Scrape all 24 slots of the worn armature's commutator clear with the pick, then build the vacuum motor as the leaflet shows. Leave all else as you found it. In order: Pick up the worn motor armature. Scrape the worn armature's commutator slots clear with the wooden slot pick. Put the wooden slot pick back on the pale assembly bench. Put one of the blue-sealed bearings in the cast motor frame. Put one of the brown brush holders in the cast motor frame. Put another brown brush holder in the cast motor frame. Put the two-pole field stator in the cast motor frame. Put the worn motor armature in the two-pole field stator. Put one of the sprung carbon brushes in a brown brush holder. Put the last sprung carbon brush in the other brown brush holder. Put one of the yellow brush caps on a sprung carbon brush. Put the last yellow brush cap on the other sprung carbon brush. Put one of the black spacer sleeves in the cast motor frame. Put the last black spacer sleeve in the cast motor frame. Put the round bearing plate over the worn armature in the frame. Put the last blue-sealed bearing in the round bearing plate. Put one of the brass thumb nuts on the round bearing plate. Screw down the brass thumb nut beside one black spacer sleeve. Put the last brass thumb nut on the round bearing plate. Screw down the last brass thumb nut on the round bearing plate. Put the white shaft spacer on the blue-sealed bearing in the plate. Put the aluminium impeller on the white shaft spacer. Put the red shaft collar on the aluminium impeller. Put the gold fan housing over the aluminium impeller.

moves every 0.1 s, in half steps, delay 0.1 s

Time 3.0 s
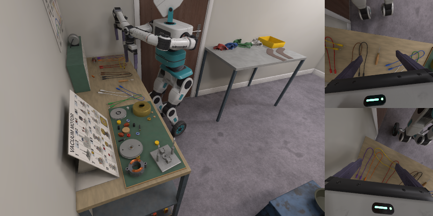C540 R409653684500600500562500421128e444610621 L448661579500600500562500422128e510598536

hold
B497500506
B491500520
B482499538
R504498498 L504498498 B476499552
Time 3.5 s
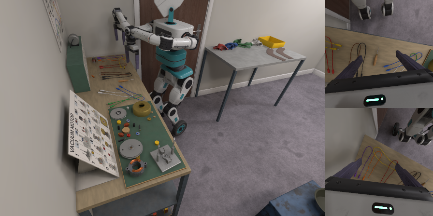C540 R409654680500600500565500424128e446610620 L452662577500600500565500424128e514598537

R502498499 B474499557
L502500499 B476499552
B481499540
B489500523
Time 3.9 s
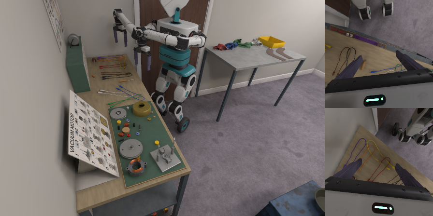C540 R413653666500600500576500436128e459610613 L473661571500600500577500436128e540598541

L496502502
R498502501
hold
hold
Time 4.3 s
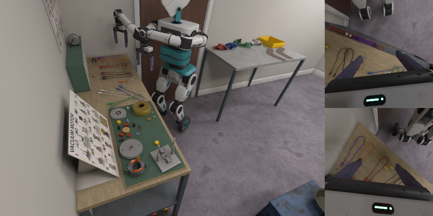C540 R414653664500600500578500438128e462610612 L476662571500600500578500438128e546599543

hold
hold
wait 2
R501500502502500499500
R504502505503500496500
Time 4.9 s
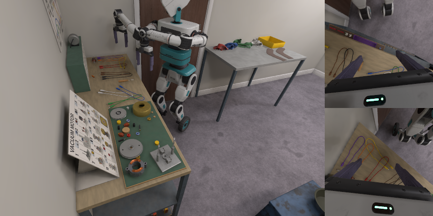C540 R414653664500600500578500437128e462610612 L476662571500600500578500438128e545599543

R505504506505500496500
R507506510506502495500
R509506514509502491500e500500500
R512506516510502488500
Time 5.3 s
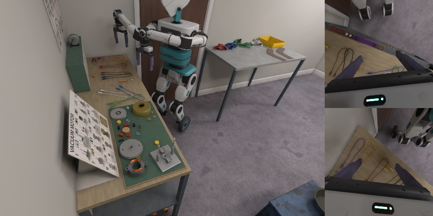C540 R415654666503600503578500437128e462611612 L476662571500600500578500438128e545599543

R514504520512502488500
R516504523516502488500e500508500
R518504527517500485500e500504500
R520504528521500483500e502508499
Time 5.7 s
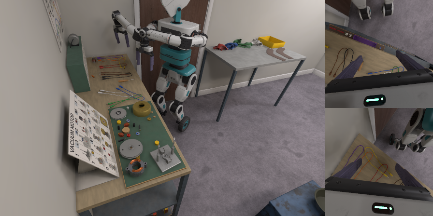C540 R418655670512598513577499436128e461612612 L476661571500600500578500438128e545599543

R520502532523502482500e497512499
R519498535524502481500e497510499
R520494537525500479500e495510503
R518488538529500477500e495512503
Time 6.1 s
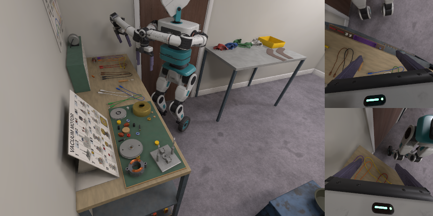C540 R423656677526592528576499435128e461614612 L476662571500600500578500438128e545599543

R516484541532498478500e498514501
R514480542534498479500e500514500
R512474543536496478500e500514500
R507466541537494475500e497518504
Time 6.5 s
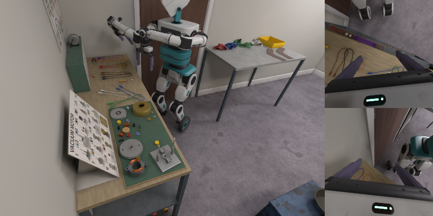C540 R426652686540578549576502436128e460616612 L476662571500600500578500438128e546599543

R500460540540492476500e495520504
R492458537541490475500e497520504
R484452532543488474500e496518502
R476444527546486475500e497518504
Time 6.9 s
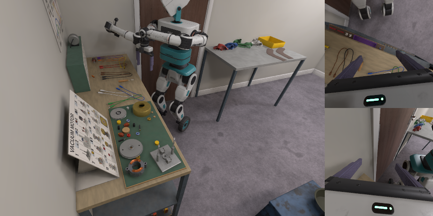C540 R426644695548551571581505441128e460621613 L476662571500600500578500438128e545598543

R468440522546484475500e497518504
R463438516547484477500e497516504
R458440505547484477500e497518504
R456438497547482477500e499516503
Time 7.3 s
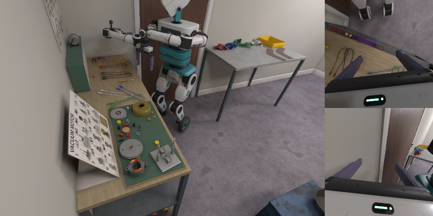C540 R420631700546514588588509453128e459624614 L476662571500600500578500438128e545599543

R455438491547482477500e503516501
R461438484548484479500e501516502
R465440479548486481500e501510502
R472440474548488483500e504508500
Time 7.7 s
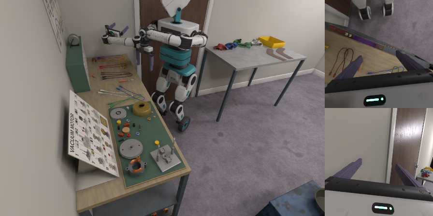C540 R410617698533475591594507467128e459627614 L476662571500600500578500438128e546599543

R481438469548490485500e502502499
R488438466548494485500e505498497
R493438463549494483500e503492496
R493442459551496477500e505490496
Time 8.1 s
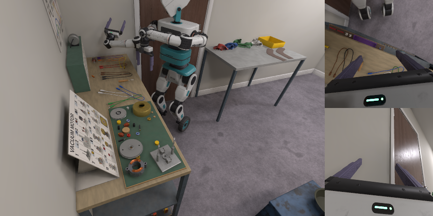C540 R406604691522441577597506477128e460628614 L476662571500600500578500438128e545599543

R490446452551500473500e505498497
R483452446553504467500e504498498
R471464441556510459500e504502498
R456478437557520452500e501512502
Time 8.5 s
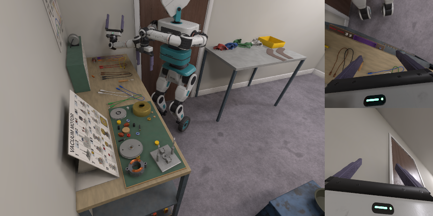C540 R403592681506413548597494478128e461626613 L476661571500600500578500438128e545599543

R443496432560530446500e500520504
R434516432567542445500e499530507
R428536435575554448500e496538511
R425552441585564454500e493546517
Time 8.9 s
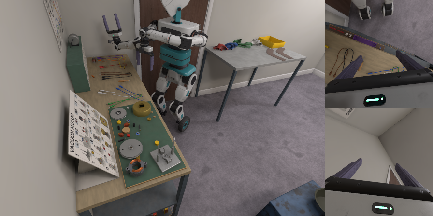C540 R391591666474404507582474450128e461630614 L476662571500600500578500438128e545599543

R426560449592566464500e492548520
R432554455597564479500e486552527
R440526454598556499500e476548534
R455482444587536520500e467542538
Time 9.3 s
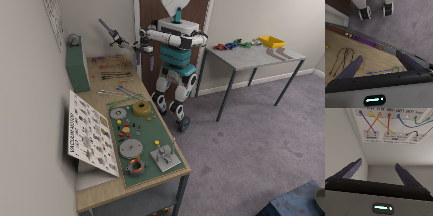C540 R375602655444424468541508409128e459640618 L476661571500600500578500438128e545599543

R479440430566510530500e462532541
R502416417550492534500e463520538
R521412405541480533500e462512536
R531424396537474531500e462508536
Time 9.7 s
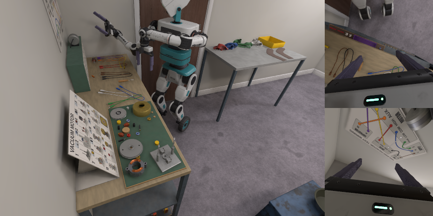C540 R370592640452438438521560423128e451647627 L476661571500600500578500438128e546598543

R540442389538472528500e464506535
R548460388544472525500e463504538
R553482390547472519500e462502541
R552506397552474510500e463498543
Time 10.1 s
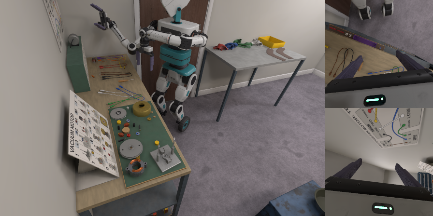C540 R378579617478454414518585450128e443649635 L476662571500600500578500438128e546599543

R548528407555478504500e462494545
R544546425561484497500e459488549
R535558445564492493500e457482550
R527562464564500495500e458476551
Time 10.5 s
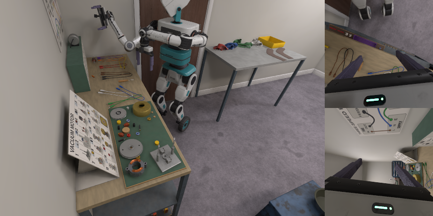C540 R388585597494494400519598493128e434647645 L476662571500600500578500438128e545598543

R523558480561504506500e460470551
R523548489554502520500e465466546
R526538490548494534500e469466542
R531524487542482551500e472462538
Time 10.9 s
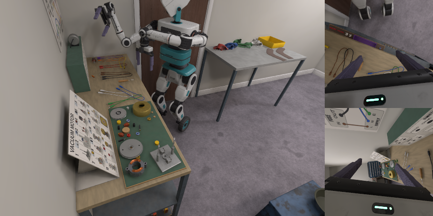C540 R393597591490539408514592537128e426641655 L476661571500600500578500438128e545598543

R538516482537468562500e476458532
R545514478534454570500e480464532
R549516476532446571500e483464528
R548522479531442567500e485462525
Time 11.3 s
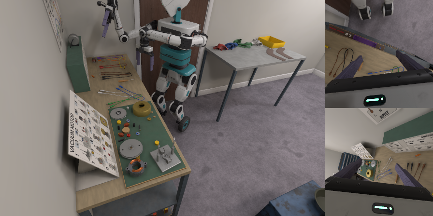C540 R401602588486560421464571560128e420633663 L476662571500600500578500438128e545599543

R545528483530440561500e488468526
R539534488527440556500e490470525
R533542495527442551500e491472527
R529548499527444547500e492472529
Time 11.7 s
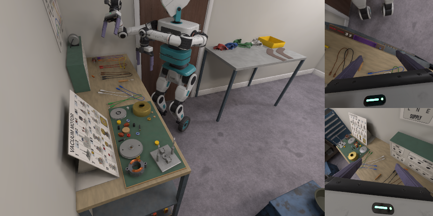C540 R410608584487571431414527544128e417625669 L476662571500600500578500438128e545598543

R525552506529444541500e493476528
R519554511529446537500e494474529
R514556515528448531500e495474527
R510556520528454526500e496476524
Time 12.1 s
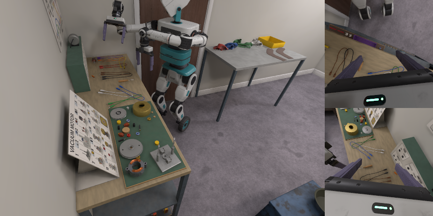C540 R416619585489581443401490505128e416619675 L476661571500600500578500438128e545598543

R502552521526460521500e497474521
R495546522523466515500e498476519
R489540523523474511500e500474513 Le502496499
R483534524522482509500e501470511
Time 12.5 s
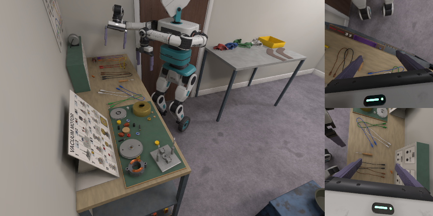C540 R416631589490590457407476471128e415614680 L476661571500600500578500438128e545598543

R478528524520488508500e501474511
R474520524517494507500e502474508
R470514526517498507500e502474504
R469512524516502506500e503472505
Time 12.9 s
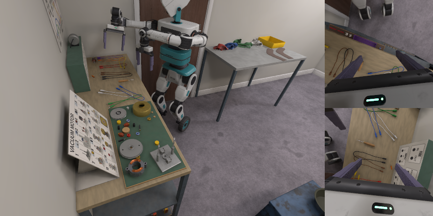C540 R412638595488595470413476458128e416608682 L476661571500600500578500438128e546598543

R468508522513504505500e503474501
R466504526513506505500e504476503
R468502525513506505500e504476503
R469500524512506505500e504478503
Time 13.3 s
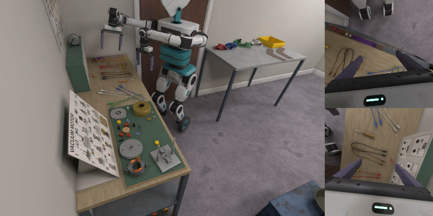C540 R405639600484597481413477457128e416602683 L476662571500600500578500438128e546598543

R469500524509506505500e504480503
R471498523509508505500e504482505
R474498524509508505500e504484503
R477498522508506503500e504482503
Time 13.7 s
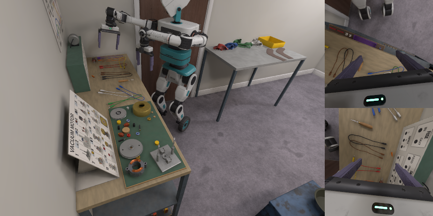C540 R398639605480597490411478460128e417598683 L476662571500600500578500438128e546598543

R477496520506506504500e503488505
R478496519506506504500e503488501
R482498518505504502500e503488501
R485496514504504503500e503492505
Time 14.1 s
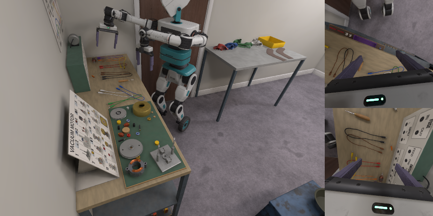C540 R393639610477597496410478463128e418595684 L476662571500600500578500438128e546598543

R488496512504504503500e503492505
R490498512e502490499
R493498508503502501500
R495498507
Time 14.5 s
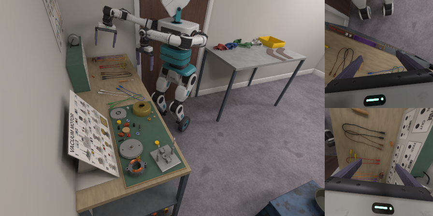C540 R390638613476597499409477464128e418593685 L476662571500600500578500438128e546598543

hold
R498500501
hold
hold
R482514518504502500460
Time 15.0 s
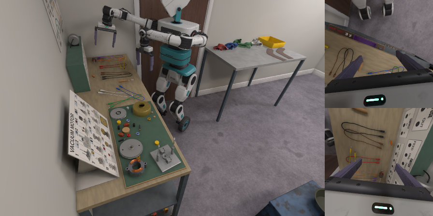C540 R389638614476597500409477465128e418593685 L476662571500600500578500438128e546598543

R465528537508502503460
R450538553509502505460
R440542560511502504500
R438544564511504504500
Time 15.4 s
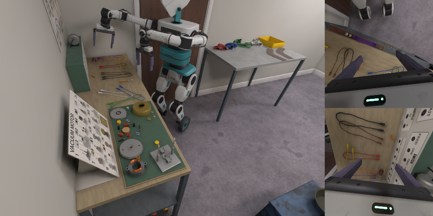C540 R382643621474597505409477465128e418595689 L476662571500600500578500438128e546598543

R438546564512504505460
R438544564512504505470
R438544564512504505500
R437544562512502505500e500510513
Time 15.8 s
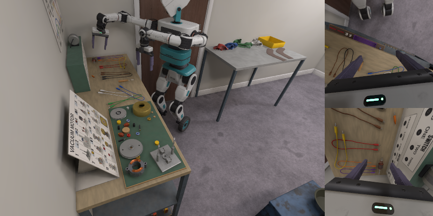C540 R369653635472595514409478466084e417600694 L476662571500600500578500438128e546598543

R439546563513502505500
R441546558512502505500
R446550553509502505500
R458552541
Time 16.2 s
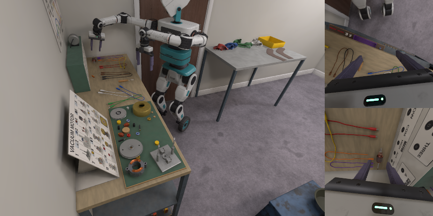C540 R355663648469592523409478465058e417603696 L476662571500600500578500438128e546598543

R468552529
R477542520
R484530512
R492516506
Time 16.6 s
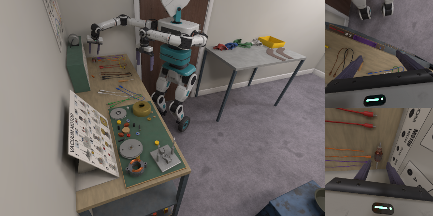C540 R347674656469592525409478465058e417607696 L476662571500600500578500438128e546598543

R498506501
hold
hold
hold
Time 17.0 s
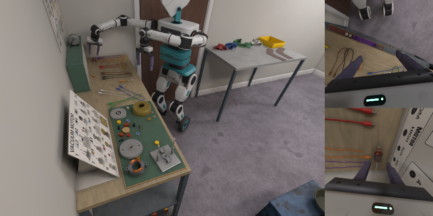C540 R346676657468592525409478465058e417608696 L476662571500600500578500438128e546598543

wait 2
R496520497
R491540495
R491550495
R491546495
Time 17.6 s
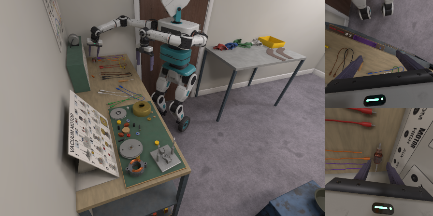C540 R345681656468592525409478465058e416609695 L476662571500600500578500438128e546598543

R494528496
hold
hold
hold
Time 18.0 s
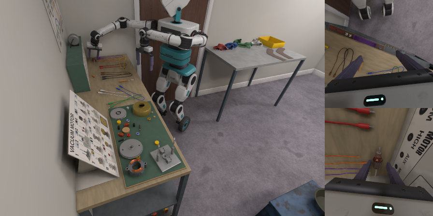C540 R344687655468592525409478465058e416611693 L476662571500600500578500438128e546598543

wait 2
R500504500
R500510500
R500512500
R500512500
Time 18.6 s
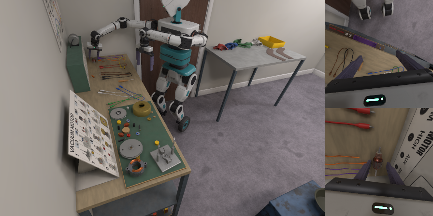C540 R344688655468592525409478465058e416612693 L476662571500600500578500438128e546598543

R500510500499500503500
R500510500
R500512500
R500512500
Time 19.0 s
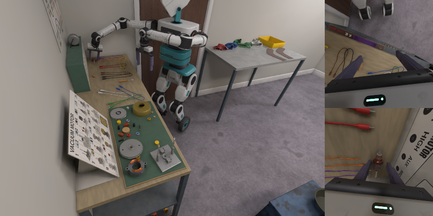C540 R344690655467591524409477465058e416612693 L476662571500600500578500438128e546598543

R500512500
R500510500
R500508500
hold
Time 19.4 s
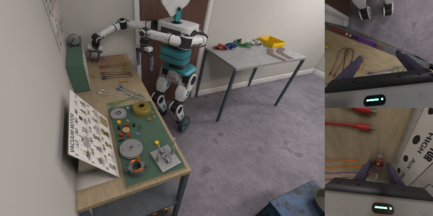C540 R344693655467591524409477465058e416613692 L476662571500600500578500438128e546598543

R500502500
R500500500500500500460
R500500500500500500460
R500500500500500500460
hold
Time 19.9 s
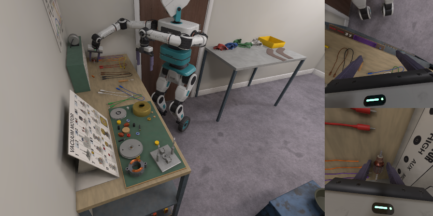C540 R344694655467591524409477465058e416614692 L476662571500600500578500438128e546598543

hold
R500500500500500500460
hold
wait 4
R504470498 L493494499512482503460
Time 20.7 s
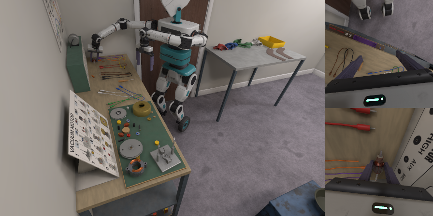C540 R344694655467591524409477465041e416614692 L476662571500600500578500438128e546598543

R509436496 L486486498528464507460
R514406491500500500500e505462515 L480480496538452510460
R522398487499502498500 L475476494543442510500
R539412474495518494500 L471476494546438511500
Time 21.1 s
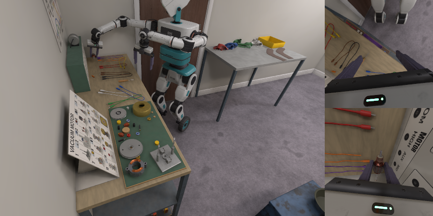C540 R346679654468592524409477465041e416609695 L472658571492597521592515465120e549602540

R559434460489538486500 L470474493546440513460
R579464444481556480500 L471472490546440513460
R592486433478568477500 L471470490546438511460e556530477
R596498429476572474500 L468470489546438511460e555528480
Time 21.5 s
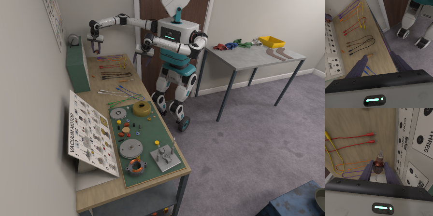C540 R361668644486597521401486499041e416604691 L466652569468584544595527518088e559609535

R596500424475574472500 L469472486544442512460e555532484
R596500422476574474500 L476476487536452509478e546526489
R595500420476574474500 L482482491526466507500e532516493
R593498421473574473500 L491490495513482505500
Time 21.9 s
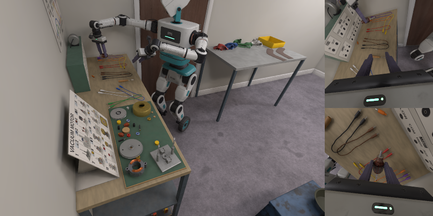C540 R381668628513599502415510552041e416605688 L459647566444567548577521561048e571615531

R593498421477574471500
R593500426492570461500
R594502432506564448500e496510473 L500502500
R592502433513562440500e496512460
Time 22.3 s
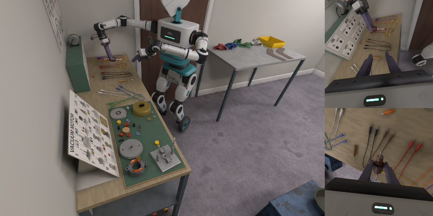C540 R402668612532593480460533585041e416609692 L459646566440564548573520565046e573616531

R591502431515560439500e498520468
R590500429515560439500e499524480
R588498430513560440500
R587500431515560439500
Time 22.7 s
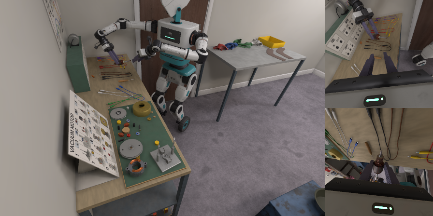C540 R421669597559574468517528595041e415612685 L459646566440564548573520565036e573616531

R579500430513560440500
R563498442511548450500
R545498460508534465500
R523498480504518480500
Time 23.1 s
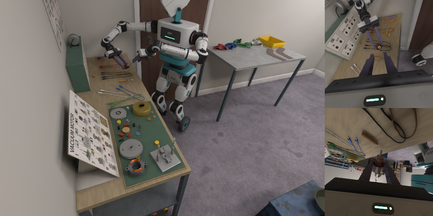C540 R437669584568553449558504581041e416619687 L459646566440564548573520565036e573616531

R508498494
R499498498499502498500
R500498500
hold
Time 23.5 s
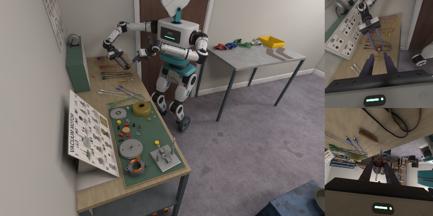C540 R439670582568550446563500578041e416620688 L459646566440564548573520565036e573616531

hold
hold
L493510508
L483520515
L477528520501500502500
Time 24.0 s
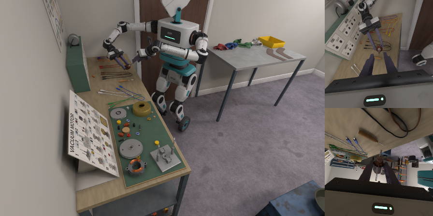C540 R439669582568550446563500578041e416620689 L458647566440564548573520565036e572617531

L471532523
L471532523
L474528524
L475528521
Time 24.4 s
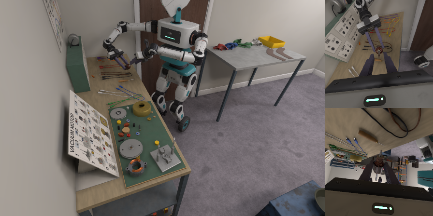C540 R439670582568550446563500578041e416620689 L452654571440564548573520565036e567620532

L476526519
L481520516
L486514511
hold
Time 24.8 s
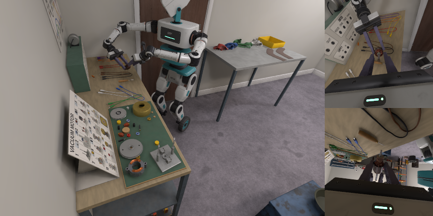C540 R439670582568550446563500578041e416620689 L447659575440564548573520565036e562623534

L499502503
hold
L500500500500500500464
R500498500
hold
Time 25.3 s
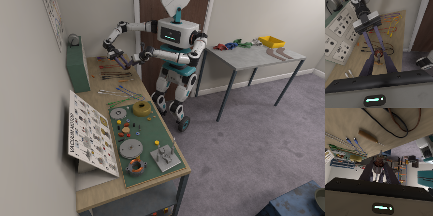C540 R439670582568550446563500578041e416620688 L446660576440564548573520565036e561623535

hold
hold
hold
hold
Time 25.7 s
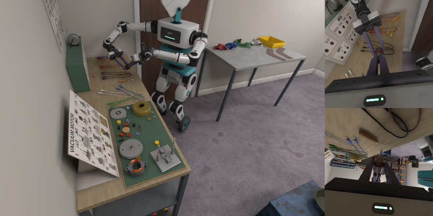C540 R439670582568550446563500578041e416620688 L446660576440564548573520565007e561623535

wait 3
R500500500500500500521
hold
hold
R501500502 L500496500
hold
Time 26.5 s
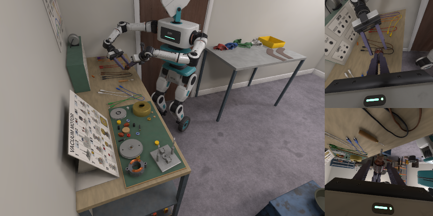C540 R439669582568550446563500578062e416620688 L446661576440564548574520565007e561623535

hold
hold
hold
R492494506
R479484517
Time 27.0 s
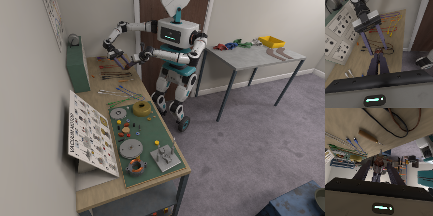C540 R439669582568550446563500578062e416620689 L446661576440564548573520565007e561623535

R468478522499496503476 L515496495499500498500
R462478523502486508500 L540492483496498493500e530478488
R470488508504470518500 L567488468494494487500e551466482
R491508486505452529500 L585486461492494484500e560462482
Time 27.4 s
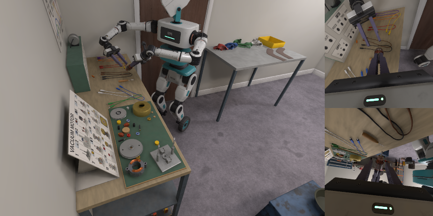C540 R431665587569553451557502582039e416618689 L452660573442568545573519565007e564621533

R504524471507442537500 L594484456489496483500
R508530465508438539500 L597482457489496483500
R507530463506438539500 L595482458489494481500
R506530462507438541500 L595484458490494480500
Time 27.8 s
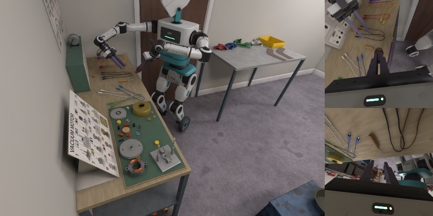C540 R432670581567573484515507599038e418615663 L473656564451579537573514567007e578613530

R502532463508440539500 L597484457490494480500e563470501
R500534464506448535500 L597484457489494481500e566472503
R501534475503464525500 L596482455489494481500e561478506
R501530488502482513500 L596482455489494481500e555480509
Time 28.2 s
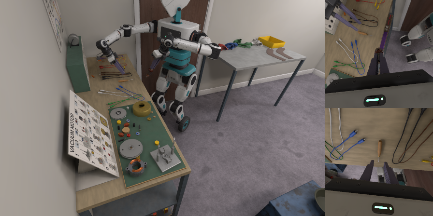C540 R432677573547588512473501596038e432612635 L494653555461588527571510570007e592606530

R499522498 L597484457489494481500e559482511
L599484456490494480500e555484513
L601482455489494478500
L598482454488494479500
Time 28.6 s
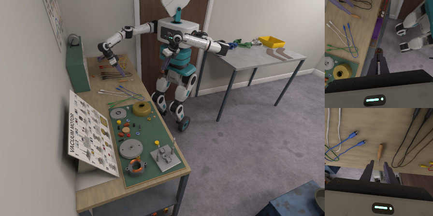C540 R432680573543589514469500595038e436614630 L515650545474595518568505573007e605602532

L598482454489494481500
L599480456489494481500
L599480456489494481500
L599480456488494479500
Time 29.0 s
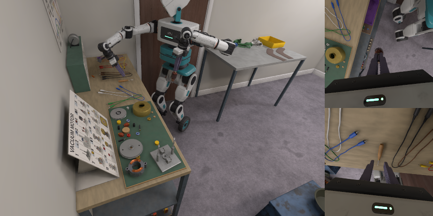C540 R432680572543589514469500595038e436614630 L537646535487599508565502576007e616601536

L587482460490494480500
L567486469493496486500
L542492482496498491500
R500500500 L516496492
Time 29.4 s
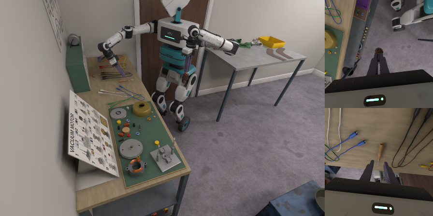C540 R432680572543589514469500595038e436614630 L554643528499600501563500578007e623602539

hold
hold
hold
R500518500
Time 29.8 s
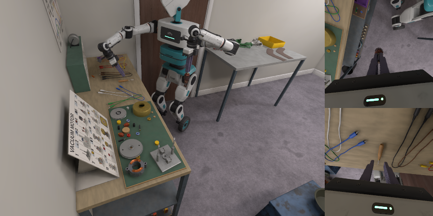C540 R432680572543589514469500595038e436614630 L555643527500600501563500578007e624602540

R500536500
R501548502
R499550503500502500500
R498544501
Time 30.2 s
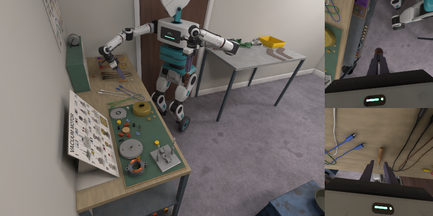C540 R432688573543589514469500595038e437617630 L555643527500600501563499578007e624602540

R499534498
R500524500
R500514500
R498508501
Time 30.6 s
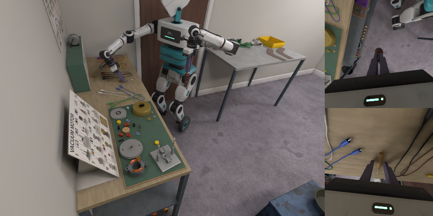C540 R432695573543589514469500595038e438622628 L555643527500600501563499578007e624602540

hold
R500500500
R500500500500500500462
hold
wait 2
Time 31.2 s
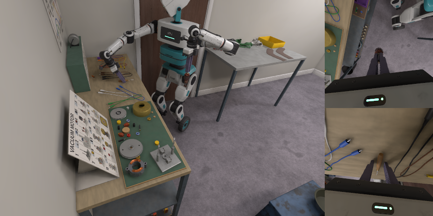C540 R432696573543589514470500595038e439622628 L554643527500600501563499578007e624602540

hold
hold
hold
hold
R499472503 L474496510e481484494
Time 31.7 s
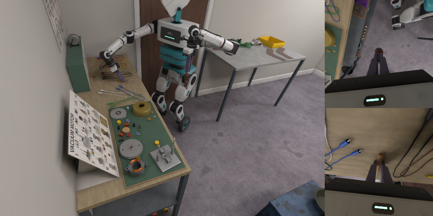C540 R432696573543589514469500595016e439622628 L555643527500600501563499578007e624602540

R498444505500504500500 L446496522500498500500
R494442516499522498500 L434496528
R495452527498540496500 L434498528498498501500
R495456531499552494500 L432498529
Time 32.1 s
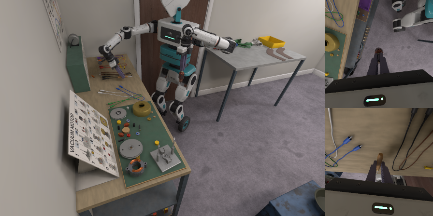C540 R431686575544589509480500598016e432616635 L543643532500600501562499579007e616599537

R492452539498566492500e439464626 L421496534500498500500
R490448547498576492500e448462648 L409496538500496500500
R489448550498580492500e465466651 L404496540
R493452541498576492500 L404496540499498503500
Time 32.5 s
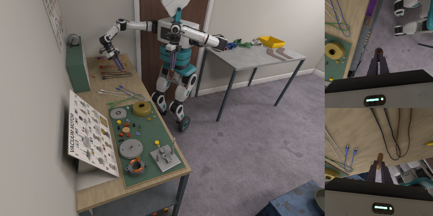C540 R429675584546587483532502595016e418608663 L525643539501600500560499580007e600595533

R511464517499552494500 L407498538499496503500
R526478494500528496500 L407498537e410480511
R532490480501512497500 L405498538500496500500e406482517
R533498477 L403498538e405484524
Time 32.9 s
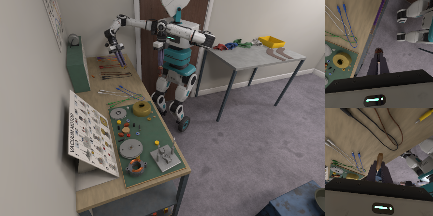C540 R433669586540585467562501578016e416604682 L504643548500600500558500581007e579590534

R528500480 L403498538498498501500
R520500486 L405496538499496503500
R510498493500500500500 L406496539
L406498539499498503500
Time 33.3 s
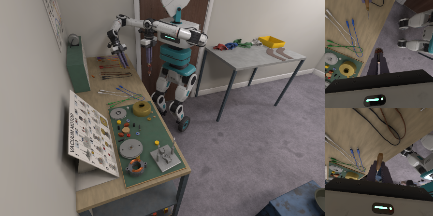C540 R438669582540585468562500578016e416603679 L483643556501600500556500583007e557588540

R500500500 L405498538498498501500
L408496536498498501500
L427496529499498503500
L452498519499498503500
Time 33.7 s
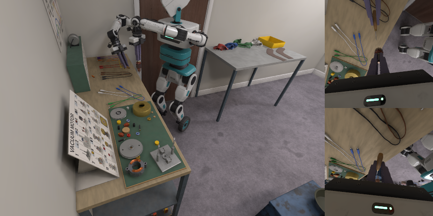C540 R438669582540586468562500578016e416603678 L462643565501600500554500584007e537589553

L477498507
hold
hold
L502496499
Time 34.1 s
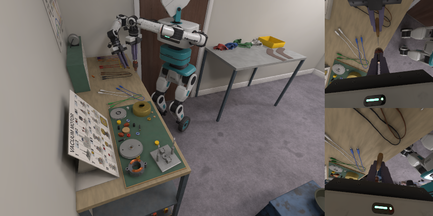C540 R438669582540585468562500578016e416603678 L458643567500600499554501584007e531589559

hold
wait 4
R506490495
R514482491
R514486491
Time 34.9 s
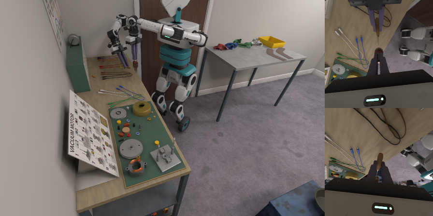C540 R438668581540585467562500578016e416603678 L458643566500600499554500584007e531589559

R510494493
hold
hold
hold
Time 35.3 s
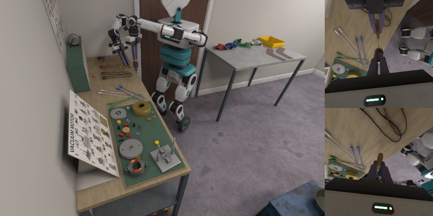C540 R440666580540586468562500578016e416602677 L458643566501600499554501584007e531589559

hold
R502500499
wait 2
R502496499
R499492498
R502488499
R504490500
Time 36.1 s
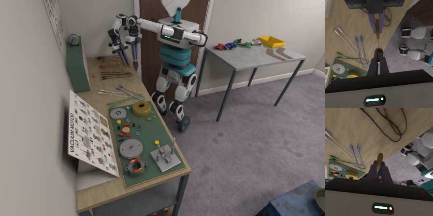C540 R440665580540586468562500578016e416602677 L458643566501600499554501584007e531589559

R504492500
hold
R502504499
R502514499
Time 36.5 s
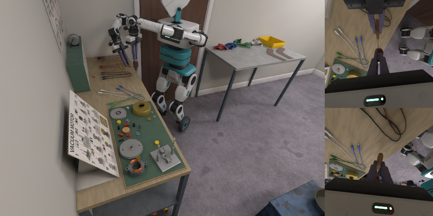C540 R440664580539586468563500578016e417601677 L458642566501600499554500584007e531589559

R503522501
R499524503 L496496502501504502500
R493516504 L496494502501526502500e503494501
R487506504 L498494501501544502500
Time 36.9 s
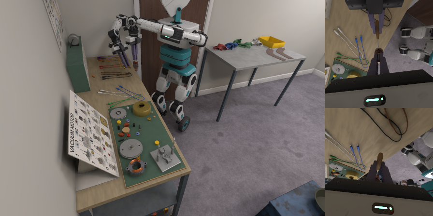C540 R441667580541585467563501578016e416603677 L458643566501600499555500584007e531590559

R490494503 L502496499501532502500
R496490502
hold
L501498502499500498500
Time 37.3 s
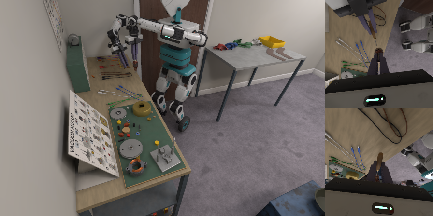C540 R439667580540586468562500578016e416603677 L458643566499600500571501570007e532589558

hold
hold
hold
hold
hold
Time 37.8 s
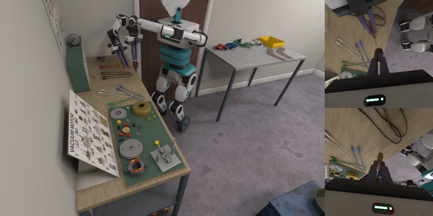C540 R439667580540585467562500578016e416603677 L458643566500600499571500570007e531589559

L500498500500468500500
L500498500500442500500
L500496500500458500500
hold
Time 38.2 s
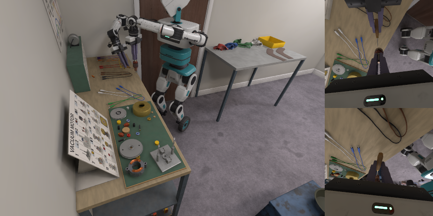C540 R439667580540585467562500578016e416603677 L458643566500600500551500586007e531589559

hold
hold
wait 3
R509502500
R515504499
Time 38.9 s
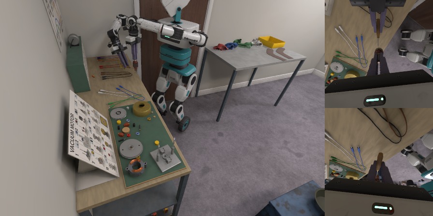C540 R439667580540585467562500578016e416603677 L458643566500600500549500587007e531589559

R510498497
R503492496
R503488496
R504486498
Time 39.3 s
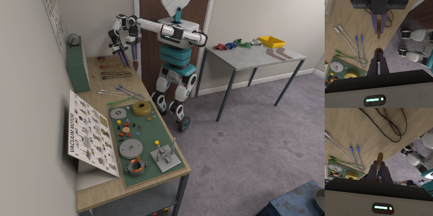C540 R440667580540586468562500578016e416602677 L458643566501600499549500587007e531589559

hold
L499498503502500504500
R504508500
R504516500 L496498502
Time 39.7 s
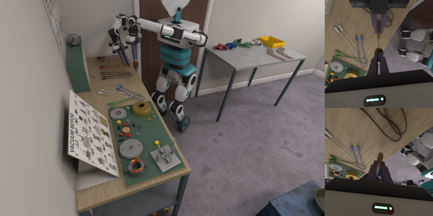C540 R440665580540586468562500578016e416602677 L458643566501600499549500587007e531589559

R502522499
R500520500 L496498502502504504500
R495512503 L497496504502528504500
R489502505 L499496503501548502500e502498499
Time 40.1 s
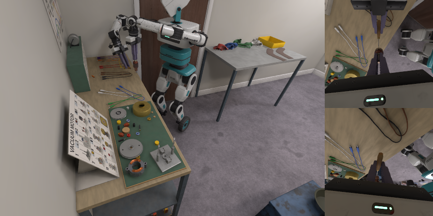C540 R440669580540585467562500578016e416603677 L458643566501600499550500587007e531589559

R491494504 L500498500500534500500
R496490502 L500498500500512500500
hold
R500498500
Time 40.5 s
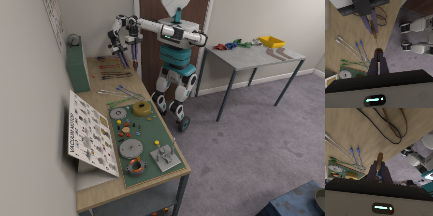C540 R439668581540585467562500578016e416604677 L458643566500600499569501572007e531589559

hold
hold
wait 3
L502496499500468500500
L502496499500442500500
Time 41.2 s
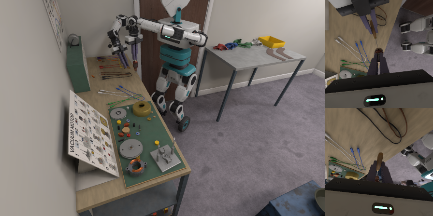C540 R439668581540585467562500578016e416603677 L458643567500600499567501575007e531589559

L500498500500458500500
hold
hold
L500496500500500500500
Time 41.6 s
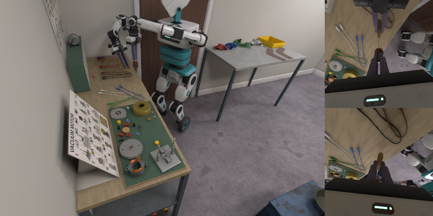C540 R439668581540586468562500578016e416603677 L458643566500600500546500589007e531589559

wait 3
R504496500
R507492501
R506494499
R505498497
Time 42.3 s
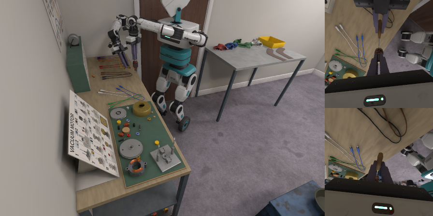C540 R440668581540586467562500578016e416603677 L458643566500600500546500589007e531589559

hold
R502498499
R502498499
hold
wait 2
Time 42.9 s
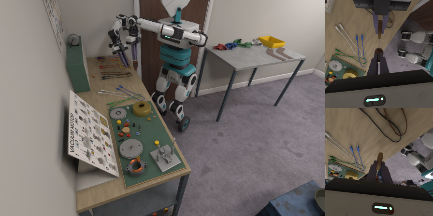C540 R440667580540586468562500578016e416603677 L458643566500600499546500589007e531589559

hold
R501498497
R503496496
R505492496
R505490497
R504490500
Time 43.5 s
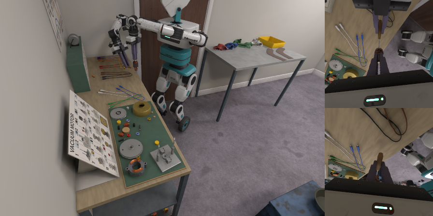C540 R441666580540586468562500578016e416602676 L458643566501600499546501589007e531589560

R502496499
R502506499
R504516498
R504522498
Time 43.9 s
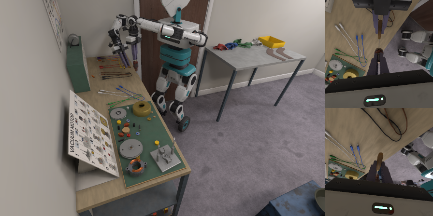C540 R441667580540586468562500578016e416603677 L458643566501600499546501589007e531589560

R502522499 L497498504504504503500
R495512503 L497498504504526503500
R487502506 L500498500501546502500e503498496
R489492505 L502496499500534500500
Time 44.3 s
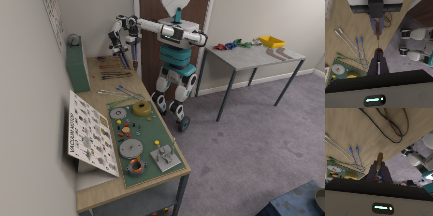C540 R440670580541585467562500578016e416604676 L458643566500600500557500582007e531589559

R496490502
hold
R500498500
hold
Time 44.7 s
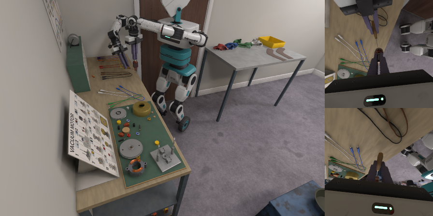C540 R439669580540586468562500578016e416604677 L458643566500600500565500576007e531589559

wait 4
L500498500500474500500
L500498500500450500500
L500498500500464500500
L501498502498488501500
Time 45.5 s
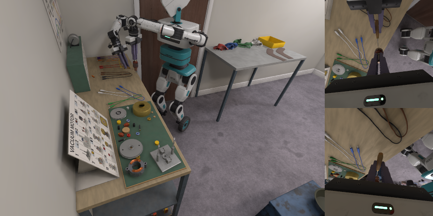C540 R439669580540585467562500578016e416604677 L458643566500600500550500587007e531589559

hold
L500496500500500500500
hold
hold
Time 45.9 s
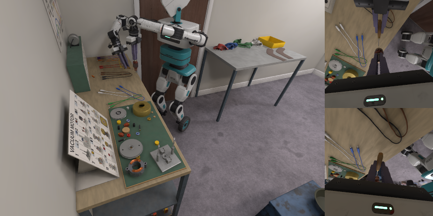C540 R439669580540585467562500578016e416604677 L458643566500600499545501589007e531589559

hold
R509498500
R515496499
R510492497
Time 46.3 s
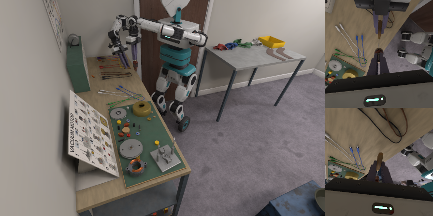C540 R440669580540586467563500578016e416604677 L458643566500600500545500589007e531589559

R505488496
R503486496
R504488498
R504492500
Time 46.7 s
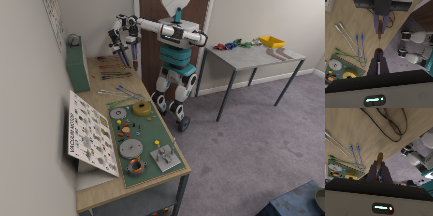C540 R441666580540586468562500578016e416603677 L458643566501600499545501589007e531589560

hold
R504506498
R504514498
R503522501 L497498504
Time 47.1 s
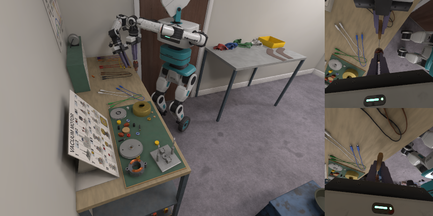C540 R441667580540586467563500578016e416603677 L458643566501600499545501589007e531589560

R503522501 L497496504502506504500
R495512503 L497496504502530504500
R487500504 L500498500500550500500
R488492503e501490502 L502498499500536500500
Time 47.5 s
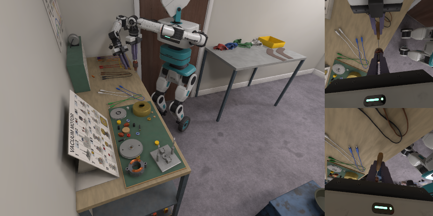C540 R440670580540585467562500578016e416604677 L458643566499600499558501582007e532589559

R496490502 L501498502502512499500
hold
hold
hold
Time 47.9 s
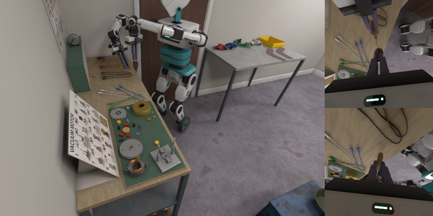C540 R439669580540586467562500578016e416603677 L458643567500600500566500575007e531590559

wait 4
L500496500498472501500e502490504
L500496500498448501500
L500496500500462500500
hold
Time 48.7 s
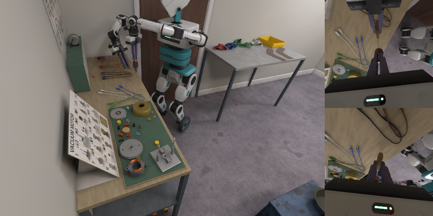C540 R439669580540586468562500578016e416603677 L458643566500600499550501587007e532589559

L500498500500498500500
hold
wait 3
R506498499
R512496497
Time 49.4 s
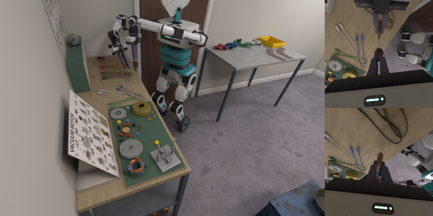C540 R439669580540585467562500578016e416603677 L458643566500600500545500589007e531589559

R509492496
R505488496
R503486496
R504486498
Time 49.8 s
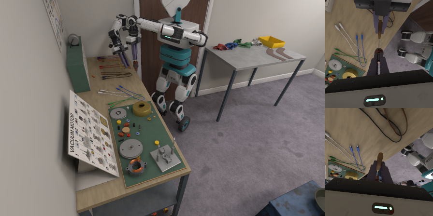C540 R441668580540586468563500578016e416602676 L458643566501600499545500589007e531589560

hold
hold
R504506498
R504516498
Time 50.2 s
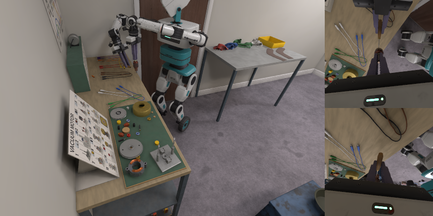C540 R441666580540586468563500578016e417602676 L458643566501600499545500589007e531589560

R503522501
R503520501 L497496504502506504500
R497512504 L497496504502528504500
R489502505 L499496503501548502500
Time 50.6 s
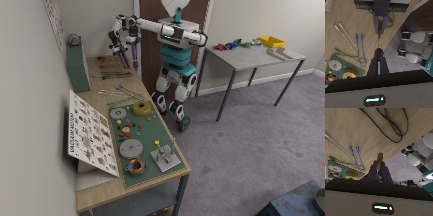C540 R441670580540585467563500578016e416603676 L458643566501600499546500589007e531589559

R489494505 L500498500500536500500
R495490503
hold
hold
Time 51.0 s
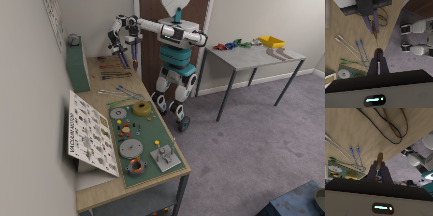C540 R439669580540585467562500578016e416603677 L458643566500600499566501575007e531590559

hold
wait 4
R509498500
R516496501
R511492499
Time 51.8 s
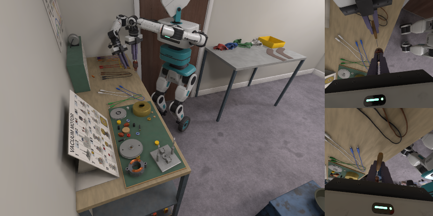C540 R440669580541585468562500578016e416603677 L458643566500600500566501575007e531590559

R504488498
R501486497
R504488498
R504492498
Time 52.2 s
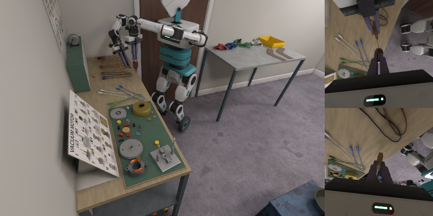C540 R441667580540586468562500578016e416602677 L458643566500600499566501575007e531589559

hold
hold
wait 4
R502496499
hold
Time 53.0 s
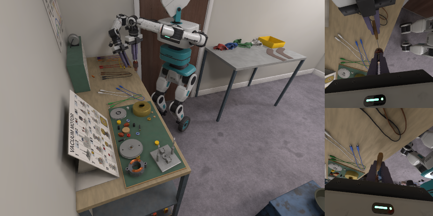C540 R441666580540586468562500578016e416602677 L458643566501600499566501575007e531589559

hold
hold
R504506498
R504516498
R502522499
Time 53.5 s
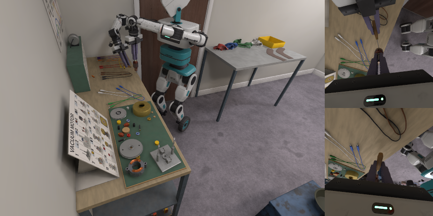C540 R441666580540586468562500578016e416602677 L458643566501600499566501576007e531589559

R500520500 L497496504503504501500
R494512501 L499496503503520501500
R487502502 L499498503501532502500
R490494503 L502498499500522500500
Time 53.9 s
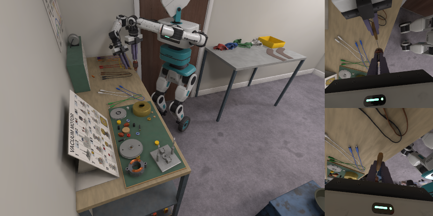C540 R441670580541585467562500578016e416604677 L458643567500600500570500571007e531590559

R496490502
hold
L500498500
hold
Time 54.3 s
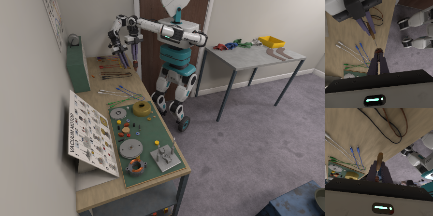C540 R439668580540586467562500578016e416603677 L458643566500600500577500564007e531590559

hold
R500500500
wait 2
R506498499
R513496498
R510492497
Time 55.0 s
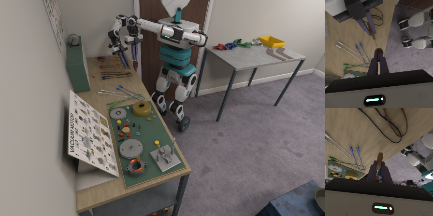C540 R440668580540586468562500578016e416603677 L458643566501600500577500564007e531590559

R504488498
R503486496
R504486498
hold
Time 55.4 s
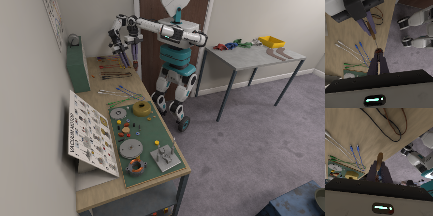C540 R441666580540586468562500578016e416603677 L458643566501600499577500564007e531590559

hold
R504506498
R504516498
R502522499 L495498504502502504500
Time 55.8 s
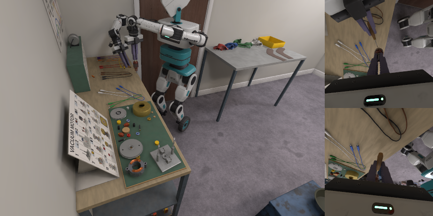C540 R441667580540586468562500578016e416602677 L458643566501600499577500564007e531590559

R500520500 L497496504502506504500
R495512503 L497496504502526504500e505494496
R488502503 L499498503503544501500
R490494503 L502498499500532500500
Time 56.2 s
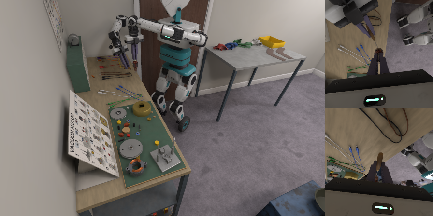C540 R440670580540585467562500578016e416604677 L458643566500600500585501553007e531590559

R496490502 L500498500500512500500
hold
hold
hold
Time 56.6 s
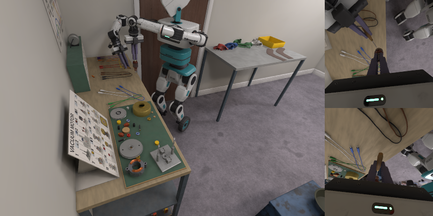C540 R439669580540585467562500578016e416604677 L458643566500600500590500544007e531590559

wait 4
L502496499500470500500
L502496499500444500500
L500498500500458500500
hold
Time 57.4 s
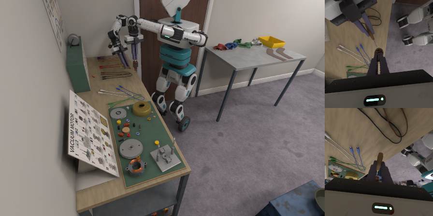C540 R439669580540585467562500578016e416604677 L458643566500600500579500562007e531590559

hold
hold
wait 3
R506498499
R511494499
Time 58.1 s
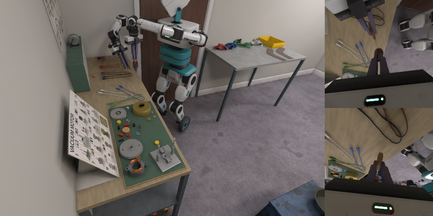C540 R439669580540585468562500578016e416604677 L458643566500600500575500567007e531590559

R508490498
R503490496
R501488497
R504486498
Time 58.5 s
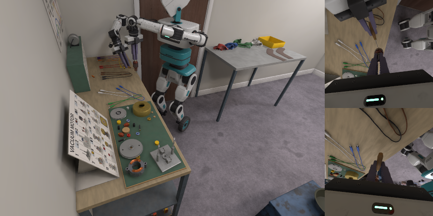C540 R441667580540586468562500578016e416603677 L458643566501600499574500567007e531590559

R502490499
R502496499
R502506499
R502516499
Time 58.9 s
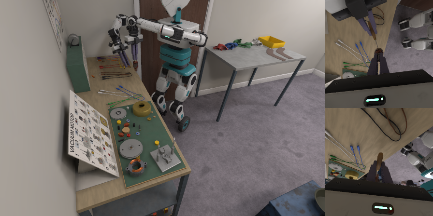C540 R441666580540586468562500578016e416602676 L458643566501600499574500567007e531590559

R503524501
R502524499 L499496503501504502500
R495512503 L499496503501530502500
R488500503 L499496503501550502500e504496498
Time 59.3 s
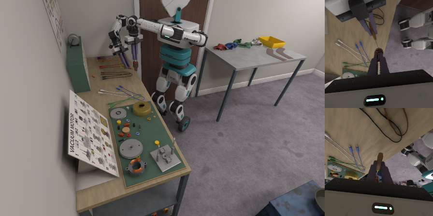C540 R441670580541585467562500578016e416604676 L458643566501600499575500566007e531590559

R491494504 L500498500500536500500
R496492502
R498492501
L502498499500500500500
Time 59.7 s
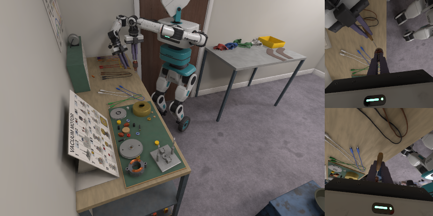C540 R439669580540585467562500578016e416604677 L458643566500600499589500545007e531589559

hold
hold
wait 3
R508498498
R512496497
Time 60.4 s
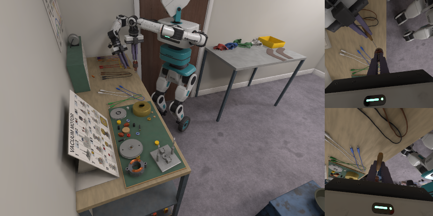C540 R439668580540585467562500578016e416604677 L458643566500600499589500545007e531590559

R507492496
R503488496
R501486497
R504488498
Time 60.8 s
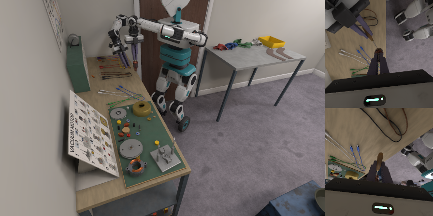C540 R441667580540586468562500578016e416603676 L458643566501600499589500546007e531589559

R504492498
hold
R502506499
R502516499e500500500
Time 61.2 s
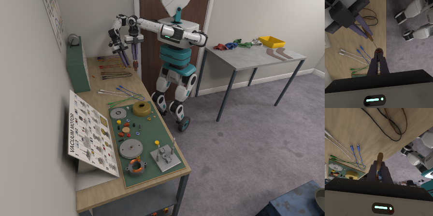C540 R441666580540586468562500578016e416602676 L458643566501600499589500546007e531589559

R502522499
R502520499 L497496504503506501500
R495514503 L497496504503530501500
R489504505 L499498503503552501500
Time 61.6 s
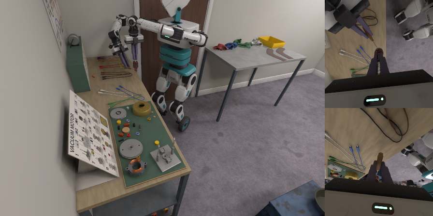C540 R441669579540585468562500578016e416603676 L458643566501600499590500544007e531589559

R491494504 L502498499500538500500
R496490502
R500492500
hold
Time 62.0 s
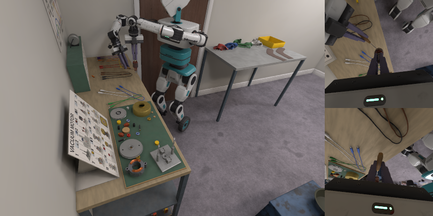C540 R439669580540585467562500578016e416603677 L458643566500600500598500520007e531590559

hold
hold
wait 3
R507498501
R512496501
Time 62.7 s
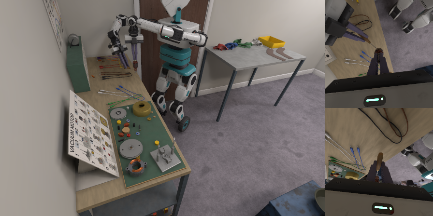C540 R439669580540585468562500578016e416603677 L458643566500600500598500521007e531590559

R508492498
R503488496
R501486497
R502486499
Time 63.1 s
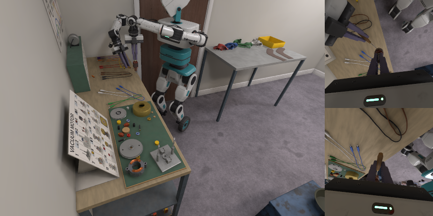C540 R441667580540586468562500578016e416602676 L458643566501600499598499521007e531590559

R504490498
hold
R504506498
R502516499
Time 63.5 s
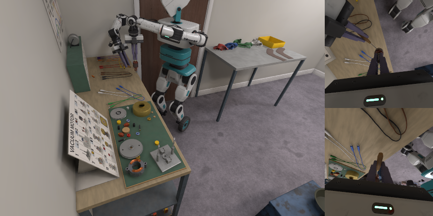C540 R441666580540586468562500578016e417602676 L458643566501600499598499521007e531590559

R502524499
R502522499 L497498504502506504500
R496512502 L499496503502530504500
R488502503 L500496500503550501500
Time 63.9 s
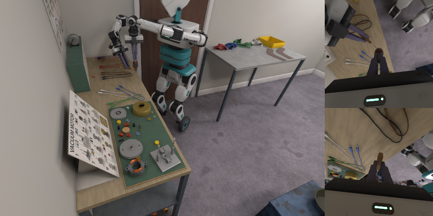C540 R441670580541585468562500578016e416603676 L458643567500600499599500516007e531590559

R488494503 L501498497500536500500
R496490502 L500500500500514500500
hold
hold
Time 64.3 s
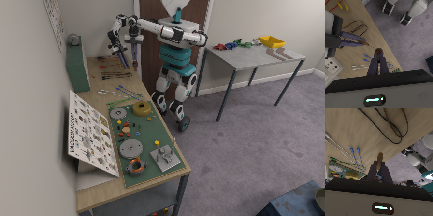C540 R439669580540585467562500578016e416603677 L458643566500600500600500494007e531591558

hold
hold
L501496502
hold
hold
L500498500
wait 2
R504496500
R509494500
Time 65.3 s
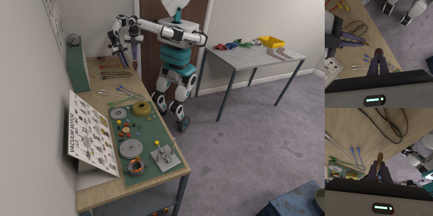C540 R439669580540585468562500578016e416603677 L458643566500600500600500494007e531591558

R508490498
R503488496
R501486497
R502486499
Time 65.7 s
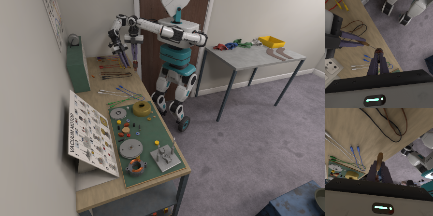C540 R440667580540586468562500578016e416602676 L458643566501600499600499494007e531591559

R504490498
R504496498
R502506499
R502516499
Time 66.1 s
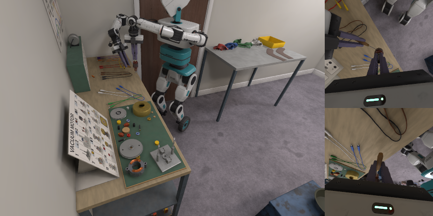C540 R440665580540586468562500578016e416602676 L458643566501600499600499494007e531591559

R502524499
R502524499 L499496503501504502500
R495514503 L499496503501528502500
R488502503 L498496501501550502500e502498499
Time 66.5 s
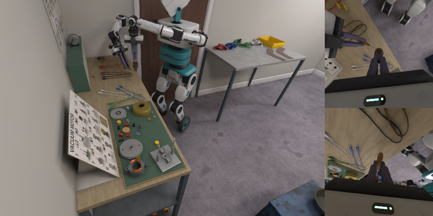C540 R440670580541585468562500578016e416604676 L458643566500600499599499490007e531591559

R490492503 L501498497500538500500
R496490502
R500492500
hold
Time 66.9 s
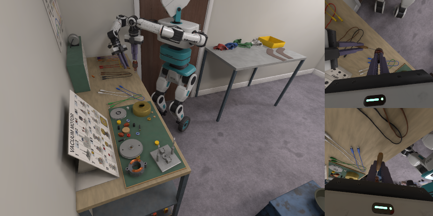C540 R439669580540586467562500578016e416604677 L458643566500600499595500469007e531591558

hold
hold
R501500502
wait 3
R506498499
R513496498
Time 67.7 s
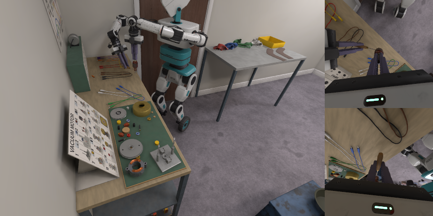C540 R439668580540585467562500578016e416604677 L458643566500600499595500469007e531591558

R509492496
R502488495
R501486497 L497498504
R504486498
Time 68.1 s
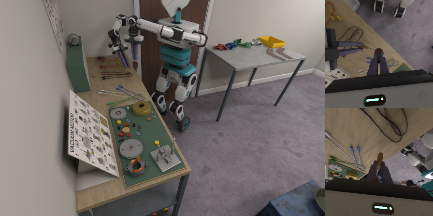C540 R440667580540586468562500578016e416603676 L458643566501600498595499469007e531591559

R504490498
hold
R504506498
R504514498
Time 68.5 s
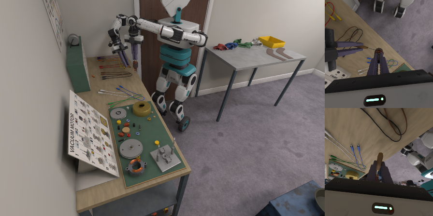C540 R440666580540586468562500578016e416602676 L458643566501600498595498469007e531591559

R502522499
R500524500 L495496504504506503500
R494514501 L495496504504530503500
R488502503 L497496504504552503500
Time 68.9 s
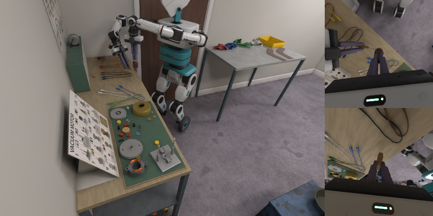C540 R440670580541585468562500578016e416604676 L458643566501600499594499465007e531591559

R491492504 L503498501500538500500
R496490502
R500492500
hold
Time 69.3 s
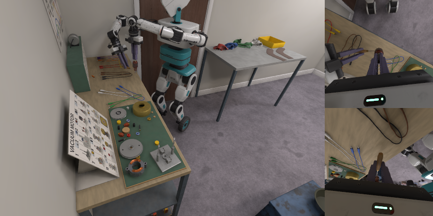C540 R439669580540585467562500578016e416604677 L458643566500600500584500445007e531592558

hold
L500496500
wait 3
L500498500500472500500
L500498500500448500500e503492501
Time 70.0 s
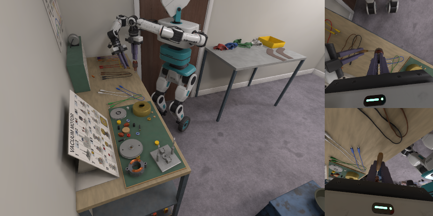C540 R439668580540585467562500578016e416604677 L458643566500600500584500445007e531592558

L500498500500462500500
hold
L500498500500498500500
hold
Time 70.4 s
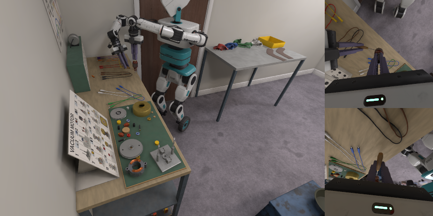C540 R439668580540586468562500578016e416604677 L458643566500600500595500468007e531591559

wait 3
R506498499
R511496499
R508492498
R503490496
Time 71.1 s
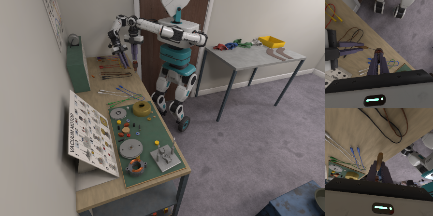C540 R440668580540586468563500578016e416603677 L458643566501600500595499468007e531591559

R501488497
R504488498
R504492500
hold
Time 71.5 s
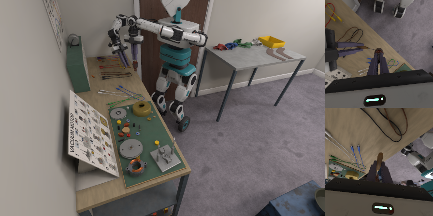C540 R440666580540586468562500578016e416602676 L458643566501600499595499468007e530591559

hold
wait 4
R502506499
R502516499
R502522499
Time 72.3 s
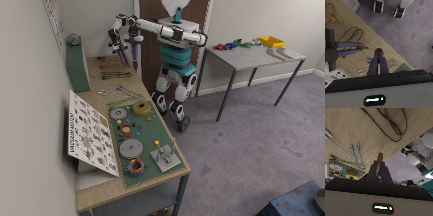C540 R440666580540586467562500578016e416603676 L458643566501600499595498468007e530591559

R500522500 L497496504502504504500
R495514503 L499496503502528504500
R488504503 L499496503501550502500
R491494504 L502498499500538500500
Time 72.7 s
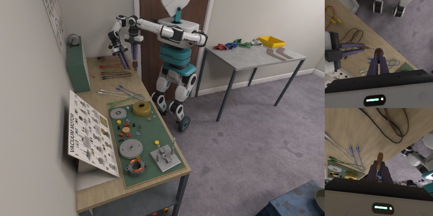C540 R440670580541585467562500578016e416604676 L458643567500600499592500460007e531591558

R496490502
R500492500
L500496500
hold
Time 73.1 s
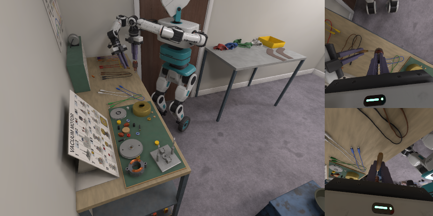C540 R439669580540585467562500578016e416604677 L458643566500600500583500445007e531592558

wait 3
L500498500
hold
hold
R507498501
R512494501
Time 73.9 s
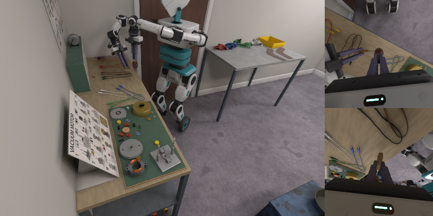C540 R439668580540585468562500578016e416604677 L458643566500600499584500445007e531592558

R508490498
R503488496
R503488496e502490495
R504488498
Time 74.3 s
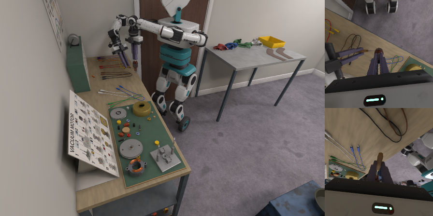C540 R440667580540586468562500578016e416603677 L458643566501600499584499445007e531592559

R502490499
R502496499
R502506499
R502516499
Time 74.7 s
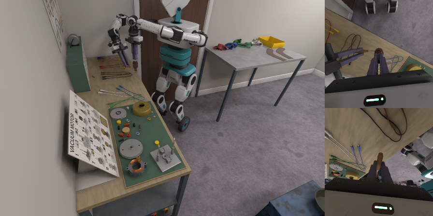C540 R440666580540586468562500578016e416602676 L458643566501600499584499445007e531592559

R502524499
R500522500 L497496504503506501500
R495512503 L497496504503530501500
R489502505 L499498503501550502500
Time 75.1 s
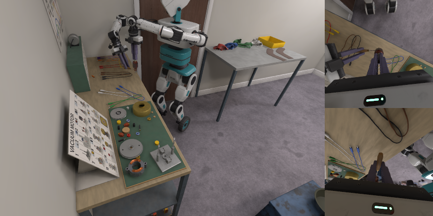C540 R440670580541585467562500578016e416603676 L458643566501600500581499441007e530592559

R491494504 L502498499499536503500
R498490501 L500496500500514500500
hold
hold
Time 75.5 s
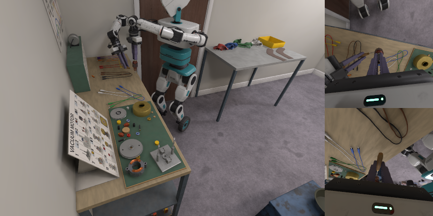C540 R439668580540586467562500578016e416603677 L458643566500600500566500425007e531593558

hold
hold
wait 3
R507496501
R512494501
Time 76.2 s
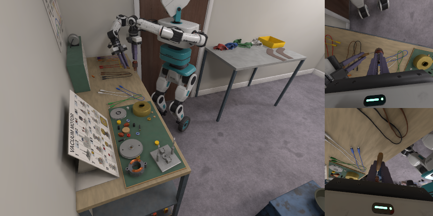C540 R439669580540586468562500578016e416603677 L458643566500600500566499425007e530593559

R508492498 L500498500
R503490496
R503486496
R504486498
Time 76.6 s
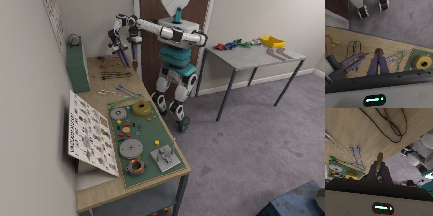C540 R440667580540586468562500578016e416603677 L458643566501600499566498425007e530593559

R503490501
hold
R502506499
R504516498
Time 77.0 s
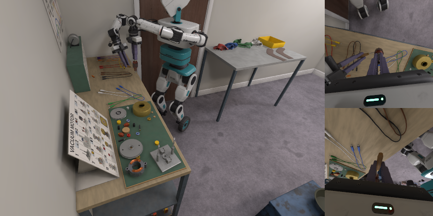C540 R440666580540586468563500578016e416602677 L458643566501600499566498425007e530592559

R502522499
R500522500 L497496504502504504500
R495514503 L497496504502528504500e505494496
R490502503 L499496503501550502500
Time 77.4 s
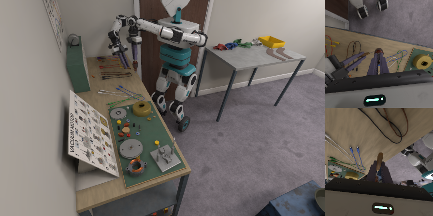C540 R440670580541585467562500578016e416604677 L458643566500600499563499423007e530593559

R490494503 L501496497500538500500
R496490502
L500498500
hold
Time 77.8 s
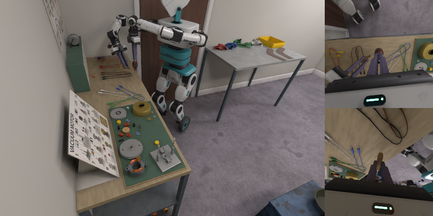C540 R438668580540585467562500578016e416603677 L458643566500600500545500411007e531592558

hold
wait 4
R507498501
R513496500
R508492498
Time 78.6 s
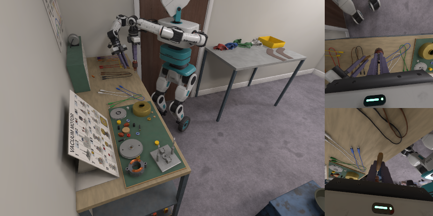C540 R439668580540586468562500578016e416603677 L458643566500600500545499411007e531592558

R503488496
R503486496
R504486498
hold
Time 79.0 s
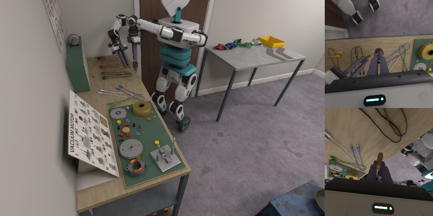C540 R440667580540586468562500578016e416602677 L458643566501600499545499411007e530592559

hold
R502506499
R502516499
R502524499
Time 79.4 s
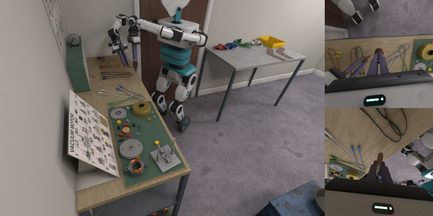C540 R440666580540586467562500578016e416602677 L458643566501600499545498411007e530592559

R500522500 L497496504502506504500
R495512503 L497496504502530504500
R489502505 L497496504504550503500
R491494504 L500498500500536500500
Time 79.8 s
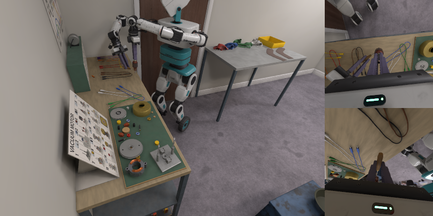C540 R439670580541585467562500578016e416604677 L458643566500600499536499407007e531593558

R496490502
L503498501500502500500
L502498499
hold
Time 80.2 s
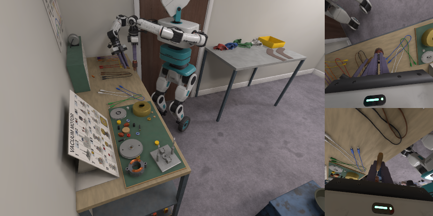C540 R438669581540586468562500578016e416604677 L458643566500600500521500402007e531593558

R500500500
hold
hold
hold
R507498501
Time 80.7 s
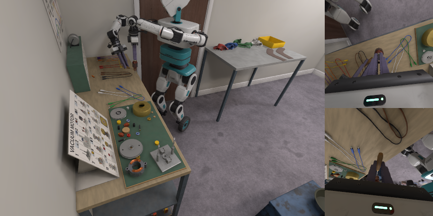C540 R438668580540585467562500578016e416604677 L458643566500600500520500402007e531593558

R512496501
R508492498
R503490496
R503488496
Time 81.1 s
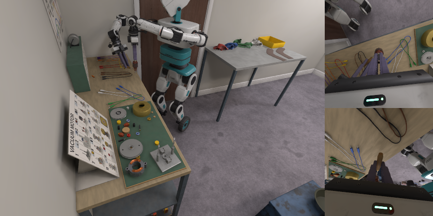C540 R439668581540586468563500578016e416603677 L458643566501600499521499402007e530593558

R504486498
R504490498
hold
R504506498
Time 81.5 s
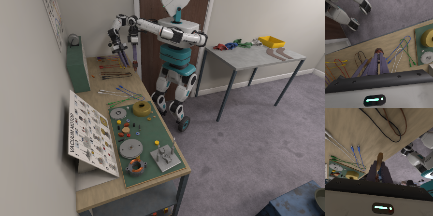C540 R440666580540586468562500578016e416602677 L458643566501600499521499402007e530593558

R504516498
R502524499
R500524500 L497496504502506504500
R495512503 L497496504502530504500
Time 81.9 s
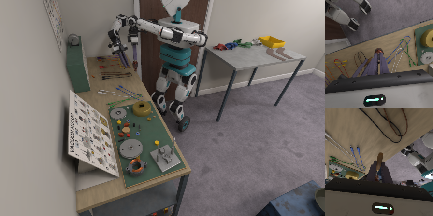C540 R440668580540585467562500578016e416604677 L458643566501600499521499402007e530593558

R488500503 L499496503501550502500
R490494503 L500498500500538500500e501496502
R496492502
R501492502
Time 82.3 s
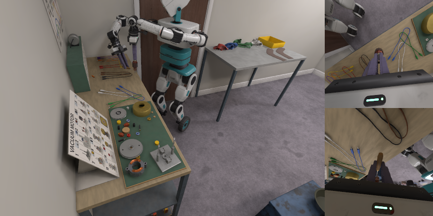C540 R438669580540585467562500578016e416604677 L458643566500600500495500400007e531593558

hold
R500500500
hold
hold
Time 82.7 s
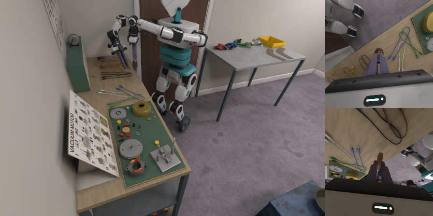C540 R438668581540586467562500578016e416604677 L458643566500600500494500400007e531593558

hold
hold
R507498501
R513496500e502488499
R510492497e502488495
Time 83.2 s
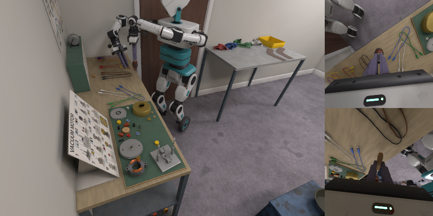C540 R439668581540586468563500578016e416604677 L458643566500600500494500400007e531593558

R505488496
R503486496
R504486498
R504490498
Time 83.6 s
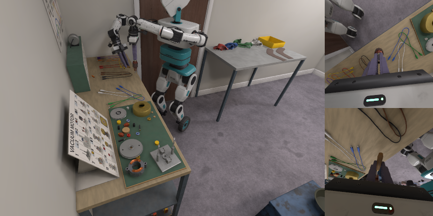C540 R439666580540586468562500578016e416602677 L458643566501600499494499400007e530593558

hold
R504506498
R504516498
R502524499
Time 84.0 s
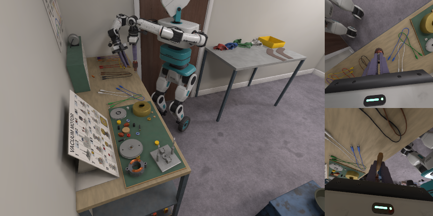C540 R440666580540586467562500578016e416602677 L458643566501600499494499400007e530593558

R500522500 L497496504502506504500
R495512503 L497494504504530503500
R490502503 L497494504503550501500
R490494503 L500498500500536500500
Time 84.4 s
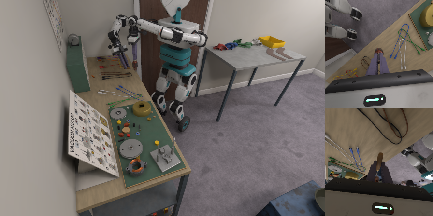C540 R439670581540585467562500578016e416604677 L458643566500600500479500402007e530593558

R496492502 L501500502500514500500
R500494500 L502498499
hold
hold
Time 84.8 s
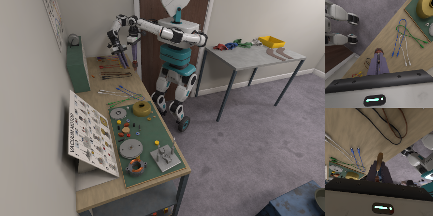C540 R438669581540586467562500578016e416603677 L458643566500600500468500405007e530594558

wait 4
R508496503
R515494504
R511492499
R505488497
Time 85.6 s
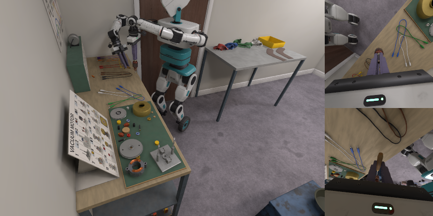C540 R439668581540586467563501578016e416603678 L458643566501600500468501405007e530594558

R503484496
R505484497
R504488500
R504494500
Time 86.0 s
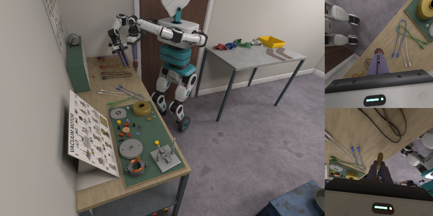C540 R440666581539586468563500578016e416602677 L458643566501600500468500405007e530593559

R504504500
R504514500
R503522501
R501524502 L495494503500504504500
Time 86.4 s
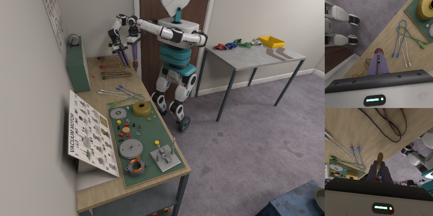C540 R440667580540585467563501578016e416603678 L459643566502600500468500405007e530594558

R495516504 L496494502500528504500
R491504504 L496494502499550503500
R493494504 L498498501501538502500
R496490502
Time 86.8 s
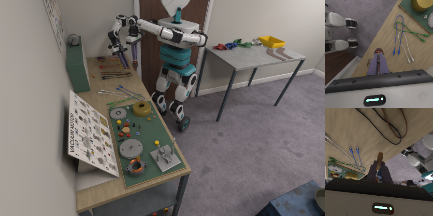C540 R439670581540585467562500578016e416604678 L458643566500600499450499413007e530594558

R500492500
hold
hold
hold
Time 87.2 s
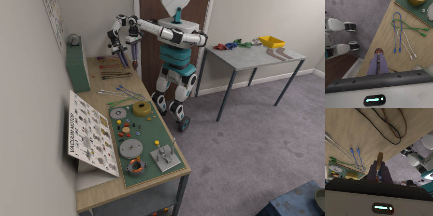C540 R439668581540586467562500578016e416603678 L458643566500600500445500416007e530594558

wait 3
R496494502509500509500
R494488505515500517500
R495490504511500514500
hold
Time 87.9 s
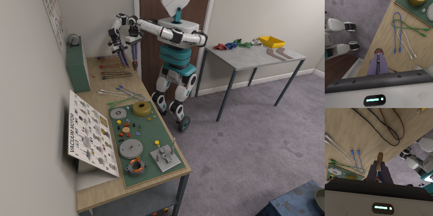C540 R438667582534590473562500578016e417600675 L458643566500600500445500416007e530594558

hold
hold
hold
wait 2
L500496500500472500500e501492502
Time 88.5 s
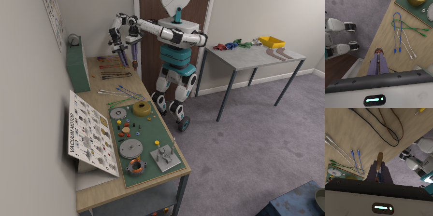C540 R438667582533591474562500578016e417599674 L458643566500600500445500416007e530594558

L500496500500450500500
L500496500500464500500
L501498502500488500500
hold
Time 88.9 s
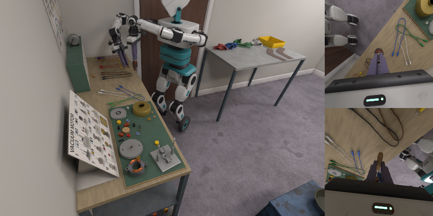C540 R438667582533591474562500578016e417599674 L458643566500600500467500406007e530593558

L502498499500500500500
hold
hold
hold
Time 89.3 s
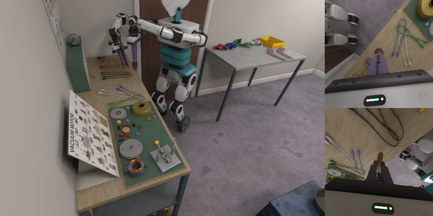C540 R438667582533591474562500578016e417599674 L458643566500600500468500405007e530593558

R504498500
R511498499
R512496497
R509496496
R505492496
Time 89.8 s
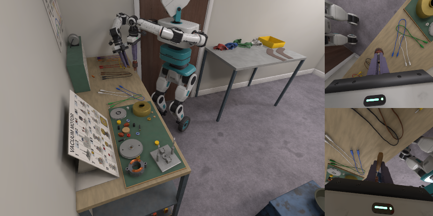C540 R439667582533591474562500578016e417599674 L458643566500600500468500405007e530594558

R502490495
R503488496
R504488498
hold
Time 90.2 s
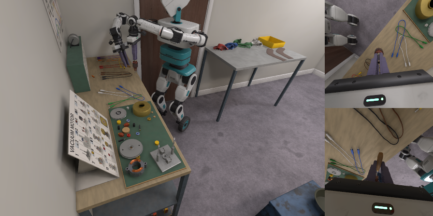C540 R439665581533591474562500578016e417598673 L458643566501600499468499405007e530593558

R504496498
hold
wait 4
R502496499
R500496500
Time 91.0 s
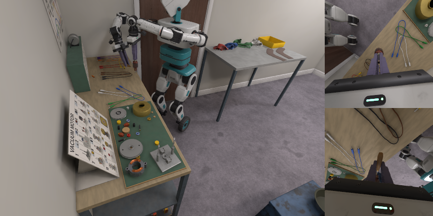C540 R440664581532591474562500578016e417598673 L458643566501600499468499405007e530593558

R500496500
L497498504
R502506499
R502516499
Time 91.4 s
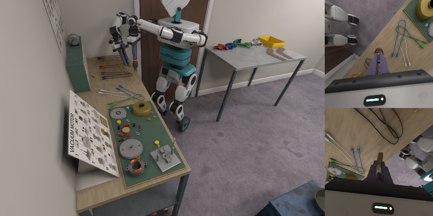C540 R439664581532591474562500578016e417598674 L458643566501600499468499405007e530593558

R501524502
R499524503 L499498503501504502500
R495512503 L499496503501528502500
R488500503 L498496501501550502500
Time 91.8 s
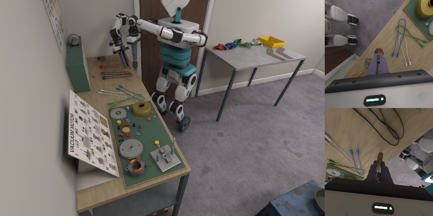C540 R439668581533591474562500578016e417600674 L458643567500600500464500407007e530593558

R490492503 L502498499500536500500
R496490502 L502498499
L500498500500502500500
R500496500
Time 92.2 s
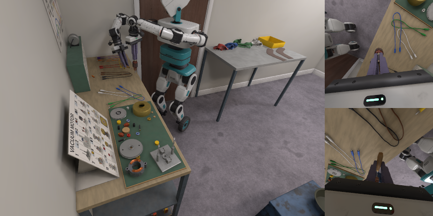C540 R438667582533591474562500578016e417600674 L458643566500600500445500417007e530594558

hold
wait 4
R505500502
R509500505
R507498501
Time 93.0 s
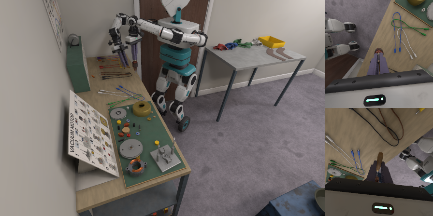C540 R438667582533591474562500578016e417600674 L458643566500600500445500417007e530594558

R507496496
R505492496 L500496500
R502490495
R503488496
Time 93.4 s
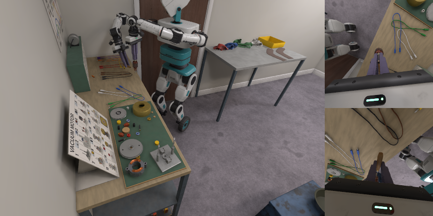C540 R439666582533591474562500578016e417599674 L458643566501600499445500417007e530594558

R504486498
hold
hold
R502508499
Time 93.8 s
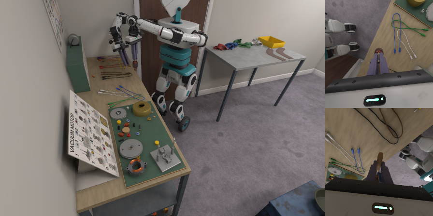C540 R439664581532591474562500578016e417598674 L458643566501600499445500417007e530594558

R502516499
R503524501
R501524502 L499498503501504502500
R495514503 L499498503501530502500
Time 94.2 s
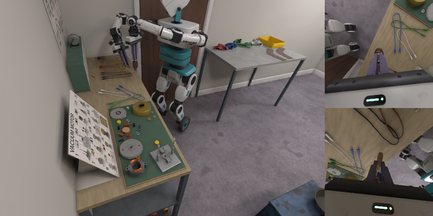C540 R439667581533591474562500578016e417599674 L458643566501600499445500417007e530594558

R488502503 L498496501501550502500e504496498
R490492503 L501496497500536500500
R496490502 L502496499
R498492501 L501498502500502500500
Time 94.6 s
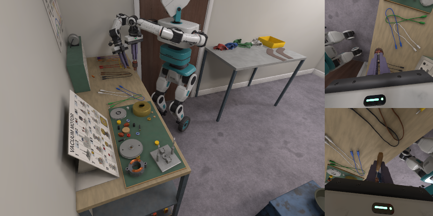C540 R438668582533591474562500578016e417600674 L458643566500600500426500433007e530594558

Re502490499
L500498500
hold
hold
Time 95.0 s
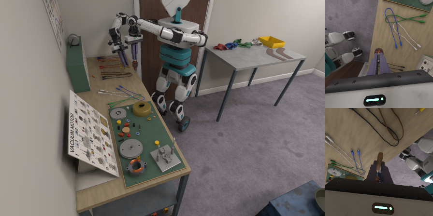C540 R438667582533591474562500578016e417599674 L458643566500600500425500434007e530594558

hold
hold
R506500504
R509498505
R507496501
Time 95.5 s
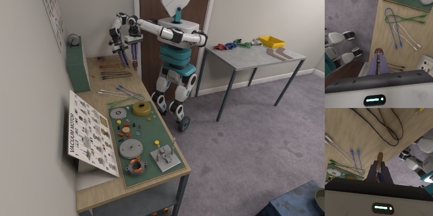C540 R439667582533591474562500578016e417599674 L458643566500600500425500434007e530594558

R507494496
R505492496
R502490495
R501488497
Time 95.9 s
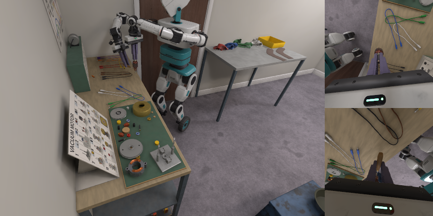C540 R439666582533591474562500578016e417598674 L458643566500600499425500434007e530594558

R504488498
R504490498
R502496499
R502508499
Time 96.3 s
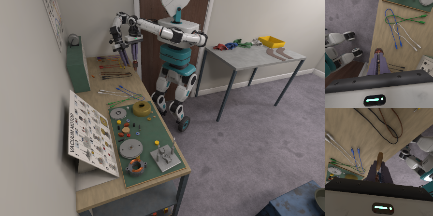C540 R440664581532591474562500578016e418597674 L458643566501600499425500434007e530594558

R503518501
R501524502
R500522500 L499496503501504502500
R495512503 L498496501501530502500
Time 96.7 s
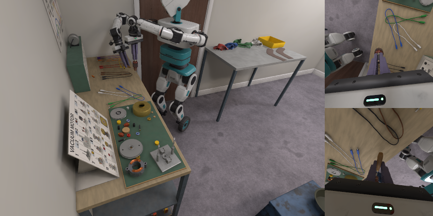C540 R440667581533591474562500578016e417599674 L458643566501600499425500434007e530594558

R489502505 L500496500503550501500
R491494504 L502498499500536500500
R496490502
R498492501 L500498500500502500500
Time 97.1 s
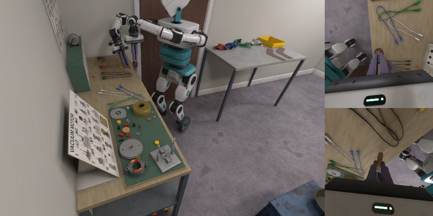C540 R438668582533591474562500578016e417599674 L458643567500600500411500455007e530594558

hold
hold
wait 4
R505498502
R510498502
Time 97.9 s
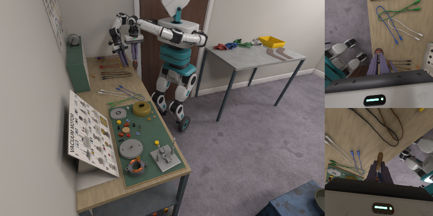C540 R438667582533591474562500578016e417599675 L458643566500600500411500455007e530594558

R511498499
R508496498
R505492496
R502490495
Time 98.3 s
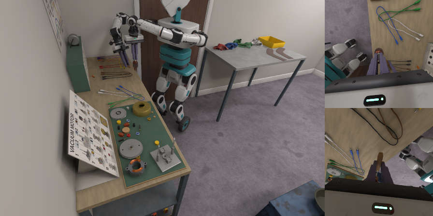C540 R440667582533591474563500578016e417599675 L458643566501600500411500455007e530594558

R502486495
R503486496
R504490498
hold
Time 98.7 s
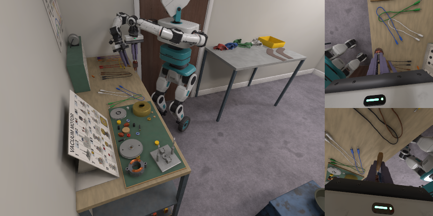C540 R440664582533591474562500578016e417598674 L458643566501600499411500455007e530594558

R504506498
R502516499
R503524501
R501522502 L499496503501506502500
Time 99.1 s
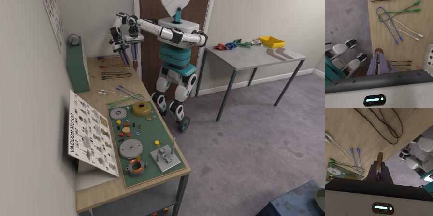C540 R440665581533591474562500578016e417598674 L458643566501600499411500455007e530594558

R495512503 L499496503501530502500
R488502503 L498496501501550502500
R490494503 L501498497500536500500
R496490502 L500498500500514500500
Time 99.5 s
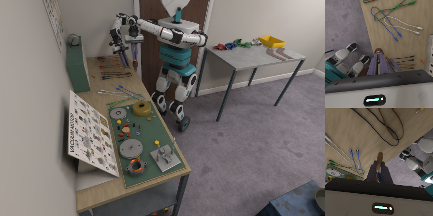C540 R439668582533591474562500578016e417600674 L458643566500600499403500475007e530595558

hold
hold
hold
hold
hold
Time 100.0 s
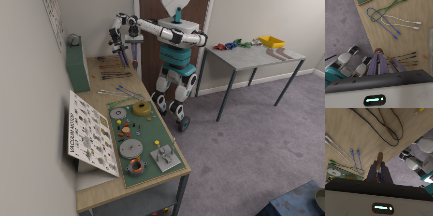C540 R438667582533591474562500578016e417599675 L458643566500600499402500480007e530595558

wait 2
R505498502
R508498503
R509496500
R507494496
R504492494
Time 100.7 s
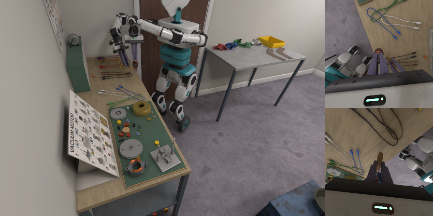C540 R439667582533591474563500578016e417599675 L458643566500600499402500480007e530595558

R502490495
R503486496
R504486498
R504490498
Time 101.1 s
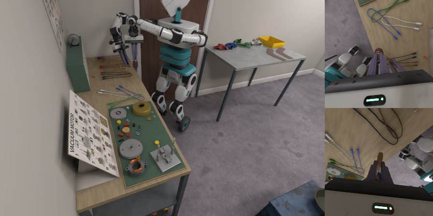C540 R440665582533591474562500578016e417598674 L458643566501600499402500480007e530595558

hold
R502508499
R502516499
R503524501
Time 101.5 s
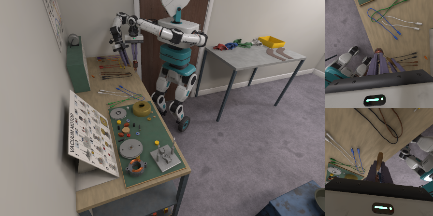C540 R440664581533591474562500578016e417598674 L458643566501600499402500480007e530595558

R500522500 L499496503503504501500
R495512503 L499496503503528501500e502498499
R488502503 L499496503501550502500
R491494504 L502498499500538500500
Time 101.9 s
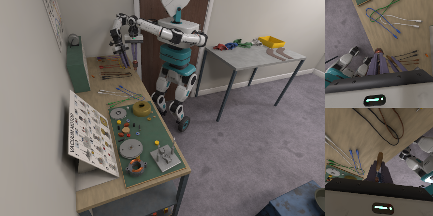C540 R440668582533591474562500578016e417600674 L458643567500600500401500489007e530595558

R496490502
R500492500
hold
hold
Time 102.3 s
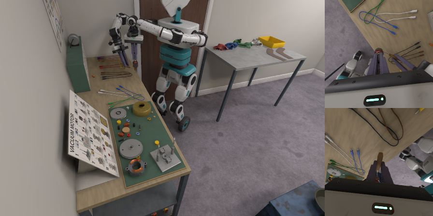C540 R438667582533591474562500578016e417599674 L458643566500600500400500506007e530595558

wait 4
R505498502
R509498505
R510496502
R508496498
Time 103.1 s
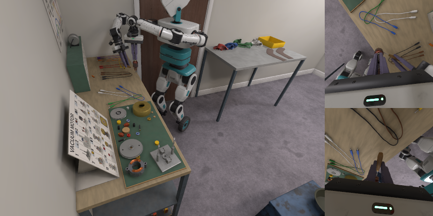C540 R439667582533591474562500578016e417599675 L458643566500600500400500506007e530595558

R505494496
R502490495
R500486496
R503486496
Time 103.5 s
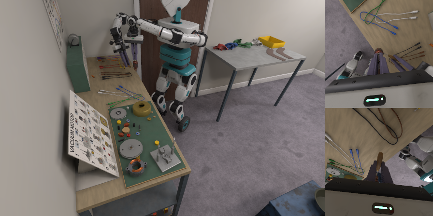C540 R440666582533591474562500578016e417599674 L458643566501600499400501506007e530595558

R504490498
hold
R503508501
R503518501
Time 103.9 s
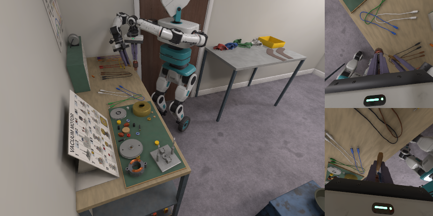C540 R440664582532591474562500578016e417598674 L458643566501600499400501506007e530595558

R503524501
R500522500 L498496501502504504500
R495512503 L498496501502530504500
R488502503 L498496501501550502500e504496498
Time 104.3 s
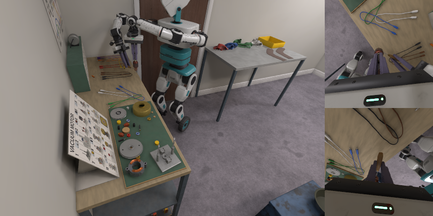C540 R440668582533591474562500578016e417600674 L458643566501600499400501507007e530595558

R488494503 L500498500500536500500
R496490502 L500498500500514500500
hold
hold
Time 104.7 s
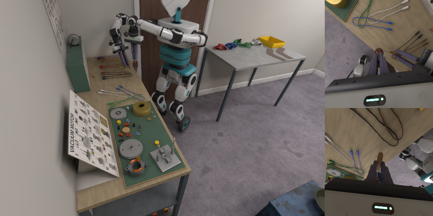C540 R439667582533591474562500578016e417600675 L458643566500600500405500532007e530595558

hold
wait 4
R504498503
R508498503
R508496498
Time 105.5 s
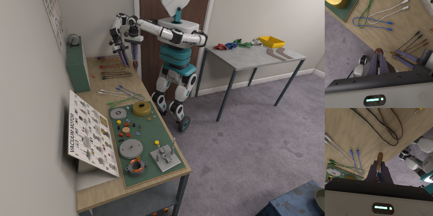C540 R439667582533591474562500578016e417600675 L458643566500600500405500532007e530595558

R507496496
R505494496
R500490496 L499496503
R500486496
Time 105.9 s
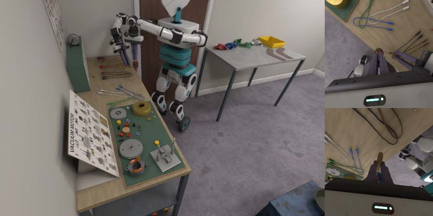C540 R440666582533591474562500578016e417599674 L458643566501600499405501532007e530595558

R504486498
hold
hold
R502506499
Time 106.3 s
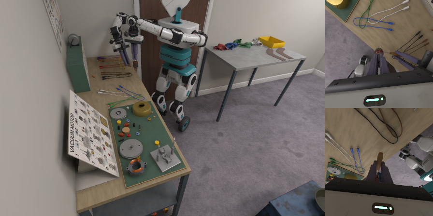C540 R440664582532591474562500578016e417598674 L458643566501600499405501532007e530595558

R502516499e500500500
R503524501
R501522502 L498498501501504502500
R495512503 L499496503501528502500
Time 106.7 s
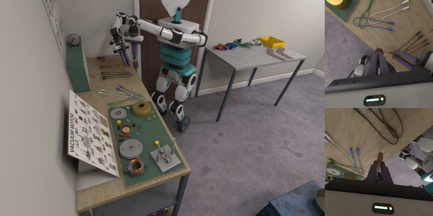C540 R441667581533591474562500578016e417599674 L458643566501600499405501532007e530595558

R488502503 L499496503501550502500
R490494503 L502498499500538500500
R496490502
hold
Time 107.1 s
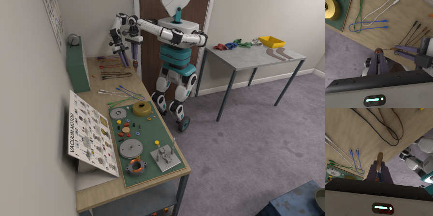C540 R439668582533591474562500578016e417599674 L458643567500600499416500555007e530595558

hold
hold
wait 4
R505498502
R510498502
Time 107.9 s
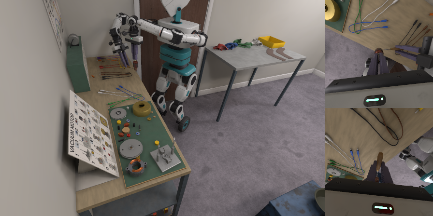C540 R439667582533591474562500578016e417599674 L458643566500600499416500555007e530595558

R509496500
R507494496
R505492496
R500490496
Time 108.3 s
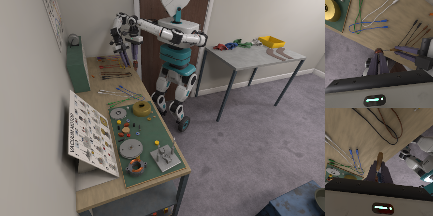C540 R441666582533591474562500578016e417598674 L458643566500600499416501555007e530595558

R500488496
R503486496
R504490498
hold
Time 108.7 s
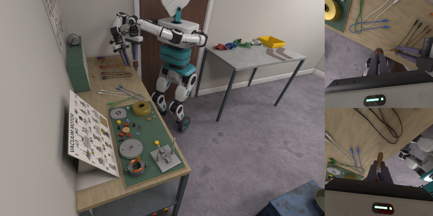C540 R441664581533591474562500578016e417598674 L458643566501600499416501555007e530595558

R503508501
R502516499
R503524501
R501522502 L496496502501506502500
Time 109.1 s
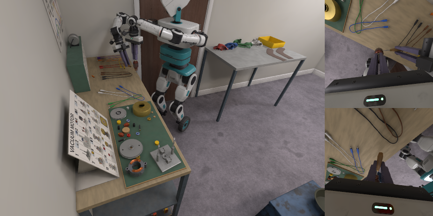C540 R441665581533591474562500578016e417598674 L458643566501600499416501555007e530595558

R495512503 L496496502503530501500
R488502503 L498496501501550502500
R490494503 L502498499500538500500
R496490502
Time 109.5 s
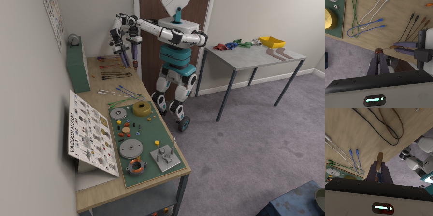C540 R440668582533591474562500578016e417600674 L458643566500600499430501571007e530596558

hold
hold
hold
hold
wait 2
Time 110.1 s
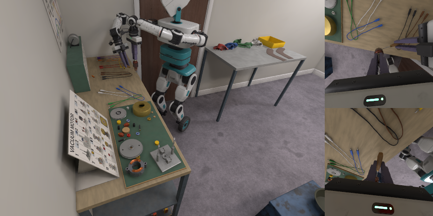C540 R439667582533591474562500578016e417599674 L458643566500600500434500575007e530596558

hold
R505498502
R508498503
R508496498
R507494496
R505492496
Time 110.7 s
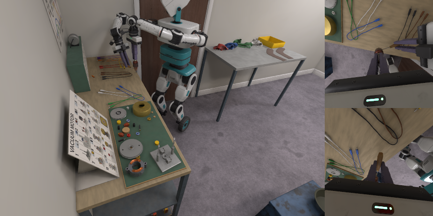C540 R440667582533591474562500578016e417599675 L458643566500600500434501575007e530596558

R500490496
R500486496
R503486496
R504490498
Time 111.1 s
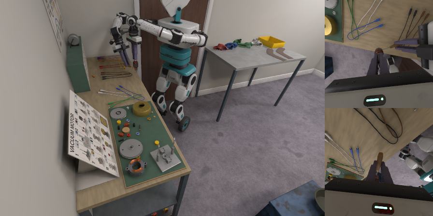C540 R441665582533591474562500578016e417598674 L458643566501600499434501575007e529596558

R504498498
R504508498
R503516501
R503522501
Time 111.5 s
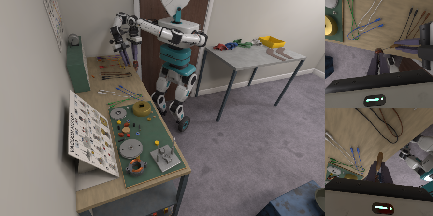C540 R441664581533591474562500578016e417598674 L458643566501600499434502575007e529596559

R501522502 L498498501502504504500
R495514503 L498498501501530502500e505498497
R489502505 L498496501501550502500
R490494503 L502496499500536500500
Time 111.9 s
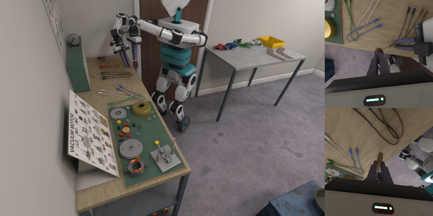C540 R441668582533591474562500578016e417600674 L458643566500600499442501581007e530596558

R496490500
R500492500 L502498499500502500500
hold
hold
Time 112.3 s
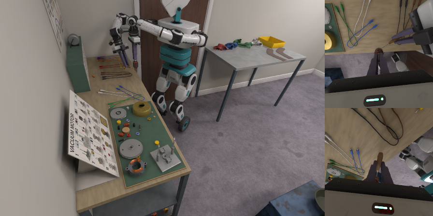C540 R439667582533591474562500578016e417599674 L458643566500600500456500590007e530596558

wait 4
R505500502
R507500501
R508498498
R507496496
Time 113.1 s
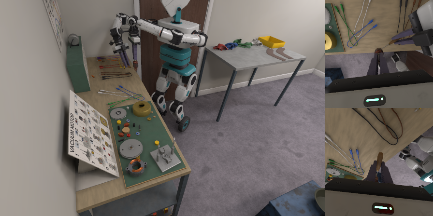C540 R440667582533591474562500578016e417599674 L458643566500600499455500590007e530596558

R505492496
R500490496
R500486496
R504486498
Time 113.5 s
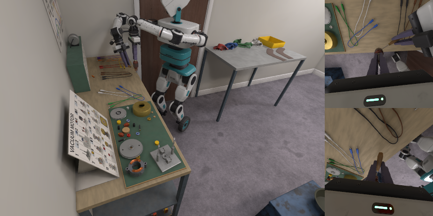C540 R441666581533591474562500578016e417599674 L458643566501600499455501590007e530596558

hold
hold
R502506499
R502516499
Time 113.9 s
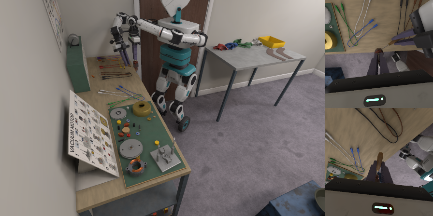C540 R441664581532591474563500578016e417598674 L458643566501600499455501590007e530596558

R503524501
R501524502 L496496502501506502500
R495514503 L496496502503530501500
R488502503e501494502 L498496501501550502500
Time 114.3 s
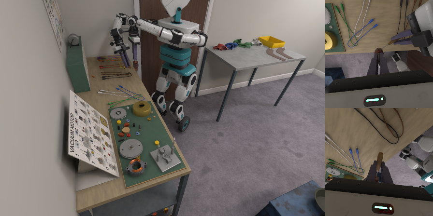C540 R441668581533591474563500578016e417600674 L458643566501600499457501590007e529596558

R490492503 L502498499500536500500
R496490502 L503498501500514500500
R499494503
hold
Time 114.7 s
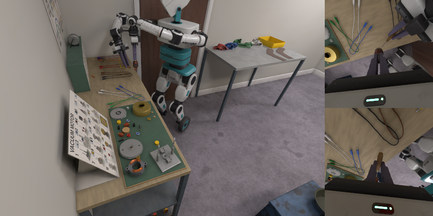C540 R439667582533591474562500578016e417599674 L458643566500600500481500598007e530596558

hold
hold
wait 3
R504498500
R509498500
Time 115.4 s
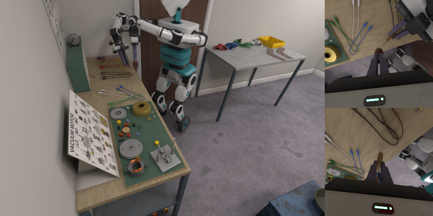C540 R439667582533591474562500578016e417599674 L458643566500600500481500598007e530596558

R510496497
R507496496
R505492496
R500490496
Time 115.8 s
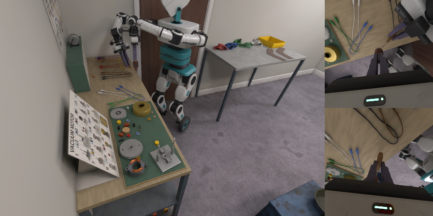C540 R441666581533591474562500578016e417598674 L458643566501600499481501598007e530596558

R500486496
R504486498
hold
hold
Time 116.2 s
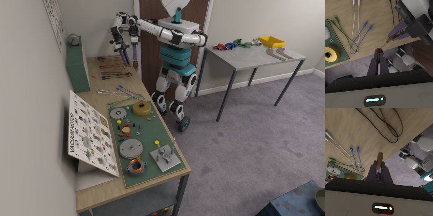C540 R441664581532591474562500578016e418597673 L458643566501600499481501598007e529596558

R502508499
R502516499
R503524501
R501524502
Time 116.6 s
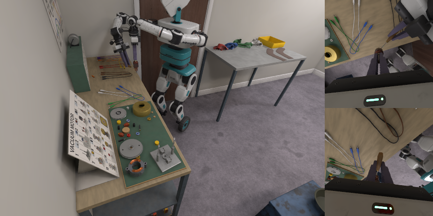C540 R441666581533591474562500578016e417598673 L458643566501600499481501598007e529596558

R495514503
R488502503
R491494504
R496490500500498500500
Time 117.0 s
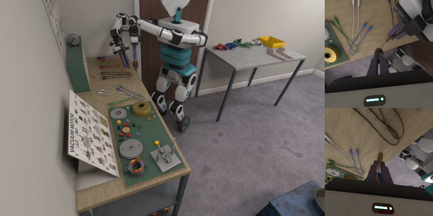C540 R440668581533591474562500578016e417599674 L458643566500600500481500598007e530596558

R493494490500486500500
R489498481500472500500
R486500476498466501500
R487500478498470501500
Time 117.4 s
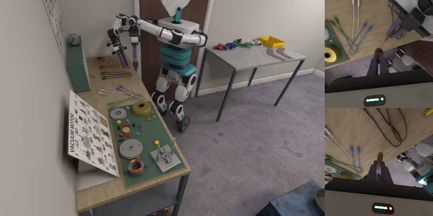C540 R438667579537591479550500586016e418600669 L458643566500600499481501598007e530596558

R493500486498482501500
hold
hold
hold
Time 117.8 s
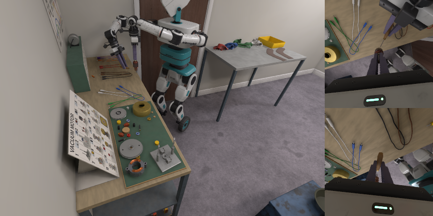C540 R437667576539591482540501592016e419601662 L458643566500600500481500598007e530596558

hold
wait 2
R504498503
R506498504
R508498503
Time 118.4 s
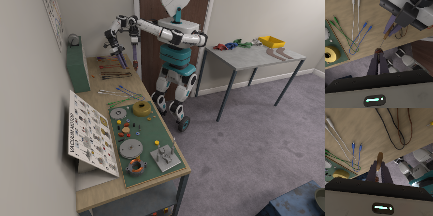C540 R437667576538591482540501591016e419601663 L458643566500600500481500598007e530596558

R508496498
R505492496
R502490495
R503488496
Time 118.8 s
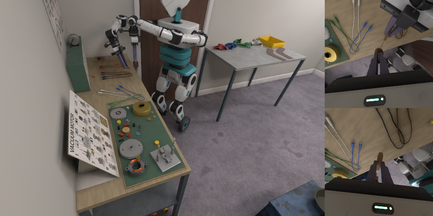C540 R438666576538591482540501591016e419601663 L458643566501600499481501598007e530596558

R503488501
R503490501
R503496501
R502506499
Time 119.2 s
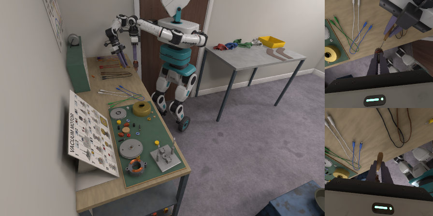C540 R438664576538591482541501591016e419600663 L458643566501600499481501598007e529596558

R502516499
R503524501
R501524502
R496514500
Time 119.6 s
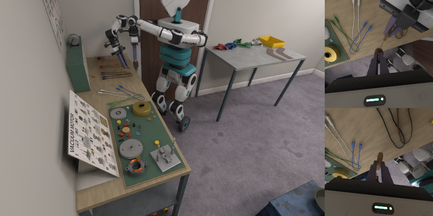C540 R438667576538591482541501591016e419601663 L458643566501600499481501598007e529596558

R489502501
R489492501
R495490498500498500500
R495492489500486500500
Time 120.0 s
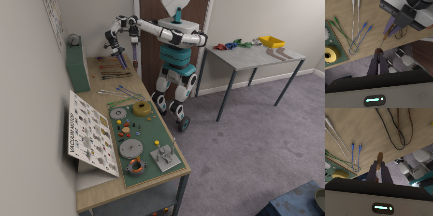C540 R437668576539591482540501591016e419602663 L458643566500600500481500598007e530596558

R492498479500472500500
R493500472500466500500
R496502473500468500500
R498500483499482503500
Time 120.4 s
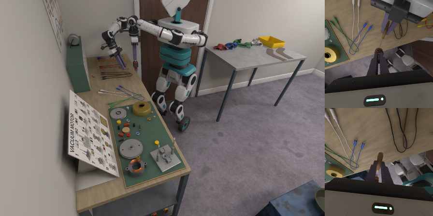C540 R435667572542590489524500597016e422603653 L458643566500600499481501598007e530596558

R500500496499494503500
hold
hold
hold
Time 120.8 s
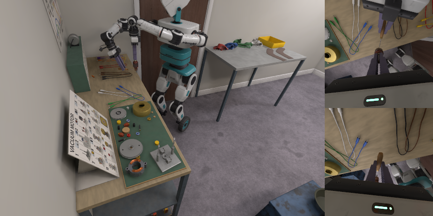C540 R435667570542591493515501599016e424604648 L458643566500600499481501598007e530596558

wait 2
R501498502
R504498505
R508496503
R509494500
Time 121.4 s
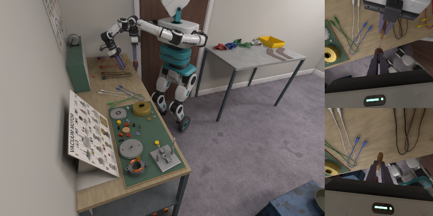C540 R435667571542591493515501599016e424603649 L458643566500600500481500598007e530596558

R505492497
R503490496
R503488496
R504486500
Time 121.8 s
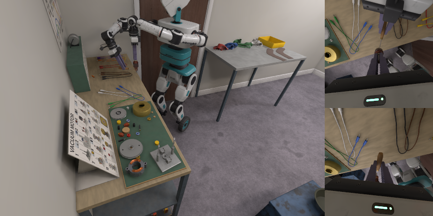C540 R436665570541591493515501599016e424603648 L458643566501600499481501598007e529596558

hold
hold
R503508501
R503516501
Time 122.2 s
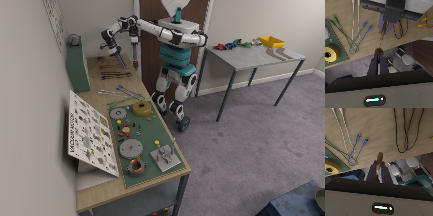C540 R436664570541591493515501599016e424602649 L458643566501600499481501598007e529596558

R503524501
R502524499
R495514498
R490502498
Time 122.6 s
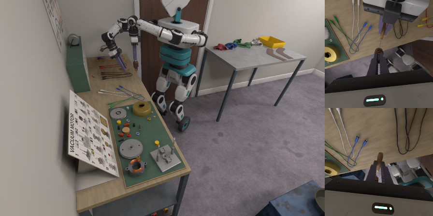C540 R436668570542591493515501599016e424604649 L458643566501600499481501598007e529596558

R490494498
R496490500
R498492501
hold
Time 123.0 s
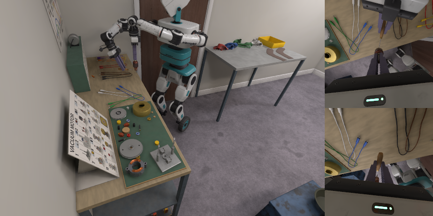C540 R435667570542591493515501599016e424604648 L458643566500600500481500598007e530596558

hold
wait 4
R476500505 L526498490500494500500e525496474
R453502509500498500500 L556498477500488500500e552496448
R457516508500490500500 L579496466500484500500e578488435
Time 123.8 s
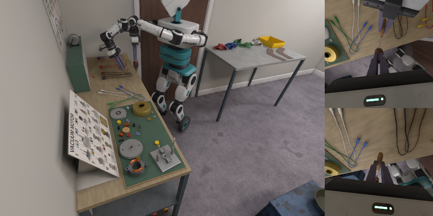C540 R433667570542591493515501599016e424604648 L460643566500600499479501598007e532596556

R474532506501478502500 L593498463502480499500e587490436
R495546507500470504500 L599496461502480499500e589496441
R512550503501466506500 L599496461501480497500e593486453
R521554503500464504500 L597498462501480497500e597482462
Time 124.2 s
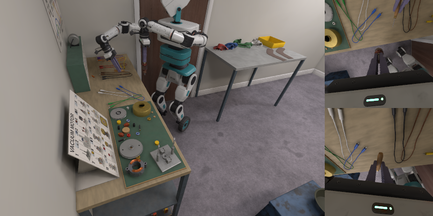C540 R427673572542591499501501600016e427608642 L479643558499600499466500594007e550595542

R521554503500464504500 L597498462502480499500e595494467
R517556503500470504500 L597496462502480499500e595506471
R514554502500476504500 L597496462499480498500e594508479
R509544500499486503500 L597498462499480498500e593508486
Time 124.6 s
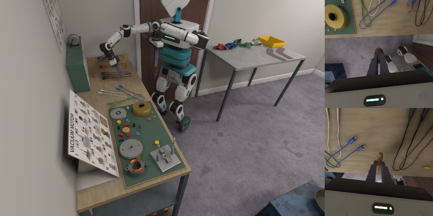C540 R431686572538592510475500597016e431614636 L500643549499600500452500588007e572593534

R502532499 L597498462502480499500e598510492
R500520500 L597498462502480499500
R500516500 L597496462499478498500
R500514500 L595496462499480498500
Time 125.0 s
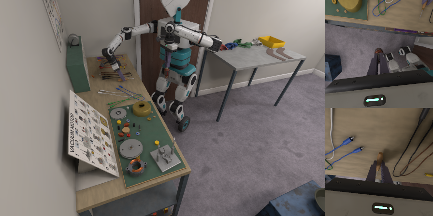C540 R432693572536593512469500595016e432617634 L521643541499600500440499580007e593596532

R500512500 L595498462502480499500
R500506500 L597498462502480499500
L593498462499480498500e580512528
L575498470499484498500
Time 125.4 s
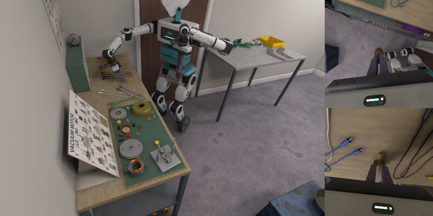C540 R432696572536593512469500595016e433619634 L543643532499600501428499569007e614601535

L552498479500490500500
L526498490
L508498498499498498500
hold
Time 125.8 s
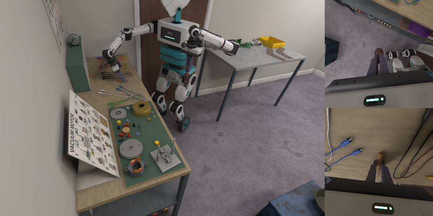C540 R432696572536593512469500595016e433619634 L555643527499600500422499563007e624603540

L498496501
hold
hold
R500500500500500500518
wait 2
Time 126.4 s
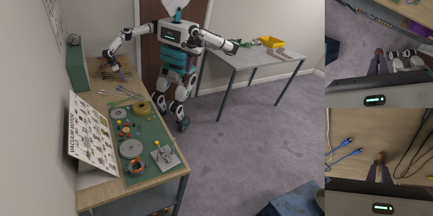C540 R432696572536593512469500595016e433619634 L555643528500600500422500562007e624603540

hold
hold
hold
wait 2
R499472503
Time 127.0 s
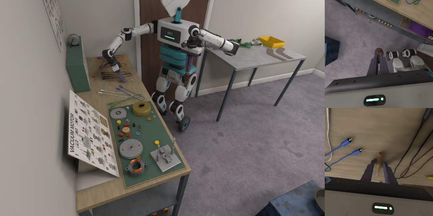C540 R432696572536593512469500595034e433619634 L555643528500600500422500562007e624603540

R497444504500496500500
R492432515493476504500
R485434528486454509500 L500498500
R478440537484440512500
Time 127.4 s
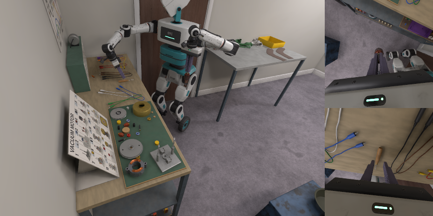C540 R431684575532594513457503590034e431613636 L555643528500600500422500562007e624603540

R476446543482430513500
R475448544480426514500e473452562
R475448544480426514500
R475450541480426514500
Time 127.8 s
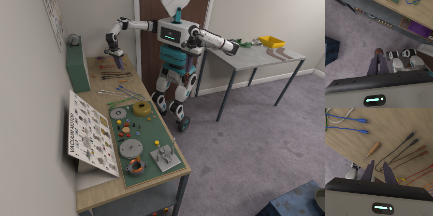C540 R425672584514598511417506555034e424602649 L555643528500600500422500562007e624603540

R476452538482428513500
R480460532486442511500
R486470522488460508500
R495486512495480504500
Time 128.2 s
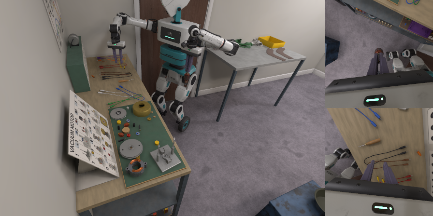C540 R421663591501600501400501509034e419597664 L555643528500600500422500562007e624603540

R499496503500494500500
hold
R500500500
hold
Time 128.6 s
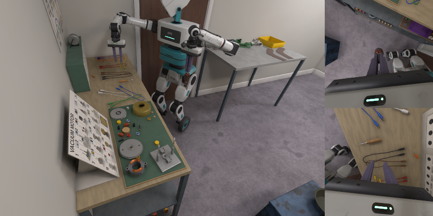C540 R420662592501600500400501503034e419596667 L555643528500600500422500562007e624603540

B500500505
B500500513
B500500523
B500500533
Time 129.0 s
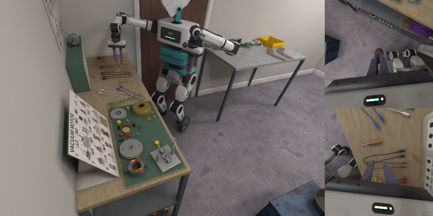C540 R422662589501600500400501500034e419596665 L558643528500600500420500560007e626603541

R502500499 L503498501 B500500542
B500500550
B500500557
B500500563
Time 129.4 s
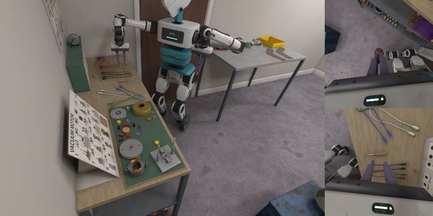C540 R432662572501600500401501487034e419596649 L575643530500600500413500549007e639603552

R501500497 B500500569
B500500573
L503498501 B500500576
R501498502498498501500 B500500578
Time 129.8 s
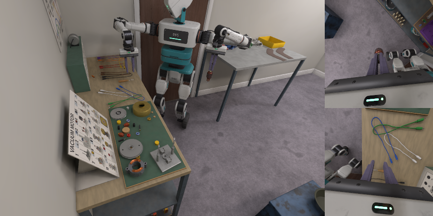C540 R453662549501600501406501466034e423596622 L602643539500600500404500529007e659603573

B500500579
B500500579
B500500577
B500500575
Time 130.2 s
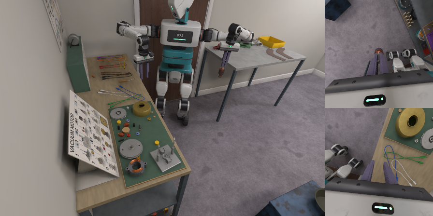C540 R481661529500600500418500443034e434596593 L628643556500600500400500505007e675603602

B500500571
B500500565
B500500559
R497500499 L497496499 B500500552
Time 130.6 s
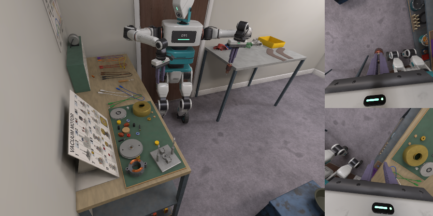C540 R509661518500600500431500427034e451596569 L647643575500600500401500484007e684603631

B500500544
B500500536
R498500501 B500500527
R498500501500502500500 L499498498 B500500518
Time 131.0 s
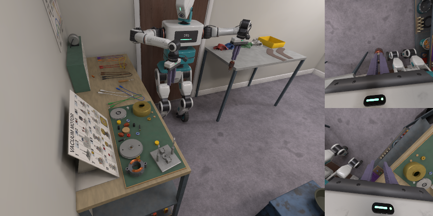C540 R527661514500600500441500419034e464596557 L656643588500600500404500471007e686603650

R496500500
B502500501
B506500500
L499498498 B512500500
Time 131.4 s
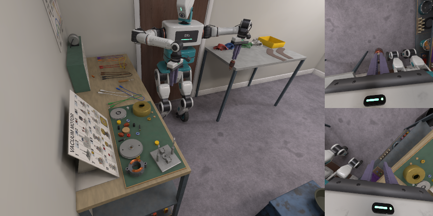C540 R530661513500600500442500418034e466596554 L658643590500600500405500469007e686603654

B517500500
B522500500
B527500501
B531500501
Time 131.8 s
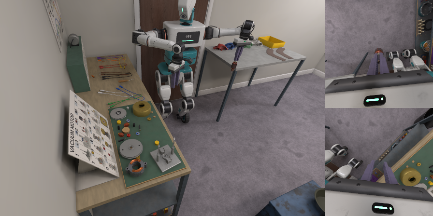C540 R532661505500600500442500418034e468596547 L660643582500600500405500469007e688603647

B536500501
B541500500
B545500500
B548500500
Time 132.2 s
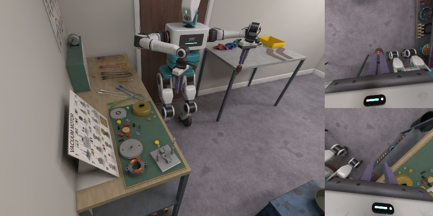C540 R538661489500600500442500418034e473596532 L665643566500600500405500469007e693603633

B552500501
B556500501
B559500501
B562500500
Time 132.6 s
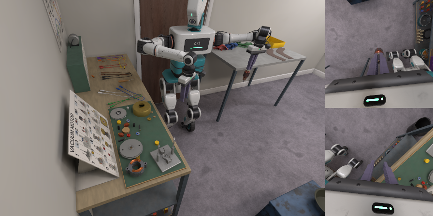C540 R545661467500600500443500418034e481596510 L673643544500600500405500469007e700603611

B565500500
B567500501
B569500501
B570500501
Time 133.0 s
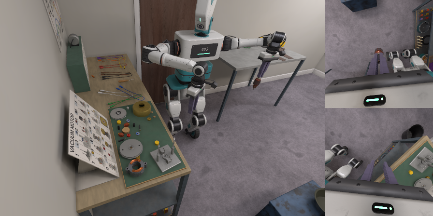C540 R555661439500600500443500418034e490596483 L682643516500600500405500468007e709603584

B572500501
B573500501
B573500500
B573500500
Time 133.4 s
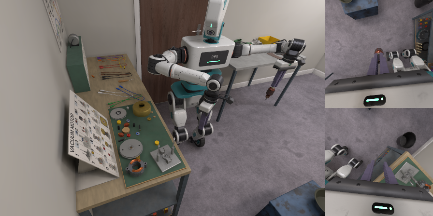C540 R565661409500600500443500418034e500596452 L692643486500600500405500468007e718603555

B573500501
B573500501
B572500501
B570500501
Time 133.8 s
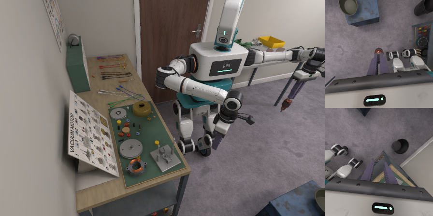C540 R575661378500600500443500418034e510596421 L703643456500600500405500468007e729603524

B568500501
B567500500
B565500500
B562500501
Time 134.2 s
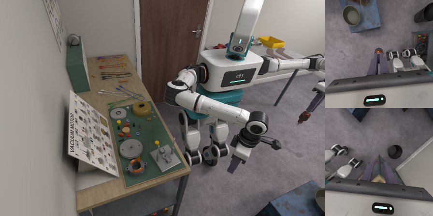C540 R585661349500600500443500418034e520596392 L712643427500600500405500468007e738603495

B558500501
B555500501
B552500500
B548500500
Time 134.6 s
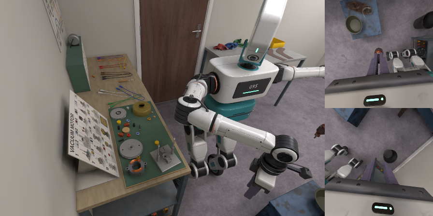C540 R594661325500600500444500417034e529596367 L720643403500600500405500468007e747603471

B544500500
B540500501
B535500501
B530500500
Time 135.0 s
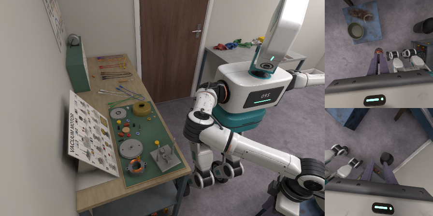C540 R600662307500600500444500417034e535596348 L727643385500600500405500468007e753603452

B526500500
B521500500
B516500500
B511500500
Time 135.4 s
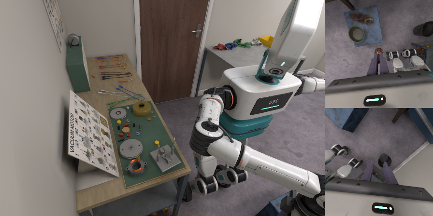C540 R603662297500600500444500417034e539596337 L730643375500600500405500468007e757603441

B506500500
B501500499
B500500494
B500500486
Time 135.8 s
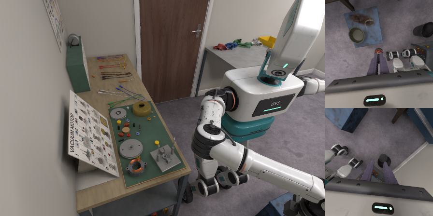C540 R604661295500600500443500418034e540596334 L731643373500600500405500468007e758603438

B500500478
B500500470
R498500501 B500500463
L497496499 B500500457
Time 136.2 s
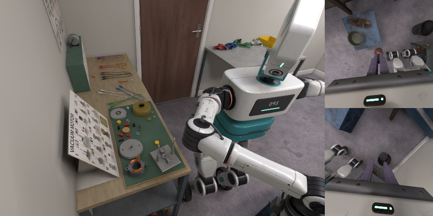C540 R593661297500600500437500422034e534596340 L725643365500600500403500475007e757603429

R498500501 B500500451
R498500501 B500500445
R498500501 B500500440
L500498500500502500500 B500500435
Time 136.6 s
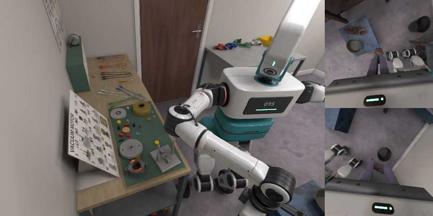C540 R571661303500600500426500433034e520596354 L713643349500600500400500491007e755603409

B500500430
R498500501 B500500426
B500500424
L498496501 B500500421
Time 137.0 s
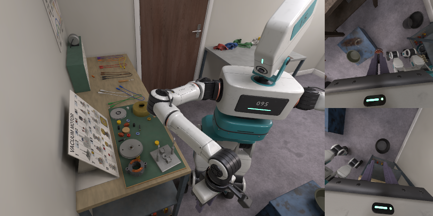C540 R543662317500600500413500451034e505596377 L691643331500600500401500513007e746603381

B500500419
B500501418
L500498500 B500500418
L500498500 B500500418
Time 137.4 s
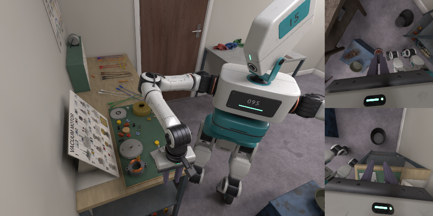C540 R516662339500600500403500474034e494596407 L663643316500600500407500538007e728603351

B500500419
B500500421
B500500423
B500500426
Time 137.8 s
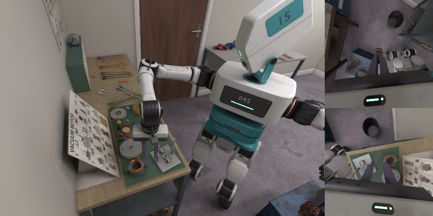C540 R495662368500600500400500498034e490596439 L632643309500600500419500559007e704603327

B500500430
B500500434
B500500439
B500500444
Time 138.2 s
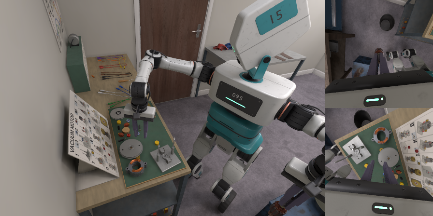C540 R483662396500600500402500520034e494596468 L605643310500600500434500575007e678603311

B500500450
L502498499 B500500456
R502500499 B500500463
R501500497 L503498501 B500500470
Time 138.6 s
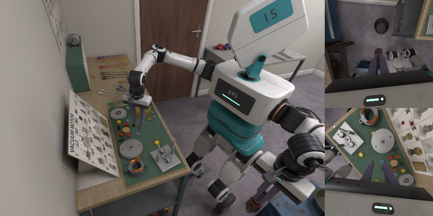C540 R479662417500600500406500534034e501596487 L587643313500600500446500584007e658603304

B500500477
B500500484
L502496499500498500500 B500500491
hold
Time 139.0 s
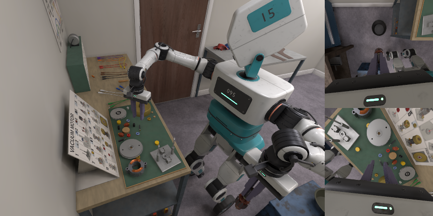C540 R478662425500600500408500540034e505596495 L579643316500600500451500587007e648603301

hold
hold
R500500500 L500498500
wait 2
R495534494
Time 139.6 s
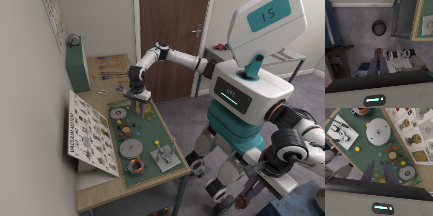C540 R478662426500600500408500540034e505596496 L579643316500600500450500587007e647603301

R489568487
R491570491
R496554497
R500540500
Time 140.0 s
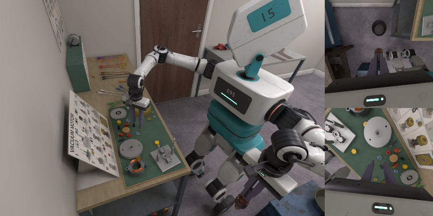C540 R476673424501600500408500540034e504601494 L579643316500600500450500587007e647603301

R500528500
R500514500
hold
hold
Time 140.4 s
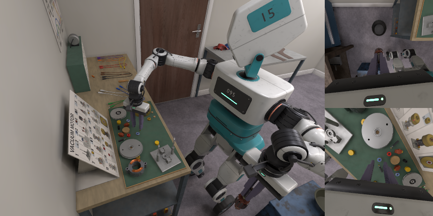C540 R476679424500600500408500540034e503604493 L579643316500600500451500587007e647603301

hold
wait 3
R499518503
R499536503
R499546503
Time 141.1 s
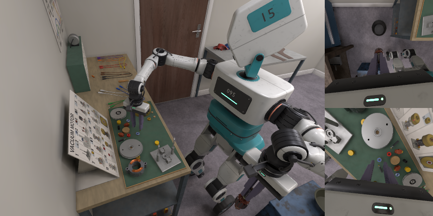C540 R476680424500600500408500540034e503604494 L579643316500600500451500587007e647603301

R498546501
R498540501
R498532501
R500522500
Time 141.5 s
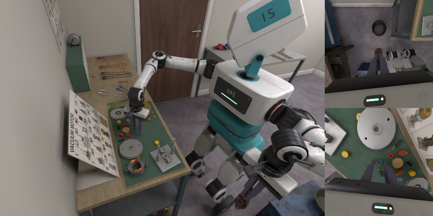C540 R476690424500600500408500540034e503609493 L579643316500600500451500587007e647603301

R501516502
R500508500
hold
hold
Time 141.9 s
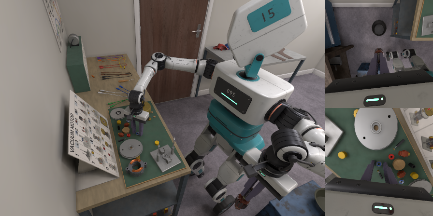C540 R476694424500600500408500540034e502610493 L579643316500600500451500587007e647603301

R500500500500500500466
hold
hold
hold
hold
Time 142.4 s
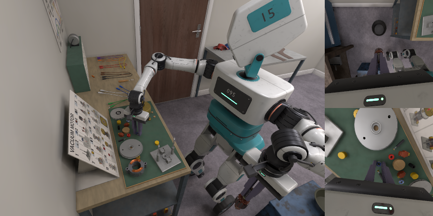C540 R476694424500600500408500540021e502610493 L579643316500600500451500587007e647603301

hold
R504470498
R511442490500496500500e503468501
R534446465500478500500
R561466442501456502500
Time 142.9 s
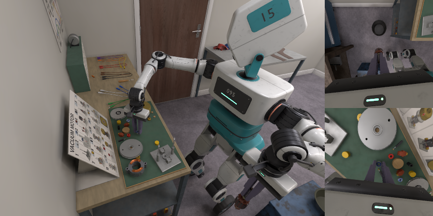C540 R477688423500600500408500539021e503607493 L579643316500600500451500587007e647603301

R573476426501448502500
R575478426502448499500
R575480426501450497500
R576482427499450498500
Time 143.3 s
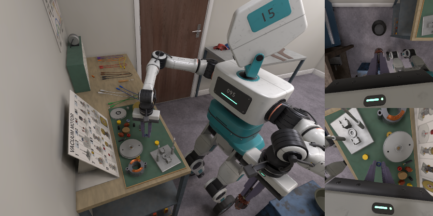C540 R492681409499600501400499504021e502604482 L579643316500600500451500587007e647603301

R575486426500450500500e510488433
R573494426500450500500e513492427
R567504432499454498500e515502430
R559514442497460499500
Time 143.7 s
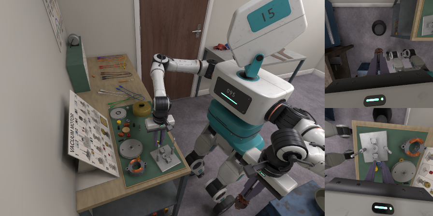C540 R508678392499600501406500466021e504602466 L579643316500600500451500587007e647603301

R534522465498476501500
R513524489
R500516500
hold
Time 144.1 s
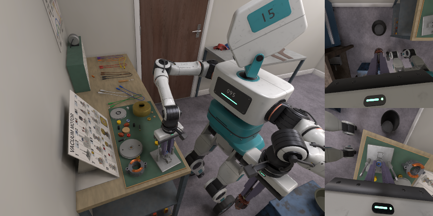C540 R516682384499600501414499448021e507604458 L579643316500600500451500587007e647603301

hold
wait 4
R500502500
R500504500
R500508500499500498500
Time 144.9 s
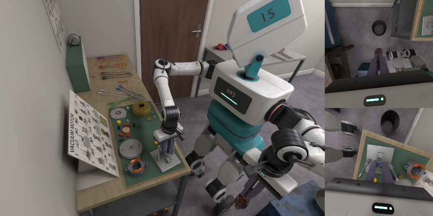C540 R516683384499600500414499449021e506605458 L579643316500600500451500587007e647603301

R498510501
R499510503
R499510503
R500510500
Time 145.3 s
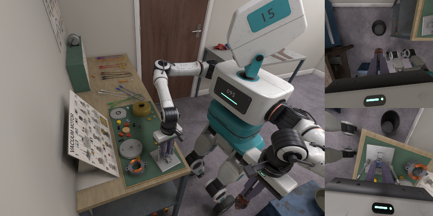C540 R516685384500600500414500449021e506606458 L579643316500600500451500587007e647603301

R500510500
R500510500
R500508500
R500508500
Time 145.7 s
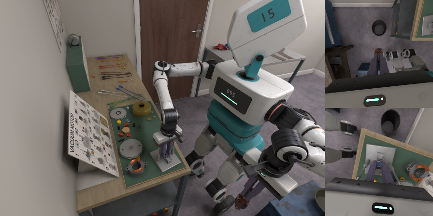C540 R516688384500600500414500449021e506607458 L579643316500600500451500587007e647603301

R500510500
R500508500
R500506500
R500506500
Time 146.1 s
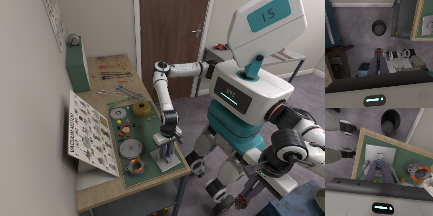C540 R516689384500600500414500449021e506608458 L579643316500600500451500587007e647603301

hold
hold
hold
R500500500
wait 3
R500500500500500500515
R500500500500500500508
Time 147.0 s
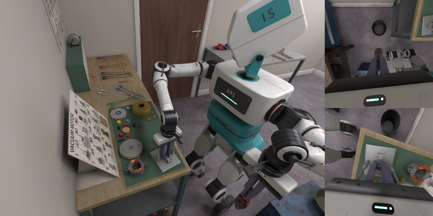C540 R516689384500600500414500449021e506608458 L579643316500600500450500587007e647603301

hold
hold
hold
hold
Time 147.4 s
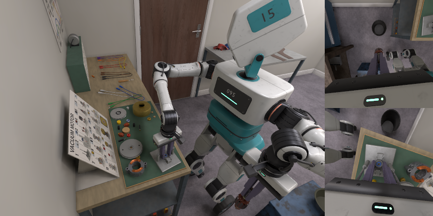C540 R516689384500600500414500449029e506608458 L579643316500600500451500587007e647603301

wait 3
R500472500
R500442500
R500418500
R499404503502500499500
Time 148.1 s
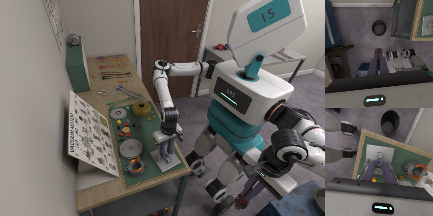C540 R516683384500600500414500449029e506605458 L579643316500600500451500587007e647603301

R495396503
R487402506500504500495
R470432517500528500500
R450464529502558499500
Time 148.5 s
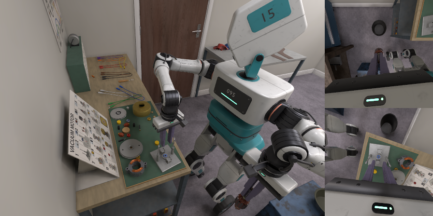C540 R515662385500600500414500450029e507595460 L579643316500600500451500587007e647603301

R433494537502574499500
R424514541500580500500
R421524543500582500500e491504536
R421524543500584500500
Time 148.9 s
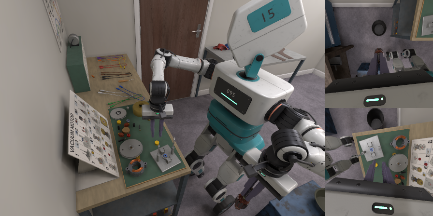C540 R501659392501600500400501499024e506594467 L579643316500600500451500587007e647603301

R421522543501584502500
R422524545501582502500
R420522546501582502500
R419522544500582500500
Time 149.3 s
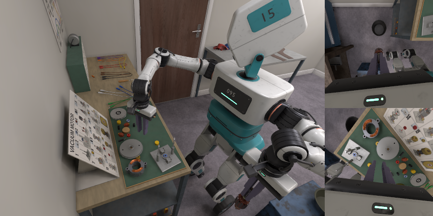C540 R484664402501600500419500559024e504596474 L579643316500600500451500587007e647603301

R419522544500584500500
R422524545501584502500
R422522545501582502500
R421522543501580502500
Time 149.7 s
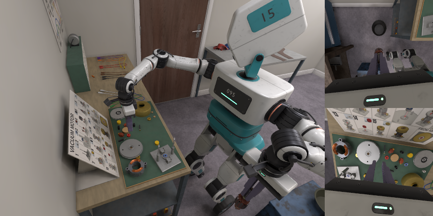C540 R466669412501600500471500596024e503599476 L579643316500600500451500587007e647603301

R428526540501576502500
R439530534501566502500
R463530520501538502500
R487526506501512502500
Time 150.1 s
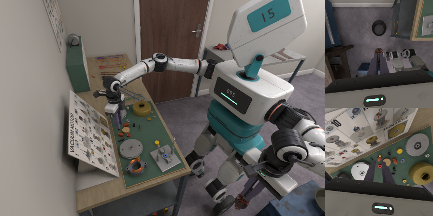C540 R450675421501600500528500596024e503604473 L579643316500600500450500587007e647603301

R497514499
hold
hold
hold
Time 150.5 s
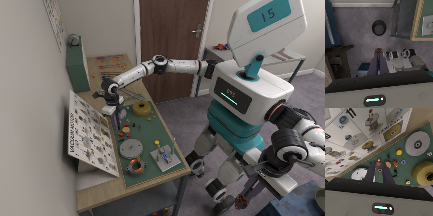C540 R448678421501600500533500594024e503606472 L579643316500600500451500587007e647603301

hold
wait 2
R501532502
R501562502499500503500
R500562500
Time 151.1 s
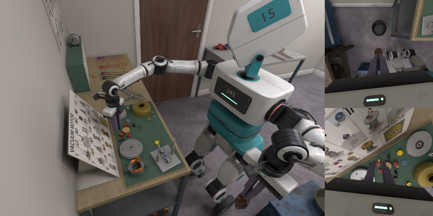C540 R449683421500600500533500595024e503607472 L579643316500600500451500587007e647603301

R500542500
R500526500
R500518500
R498508501
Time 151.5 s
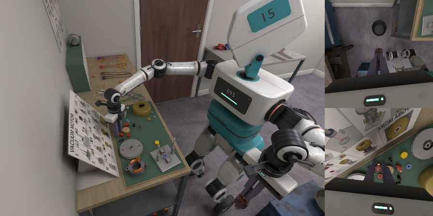C540 R449692421500600500533500594024e502612473 L579643316500600500451500587007e647603301

hold
R500500500
R500500500500500500477
hold
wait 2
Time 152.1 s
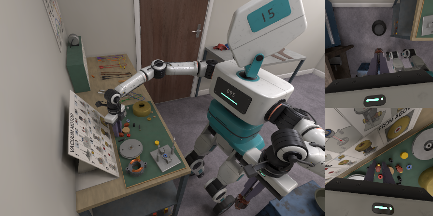C540 R448692422499600500533500594024e502612473 L579643316500600500451500587007e647603301

hold
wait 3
R502470499
R509440496e501460506
R535430481500510500500
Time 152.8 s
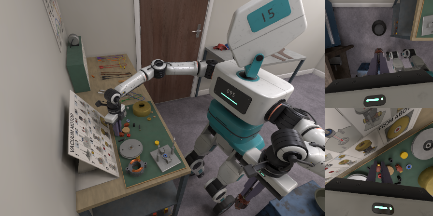C540 R448690421499600500533500595015e502611473 L579643316500600500451500587007e647603301

R563436465501520497500
R576444456501522497500
R582450453499522498500
R585452452499524498500
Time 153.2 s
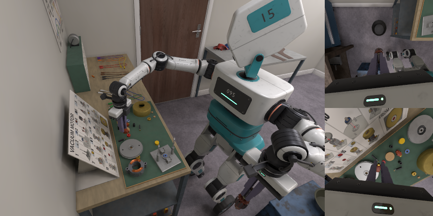C540 R460676415499600500543500590015e503601476 L579643316500600500451500587007e647603301

R585450452499526498500
R584452453501524497500
R584452453501524497500
R584452453500524500500
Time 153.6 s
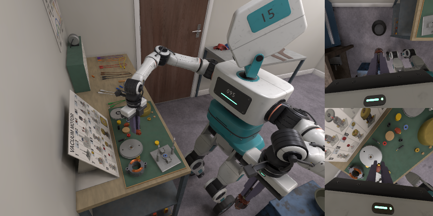C540 R478665404500600500559500581015e505593474 L579643316500600500451500587007e647603301

R585452452500524500500
R585454452499524498500
R585462450501524497500
R585486450501524497500
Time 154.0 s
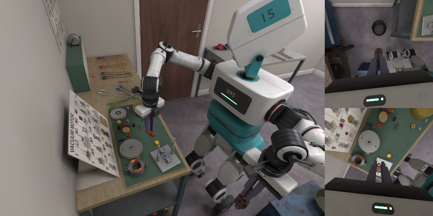C540 R497655393499600500573500568015e509585468 L579643316500600500451500587007e647603301

R582518453500524500500
R567552463500520500500
R547576473499514498500
R526588485
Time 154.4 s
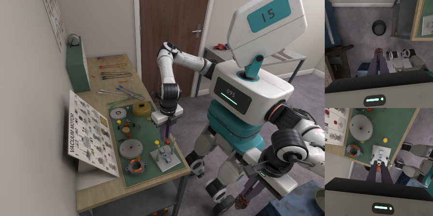C540 R514658383499600501584500554015e512584458 L579643316500600500451500587007e647603301

R509586496e492530488
R502568499
R500548500
R498526501
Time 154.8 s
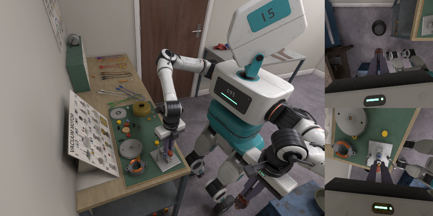C540 R518675381500600501585499552015e511591454 L579643316500600500451500587007e647603301

hold
hold
hold
hold
hold
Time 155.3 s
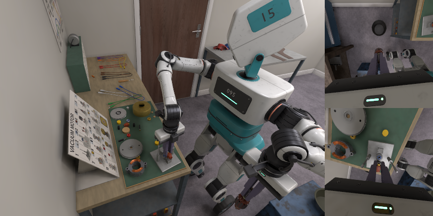C540 R518679381500600501585499552015e511592454 L579643316500600500450500587007e647603301

hold
R500502500500502500500
R500504500
R500508500
R500510500
R500510500498502501500
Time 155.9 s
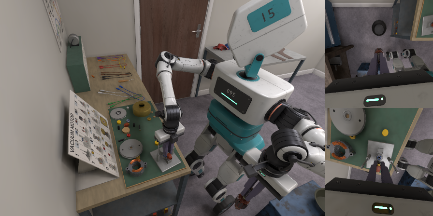C540 R518680381500600501586499551015e511593453 L579643316500600500451500587007e647603301

R500510500
R501510502
R500510500
R500510500
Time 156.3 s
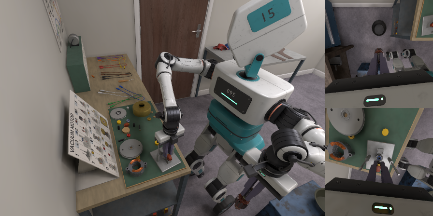C540 R518682381500600500586500551015e510593453 L579643316500600500451500587007e647603301

R500510500
R500508500
R500506500
hold
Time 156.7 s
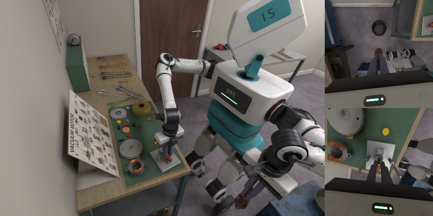C540 R518684381500600500586500551015e510595453 L579643316500600500451500587007e647603301

hold
hold
hold
R500500500500500500514
R500500500500500500511
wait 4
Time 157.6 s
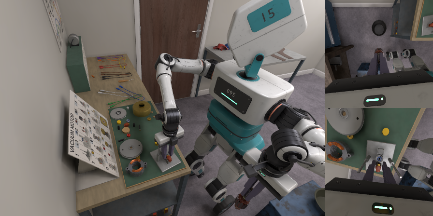C540 R518685381500600500586500551026e510595453 L579643316500600500451500587007e647603301

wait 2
R501468502
R501436502
R500410500
R500398500500498500505
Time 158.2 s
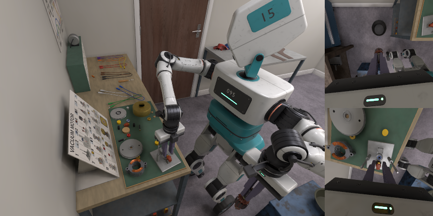C540 R518678381500600500586500551026e511591454 L579643316500600500451500587007e647603301

R495400504500492500500
R490414512502482499500
R480448523503456501497
R471480532500428500500
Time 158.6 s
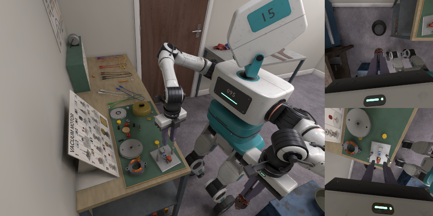C540 R517657382500600500582500557031e513583458 L579643316500600500451500587007e647603301

R467500536502414499500
R463506538500414500500
R464512540500414500500
R464514540501414502500
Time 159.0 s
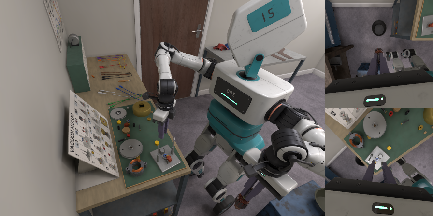C540 R510654390500600500536500593028e509586465 L579643316500600500451500587007e647603301

R464514540501414502500
R464512540500414500500
R464514540502414499500
R464514540503412501500e493514532
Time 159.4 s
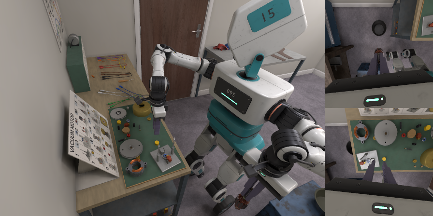C540 R502657399500600500472500596028e506591474 L579643316500600500451500587007e647603301

R464514540500412500500
R464512540500414500500
R464514540500414500500
R463514538500414500500
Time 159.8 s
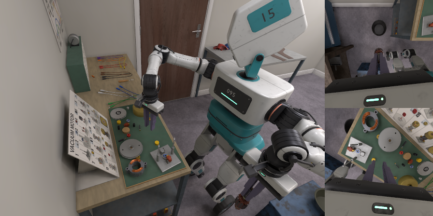C540 R493660408500600500419500558028e504595482 L579643316500600500451500587007e647603301

R464514540500414500500
R464512540500414500500
R464512540501412502500
R464514540501412502500e501508524
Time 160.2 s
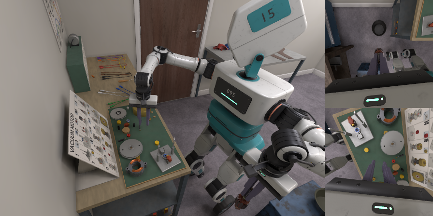C540 R485663416500600500400500497028e503600489 L579643316500600500451500587007e647603301

R464514540502414499500e502504523
R464512540502414499500
R464514540500414500500
R464514540500414500500
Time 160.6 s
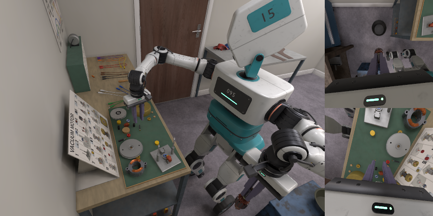C540 R477666425500600500423500436028e504602495 L579643316500600500450500587007e647603301

R464512540500412500500
R464514540500412500500
R463514538501414502500
R465514537501414502500
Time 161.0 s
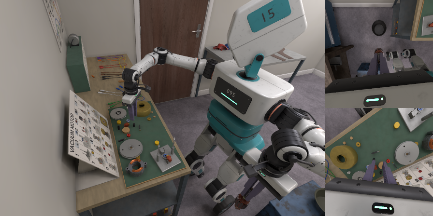C540 R469669434500600500479500402028e504605500 L579643316500600500451500587007e647603301

R467516536500418500500
R471522532500430500500
R483526520501458502500
R493526508
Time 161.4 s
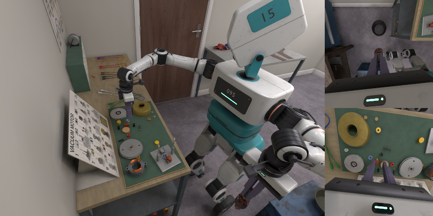C540 R462673441500600500538500408028e505608503 L579643316500600500451500587007e647603301

R500516500
R502504499500500500500
hold
hold
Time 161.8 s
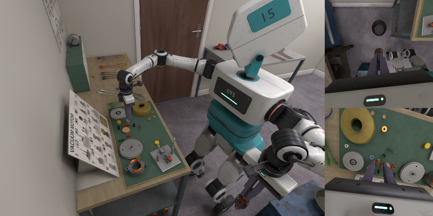C540 R461677442500600500544500410028e505609504 L579643316500600500451500587007e647603301

R500500500
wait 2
R500518500e499500498
R500538500
R498548501500502500500
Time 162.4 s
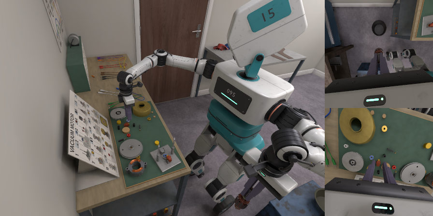C540 R461680442500600500544500410028e505609504 L579643316500600500451500587007e647603301

R498550501
R501542502
R500532500500500500500
R500522500
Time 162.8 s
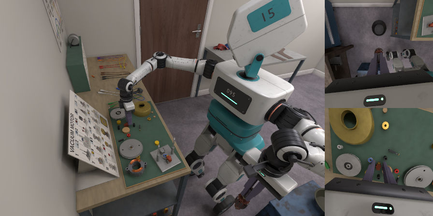C540 R461689442500600500543500410028e504613503 L579643316500600500451500587007e647603301

R500516500
hold
hold
R500500500500500500472
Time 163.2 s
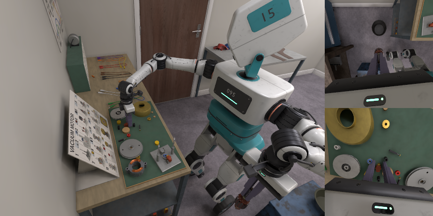C540 R461692442500600500543500410028e504615503 L579643316500600500450500587007e647603301

hold
hold
hold
hold
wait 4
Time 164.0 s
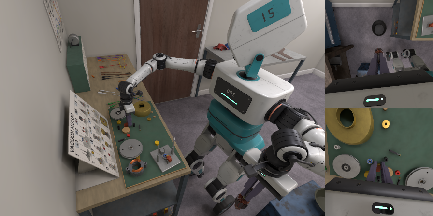C540 R461692442500600500543500410015e504615502 L579643316500600500451500587007e647603301

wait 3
R500470500
R505444496500504500500
R525442474500520500500
R549454449500540500500
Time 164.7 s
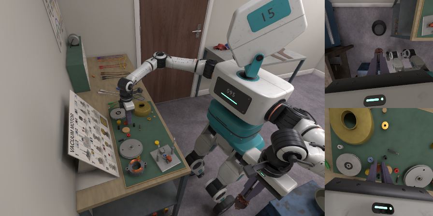C540 R461686442500600500542500409015e504612503 L579643316500600500451500587007e647603301

R563470434500550500500
R570486428499554498500e493482463
R571492427499558498500e492488457
R571490426499558498500e493492454
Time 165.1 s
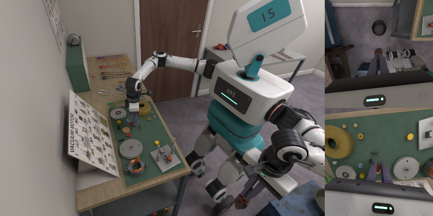C540 R474679429500600501509501400015e503608498 L579643316500600500450500587007e647603301

R572492425499558498500e494490447
R573492426499558498500
R571490427498558501500
R571490426498558501500
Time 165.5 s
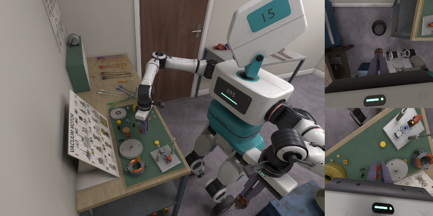C540 R490677412500600501465501406015e502606486 L579643316500600500451500587007e647603301

R571492426499558498500
R569492426499558498500
R566498430498554501500
R560506440498548501500
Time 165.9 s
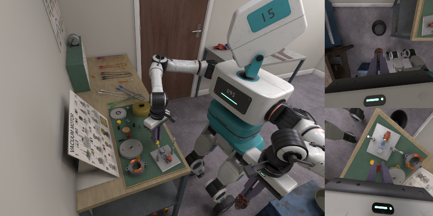C540 R505676396500600501428501430015e503605471 L579643316500600500451500587007e647603301

R536516465498530501500
R512520488
R500514500499500498500
hold
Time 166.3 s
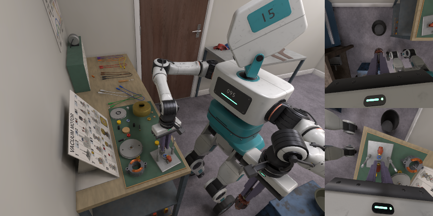C540 R514678387500600500414500449015e505606462 L579643316500600500451500587007e647603301

R500500500
hold
hold
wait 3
R501504502
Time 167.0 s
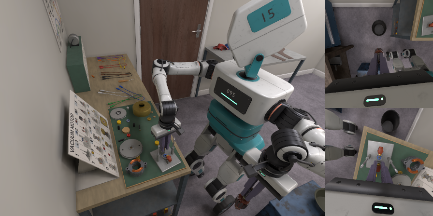C540 R514679387500600500414500448015e505606462 L579643316500600500451500587007e647603301

R501508502
R499510503
R500510500
R500510500501500502500
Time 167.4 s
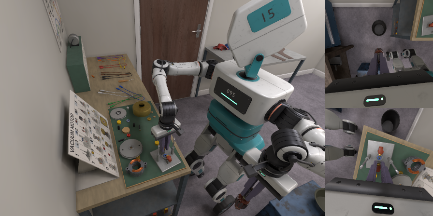C540 R514681388500600500414500448015e505607462 L579643316500600500451500587007e647603301

R501510502
R501510502
R500512500
R500510500
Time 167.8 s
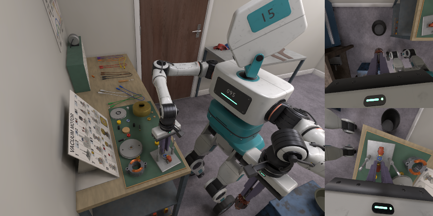C540 R514683388499600500414500448015e505608462 L579643316500600500451500587007e647603301

R500508500
R500506500
hold
hold
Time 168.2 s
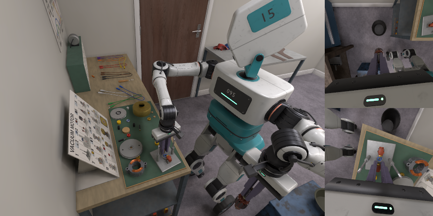C540 R514685388499600500414500448015e505609461 L579643316500600500451500587007e647603301

hold
hold
R500502500500500500515
R500502500500500500511
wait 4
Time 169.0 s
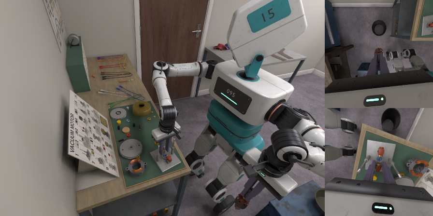C540 R514685388499600501414500448026e505609461 L579643316500600500451500587007e647603301

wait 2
R500470500
R498436501
R499410503e505450502
R498400501500502500540e508444503
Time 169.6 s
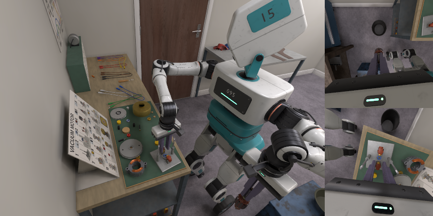C540 R514678388499600500414500448026e505606462 L579643316500600500451500587007e647603301

R490400498500506500540
R480412496500516500540
R467444492500544500540
R454474489499572498540
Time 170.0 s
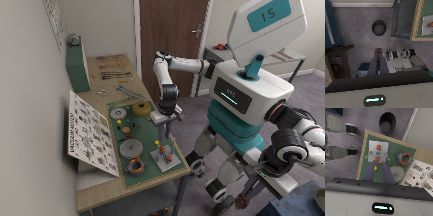C540 R511657387499600500411499454030e507595462 L579643316500600500451500587007e647603301

R445494487499584498540
R439500485500584500524
R438500486501584502500
R438506486501584502500
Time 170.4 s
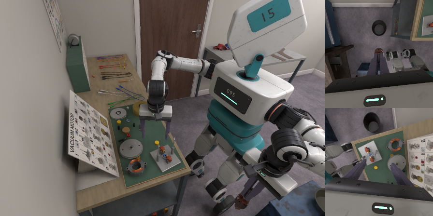C540 R500654384501600500401501511094e508593459 L579643316500600500451500587007e647603301

R438532486498584501500
R438560486498584501500
R438578486501584502500
R442582486501580502500
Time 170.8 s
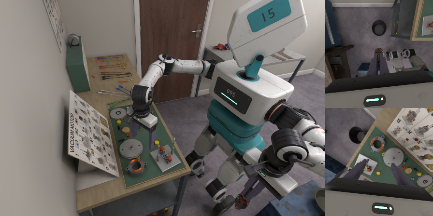C540 R486660381501600500428501569094e510597452 L579643316500600500451500587007e647603301

R454570487499564503500
R465550492499546503500
R482526495499524503500
hold
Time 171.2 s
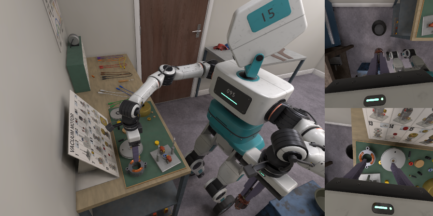C540 R476675379501600500470500595094e512606444 L579643316500600500451500587007e647603301

hold
hold
B500500501
B500500510
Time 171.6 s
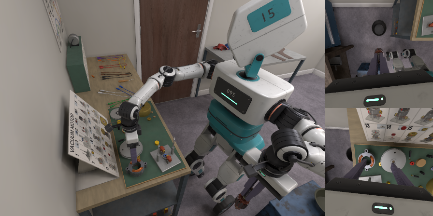C540 R475676379500600500473500596094e512607444 L579643316500600500451500587007e647603301

B500500525
B500500534
L504498498 B500500529
B500500514
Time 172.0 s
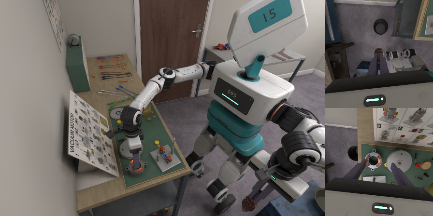C540 R479676369500600500467500594094e512607437 L587643313500600500445500584007e656603303

R497500504 L497496504
hold
hold
hold
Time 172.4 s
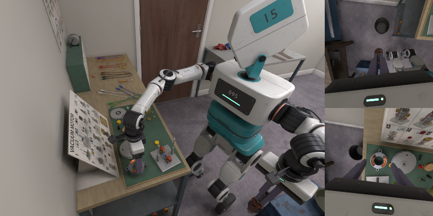C540 R481676366500600500464500593094e512607435 L590643313500600500443500582007e659603304

hold
hold
hold
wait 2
R500518500
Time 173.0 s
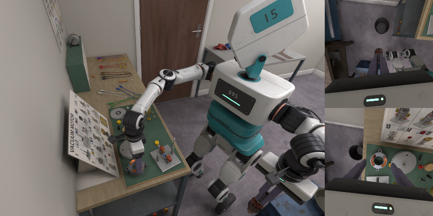C540 R481676366500600500464500593094e512607435 L590643313500600500443500582007e659603304

R500536500
R500548500
R500548500
R500542500
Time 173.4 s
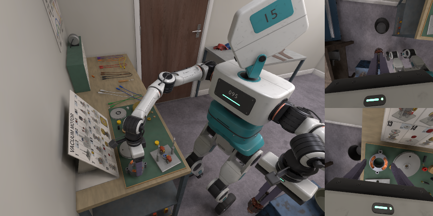C540 R481684366500600500464500593094e512610434 L590643313500600500443500582007e659603304

R500532500
R500524500
R500516500
hold
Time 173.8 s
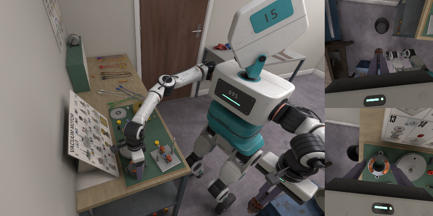C540 R481691366500600500464500593094e512614434 L590643313500600500443500582007e659603304

hold
R500500500500500500460
R500500500500500500460
R500500500500500500460
hold
R500500500500500500460
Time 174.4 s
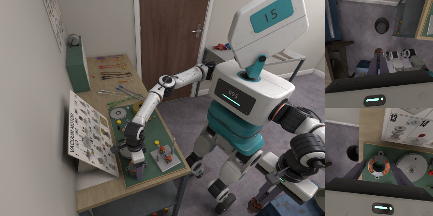C540 R481691366500600500464500593090e512615434 L590643313500600500443500582007e659603304

R500500500500500500490
R500500500500500500490
R500500500500500500490
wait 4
R503470501
R505440502
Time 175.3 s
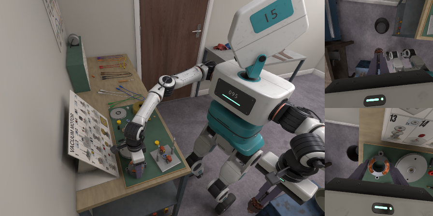C540 R481691366500600500464500593076e512615434 L590643313500600500443500582007e659603304

R515410504498498501500
R529394506500494500500
R533392508500492500500
R536396509499492498500
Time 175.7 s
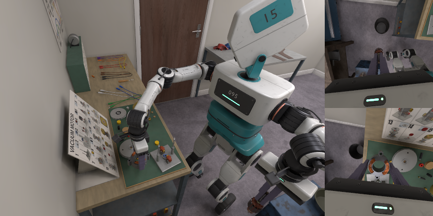C540 R485672367499600500461500592076e510605438 L590643313500600500443500582007e659603304

R543404510499492498500
R552412510500492500500
R570434517500488500500
R588456521500484500500
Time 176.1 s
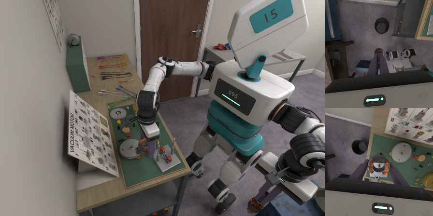C540 R495653369499600500456500590076e510594443 L590643313500600500443500582007e659603304

R596468524502482499500
R595468522501482497500
R578474518501484497500
R555480513499490498500
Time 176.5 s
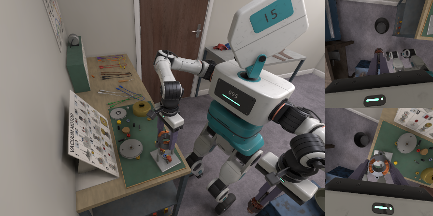C540 R515647374499600500444500583076e509588449 L590643313500600500443500582007e659603304

R528488507499496498500
R507492501500498500500
R500496500
hold
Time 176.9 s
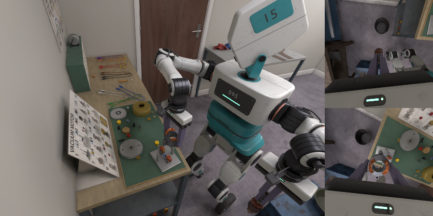C540 R520645376500600500441500581076e509587449 L590643313500600500443500582007e659603304

B500500499
B500500490
B500500476
B500500467
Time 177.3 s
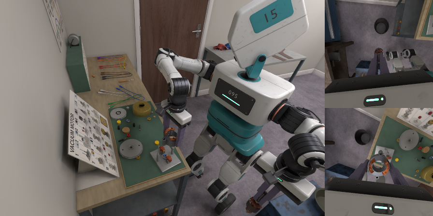C540 R519646377500600500443500582076e509587451 L587643313500600500445500583007e658603304

L497496504 B500500471
B500500485
L504498498
hold
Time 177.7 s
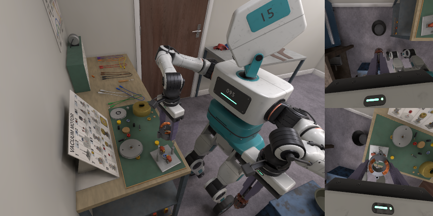C540 R515646385500600500449500586076e510587460 L578643316501600500451500587007e646603301

hold
hold
R501518502
R503540501
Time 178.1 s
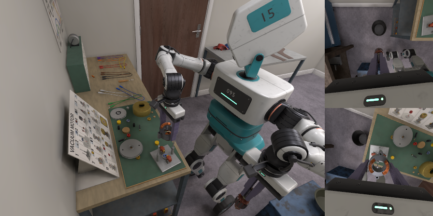C540 R515646384500600500448500586076e510587459 L579643316500600500450500587007e647603301

R501544502
R500532500
R500516500
hold
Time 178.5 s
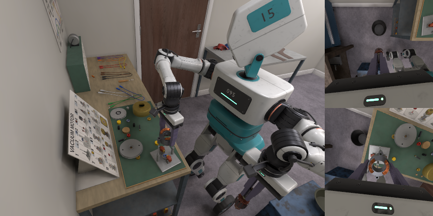C540 R516655384500600500448500586076e509591459 L579643316500600500450500587007e647603301

hold
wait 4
R503498501
R503500501
R502502499
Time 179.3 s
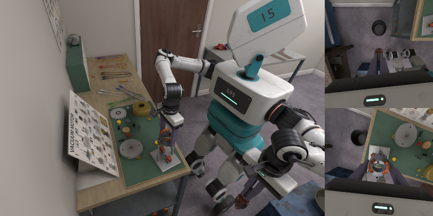C540 R516656384500600500448500586076e509591459 L579643316500600500450500587007e647603301

R502504499
R502506499
R501508502
R501508502
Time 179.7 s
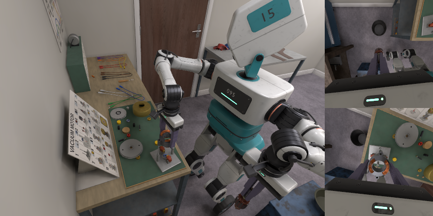C540 R516658384500600500448500586076e509592459 L579643316500600500450500587007e647603301

R500506500
R500502500
R500500500
R501500502
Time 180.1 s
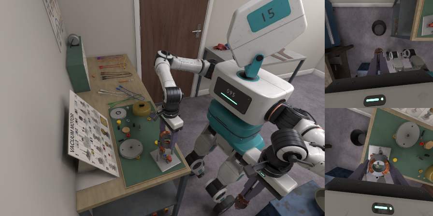C540 R516660384500600500448500586076e508593459 L579643316500600500450500587007e647603301

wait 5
R502494499
hold
R503494501
hold
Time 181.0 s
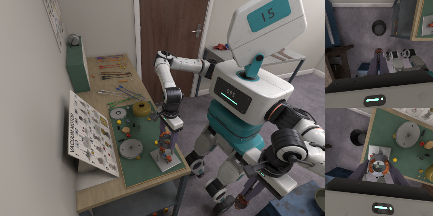C540 R516660384500600500448500586076e508594459 L579643316500600500450500587007e647603301

hold
R501508502
R501522502
R500536500
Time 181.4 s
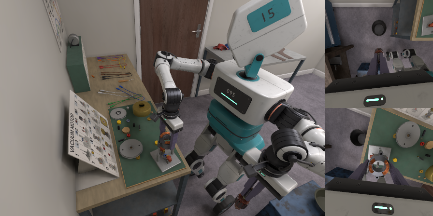C540 R516662384499600500448500586076e508594459 L579643316500600500450500587007e647603301

R502542499
R500542500
R500536500
R500528500
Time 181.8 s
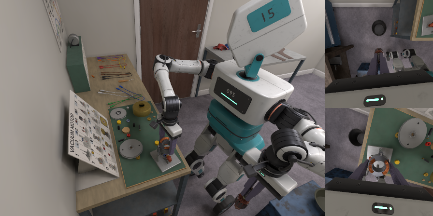C540 R516672384500600500448500586076e507599459 L579643316500600500450500587007e647603301

R502518499
R503510501
R501510502498500501514
R500504500500500500512
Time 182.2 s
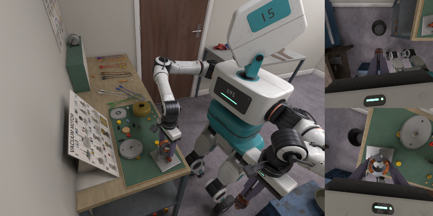C540 R516677384500600500448500586076e507601459 L579643316500600500450500587007e647603301

R500498500
R500498500500500500500
R501498502
R501500502
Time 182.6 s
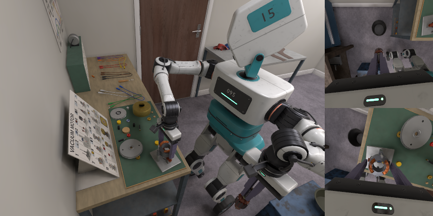C540 R516677384499600500449500586088e506602459 L579643316500600500450500587007e647603301

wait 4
R500502500
hold
hold
hold
R501472502 L495472507500502500500
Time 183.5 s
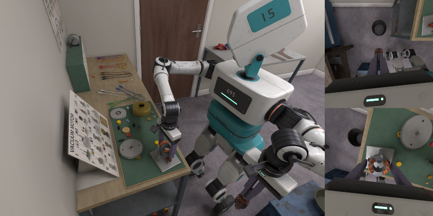C540 R516677384500600500449500586088e506602459 L579643316500600500450500587007e647603301

R499442503 L483452520500504500500
R495422513500502500500 L459462544500508500500e448466503
R493418530500506500500 L438484568498514501500e435458507
R488426553500510500500 L429492577498516501500e421464512
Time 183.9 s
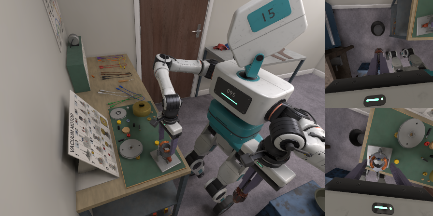C540 R516667385499600500449500586088e507597460 L575637321500600500453500588007e641599301

R481442571500514500500 L428494580501516502500e417470516
R479460584502518499500 L428494580501516502500
R478474591502518499500 L429494577501516502500
R477482594502518499500 L429494577501516502500
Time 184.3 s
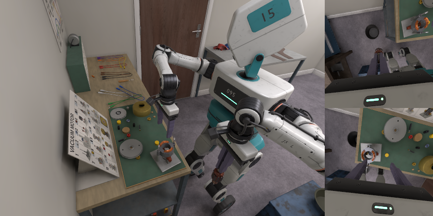C540 R512653400499600499458500591088e506591475 L559636338500600500465500594007e622592305

R475484595502518499500 L429494577499516503500e417478540
R475486595502518499500 L429494577499516503500e420480546
R477486594502520499500 L429494577501516502500e421484552
R477486594502520499500 L429494577501518502500e423488557
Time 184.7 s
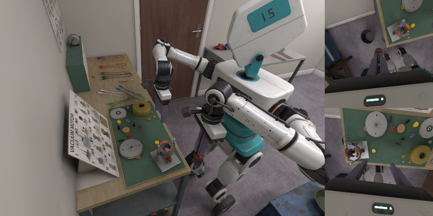C540 R506650420499600499471500596088e506591496 L543635355499600499477500597007e603587314

R477486594500518500500 L429496577499518503500e426492563
R478486595502518499500 L429494579499516503500e430490570
R478486595502518499500 L430498576501516502500e436492574
R475484595502518499500 L435512567501514502500e447504566
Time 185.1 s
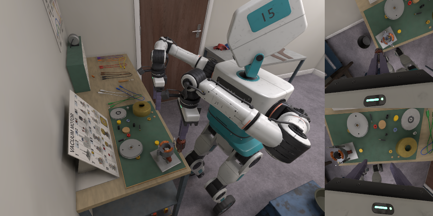C540 R501647441499600499486501599088e512594515 L527634372499600500489500599007e586585328

R477486589502518499500 L447532555499512503500e457516552
R481488571502514499500 L471556532e475526521
R487492551502510499500 L491574509e490534494
R494494525 L501566497e497532486
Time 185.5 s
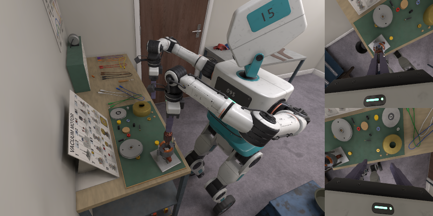C540 R496644460500600499498501600088e519598529 L516642384498600499498501600007e576588340

L501546497e499522489
R500500500 L501522497e498510496
Le501502497
hold
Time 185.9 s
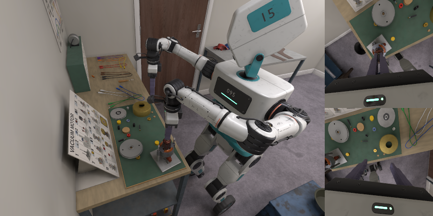C540 R495643464500600500501500600088e520599531 L516653384498600499498500600007e575594337

hold
L501498502
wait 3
L500498500
L500502500
L500506500
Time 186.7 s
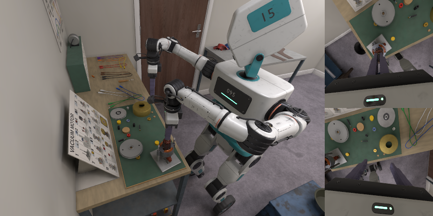C540 R495643464500600500500500600088e520599531 L516653384498600500498500600007e575594337

L500508500502500499500
L500508500
L500508500
L501506502
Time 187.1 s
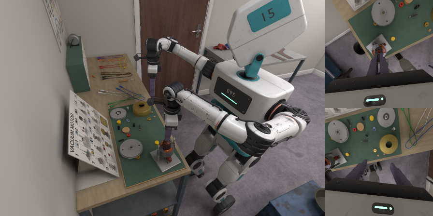C540 R495643463500600500500500600088e520599531 L516655384498600500498500600007e575595337

L501506502
L500508500
L500510500
L500508500
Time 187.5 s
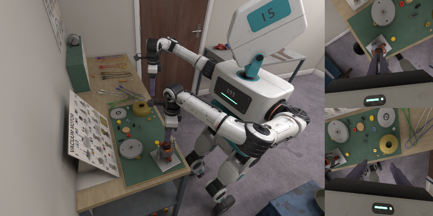C540 R495643464500600500500500600088e520599531 L516657384498600500498500600007e575596337

L500508500
L500508500
L500508500
L500506500
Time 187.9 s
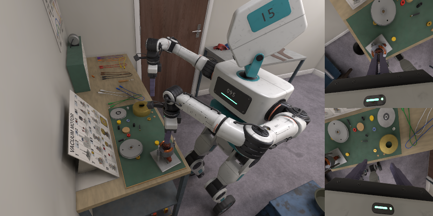C540 R495643464500600500500500600088e520599531 L516660384498600500498500600007e575597336

L500508500
L501508502
L501508502
L500508500
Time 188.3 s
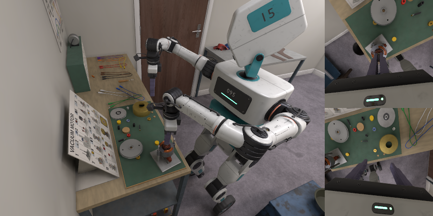C540 R495643464500600500500500600088e520599531 L516662384498600500498500600007e575599336

L502508499
L502506499
L500502500
L500502500
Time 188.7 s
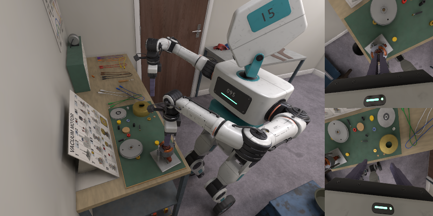C540 R495643464500600500500500600088e520599531 L516664384498600500498500600007e575600336

hold
hold
hold
L500498500
hold
hold
hold
L500500500500500500517
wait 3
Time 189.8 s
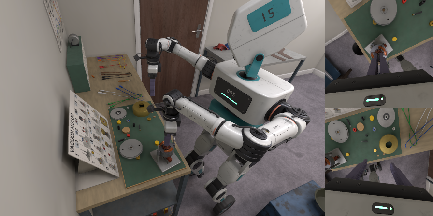C540 R495643464500600500501500600088e520599531 L516664384498600500498500600007e575600336

hold
hold
hold
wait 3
R497482495500508500460 L500472500
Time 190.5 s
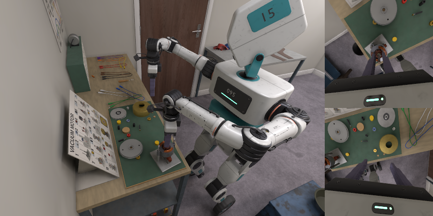C540 R495643464500600500500500600088e520599531 L516664384498600500498500600024e575600336

R493472486500518500460 L502442499
R483504466500540500460 L511420490
R475546448500562500500 L524416475500496500500
R468568440500572500460 L544440449500490500500e543466457
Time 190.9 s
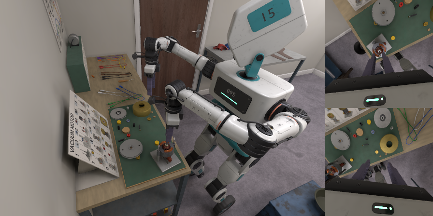C540 R493643458501600500523500597056e518597527 L517651383498600500498500600024e576595336

R467568436499574503472 L563472429499484498500e561482434
R469568437499574503500 L572490420501484497500e568496429
R469570437498574501500 L574498419501484497500
R468570438498574501500 L574500419499484498500
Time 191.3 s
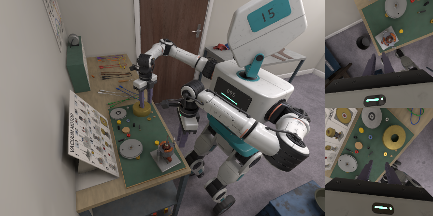C540 R486658445500600500572500570040e511598516 L531644367498600500487499599024e588591323

R469570437499574503500e476508441 L575502421499482498500
R472568442499566503500 L574500419501482497500
R477564453498554501500 L574500419501484497500e590508456
R485550474498532501500 L574500419500484496500
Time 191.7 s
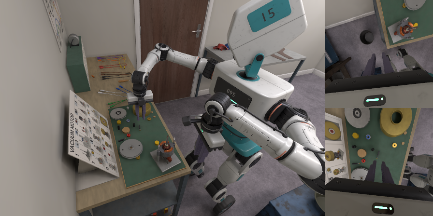C540 R480673432500600500597500525020e506600503 L547644350498600500474499596024e607593310

R494530492 L574500419498484496500
R500512500 L575498421499484498500
L575498421499484498500
R500500500 L574500419501484497500
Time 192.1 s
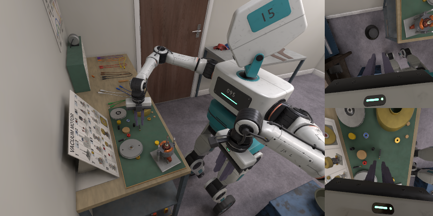C540 R479679430500600500599500516020e504603500 L564644332498600500462499592024e627597303

L569500422501484497500e587516495
L556500437499486498500
L542500457499490498500
L521500479
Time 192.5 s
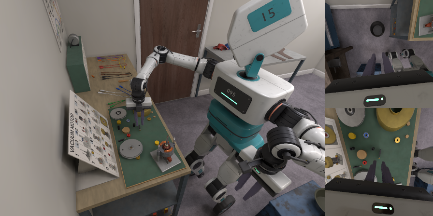C540 R479679430500600500599500516020e504603500 L578644317499600501452499588024e646601301

hold
L500500500497500499500
hold
hold
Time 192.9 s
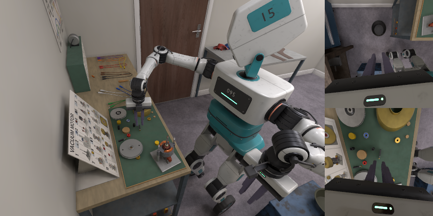C540 R479679430500600500599500516020e504603500 L579644316499600500451500587024e649602301

R500518500500502500500
R500536500
R500548500
R500548500
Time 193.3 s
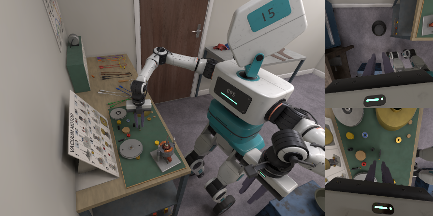C540 R479684430500600500599500515020e504605500 L579644316500600500451500587024e649602301

R500542500
R500532500
R502524499500500500500
R500516500
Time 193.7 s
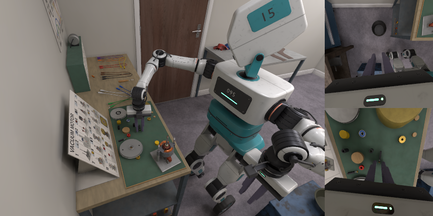C540 R479693430500600500599500515020e504608499 L579644316500600500451500587024e649602301

hold
hold
R502500499500500500480
hold
hold
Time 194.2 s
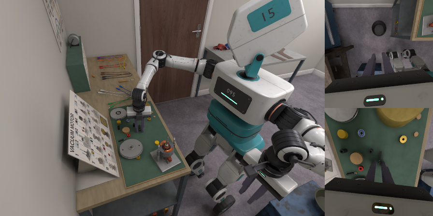C540 R479694430500600500599500515020e503609498 L579644316500600500451500587024e649602301

hold
hold
hold
hold
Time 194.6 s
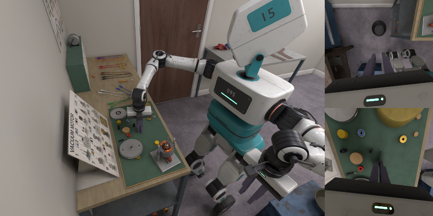C540 R479694430500600500599500515005e503609498 L579644316500600500451500587024e649602301

hold
R500470500
R503444496500496500500
R507446492500470500500
R513464489502442499500
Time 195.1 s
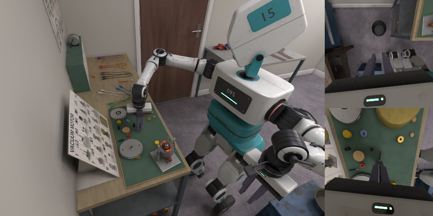C540 R479687429499600500598501519005e504607499 L579644316500600500451500587024e648602301

R516474483502428499500e500486491
R518480482500422500500e499488489
R518482482500418500500e499490489
R519484480500418500500
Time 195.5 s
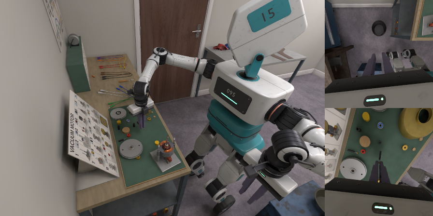C540 R483681426500600500573500568005e504604497 L579644315500600500451500587024e648602301

R519484480500420500500
R520484481500418500500
R520484481499418498500
R520486481500420500500
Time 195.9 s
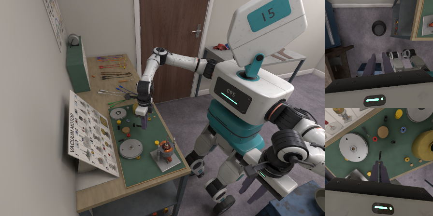C540 R487677421500600500519500598005e503603495 L579644316500600500451500587024e648602301

R518484482500420500500
R518484482500418500500
R519484480500418500500e499492485
R519484480500418500500e499490480
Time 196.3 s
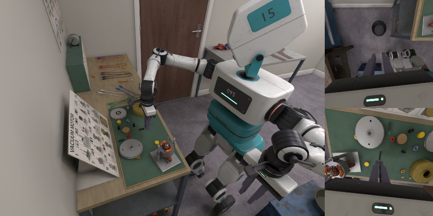C540 R491674417500600500458500591005e503603492 L579644316500600500451500587024e648602301

R520482481500418500500e500492487
R520484481499420498500
R520484481499420498500
R518484482500418500500
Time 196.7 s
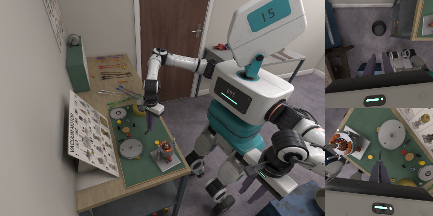C540 R496670413500600500413500549005e503601488 L579644316500600500451500587024e648602301

R520484481500418500500
R519486480500418500500
R516490483500418500500
R515496486500422500500
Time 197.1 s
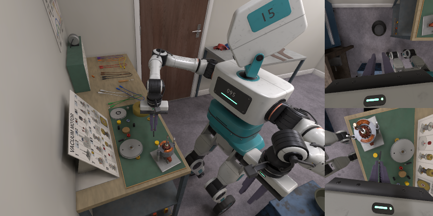C540 R500667409500600500401500489005e503601484 L579644316500600500451500587024e648602301

R514518487500438500500e499504489
R512540488500458500500
R507562492500478500500
R503576496
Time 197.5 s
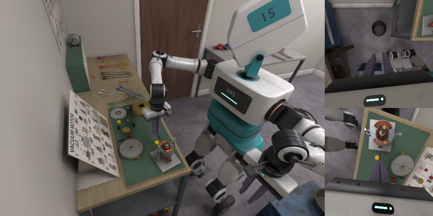C540 R503672406500600500414500449005e502603481 L579644316500600500451500587024e648602301

R500566500
R500546500
R500524500
hold
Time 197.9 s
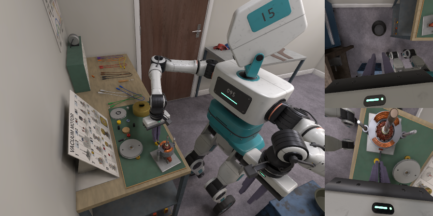C540 R503685406500600500414500449005e502609480 L579644316500600500451500587024e648602301

hold
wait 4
R502500499
R503500496496502502500
R505500493
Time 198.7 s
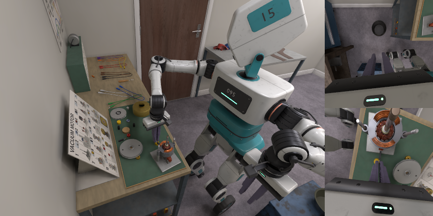C540 R503685406500600500414500449005e502610481 L579644316500600500451500587024e649602301

R506500490
R506502490
R506502490
R506500490
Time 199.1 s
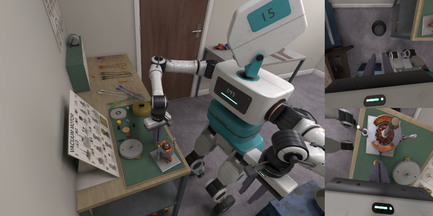C540 R504686404499600498414499449005e502610480 L579644315500600500451500587024e649602301

R505498491
R505500491
R505500491
R506500490
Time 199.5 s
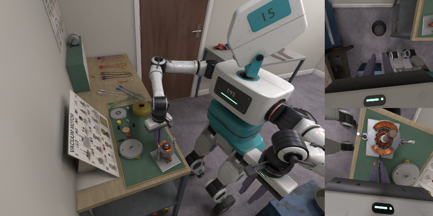C540 R505686402499600499414499449005e502610478 L579644316500600500451500587024e649602301

R506500490
R506500490
R506500490
R506500490
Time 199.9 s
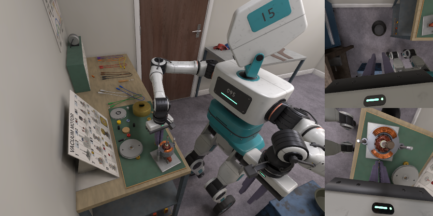C540 R506686400499600499414499449005e502610475 L579644316500600500451500587024e648602301

R505500491
R505500491
R504500494
R503500496
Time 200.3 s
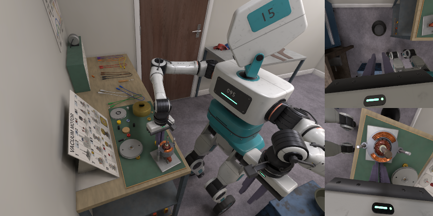C540 R508686398499600499414499449005e502610473 L579644316500600500451500587024e648602301

hold
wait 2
R500500500500500500515
R500500500500500500509
hold
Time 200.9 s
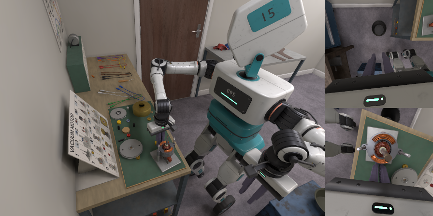C540 R508686397499600498414499449005e502610473 L579644316500600500451500587024e649602301

hold
hold
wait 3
R500468500
R498436501
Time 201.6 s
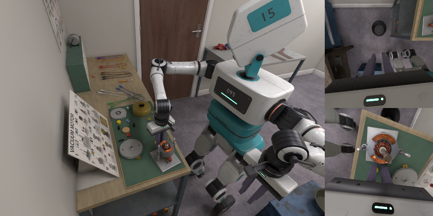C540 R508686397499600498414499449014e502610473 L579644316500600500451500587024e649602301

R490412503
R479410508500506500500
R460438513500536500500
R439474521502568499500e502482513
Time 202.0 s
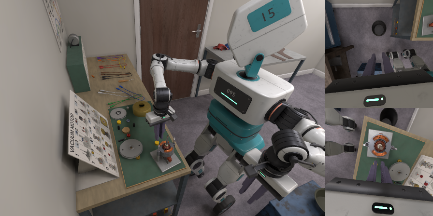C540 R506668398499600498413498451014e503603474 L579644316500600500451500587024e649602301

R422502527502582499500e500494518
R412516530500586500500e498504519
R407524532500586500500
R406524530500586500500
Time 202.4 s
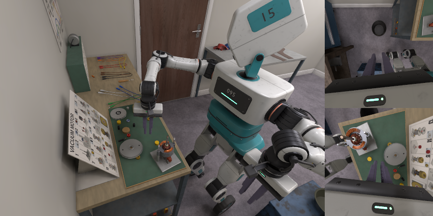C540 R490667403499600499400499507014e503601478 L579644316500600500451500587024e649602301

R406524530500586500500
R408524531500584500500
R415526530501578502500
R426528525501570502500
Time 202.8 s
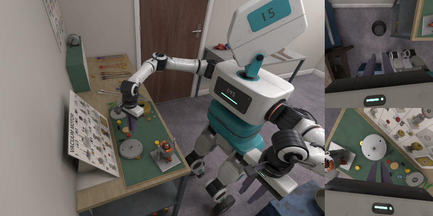C540 R469672410500600500425500567014e502604478 L579644316500600500451500587024e649602301

R455530513501542502500
R484528503
R499516498
hold
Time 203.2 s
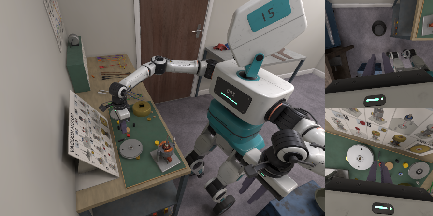C540 R458678414500600500452500588014e502608475 L579644316500600500451500587024e649602301

R499500498
hold
hold
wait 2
R502518499
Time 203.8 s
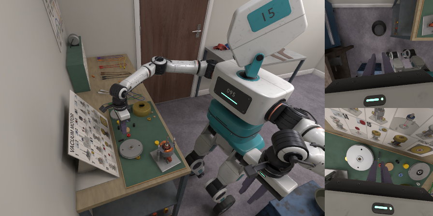C540 R459679414500600500451499587014e502608475 L579644316500600500451500587024e649602301

R502536499
R500548500
R499550498
R499542498497500499500
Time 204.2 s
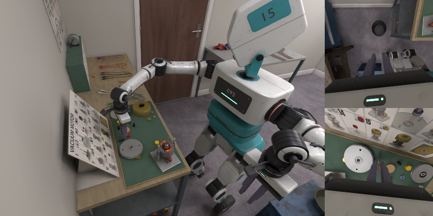C540 R459686414500600500451499587014e502611474 L579644316500600500451500587024e649602301

R500532500
R500522500500500500500
R500516500
R499508498 L499500498
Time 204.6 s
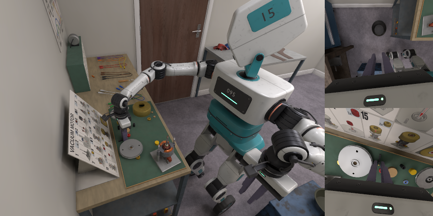C540 R459693414500600500451500587014e502615474 L579644316500600500451500587024e649602301

hold
hold
R500500500500500500486
hold
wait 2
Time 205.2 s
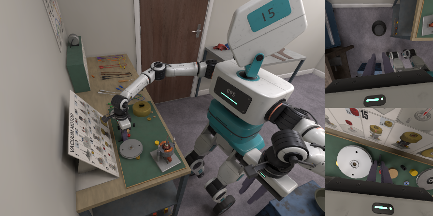C540 R459694413500600500451500587014e502616473 L579644315500600500451500587024e648602301

hold
hold
hold
hold
R500470500
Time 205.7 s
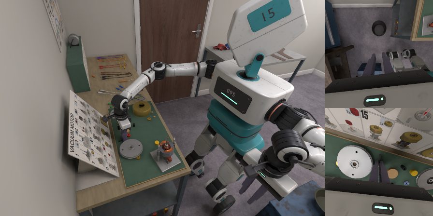C540 R459694413500600500451500587005e502616473 L579644315500600500451500587024e648602301

R505440497500502500500
R527424482500516500500
R550426467500532500500
R565434455500542500500e503458488 L500500500
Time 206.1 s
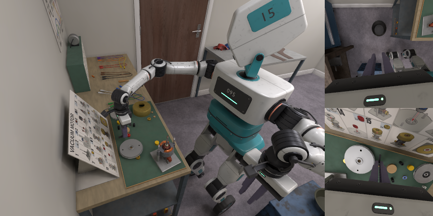C540 R461684412500600499456500590005e502610475 L579644315500600500451500587024e648602301

R575444448501548497500e507458479
R578450446501550497500e508468476
R578450446500550500500e509470473
R578448446500550500500
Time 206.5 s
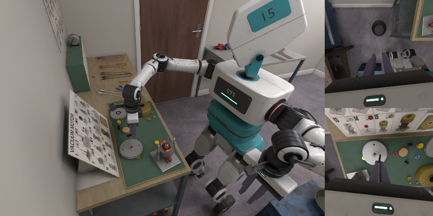C540 R477670401500600500489500599005e503602471 L579644315500600500451500587024e648602301

R577448444499550498500
R576448445499550498500
R578450446499552498500
R580456445499552498500
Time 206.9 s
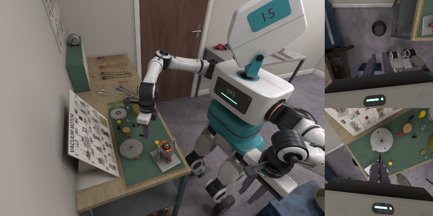C540 R494659389499600500527501596005e507595463 L579644315500600500451500587024e648602301

R581464443500552500500
R581486443502554499500
R581514443499554498500
R575544448499552498500
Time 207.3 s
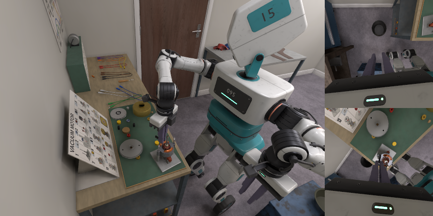C540 R512652377499600500563500578005e513589451 L579644315500600500451500587024e648602301

R565564455500546500500
R546578466500530500500
R528586480497516499500
R512588492
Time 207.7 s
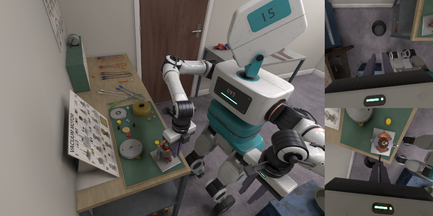C540 R526664367499600501584500554005e517593441 L579644315500600500451500587024e648602301

R501584497
R500568500
R500548500
R500524500
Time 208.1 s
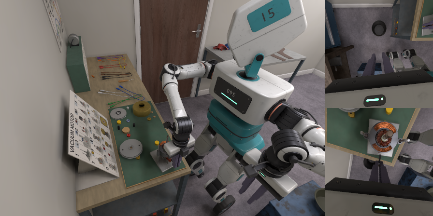C540 R527682366500600500586500552005e516602439 L579644315500600500451500587024e648602301

hold
hold
hold
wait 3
R498500501
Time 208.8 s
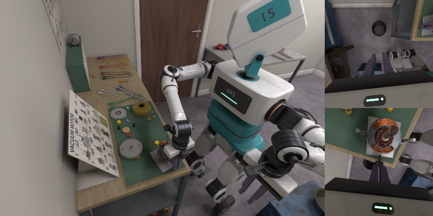C540 R527685366500600500586500552005e516603439 L579644315500600500451500587024e648602301

R496500502502502499500
R494500505
R495500507
R494500510
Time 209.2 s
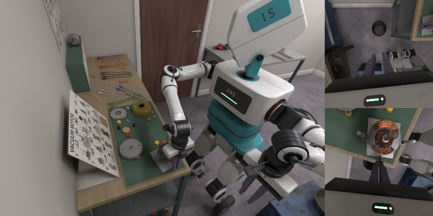C540 R526686366500600500586499551005e516604439 L579644315500600500451500587024e648602301

R494500510
R495500509
R495500507
R495500507
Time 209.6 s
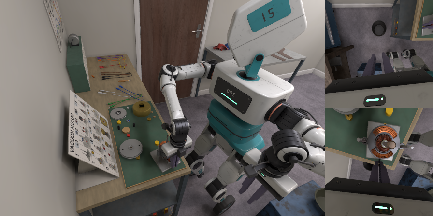C540 R525685368500600500586500551005e515603441 L579644315500600500451500587024e648602301

R494500510
R494500510
R495500509
R496500506
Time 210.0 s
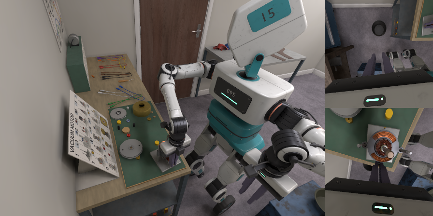C540 R524685370500600500586500551005e514603443 L579644315500600500451500587024e648602301

R496500506
hold
hold
hold
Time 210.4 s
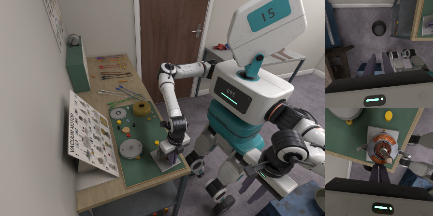C540 R523685371500600500586500551005e513603444 L579644315500600500451500587024e648602301

hold
R500500500500500500515
R500500500500500500509
hold
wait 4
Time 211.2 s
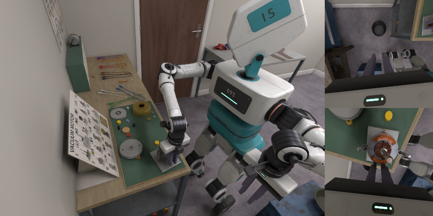C540 R523685371500600500586500551014e513603444 L579644315500600500451500587024e648602301

hold
R503500496
R509500487
R515500480
R515500477
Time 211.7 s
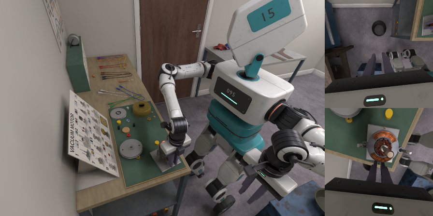C540 R525685369500600500586499551014e514603443 L579644315500600500451500587024e648602301

R512500483
hold
hold
R498500501498500501486
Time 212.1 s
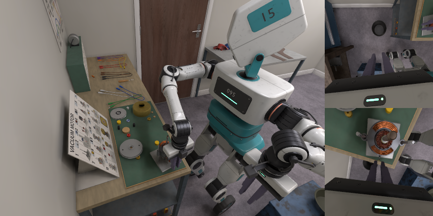C540 R527686367500600501586499551014e516604439 L579644315500600500451500587024e648602301

hold
hold
hold
hold
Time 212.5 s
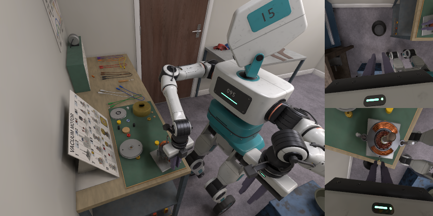C540 R527686367500600500586500551006e515603440 L579644315500600500451500587024e648602301

hold
hold
R495500504
R494500510
R493500512
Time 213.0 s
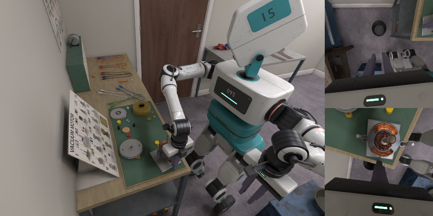C540 R526685367500600500586500551000e515603440 L579644315500600500451500587024e648602301

R493500512
R494500510
R496500506
R499500503
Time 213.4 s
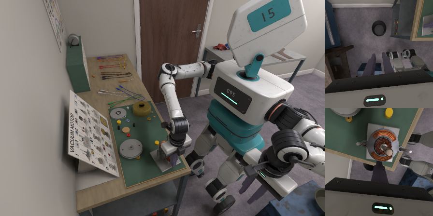C540 R524685370500600500586500551000e514603443 L579644315500600500451500587024e648602301

hold
hold
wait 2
R504488494
R507470488503500501500
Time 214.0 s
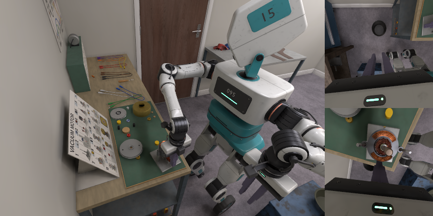C540 R525685370500600500586500551000e514603443 L579644315500600500451500587024e648602301

R505436488
R501408497500500500538
R491394509501498502500
R480396519504498503500
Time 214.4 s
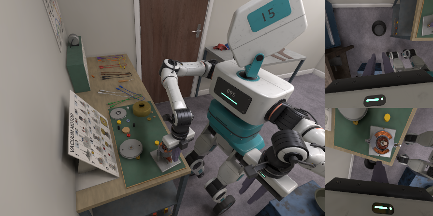C540 R525669368499600500586500551002e516597442 L579644315500600500451500587024e648602301

R469400528507496505500
R460406537508494507500
R447426550510494511500
R435452563513492514500
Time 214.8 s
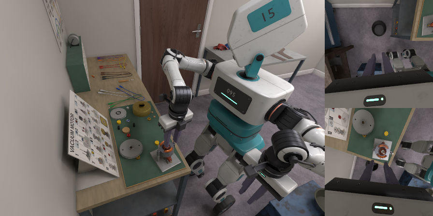C540 R518648375494600505584502554038e517586446 L579644315500600500451500587024e648602301

R426484572516490514500
R421508576517490516500
R420524577517492516500
R420534577518492514500
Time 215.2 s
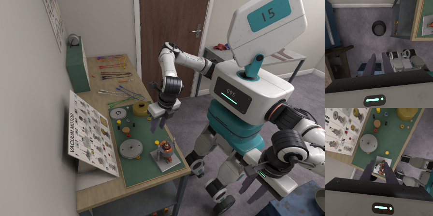C540 R501646391482597515580505560038e514582455 L579644315500600500451500587024e648602301

R421538576518492514500
R423536575518490514500e486506536
R423534575518490514500
R422534573516492514500
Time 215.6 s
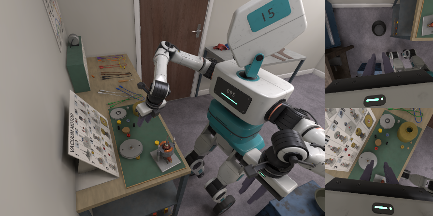C540 R484654408471592526575504566038e510584464 L579644315500600500451500587024e648602301

R422536573516492514500
R423536575518492514500
R422536573518492514500
R422534573516490514500
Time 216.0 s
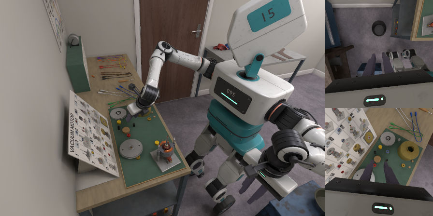C540 R466662425461585535570503571038e507587472 L579644315499600500451500587024e648602301

R422534573516490514500
R425534574519490515500e494514523
R429536568516492514500e492524524
R437536558512494512500e488540526
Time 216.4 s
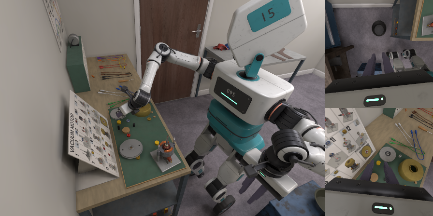C540 R449669441449575543564500577038e505591478 L579644315499600500451500587024e648602301

R461536534508496507500
R487528511
R500514500
hold
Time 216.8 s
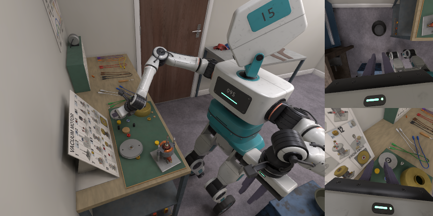C540 R443676447445570545563499578038e503598482 L579644315500600500451500587024e648602301

hold
hold
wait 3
R500520500
R501540497
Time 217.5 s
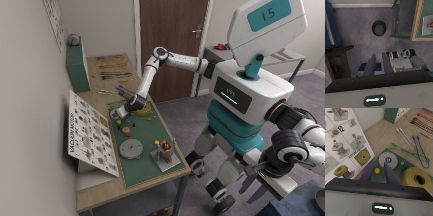C540 R443676447445570545563500578038e503598482 L579644315500600500451500587024e648602301

R501550497500498500500e495534494
R501550497e495544503
R500544500
R501534502
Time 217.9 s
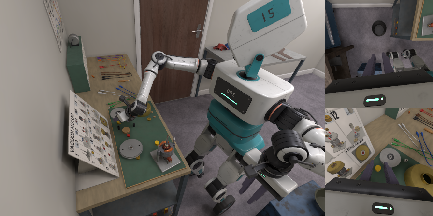C540 R443686447445571544562500578038e502605480 L579644315500600500451500587024e648602301

R500522500498500501500
R502516499
R500508500
hold
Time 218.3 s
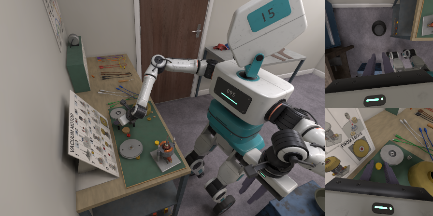C540 R443692447444571544562500578038e502609480 L579644315500600500451500587024e648602301

hold
R500500500500500500462
hold
hold
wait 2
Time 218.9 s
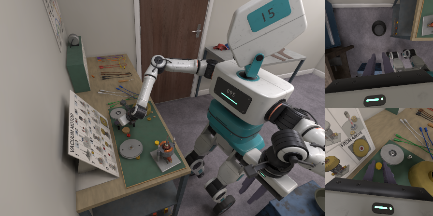C540 R443692447444571544562500578023e502609480 L579644315500600500451500587024e648602301

hold
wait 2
R500470500
R505442496496500497500
R531442476480502487500
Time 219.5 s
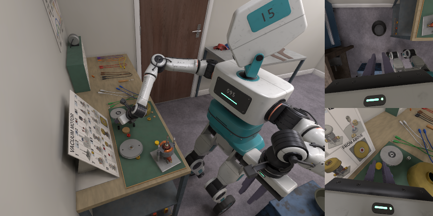C540 R443688447444571543562501579023e502608481 L579644315500600500451500587024e648602301

R560460455464504477500
R582480440452508466500
R597496430447510455500e506494548
R604500425444512449500
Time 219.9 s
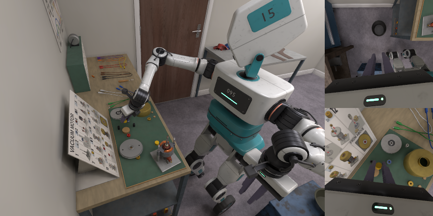C540 R457680436462590522566510574023e503602490 L579644315500600500451500587024e648602301

R605498422445512447500
R605498422447512446500
R605494422446512448500
R605490422446512448500
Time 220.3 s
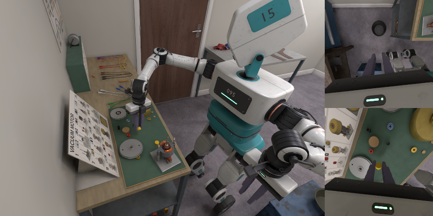C540 R480680419499599485576510564023e504605500 L579644315500600500451500587024e648602301

R605488422445512447500
R599492425445512447500
R586502434449512451500e513556531
R553524458470508470500
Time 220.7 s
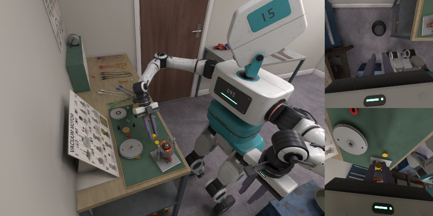C540 R502678403531579447584503554023e506616508 L579644315500600500451500587024e648602301

R521546483
R506546495
R502534499
R501518502500500500500
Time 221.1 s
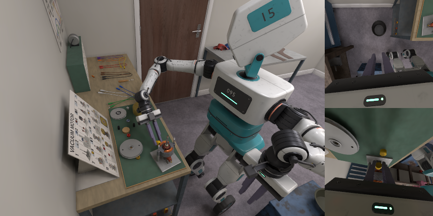C540 R507685399537571440586500552023e507623509 L579644315500600500451500587024e648602301

hold
hold
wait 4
R499500498
R500498496497500499500
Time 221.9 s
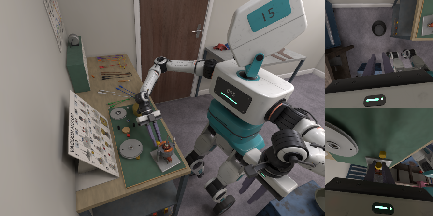C540 R507687400537571440586500552023e507624509 L579644315500600500451500587024e648602301

R504498494
R505500493
R507500492
R505500491
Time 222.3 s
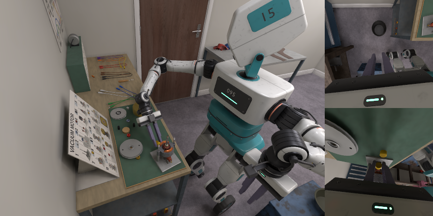C540 R507687398537570439586500552023e507624509 L579644315500600500451500587024e648602301

R505500491
R505500491
R505500493
R505500493
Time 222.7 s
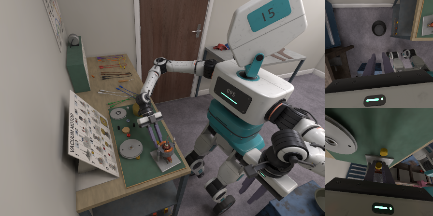C540 R508687396537570439585500552023e507624507 L579644315500600500451500587024e648602301

R503500492
R504500494
hold
hold
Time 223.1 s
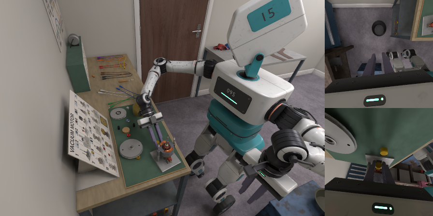C540 R509687396537571439586500552023e506624507 L579644316500600500451500587024e648602301

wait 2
R499500498
R498500501
R497500504
R499500503500502500500
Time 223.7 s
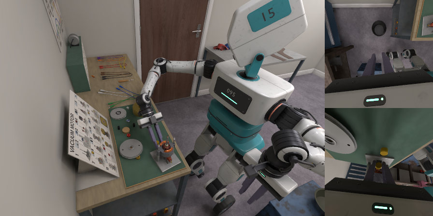C540 R509687396537570439585500552023e506624507 L579644315500600500451500587024e648602301

R498500501
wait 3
R498500501500500500515
R498500501500500500510
hold
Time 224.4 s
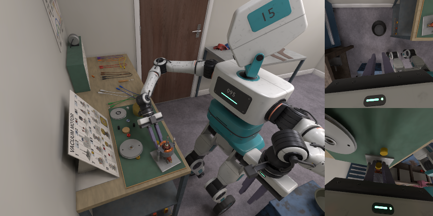C540 R509687396537570439586500552023e506624507 L579644315500600500451500587024e648602301

hold
hold
hold
hold
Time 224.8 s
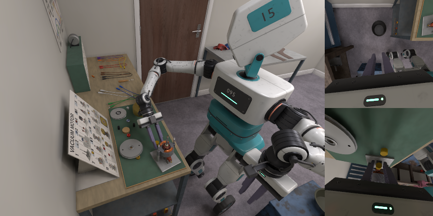C540 R509687396537570439586500551033e506624507 L579644315500600500451500587024e648602301

hold
R492482515 L493476508500500500514
R484462530 L481458520497500504500
R484442537504498503500 L461470548495502512500
R491430540507494505500 L443494570493504517500
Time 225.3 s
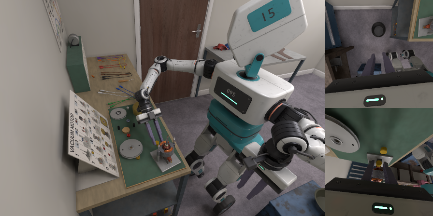C540 R506681400536571439586500551033e507623510 L576638319497600498451500587037e646600301

R491438555513488514500 L432506580493504517500
R489454574519484520500 L429508582493504517500e441474507
R487460582521482521500 L429506583492504520500
R488460584523480520500 L431504583492504520500
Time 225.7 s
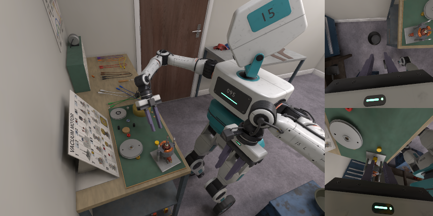C540 R504669414532581450581504559033e509614516 L561639336484598492454500589038e634596302

R488460584523480520500 L432506580494504519500
R488460584523480520500 L430506581494504521500
R488460584522480523500 L431504583493504521500e423476533
R488458584522482523500 L431504583492504520500e420472541
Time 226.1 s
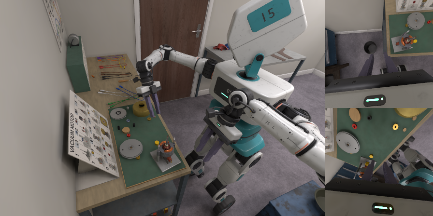C540 R501659432524592469570505571033e512608521 L546640354470594487456499590038e617591307

R486458585524482522500 L430504581492504520500
R485458583524480522500 L430504581494504519500
R485458583524480522500e516480519 L432504580494504519500
R486458580523482520500e516482519 L431504583492504520500
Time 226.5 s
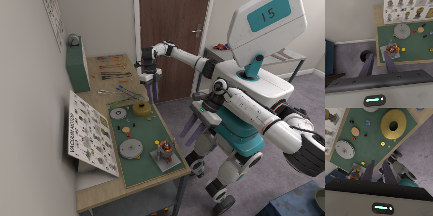C540 R498650450511599487559504581033e516604526 L531641372457588482459499591038e598586317

R488466566519486515500e515486517 L431504583492504520500
R491476546514490511500e510492511 L432510580492504520500
R496488524507494505500 L436526574492504520500
R499496507 L441546567493502517500
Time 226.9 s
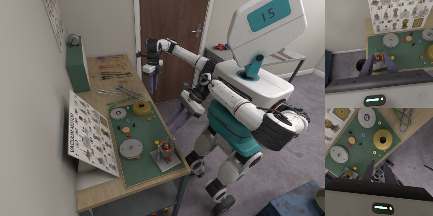C540 R496643463500600499551501586033e519601530 L516644391445580478462499592038e582584334

R498500501 L451566555495502513500
L461582543495502512500
L467588536496502511500
L471586532496502511500
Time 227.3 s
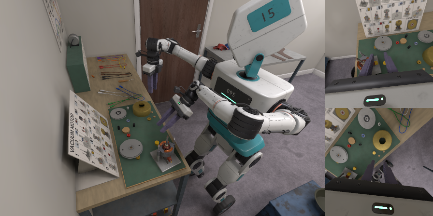C540 R495643464500600499551500586033e520601530 L506659403437574475463500593038e571590348

L483576520
L494562505e488528517
L496546497
L499532498
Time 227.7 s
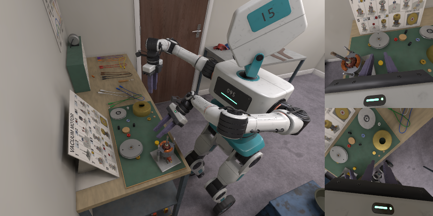C540 R495643464500600499551500586033e519601530 L503674406434571474463500593038e566599356

L502516499
hold
hold
L499500498
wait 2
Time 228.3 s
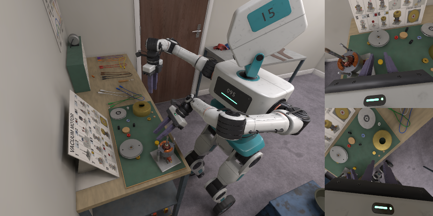C540 R495643464500600499551500586033e520601530 L503677406434571474463500593038e565601356

hold
L498518501
L498536501
L500544500
L500544500
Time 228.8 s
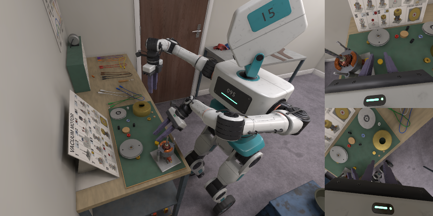C540 R495643464500600499551500586033e520601530 L502681406434571474463500593038e564604357

L500540500
L500532500
L501524502
L500514500
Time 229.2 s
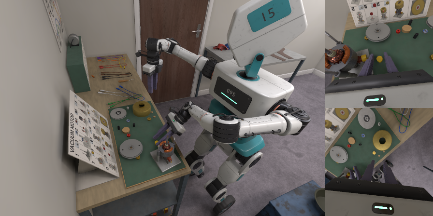C540 R495643464500600499551500586033e520601530 L502690406434571474463500593038e564609358

L500508500
hold
L500500500
L500500500500500500462
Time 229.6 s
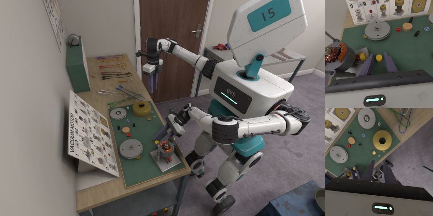C540 R495643464500600499551500586033e520601530 L502692406434571474463500593038e563610359

hold
hold
hold
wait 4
L500470500
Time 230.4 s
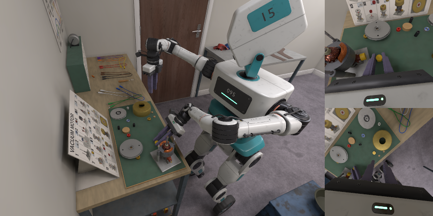C540 R495643464500600499551500586033e520601530 L502692406434571474463500593023e563610359

L501438497
L505418491511494499500
L508410485522488500500
L515408475538480499500
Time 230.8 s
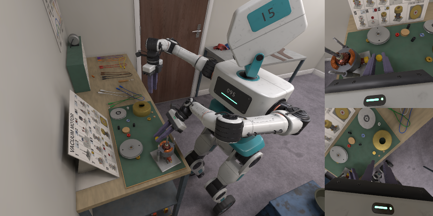C540 R495643464500600499551500586033e520601530 L503681406435572476462497592023e565604355

L519412466550474498500
L520412464556470497500e558486400
L520412464559470498500e564490409
L520412464559470498500
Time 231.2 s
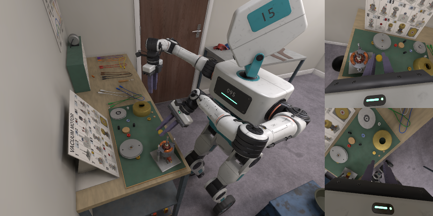C540 R495643464500600499551500586033e520601530 L507660399439578491446467577023e575599336

L521416461558468496500
L525440459562466490500
L525468456565464484500
L525490455566462477500
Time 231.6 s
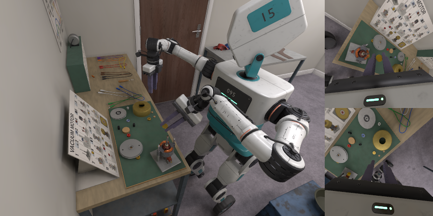C540 R495643464500600499551500586033e520601530 L512643390441580513429442540023e590600318

L526502454566462472500
L528510453562462468500
L529518455558464465500e564540467
L526546458553468463500e556544477
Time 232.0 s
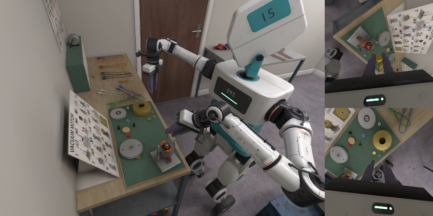C540 R495643464500600499551500586033e520601530 L518643380450579537414451488023e605611307

L524574462549470463500e552554484
L521588465544474463500e544556490
L517590472538478468500e538552495
L511588481522486481500e524540499
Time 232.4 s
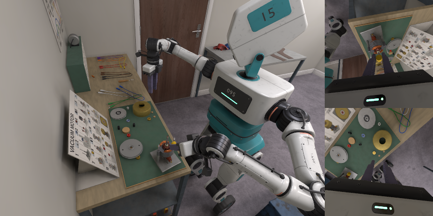C540 R495643464500600499551500586033e520601530 L523657371461573556412487455023e617622304

L505586488
L502586495
L501582497
L500566500
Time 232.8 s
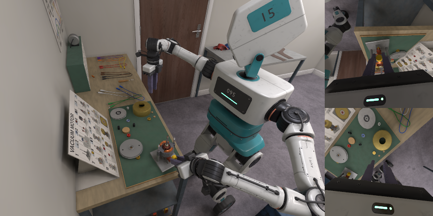C540 R495643464500600499551500586033e520601530 L525676369464571561414500449023e621631304

L500546500
L501524502
L500508500
hold
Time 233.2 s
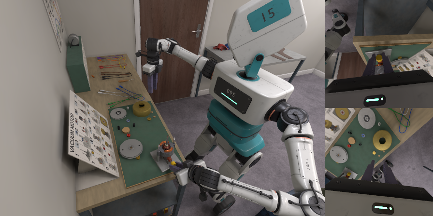C540 R495643464500600499551500586033e520601530 L525687369463571561414499449023e621636305

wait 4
L498500501
L497500504
L496500506
L495500509500498500500
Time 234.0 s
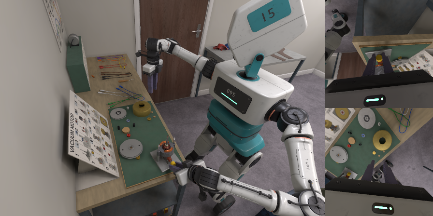C540 R495643464500600499551500586033e520601530 L525687369464571560414500449023e621636305

L494500510
L495500509
L495500507
L494500510
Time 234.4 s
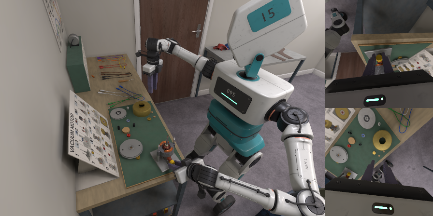C540 R495643464500600499551500586033e520601530 L524687371463571560415500448023e620636306

L494500510
L495500509
L496500506
L496498506
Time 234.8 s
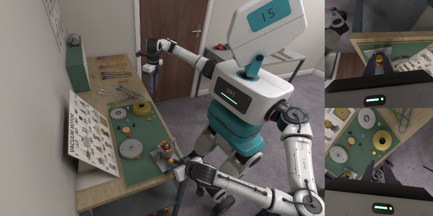C540 R495643464500600499551500586033e519601530 L523687373463571560415500448023e618636306

L496498506
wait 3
L499498503
L502498499
L501498497
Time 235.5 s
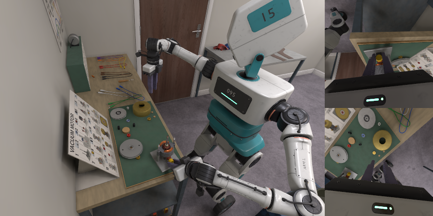C540 R495643464500600499551500586033e520601530 L523687373463571560415500448023e618636306

L501500497
hold
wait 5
L501502497
hold
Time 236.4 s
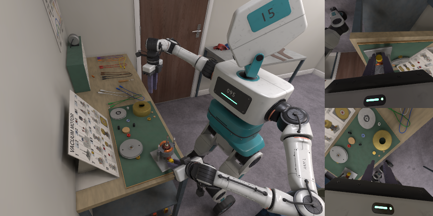C540 R495643464500600499551500586033e519601530 L523687373463571560415499448023e618636306

hold
hold
L501500497500500500515
L501500497500500500510
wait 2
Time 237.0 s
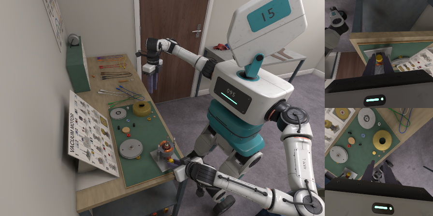C540 R495643464500600499551500586033e520601530 L523687372463571560415500448034e619637306

hold
hold
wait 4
L499500503
hold
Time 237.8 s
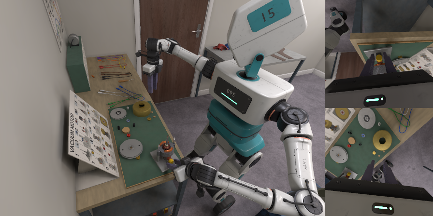C540 R495643464500600499551500586033e520601530 L523687372463571560415499448033e619637306

hold
hold
R495484494500500500495 L509482487
R487474486501502502500 L517462472e522474487
R472504474501504502500 L525442465496500497500
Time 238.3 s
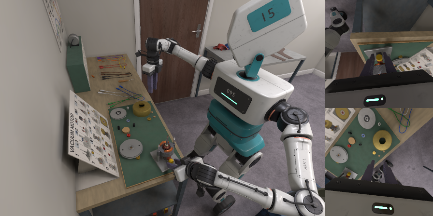C540 R495642463500600499551500586033e519600530 L523685372463571560415500448033e619636306

R457546463500506500505 L532430465493502495500
R451566459500508500500 L545438451484502490500
R450564457501508502500 L561452439478502486500
R452564457499508503500 L570458433474502484500
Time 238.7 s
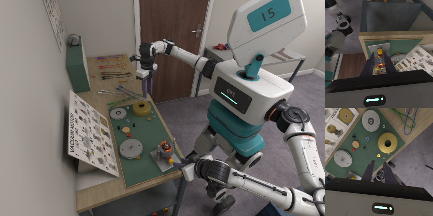C540 R487649456501600500555499584028e514601523 L531672362466576556414499448033e625627302

R449566456499508503500 L570460430474502484500
R448566457498508501500 L570460430474502484500e530456494
R452566457498506501500 L570460430473502482500
R457564463499506503500 L571458432473502482500
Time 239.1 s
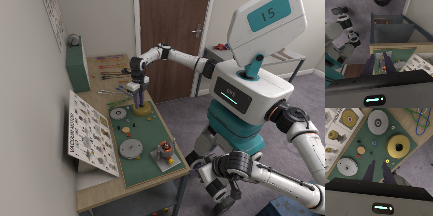C540 R476663446501600501559499580028e509604513 L546663347475588540414499449033e634618300

R465560470499506503500 L570458430474502484500
R480546483 L572458429474502484500
R493528495 L572458429473502482500
R497512499 L570456430472500483500
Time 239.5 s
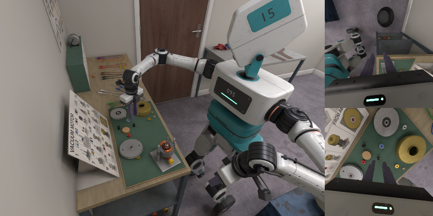C540 R469675440501600501562499578028e505608505 L562654332487597522413499450033e640612300

R500504500 L569456431474500484500
L557466443480502485500e517480503
Re499494498 L540476458484502490500
L521486479490500494500
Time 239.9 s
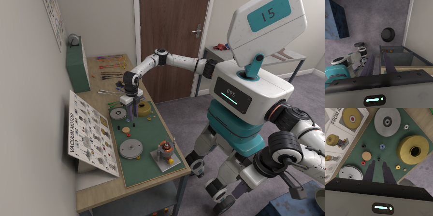C540 R469677440500600500562500578028e505609505 L576645318498600504413500451033e645607300

hold
hold
hold
hold
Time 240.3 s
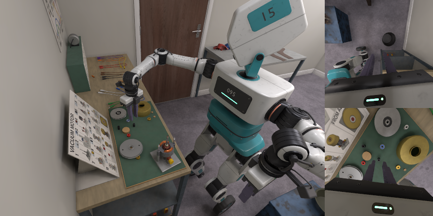C540 R469677440500600500562500578028e505608506 L579643316500600500413500451033e646606301

R500518500
R500536500
R500548500
R499548498
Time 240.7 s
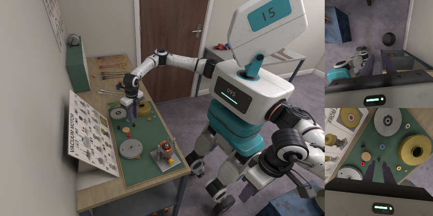C540 R469681440500600500562500578028e505610505 L579643316500600500413500451033e646606301

R500542500
R500532500
R500522500
R500514500
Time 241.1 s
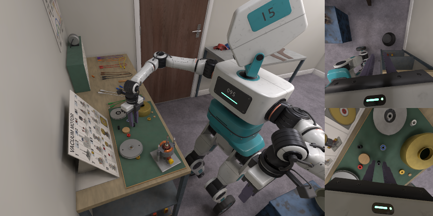C540 R469690440500600500562500578028e505614505 L579643316500600500413500451033e646606301

R500508500
hold
hold
R500500500500500500472
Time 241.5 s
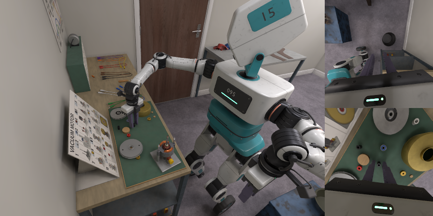C540 R469692440500600500562500578028e505614505 L579643316500600500413500451033e646606301

hold
hold
hold
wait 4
R504472494
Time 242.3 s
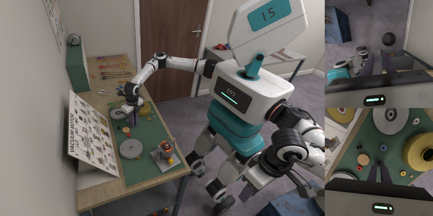C540 R469692440500600500562500578013e505614505 L579643316500600500413500451033e646606301

R510446484500498500500
R525442459502492499500
R539450434502486499500
R547452424502484499500e491472449
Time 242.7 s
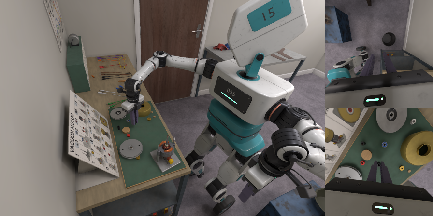C540 R471683435500600500560500580013e504611503 L579643316500600500413500451033e646606301

R549452423500484500500
R549454423500484500500
R548454421499484498500
R548454421499484498500
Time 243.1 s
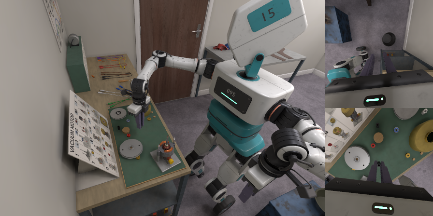C540 R482673418499600501550499587013e502606490 L579643316500600500413500451033e646606301

R546454422500484500500
R546452422498484501500
R548452421498484501500
R548454421500484500500
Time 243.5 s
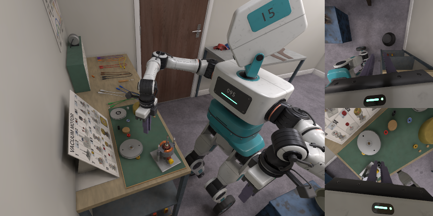C540 R492662401500600501539499592013e503601475 L579643316500600500413500451033e645606301

R547456424499486498500
R545462424497486499500
R541472433498486501500
R525496459
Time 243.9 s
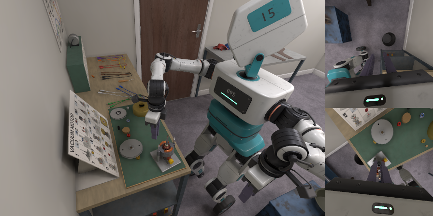C540 R503653384500600500528500596013e508596458 L579643316500600500413500451033e645606301

R508514485500498500500
R499516498
R498506501
hold
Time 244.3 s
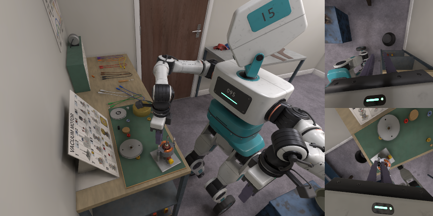C540 R506654378500600501524499597013e510596452 L579643316500600500413500451033e646606301

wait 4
R500502500
R500504500
R501508502
R501508502
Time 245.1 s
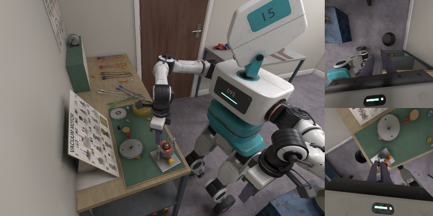C540 R506654378500600500524500597013e510596453 L579643316500600500413500451033e646606301

R501508502
R500510500498500501500
R500510500
R500508500
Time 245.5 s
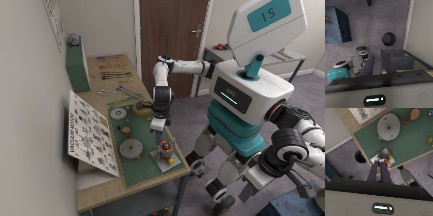C540 R506656379500600500524500597013e509597453 L579643316500600500413500451033e646606301

R500508500
R500510500
R500508500
R500506500
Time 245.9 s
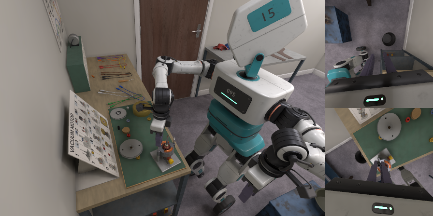C540 R506658379500600500524500597013e509598454 L579643316500600500413500451033e646606301

R500504500
hold
hold
hold
R500522500
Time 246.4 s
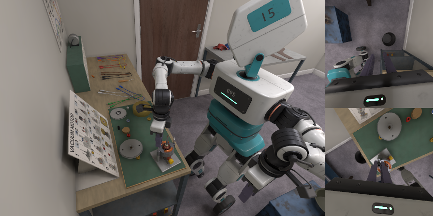C540 R506659379500600500524500597013e509599454 L579643316500600500413500451033e646606301

R500542500
R500540500
R500526500
R500516500
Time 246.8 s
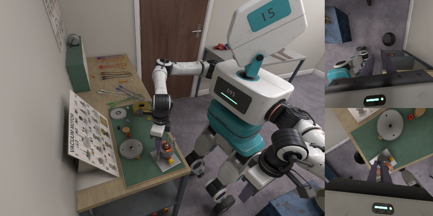C540 R506665379500600500524500597013e508602454 L579643316500600500413500451033e646606301

R499510498500500500514
R500506500500500500510
R500502500
hold
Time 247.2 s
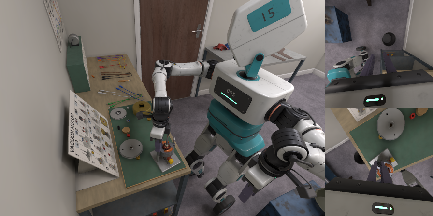C540 R506668379500600500524500597019e508603454 L579643316500600500413500451033e646606301

hold
hold
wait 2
R500468500
R498436501
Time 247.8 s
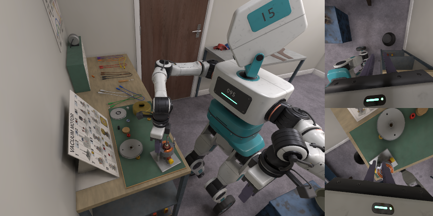C540 R506667379500600500524500597023e508603454 L579643316500600500413500451033e646606301

R495412504
R486408513502500499505
R460442537502508499500
R435486558500516500500
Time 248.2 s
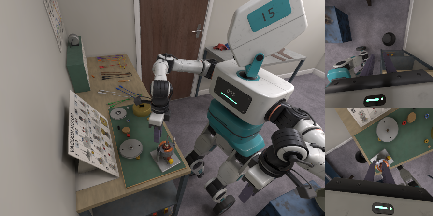C540 R504649381500600500525500597023e509595454 L579643315500600500413500451033e646606301

R421518572500518500500
R421534572500516500500
R423538571500516500500
R423536571500516500500
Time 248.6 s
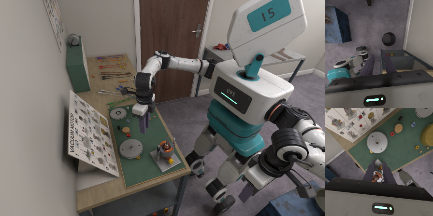C540 R487653396500600500537500593028e505597467 L579643316500600500413500451033e646606301

R423536571502516499500
R424536568503516501500
R424536568501516502500e496510538
R423536571500516500500
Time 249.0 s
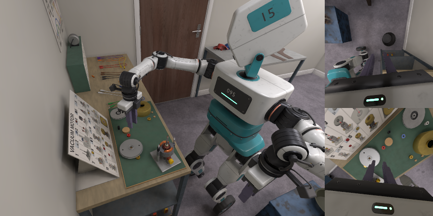C540 R470661412500600500548499587028e503602477 L579643316500600500413500451033e646606301

R423536571500516500500
R424538568501514502500
R429538564501514502500
R437540558501514502500
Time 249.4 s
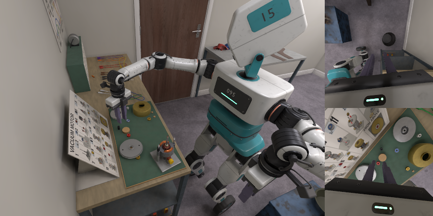C540 R453669427501600500558499581028e502605483 L579643316500600500413500451033e646606301

R464538535
R487528511
R498514501
hold
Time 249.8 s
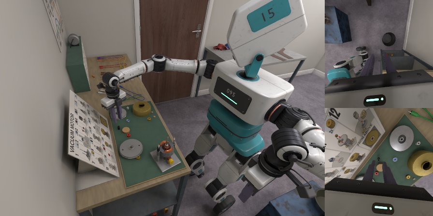C540 R447677433501600500562499578028e502609484 L579643316500600500413500451033e646606301

R500502500
hold
hold
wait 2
R502516499
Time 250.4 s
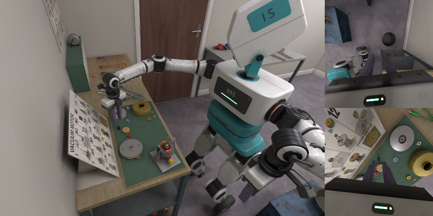C540 R447677433500600501562500578028e502609484 L579643316500600500413500451033e645606301

R501536497
R500548500498502501500
R499548498
R500542500 L500500500
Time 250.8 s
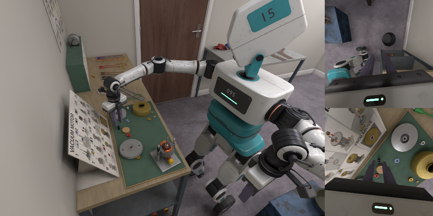C540 R447683433500600500562500578028e502612484 L579643316500600500413500451033e646606301

R500532500
R500522500
R500514500
R500508500
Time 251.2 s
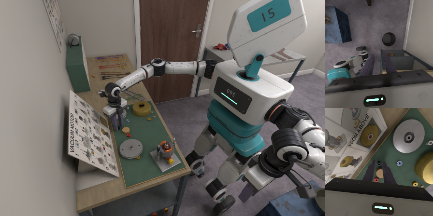C540 R447691433500600500563500578028e502616484 L579643316500600500413500451033e645606301

hold
hold
R500500500500500500472
hold
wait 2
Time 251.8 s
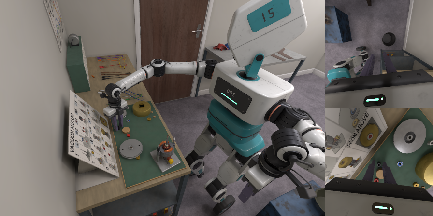C540 R447692433500600500563500578028e502616484 L579643316500600500413500451033e645606301

hold
hold
hold
hold
R502470499
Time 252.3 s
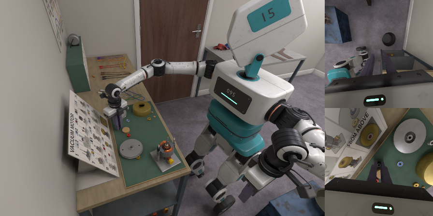C540 R447692433500600500563500578013e502616484 L579643316500600500413500451033e645606301

R506442495500498500500
R530436483500486500500
R555446471500474500500
R569454464501470497500
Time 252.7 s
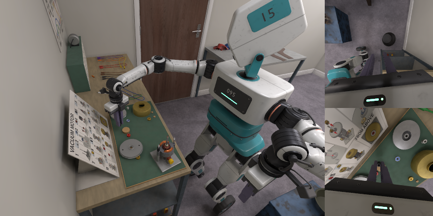C540 R451681430499600500557501582013e502612486 L579643315500600500413500451033e645606301

R576458459501466497500
R579462457499464498500
R579462457499466498500
R579462457501466497500
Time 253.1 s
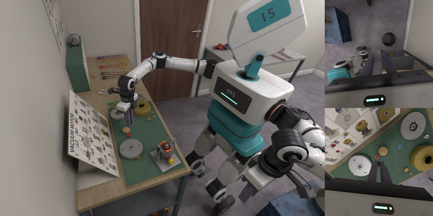C540 R468672421499600499534501594013e502607489 L579643315500600500413500451033e645606301

R579462457502464499500
R579462457500464500500
R579462457499466498500e503476479
R577462458499466498500e504472471
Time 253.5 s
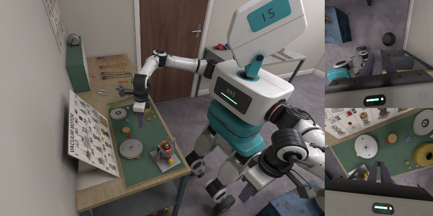C540 R485663412499600500507500600013e502603486 L579643316500600500413500451033e645606301

R579462457501466497500
R579462457501466497500
R577462458500466500500
R577462458500466500500
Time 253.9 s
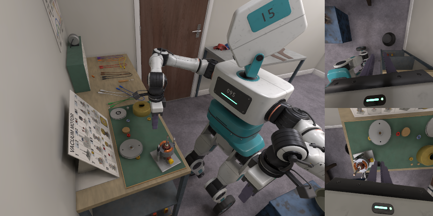C540 R503655402500600500481500598013e504598478 L579643315500600500413500451033e645606301

R579462457499464498500
R577464458499464498500
R572472460500468500500
R551500473500478500500
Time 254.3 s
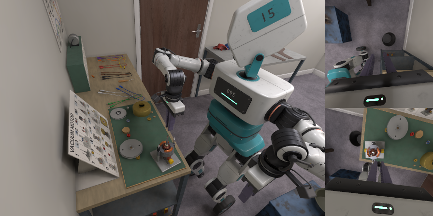C540 R520647393500600500456500590013e506593467 L579643316500600500413500451033e645606301

R526530485499488498500
R509538496
R502530499
hold
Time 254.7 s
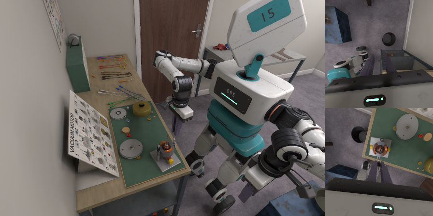C540 R525652390500600500448500586013e507594462 L579643316500600500413500451033e645606301

R500504500
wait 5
R500502500
R499504498
R497508499
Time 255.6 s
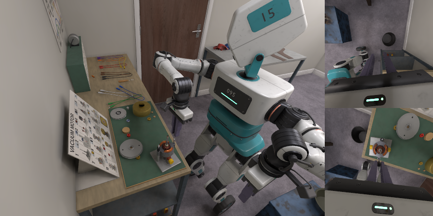C540 R525653390500600500449501586013e507595463 L579643316500600500413500451033e645606301

R497510499
R497510499501500502500
R500510500
R502510499
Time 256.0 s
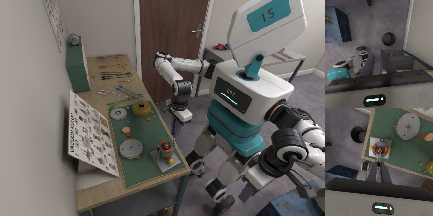C540 R525655390500600500449500586013e506596462 L579643316500600500413500451033e645606301

R500510500
R500510500
R500510500
R500508500
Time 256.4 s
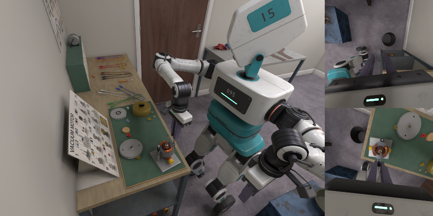C540 R525658390500600500449500586013e506597462 L579643316500600500413500451033e645606301

R500506500
R500504500
hold
hold
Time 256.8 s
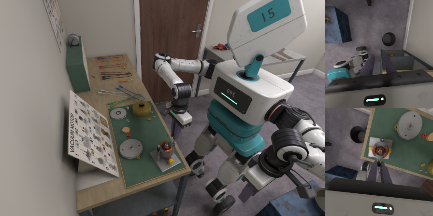C540 R525659390500600500449500586013e506598462 L579643316500600500413500451033e645606301

hold
R500522500
R500542500
R501540502
R500526500
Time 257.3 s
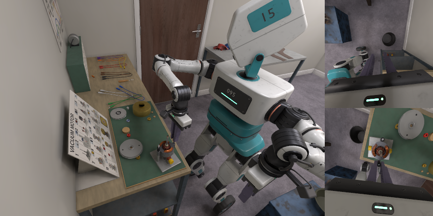C540 R525663390500600500449500586013e506600462 L579643316500600500413500451033e645606301

R500516500
R500512500502500499515
R500506500500500500511
R500502500500500500500
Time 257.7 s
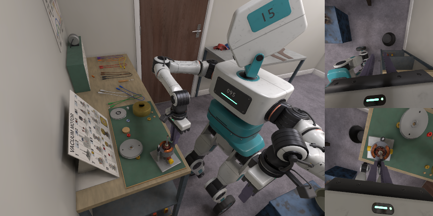C540 R525668390500600500449500586013e505602462 L579643316500600500413500451033e645606301

hold
hold
hold
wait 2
R500470500
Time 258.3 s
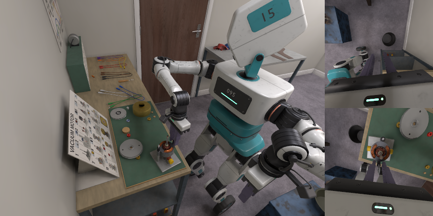C540 R525668390500600500449500586024e505603462 L579643316500600500413500451033e645606301

R500436500
R498412501
R490406503500496500540
R462424505500474500540
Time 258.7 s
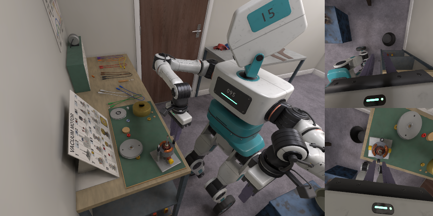C540 R525656390500600500449500586024e506597462 L579643316500600500413500451033e645606301

R432452506500448500540
R409478509500432500540
R398494510500424500540
R394510511500424500540
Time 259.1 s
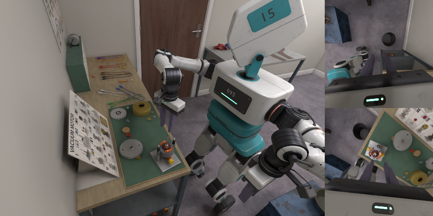C540 R512644391500600500423500564049e507594465 L579643316500600500413500451033e645606301

R399526512500426500540
R411548510501434502540
R423570506499442503540
R427580506499446503530
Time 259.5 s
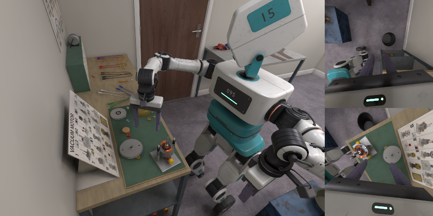C540 R490649394501600500401501515098e505599465 L579643316500600500413500451033e645606301

R427580506499448503500
R434578506499452503500
R444574505499458503500
R466556503501474502500
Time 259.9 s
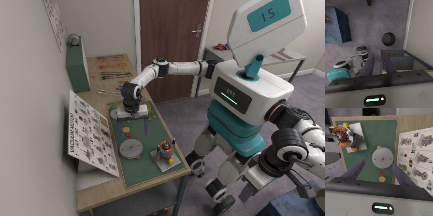C540 R475667395501600500403501476104e504607464 L579643316500600500413500451033e645606301

R489536501
R499516498498500501500
hold
hold
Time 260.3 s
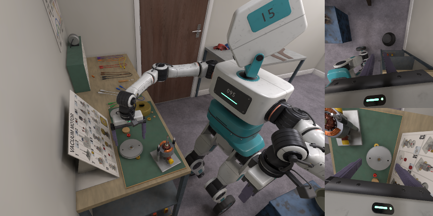C540 R470675396500600500406500465128e504612462 L579643315500600500413500451033e645606301

hold
hold
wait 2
R500518500
R500536500
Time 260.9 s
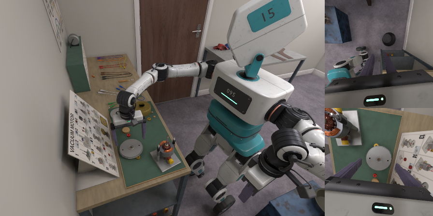C540 R470676396500600500406500465128e504612463 L579643316500600500413500451033e645606301

R500548500501498502500
R500548500
R499540498
R501532497
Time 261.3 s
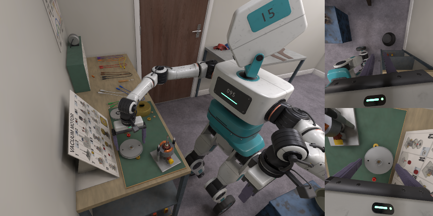C540 R470686396500600500407500464128e504616463 L579643316500600500413500451033e645606301

R502522499
R500516500
R498508501
hold
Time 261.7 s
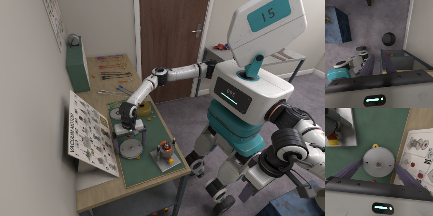C540 R470690396500600500407500464128e505619462 L579643316500600500413500451033e645606301

R500500500500500500460
R500500500500500500460
R500500500500500500460
R500500500500500500460
R500500500500500500490
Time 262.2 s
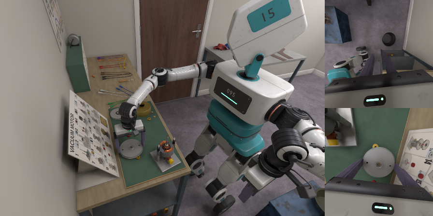C540 R470690396500600500407500464117e505619462 L579643316500600500413500451033e645606301

R500500500500500500490
R500500500500500500490
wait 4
R504472498
R510442497
R526418494500496500500
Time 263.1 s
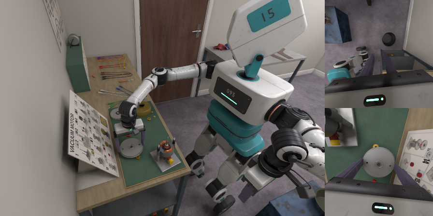C540 R471687395500600500407500464117e504618463 L579643315500600500413500451033e645606301

R544410490500494500500
R551410486500494500500
R554412487
R554412487501494497500
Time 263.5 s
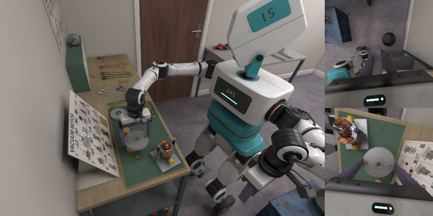C540 R480668393499600500408499461117e504609464 L579643315500600500413500451033e645606301

R556412486501492497500
R559416484500494500500
R565424484500494500500e513452489
R579446479500490500500e515448490
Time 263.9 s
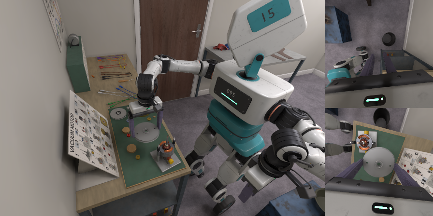C540 R493649390499600500410499457117e506600462 L579643315500600500413500451033e645606301

R590470479500490500500e514462487
R590492479502490499500e511484481
R579506479501492497500e508496480
R549516487499494498500
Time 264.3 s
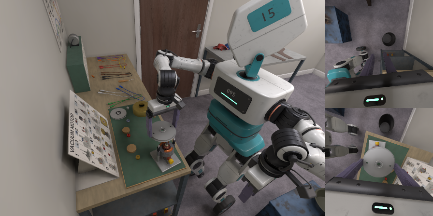C540 R512644385499600501414500450117e509592459 L579643315500600500413500451033e645606301

R518520496
R501514502
R498504501
hold
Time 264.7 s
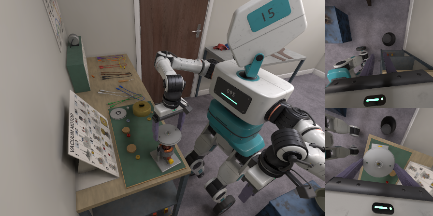C540 R516647385500600500414500448117e509593458 L579643316500600500413500451033e645606301

hold
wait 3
R500502500
R499504498
R498508501
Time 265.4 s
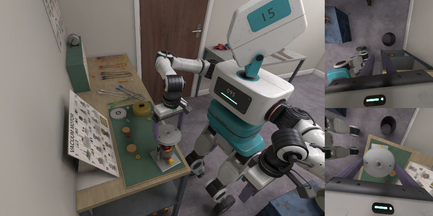C540 R516647384500600500414500448117e509593458 L579643315500600500413500451033e646606301

R500508500
R500508500500502500500
R500508500
R500510500
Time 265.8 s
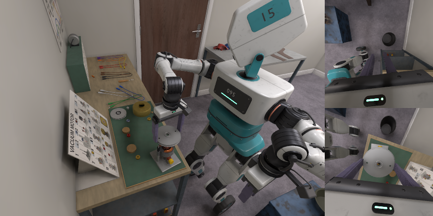C540 R516649384500600500414500449117e508594458 L579643316500600500413500451033e646606301

R500510500
R501510502
R501510502
R500510500
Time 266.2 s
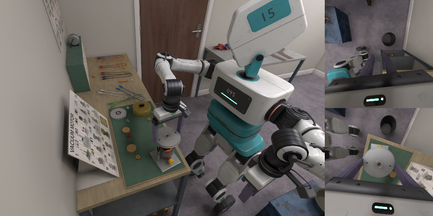C540 R516652384500600500414500449117e508596458 L579643315500600500413500451033e646606301

R499508498
R500508500
R500510500
R500510500
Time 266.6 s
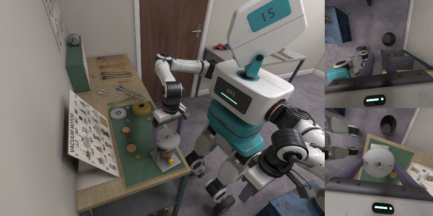C540 R516654384500600500414500449117e508597458 L579643315500600500413500451033e646606301

R500510500
R500508500
R502508499
R502510499
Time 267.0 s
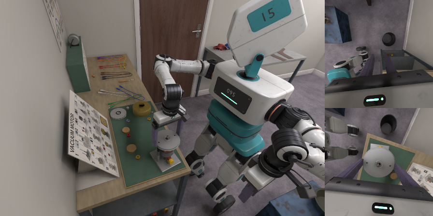C540 R516657384500600500414500449117e507598458 L579643315500600500413500451033e646606301

R500510500
R501508502
R501508502
R500508500
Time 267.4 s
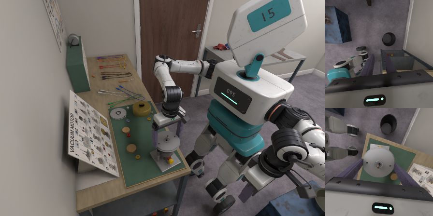C540 R516659384500600500414500449117e507599459 L579643315500600500413500451033e646606301

R500506500
R500502500
hold
hold
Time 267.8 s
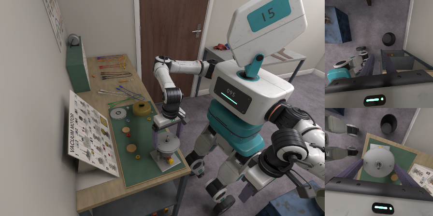C540 R516661384500600500414500449117e507600459 L579643315500600500413500451033e646606301

hold
R500506500
R500512500
R500514500
R500512500500500500515
R501508502
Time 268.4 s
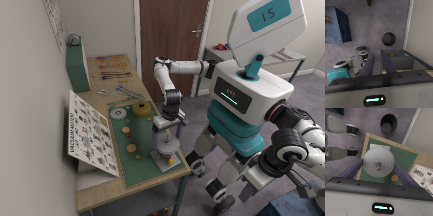C540 R516663384500600500414500449117e507601459 L579643315500600500413500451033e646606301

hold
R500500500
hold
hold
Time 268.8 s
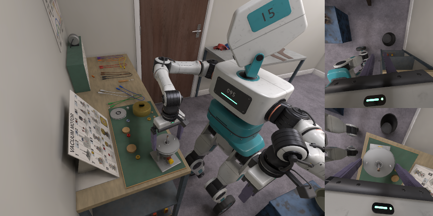C540 R516664384500600500414500449128e506602459 L579643316500600500413500451033e646606301

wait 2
R500470500
R500438500500500500460
R497414504500500500460
R489412514500504500460
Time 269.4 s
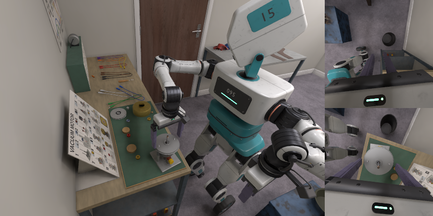C540 R516657384500600500414500449128e507598459 L579643315500600500413500451033e645606301

R466446539500516500500
R444490563502528499460
R433520577502532499460
R433534577500530500460
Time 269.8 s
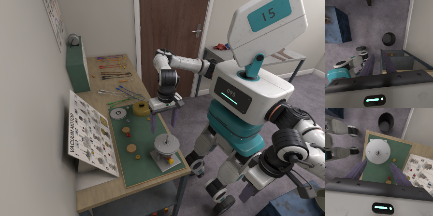C540 R509646392500600500409500459082e506594466 L579643315500600500413500451033e646606301

R434540574500530500474
R436540574500530500500
R436538574500532500500
R435538576502532499500e501518566
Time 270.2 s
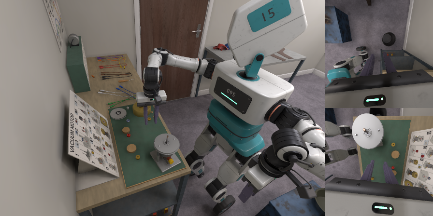C540 R494654409500600500402500482035e503599483 L579643315500600500413500451033e646606301

R435538576502530499500e504512558
R436538574500530500500
R436538574500530500500
R434538574501530502500
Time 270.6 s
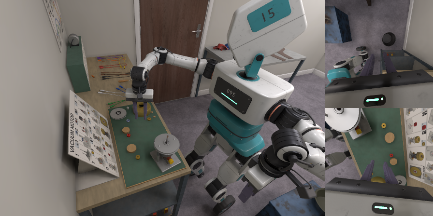C540 R480662426501600500400501505035e504603496 L579643315500600500413500451033e646606301

R434538574501530502500
R436538574500530500500
R438540570500528500500
R446544562501526502500
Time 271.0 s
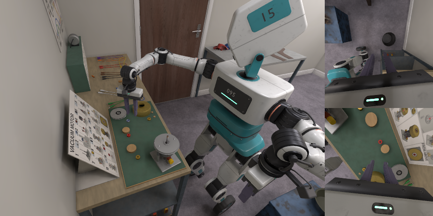C540 R465671442501600499404501528035e505607505 L579643316500600500413500451033e646606301

R468538535501516502500
R490528512
R500514500
hold
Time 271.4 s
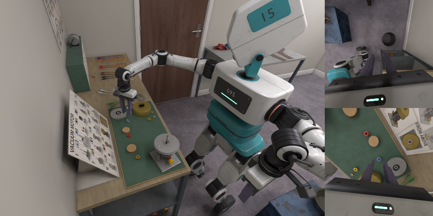C540 R458679451501600500408501540035e506611508 L579643316500600500413500451033e646606301

hold
hold
hold
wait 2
R500518500
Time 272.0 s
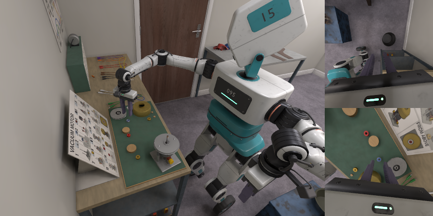C540 R458679451500600500408500540035e506611508 L579643316500600500413500451033e645606301

R499536498
R497546499
R500546500
R500540500
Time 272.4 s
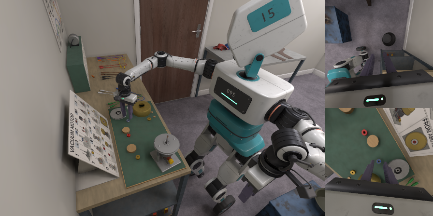C540 R458687451501600500408500540035e506614508 L579643316500600500413500451033e645606301

R500532500
R500522500
R500516500
R500508500
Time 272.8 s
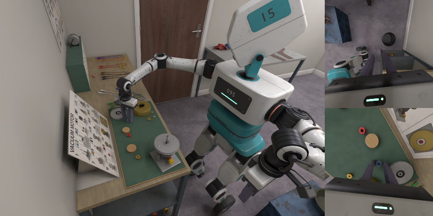C540 R458693451501600500408500540035e506616507 L579643316500600500413500451033e645606301

hold
hold
R500500500500500500465
hold
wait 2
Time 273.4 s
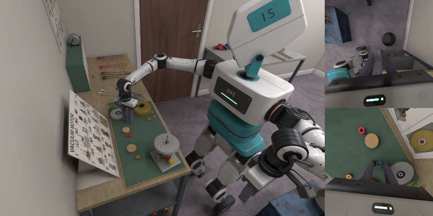C540 R458694451500600500408500540035e506617507 L579643316500600500413500451033e645606301

hold
hold
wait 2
R505472496
R512446488500496500500
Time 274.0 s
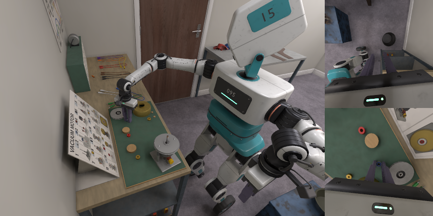C540 R458694451501600500408500540021e506617507 L579643316500600500413500451033e645606301

R530440465500486500500e497470495 Le500500500
R549448445500476500500
R557452434500472500500
R557452434500472500500
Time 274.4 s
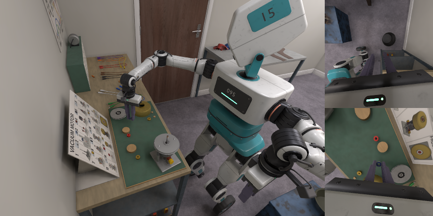C540 R466681442500600500404500528021e505611506 L579643315500600500413500451033e645606301

R559452433502474499500
R559452433502474499500
R558452432499472498500
R557452434499472498500
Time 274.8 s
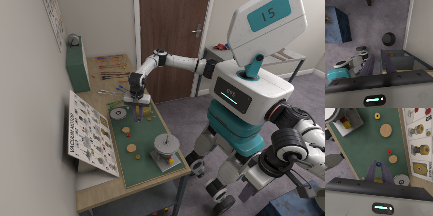C540 R479670427499600500400499507021e504607499 L579643315500600500413500451033e645606301

R557452434500474500500
R559452433500474500500e499472447
R557452434500472500500e501470444
R557452434499472498500e504470440
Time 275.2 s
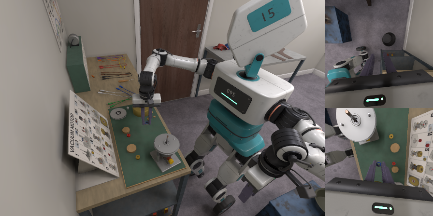C540 R491660412499600500401499486021e503602488 L579643315500600500413500451033e645606301

R559452433499474498500
R559452433500474500500
R559452433500472500500
R556454433500472500500
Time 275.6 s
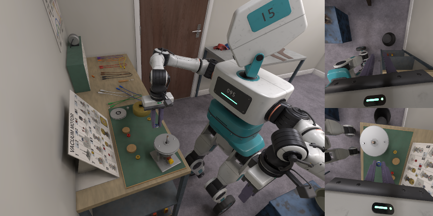C540 R504649398499600501406500466021e504596473 L579643316500600500413500451033e645606301

R555468435500474500500
R550484442500476500500
R530504465
R510518488497496499500
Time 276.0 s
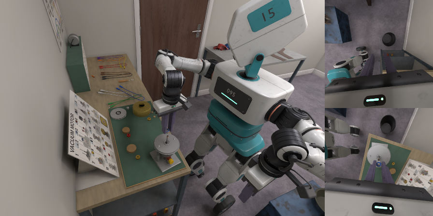C540 R516643384499600501414500449021e509591458 L579643315500600500413500451033e645606301

R500516500
R499506503
hold
R500500500
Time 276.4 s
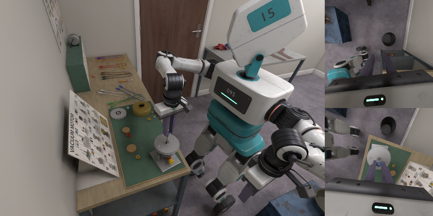C540 R516646384500600500414500448021e509593458 L579643316500600500413500451033e645606301

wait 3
R500502500
R498504501
R498508501
R498510501
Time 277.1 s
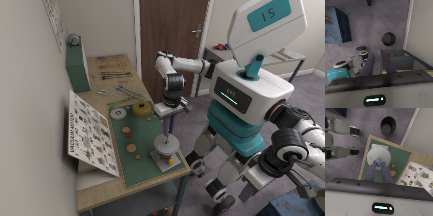C540 R516646384500600500414500449021e509593458 L579643315500600500413500451033e645606301

R500510500
R500510500
R500510500
R500510500
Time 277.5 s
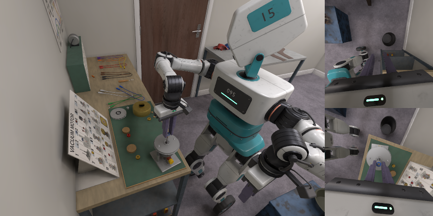C540 R516648384500600500414500449021e508594458 L579643316500600500413500451033e645606301

R500508500
R500508500
R500508500
R500506500
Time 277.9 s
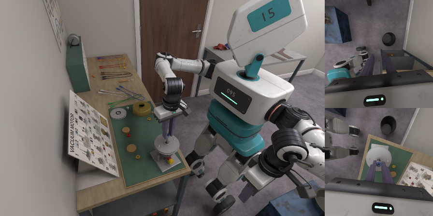C540 R516650384500600500414500449021e508595458 L579643316500600500413500451033e645606301

R500504500
hold
hold
hold
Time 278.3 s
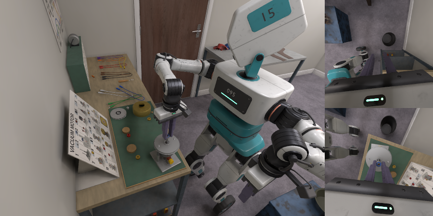C540 R516651384500600500414500449021e508596458 L579643316500600500413500451033e645606301

R500512500
R498526501
R498534501
R500534500
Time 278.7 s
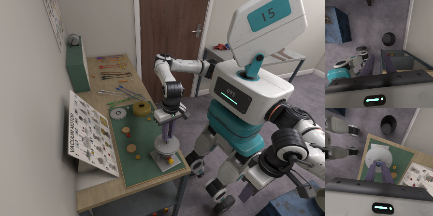C540 R516655384500600500414500449021e507597458 L579643316500600500413500451033e645606301

R500528500
R500522500
R500514500
R500510500500500500515
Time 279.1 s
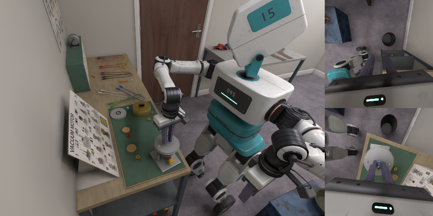C540 R516661384500600500414500448021e507600459 L579643316500600500413500451033e645606301

R500506500500500500508
hold
hold
hold
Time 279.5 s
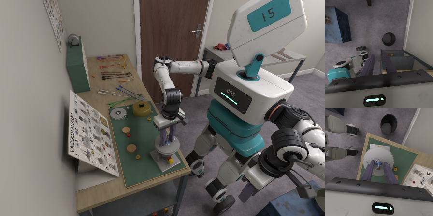C540 R516662384500600500414500448031e507601459 L579643316500600500413500451033e645606301

hold
hold
hold
R500468500
R498436501500500500510
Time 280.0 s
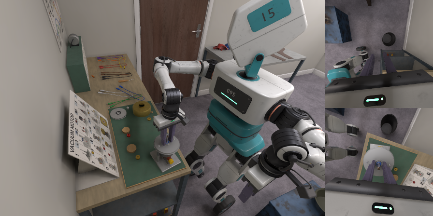C540 R516661385500600500414500449029e507601459 L579643316500600500413500451033e645606301

R487420500500496500500
R469426500500490500500
R437464498500482500500
R412512498502474499500
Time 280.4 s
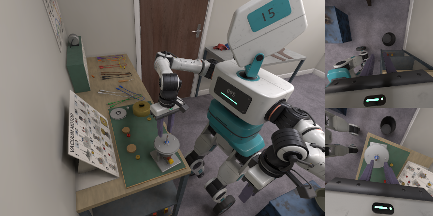C540 R511645384500600499417500444039e508594458 L579643316500600500413500451033e645606301

R406550499502474499500
R415568499501476502500
R426580498499478503500
R435588498499480503500
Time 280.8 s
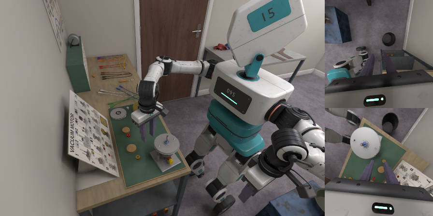C540 R491656384501600501429501429039e508599456 L579643316500600500413500451033e645606301

R445592498499484503500
R457588499499488503500
R476566501
R491540500
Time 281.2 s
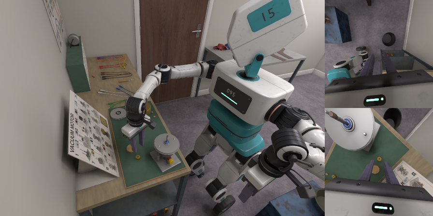C540 R481675384500600501437501422039e507609454 L579643315500600500413500451033e645606301

R500516500
R502506499500500500500
hold
R500500500
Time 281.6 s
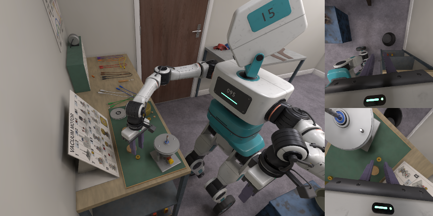C540 R480679384500600500438500422039e507612454 L579643316500600500413500451033e645606301

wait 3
R500516500
R500536500
R500546500
R499548498
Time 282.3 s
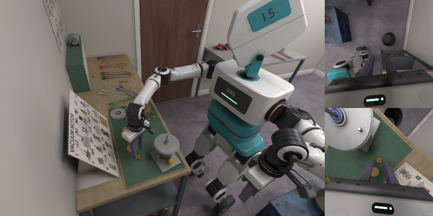C540 R480682384500600500437500422039e507613454 L579643316500600500413500451033e645606301

R499542498498500501500
R502532499
R501522502
R500514500
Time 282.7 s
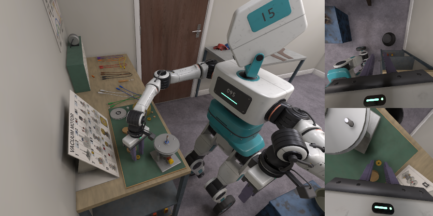C540 R480691384500600500437500422039e507618454 L579643316500600500413500451033e645606301

R500508500
hold
hold
R500500500500500500462
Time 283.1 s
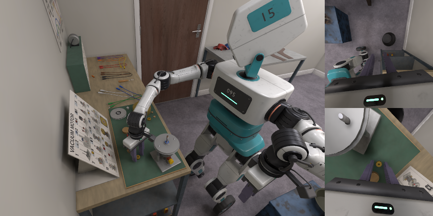C540 R481693384500600500437500422039e507619454 L579643316500600500413500451033e645606301

hold
hold
hold
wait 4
R502468499500494500500
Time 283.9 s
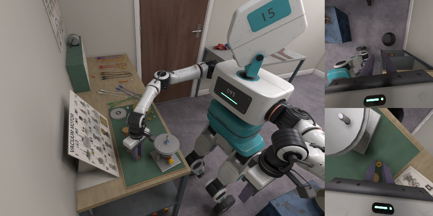C540 R481693384500600500437500422023e507619454 L579643316500600500413500451033e645606301

R508436498500486500500
R521414497500466500500
R535406494502444499500
R540402491502434499500
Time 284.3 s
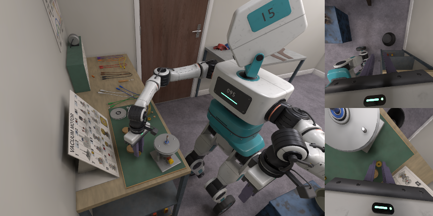C540 R483682383499600499449499414023e507613455 L579643316500600500413500451033e645606301

R544404490502430499500
R547412491502428499500
R549424492501426497500
R549442492499420498500
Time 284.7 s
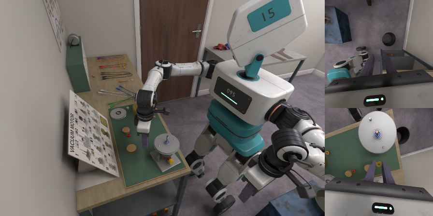C540 R492661381500600500499500400023e508603454 L579643316500600500413500451033e645606301

R547460492500418500500
R547474491502420499500
R542486491502428499500
R526504494500456500500
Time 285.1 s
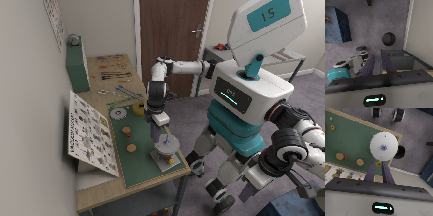C540 R503651380500600500557500418023e509599453 L579643316500600500413500451033e645606301

R511518499
R501516502499498498500
R498506501
hold
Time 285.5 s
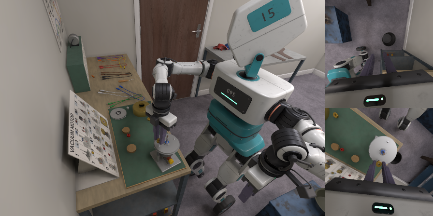C540 R506653379500600500572500431023e509600453 L579643316500600500413500451033e645606301

hold
R500500500
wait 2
R500500500500494500500
R500502500500486500500
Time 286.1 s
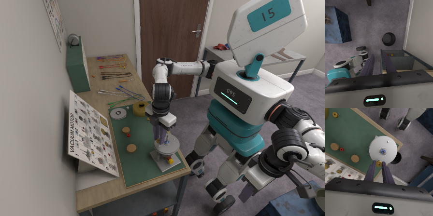C540 R506653379501600500572499431023e509600453 L579643316500600500413500451033e645606301

R500504500501478502500
R500504500501470502500
R500506500500466500500
R500506500500464500500
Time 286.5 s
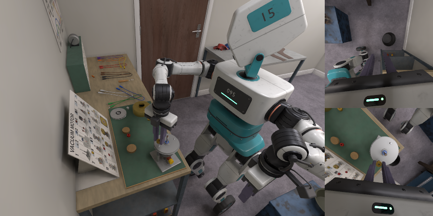C540 R506654379500600500582500443023e509600452 L579643315500600500413500451033e645606301

R500506500500464500500
R502504499500466500500
R500506500500472500500
R500508500500482500500
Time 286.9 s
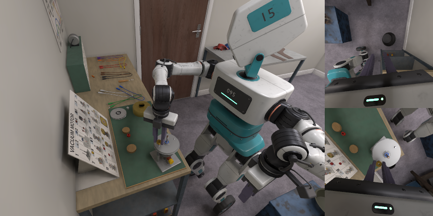C540 R506655379500600500595500468023e509601453 L579643315500600500413500451033e645606301

R500510500500490500500
R500510500
R500510500
R500508500
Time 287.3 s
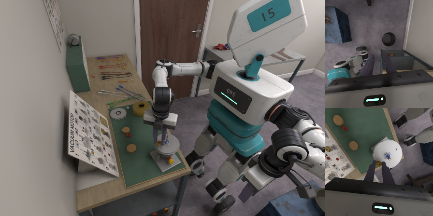C540 R506657379500600500597500477023e509603453 L579643316500600500413500451033e645606301

R500510500
R500510500
R500510500
R500510500
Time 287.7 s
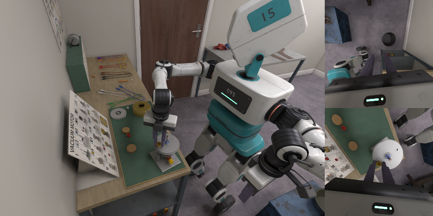C540 R506659379500600500597500477023e508604453 L579643316500600500413500451033e645606301

R500508500
R500506500
R500506500
hold
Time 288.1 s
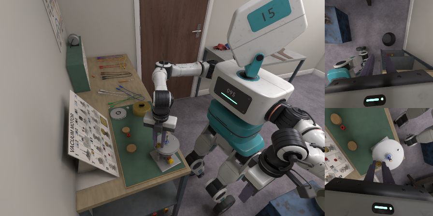C540 R506660379500600500597500477023e508604453 L579643316500600500413500451033e645606301

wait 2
R500504500502550499500e502492499
R500504500500598500500
R500504500501614502500
R500504500500616500500
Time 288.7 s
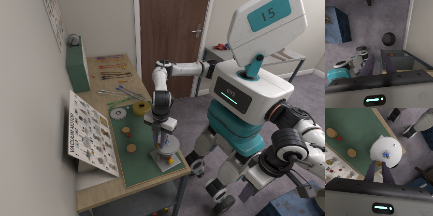C540 R506660379500600500583500444023e508603453 L579643316500600500413500451033e645606301

R500504500500618500500
R500504500500618500500
R500504500500618500500
R500504500500616500500
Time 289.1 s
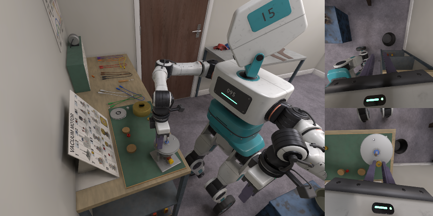C540 R506661379500600500509500400023e508602453 L579643316500600500413500451033e645606301

R500504500500616500500
R500504500500618500500
R500504500500618500500
R500504500500616500500
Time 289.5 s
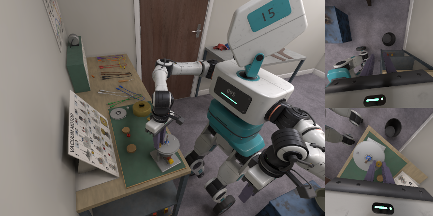C540 R506661379500600500429500430023e509601453 L579643316500600500413500451033e645606301

R500504500501616502500
R500504500501618502500
R500504500500618500500e502488504
R500504500500616500500
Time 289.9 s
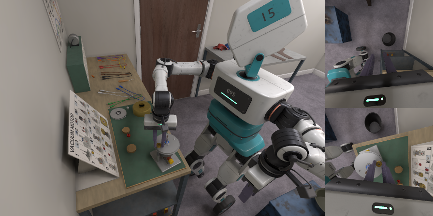C540 R506661379500600501401500511023e509600453 L579643316500600500413500451033e645606301

R500504500501616502500
R500504500500618500500
R500504500500618500500
R500504500501616502500
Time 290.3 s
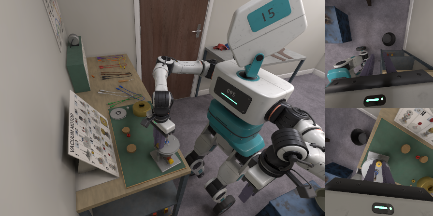C540 R506661379500600500445500584023e509598453 L579643316500600500413500451033e645606301

R500504500501616502500
R500504500500618500500
R500504500500618500500
R500504500500616500500
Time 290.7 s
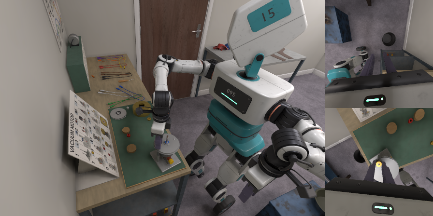C540 R506661379500600500530500595023e510596454 L579643316500600500413500451033e645606301

R500504500500616500500
R500504500500610500500
R500504500501568502500
R500504500501524502500
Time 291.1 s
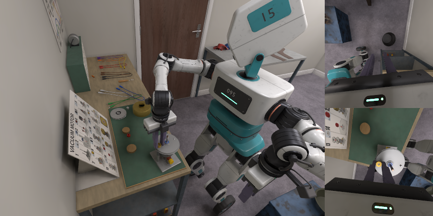C540 R506661379500600500592500540023e510594454 L579643316500600500413500451033e645606301

R500504500500504500500
hold
R500504500500500500514
R500502500500500500508
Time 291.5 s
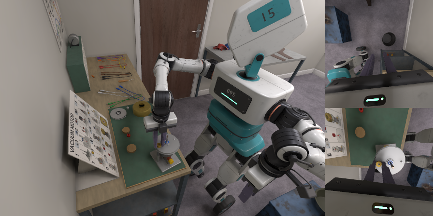C540 R506661379500600500595500530023e510594454 L579643316500600500413500451033e645606301

R500500500500492500500
R499500498500452500500
R499500498500408500500
R500502500500388500500
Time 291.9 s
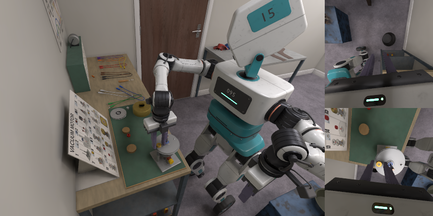C540 R506661379500600500585500553033e510594454 L579643316500600500413500451033e645607301

R500502500500384500500
R502500499500384500500
R500500500500384500500
R500500500500384500500
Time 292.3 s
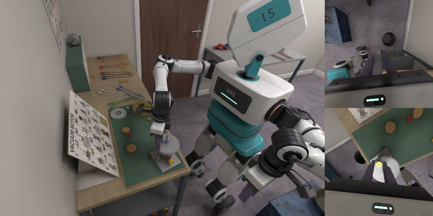C540 R506661379500600500513500599031e509597453 L579643316500600500413500451033e645606301

R500500500500384500500
R500500500500384500500
R500500500500384500500
R500500500500384500500e499504498
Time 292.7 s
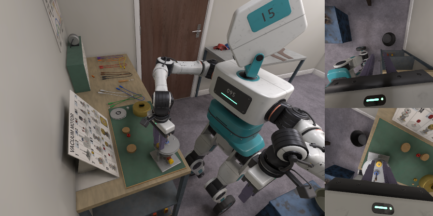C540 R506661379500600500432500573031e509599453 L579643316500600500413500451033e645606301

R500500500500386500500
R500500500500386500500
R500500500499384498500
R500500500499384498500
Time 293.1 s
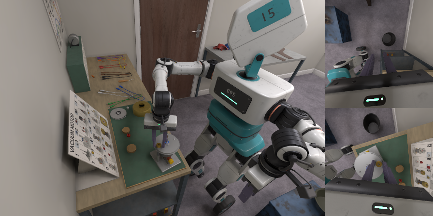C540 R506661379500600500400500494031e509600453 L579643316500600500413500451033e645606301

R500500500500384500500
R500500500501384502500
R500500500500384500500
R500500500500384500500
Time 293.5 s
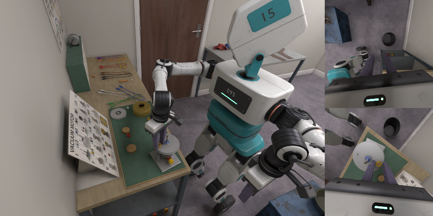C540 R506661379500600500441500419031e508602453 L579643316500600500413500451033e645606301

R500500500500386500500
R500500500500384500500
R500502500500384500500
R500502500500384500500
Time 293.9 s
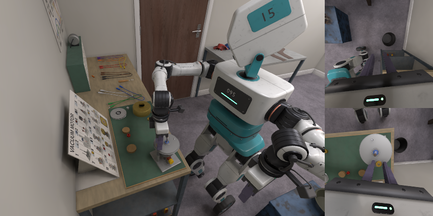C540 R506661379500600500525500403031e508603453 L579643315500600500413500451033e645606301

R500500500500384500500
R500498500500386500500
R500500500501394502500
R500500500501432502500
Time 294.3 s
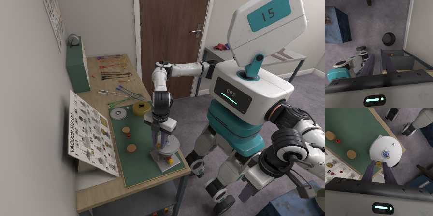C540 R506661379501600500590499457031e508604453 L579643316500600500413500451033e645606301

R500500500500476500469
hold
hold
hold
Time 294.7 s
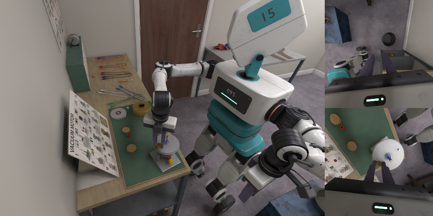C540 R506661379500600500597500476022e508605453 L579643316500600500413500451033e645606301

R500500500500508500500
R500500500500550500500
R500500500500594500500
R500500500500612500500e501488502
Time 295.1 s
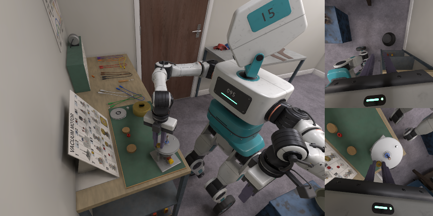C540 R506661379500600500587500451021e508605453 L579643316500600500413500451033e645606301

R500500500500616500500
R500500500500616500500
R500500500500616500500
R500500500500616500500
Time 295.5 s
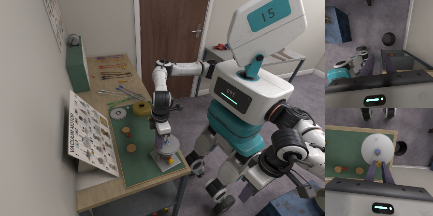C540 R506661379500600500518500402021e508603453 L579643316500600500413500451033e645606301

R500500500500616500500
R500500500500616500500
R500500500500616500500
R500500500500616500500
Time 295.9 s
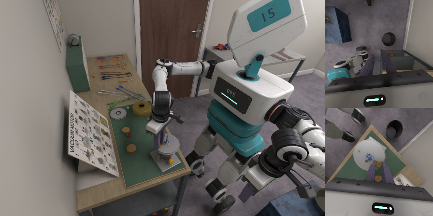C540 R506661379500600500435500424021e508602453 L579643316500600500413500451033e645606301

R500500500500616500500
R500500500500616500500
R500500500500618500500
R500500500500618500500
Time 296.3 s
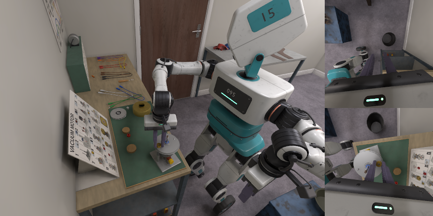C540 R506661379500600500400500502021e509601454 L579643316500600500413500451033e645606301

R499500498500616500500
R499500498500616500500
R500500500500616500500e503486501
R500500500500616500500
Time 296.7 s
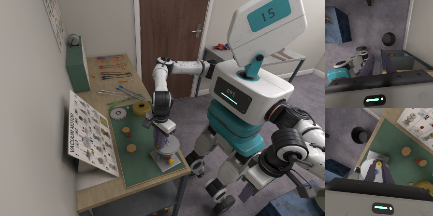C540 R506661379500600500438500579021e509599453 L579643316500600500413500451033e645606301

R500500500500616500500
R500500500500616500500
R500500500500616500500
R500500500500616500500
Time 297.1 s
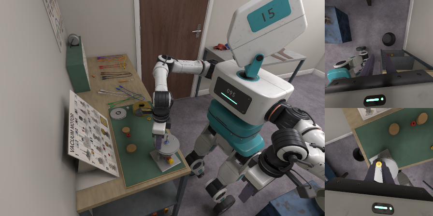C540 R506661379500600500522500598021e509597454 L579643316500600500413500451033e645607301

R500500500500616500500
R500500500500616500500
R500500500500608500500
R500500500500568500500
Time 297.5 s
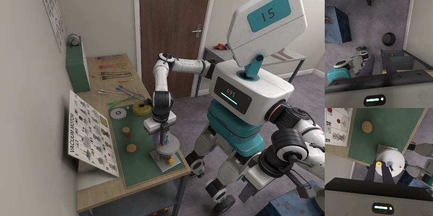C540 R506661379500600500589500546021e510595454 L579643316500600500413500451033e645607301

R500500500500524500500
hold
hold
R500500500500500500514
R500500500500500500510
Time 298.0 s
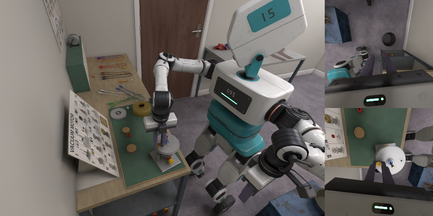C540 R506661379500600500596500527021e510594454 L579643316500600500413500451033e645607301

hold
hold
R500500500500492500500
R500500500500450500500
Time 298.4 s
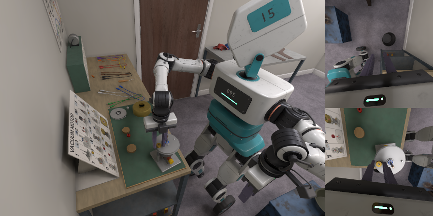C540 R506661379500600500596500528031e510594454 L579643316500600500413500451033e645607301

R500500500500406500500
R500500500500388500500
R498500501500386500500
R500500500500384500500
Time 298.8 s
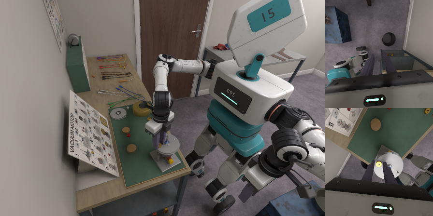C540 R506661379500600500556500583031e510596454 L579643316500600500413500451033e645607301

R500500500501384502500
R500500500500384500500
R500502500500382500500
R500500500500384500500
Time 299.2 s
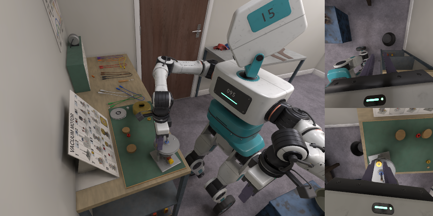C540 R506661379500600500472500596031e509598453 L579643315500600500413500451033e645607301

R500500500500384500500
R500500500500384500500
R500500500500384500500
R500500500500384500500e500498500
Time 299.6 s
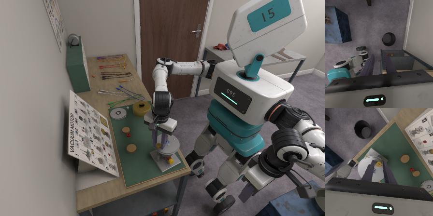C540 R506661379500600500408500539031e509600453 L579643316500600500413500451033e645607301

R500500500499384498500
R500500500499384498500
R500500500500384500500
R500500500500384500500
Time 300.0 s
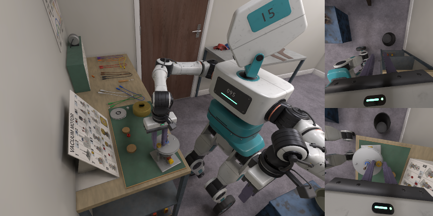C540 R506661379500600500412500453031e509601453 L579643316500600500413500451033e645607301

R500500500500384500500
R500502500500384500500
R500500500500384500500
R500500500500384500500
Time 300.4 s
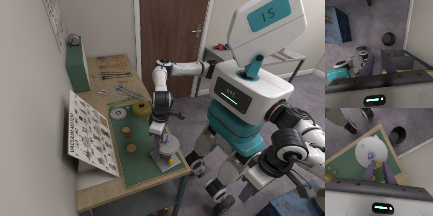C540 R506661379500600500480500402031e508602453 L579643316500600500413500451033e645607301

R500500500500384500500
R500500500500384500500
R500500500500384500500
R500500500500384500500
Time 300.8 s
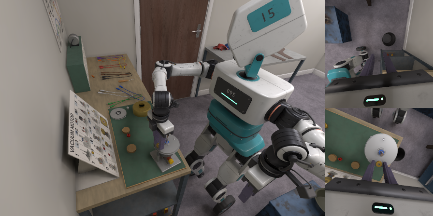C540 R506661379500600500563500423031e508604453 L579643316500600500413500451033e645607301

R500500500500392500500
R500500500501432502500
R500500500501476502469
hold
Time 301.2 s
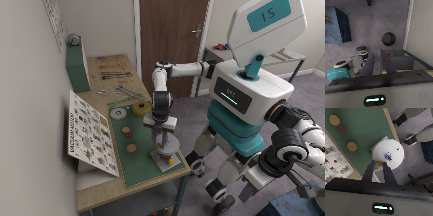C540 R506661379500600500597500475031e508605453 L579643316500600500413500451033e645607301

hold
hold
R500500500500508500500
R500500500500550500500
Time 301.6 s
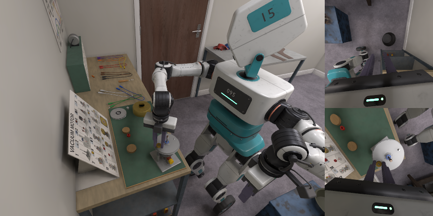C540 R506661379500600500597500475023e508604453 L579643316500600500413500451033e645607301

R500500500500594500500
R500500500500612500500
R500500500500616500500
R500500500500616500500
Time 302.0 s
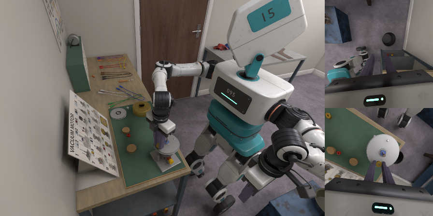C540 R506661379500600500559500419023e508604453 L579643316500600500413500451033e645607301

R500500500500616500500
R500500500500616500500e501488502
R500500500500616500500
R500500500501616502500
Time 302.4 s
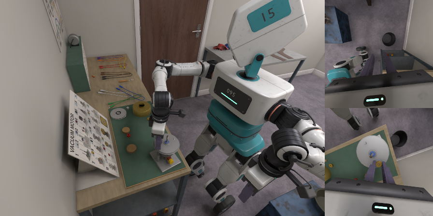C540 R506661379500600500474500403023e508603453 L579643316500600500413500451033e645606301

R500500500501616502500
R500500500500616500500
R500500500500616500500
R500500500500616500500
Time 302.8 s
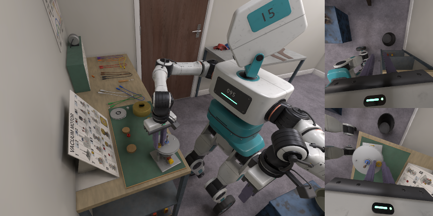C540 R506661379500600500409500458023e509601453 L579643316500600500413500451033e645606301

R500500500500616500500
R500500500500618500500
R500500500500618500500
R500500500500616500500
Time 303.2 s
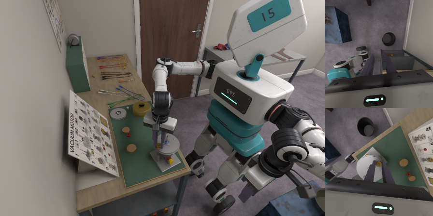C540 R506661379500600500411500545023e509600453 L579643316500600500413500451033e645606301

R500500500501616502500
R500500500501616502500
R500500500500616500500
R500500500500616500500e503486501
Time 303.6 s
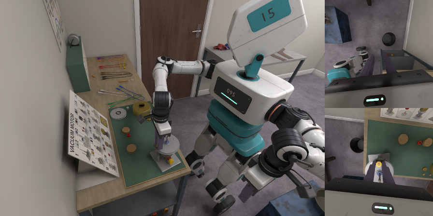C540 R506661379500600500478500597023e509599454 L579643316500600500413500451033e645606301

R500500500500616500500
R500500500501616502500
R500500500501616502500
R500500500500616500500
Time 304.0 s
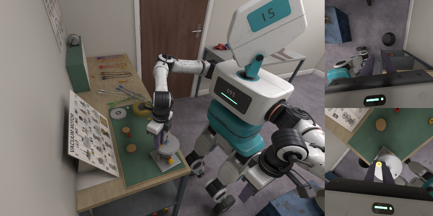C540 R506661379500600500561500579023e510596454 L579643316500600500413500451033e645606301

R500500500500608500500
R500500500500568500500
R500500500500524500500
hold
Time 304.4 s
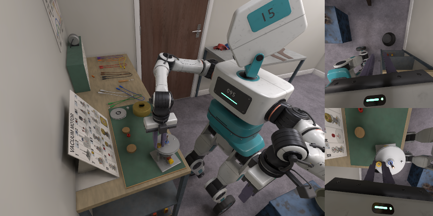C540 R506661379500600500596500528023e510594454 L579643316500600500413500451033e645606301

hold
R500500500500500500514
R500500500500500500508
hold
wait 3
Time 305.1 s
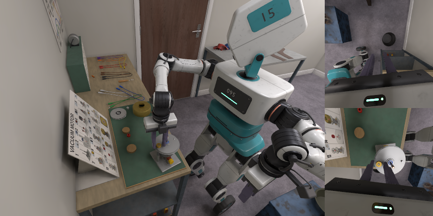C540 R506661379500600500596500527037e510594454 L579643316500600500413500451033e645606301

hold
hold
R500500500500492500500
R499500498500450500500
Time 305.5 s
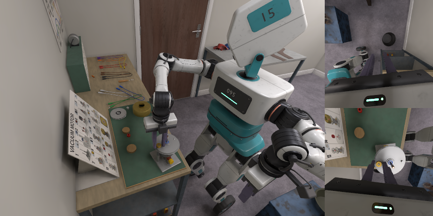C540 R506661379500600500596500527031e510594454 L579643316500600500413500451033e645606301

R499500498499406498500
R500500500499388498500
R501500502498386501500
R500500500498384501500
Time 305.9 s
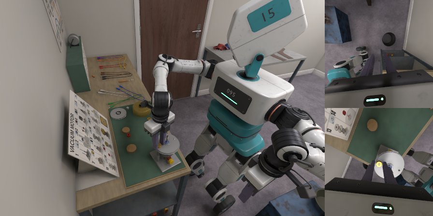C540 R506661379501600500565499576031e510596454 L579643315500600500413500451033e645606301

R500500500500384500500
R500502500500384500500
R500500500498384501500
R500500500498384501500
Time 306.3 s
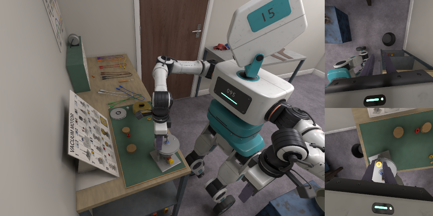C540 R506662379501600500483500598031e509598454 L579643315500600500413500451033e645606301

R500500500501384502500
R500500500501382502500
R499500498500382500500
R500500500500384500500
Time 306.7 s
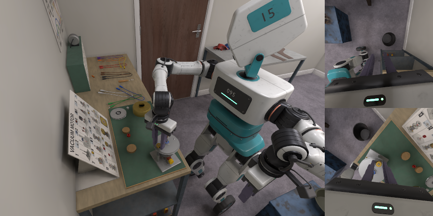C540 R506661379500600500412500548031e509600454 L579643315500600500413500451033e645606301

R500500500500384500500
R500500500500384500500
R500500500500384500500
R500500500500384500500
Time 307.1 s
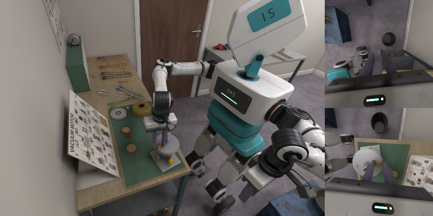C540 R506661379500600500407500463031e508602453 L579643316500600500413500451033e645606301

R500500500500384500500
R500500500500384500500
R500500500500384500500
R500502500500384500500
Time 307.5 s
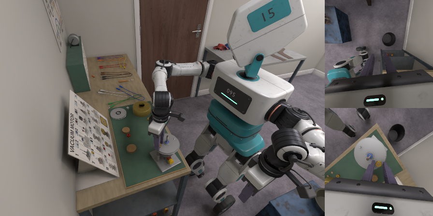C540 R506661379500600500470500405031e508603453 L579643316500600500413500451033e645606301

R500500500500384500500
R500500500500384500500
R500500500500384500500
R500500500501384502500
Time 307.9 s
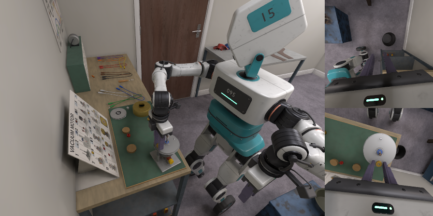C540 R506661379501600500555499416031e508604453 L579643316500600500413500451033e645606301

R500500500501392502500
R502500499500432500500
R500500500500476500469
hold
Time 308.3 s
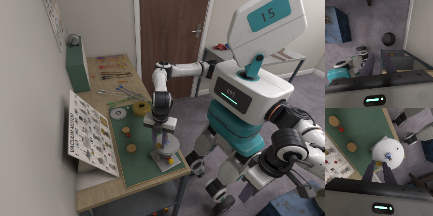C540 R506661379500600500597500475031e508605453 L579643315500600500413500451033e645606301

hold
hold
hold
hold
R500500500500508500500
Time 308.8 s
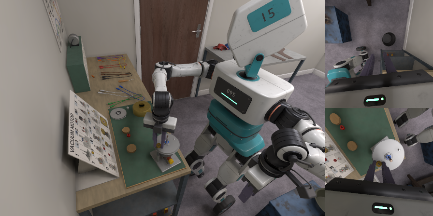C540 R506661379500600500597500476023e508605453 L579643315500600500413500451033e645606301

R500500500500550500500e501490502
R500500500500594500500
R500500500500612500500
R500500500500616500500
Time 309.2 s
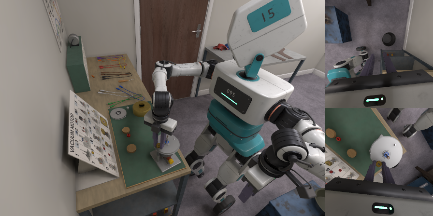C540 R506661379500600500582500442023e508604453 L579643316500600500413500451033e645607301

R500500500500616500500
R500500500500616500500
R500500500500616500500
R500500500500616500500
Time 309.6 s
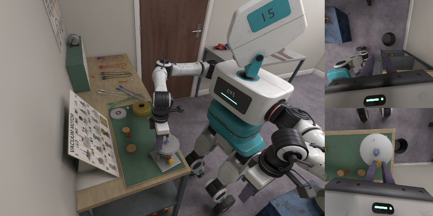C540 R506662379500600500508500400023e508603453 L579643316500600500413500451033e645607301

R500500500500616500500
R502500499500616500500
R501500497500616500500
R499500498500616500500
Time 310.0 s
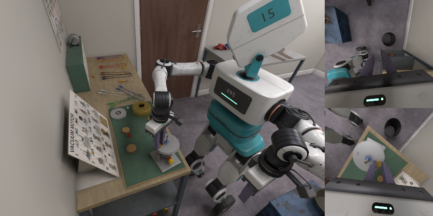C540 R506662379500600500428500431023e508602453 L579643316500600500413500451033e645607301

R499500498500618500500
R499500498500618500500
R499500498498616501500
R499500498498616501500
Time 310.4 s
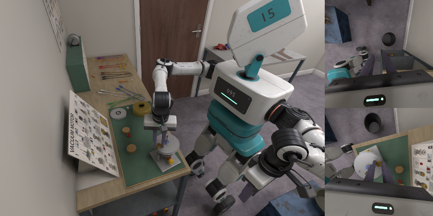C540 R506662379500600501401500513023e509601453 L579643316500600500413500451033e645607301

R499500498500616500500e502488504
R499500498500616500500
R499500498500616500500
R499500498500616500500
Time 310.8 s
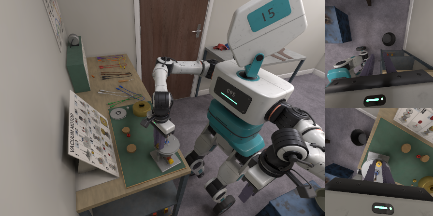C540 R506662379500600500447500585023e509599454 L579643316500600500413500451033e645606301

R499500498500616500500
R499500498500616500500
R499500498500618500500
R500500500500618500500
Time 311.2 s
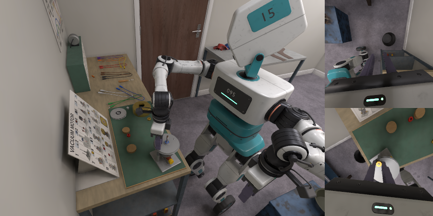C540 R506662379500600500532500595023e509597454 L579643316500600500413500451033e645606301

R500500500500616500500
R500500500500608500500
R500500500500566500500
R500500500500522500500
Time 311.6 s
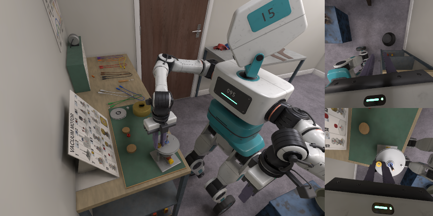C540 R506662379500600499593500537023e510595454 L579643315500600500413500451033e645606301

R500500500500504500500
hold
R500500500500500500514
R500500500500500500508
hold
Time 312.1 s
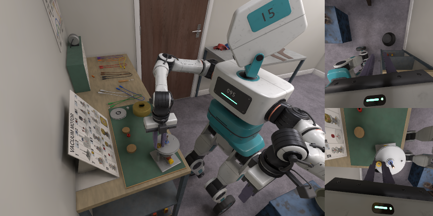C540 R506662379500600499596500527023e510595454 L579643316500600500413500451033e645606301

hold
hold
hold
R500500500500492500500
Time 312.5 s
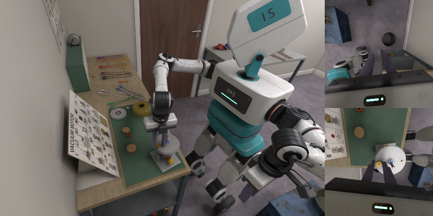C540 R506662379500600499596500527031e510595454 L579643316500600500413500451033e645606301

R500500500502452499500
R500500500502410499500
R500500500500390500500
R500500500498386501500
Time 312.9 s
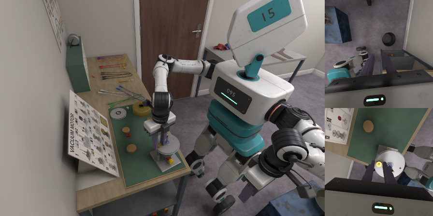C540 R506662379501600500574499567031e510596453 L579643315500600500413500451033e645606301

R498500501500386500500
R500500500500388500500
R500500500500388500500
R500500500500386500500
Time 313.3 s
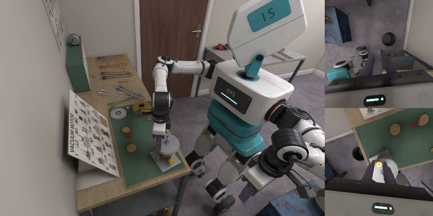C540 R506662379500600500497500600031e509598453 L579643315500600500413500451033e645606301

R500500500500386500500e500500500
R500500500500388500500
R500500500500388500500
R500502500500386500500
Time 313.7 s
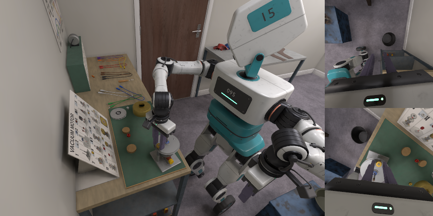C540 R506662379500600501422500563031e509599453 L579643316500600500413500451033e645606301

R500500500499386498500
R500498500499388498500
R500500500500388500500
R500500500500388500500
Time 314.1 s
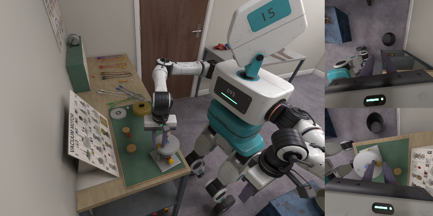C540 R506662379500600500402500482031e509601453 L579643316500600500413500451033e645606301

R500500500500386500500
R500500500500386500500
R500500500500388500500
R500500500500388500500
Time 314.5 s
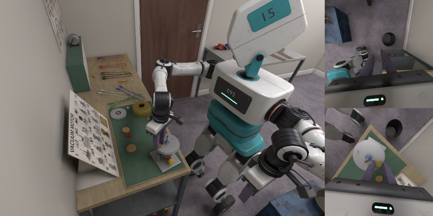C540 R506662379500600500450500413031e508602453 L579643316500600500413500451033e645606301

R500500500500386500500
R500500500502386499500
R500500500502388499500
R500500500500388500500
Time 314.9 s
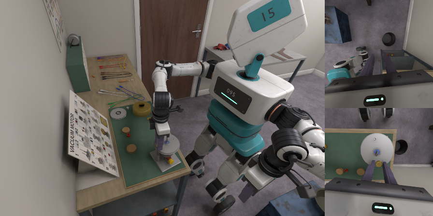C540 R506662379500600501533500406031e508604453 L579643316500600500413500451033e645606301

R500500500500386500500
R500500500500394500500
R500500500500436500500
R500500500500478500469
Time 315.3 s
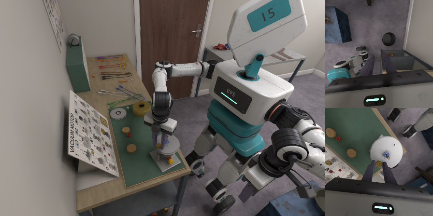C540 R506662379500600500590500457031e508605453 L579643315500600500413500451033e645606301

hold
hold
hold
hold
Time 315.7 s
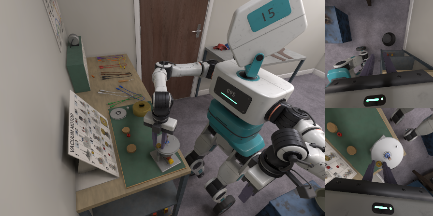C540 R506662379500600500592500461023e508605453 L579643316500600500413500451033e645606301

hold
R500500500500508500500
R500500500500548500500
R500500500500592500500
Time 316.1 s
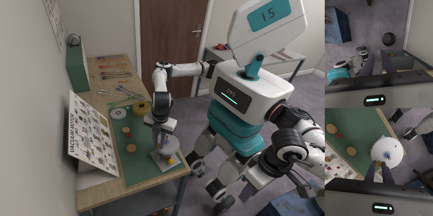C540 R506662379500600500589500454022e508605453 L579643316500600500413500451033e645606301

R500500500500612500500
R500500500500614500500
R500500500500614500500
R500500500500616500500e501490502
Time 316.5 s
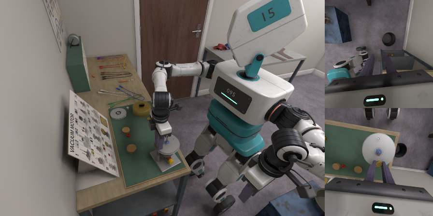C540 R506662379500600500526500404022e508604453 L579643316500600500413500451033e645606301

R500500500500616500500
R500500500500614500500
R500500500500614500500
R500500500500616500500
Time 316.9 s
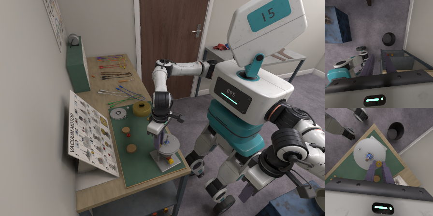C540 R506662379500600500443500418022e508602453 L579643316500600500413500451033e645606301

R500500500500616500500
R500500500500614500500
R500500500500616500500
R500500500500618500500
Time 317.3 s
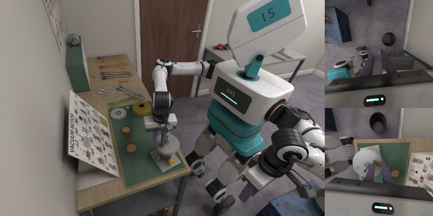C540 R506662379500600500400500490023e508601454 L579643316500600500413500451033e645606301

R500500500500618500500
R500500500500616500500
R500500500500616500500
R500500500500616500500e503486496
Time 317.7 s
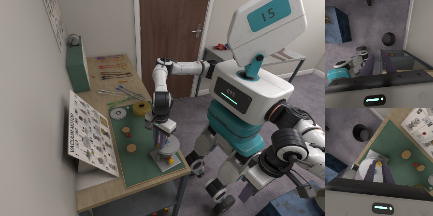C540 R506662379500600500429500571024e509600454 L579643316500600500413500451033e645606301

R499500498500616500500
R500500500501616502500
R500500500500618500500
R500500500500618500500
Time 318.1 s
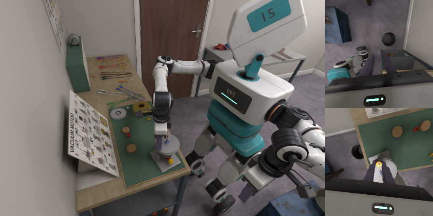C540 R506662379500600500509500600024e509598454 L579643316500600500413500451033e645607301

R500500500500616500500
R500500500500606500500
R500500500500568500500
R500500500502526499500
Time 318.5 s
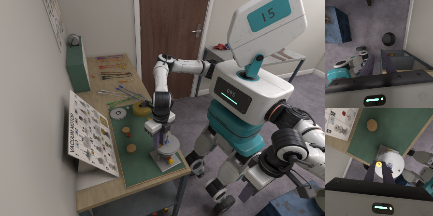C540 R506662379500600500578500563023e509596454 L579643315500600500413500451033e645607301

hold
R500500500500500500500
hold
hold
R500500500498538501500
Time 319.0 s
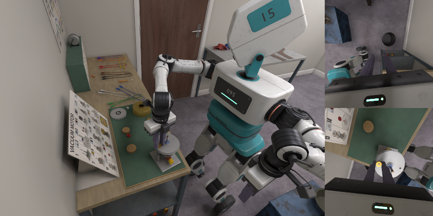C540 R506662379500600501581500559023e510596453 L579643316500600500413500451033e645606301

R499500498498570501500
R500500500499552498500
hold
R498500501500506500500
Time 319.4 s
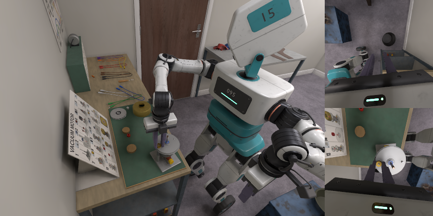C540 R506662379500600500596500529022e510595454 L579643315500600500413500451033e645607301

hold
R500500500500502500514
R500500500500502500509
hold
hold
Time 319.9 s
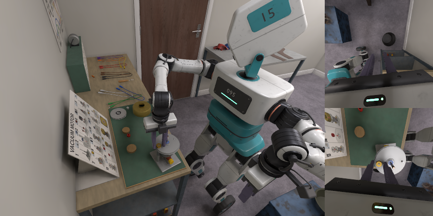C540 R506662379500600499596500529036e510595454 L579643316500600500413500451033e645606301

hold
hold
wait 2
R500472500
R499442503500498500507
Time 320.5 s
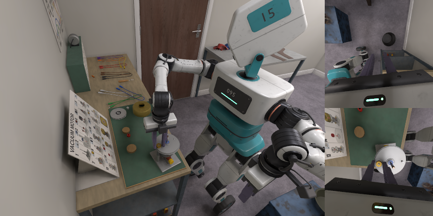C540 R506661379500600500596500528031e510595454 L579643316500600500413500451033e645607301

R497428512500488500500
R495436527500474500500
R491466540501452502500
R491496549500430500500
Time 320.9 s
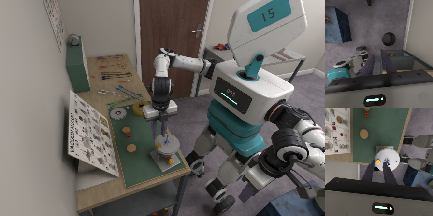C540 R505647383500600499591500542034e510589457 L579643315500600500413500451033e645607301

R490516556502420499500
R488522562500418500500
R487524564500418500500
R487524564500418500500e487516564
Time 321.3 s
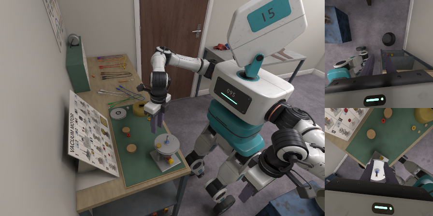C540 R503651395500600499551501586038e506592469 L579643315500600500413500451033e645607301

R489526563502418499500
R488524562503418501500
R488524562501418502500
R489524563500418500500
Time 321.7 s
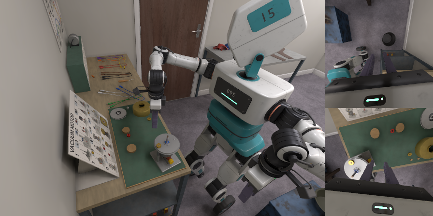C540 R500656409499600500490500600038e504596482 L579643315500600500413500451033e645607301

R487524564502418499500
R486524562502418499500
R488524562502418499500
R488524562500420500500
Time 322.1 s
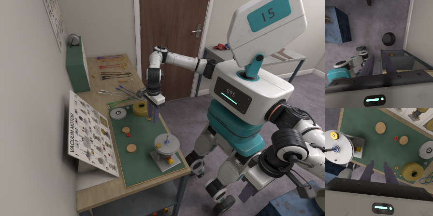C540 R497661423500600500434500575038e504602496 L579643315500600500413500451033e645607301

R489524563500418500500e515512557
R489524563500418500500
R489524563501418502500
R489524563503418501500
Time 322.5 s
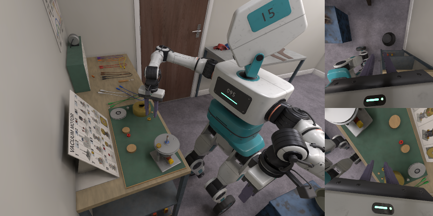C540 R495667437500600499402500522038e507606510 L579643315500600500413500451033e645606301

R486524562502418499500
R487524560502420499500
R488528557500424500500
R491530549500434500500
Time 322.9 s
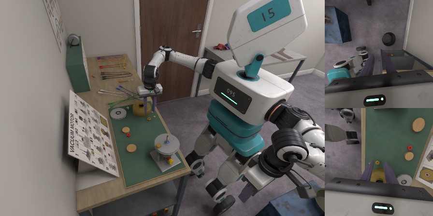C540 R492672451500600500408500462038e512610522 L579643316500600500413500451033e645606301

R494530529502462499500
R498526510
R500516500500498500500
hold
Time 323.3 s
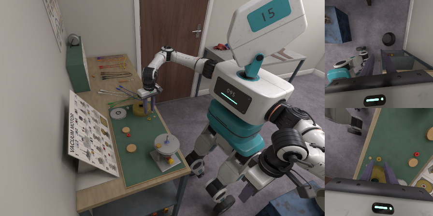C540 R491678456500600500419500441038e516612527 L579643315500600500413500451033e645606301

hold
hold
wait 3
R500518500
R500536500
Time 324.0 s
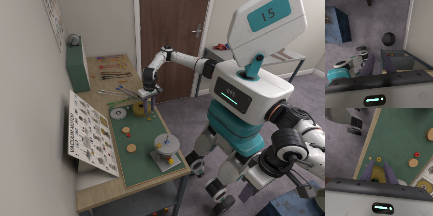C540 R491678456500600500420500441038e516613527 L579643316500600500413500451033e645606301

R498546501
R497548499e496504495
R499542498e497504495
R500530500501500502500
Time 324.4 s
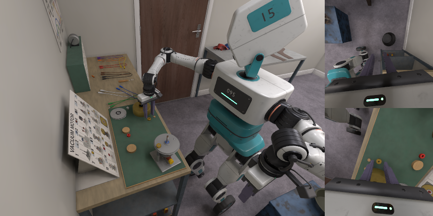C540 R491688456500600500420500441038e515614527 L579643316500600500413500451033e645607301

R501522502
R500516500
R500508500
hold
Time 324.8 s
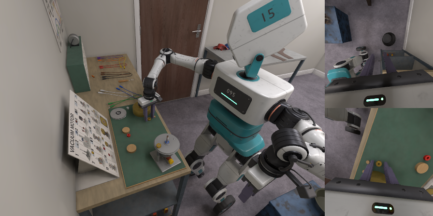C540 R491693456500600501420500441038e515616526 L579643316500600500413500451033e645607301

R500500500500500500462
hold
hold
hold
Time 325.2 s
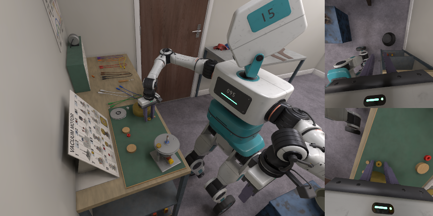C540 R491694456500600500420500441027e515616526 L579643316500600500413500451033e645607301

hold
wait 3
R504472494500496500500
R509444482500486500500
R523438456500462500500
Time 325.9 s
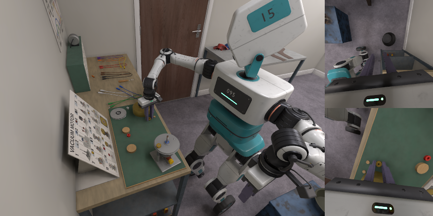C540 R491691456500600500420500440023e515615526 L579643316500600500413500451033e645607301

R536444429500438500500
R542448417502428499500
R544448416499428498500
R544448416499428498500e471474427
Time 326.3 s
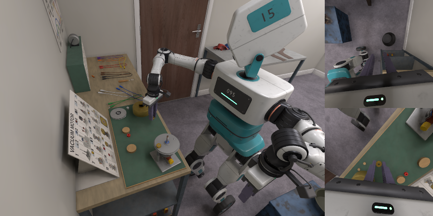C540 R498678442499600501451500413023e509612516 L579643315500600500413500451033e645607301

R542448417500428500500e475470421
R542448417500428500500e480468418
R544448416499428498500e486474416
R544448416499428498500
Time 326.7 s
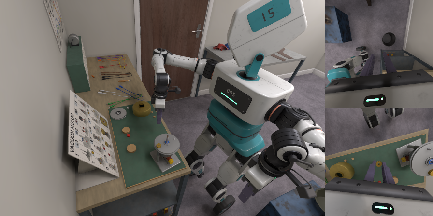C540 R507667424499600500504500400023e504606498 L579643315500600500413500451033e645606301

R542450417498428501500
R544452416498426501500
R544456416498426501500
R542464417498428501500
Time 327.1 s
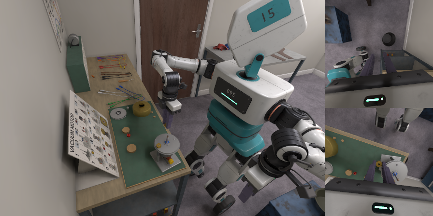C540 R517656405500600500557500418023e503600478 L579643316500600500413500451033e645607301

R538478423500434500500
R524500453500460500500
R508516485
R500516500
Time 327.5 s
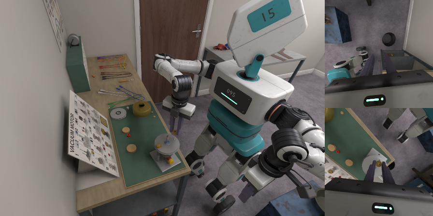C540 R525651390500600500587500451023e506598461 L579643315500600500413500451033e645607301

hold
hold
hold
hold
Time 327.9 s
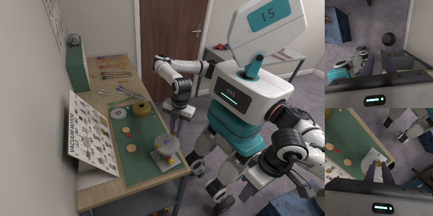C540 R525653390500600500587500451023e506600462 L579643315500600500413500451033e645607301

hold
hold
R500500500500494500500
R498502501500484500500
R500504500500474500500
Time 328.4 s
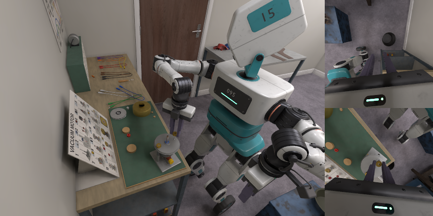C540 R525653390500600500589500454023e506600462 L579643316500600500413500451033e645607301

R500504500498468501500
R501504502498466501500
R501506502500466500500
R500506500501464502500e501498497
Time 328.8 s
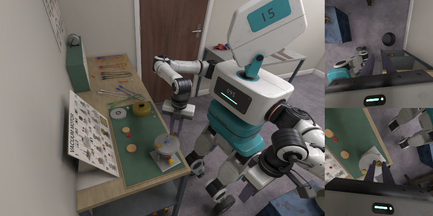C540 R525654390500600499597500477023e506601462 L579643316500600500413500451033e645607301

R500504500501464502500
R502504499500468500500
R500508500500476500500
R500510500500486500500
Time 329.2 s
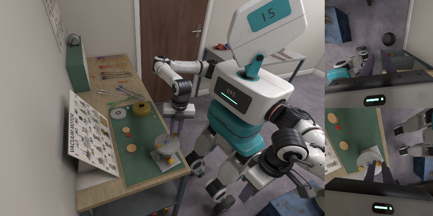C540 R525655390500600499600500502023e506601462 L579643316500600500413500451033e645606301

R500510500500494500500
R500510500
R500512500
R500512500
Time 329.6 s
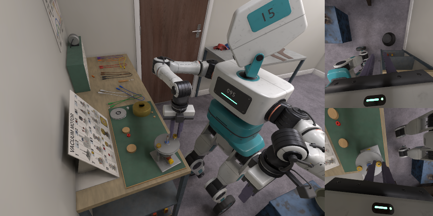C540 R525657390500600499600500507023e505603462 L579643316500600500413500451033e645606301

R500510500
R500510500
R500510500
R500508500
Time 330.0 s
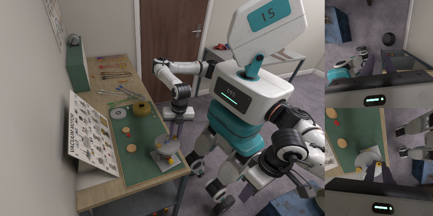C540 R525660390500600499600500507023e505604462 L579643316500600500413500451033e645606301

R500506500
hold
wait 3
R498504501500548500500
R498504501500598500500
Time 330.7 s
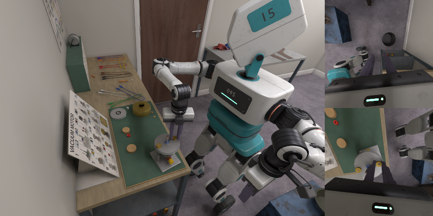C540 R525661390500600499600500507023e505605462 L579643316500600500413500451033e645606301

R498504501500616500500
R498504501500618500500
R498504501500618500500
R498504501500616500500e503482501
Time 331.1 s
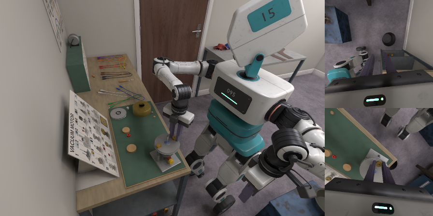C540 R525661390499600499574500433023e505603462 L579643316500600500413500451033e645606301

R498504501500616500500
R498504501500618500500
R498504501500618500500
R498504501500618500500
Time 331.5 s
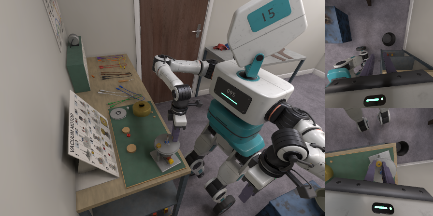C540 R525661390499600500496500400023e506600462 L579643316500600500413500451033e645607301

R498504501500618500500
R498504501500618500500
R498504501500618500500
R498504501500618500500
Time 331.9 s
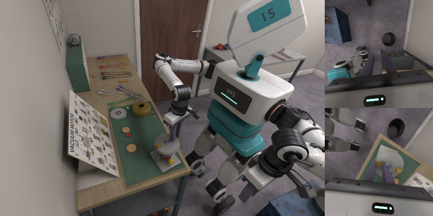C540 R525661390500600501420500440023e506598462 L579643316500600500413500451033e645607301

R498504501500616500500e504482503
R498504501500616500500
R498504501500618500500
R498504501500618500500
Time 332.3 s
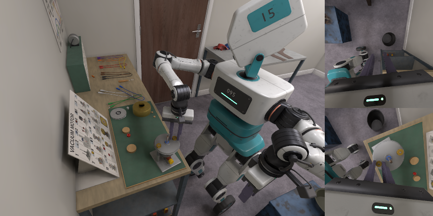C540 R525661390501600501403500524023e507595463 L579643316500600500413500451033e645607301

R498504501500618500500
R498504501500618500500
R498504501500616500500
R498504501500616500500e507476501
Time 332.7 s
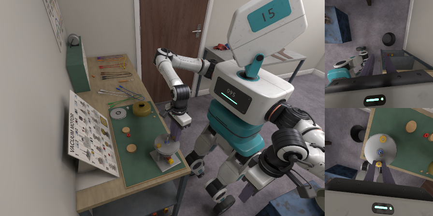C540 R525661390501600500457500590023e507592463 L579643316500600500413500451033e645607301

R498504501500618500500
R498504501500618500500
R498504501500616500500
R498504501500608500500
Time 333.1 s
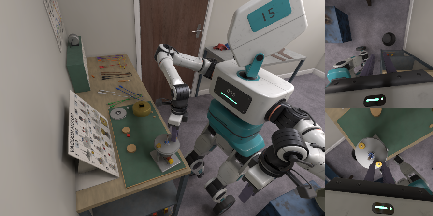C540 R525661390501600499543500590023e509587464 L579643316500600500413500451033e645606301

R498504501500568500500
R498504501500524500500
hold
hold
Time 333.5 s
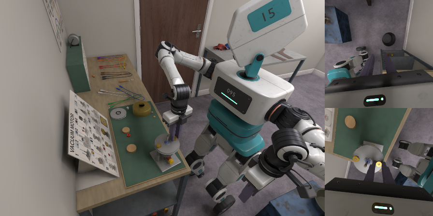C540 R525661390500600499582500557023e510584464 L579643316500600500413500451033e645606301

R498502501501500502514
R498500501503492501508
R498500501503452501500
R498500501503408501500
R500502500503388501500
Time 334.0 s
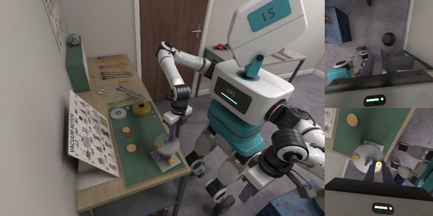C540 R525661390500600500572500569029e510585463 L579643315500600500413500451033e645606301

R500500500500386500500
R500500500500386500500
R500500500500386500500e496514500
R502500499500386500500
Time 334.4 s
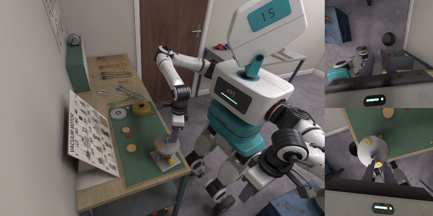C540 R525661390500600501495499600031e508590463 L579643316500600500413500451033e645606301

R500500500500386500500
R500500500502386499500
R500500500502386499500
R500502500499384498500
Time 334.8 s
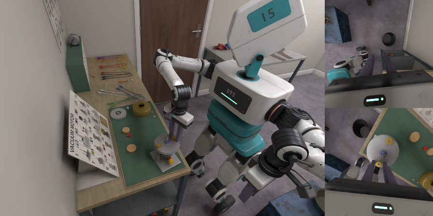C540 R525661390499600501421499561031e507593463 L579643316500600500413500451033e645606301

R500500500499384498500
R500500500500386500500e498506501
R500500500500386500500
R500500500502386499500
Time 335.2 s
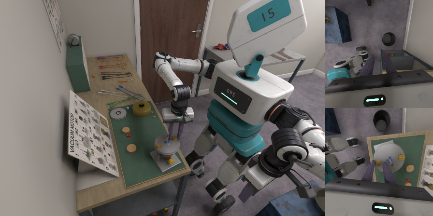C540 R525661390500600500403500478031e506596463 L579643316500600500413500451033e645606301

R500500500502386499500
R500500500500386500500
R500500500500386500500
R500502500502386499500
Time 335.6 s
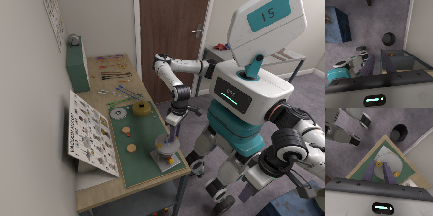C540 R525661390500600500454500411031e506599462 L579643315500600500413500451033e645606301

R500500500502386499500
R500500500500386500500
R500500500500384500500
R500500500502384499500e500502500
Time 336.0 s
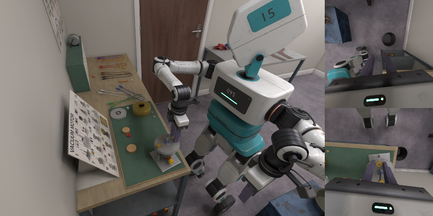C540 R525661390500600500539500408031e505603462 L579643315500600500413500451033e645606301

R500500500502386499500
R500500500500386500500
R500502500500394500500
R500500500500434500500
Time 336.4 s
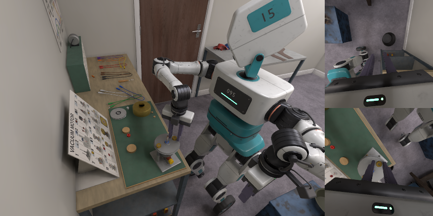C540 R525661390500600501596500471031e505604462 L579643315500600500413500451033e645607301

R500500500500478500469
hold
R500500500500500500500
hold
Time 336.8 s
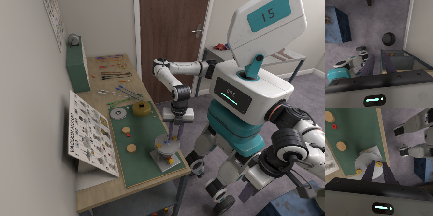C540 R525661390500600500600500500023e505605462 L579643316500600500413500451033e645607301

R498500501500508500500
R498500501500550500500
R498500501500594500500
R498500501500614500500
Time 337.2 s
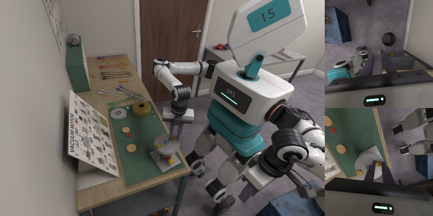C540 R525661390500600500599500484023e505605462 L579643315500600500413500451033e645607301

R498500501501616502500
R498500501501616502500
R498500501501618502500e502482504
R498500501501618502500
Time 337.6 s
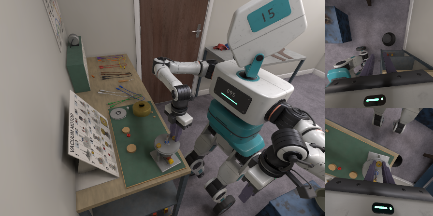C540 R525661390500600501552500415023e505603462 L579643315500600500413500451033e645607301

R498500501501616502500
R498500501501616502500
R498500501501616502500
R498500501499616503500
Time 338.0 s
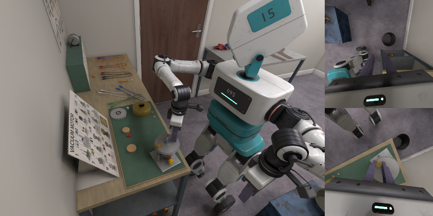C540 R525661390500600501466501406023e506600462 L579643315500600500413500451033e645607301

R498500501498616501500
R498500501500616500500
R498500501501618502500e504480503
R498500501501618502500
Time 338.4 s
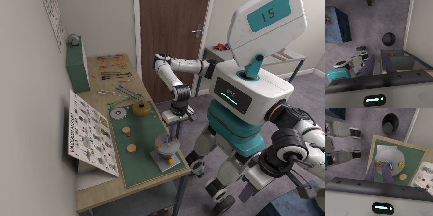C540 R525661390500600500406500466023e506598462 L579643315500600500413500451033e645607301

R499500503501616502500
R499500503501616502500
R499500503501616502500
R499500503501616502500
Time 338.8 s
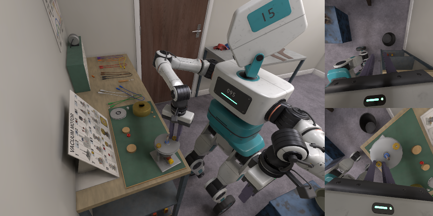C540 R525661390500600500415500552023e507594463 L579643315500600500413500451033e645606301

R499500503501616502500e507474501
R499500503501616502500
R500500500501616502500
R500500500501616502500
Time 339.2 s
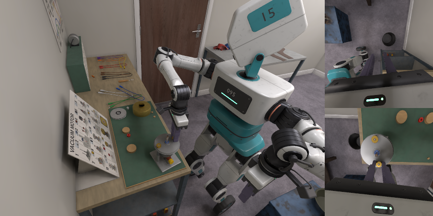C540 R525661390500600500486500599023e508590463 L579643315500600500413500451033e645606301

R500500500500616500500
R500500500500616500500
R500500500500608500500
R500500500500568500500
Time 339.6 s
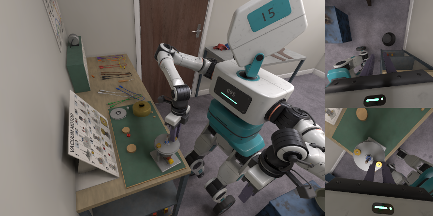C540 R525661390500600500568500573023e510586463 L579643316500600500413500451033e645606301

hold
hold
hold
R498500501500500500515
R498500501500500500508
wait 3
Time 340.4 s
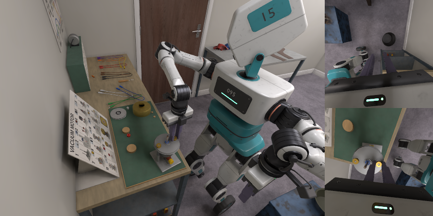C540 R525661390500600500587500550023e510584463 L579643315500600500413500451033e645606301

hold
hold
hold
R502500499500476500500
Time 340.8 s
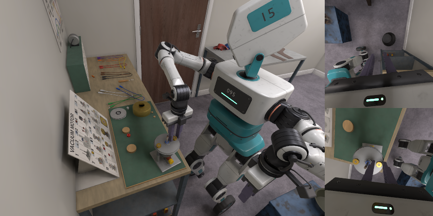C540 R525661390500600500587500550031e510584463 L579643316500600500413500451033e645606301

R502500499500432500500
R500500500500402500500
R500500500500394500500e496514500
R500500500500392500500
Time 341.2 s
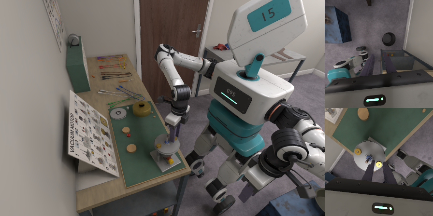C540 R525661390500600500548500587031e509587463 L579643316500600500413500451033e645606301

R500500500500392500500
R500500500500392500500
R500500500500392500500
R500500500500392500500
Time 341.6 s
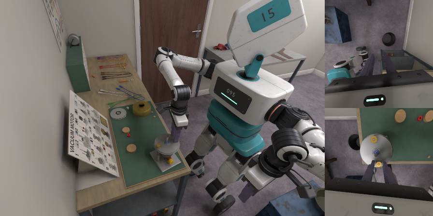C540 R525661390500600500469500595031e508591463 L579643316500600500413500451033e645607301

R500500500500392500500
R500500500500392500500
R500500500500392500500
R500500500500392500500e498510496
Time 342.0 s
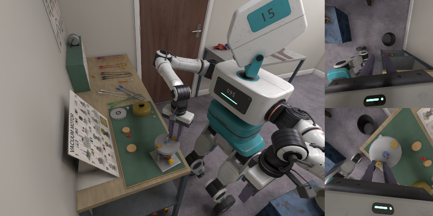C540 R525661390500600500409500541031e507595463 L579643316500600500413500451033e645607301

R500502500500392500500
R500500500500392500500
R500500500502392499500
R500500500502392499500
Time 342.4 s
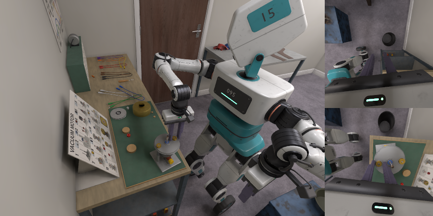C540 R525661390500600500408500461031e506597463 L579643316500600500413500451033e645606301

R500500500500392500500
R500500500500394500500
R500500500500394500500e499506498
R500500500500392500500
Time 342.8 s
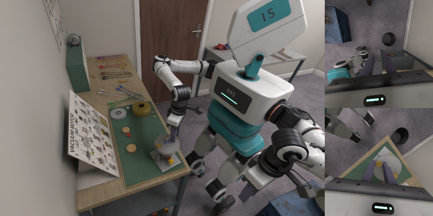C540 R525661390500600500465500406031e506601462 L579643316500600500413500451033e645607301

R500502500500392500500
R500502500502392499500
R500500500502392499500
R500498500500392500500
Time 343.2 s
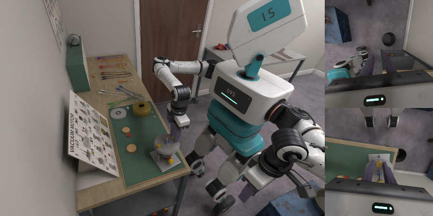C540 R525661390500600500545500411031e505603462 L579643316500600500413500451033e645606301

R500500500500392500500
R500500500500392500500
R500500500500392500500e500500500
R500500500500416500500
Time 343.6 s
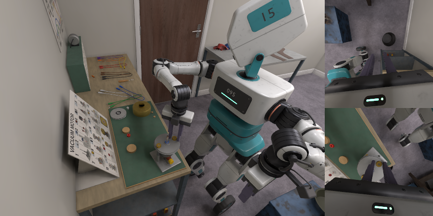C540 R525661390500600500596500473031e505605462 L579643315500600500413500451033e645606301

R500500500500460500500
R500500500500492500469
hold
hold
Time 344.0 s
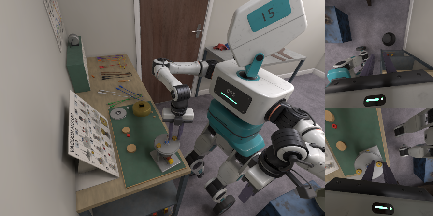C540 R525661390500600500600500500031e505605462 L579643315500600500413500451033e645606301

hold
hold
hold
hold
hold
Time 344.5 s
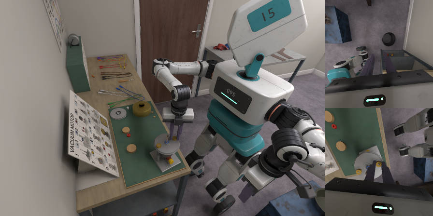C540 R525661390500600500600500500022e505605462 L579643316500600500413500451033e645606301

R498500501501526502500
R498500501501572502500
R498500501500604500500
R498500501500616500500
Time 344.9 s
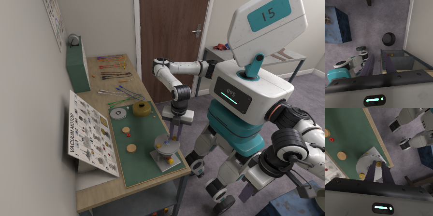C540 R525661390500600500594500465021e505604462 L579643315500600500413500451033e645606301

R498500501501618502500
R498500501501616502500
R498500501501616502500
R498500501500616500500e502484504
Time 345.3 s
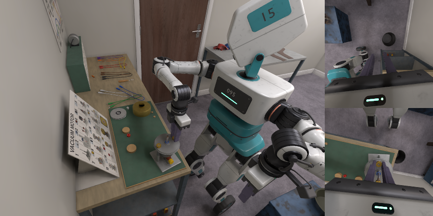C540 R525661390500600500532500405021e505603462 L579643315500600500413500451033e645606301

R498500501500616500500
R498500501501616502500
R498500501501616502500
R498500501501616502500
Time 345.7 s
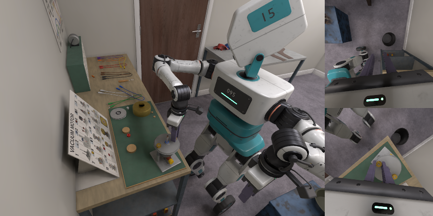C540 R525661390500600500447500415021e506600462 L579643315500600500413500451033e645606301

R498500501501618502500
R498500501501618502500
R498500501499616503500e503482505
R498500501499616503500
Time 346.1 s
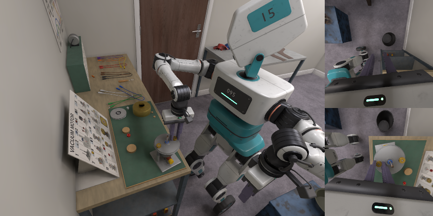C540 R525661390500600501401500488021e506598462 L579643315500600500413500451033e645606301

R499500503501616502500
R499500503501616502500
R499500503501616502500e505478502
R499500503501616502500
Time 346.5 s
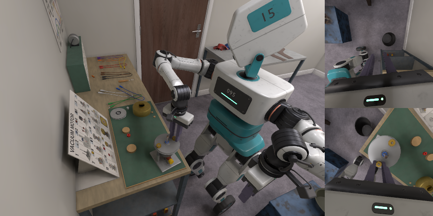C540 R525661390500600500428500569021e507594463 L579643315500600500413500451033e645606301

R499500503500616500500
R500500500500616500500
R500500500501616502500
R500500500501616502500
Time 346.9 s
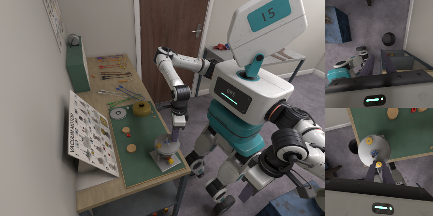C540 R525661390500600500508500600021e508590463 L579643316500600500413500451033e645606301

R500500500500616500500e511474499
R500500500500616500500
R500500500500590500500
R500500500500544500500
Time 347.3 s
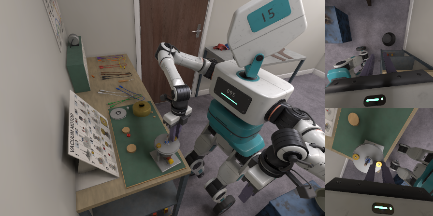C540 R525661390500600500581500559021e510585463 L579643316500600500413500451033e645607301

hold
hold
R500500500500498500514
R498500501500498500510
R498500501500500500500
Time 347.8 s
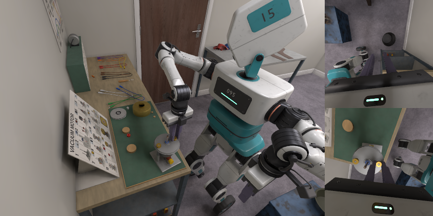C540 R525661390500600500587500550021e510584463 L579643316500600500413500451033e645607301

hold
hold
hold
R502500499500492500500
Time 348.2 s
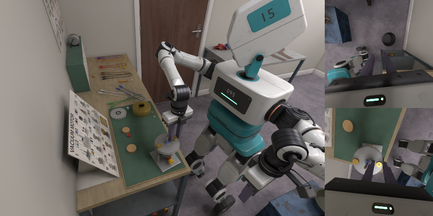C540 R525661390500600500587500550031e510584463 L579643316500600500413500451033e645607301

R502500499500454500500
R502500499500414500500
R500500500500396500500
R500500500500392500500
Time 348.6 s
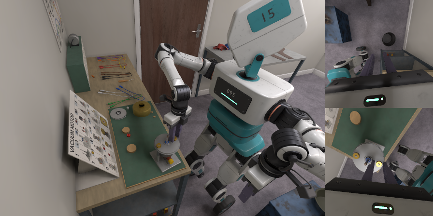C540 R525661390500600500565500576031e509586463 L579643316500600500413500451033e645607301

R500502500500392500500
R498500501500392500500
R500500500500392500500
R500500500500392500500
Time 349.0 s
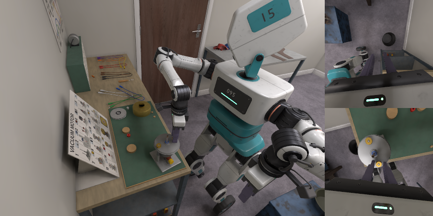C540 R525661390500600500488500599031e508591463 L579643316500600500413500451033e645607301

R500500500500392500500e497508499
R500500500500392500500
R500500500500392500500
R500500500500392500500
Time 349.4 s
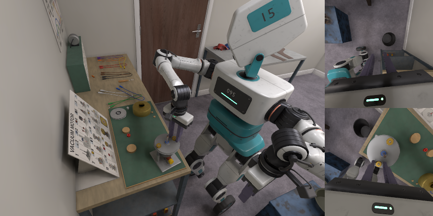C540 R525661390500600500419500559031e507594463 L579643316500600500413500451033e645606301

R500500500500394500500
R500500500500394500500
R500500500500392500500
R500502500500392500500
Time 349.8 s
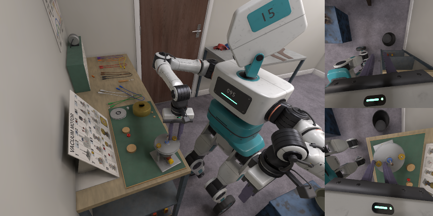C540 R525661390500600500402500481031e506597463 L579643316500600500413500451033e645606301

R500500500500392500500
R500500500502392499500
R500500500500392500500e500506496
R500500500500392500500
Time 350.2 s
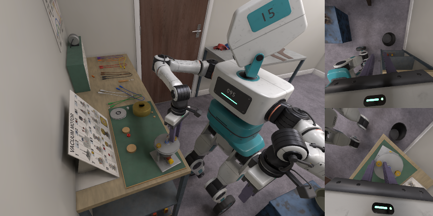C540 R525661390500600500447500415031e506601462 L579643316500600500413500451033e645606301

R500500500500392500500
R500502500500392500500
R500500500500392500500
R500500500500392500500
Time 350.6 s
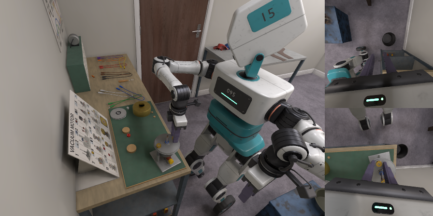C540 R525662390500600500527500404031e505603462 L579643316500600500413500451033e645606301

R500500500501392502500
R500500500501392502500
R500500500500392500500
R500500500500400500500e500500500
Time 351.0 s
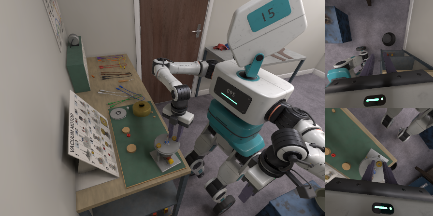C540 R525661390500600500589500454031e505605462 L579643315500600500413500451033e645606301

R500500500500438500500
R500500500500478500469
hold
hold
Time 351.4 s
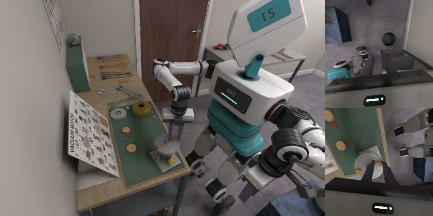C540 R525661390500600500600500501031e505605462 L579643316500600500413500451033e645606301

hold
R500500500500510500500
R500500500500550500500
R500500500500594500500
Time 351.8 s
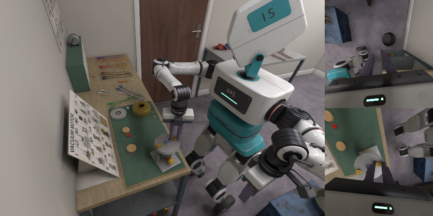C540 R525661390500600500600500498023e505605462 L579643316500600500413500451033e645606301

R498500501500612500500
R498500501500616500500
R498500501500616500500
R498500501500616500500
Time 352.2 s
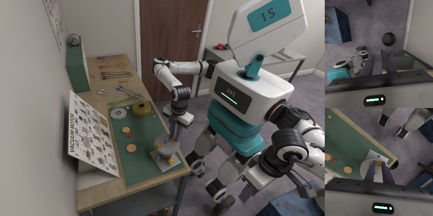C540 R525661390500600500569500428023e505604462 L579643315500600500413500451033e645606301

R498500501500616500500e503482501
R498500501500616500500
R498500501500618500500
R498500501500618500500
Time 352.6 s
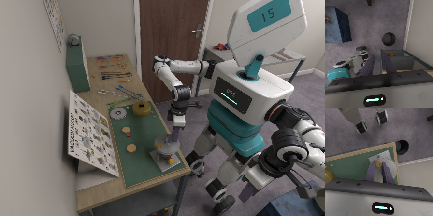C540 R525661390500600500489500401023e506601462 L579643315500600500413500451033e645607301

R498500501500616500500
R498500501500616500500
R498500501500616500500
R498500501500616500500
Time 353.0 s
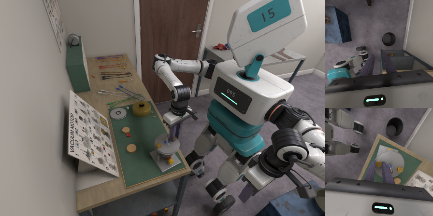C540 R525662390500600500416500446023e506599463 L579643315500600500413500451033e645607301

R498500501500616500500
R498500501500616500500e504480500
R499500503500616500500
R499500503500616500500
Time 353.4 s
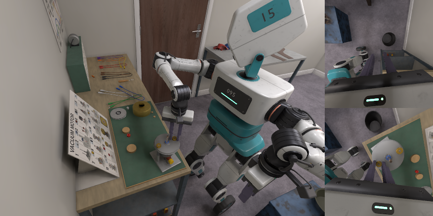C540 R525662390500600500405500531023e506596463 L579643315500600500413500451033e645607301

R499500503502618499500
R500500500502618499500
R500500500500616500500
R500500500500616500500e507476501
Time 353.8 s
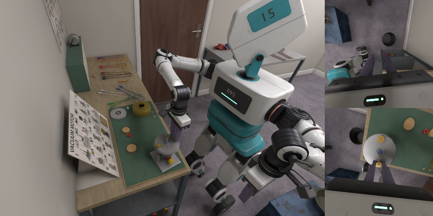C540 R525662390500600500465500594023e507592463 L579643315500600500413500451033e645606301

R500500500500616500500
R500500500500616500500
R500500500500616500500
R500500500500608500500
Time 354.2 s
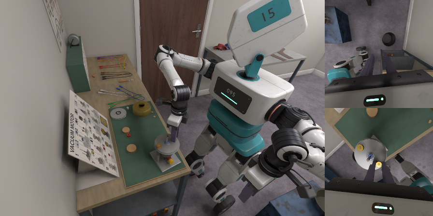C540 R525662390500600500550500587023e509588463 L579643316500600500413500451033e645606301

R500500500500568500500
hold
hold
hold
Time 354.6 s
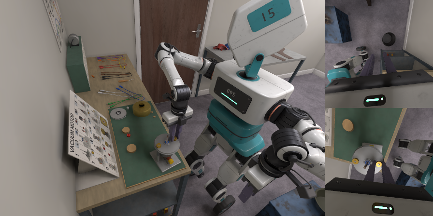C540 R525662390500600500586500550023e510585463 L579643316500600500413500451033e645606301

R500500500500500500515
R498500501500500500508
hold
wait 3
R502500499500474500500
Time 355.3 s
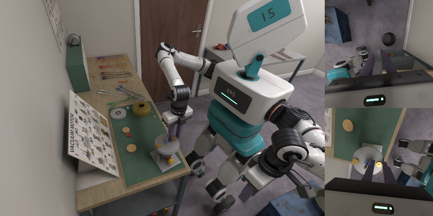C540 R525662390500600500586500550031e510585464 L579643316500600500413500451033e645606301

R502500499502428499500
R500500500502398499500
R500500500500388500500
R500500500500386500500
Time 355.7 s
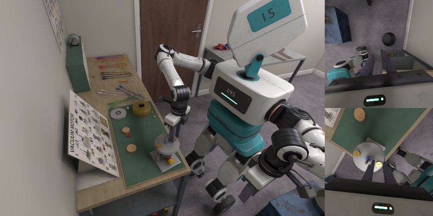C540 R525662390500600501555499584031e509588463 L579643315500600500413500451033e645606301

R500500500500388500500
R500500500500388500500e496512502
R500502500500386500500
R500500500500386500500
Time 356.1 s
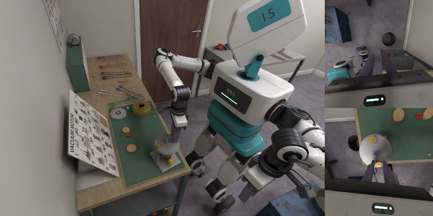C540 R525662390500600501472499596031e508592463 L579643315500600500413500451033e645607301

R500500500499388498500
R500500500499388498500
R500500500500388500500
R500500500500386500500
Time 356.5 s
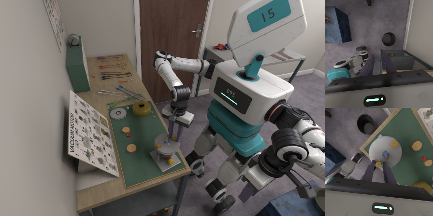C540 R525662390500600500409500542031e506596463 L579643316500600500413500451033e645607301

R500500500500386500500e498506501
R500500500500388500500
R500500500500388500500
R502502499500386500500
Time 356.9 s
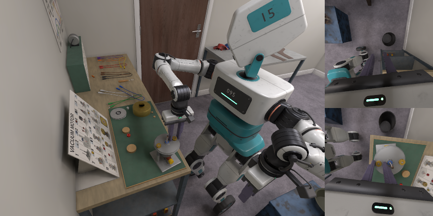C540 R525662390500600500409500458031e506598463 L579643316500600500413500451033e645607301

R500500500500386500500
R500500500502388499500
R500500500502388499500
R500500500500388500500
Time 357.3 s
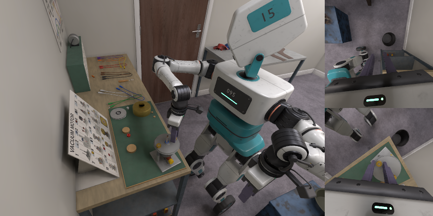C540 R525662390500600500473500404031e505601462 L579643316500600500413500451033e645607301

R500500500500386500500
R500500500500386500500
R500500500500388500500e500502500
R500500500500388500500
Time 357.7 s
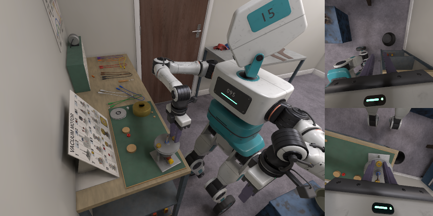C540 R525662390500600500556500417031e505604462 L579643316500600500413500451033e645607301

R500500500500386500500
R500500500502412499500
R500500500500460500500
R500500500500490500469
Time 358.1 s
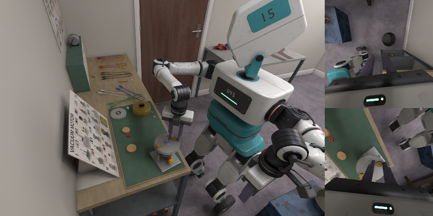C540 R525662390500600500598500481031e505605462 L579643316500600500413500451033e645607301

hold
hold
hold
hold
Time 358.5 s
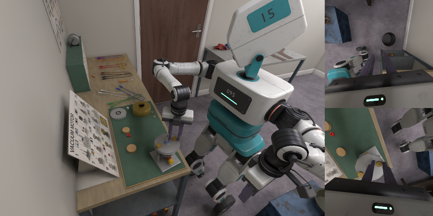C540 R525662390500600500599500485025e505605462 L579643316500600500413500451033e645607301

hold
R498500501500526500500
R500500500501574502500
R498500501501606502500
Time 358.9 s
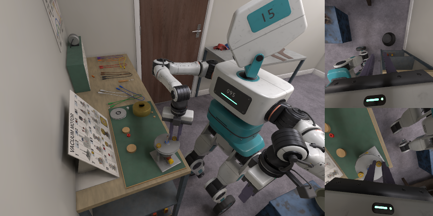C540 R525662390500600500597500477023e505605462 L579643315500600500413500451033e645607301

R498500501500614500500
R498500501500614500500
R498500501501614502500
R498500501501614502500e501486502
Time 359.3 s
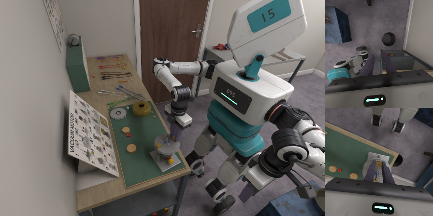C540 R525662390500600500549500413023e505604462 L579643315500600500413500451033e645607301

R498500501501614502500
R498500501500616500500
R498500501500616500500
R498500501501614502500e503484501
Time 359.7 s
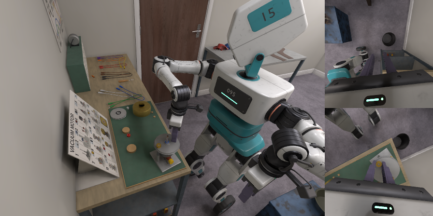C540 R525662390500600500465500407023e505601462 L579643315500600500413500451033e645606301

R498500501501614502500
R498500501501616502500
R500500500500616500500
R499500498500614500500
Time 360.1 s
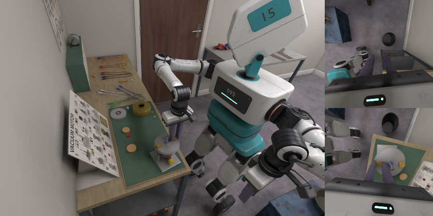C540 R525662390500600501405500467022e506599462 L579643316500600500413500451033e645606301

R499500498498616501500e504482503
R499500498499618503500
R498500501500618500500
R498500501500616500500
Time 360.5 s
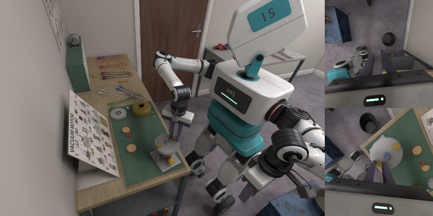C540 R525662390500600500414500551024e507595463 L579643316500600500413500451033e645606301

R499500503500616500500
R500500500501616502500e507476501
R498500501501616502500
R500500500500616500500
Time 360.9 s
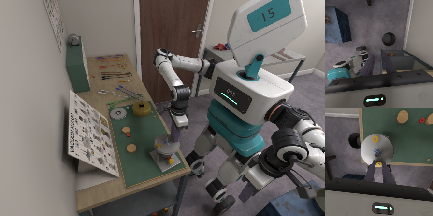C540 R525662390500600500484500599023e507592463 L579643315500600500413500451033e645606301

R500500500500616500500
R500500500500590500500
R500500500500544500500
hold
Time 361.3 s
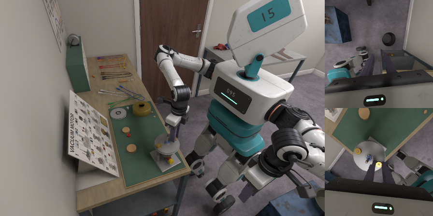C540 R525662390500600500560500580023e509588463 L579643316500600500413500451033e645607301

hold
R500500500500538500500
R500500500502570499500
R502500499500550500500
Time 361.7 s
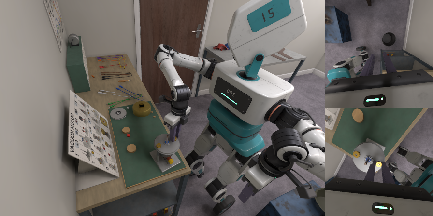C540 R525662390500600500572500569022e509587463 L579643316500600500413500451033e645607301

R500500500500520500500
hold
R500500500
R500500500500502500515
R500500500500502500509
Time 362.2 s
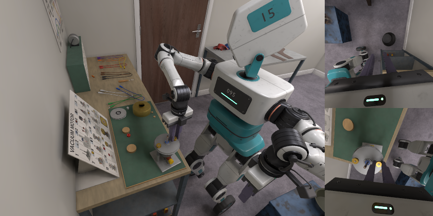C540 R525662390500600500586500552022e510586463 L579643316500600500413500451033e645607301

hold
hold
hold
hold
hold
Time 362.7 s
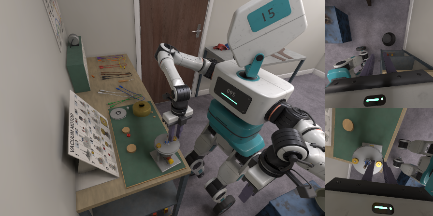C540 R525662390500600500586500551031e510586463 L579643316500600500413500451033e645607301

hold
R500470500
R497440504
R488426517500504500503
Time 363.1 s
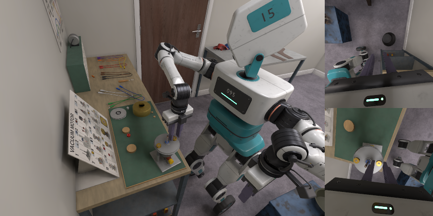C540 R525657390500600500586500551031e510585463 L579643315500600500413500451033e645607301

R473434536500508500500
R454468556500512500500
R442506573502516499500
R437524582502518499495e487514582
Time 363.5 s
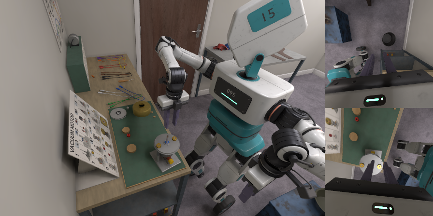C540 R517647400500600500589500545034e510580472 L579643315500600500413500451033e645607301

R437528582500518500500e491516582
R438526579500516500500e497520580
R438526579500516500500
R437526580500518500500
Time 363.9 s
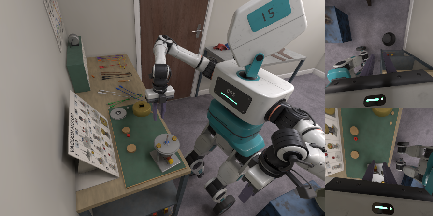C540 R504653417500600500595500533029e508584491 L579643316500600500413500451033e646607301

R437528580502518499500
R438528579503518501500
R438526579501516502500
R438524579501516502500
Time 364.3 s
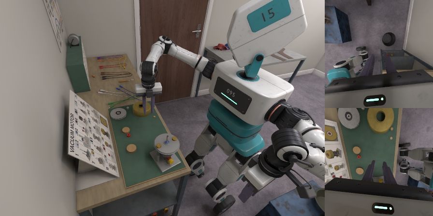C540 R490659435501600500598499519029e509591506 L579643315500600500413500451033e645607301

R437526580503518501500 L500500500
R437528580502518499500e514520542
R437528582500516500500e517514540
R437526580501516502500
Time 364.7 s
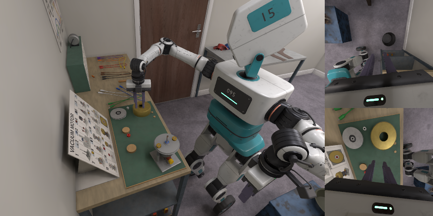C540 R476665453501600500600499506029e512596517 L579643315500600500413500451033e645606301

R438524577501518502500
R438526579501518502500
R438528579501516502500
R443530575501516502500
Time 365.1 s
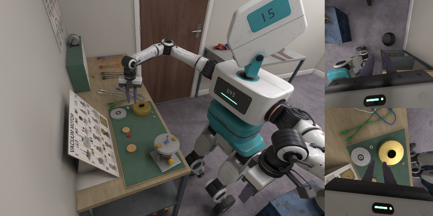C540 R462671471501600500600499493029e515600523 L579643315500600500413500451033e645607301

R451532564501514502500
R469532537501508502500
R490526512
R499514498
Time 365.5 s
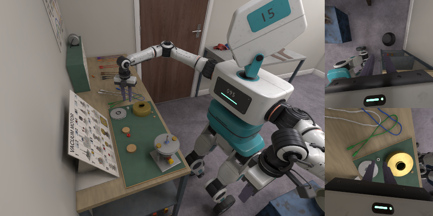C540 R453678482501600500599499485029e515604524 L579643316500600500413500451033e645607301

hold
R500500500
hold
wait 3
R499518498
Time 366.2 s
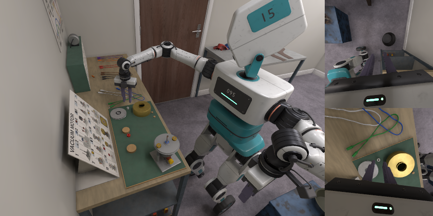C540 R453679482500600500599500485029e515604525 L579643315500600500413500451033e645607301

R497536499
R497548499
R497548499
R499540498
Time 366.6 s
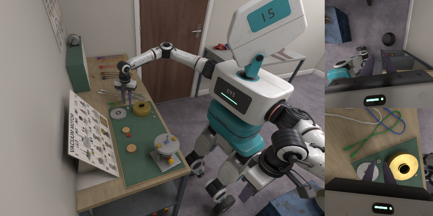C540 R453686481500600500599500485029e514606524 L579643315500600500413500451033e645607301

R500532500e495502494
R500522500
R500514500
hold
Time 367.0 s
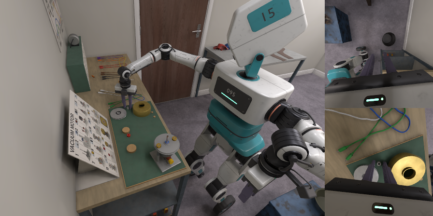C540 R453693481500600500599500485029e513607522 L579643315500600500413500451033e645606301

hold
hold
R500500500500500500471
hold
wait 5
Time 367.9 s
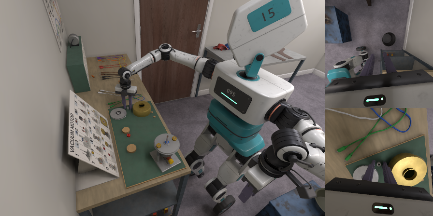C540 R453694481500600500599500485029e513608523 L579643315500600500413500451033e645606301

hold
hold
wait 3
R500470500
R501438497
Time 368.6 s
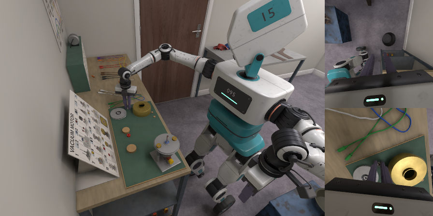C540 R453694481500600500599500485014e513608523 L579643315500600500413500451033e645606301

R511422481500494500500
R525424461499486498500
R539440439501478497500
R551458422502472499500
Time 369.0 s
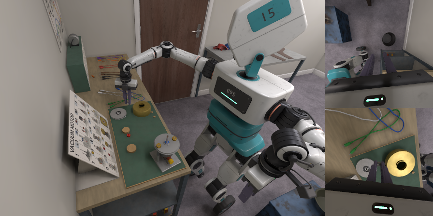C540 R456679477500600500600500490014e514604524 L579643315500600500413500451033e645606301

R555466416500470500500
R555468416499470498500e488478470
R555468416499470498500e487472464
R555468416499470498500
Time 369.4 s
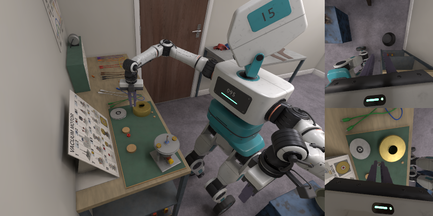C540 R467670459500600500599500512014e512599519 L579643315500600500413500451033e645606301

R555466416499470498500
R555466416499470498500
R553468416500470500500
R553468416500470500500
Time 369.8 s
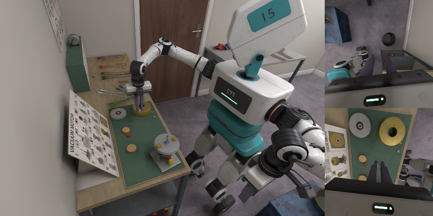C540 R479663441500600500594500535013e509594509 L579643315500600500413500451033e645606301

R555468416497470499500
R555466416497470499500e495472436
R553468416500470500500e499470429
R553468416500470500500
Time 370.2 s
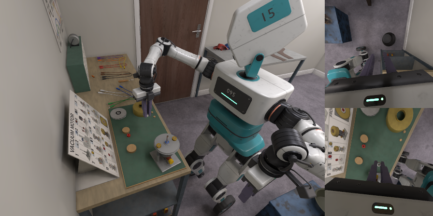C540 R491656422500600500583500556013e507589495 L579643315500600500413500451033e645607301

R555468416499470498500
R555466416497470499500
R555468416498470501500
R553468416500470500500
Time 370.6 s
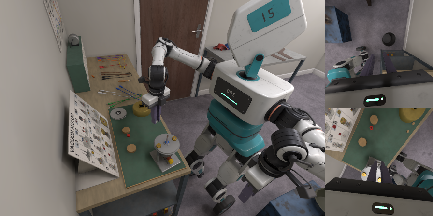C540 R503648403500600500568500573013e508584478 L579643315500600500413500451033e645607301

R552474419499472498500
R545484429497474499500
R526504458498484501500
R509518487
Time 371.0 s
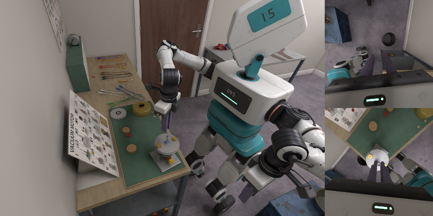C540 R514643386501600500550499586013e512582461 L579643315500600500413500451033e645607301

R500516500
hold
hold
hold
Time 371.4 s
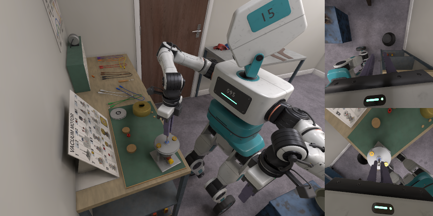C540 R515645384500600500549500587013e512583459 L579643315500600500413500451033e645607301

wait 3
R500502500
R500504500
R500508500
R503510501
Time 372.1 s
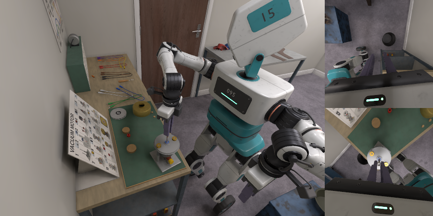C540 R515646384500600500549500587013e512583459 L579643315500600500413500451033e645607301

R503510501
R501510502
R500510500
R500510500
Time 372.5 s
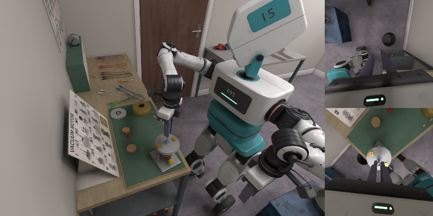C540 R516648384500600500549500587013e512584459 L579643315500600500413500451033e645607301

R500510500
R500510500
R500508500
R500506500
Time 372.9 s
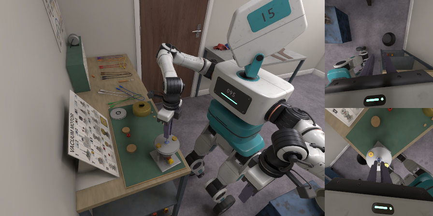C540 R516650384500600500549500587013e511585459 L579643315500600500413500451033e645607301

R500504500
hold
hold
hold
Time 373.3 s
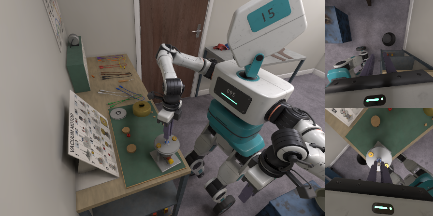C540 R516651384500600500549500587013e511585459 L579643315500600500413500451033e645607301

R500522500
R500542500
R500542500
R500528500
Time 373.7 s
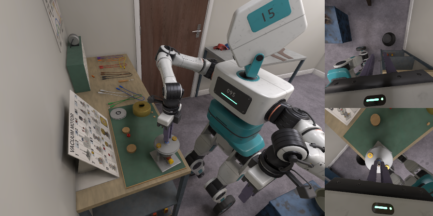C540 R516657384500600500549500587013e510587459 L579643315500600500413500451033e645607301

R502516499
R500510500500500500514
R500506500500500500511
hold
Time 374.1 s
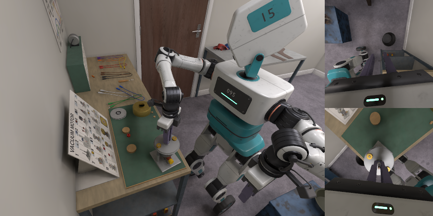C540 R516660384500600500549500587013e510589459 L579643315500600500413500451033e645607301

hold
hold
hold
R500470500
R499440503500500500540
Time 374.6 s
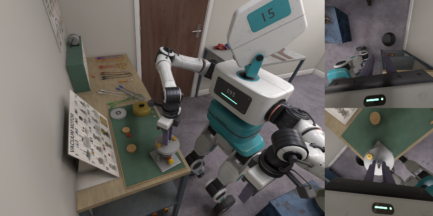C540 R516660384500600500549500587024e510589459 L579643315500600500413500451033e645607301

R488426512500498500540
R474430528500496500540
R455464549500494500540
R439502566500492500540
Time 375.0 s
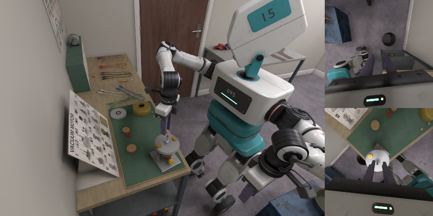C540 R512645389500600499547500588039e511583463 L579643315500600500413500451033e645607301

R431524574500492500540e481516570
R431530574502492499540e486516567
R435530572503490501526
R435528572501490502500
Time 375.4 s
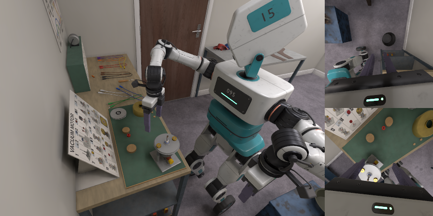C540 R497650405500600500541500591113e507586477 L579643315500600500413500451033e645607301

R433528573500492500500
R431530574500492500500
R433530573501490502500
R433528573501490502500
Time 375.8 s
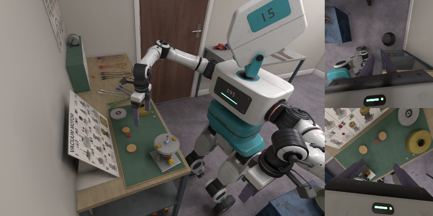C540 R482656421500600499534500594114e505592491 L579643315500600500413500451033e645607301

R433528573502492499500
R433530573502492499500
R432530571501492502500
R432528571501492502500
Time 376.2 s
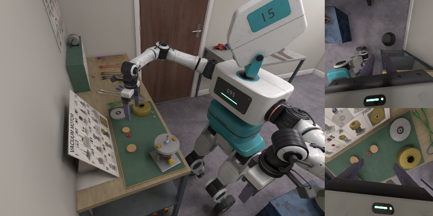C540 R467663437501600500528500596114e506597500 L579643315500600500413500451033e645607301

R433528573501492502500e504512522
R433530573501490502500e504510518
R432528571499490503500
R434528570500492500500
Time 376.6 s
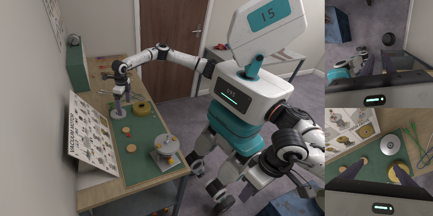C540 R453669453500600500521500598114e506601505 L579643315500600500413500451033e645607301

R437532566501492502500
R446536558501492502500
R467534534
R489526510
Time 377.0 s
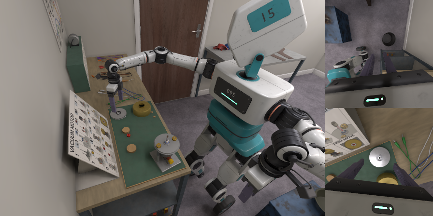C540 R440676467501600500515500599114e505605504 L579643315500600500413500451033e645607301

R499514498
hold
hold
hold
hold
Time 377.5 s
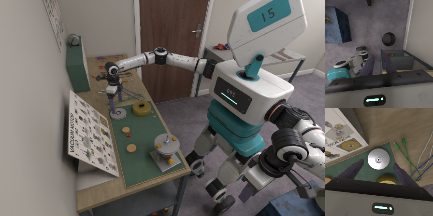C540 R440679467500600500515500599114e505607504 L579643315500600500413500451033e645607301

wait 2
R499516498
R499536498
R499548498
R500550500
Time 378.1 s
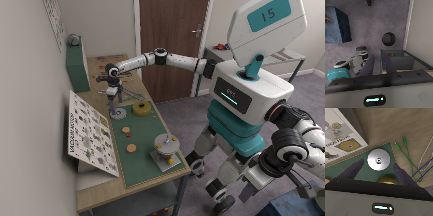C540 R440683466500600500515500599114e505609503 L579643315500600500413500451033e645607301

R500542500
R500532500
R500522500
R500514500
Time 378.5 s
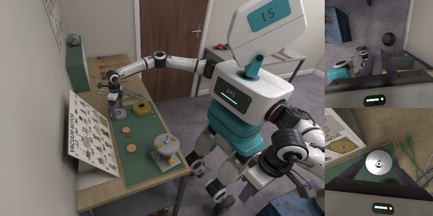C540 R440692466500600500515500599114e504613502 L579643315500600500413500451033e645607301

R500508500
hold
hold
R500500500500500500460
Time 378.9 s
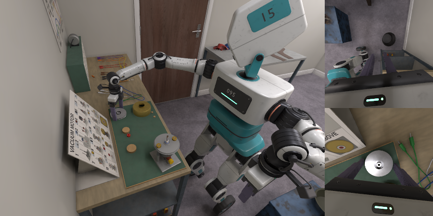C540 R440694466500600500515500599114e504613502 L579643315500600500413500451033e645607301

R500500500500500500460
R500500500500500500460
hold
R500500500500500500460
R500500500500500500490
R500500500500500500490
R500500500500500500490
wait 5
R505470496500498500500
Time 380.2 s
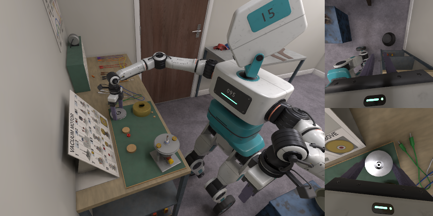C540 R440694466500600500515500599103e504613502 L579643315500600500413500451033e645607301

R512442488500494500500
R533438464500484500500
R557448439500474500500
R568452429500470500500e507466510
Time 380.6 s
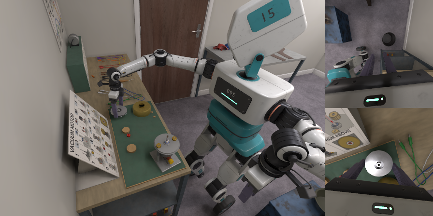C540 R443685462499600500509500600103e505609505 L579643316500600500413500451033e645607301

R569452426499470498500e504468498
R571454426499468498500
R571456426499468498500
R569456426501470497500
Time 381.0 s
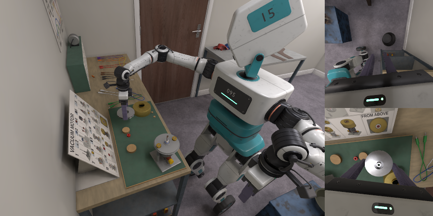C540 R458674447499600500485500599103e506603505 L579643315500600500413500451033e645606301

R569452426501470497500
R569454426499468498500
R567454427499468498500
R568456429499470498500
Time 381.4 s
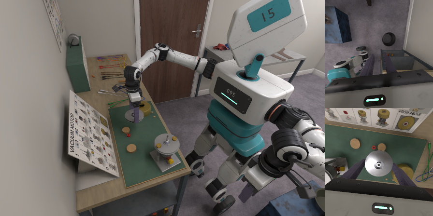C540 R473664430499600500462500593103e505598499 L579643315500600500413500451033e645607301

R567456427500470500500
R569454426500468500500e502468445
R569454426499468498500e506466439
R569454426499470498500
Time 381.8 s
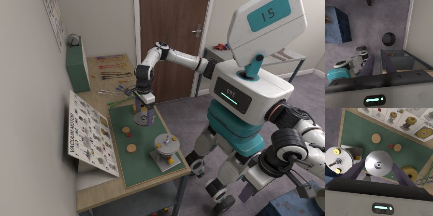C540 R488654414499600500441500581103e505592488 L579643315500600500413500451033e645606301

R567458427500470500500
R569464426500468500500
R572474425500468500500
R570488424497470499500
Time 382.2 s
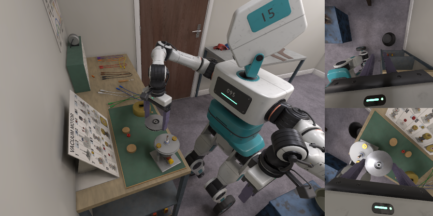C540 R504645398500600500424499565103e507587472 L579643315500600500413500451033e645607301

R561502433497472499500
R536516460500482500500
R514522487
R502516499
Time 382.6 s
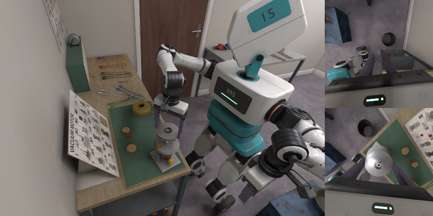C540 R516645385499600500412499548103e511586459 L579643315500600500413500451033e645607301

hold
R498500501
hold
hold
R500500500
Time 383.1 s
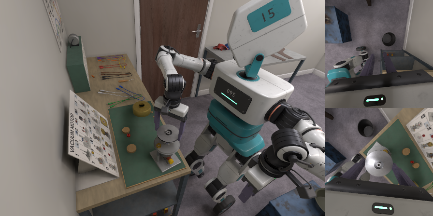C540 R516647385500600500412500548103e510587459 L579643315500600500413500451033e645607301

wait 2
R500502500
R499504498
R497506499
R497508499499500498500
R497510499
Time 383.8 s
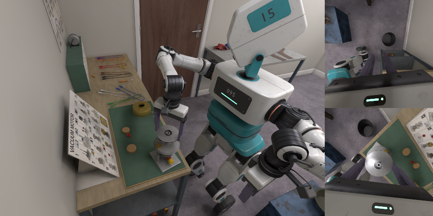C540 R516648384500600500412500548103e510587459 L579643315500600500413500451033e645607301

R500510500
R500508500
R500508500
R500508500
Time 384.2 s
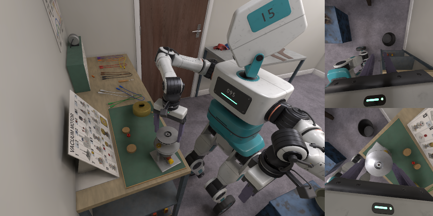C540 R516650384500600500412501548103e510589459 L579643315500600500413500451033e645607301

R500506500
R500504500
hold
hold
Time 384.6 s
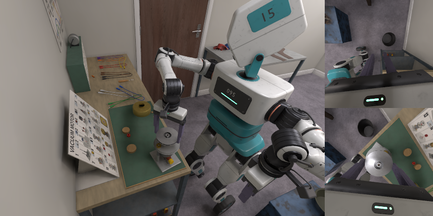C540 R516651384500600500412500548103e509589459 L579643315500600500413500451033e645607301

hold
R501514502
R501528502
R500530500
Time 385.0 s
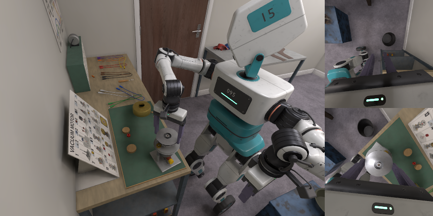C540 R516654384500600500412500548103e509590459 L579643315500600500413500451033e645607301

R500522500500500500514
R500510500500500500513
hold
R500500500
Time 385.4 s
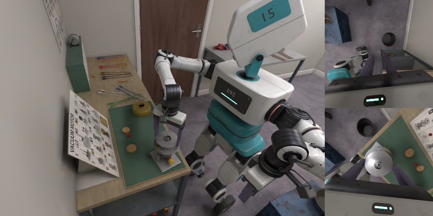C540 R516657384500600500413500548103e508592459 L579643315500600500413500451033e645607301

hold
hold
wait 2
R500470500
R496442502500504500460
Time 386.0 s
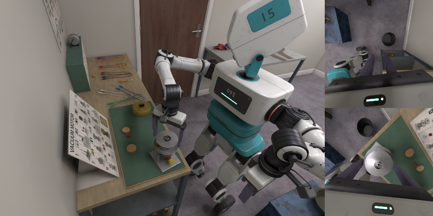C540 R516657385501600500413501548116e508592459 L579643315500600500413500451033e645607301

R482436513501522502460
R462450527500542500460
R440472541500564500460
R426496549500578500460e492488544
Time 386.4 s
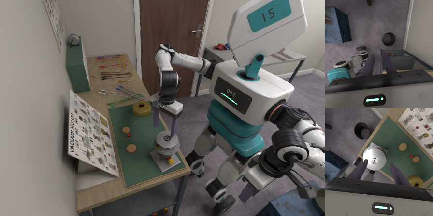C540 R510644388500600499426500567076e509587462 L579643315500600500413500451033e645607301

R424520550500582500460
R423534553500584500460
R423548553500582500469
R426556549500580500500
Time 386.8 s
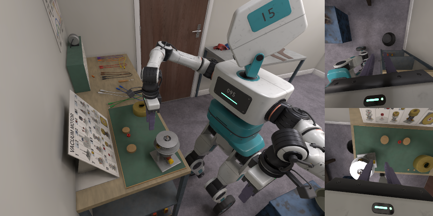C540 R493649400500600499480501598036e507587473 L579643315500600500413500451033e645606301

R428560548503578501500
R426560549501578502500
R428560548500578500500
R428560548500578500500
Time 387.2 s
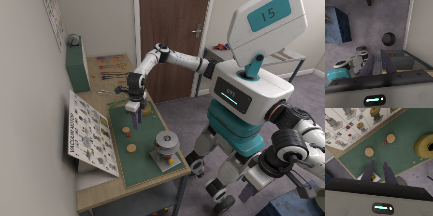C540 R477663411500600500540500592035e505593480 L579643315500600500413500451033e646606301

R434562543501572502500
R443560539501562502500
R465548524501538502500
R488532508
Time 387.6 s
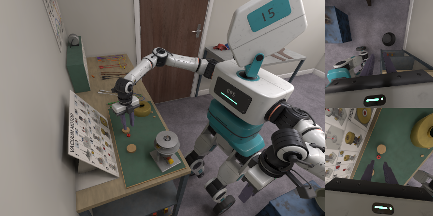C540 R463676420500600500579500561035e503599483 L579643315500600500413500451033e645606301

R500514500
hold
hold
R500500500
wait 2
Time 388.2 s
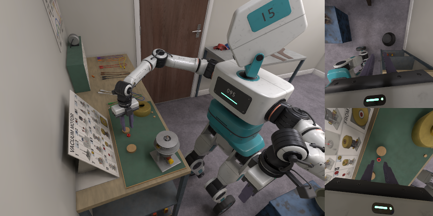C540 R463679420500600500580500559035e503601483 L579643315500600500413500451033e645606301

hold
R500518500
R500536500
R500548500e498518496
R499550498497500499500e498516496
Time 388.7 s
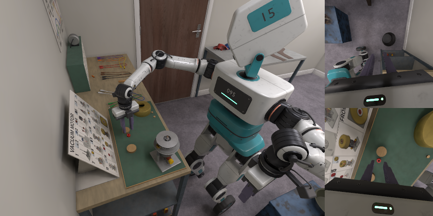C540 R463684420500600500580500559035e502603483 L579643315500600500413500451033e645606301

R501542497
R500532500500500500500
R500522500
R500516500
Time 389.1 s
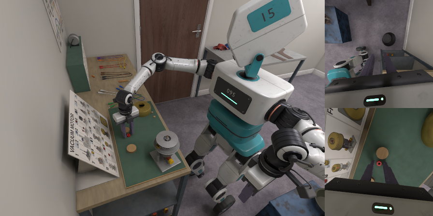C540 R463693420500600500580500559035e502607482 L579643315500600500413500451033e645607301

hold
hold
R500500500500500500466
hold
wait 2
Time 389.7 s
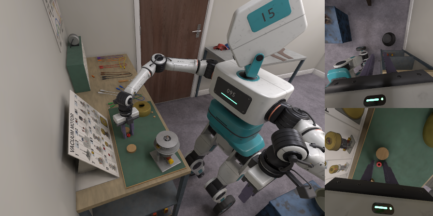C540 R463694420500600500580500559035e502608482 L579643315500600500413500451033e645607301

hold
hold
hold
hold
R502470499
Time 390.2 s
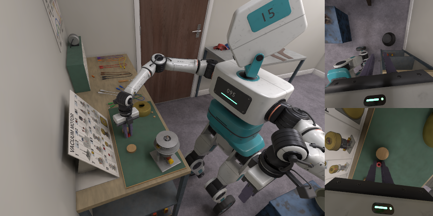C540 R463694420500600500580500559018e502608482 L579643315500600500413500451033e645607301

R506440495500498500500
R527426482500490500500
R548426470500482500500
R560428459500478500500
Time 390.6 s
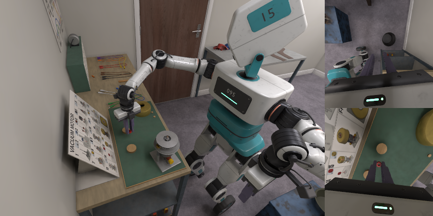C540 R467682417500600499577501564018e503603483 L579643315500600500413500451033e645607301

R567432454502476499500
R568436456502474499500
R568436456499474498500
R568436453499476498500
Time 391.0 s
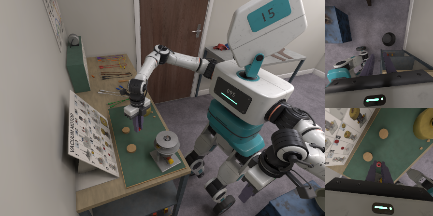C540 R481667408499600500564501577018e504594480 L579643315500600500413500451033e645607301

R567436454500476500500
R568436453502474499500
R568438453501474497500
R572444452499474498500
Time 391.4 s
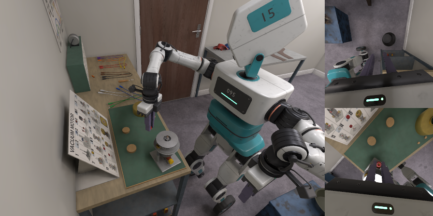C540 R497652397500600500548500588018e507587473 L579643315500600500413500451033e645607301

R576454450500472500500
R576468450500472500500e523474451
R567482454499474498500
R540502472499484498500
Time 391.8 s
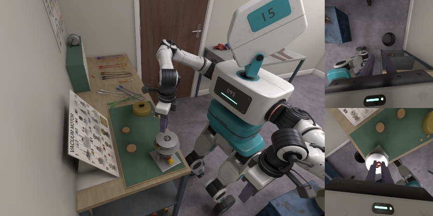C540 R513643387499600500528500596018e512581463 L579643315500600500413500451033e645606301

R514516491
R500516500
hold
hold
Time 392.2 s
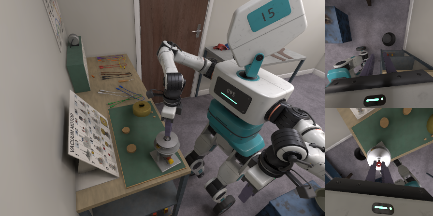C540 R516646384500600500524500597018e512582460 L579643316500600500413500451033e645606301

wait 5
R500504500
R498508501
R498510501
R498510501
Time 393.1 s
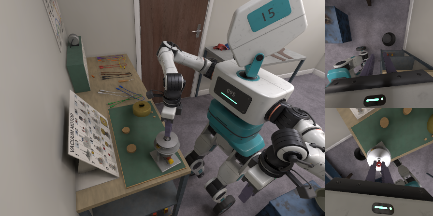C540 R516646385500600500524500597018e512582460 L579643315500600500413500451033e645606301

R498510501
R498510501
R500510500
R500510500
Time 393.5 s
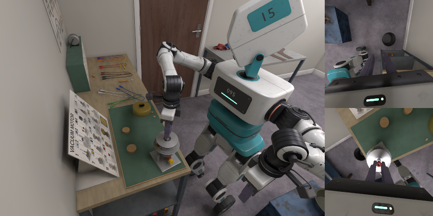C540 R516649385500600500524500597018e512583460 L579643315500600500413500451033e645606301

R500510500
R500508500
R500506500
R500504500
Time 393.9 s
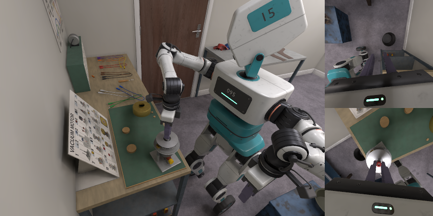C540 R516651385500600500524500597018e511584460 L579643315500600500413500451033e645606301

hold
hold
hold
R502508499
R502514499
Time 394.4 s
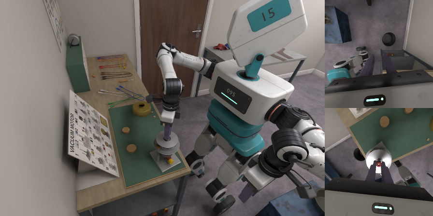C540 R516651385500600500524500597018e511584460 L579643315500600500413500451033e645606301

R499516498
R499512498501500502515
R500508500501500502511
R500504500500500500500
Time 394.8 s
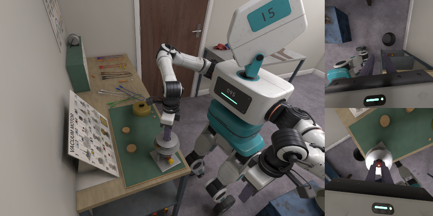C540 R516654384500600500524500597018e511585459 L579643315500600500413500451033e645606301

R500500500
hold
hold
hold
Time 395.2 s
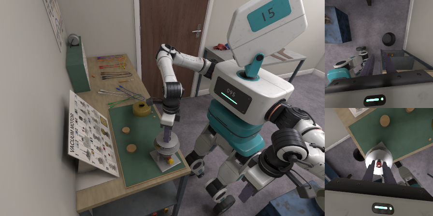C540 R516654384500600500524500597029e511585459 L579643315500600500413500451033e645606301

hold
R498470501
R497444508500502500531
R485448538500508500500
R471472572500516500500
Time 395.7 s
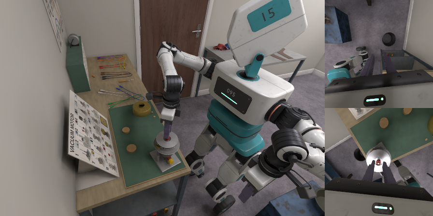C540 R515647386500600500525500597029e512583460 L579643315500600500413500451033e645606301

R462496590500520500500
R460514595500520500500
R461522594502520499500
R461522594502520499500
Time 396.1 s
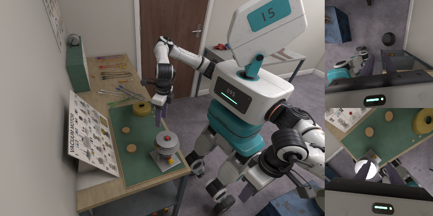C540 R507647406499600499539501592060e508582479 L579643315500600500413500451033e646606301

R461524597502520499500
R461524597502520499500e508518590
R461522594502520499500e514518584
R461522593502520499500
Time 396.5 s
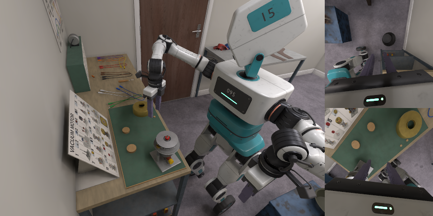C540 R498652427500600499553501585060e508587499 L579643315500600500413500451033e646606301

R461524594502520499500
R460524595501520502500
R460522595501522502500
R461522594502522499500
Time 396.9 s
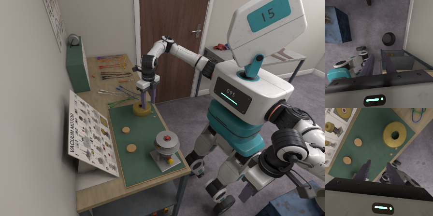C540 R489657448500600499566501575060e513594517 L579643315500600500413500451033e645607301

R461524594502520499500
R461524594502520499500e532526551
R463526589500518500500e531524545
R468530576501516502500e526524536
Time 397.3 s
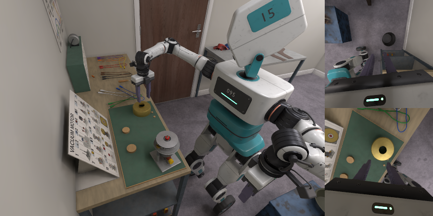C540 R481662469501600499577500564060e520601531 L579643315500600500413500451033e645607301

R482532545503510501500e517514521
R494526514
R498512501
hold
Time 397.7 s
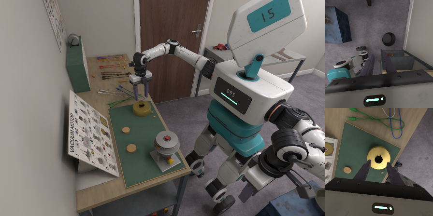C540 R477668477500600500580500559060e524604536 L579643315500600500413500451033e645607301

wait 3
R500500500
hold
hold
R500518500
R499536498
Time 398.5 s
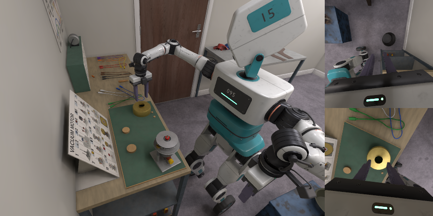C540 R477669477500600500580500559060e524604536 L579643315500600500413500451033e645607301

R499546498
R499548498
R500542500
R500532500498500501500
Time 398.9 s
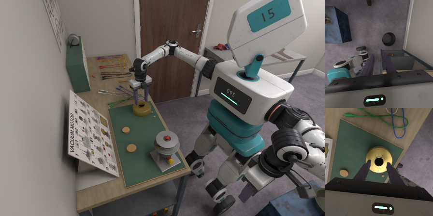C540 R477678476500600500580499559060e523606536 L579643315500600500413500451033e645607301

R500522500
R500514500
R500508500
hold
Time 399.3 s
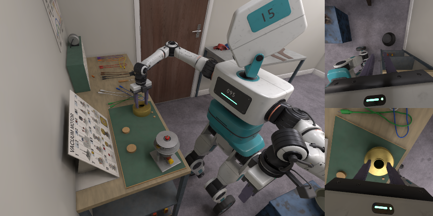C540 R477683476500600500580500559060e523607536 L579643315500600500413500451033e645607301

hold
R500498500500500500460
R500498500500500500460
R499500498500500500460
hold
R500500500500500500460
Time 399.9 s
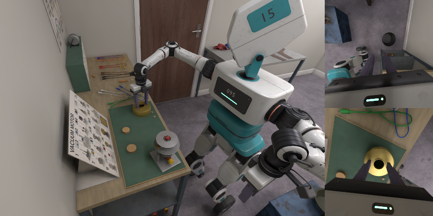C540 R477683476500600500580500559051e523607536 L579643315500600500413500451033e645607301

R500500500500500500490
R500500500500500500490
R500500500500500500490
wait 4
R501472497
R505444488
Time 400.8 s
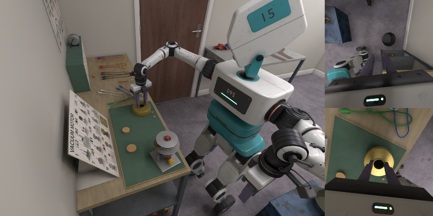C540 R477683476500600500580500559043e523607536 L579643315500600500413500451033e645607301

R516436461500492500500
R527440433500484500500
R533446422500482500500e470466457
R534450419500482500500e470462452
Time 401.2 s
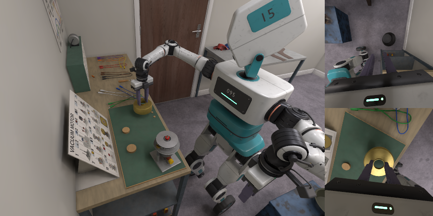C540 R481671468500600500577500564043e521604532 L579643316500600500413500451033e645607301

R535450416500482500500e472460447
R535450416500482500500
R535448416500482500500
R533450417499482498500
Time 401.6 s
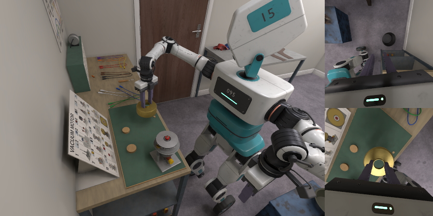C540 R488660450500600500567500574043e514595520 L579643315500600500413500451033e645607301

R533450417499482498500
R533450417498484501500
R536450418498484501500e493460430
R536452418500482500500
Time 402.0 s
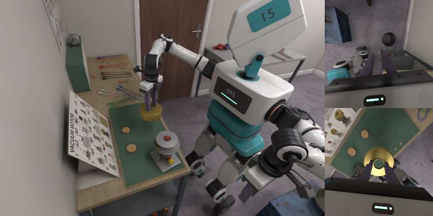C540 R496649432500600500557500582043e510588505 L579643315500600500413500451033e645607301

R533452417500482500500
R533454417498482501500
R535454416498482501500
R536462414498482501500
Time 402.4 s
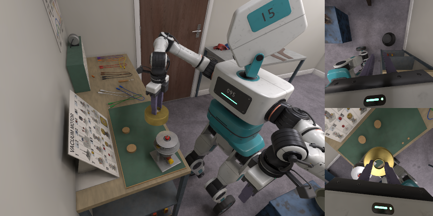C540 R503639413500600500545500589043e510580487 L579643315500600500413500451033e645606301

R538482408498480501500
R538504410500480500500
R534526419500482500500
R527540431497486499500
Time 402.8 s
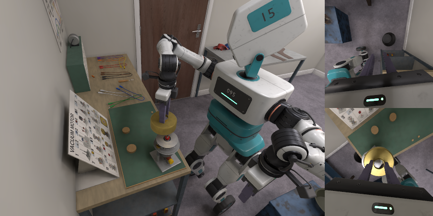C540 R512634394500600501531499595043e512577468 L579643315500600500413500451033e645606301

R516538461497492499500
R505528488
R500514500
hold
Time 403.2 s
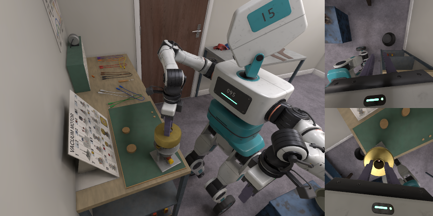C540 R516642384500600500524500597043e513581459 L579643315500600500413500451033e645606301

R498500501
hold
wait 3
R500500500
R500504500
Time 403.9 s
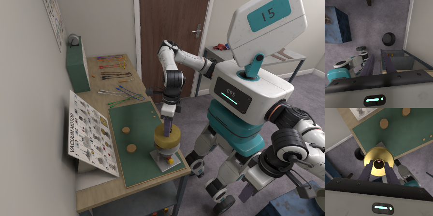C540 R516643384500600500525500597043e513581459 L579643315500600500413500451033e645606301

R500508500
R500510500
R501510502
R501510502
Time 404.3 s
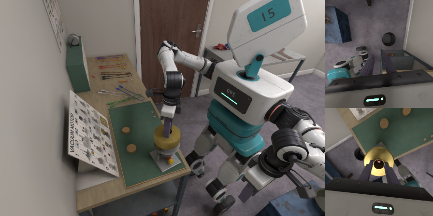C540 R516644384500600500525500597043e513582459 L579643315500600500413500451033e645606301

R500508500
R500508500
R500510500
R500510500
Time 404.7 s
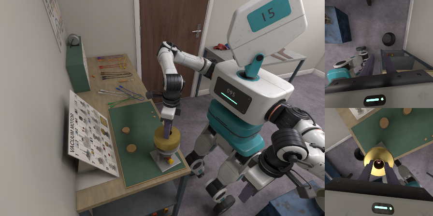C540 R516647384500600500525500597043e512583460 L579643315500600500413500451033e645606301

R500510500
R500510500
R500510500
R500512500
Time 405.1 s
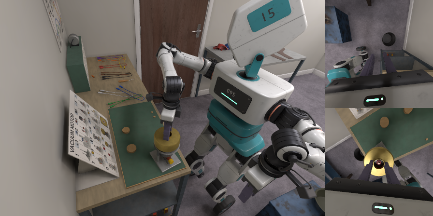C540 R516649384500600500525500597043e512584460 L579643315500600500413500451033e645606301

R500510500
R500508500e502496499
R500508500
R502510499
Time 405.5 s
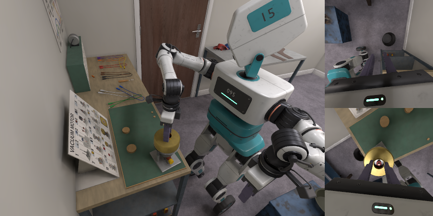C540 R516652384500600500525500597043e511584459 L579643315500600500413500451033e645606301

R500510500
R500506500
R498506501
hold
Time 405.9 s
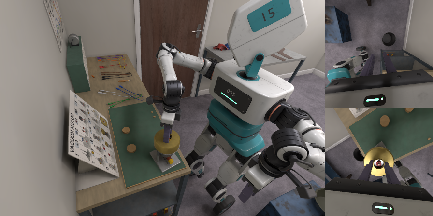C540 R516653384500600500524500597043e511584459 L579643315500600500413500451033e645606301

hold
hold
R500500500
R500496500
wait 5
R500496500501500502514
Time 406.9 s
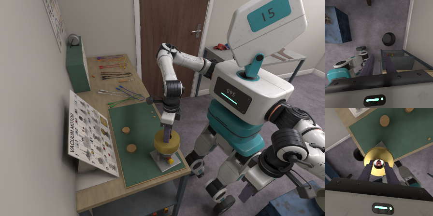C540 R516653384500600500524500597043e511584460 L579643315500600500413500451033e645606301

R500496500501500502513
R500496500500500500500
hold
hold
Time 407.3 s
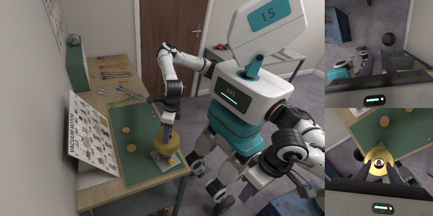C540 R516652384500600500524500597057e511584459 L579643315500600500413500451033e645606301

hold
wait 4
R500474500
R501450506500500500540
R500444531500500500540
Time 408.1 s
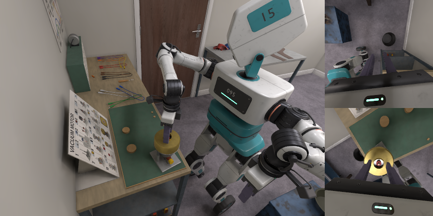C540 R516650384500600500525500597056e512583459 L579643315500600500413500451033e645606301

R499452561500500500540
R498464579500500500540
R497474586500500500540
R498480588502500499540
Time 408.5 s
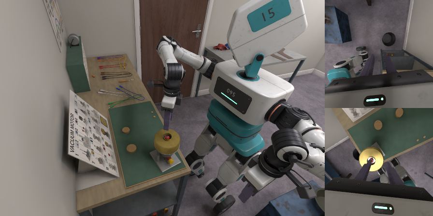C540 R516640396499600500525501597056e511578471 L579643315500600500413500451033e645606301

R499482585502500499540
R498484570502500499525
R500488551
R500494527
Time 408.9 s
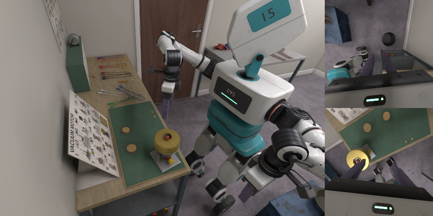C540 R515636414499600499525501597101e510578488 L579643316500600500413500451033e645606301

hold
hold
hold
hold
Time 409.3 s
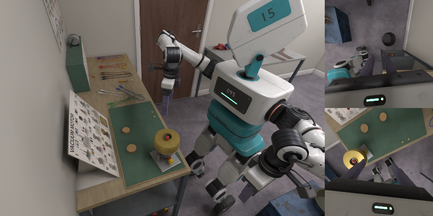C540 R515635417500600500525500597101e511578491 L579643315500600500413500451033e645606301

hold
hold
hold
hold
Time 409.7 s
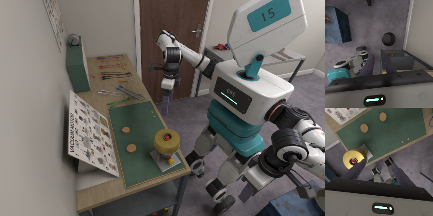C540 R515635417500600500525500597101e511578491 L579643315500600500413500451033e645606301

hold
hold
hold
hold
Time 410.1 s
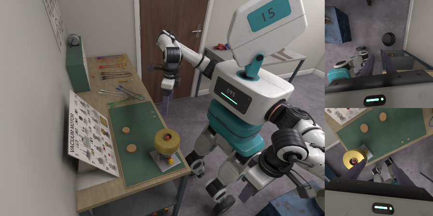C540 R515635417500600500525500597101e511578491 L579643315500600500413500451033e645606301

done
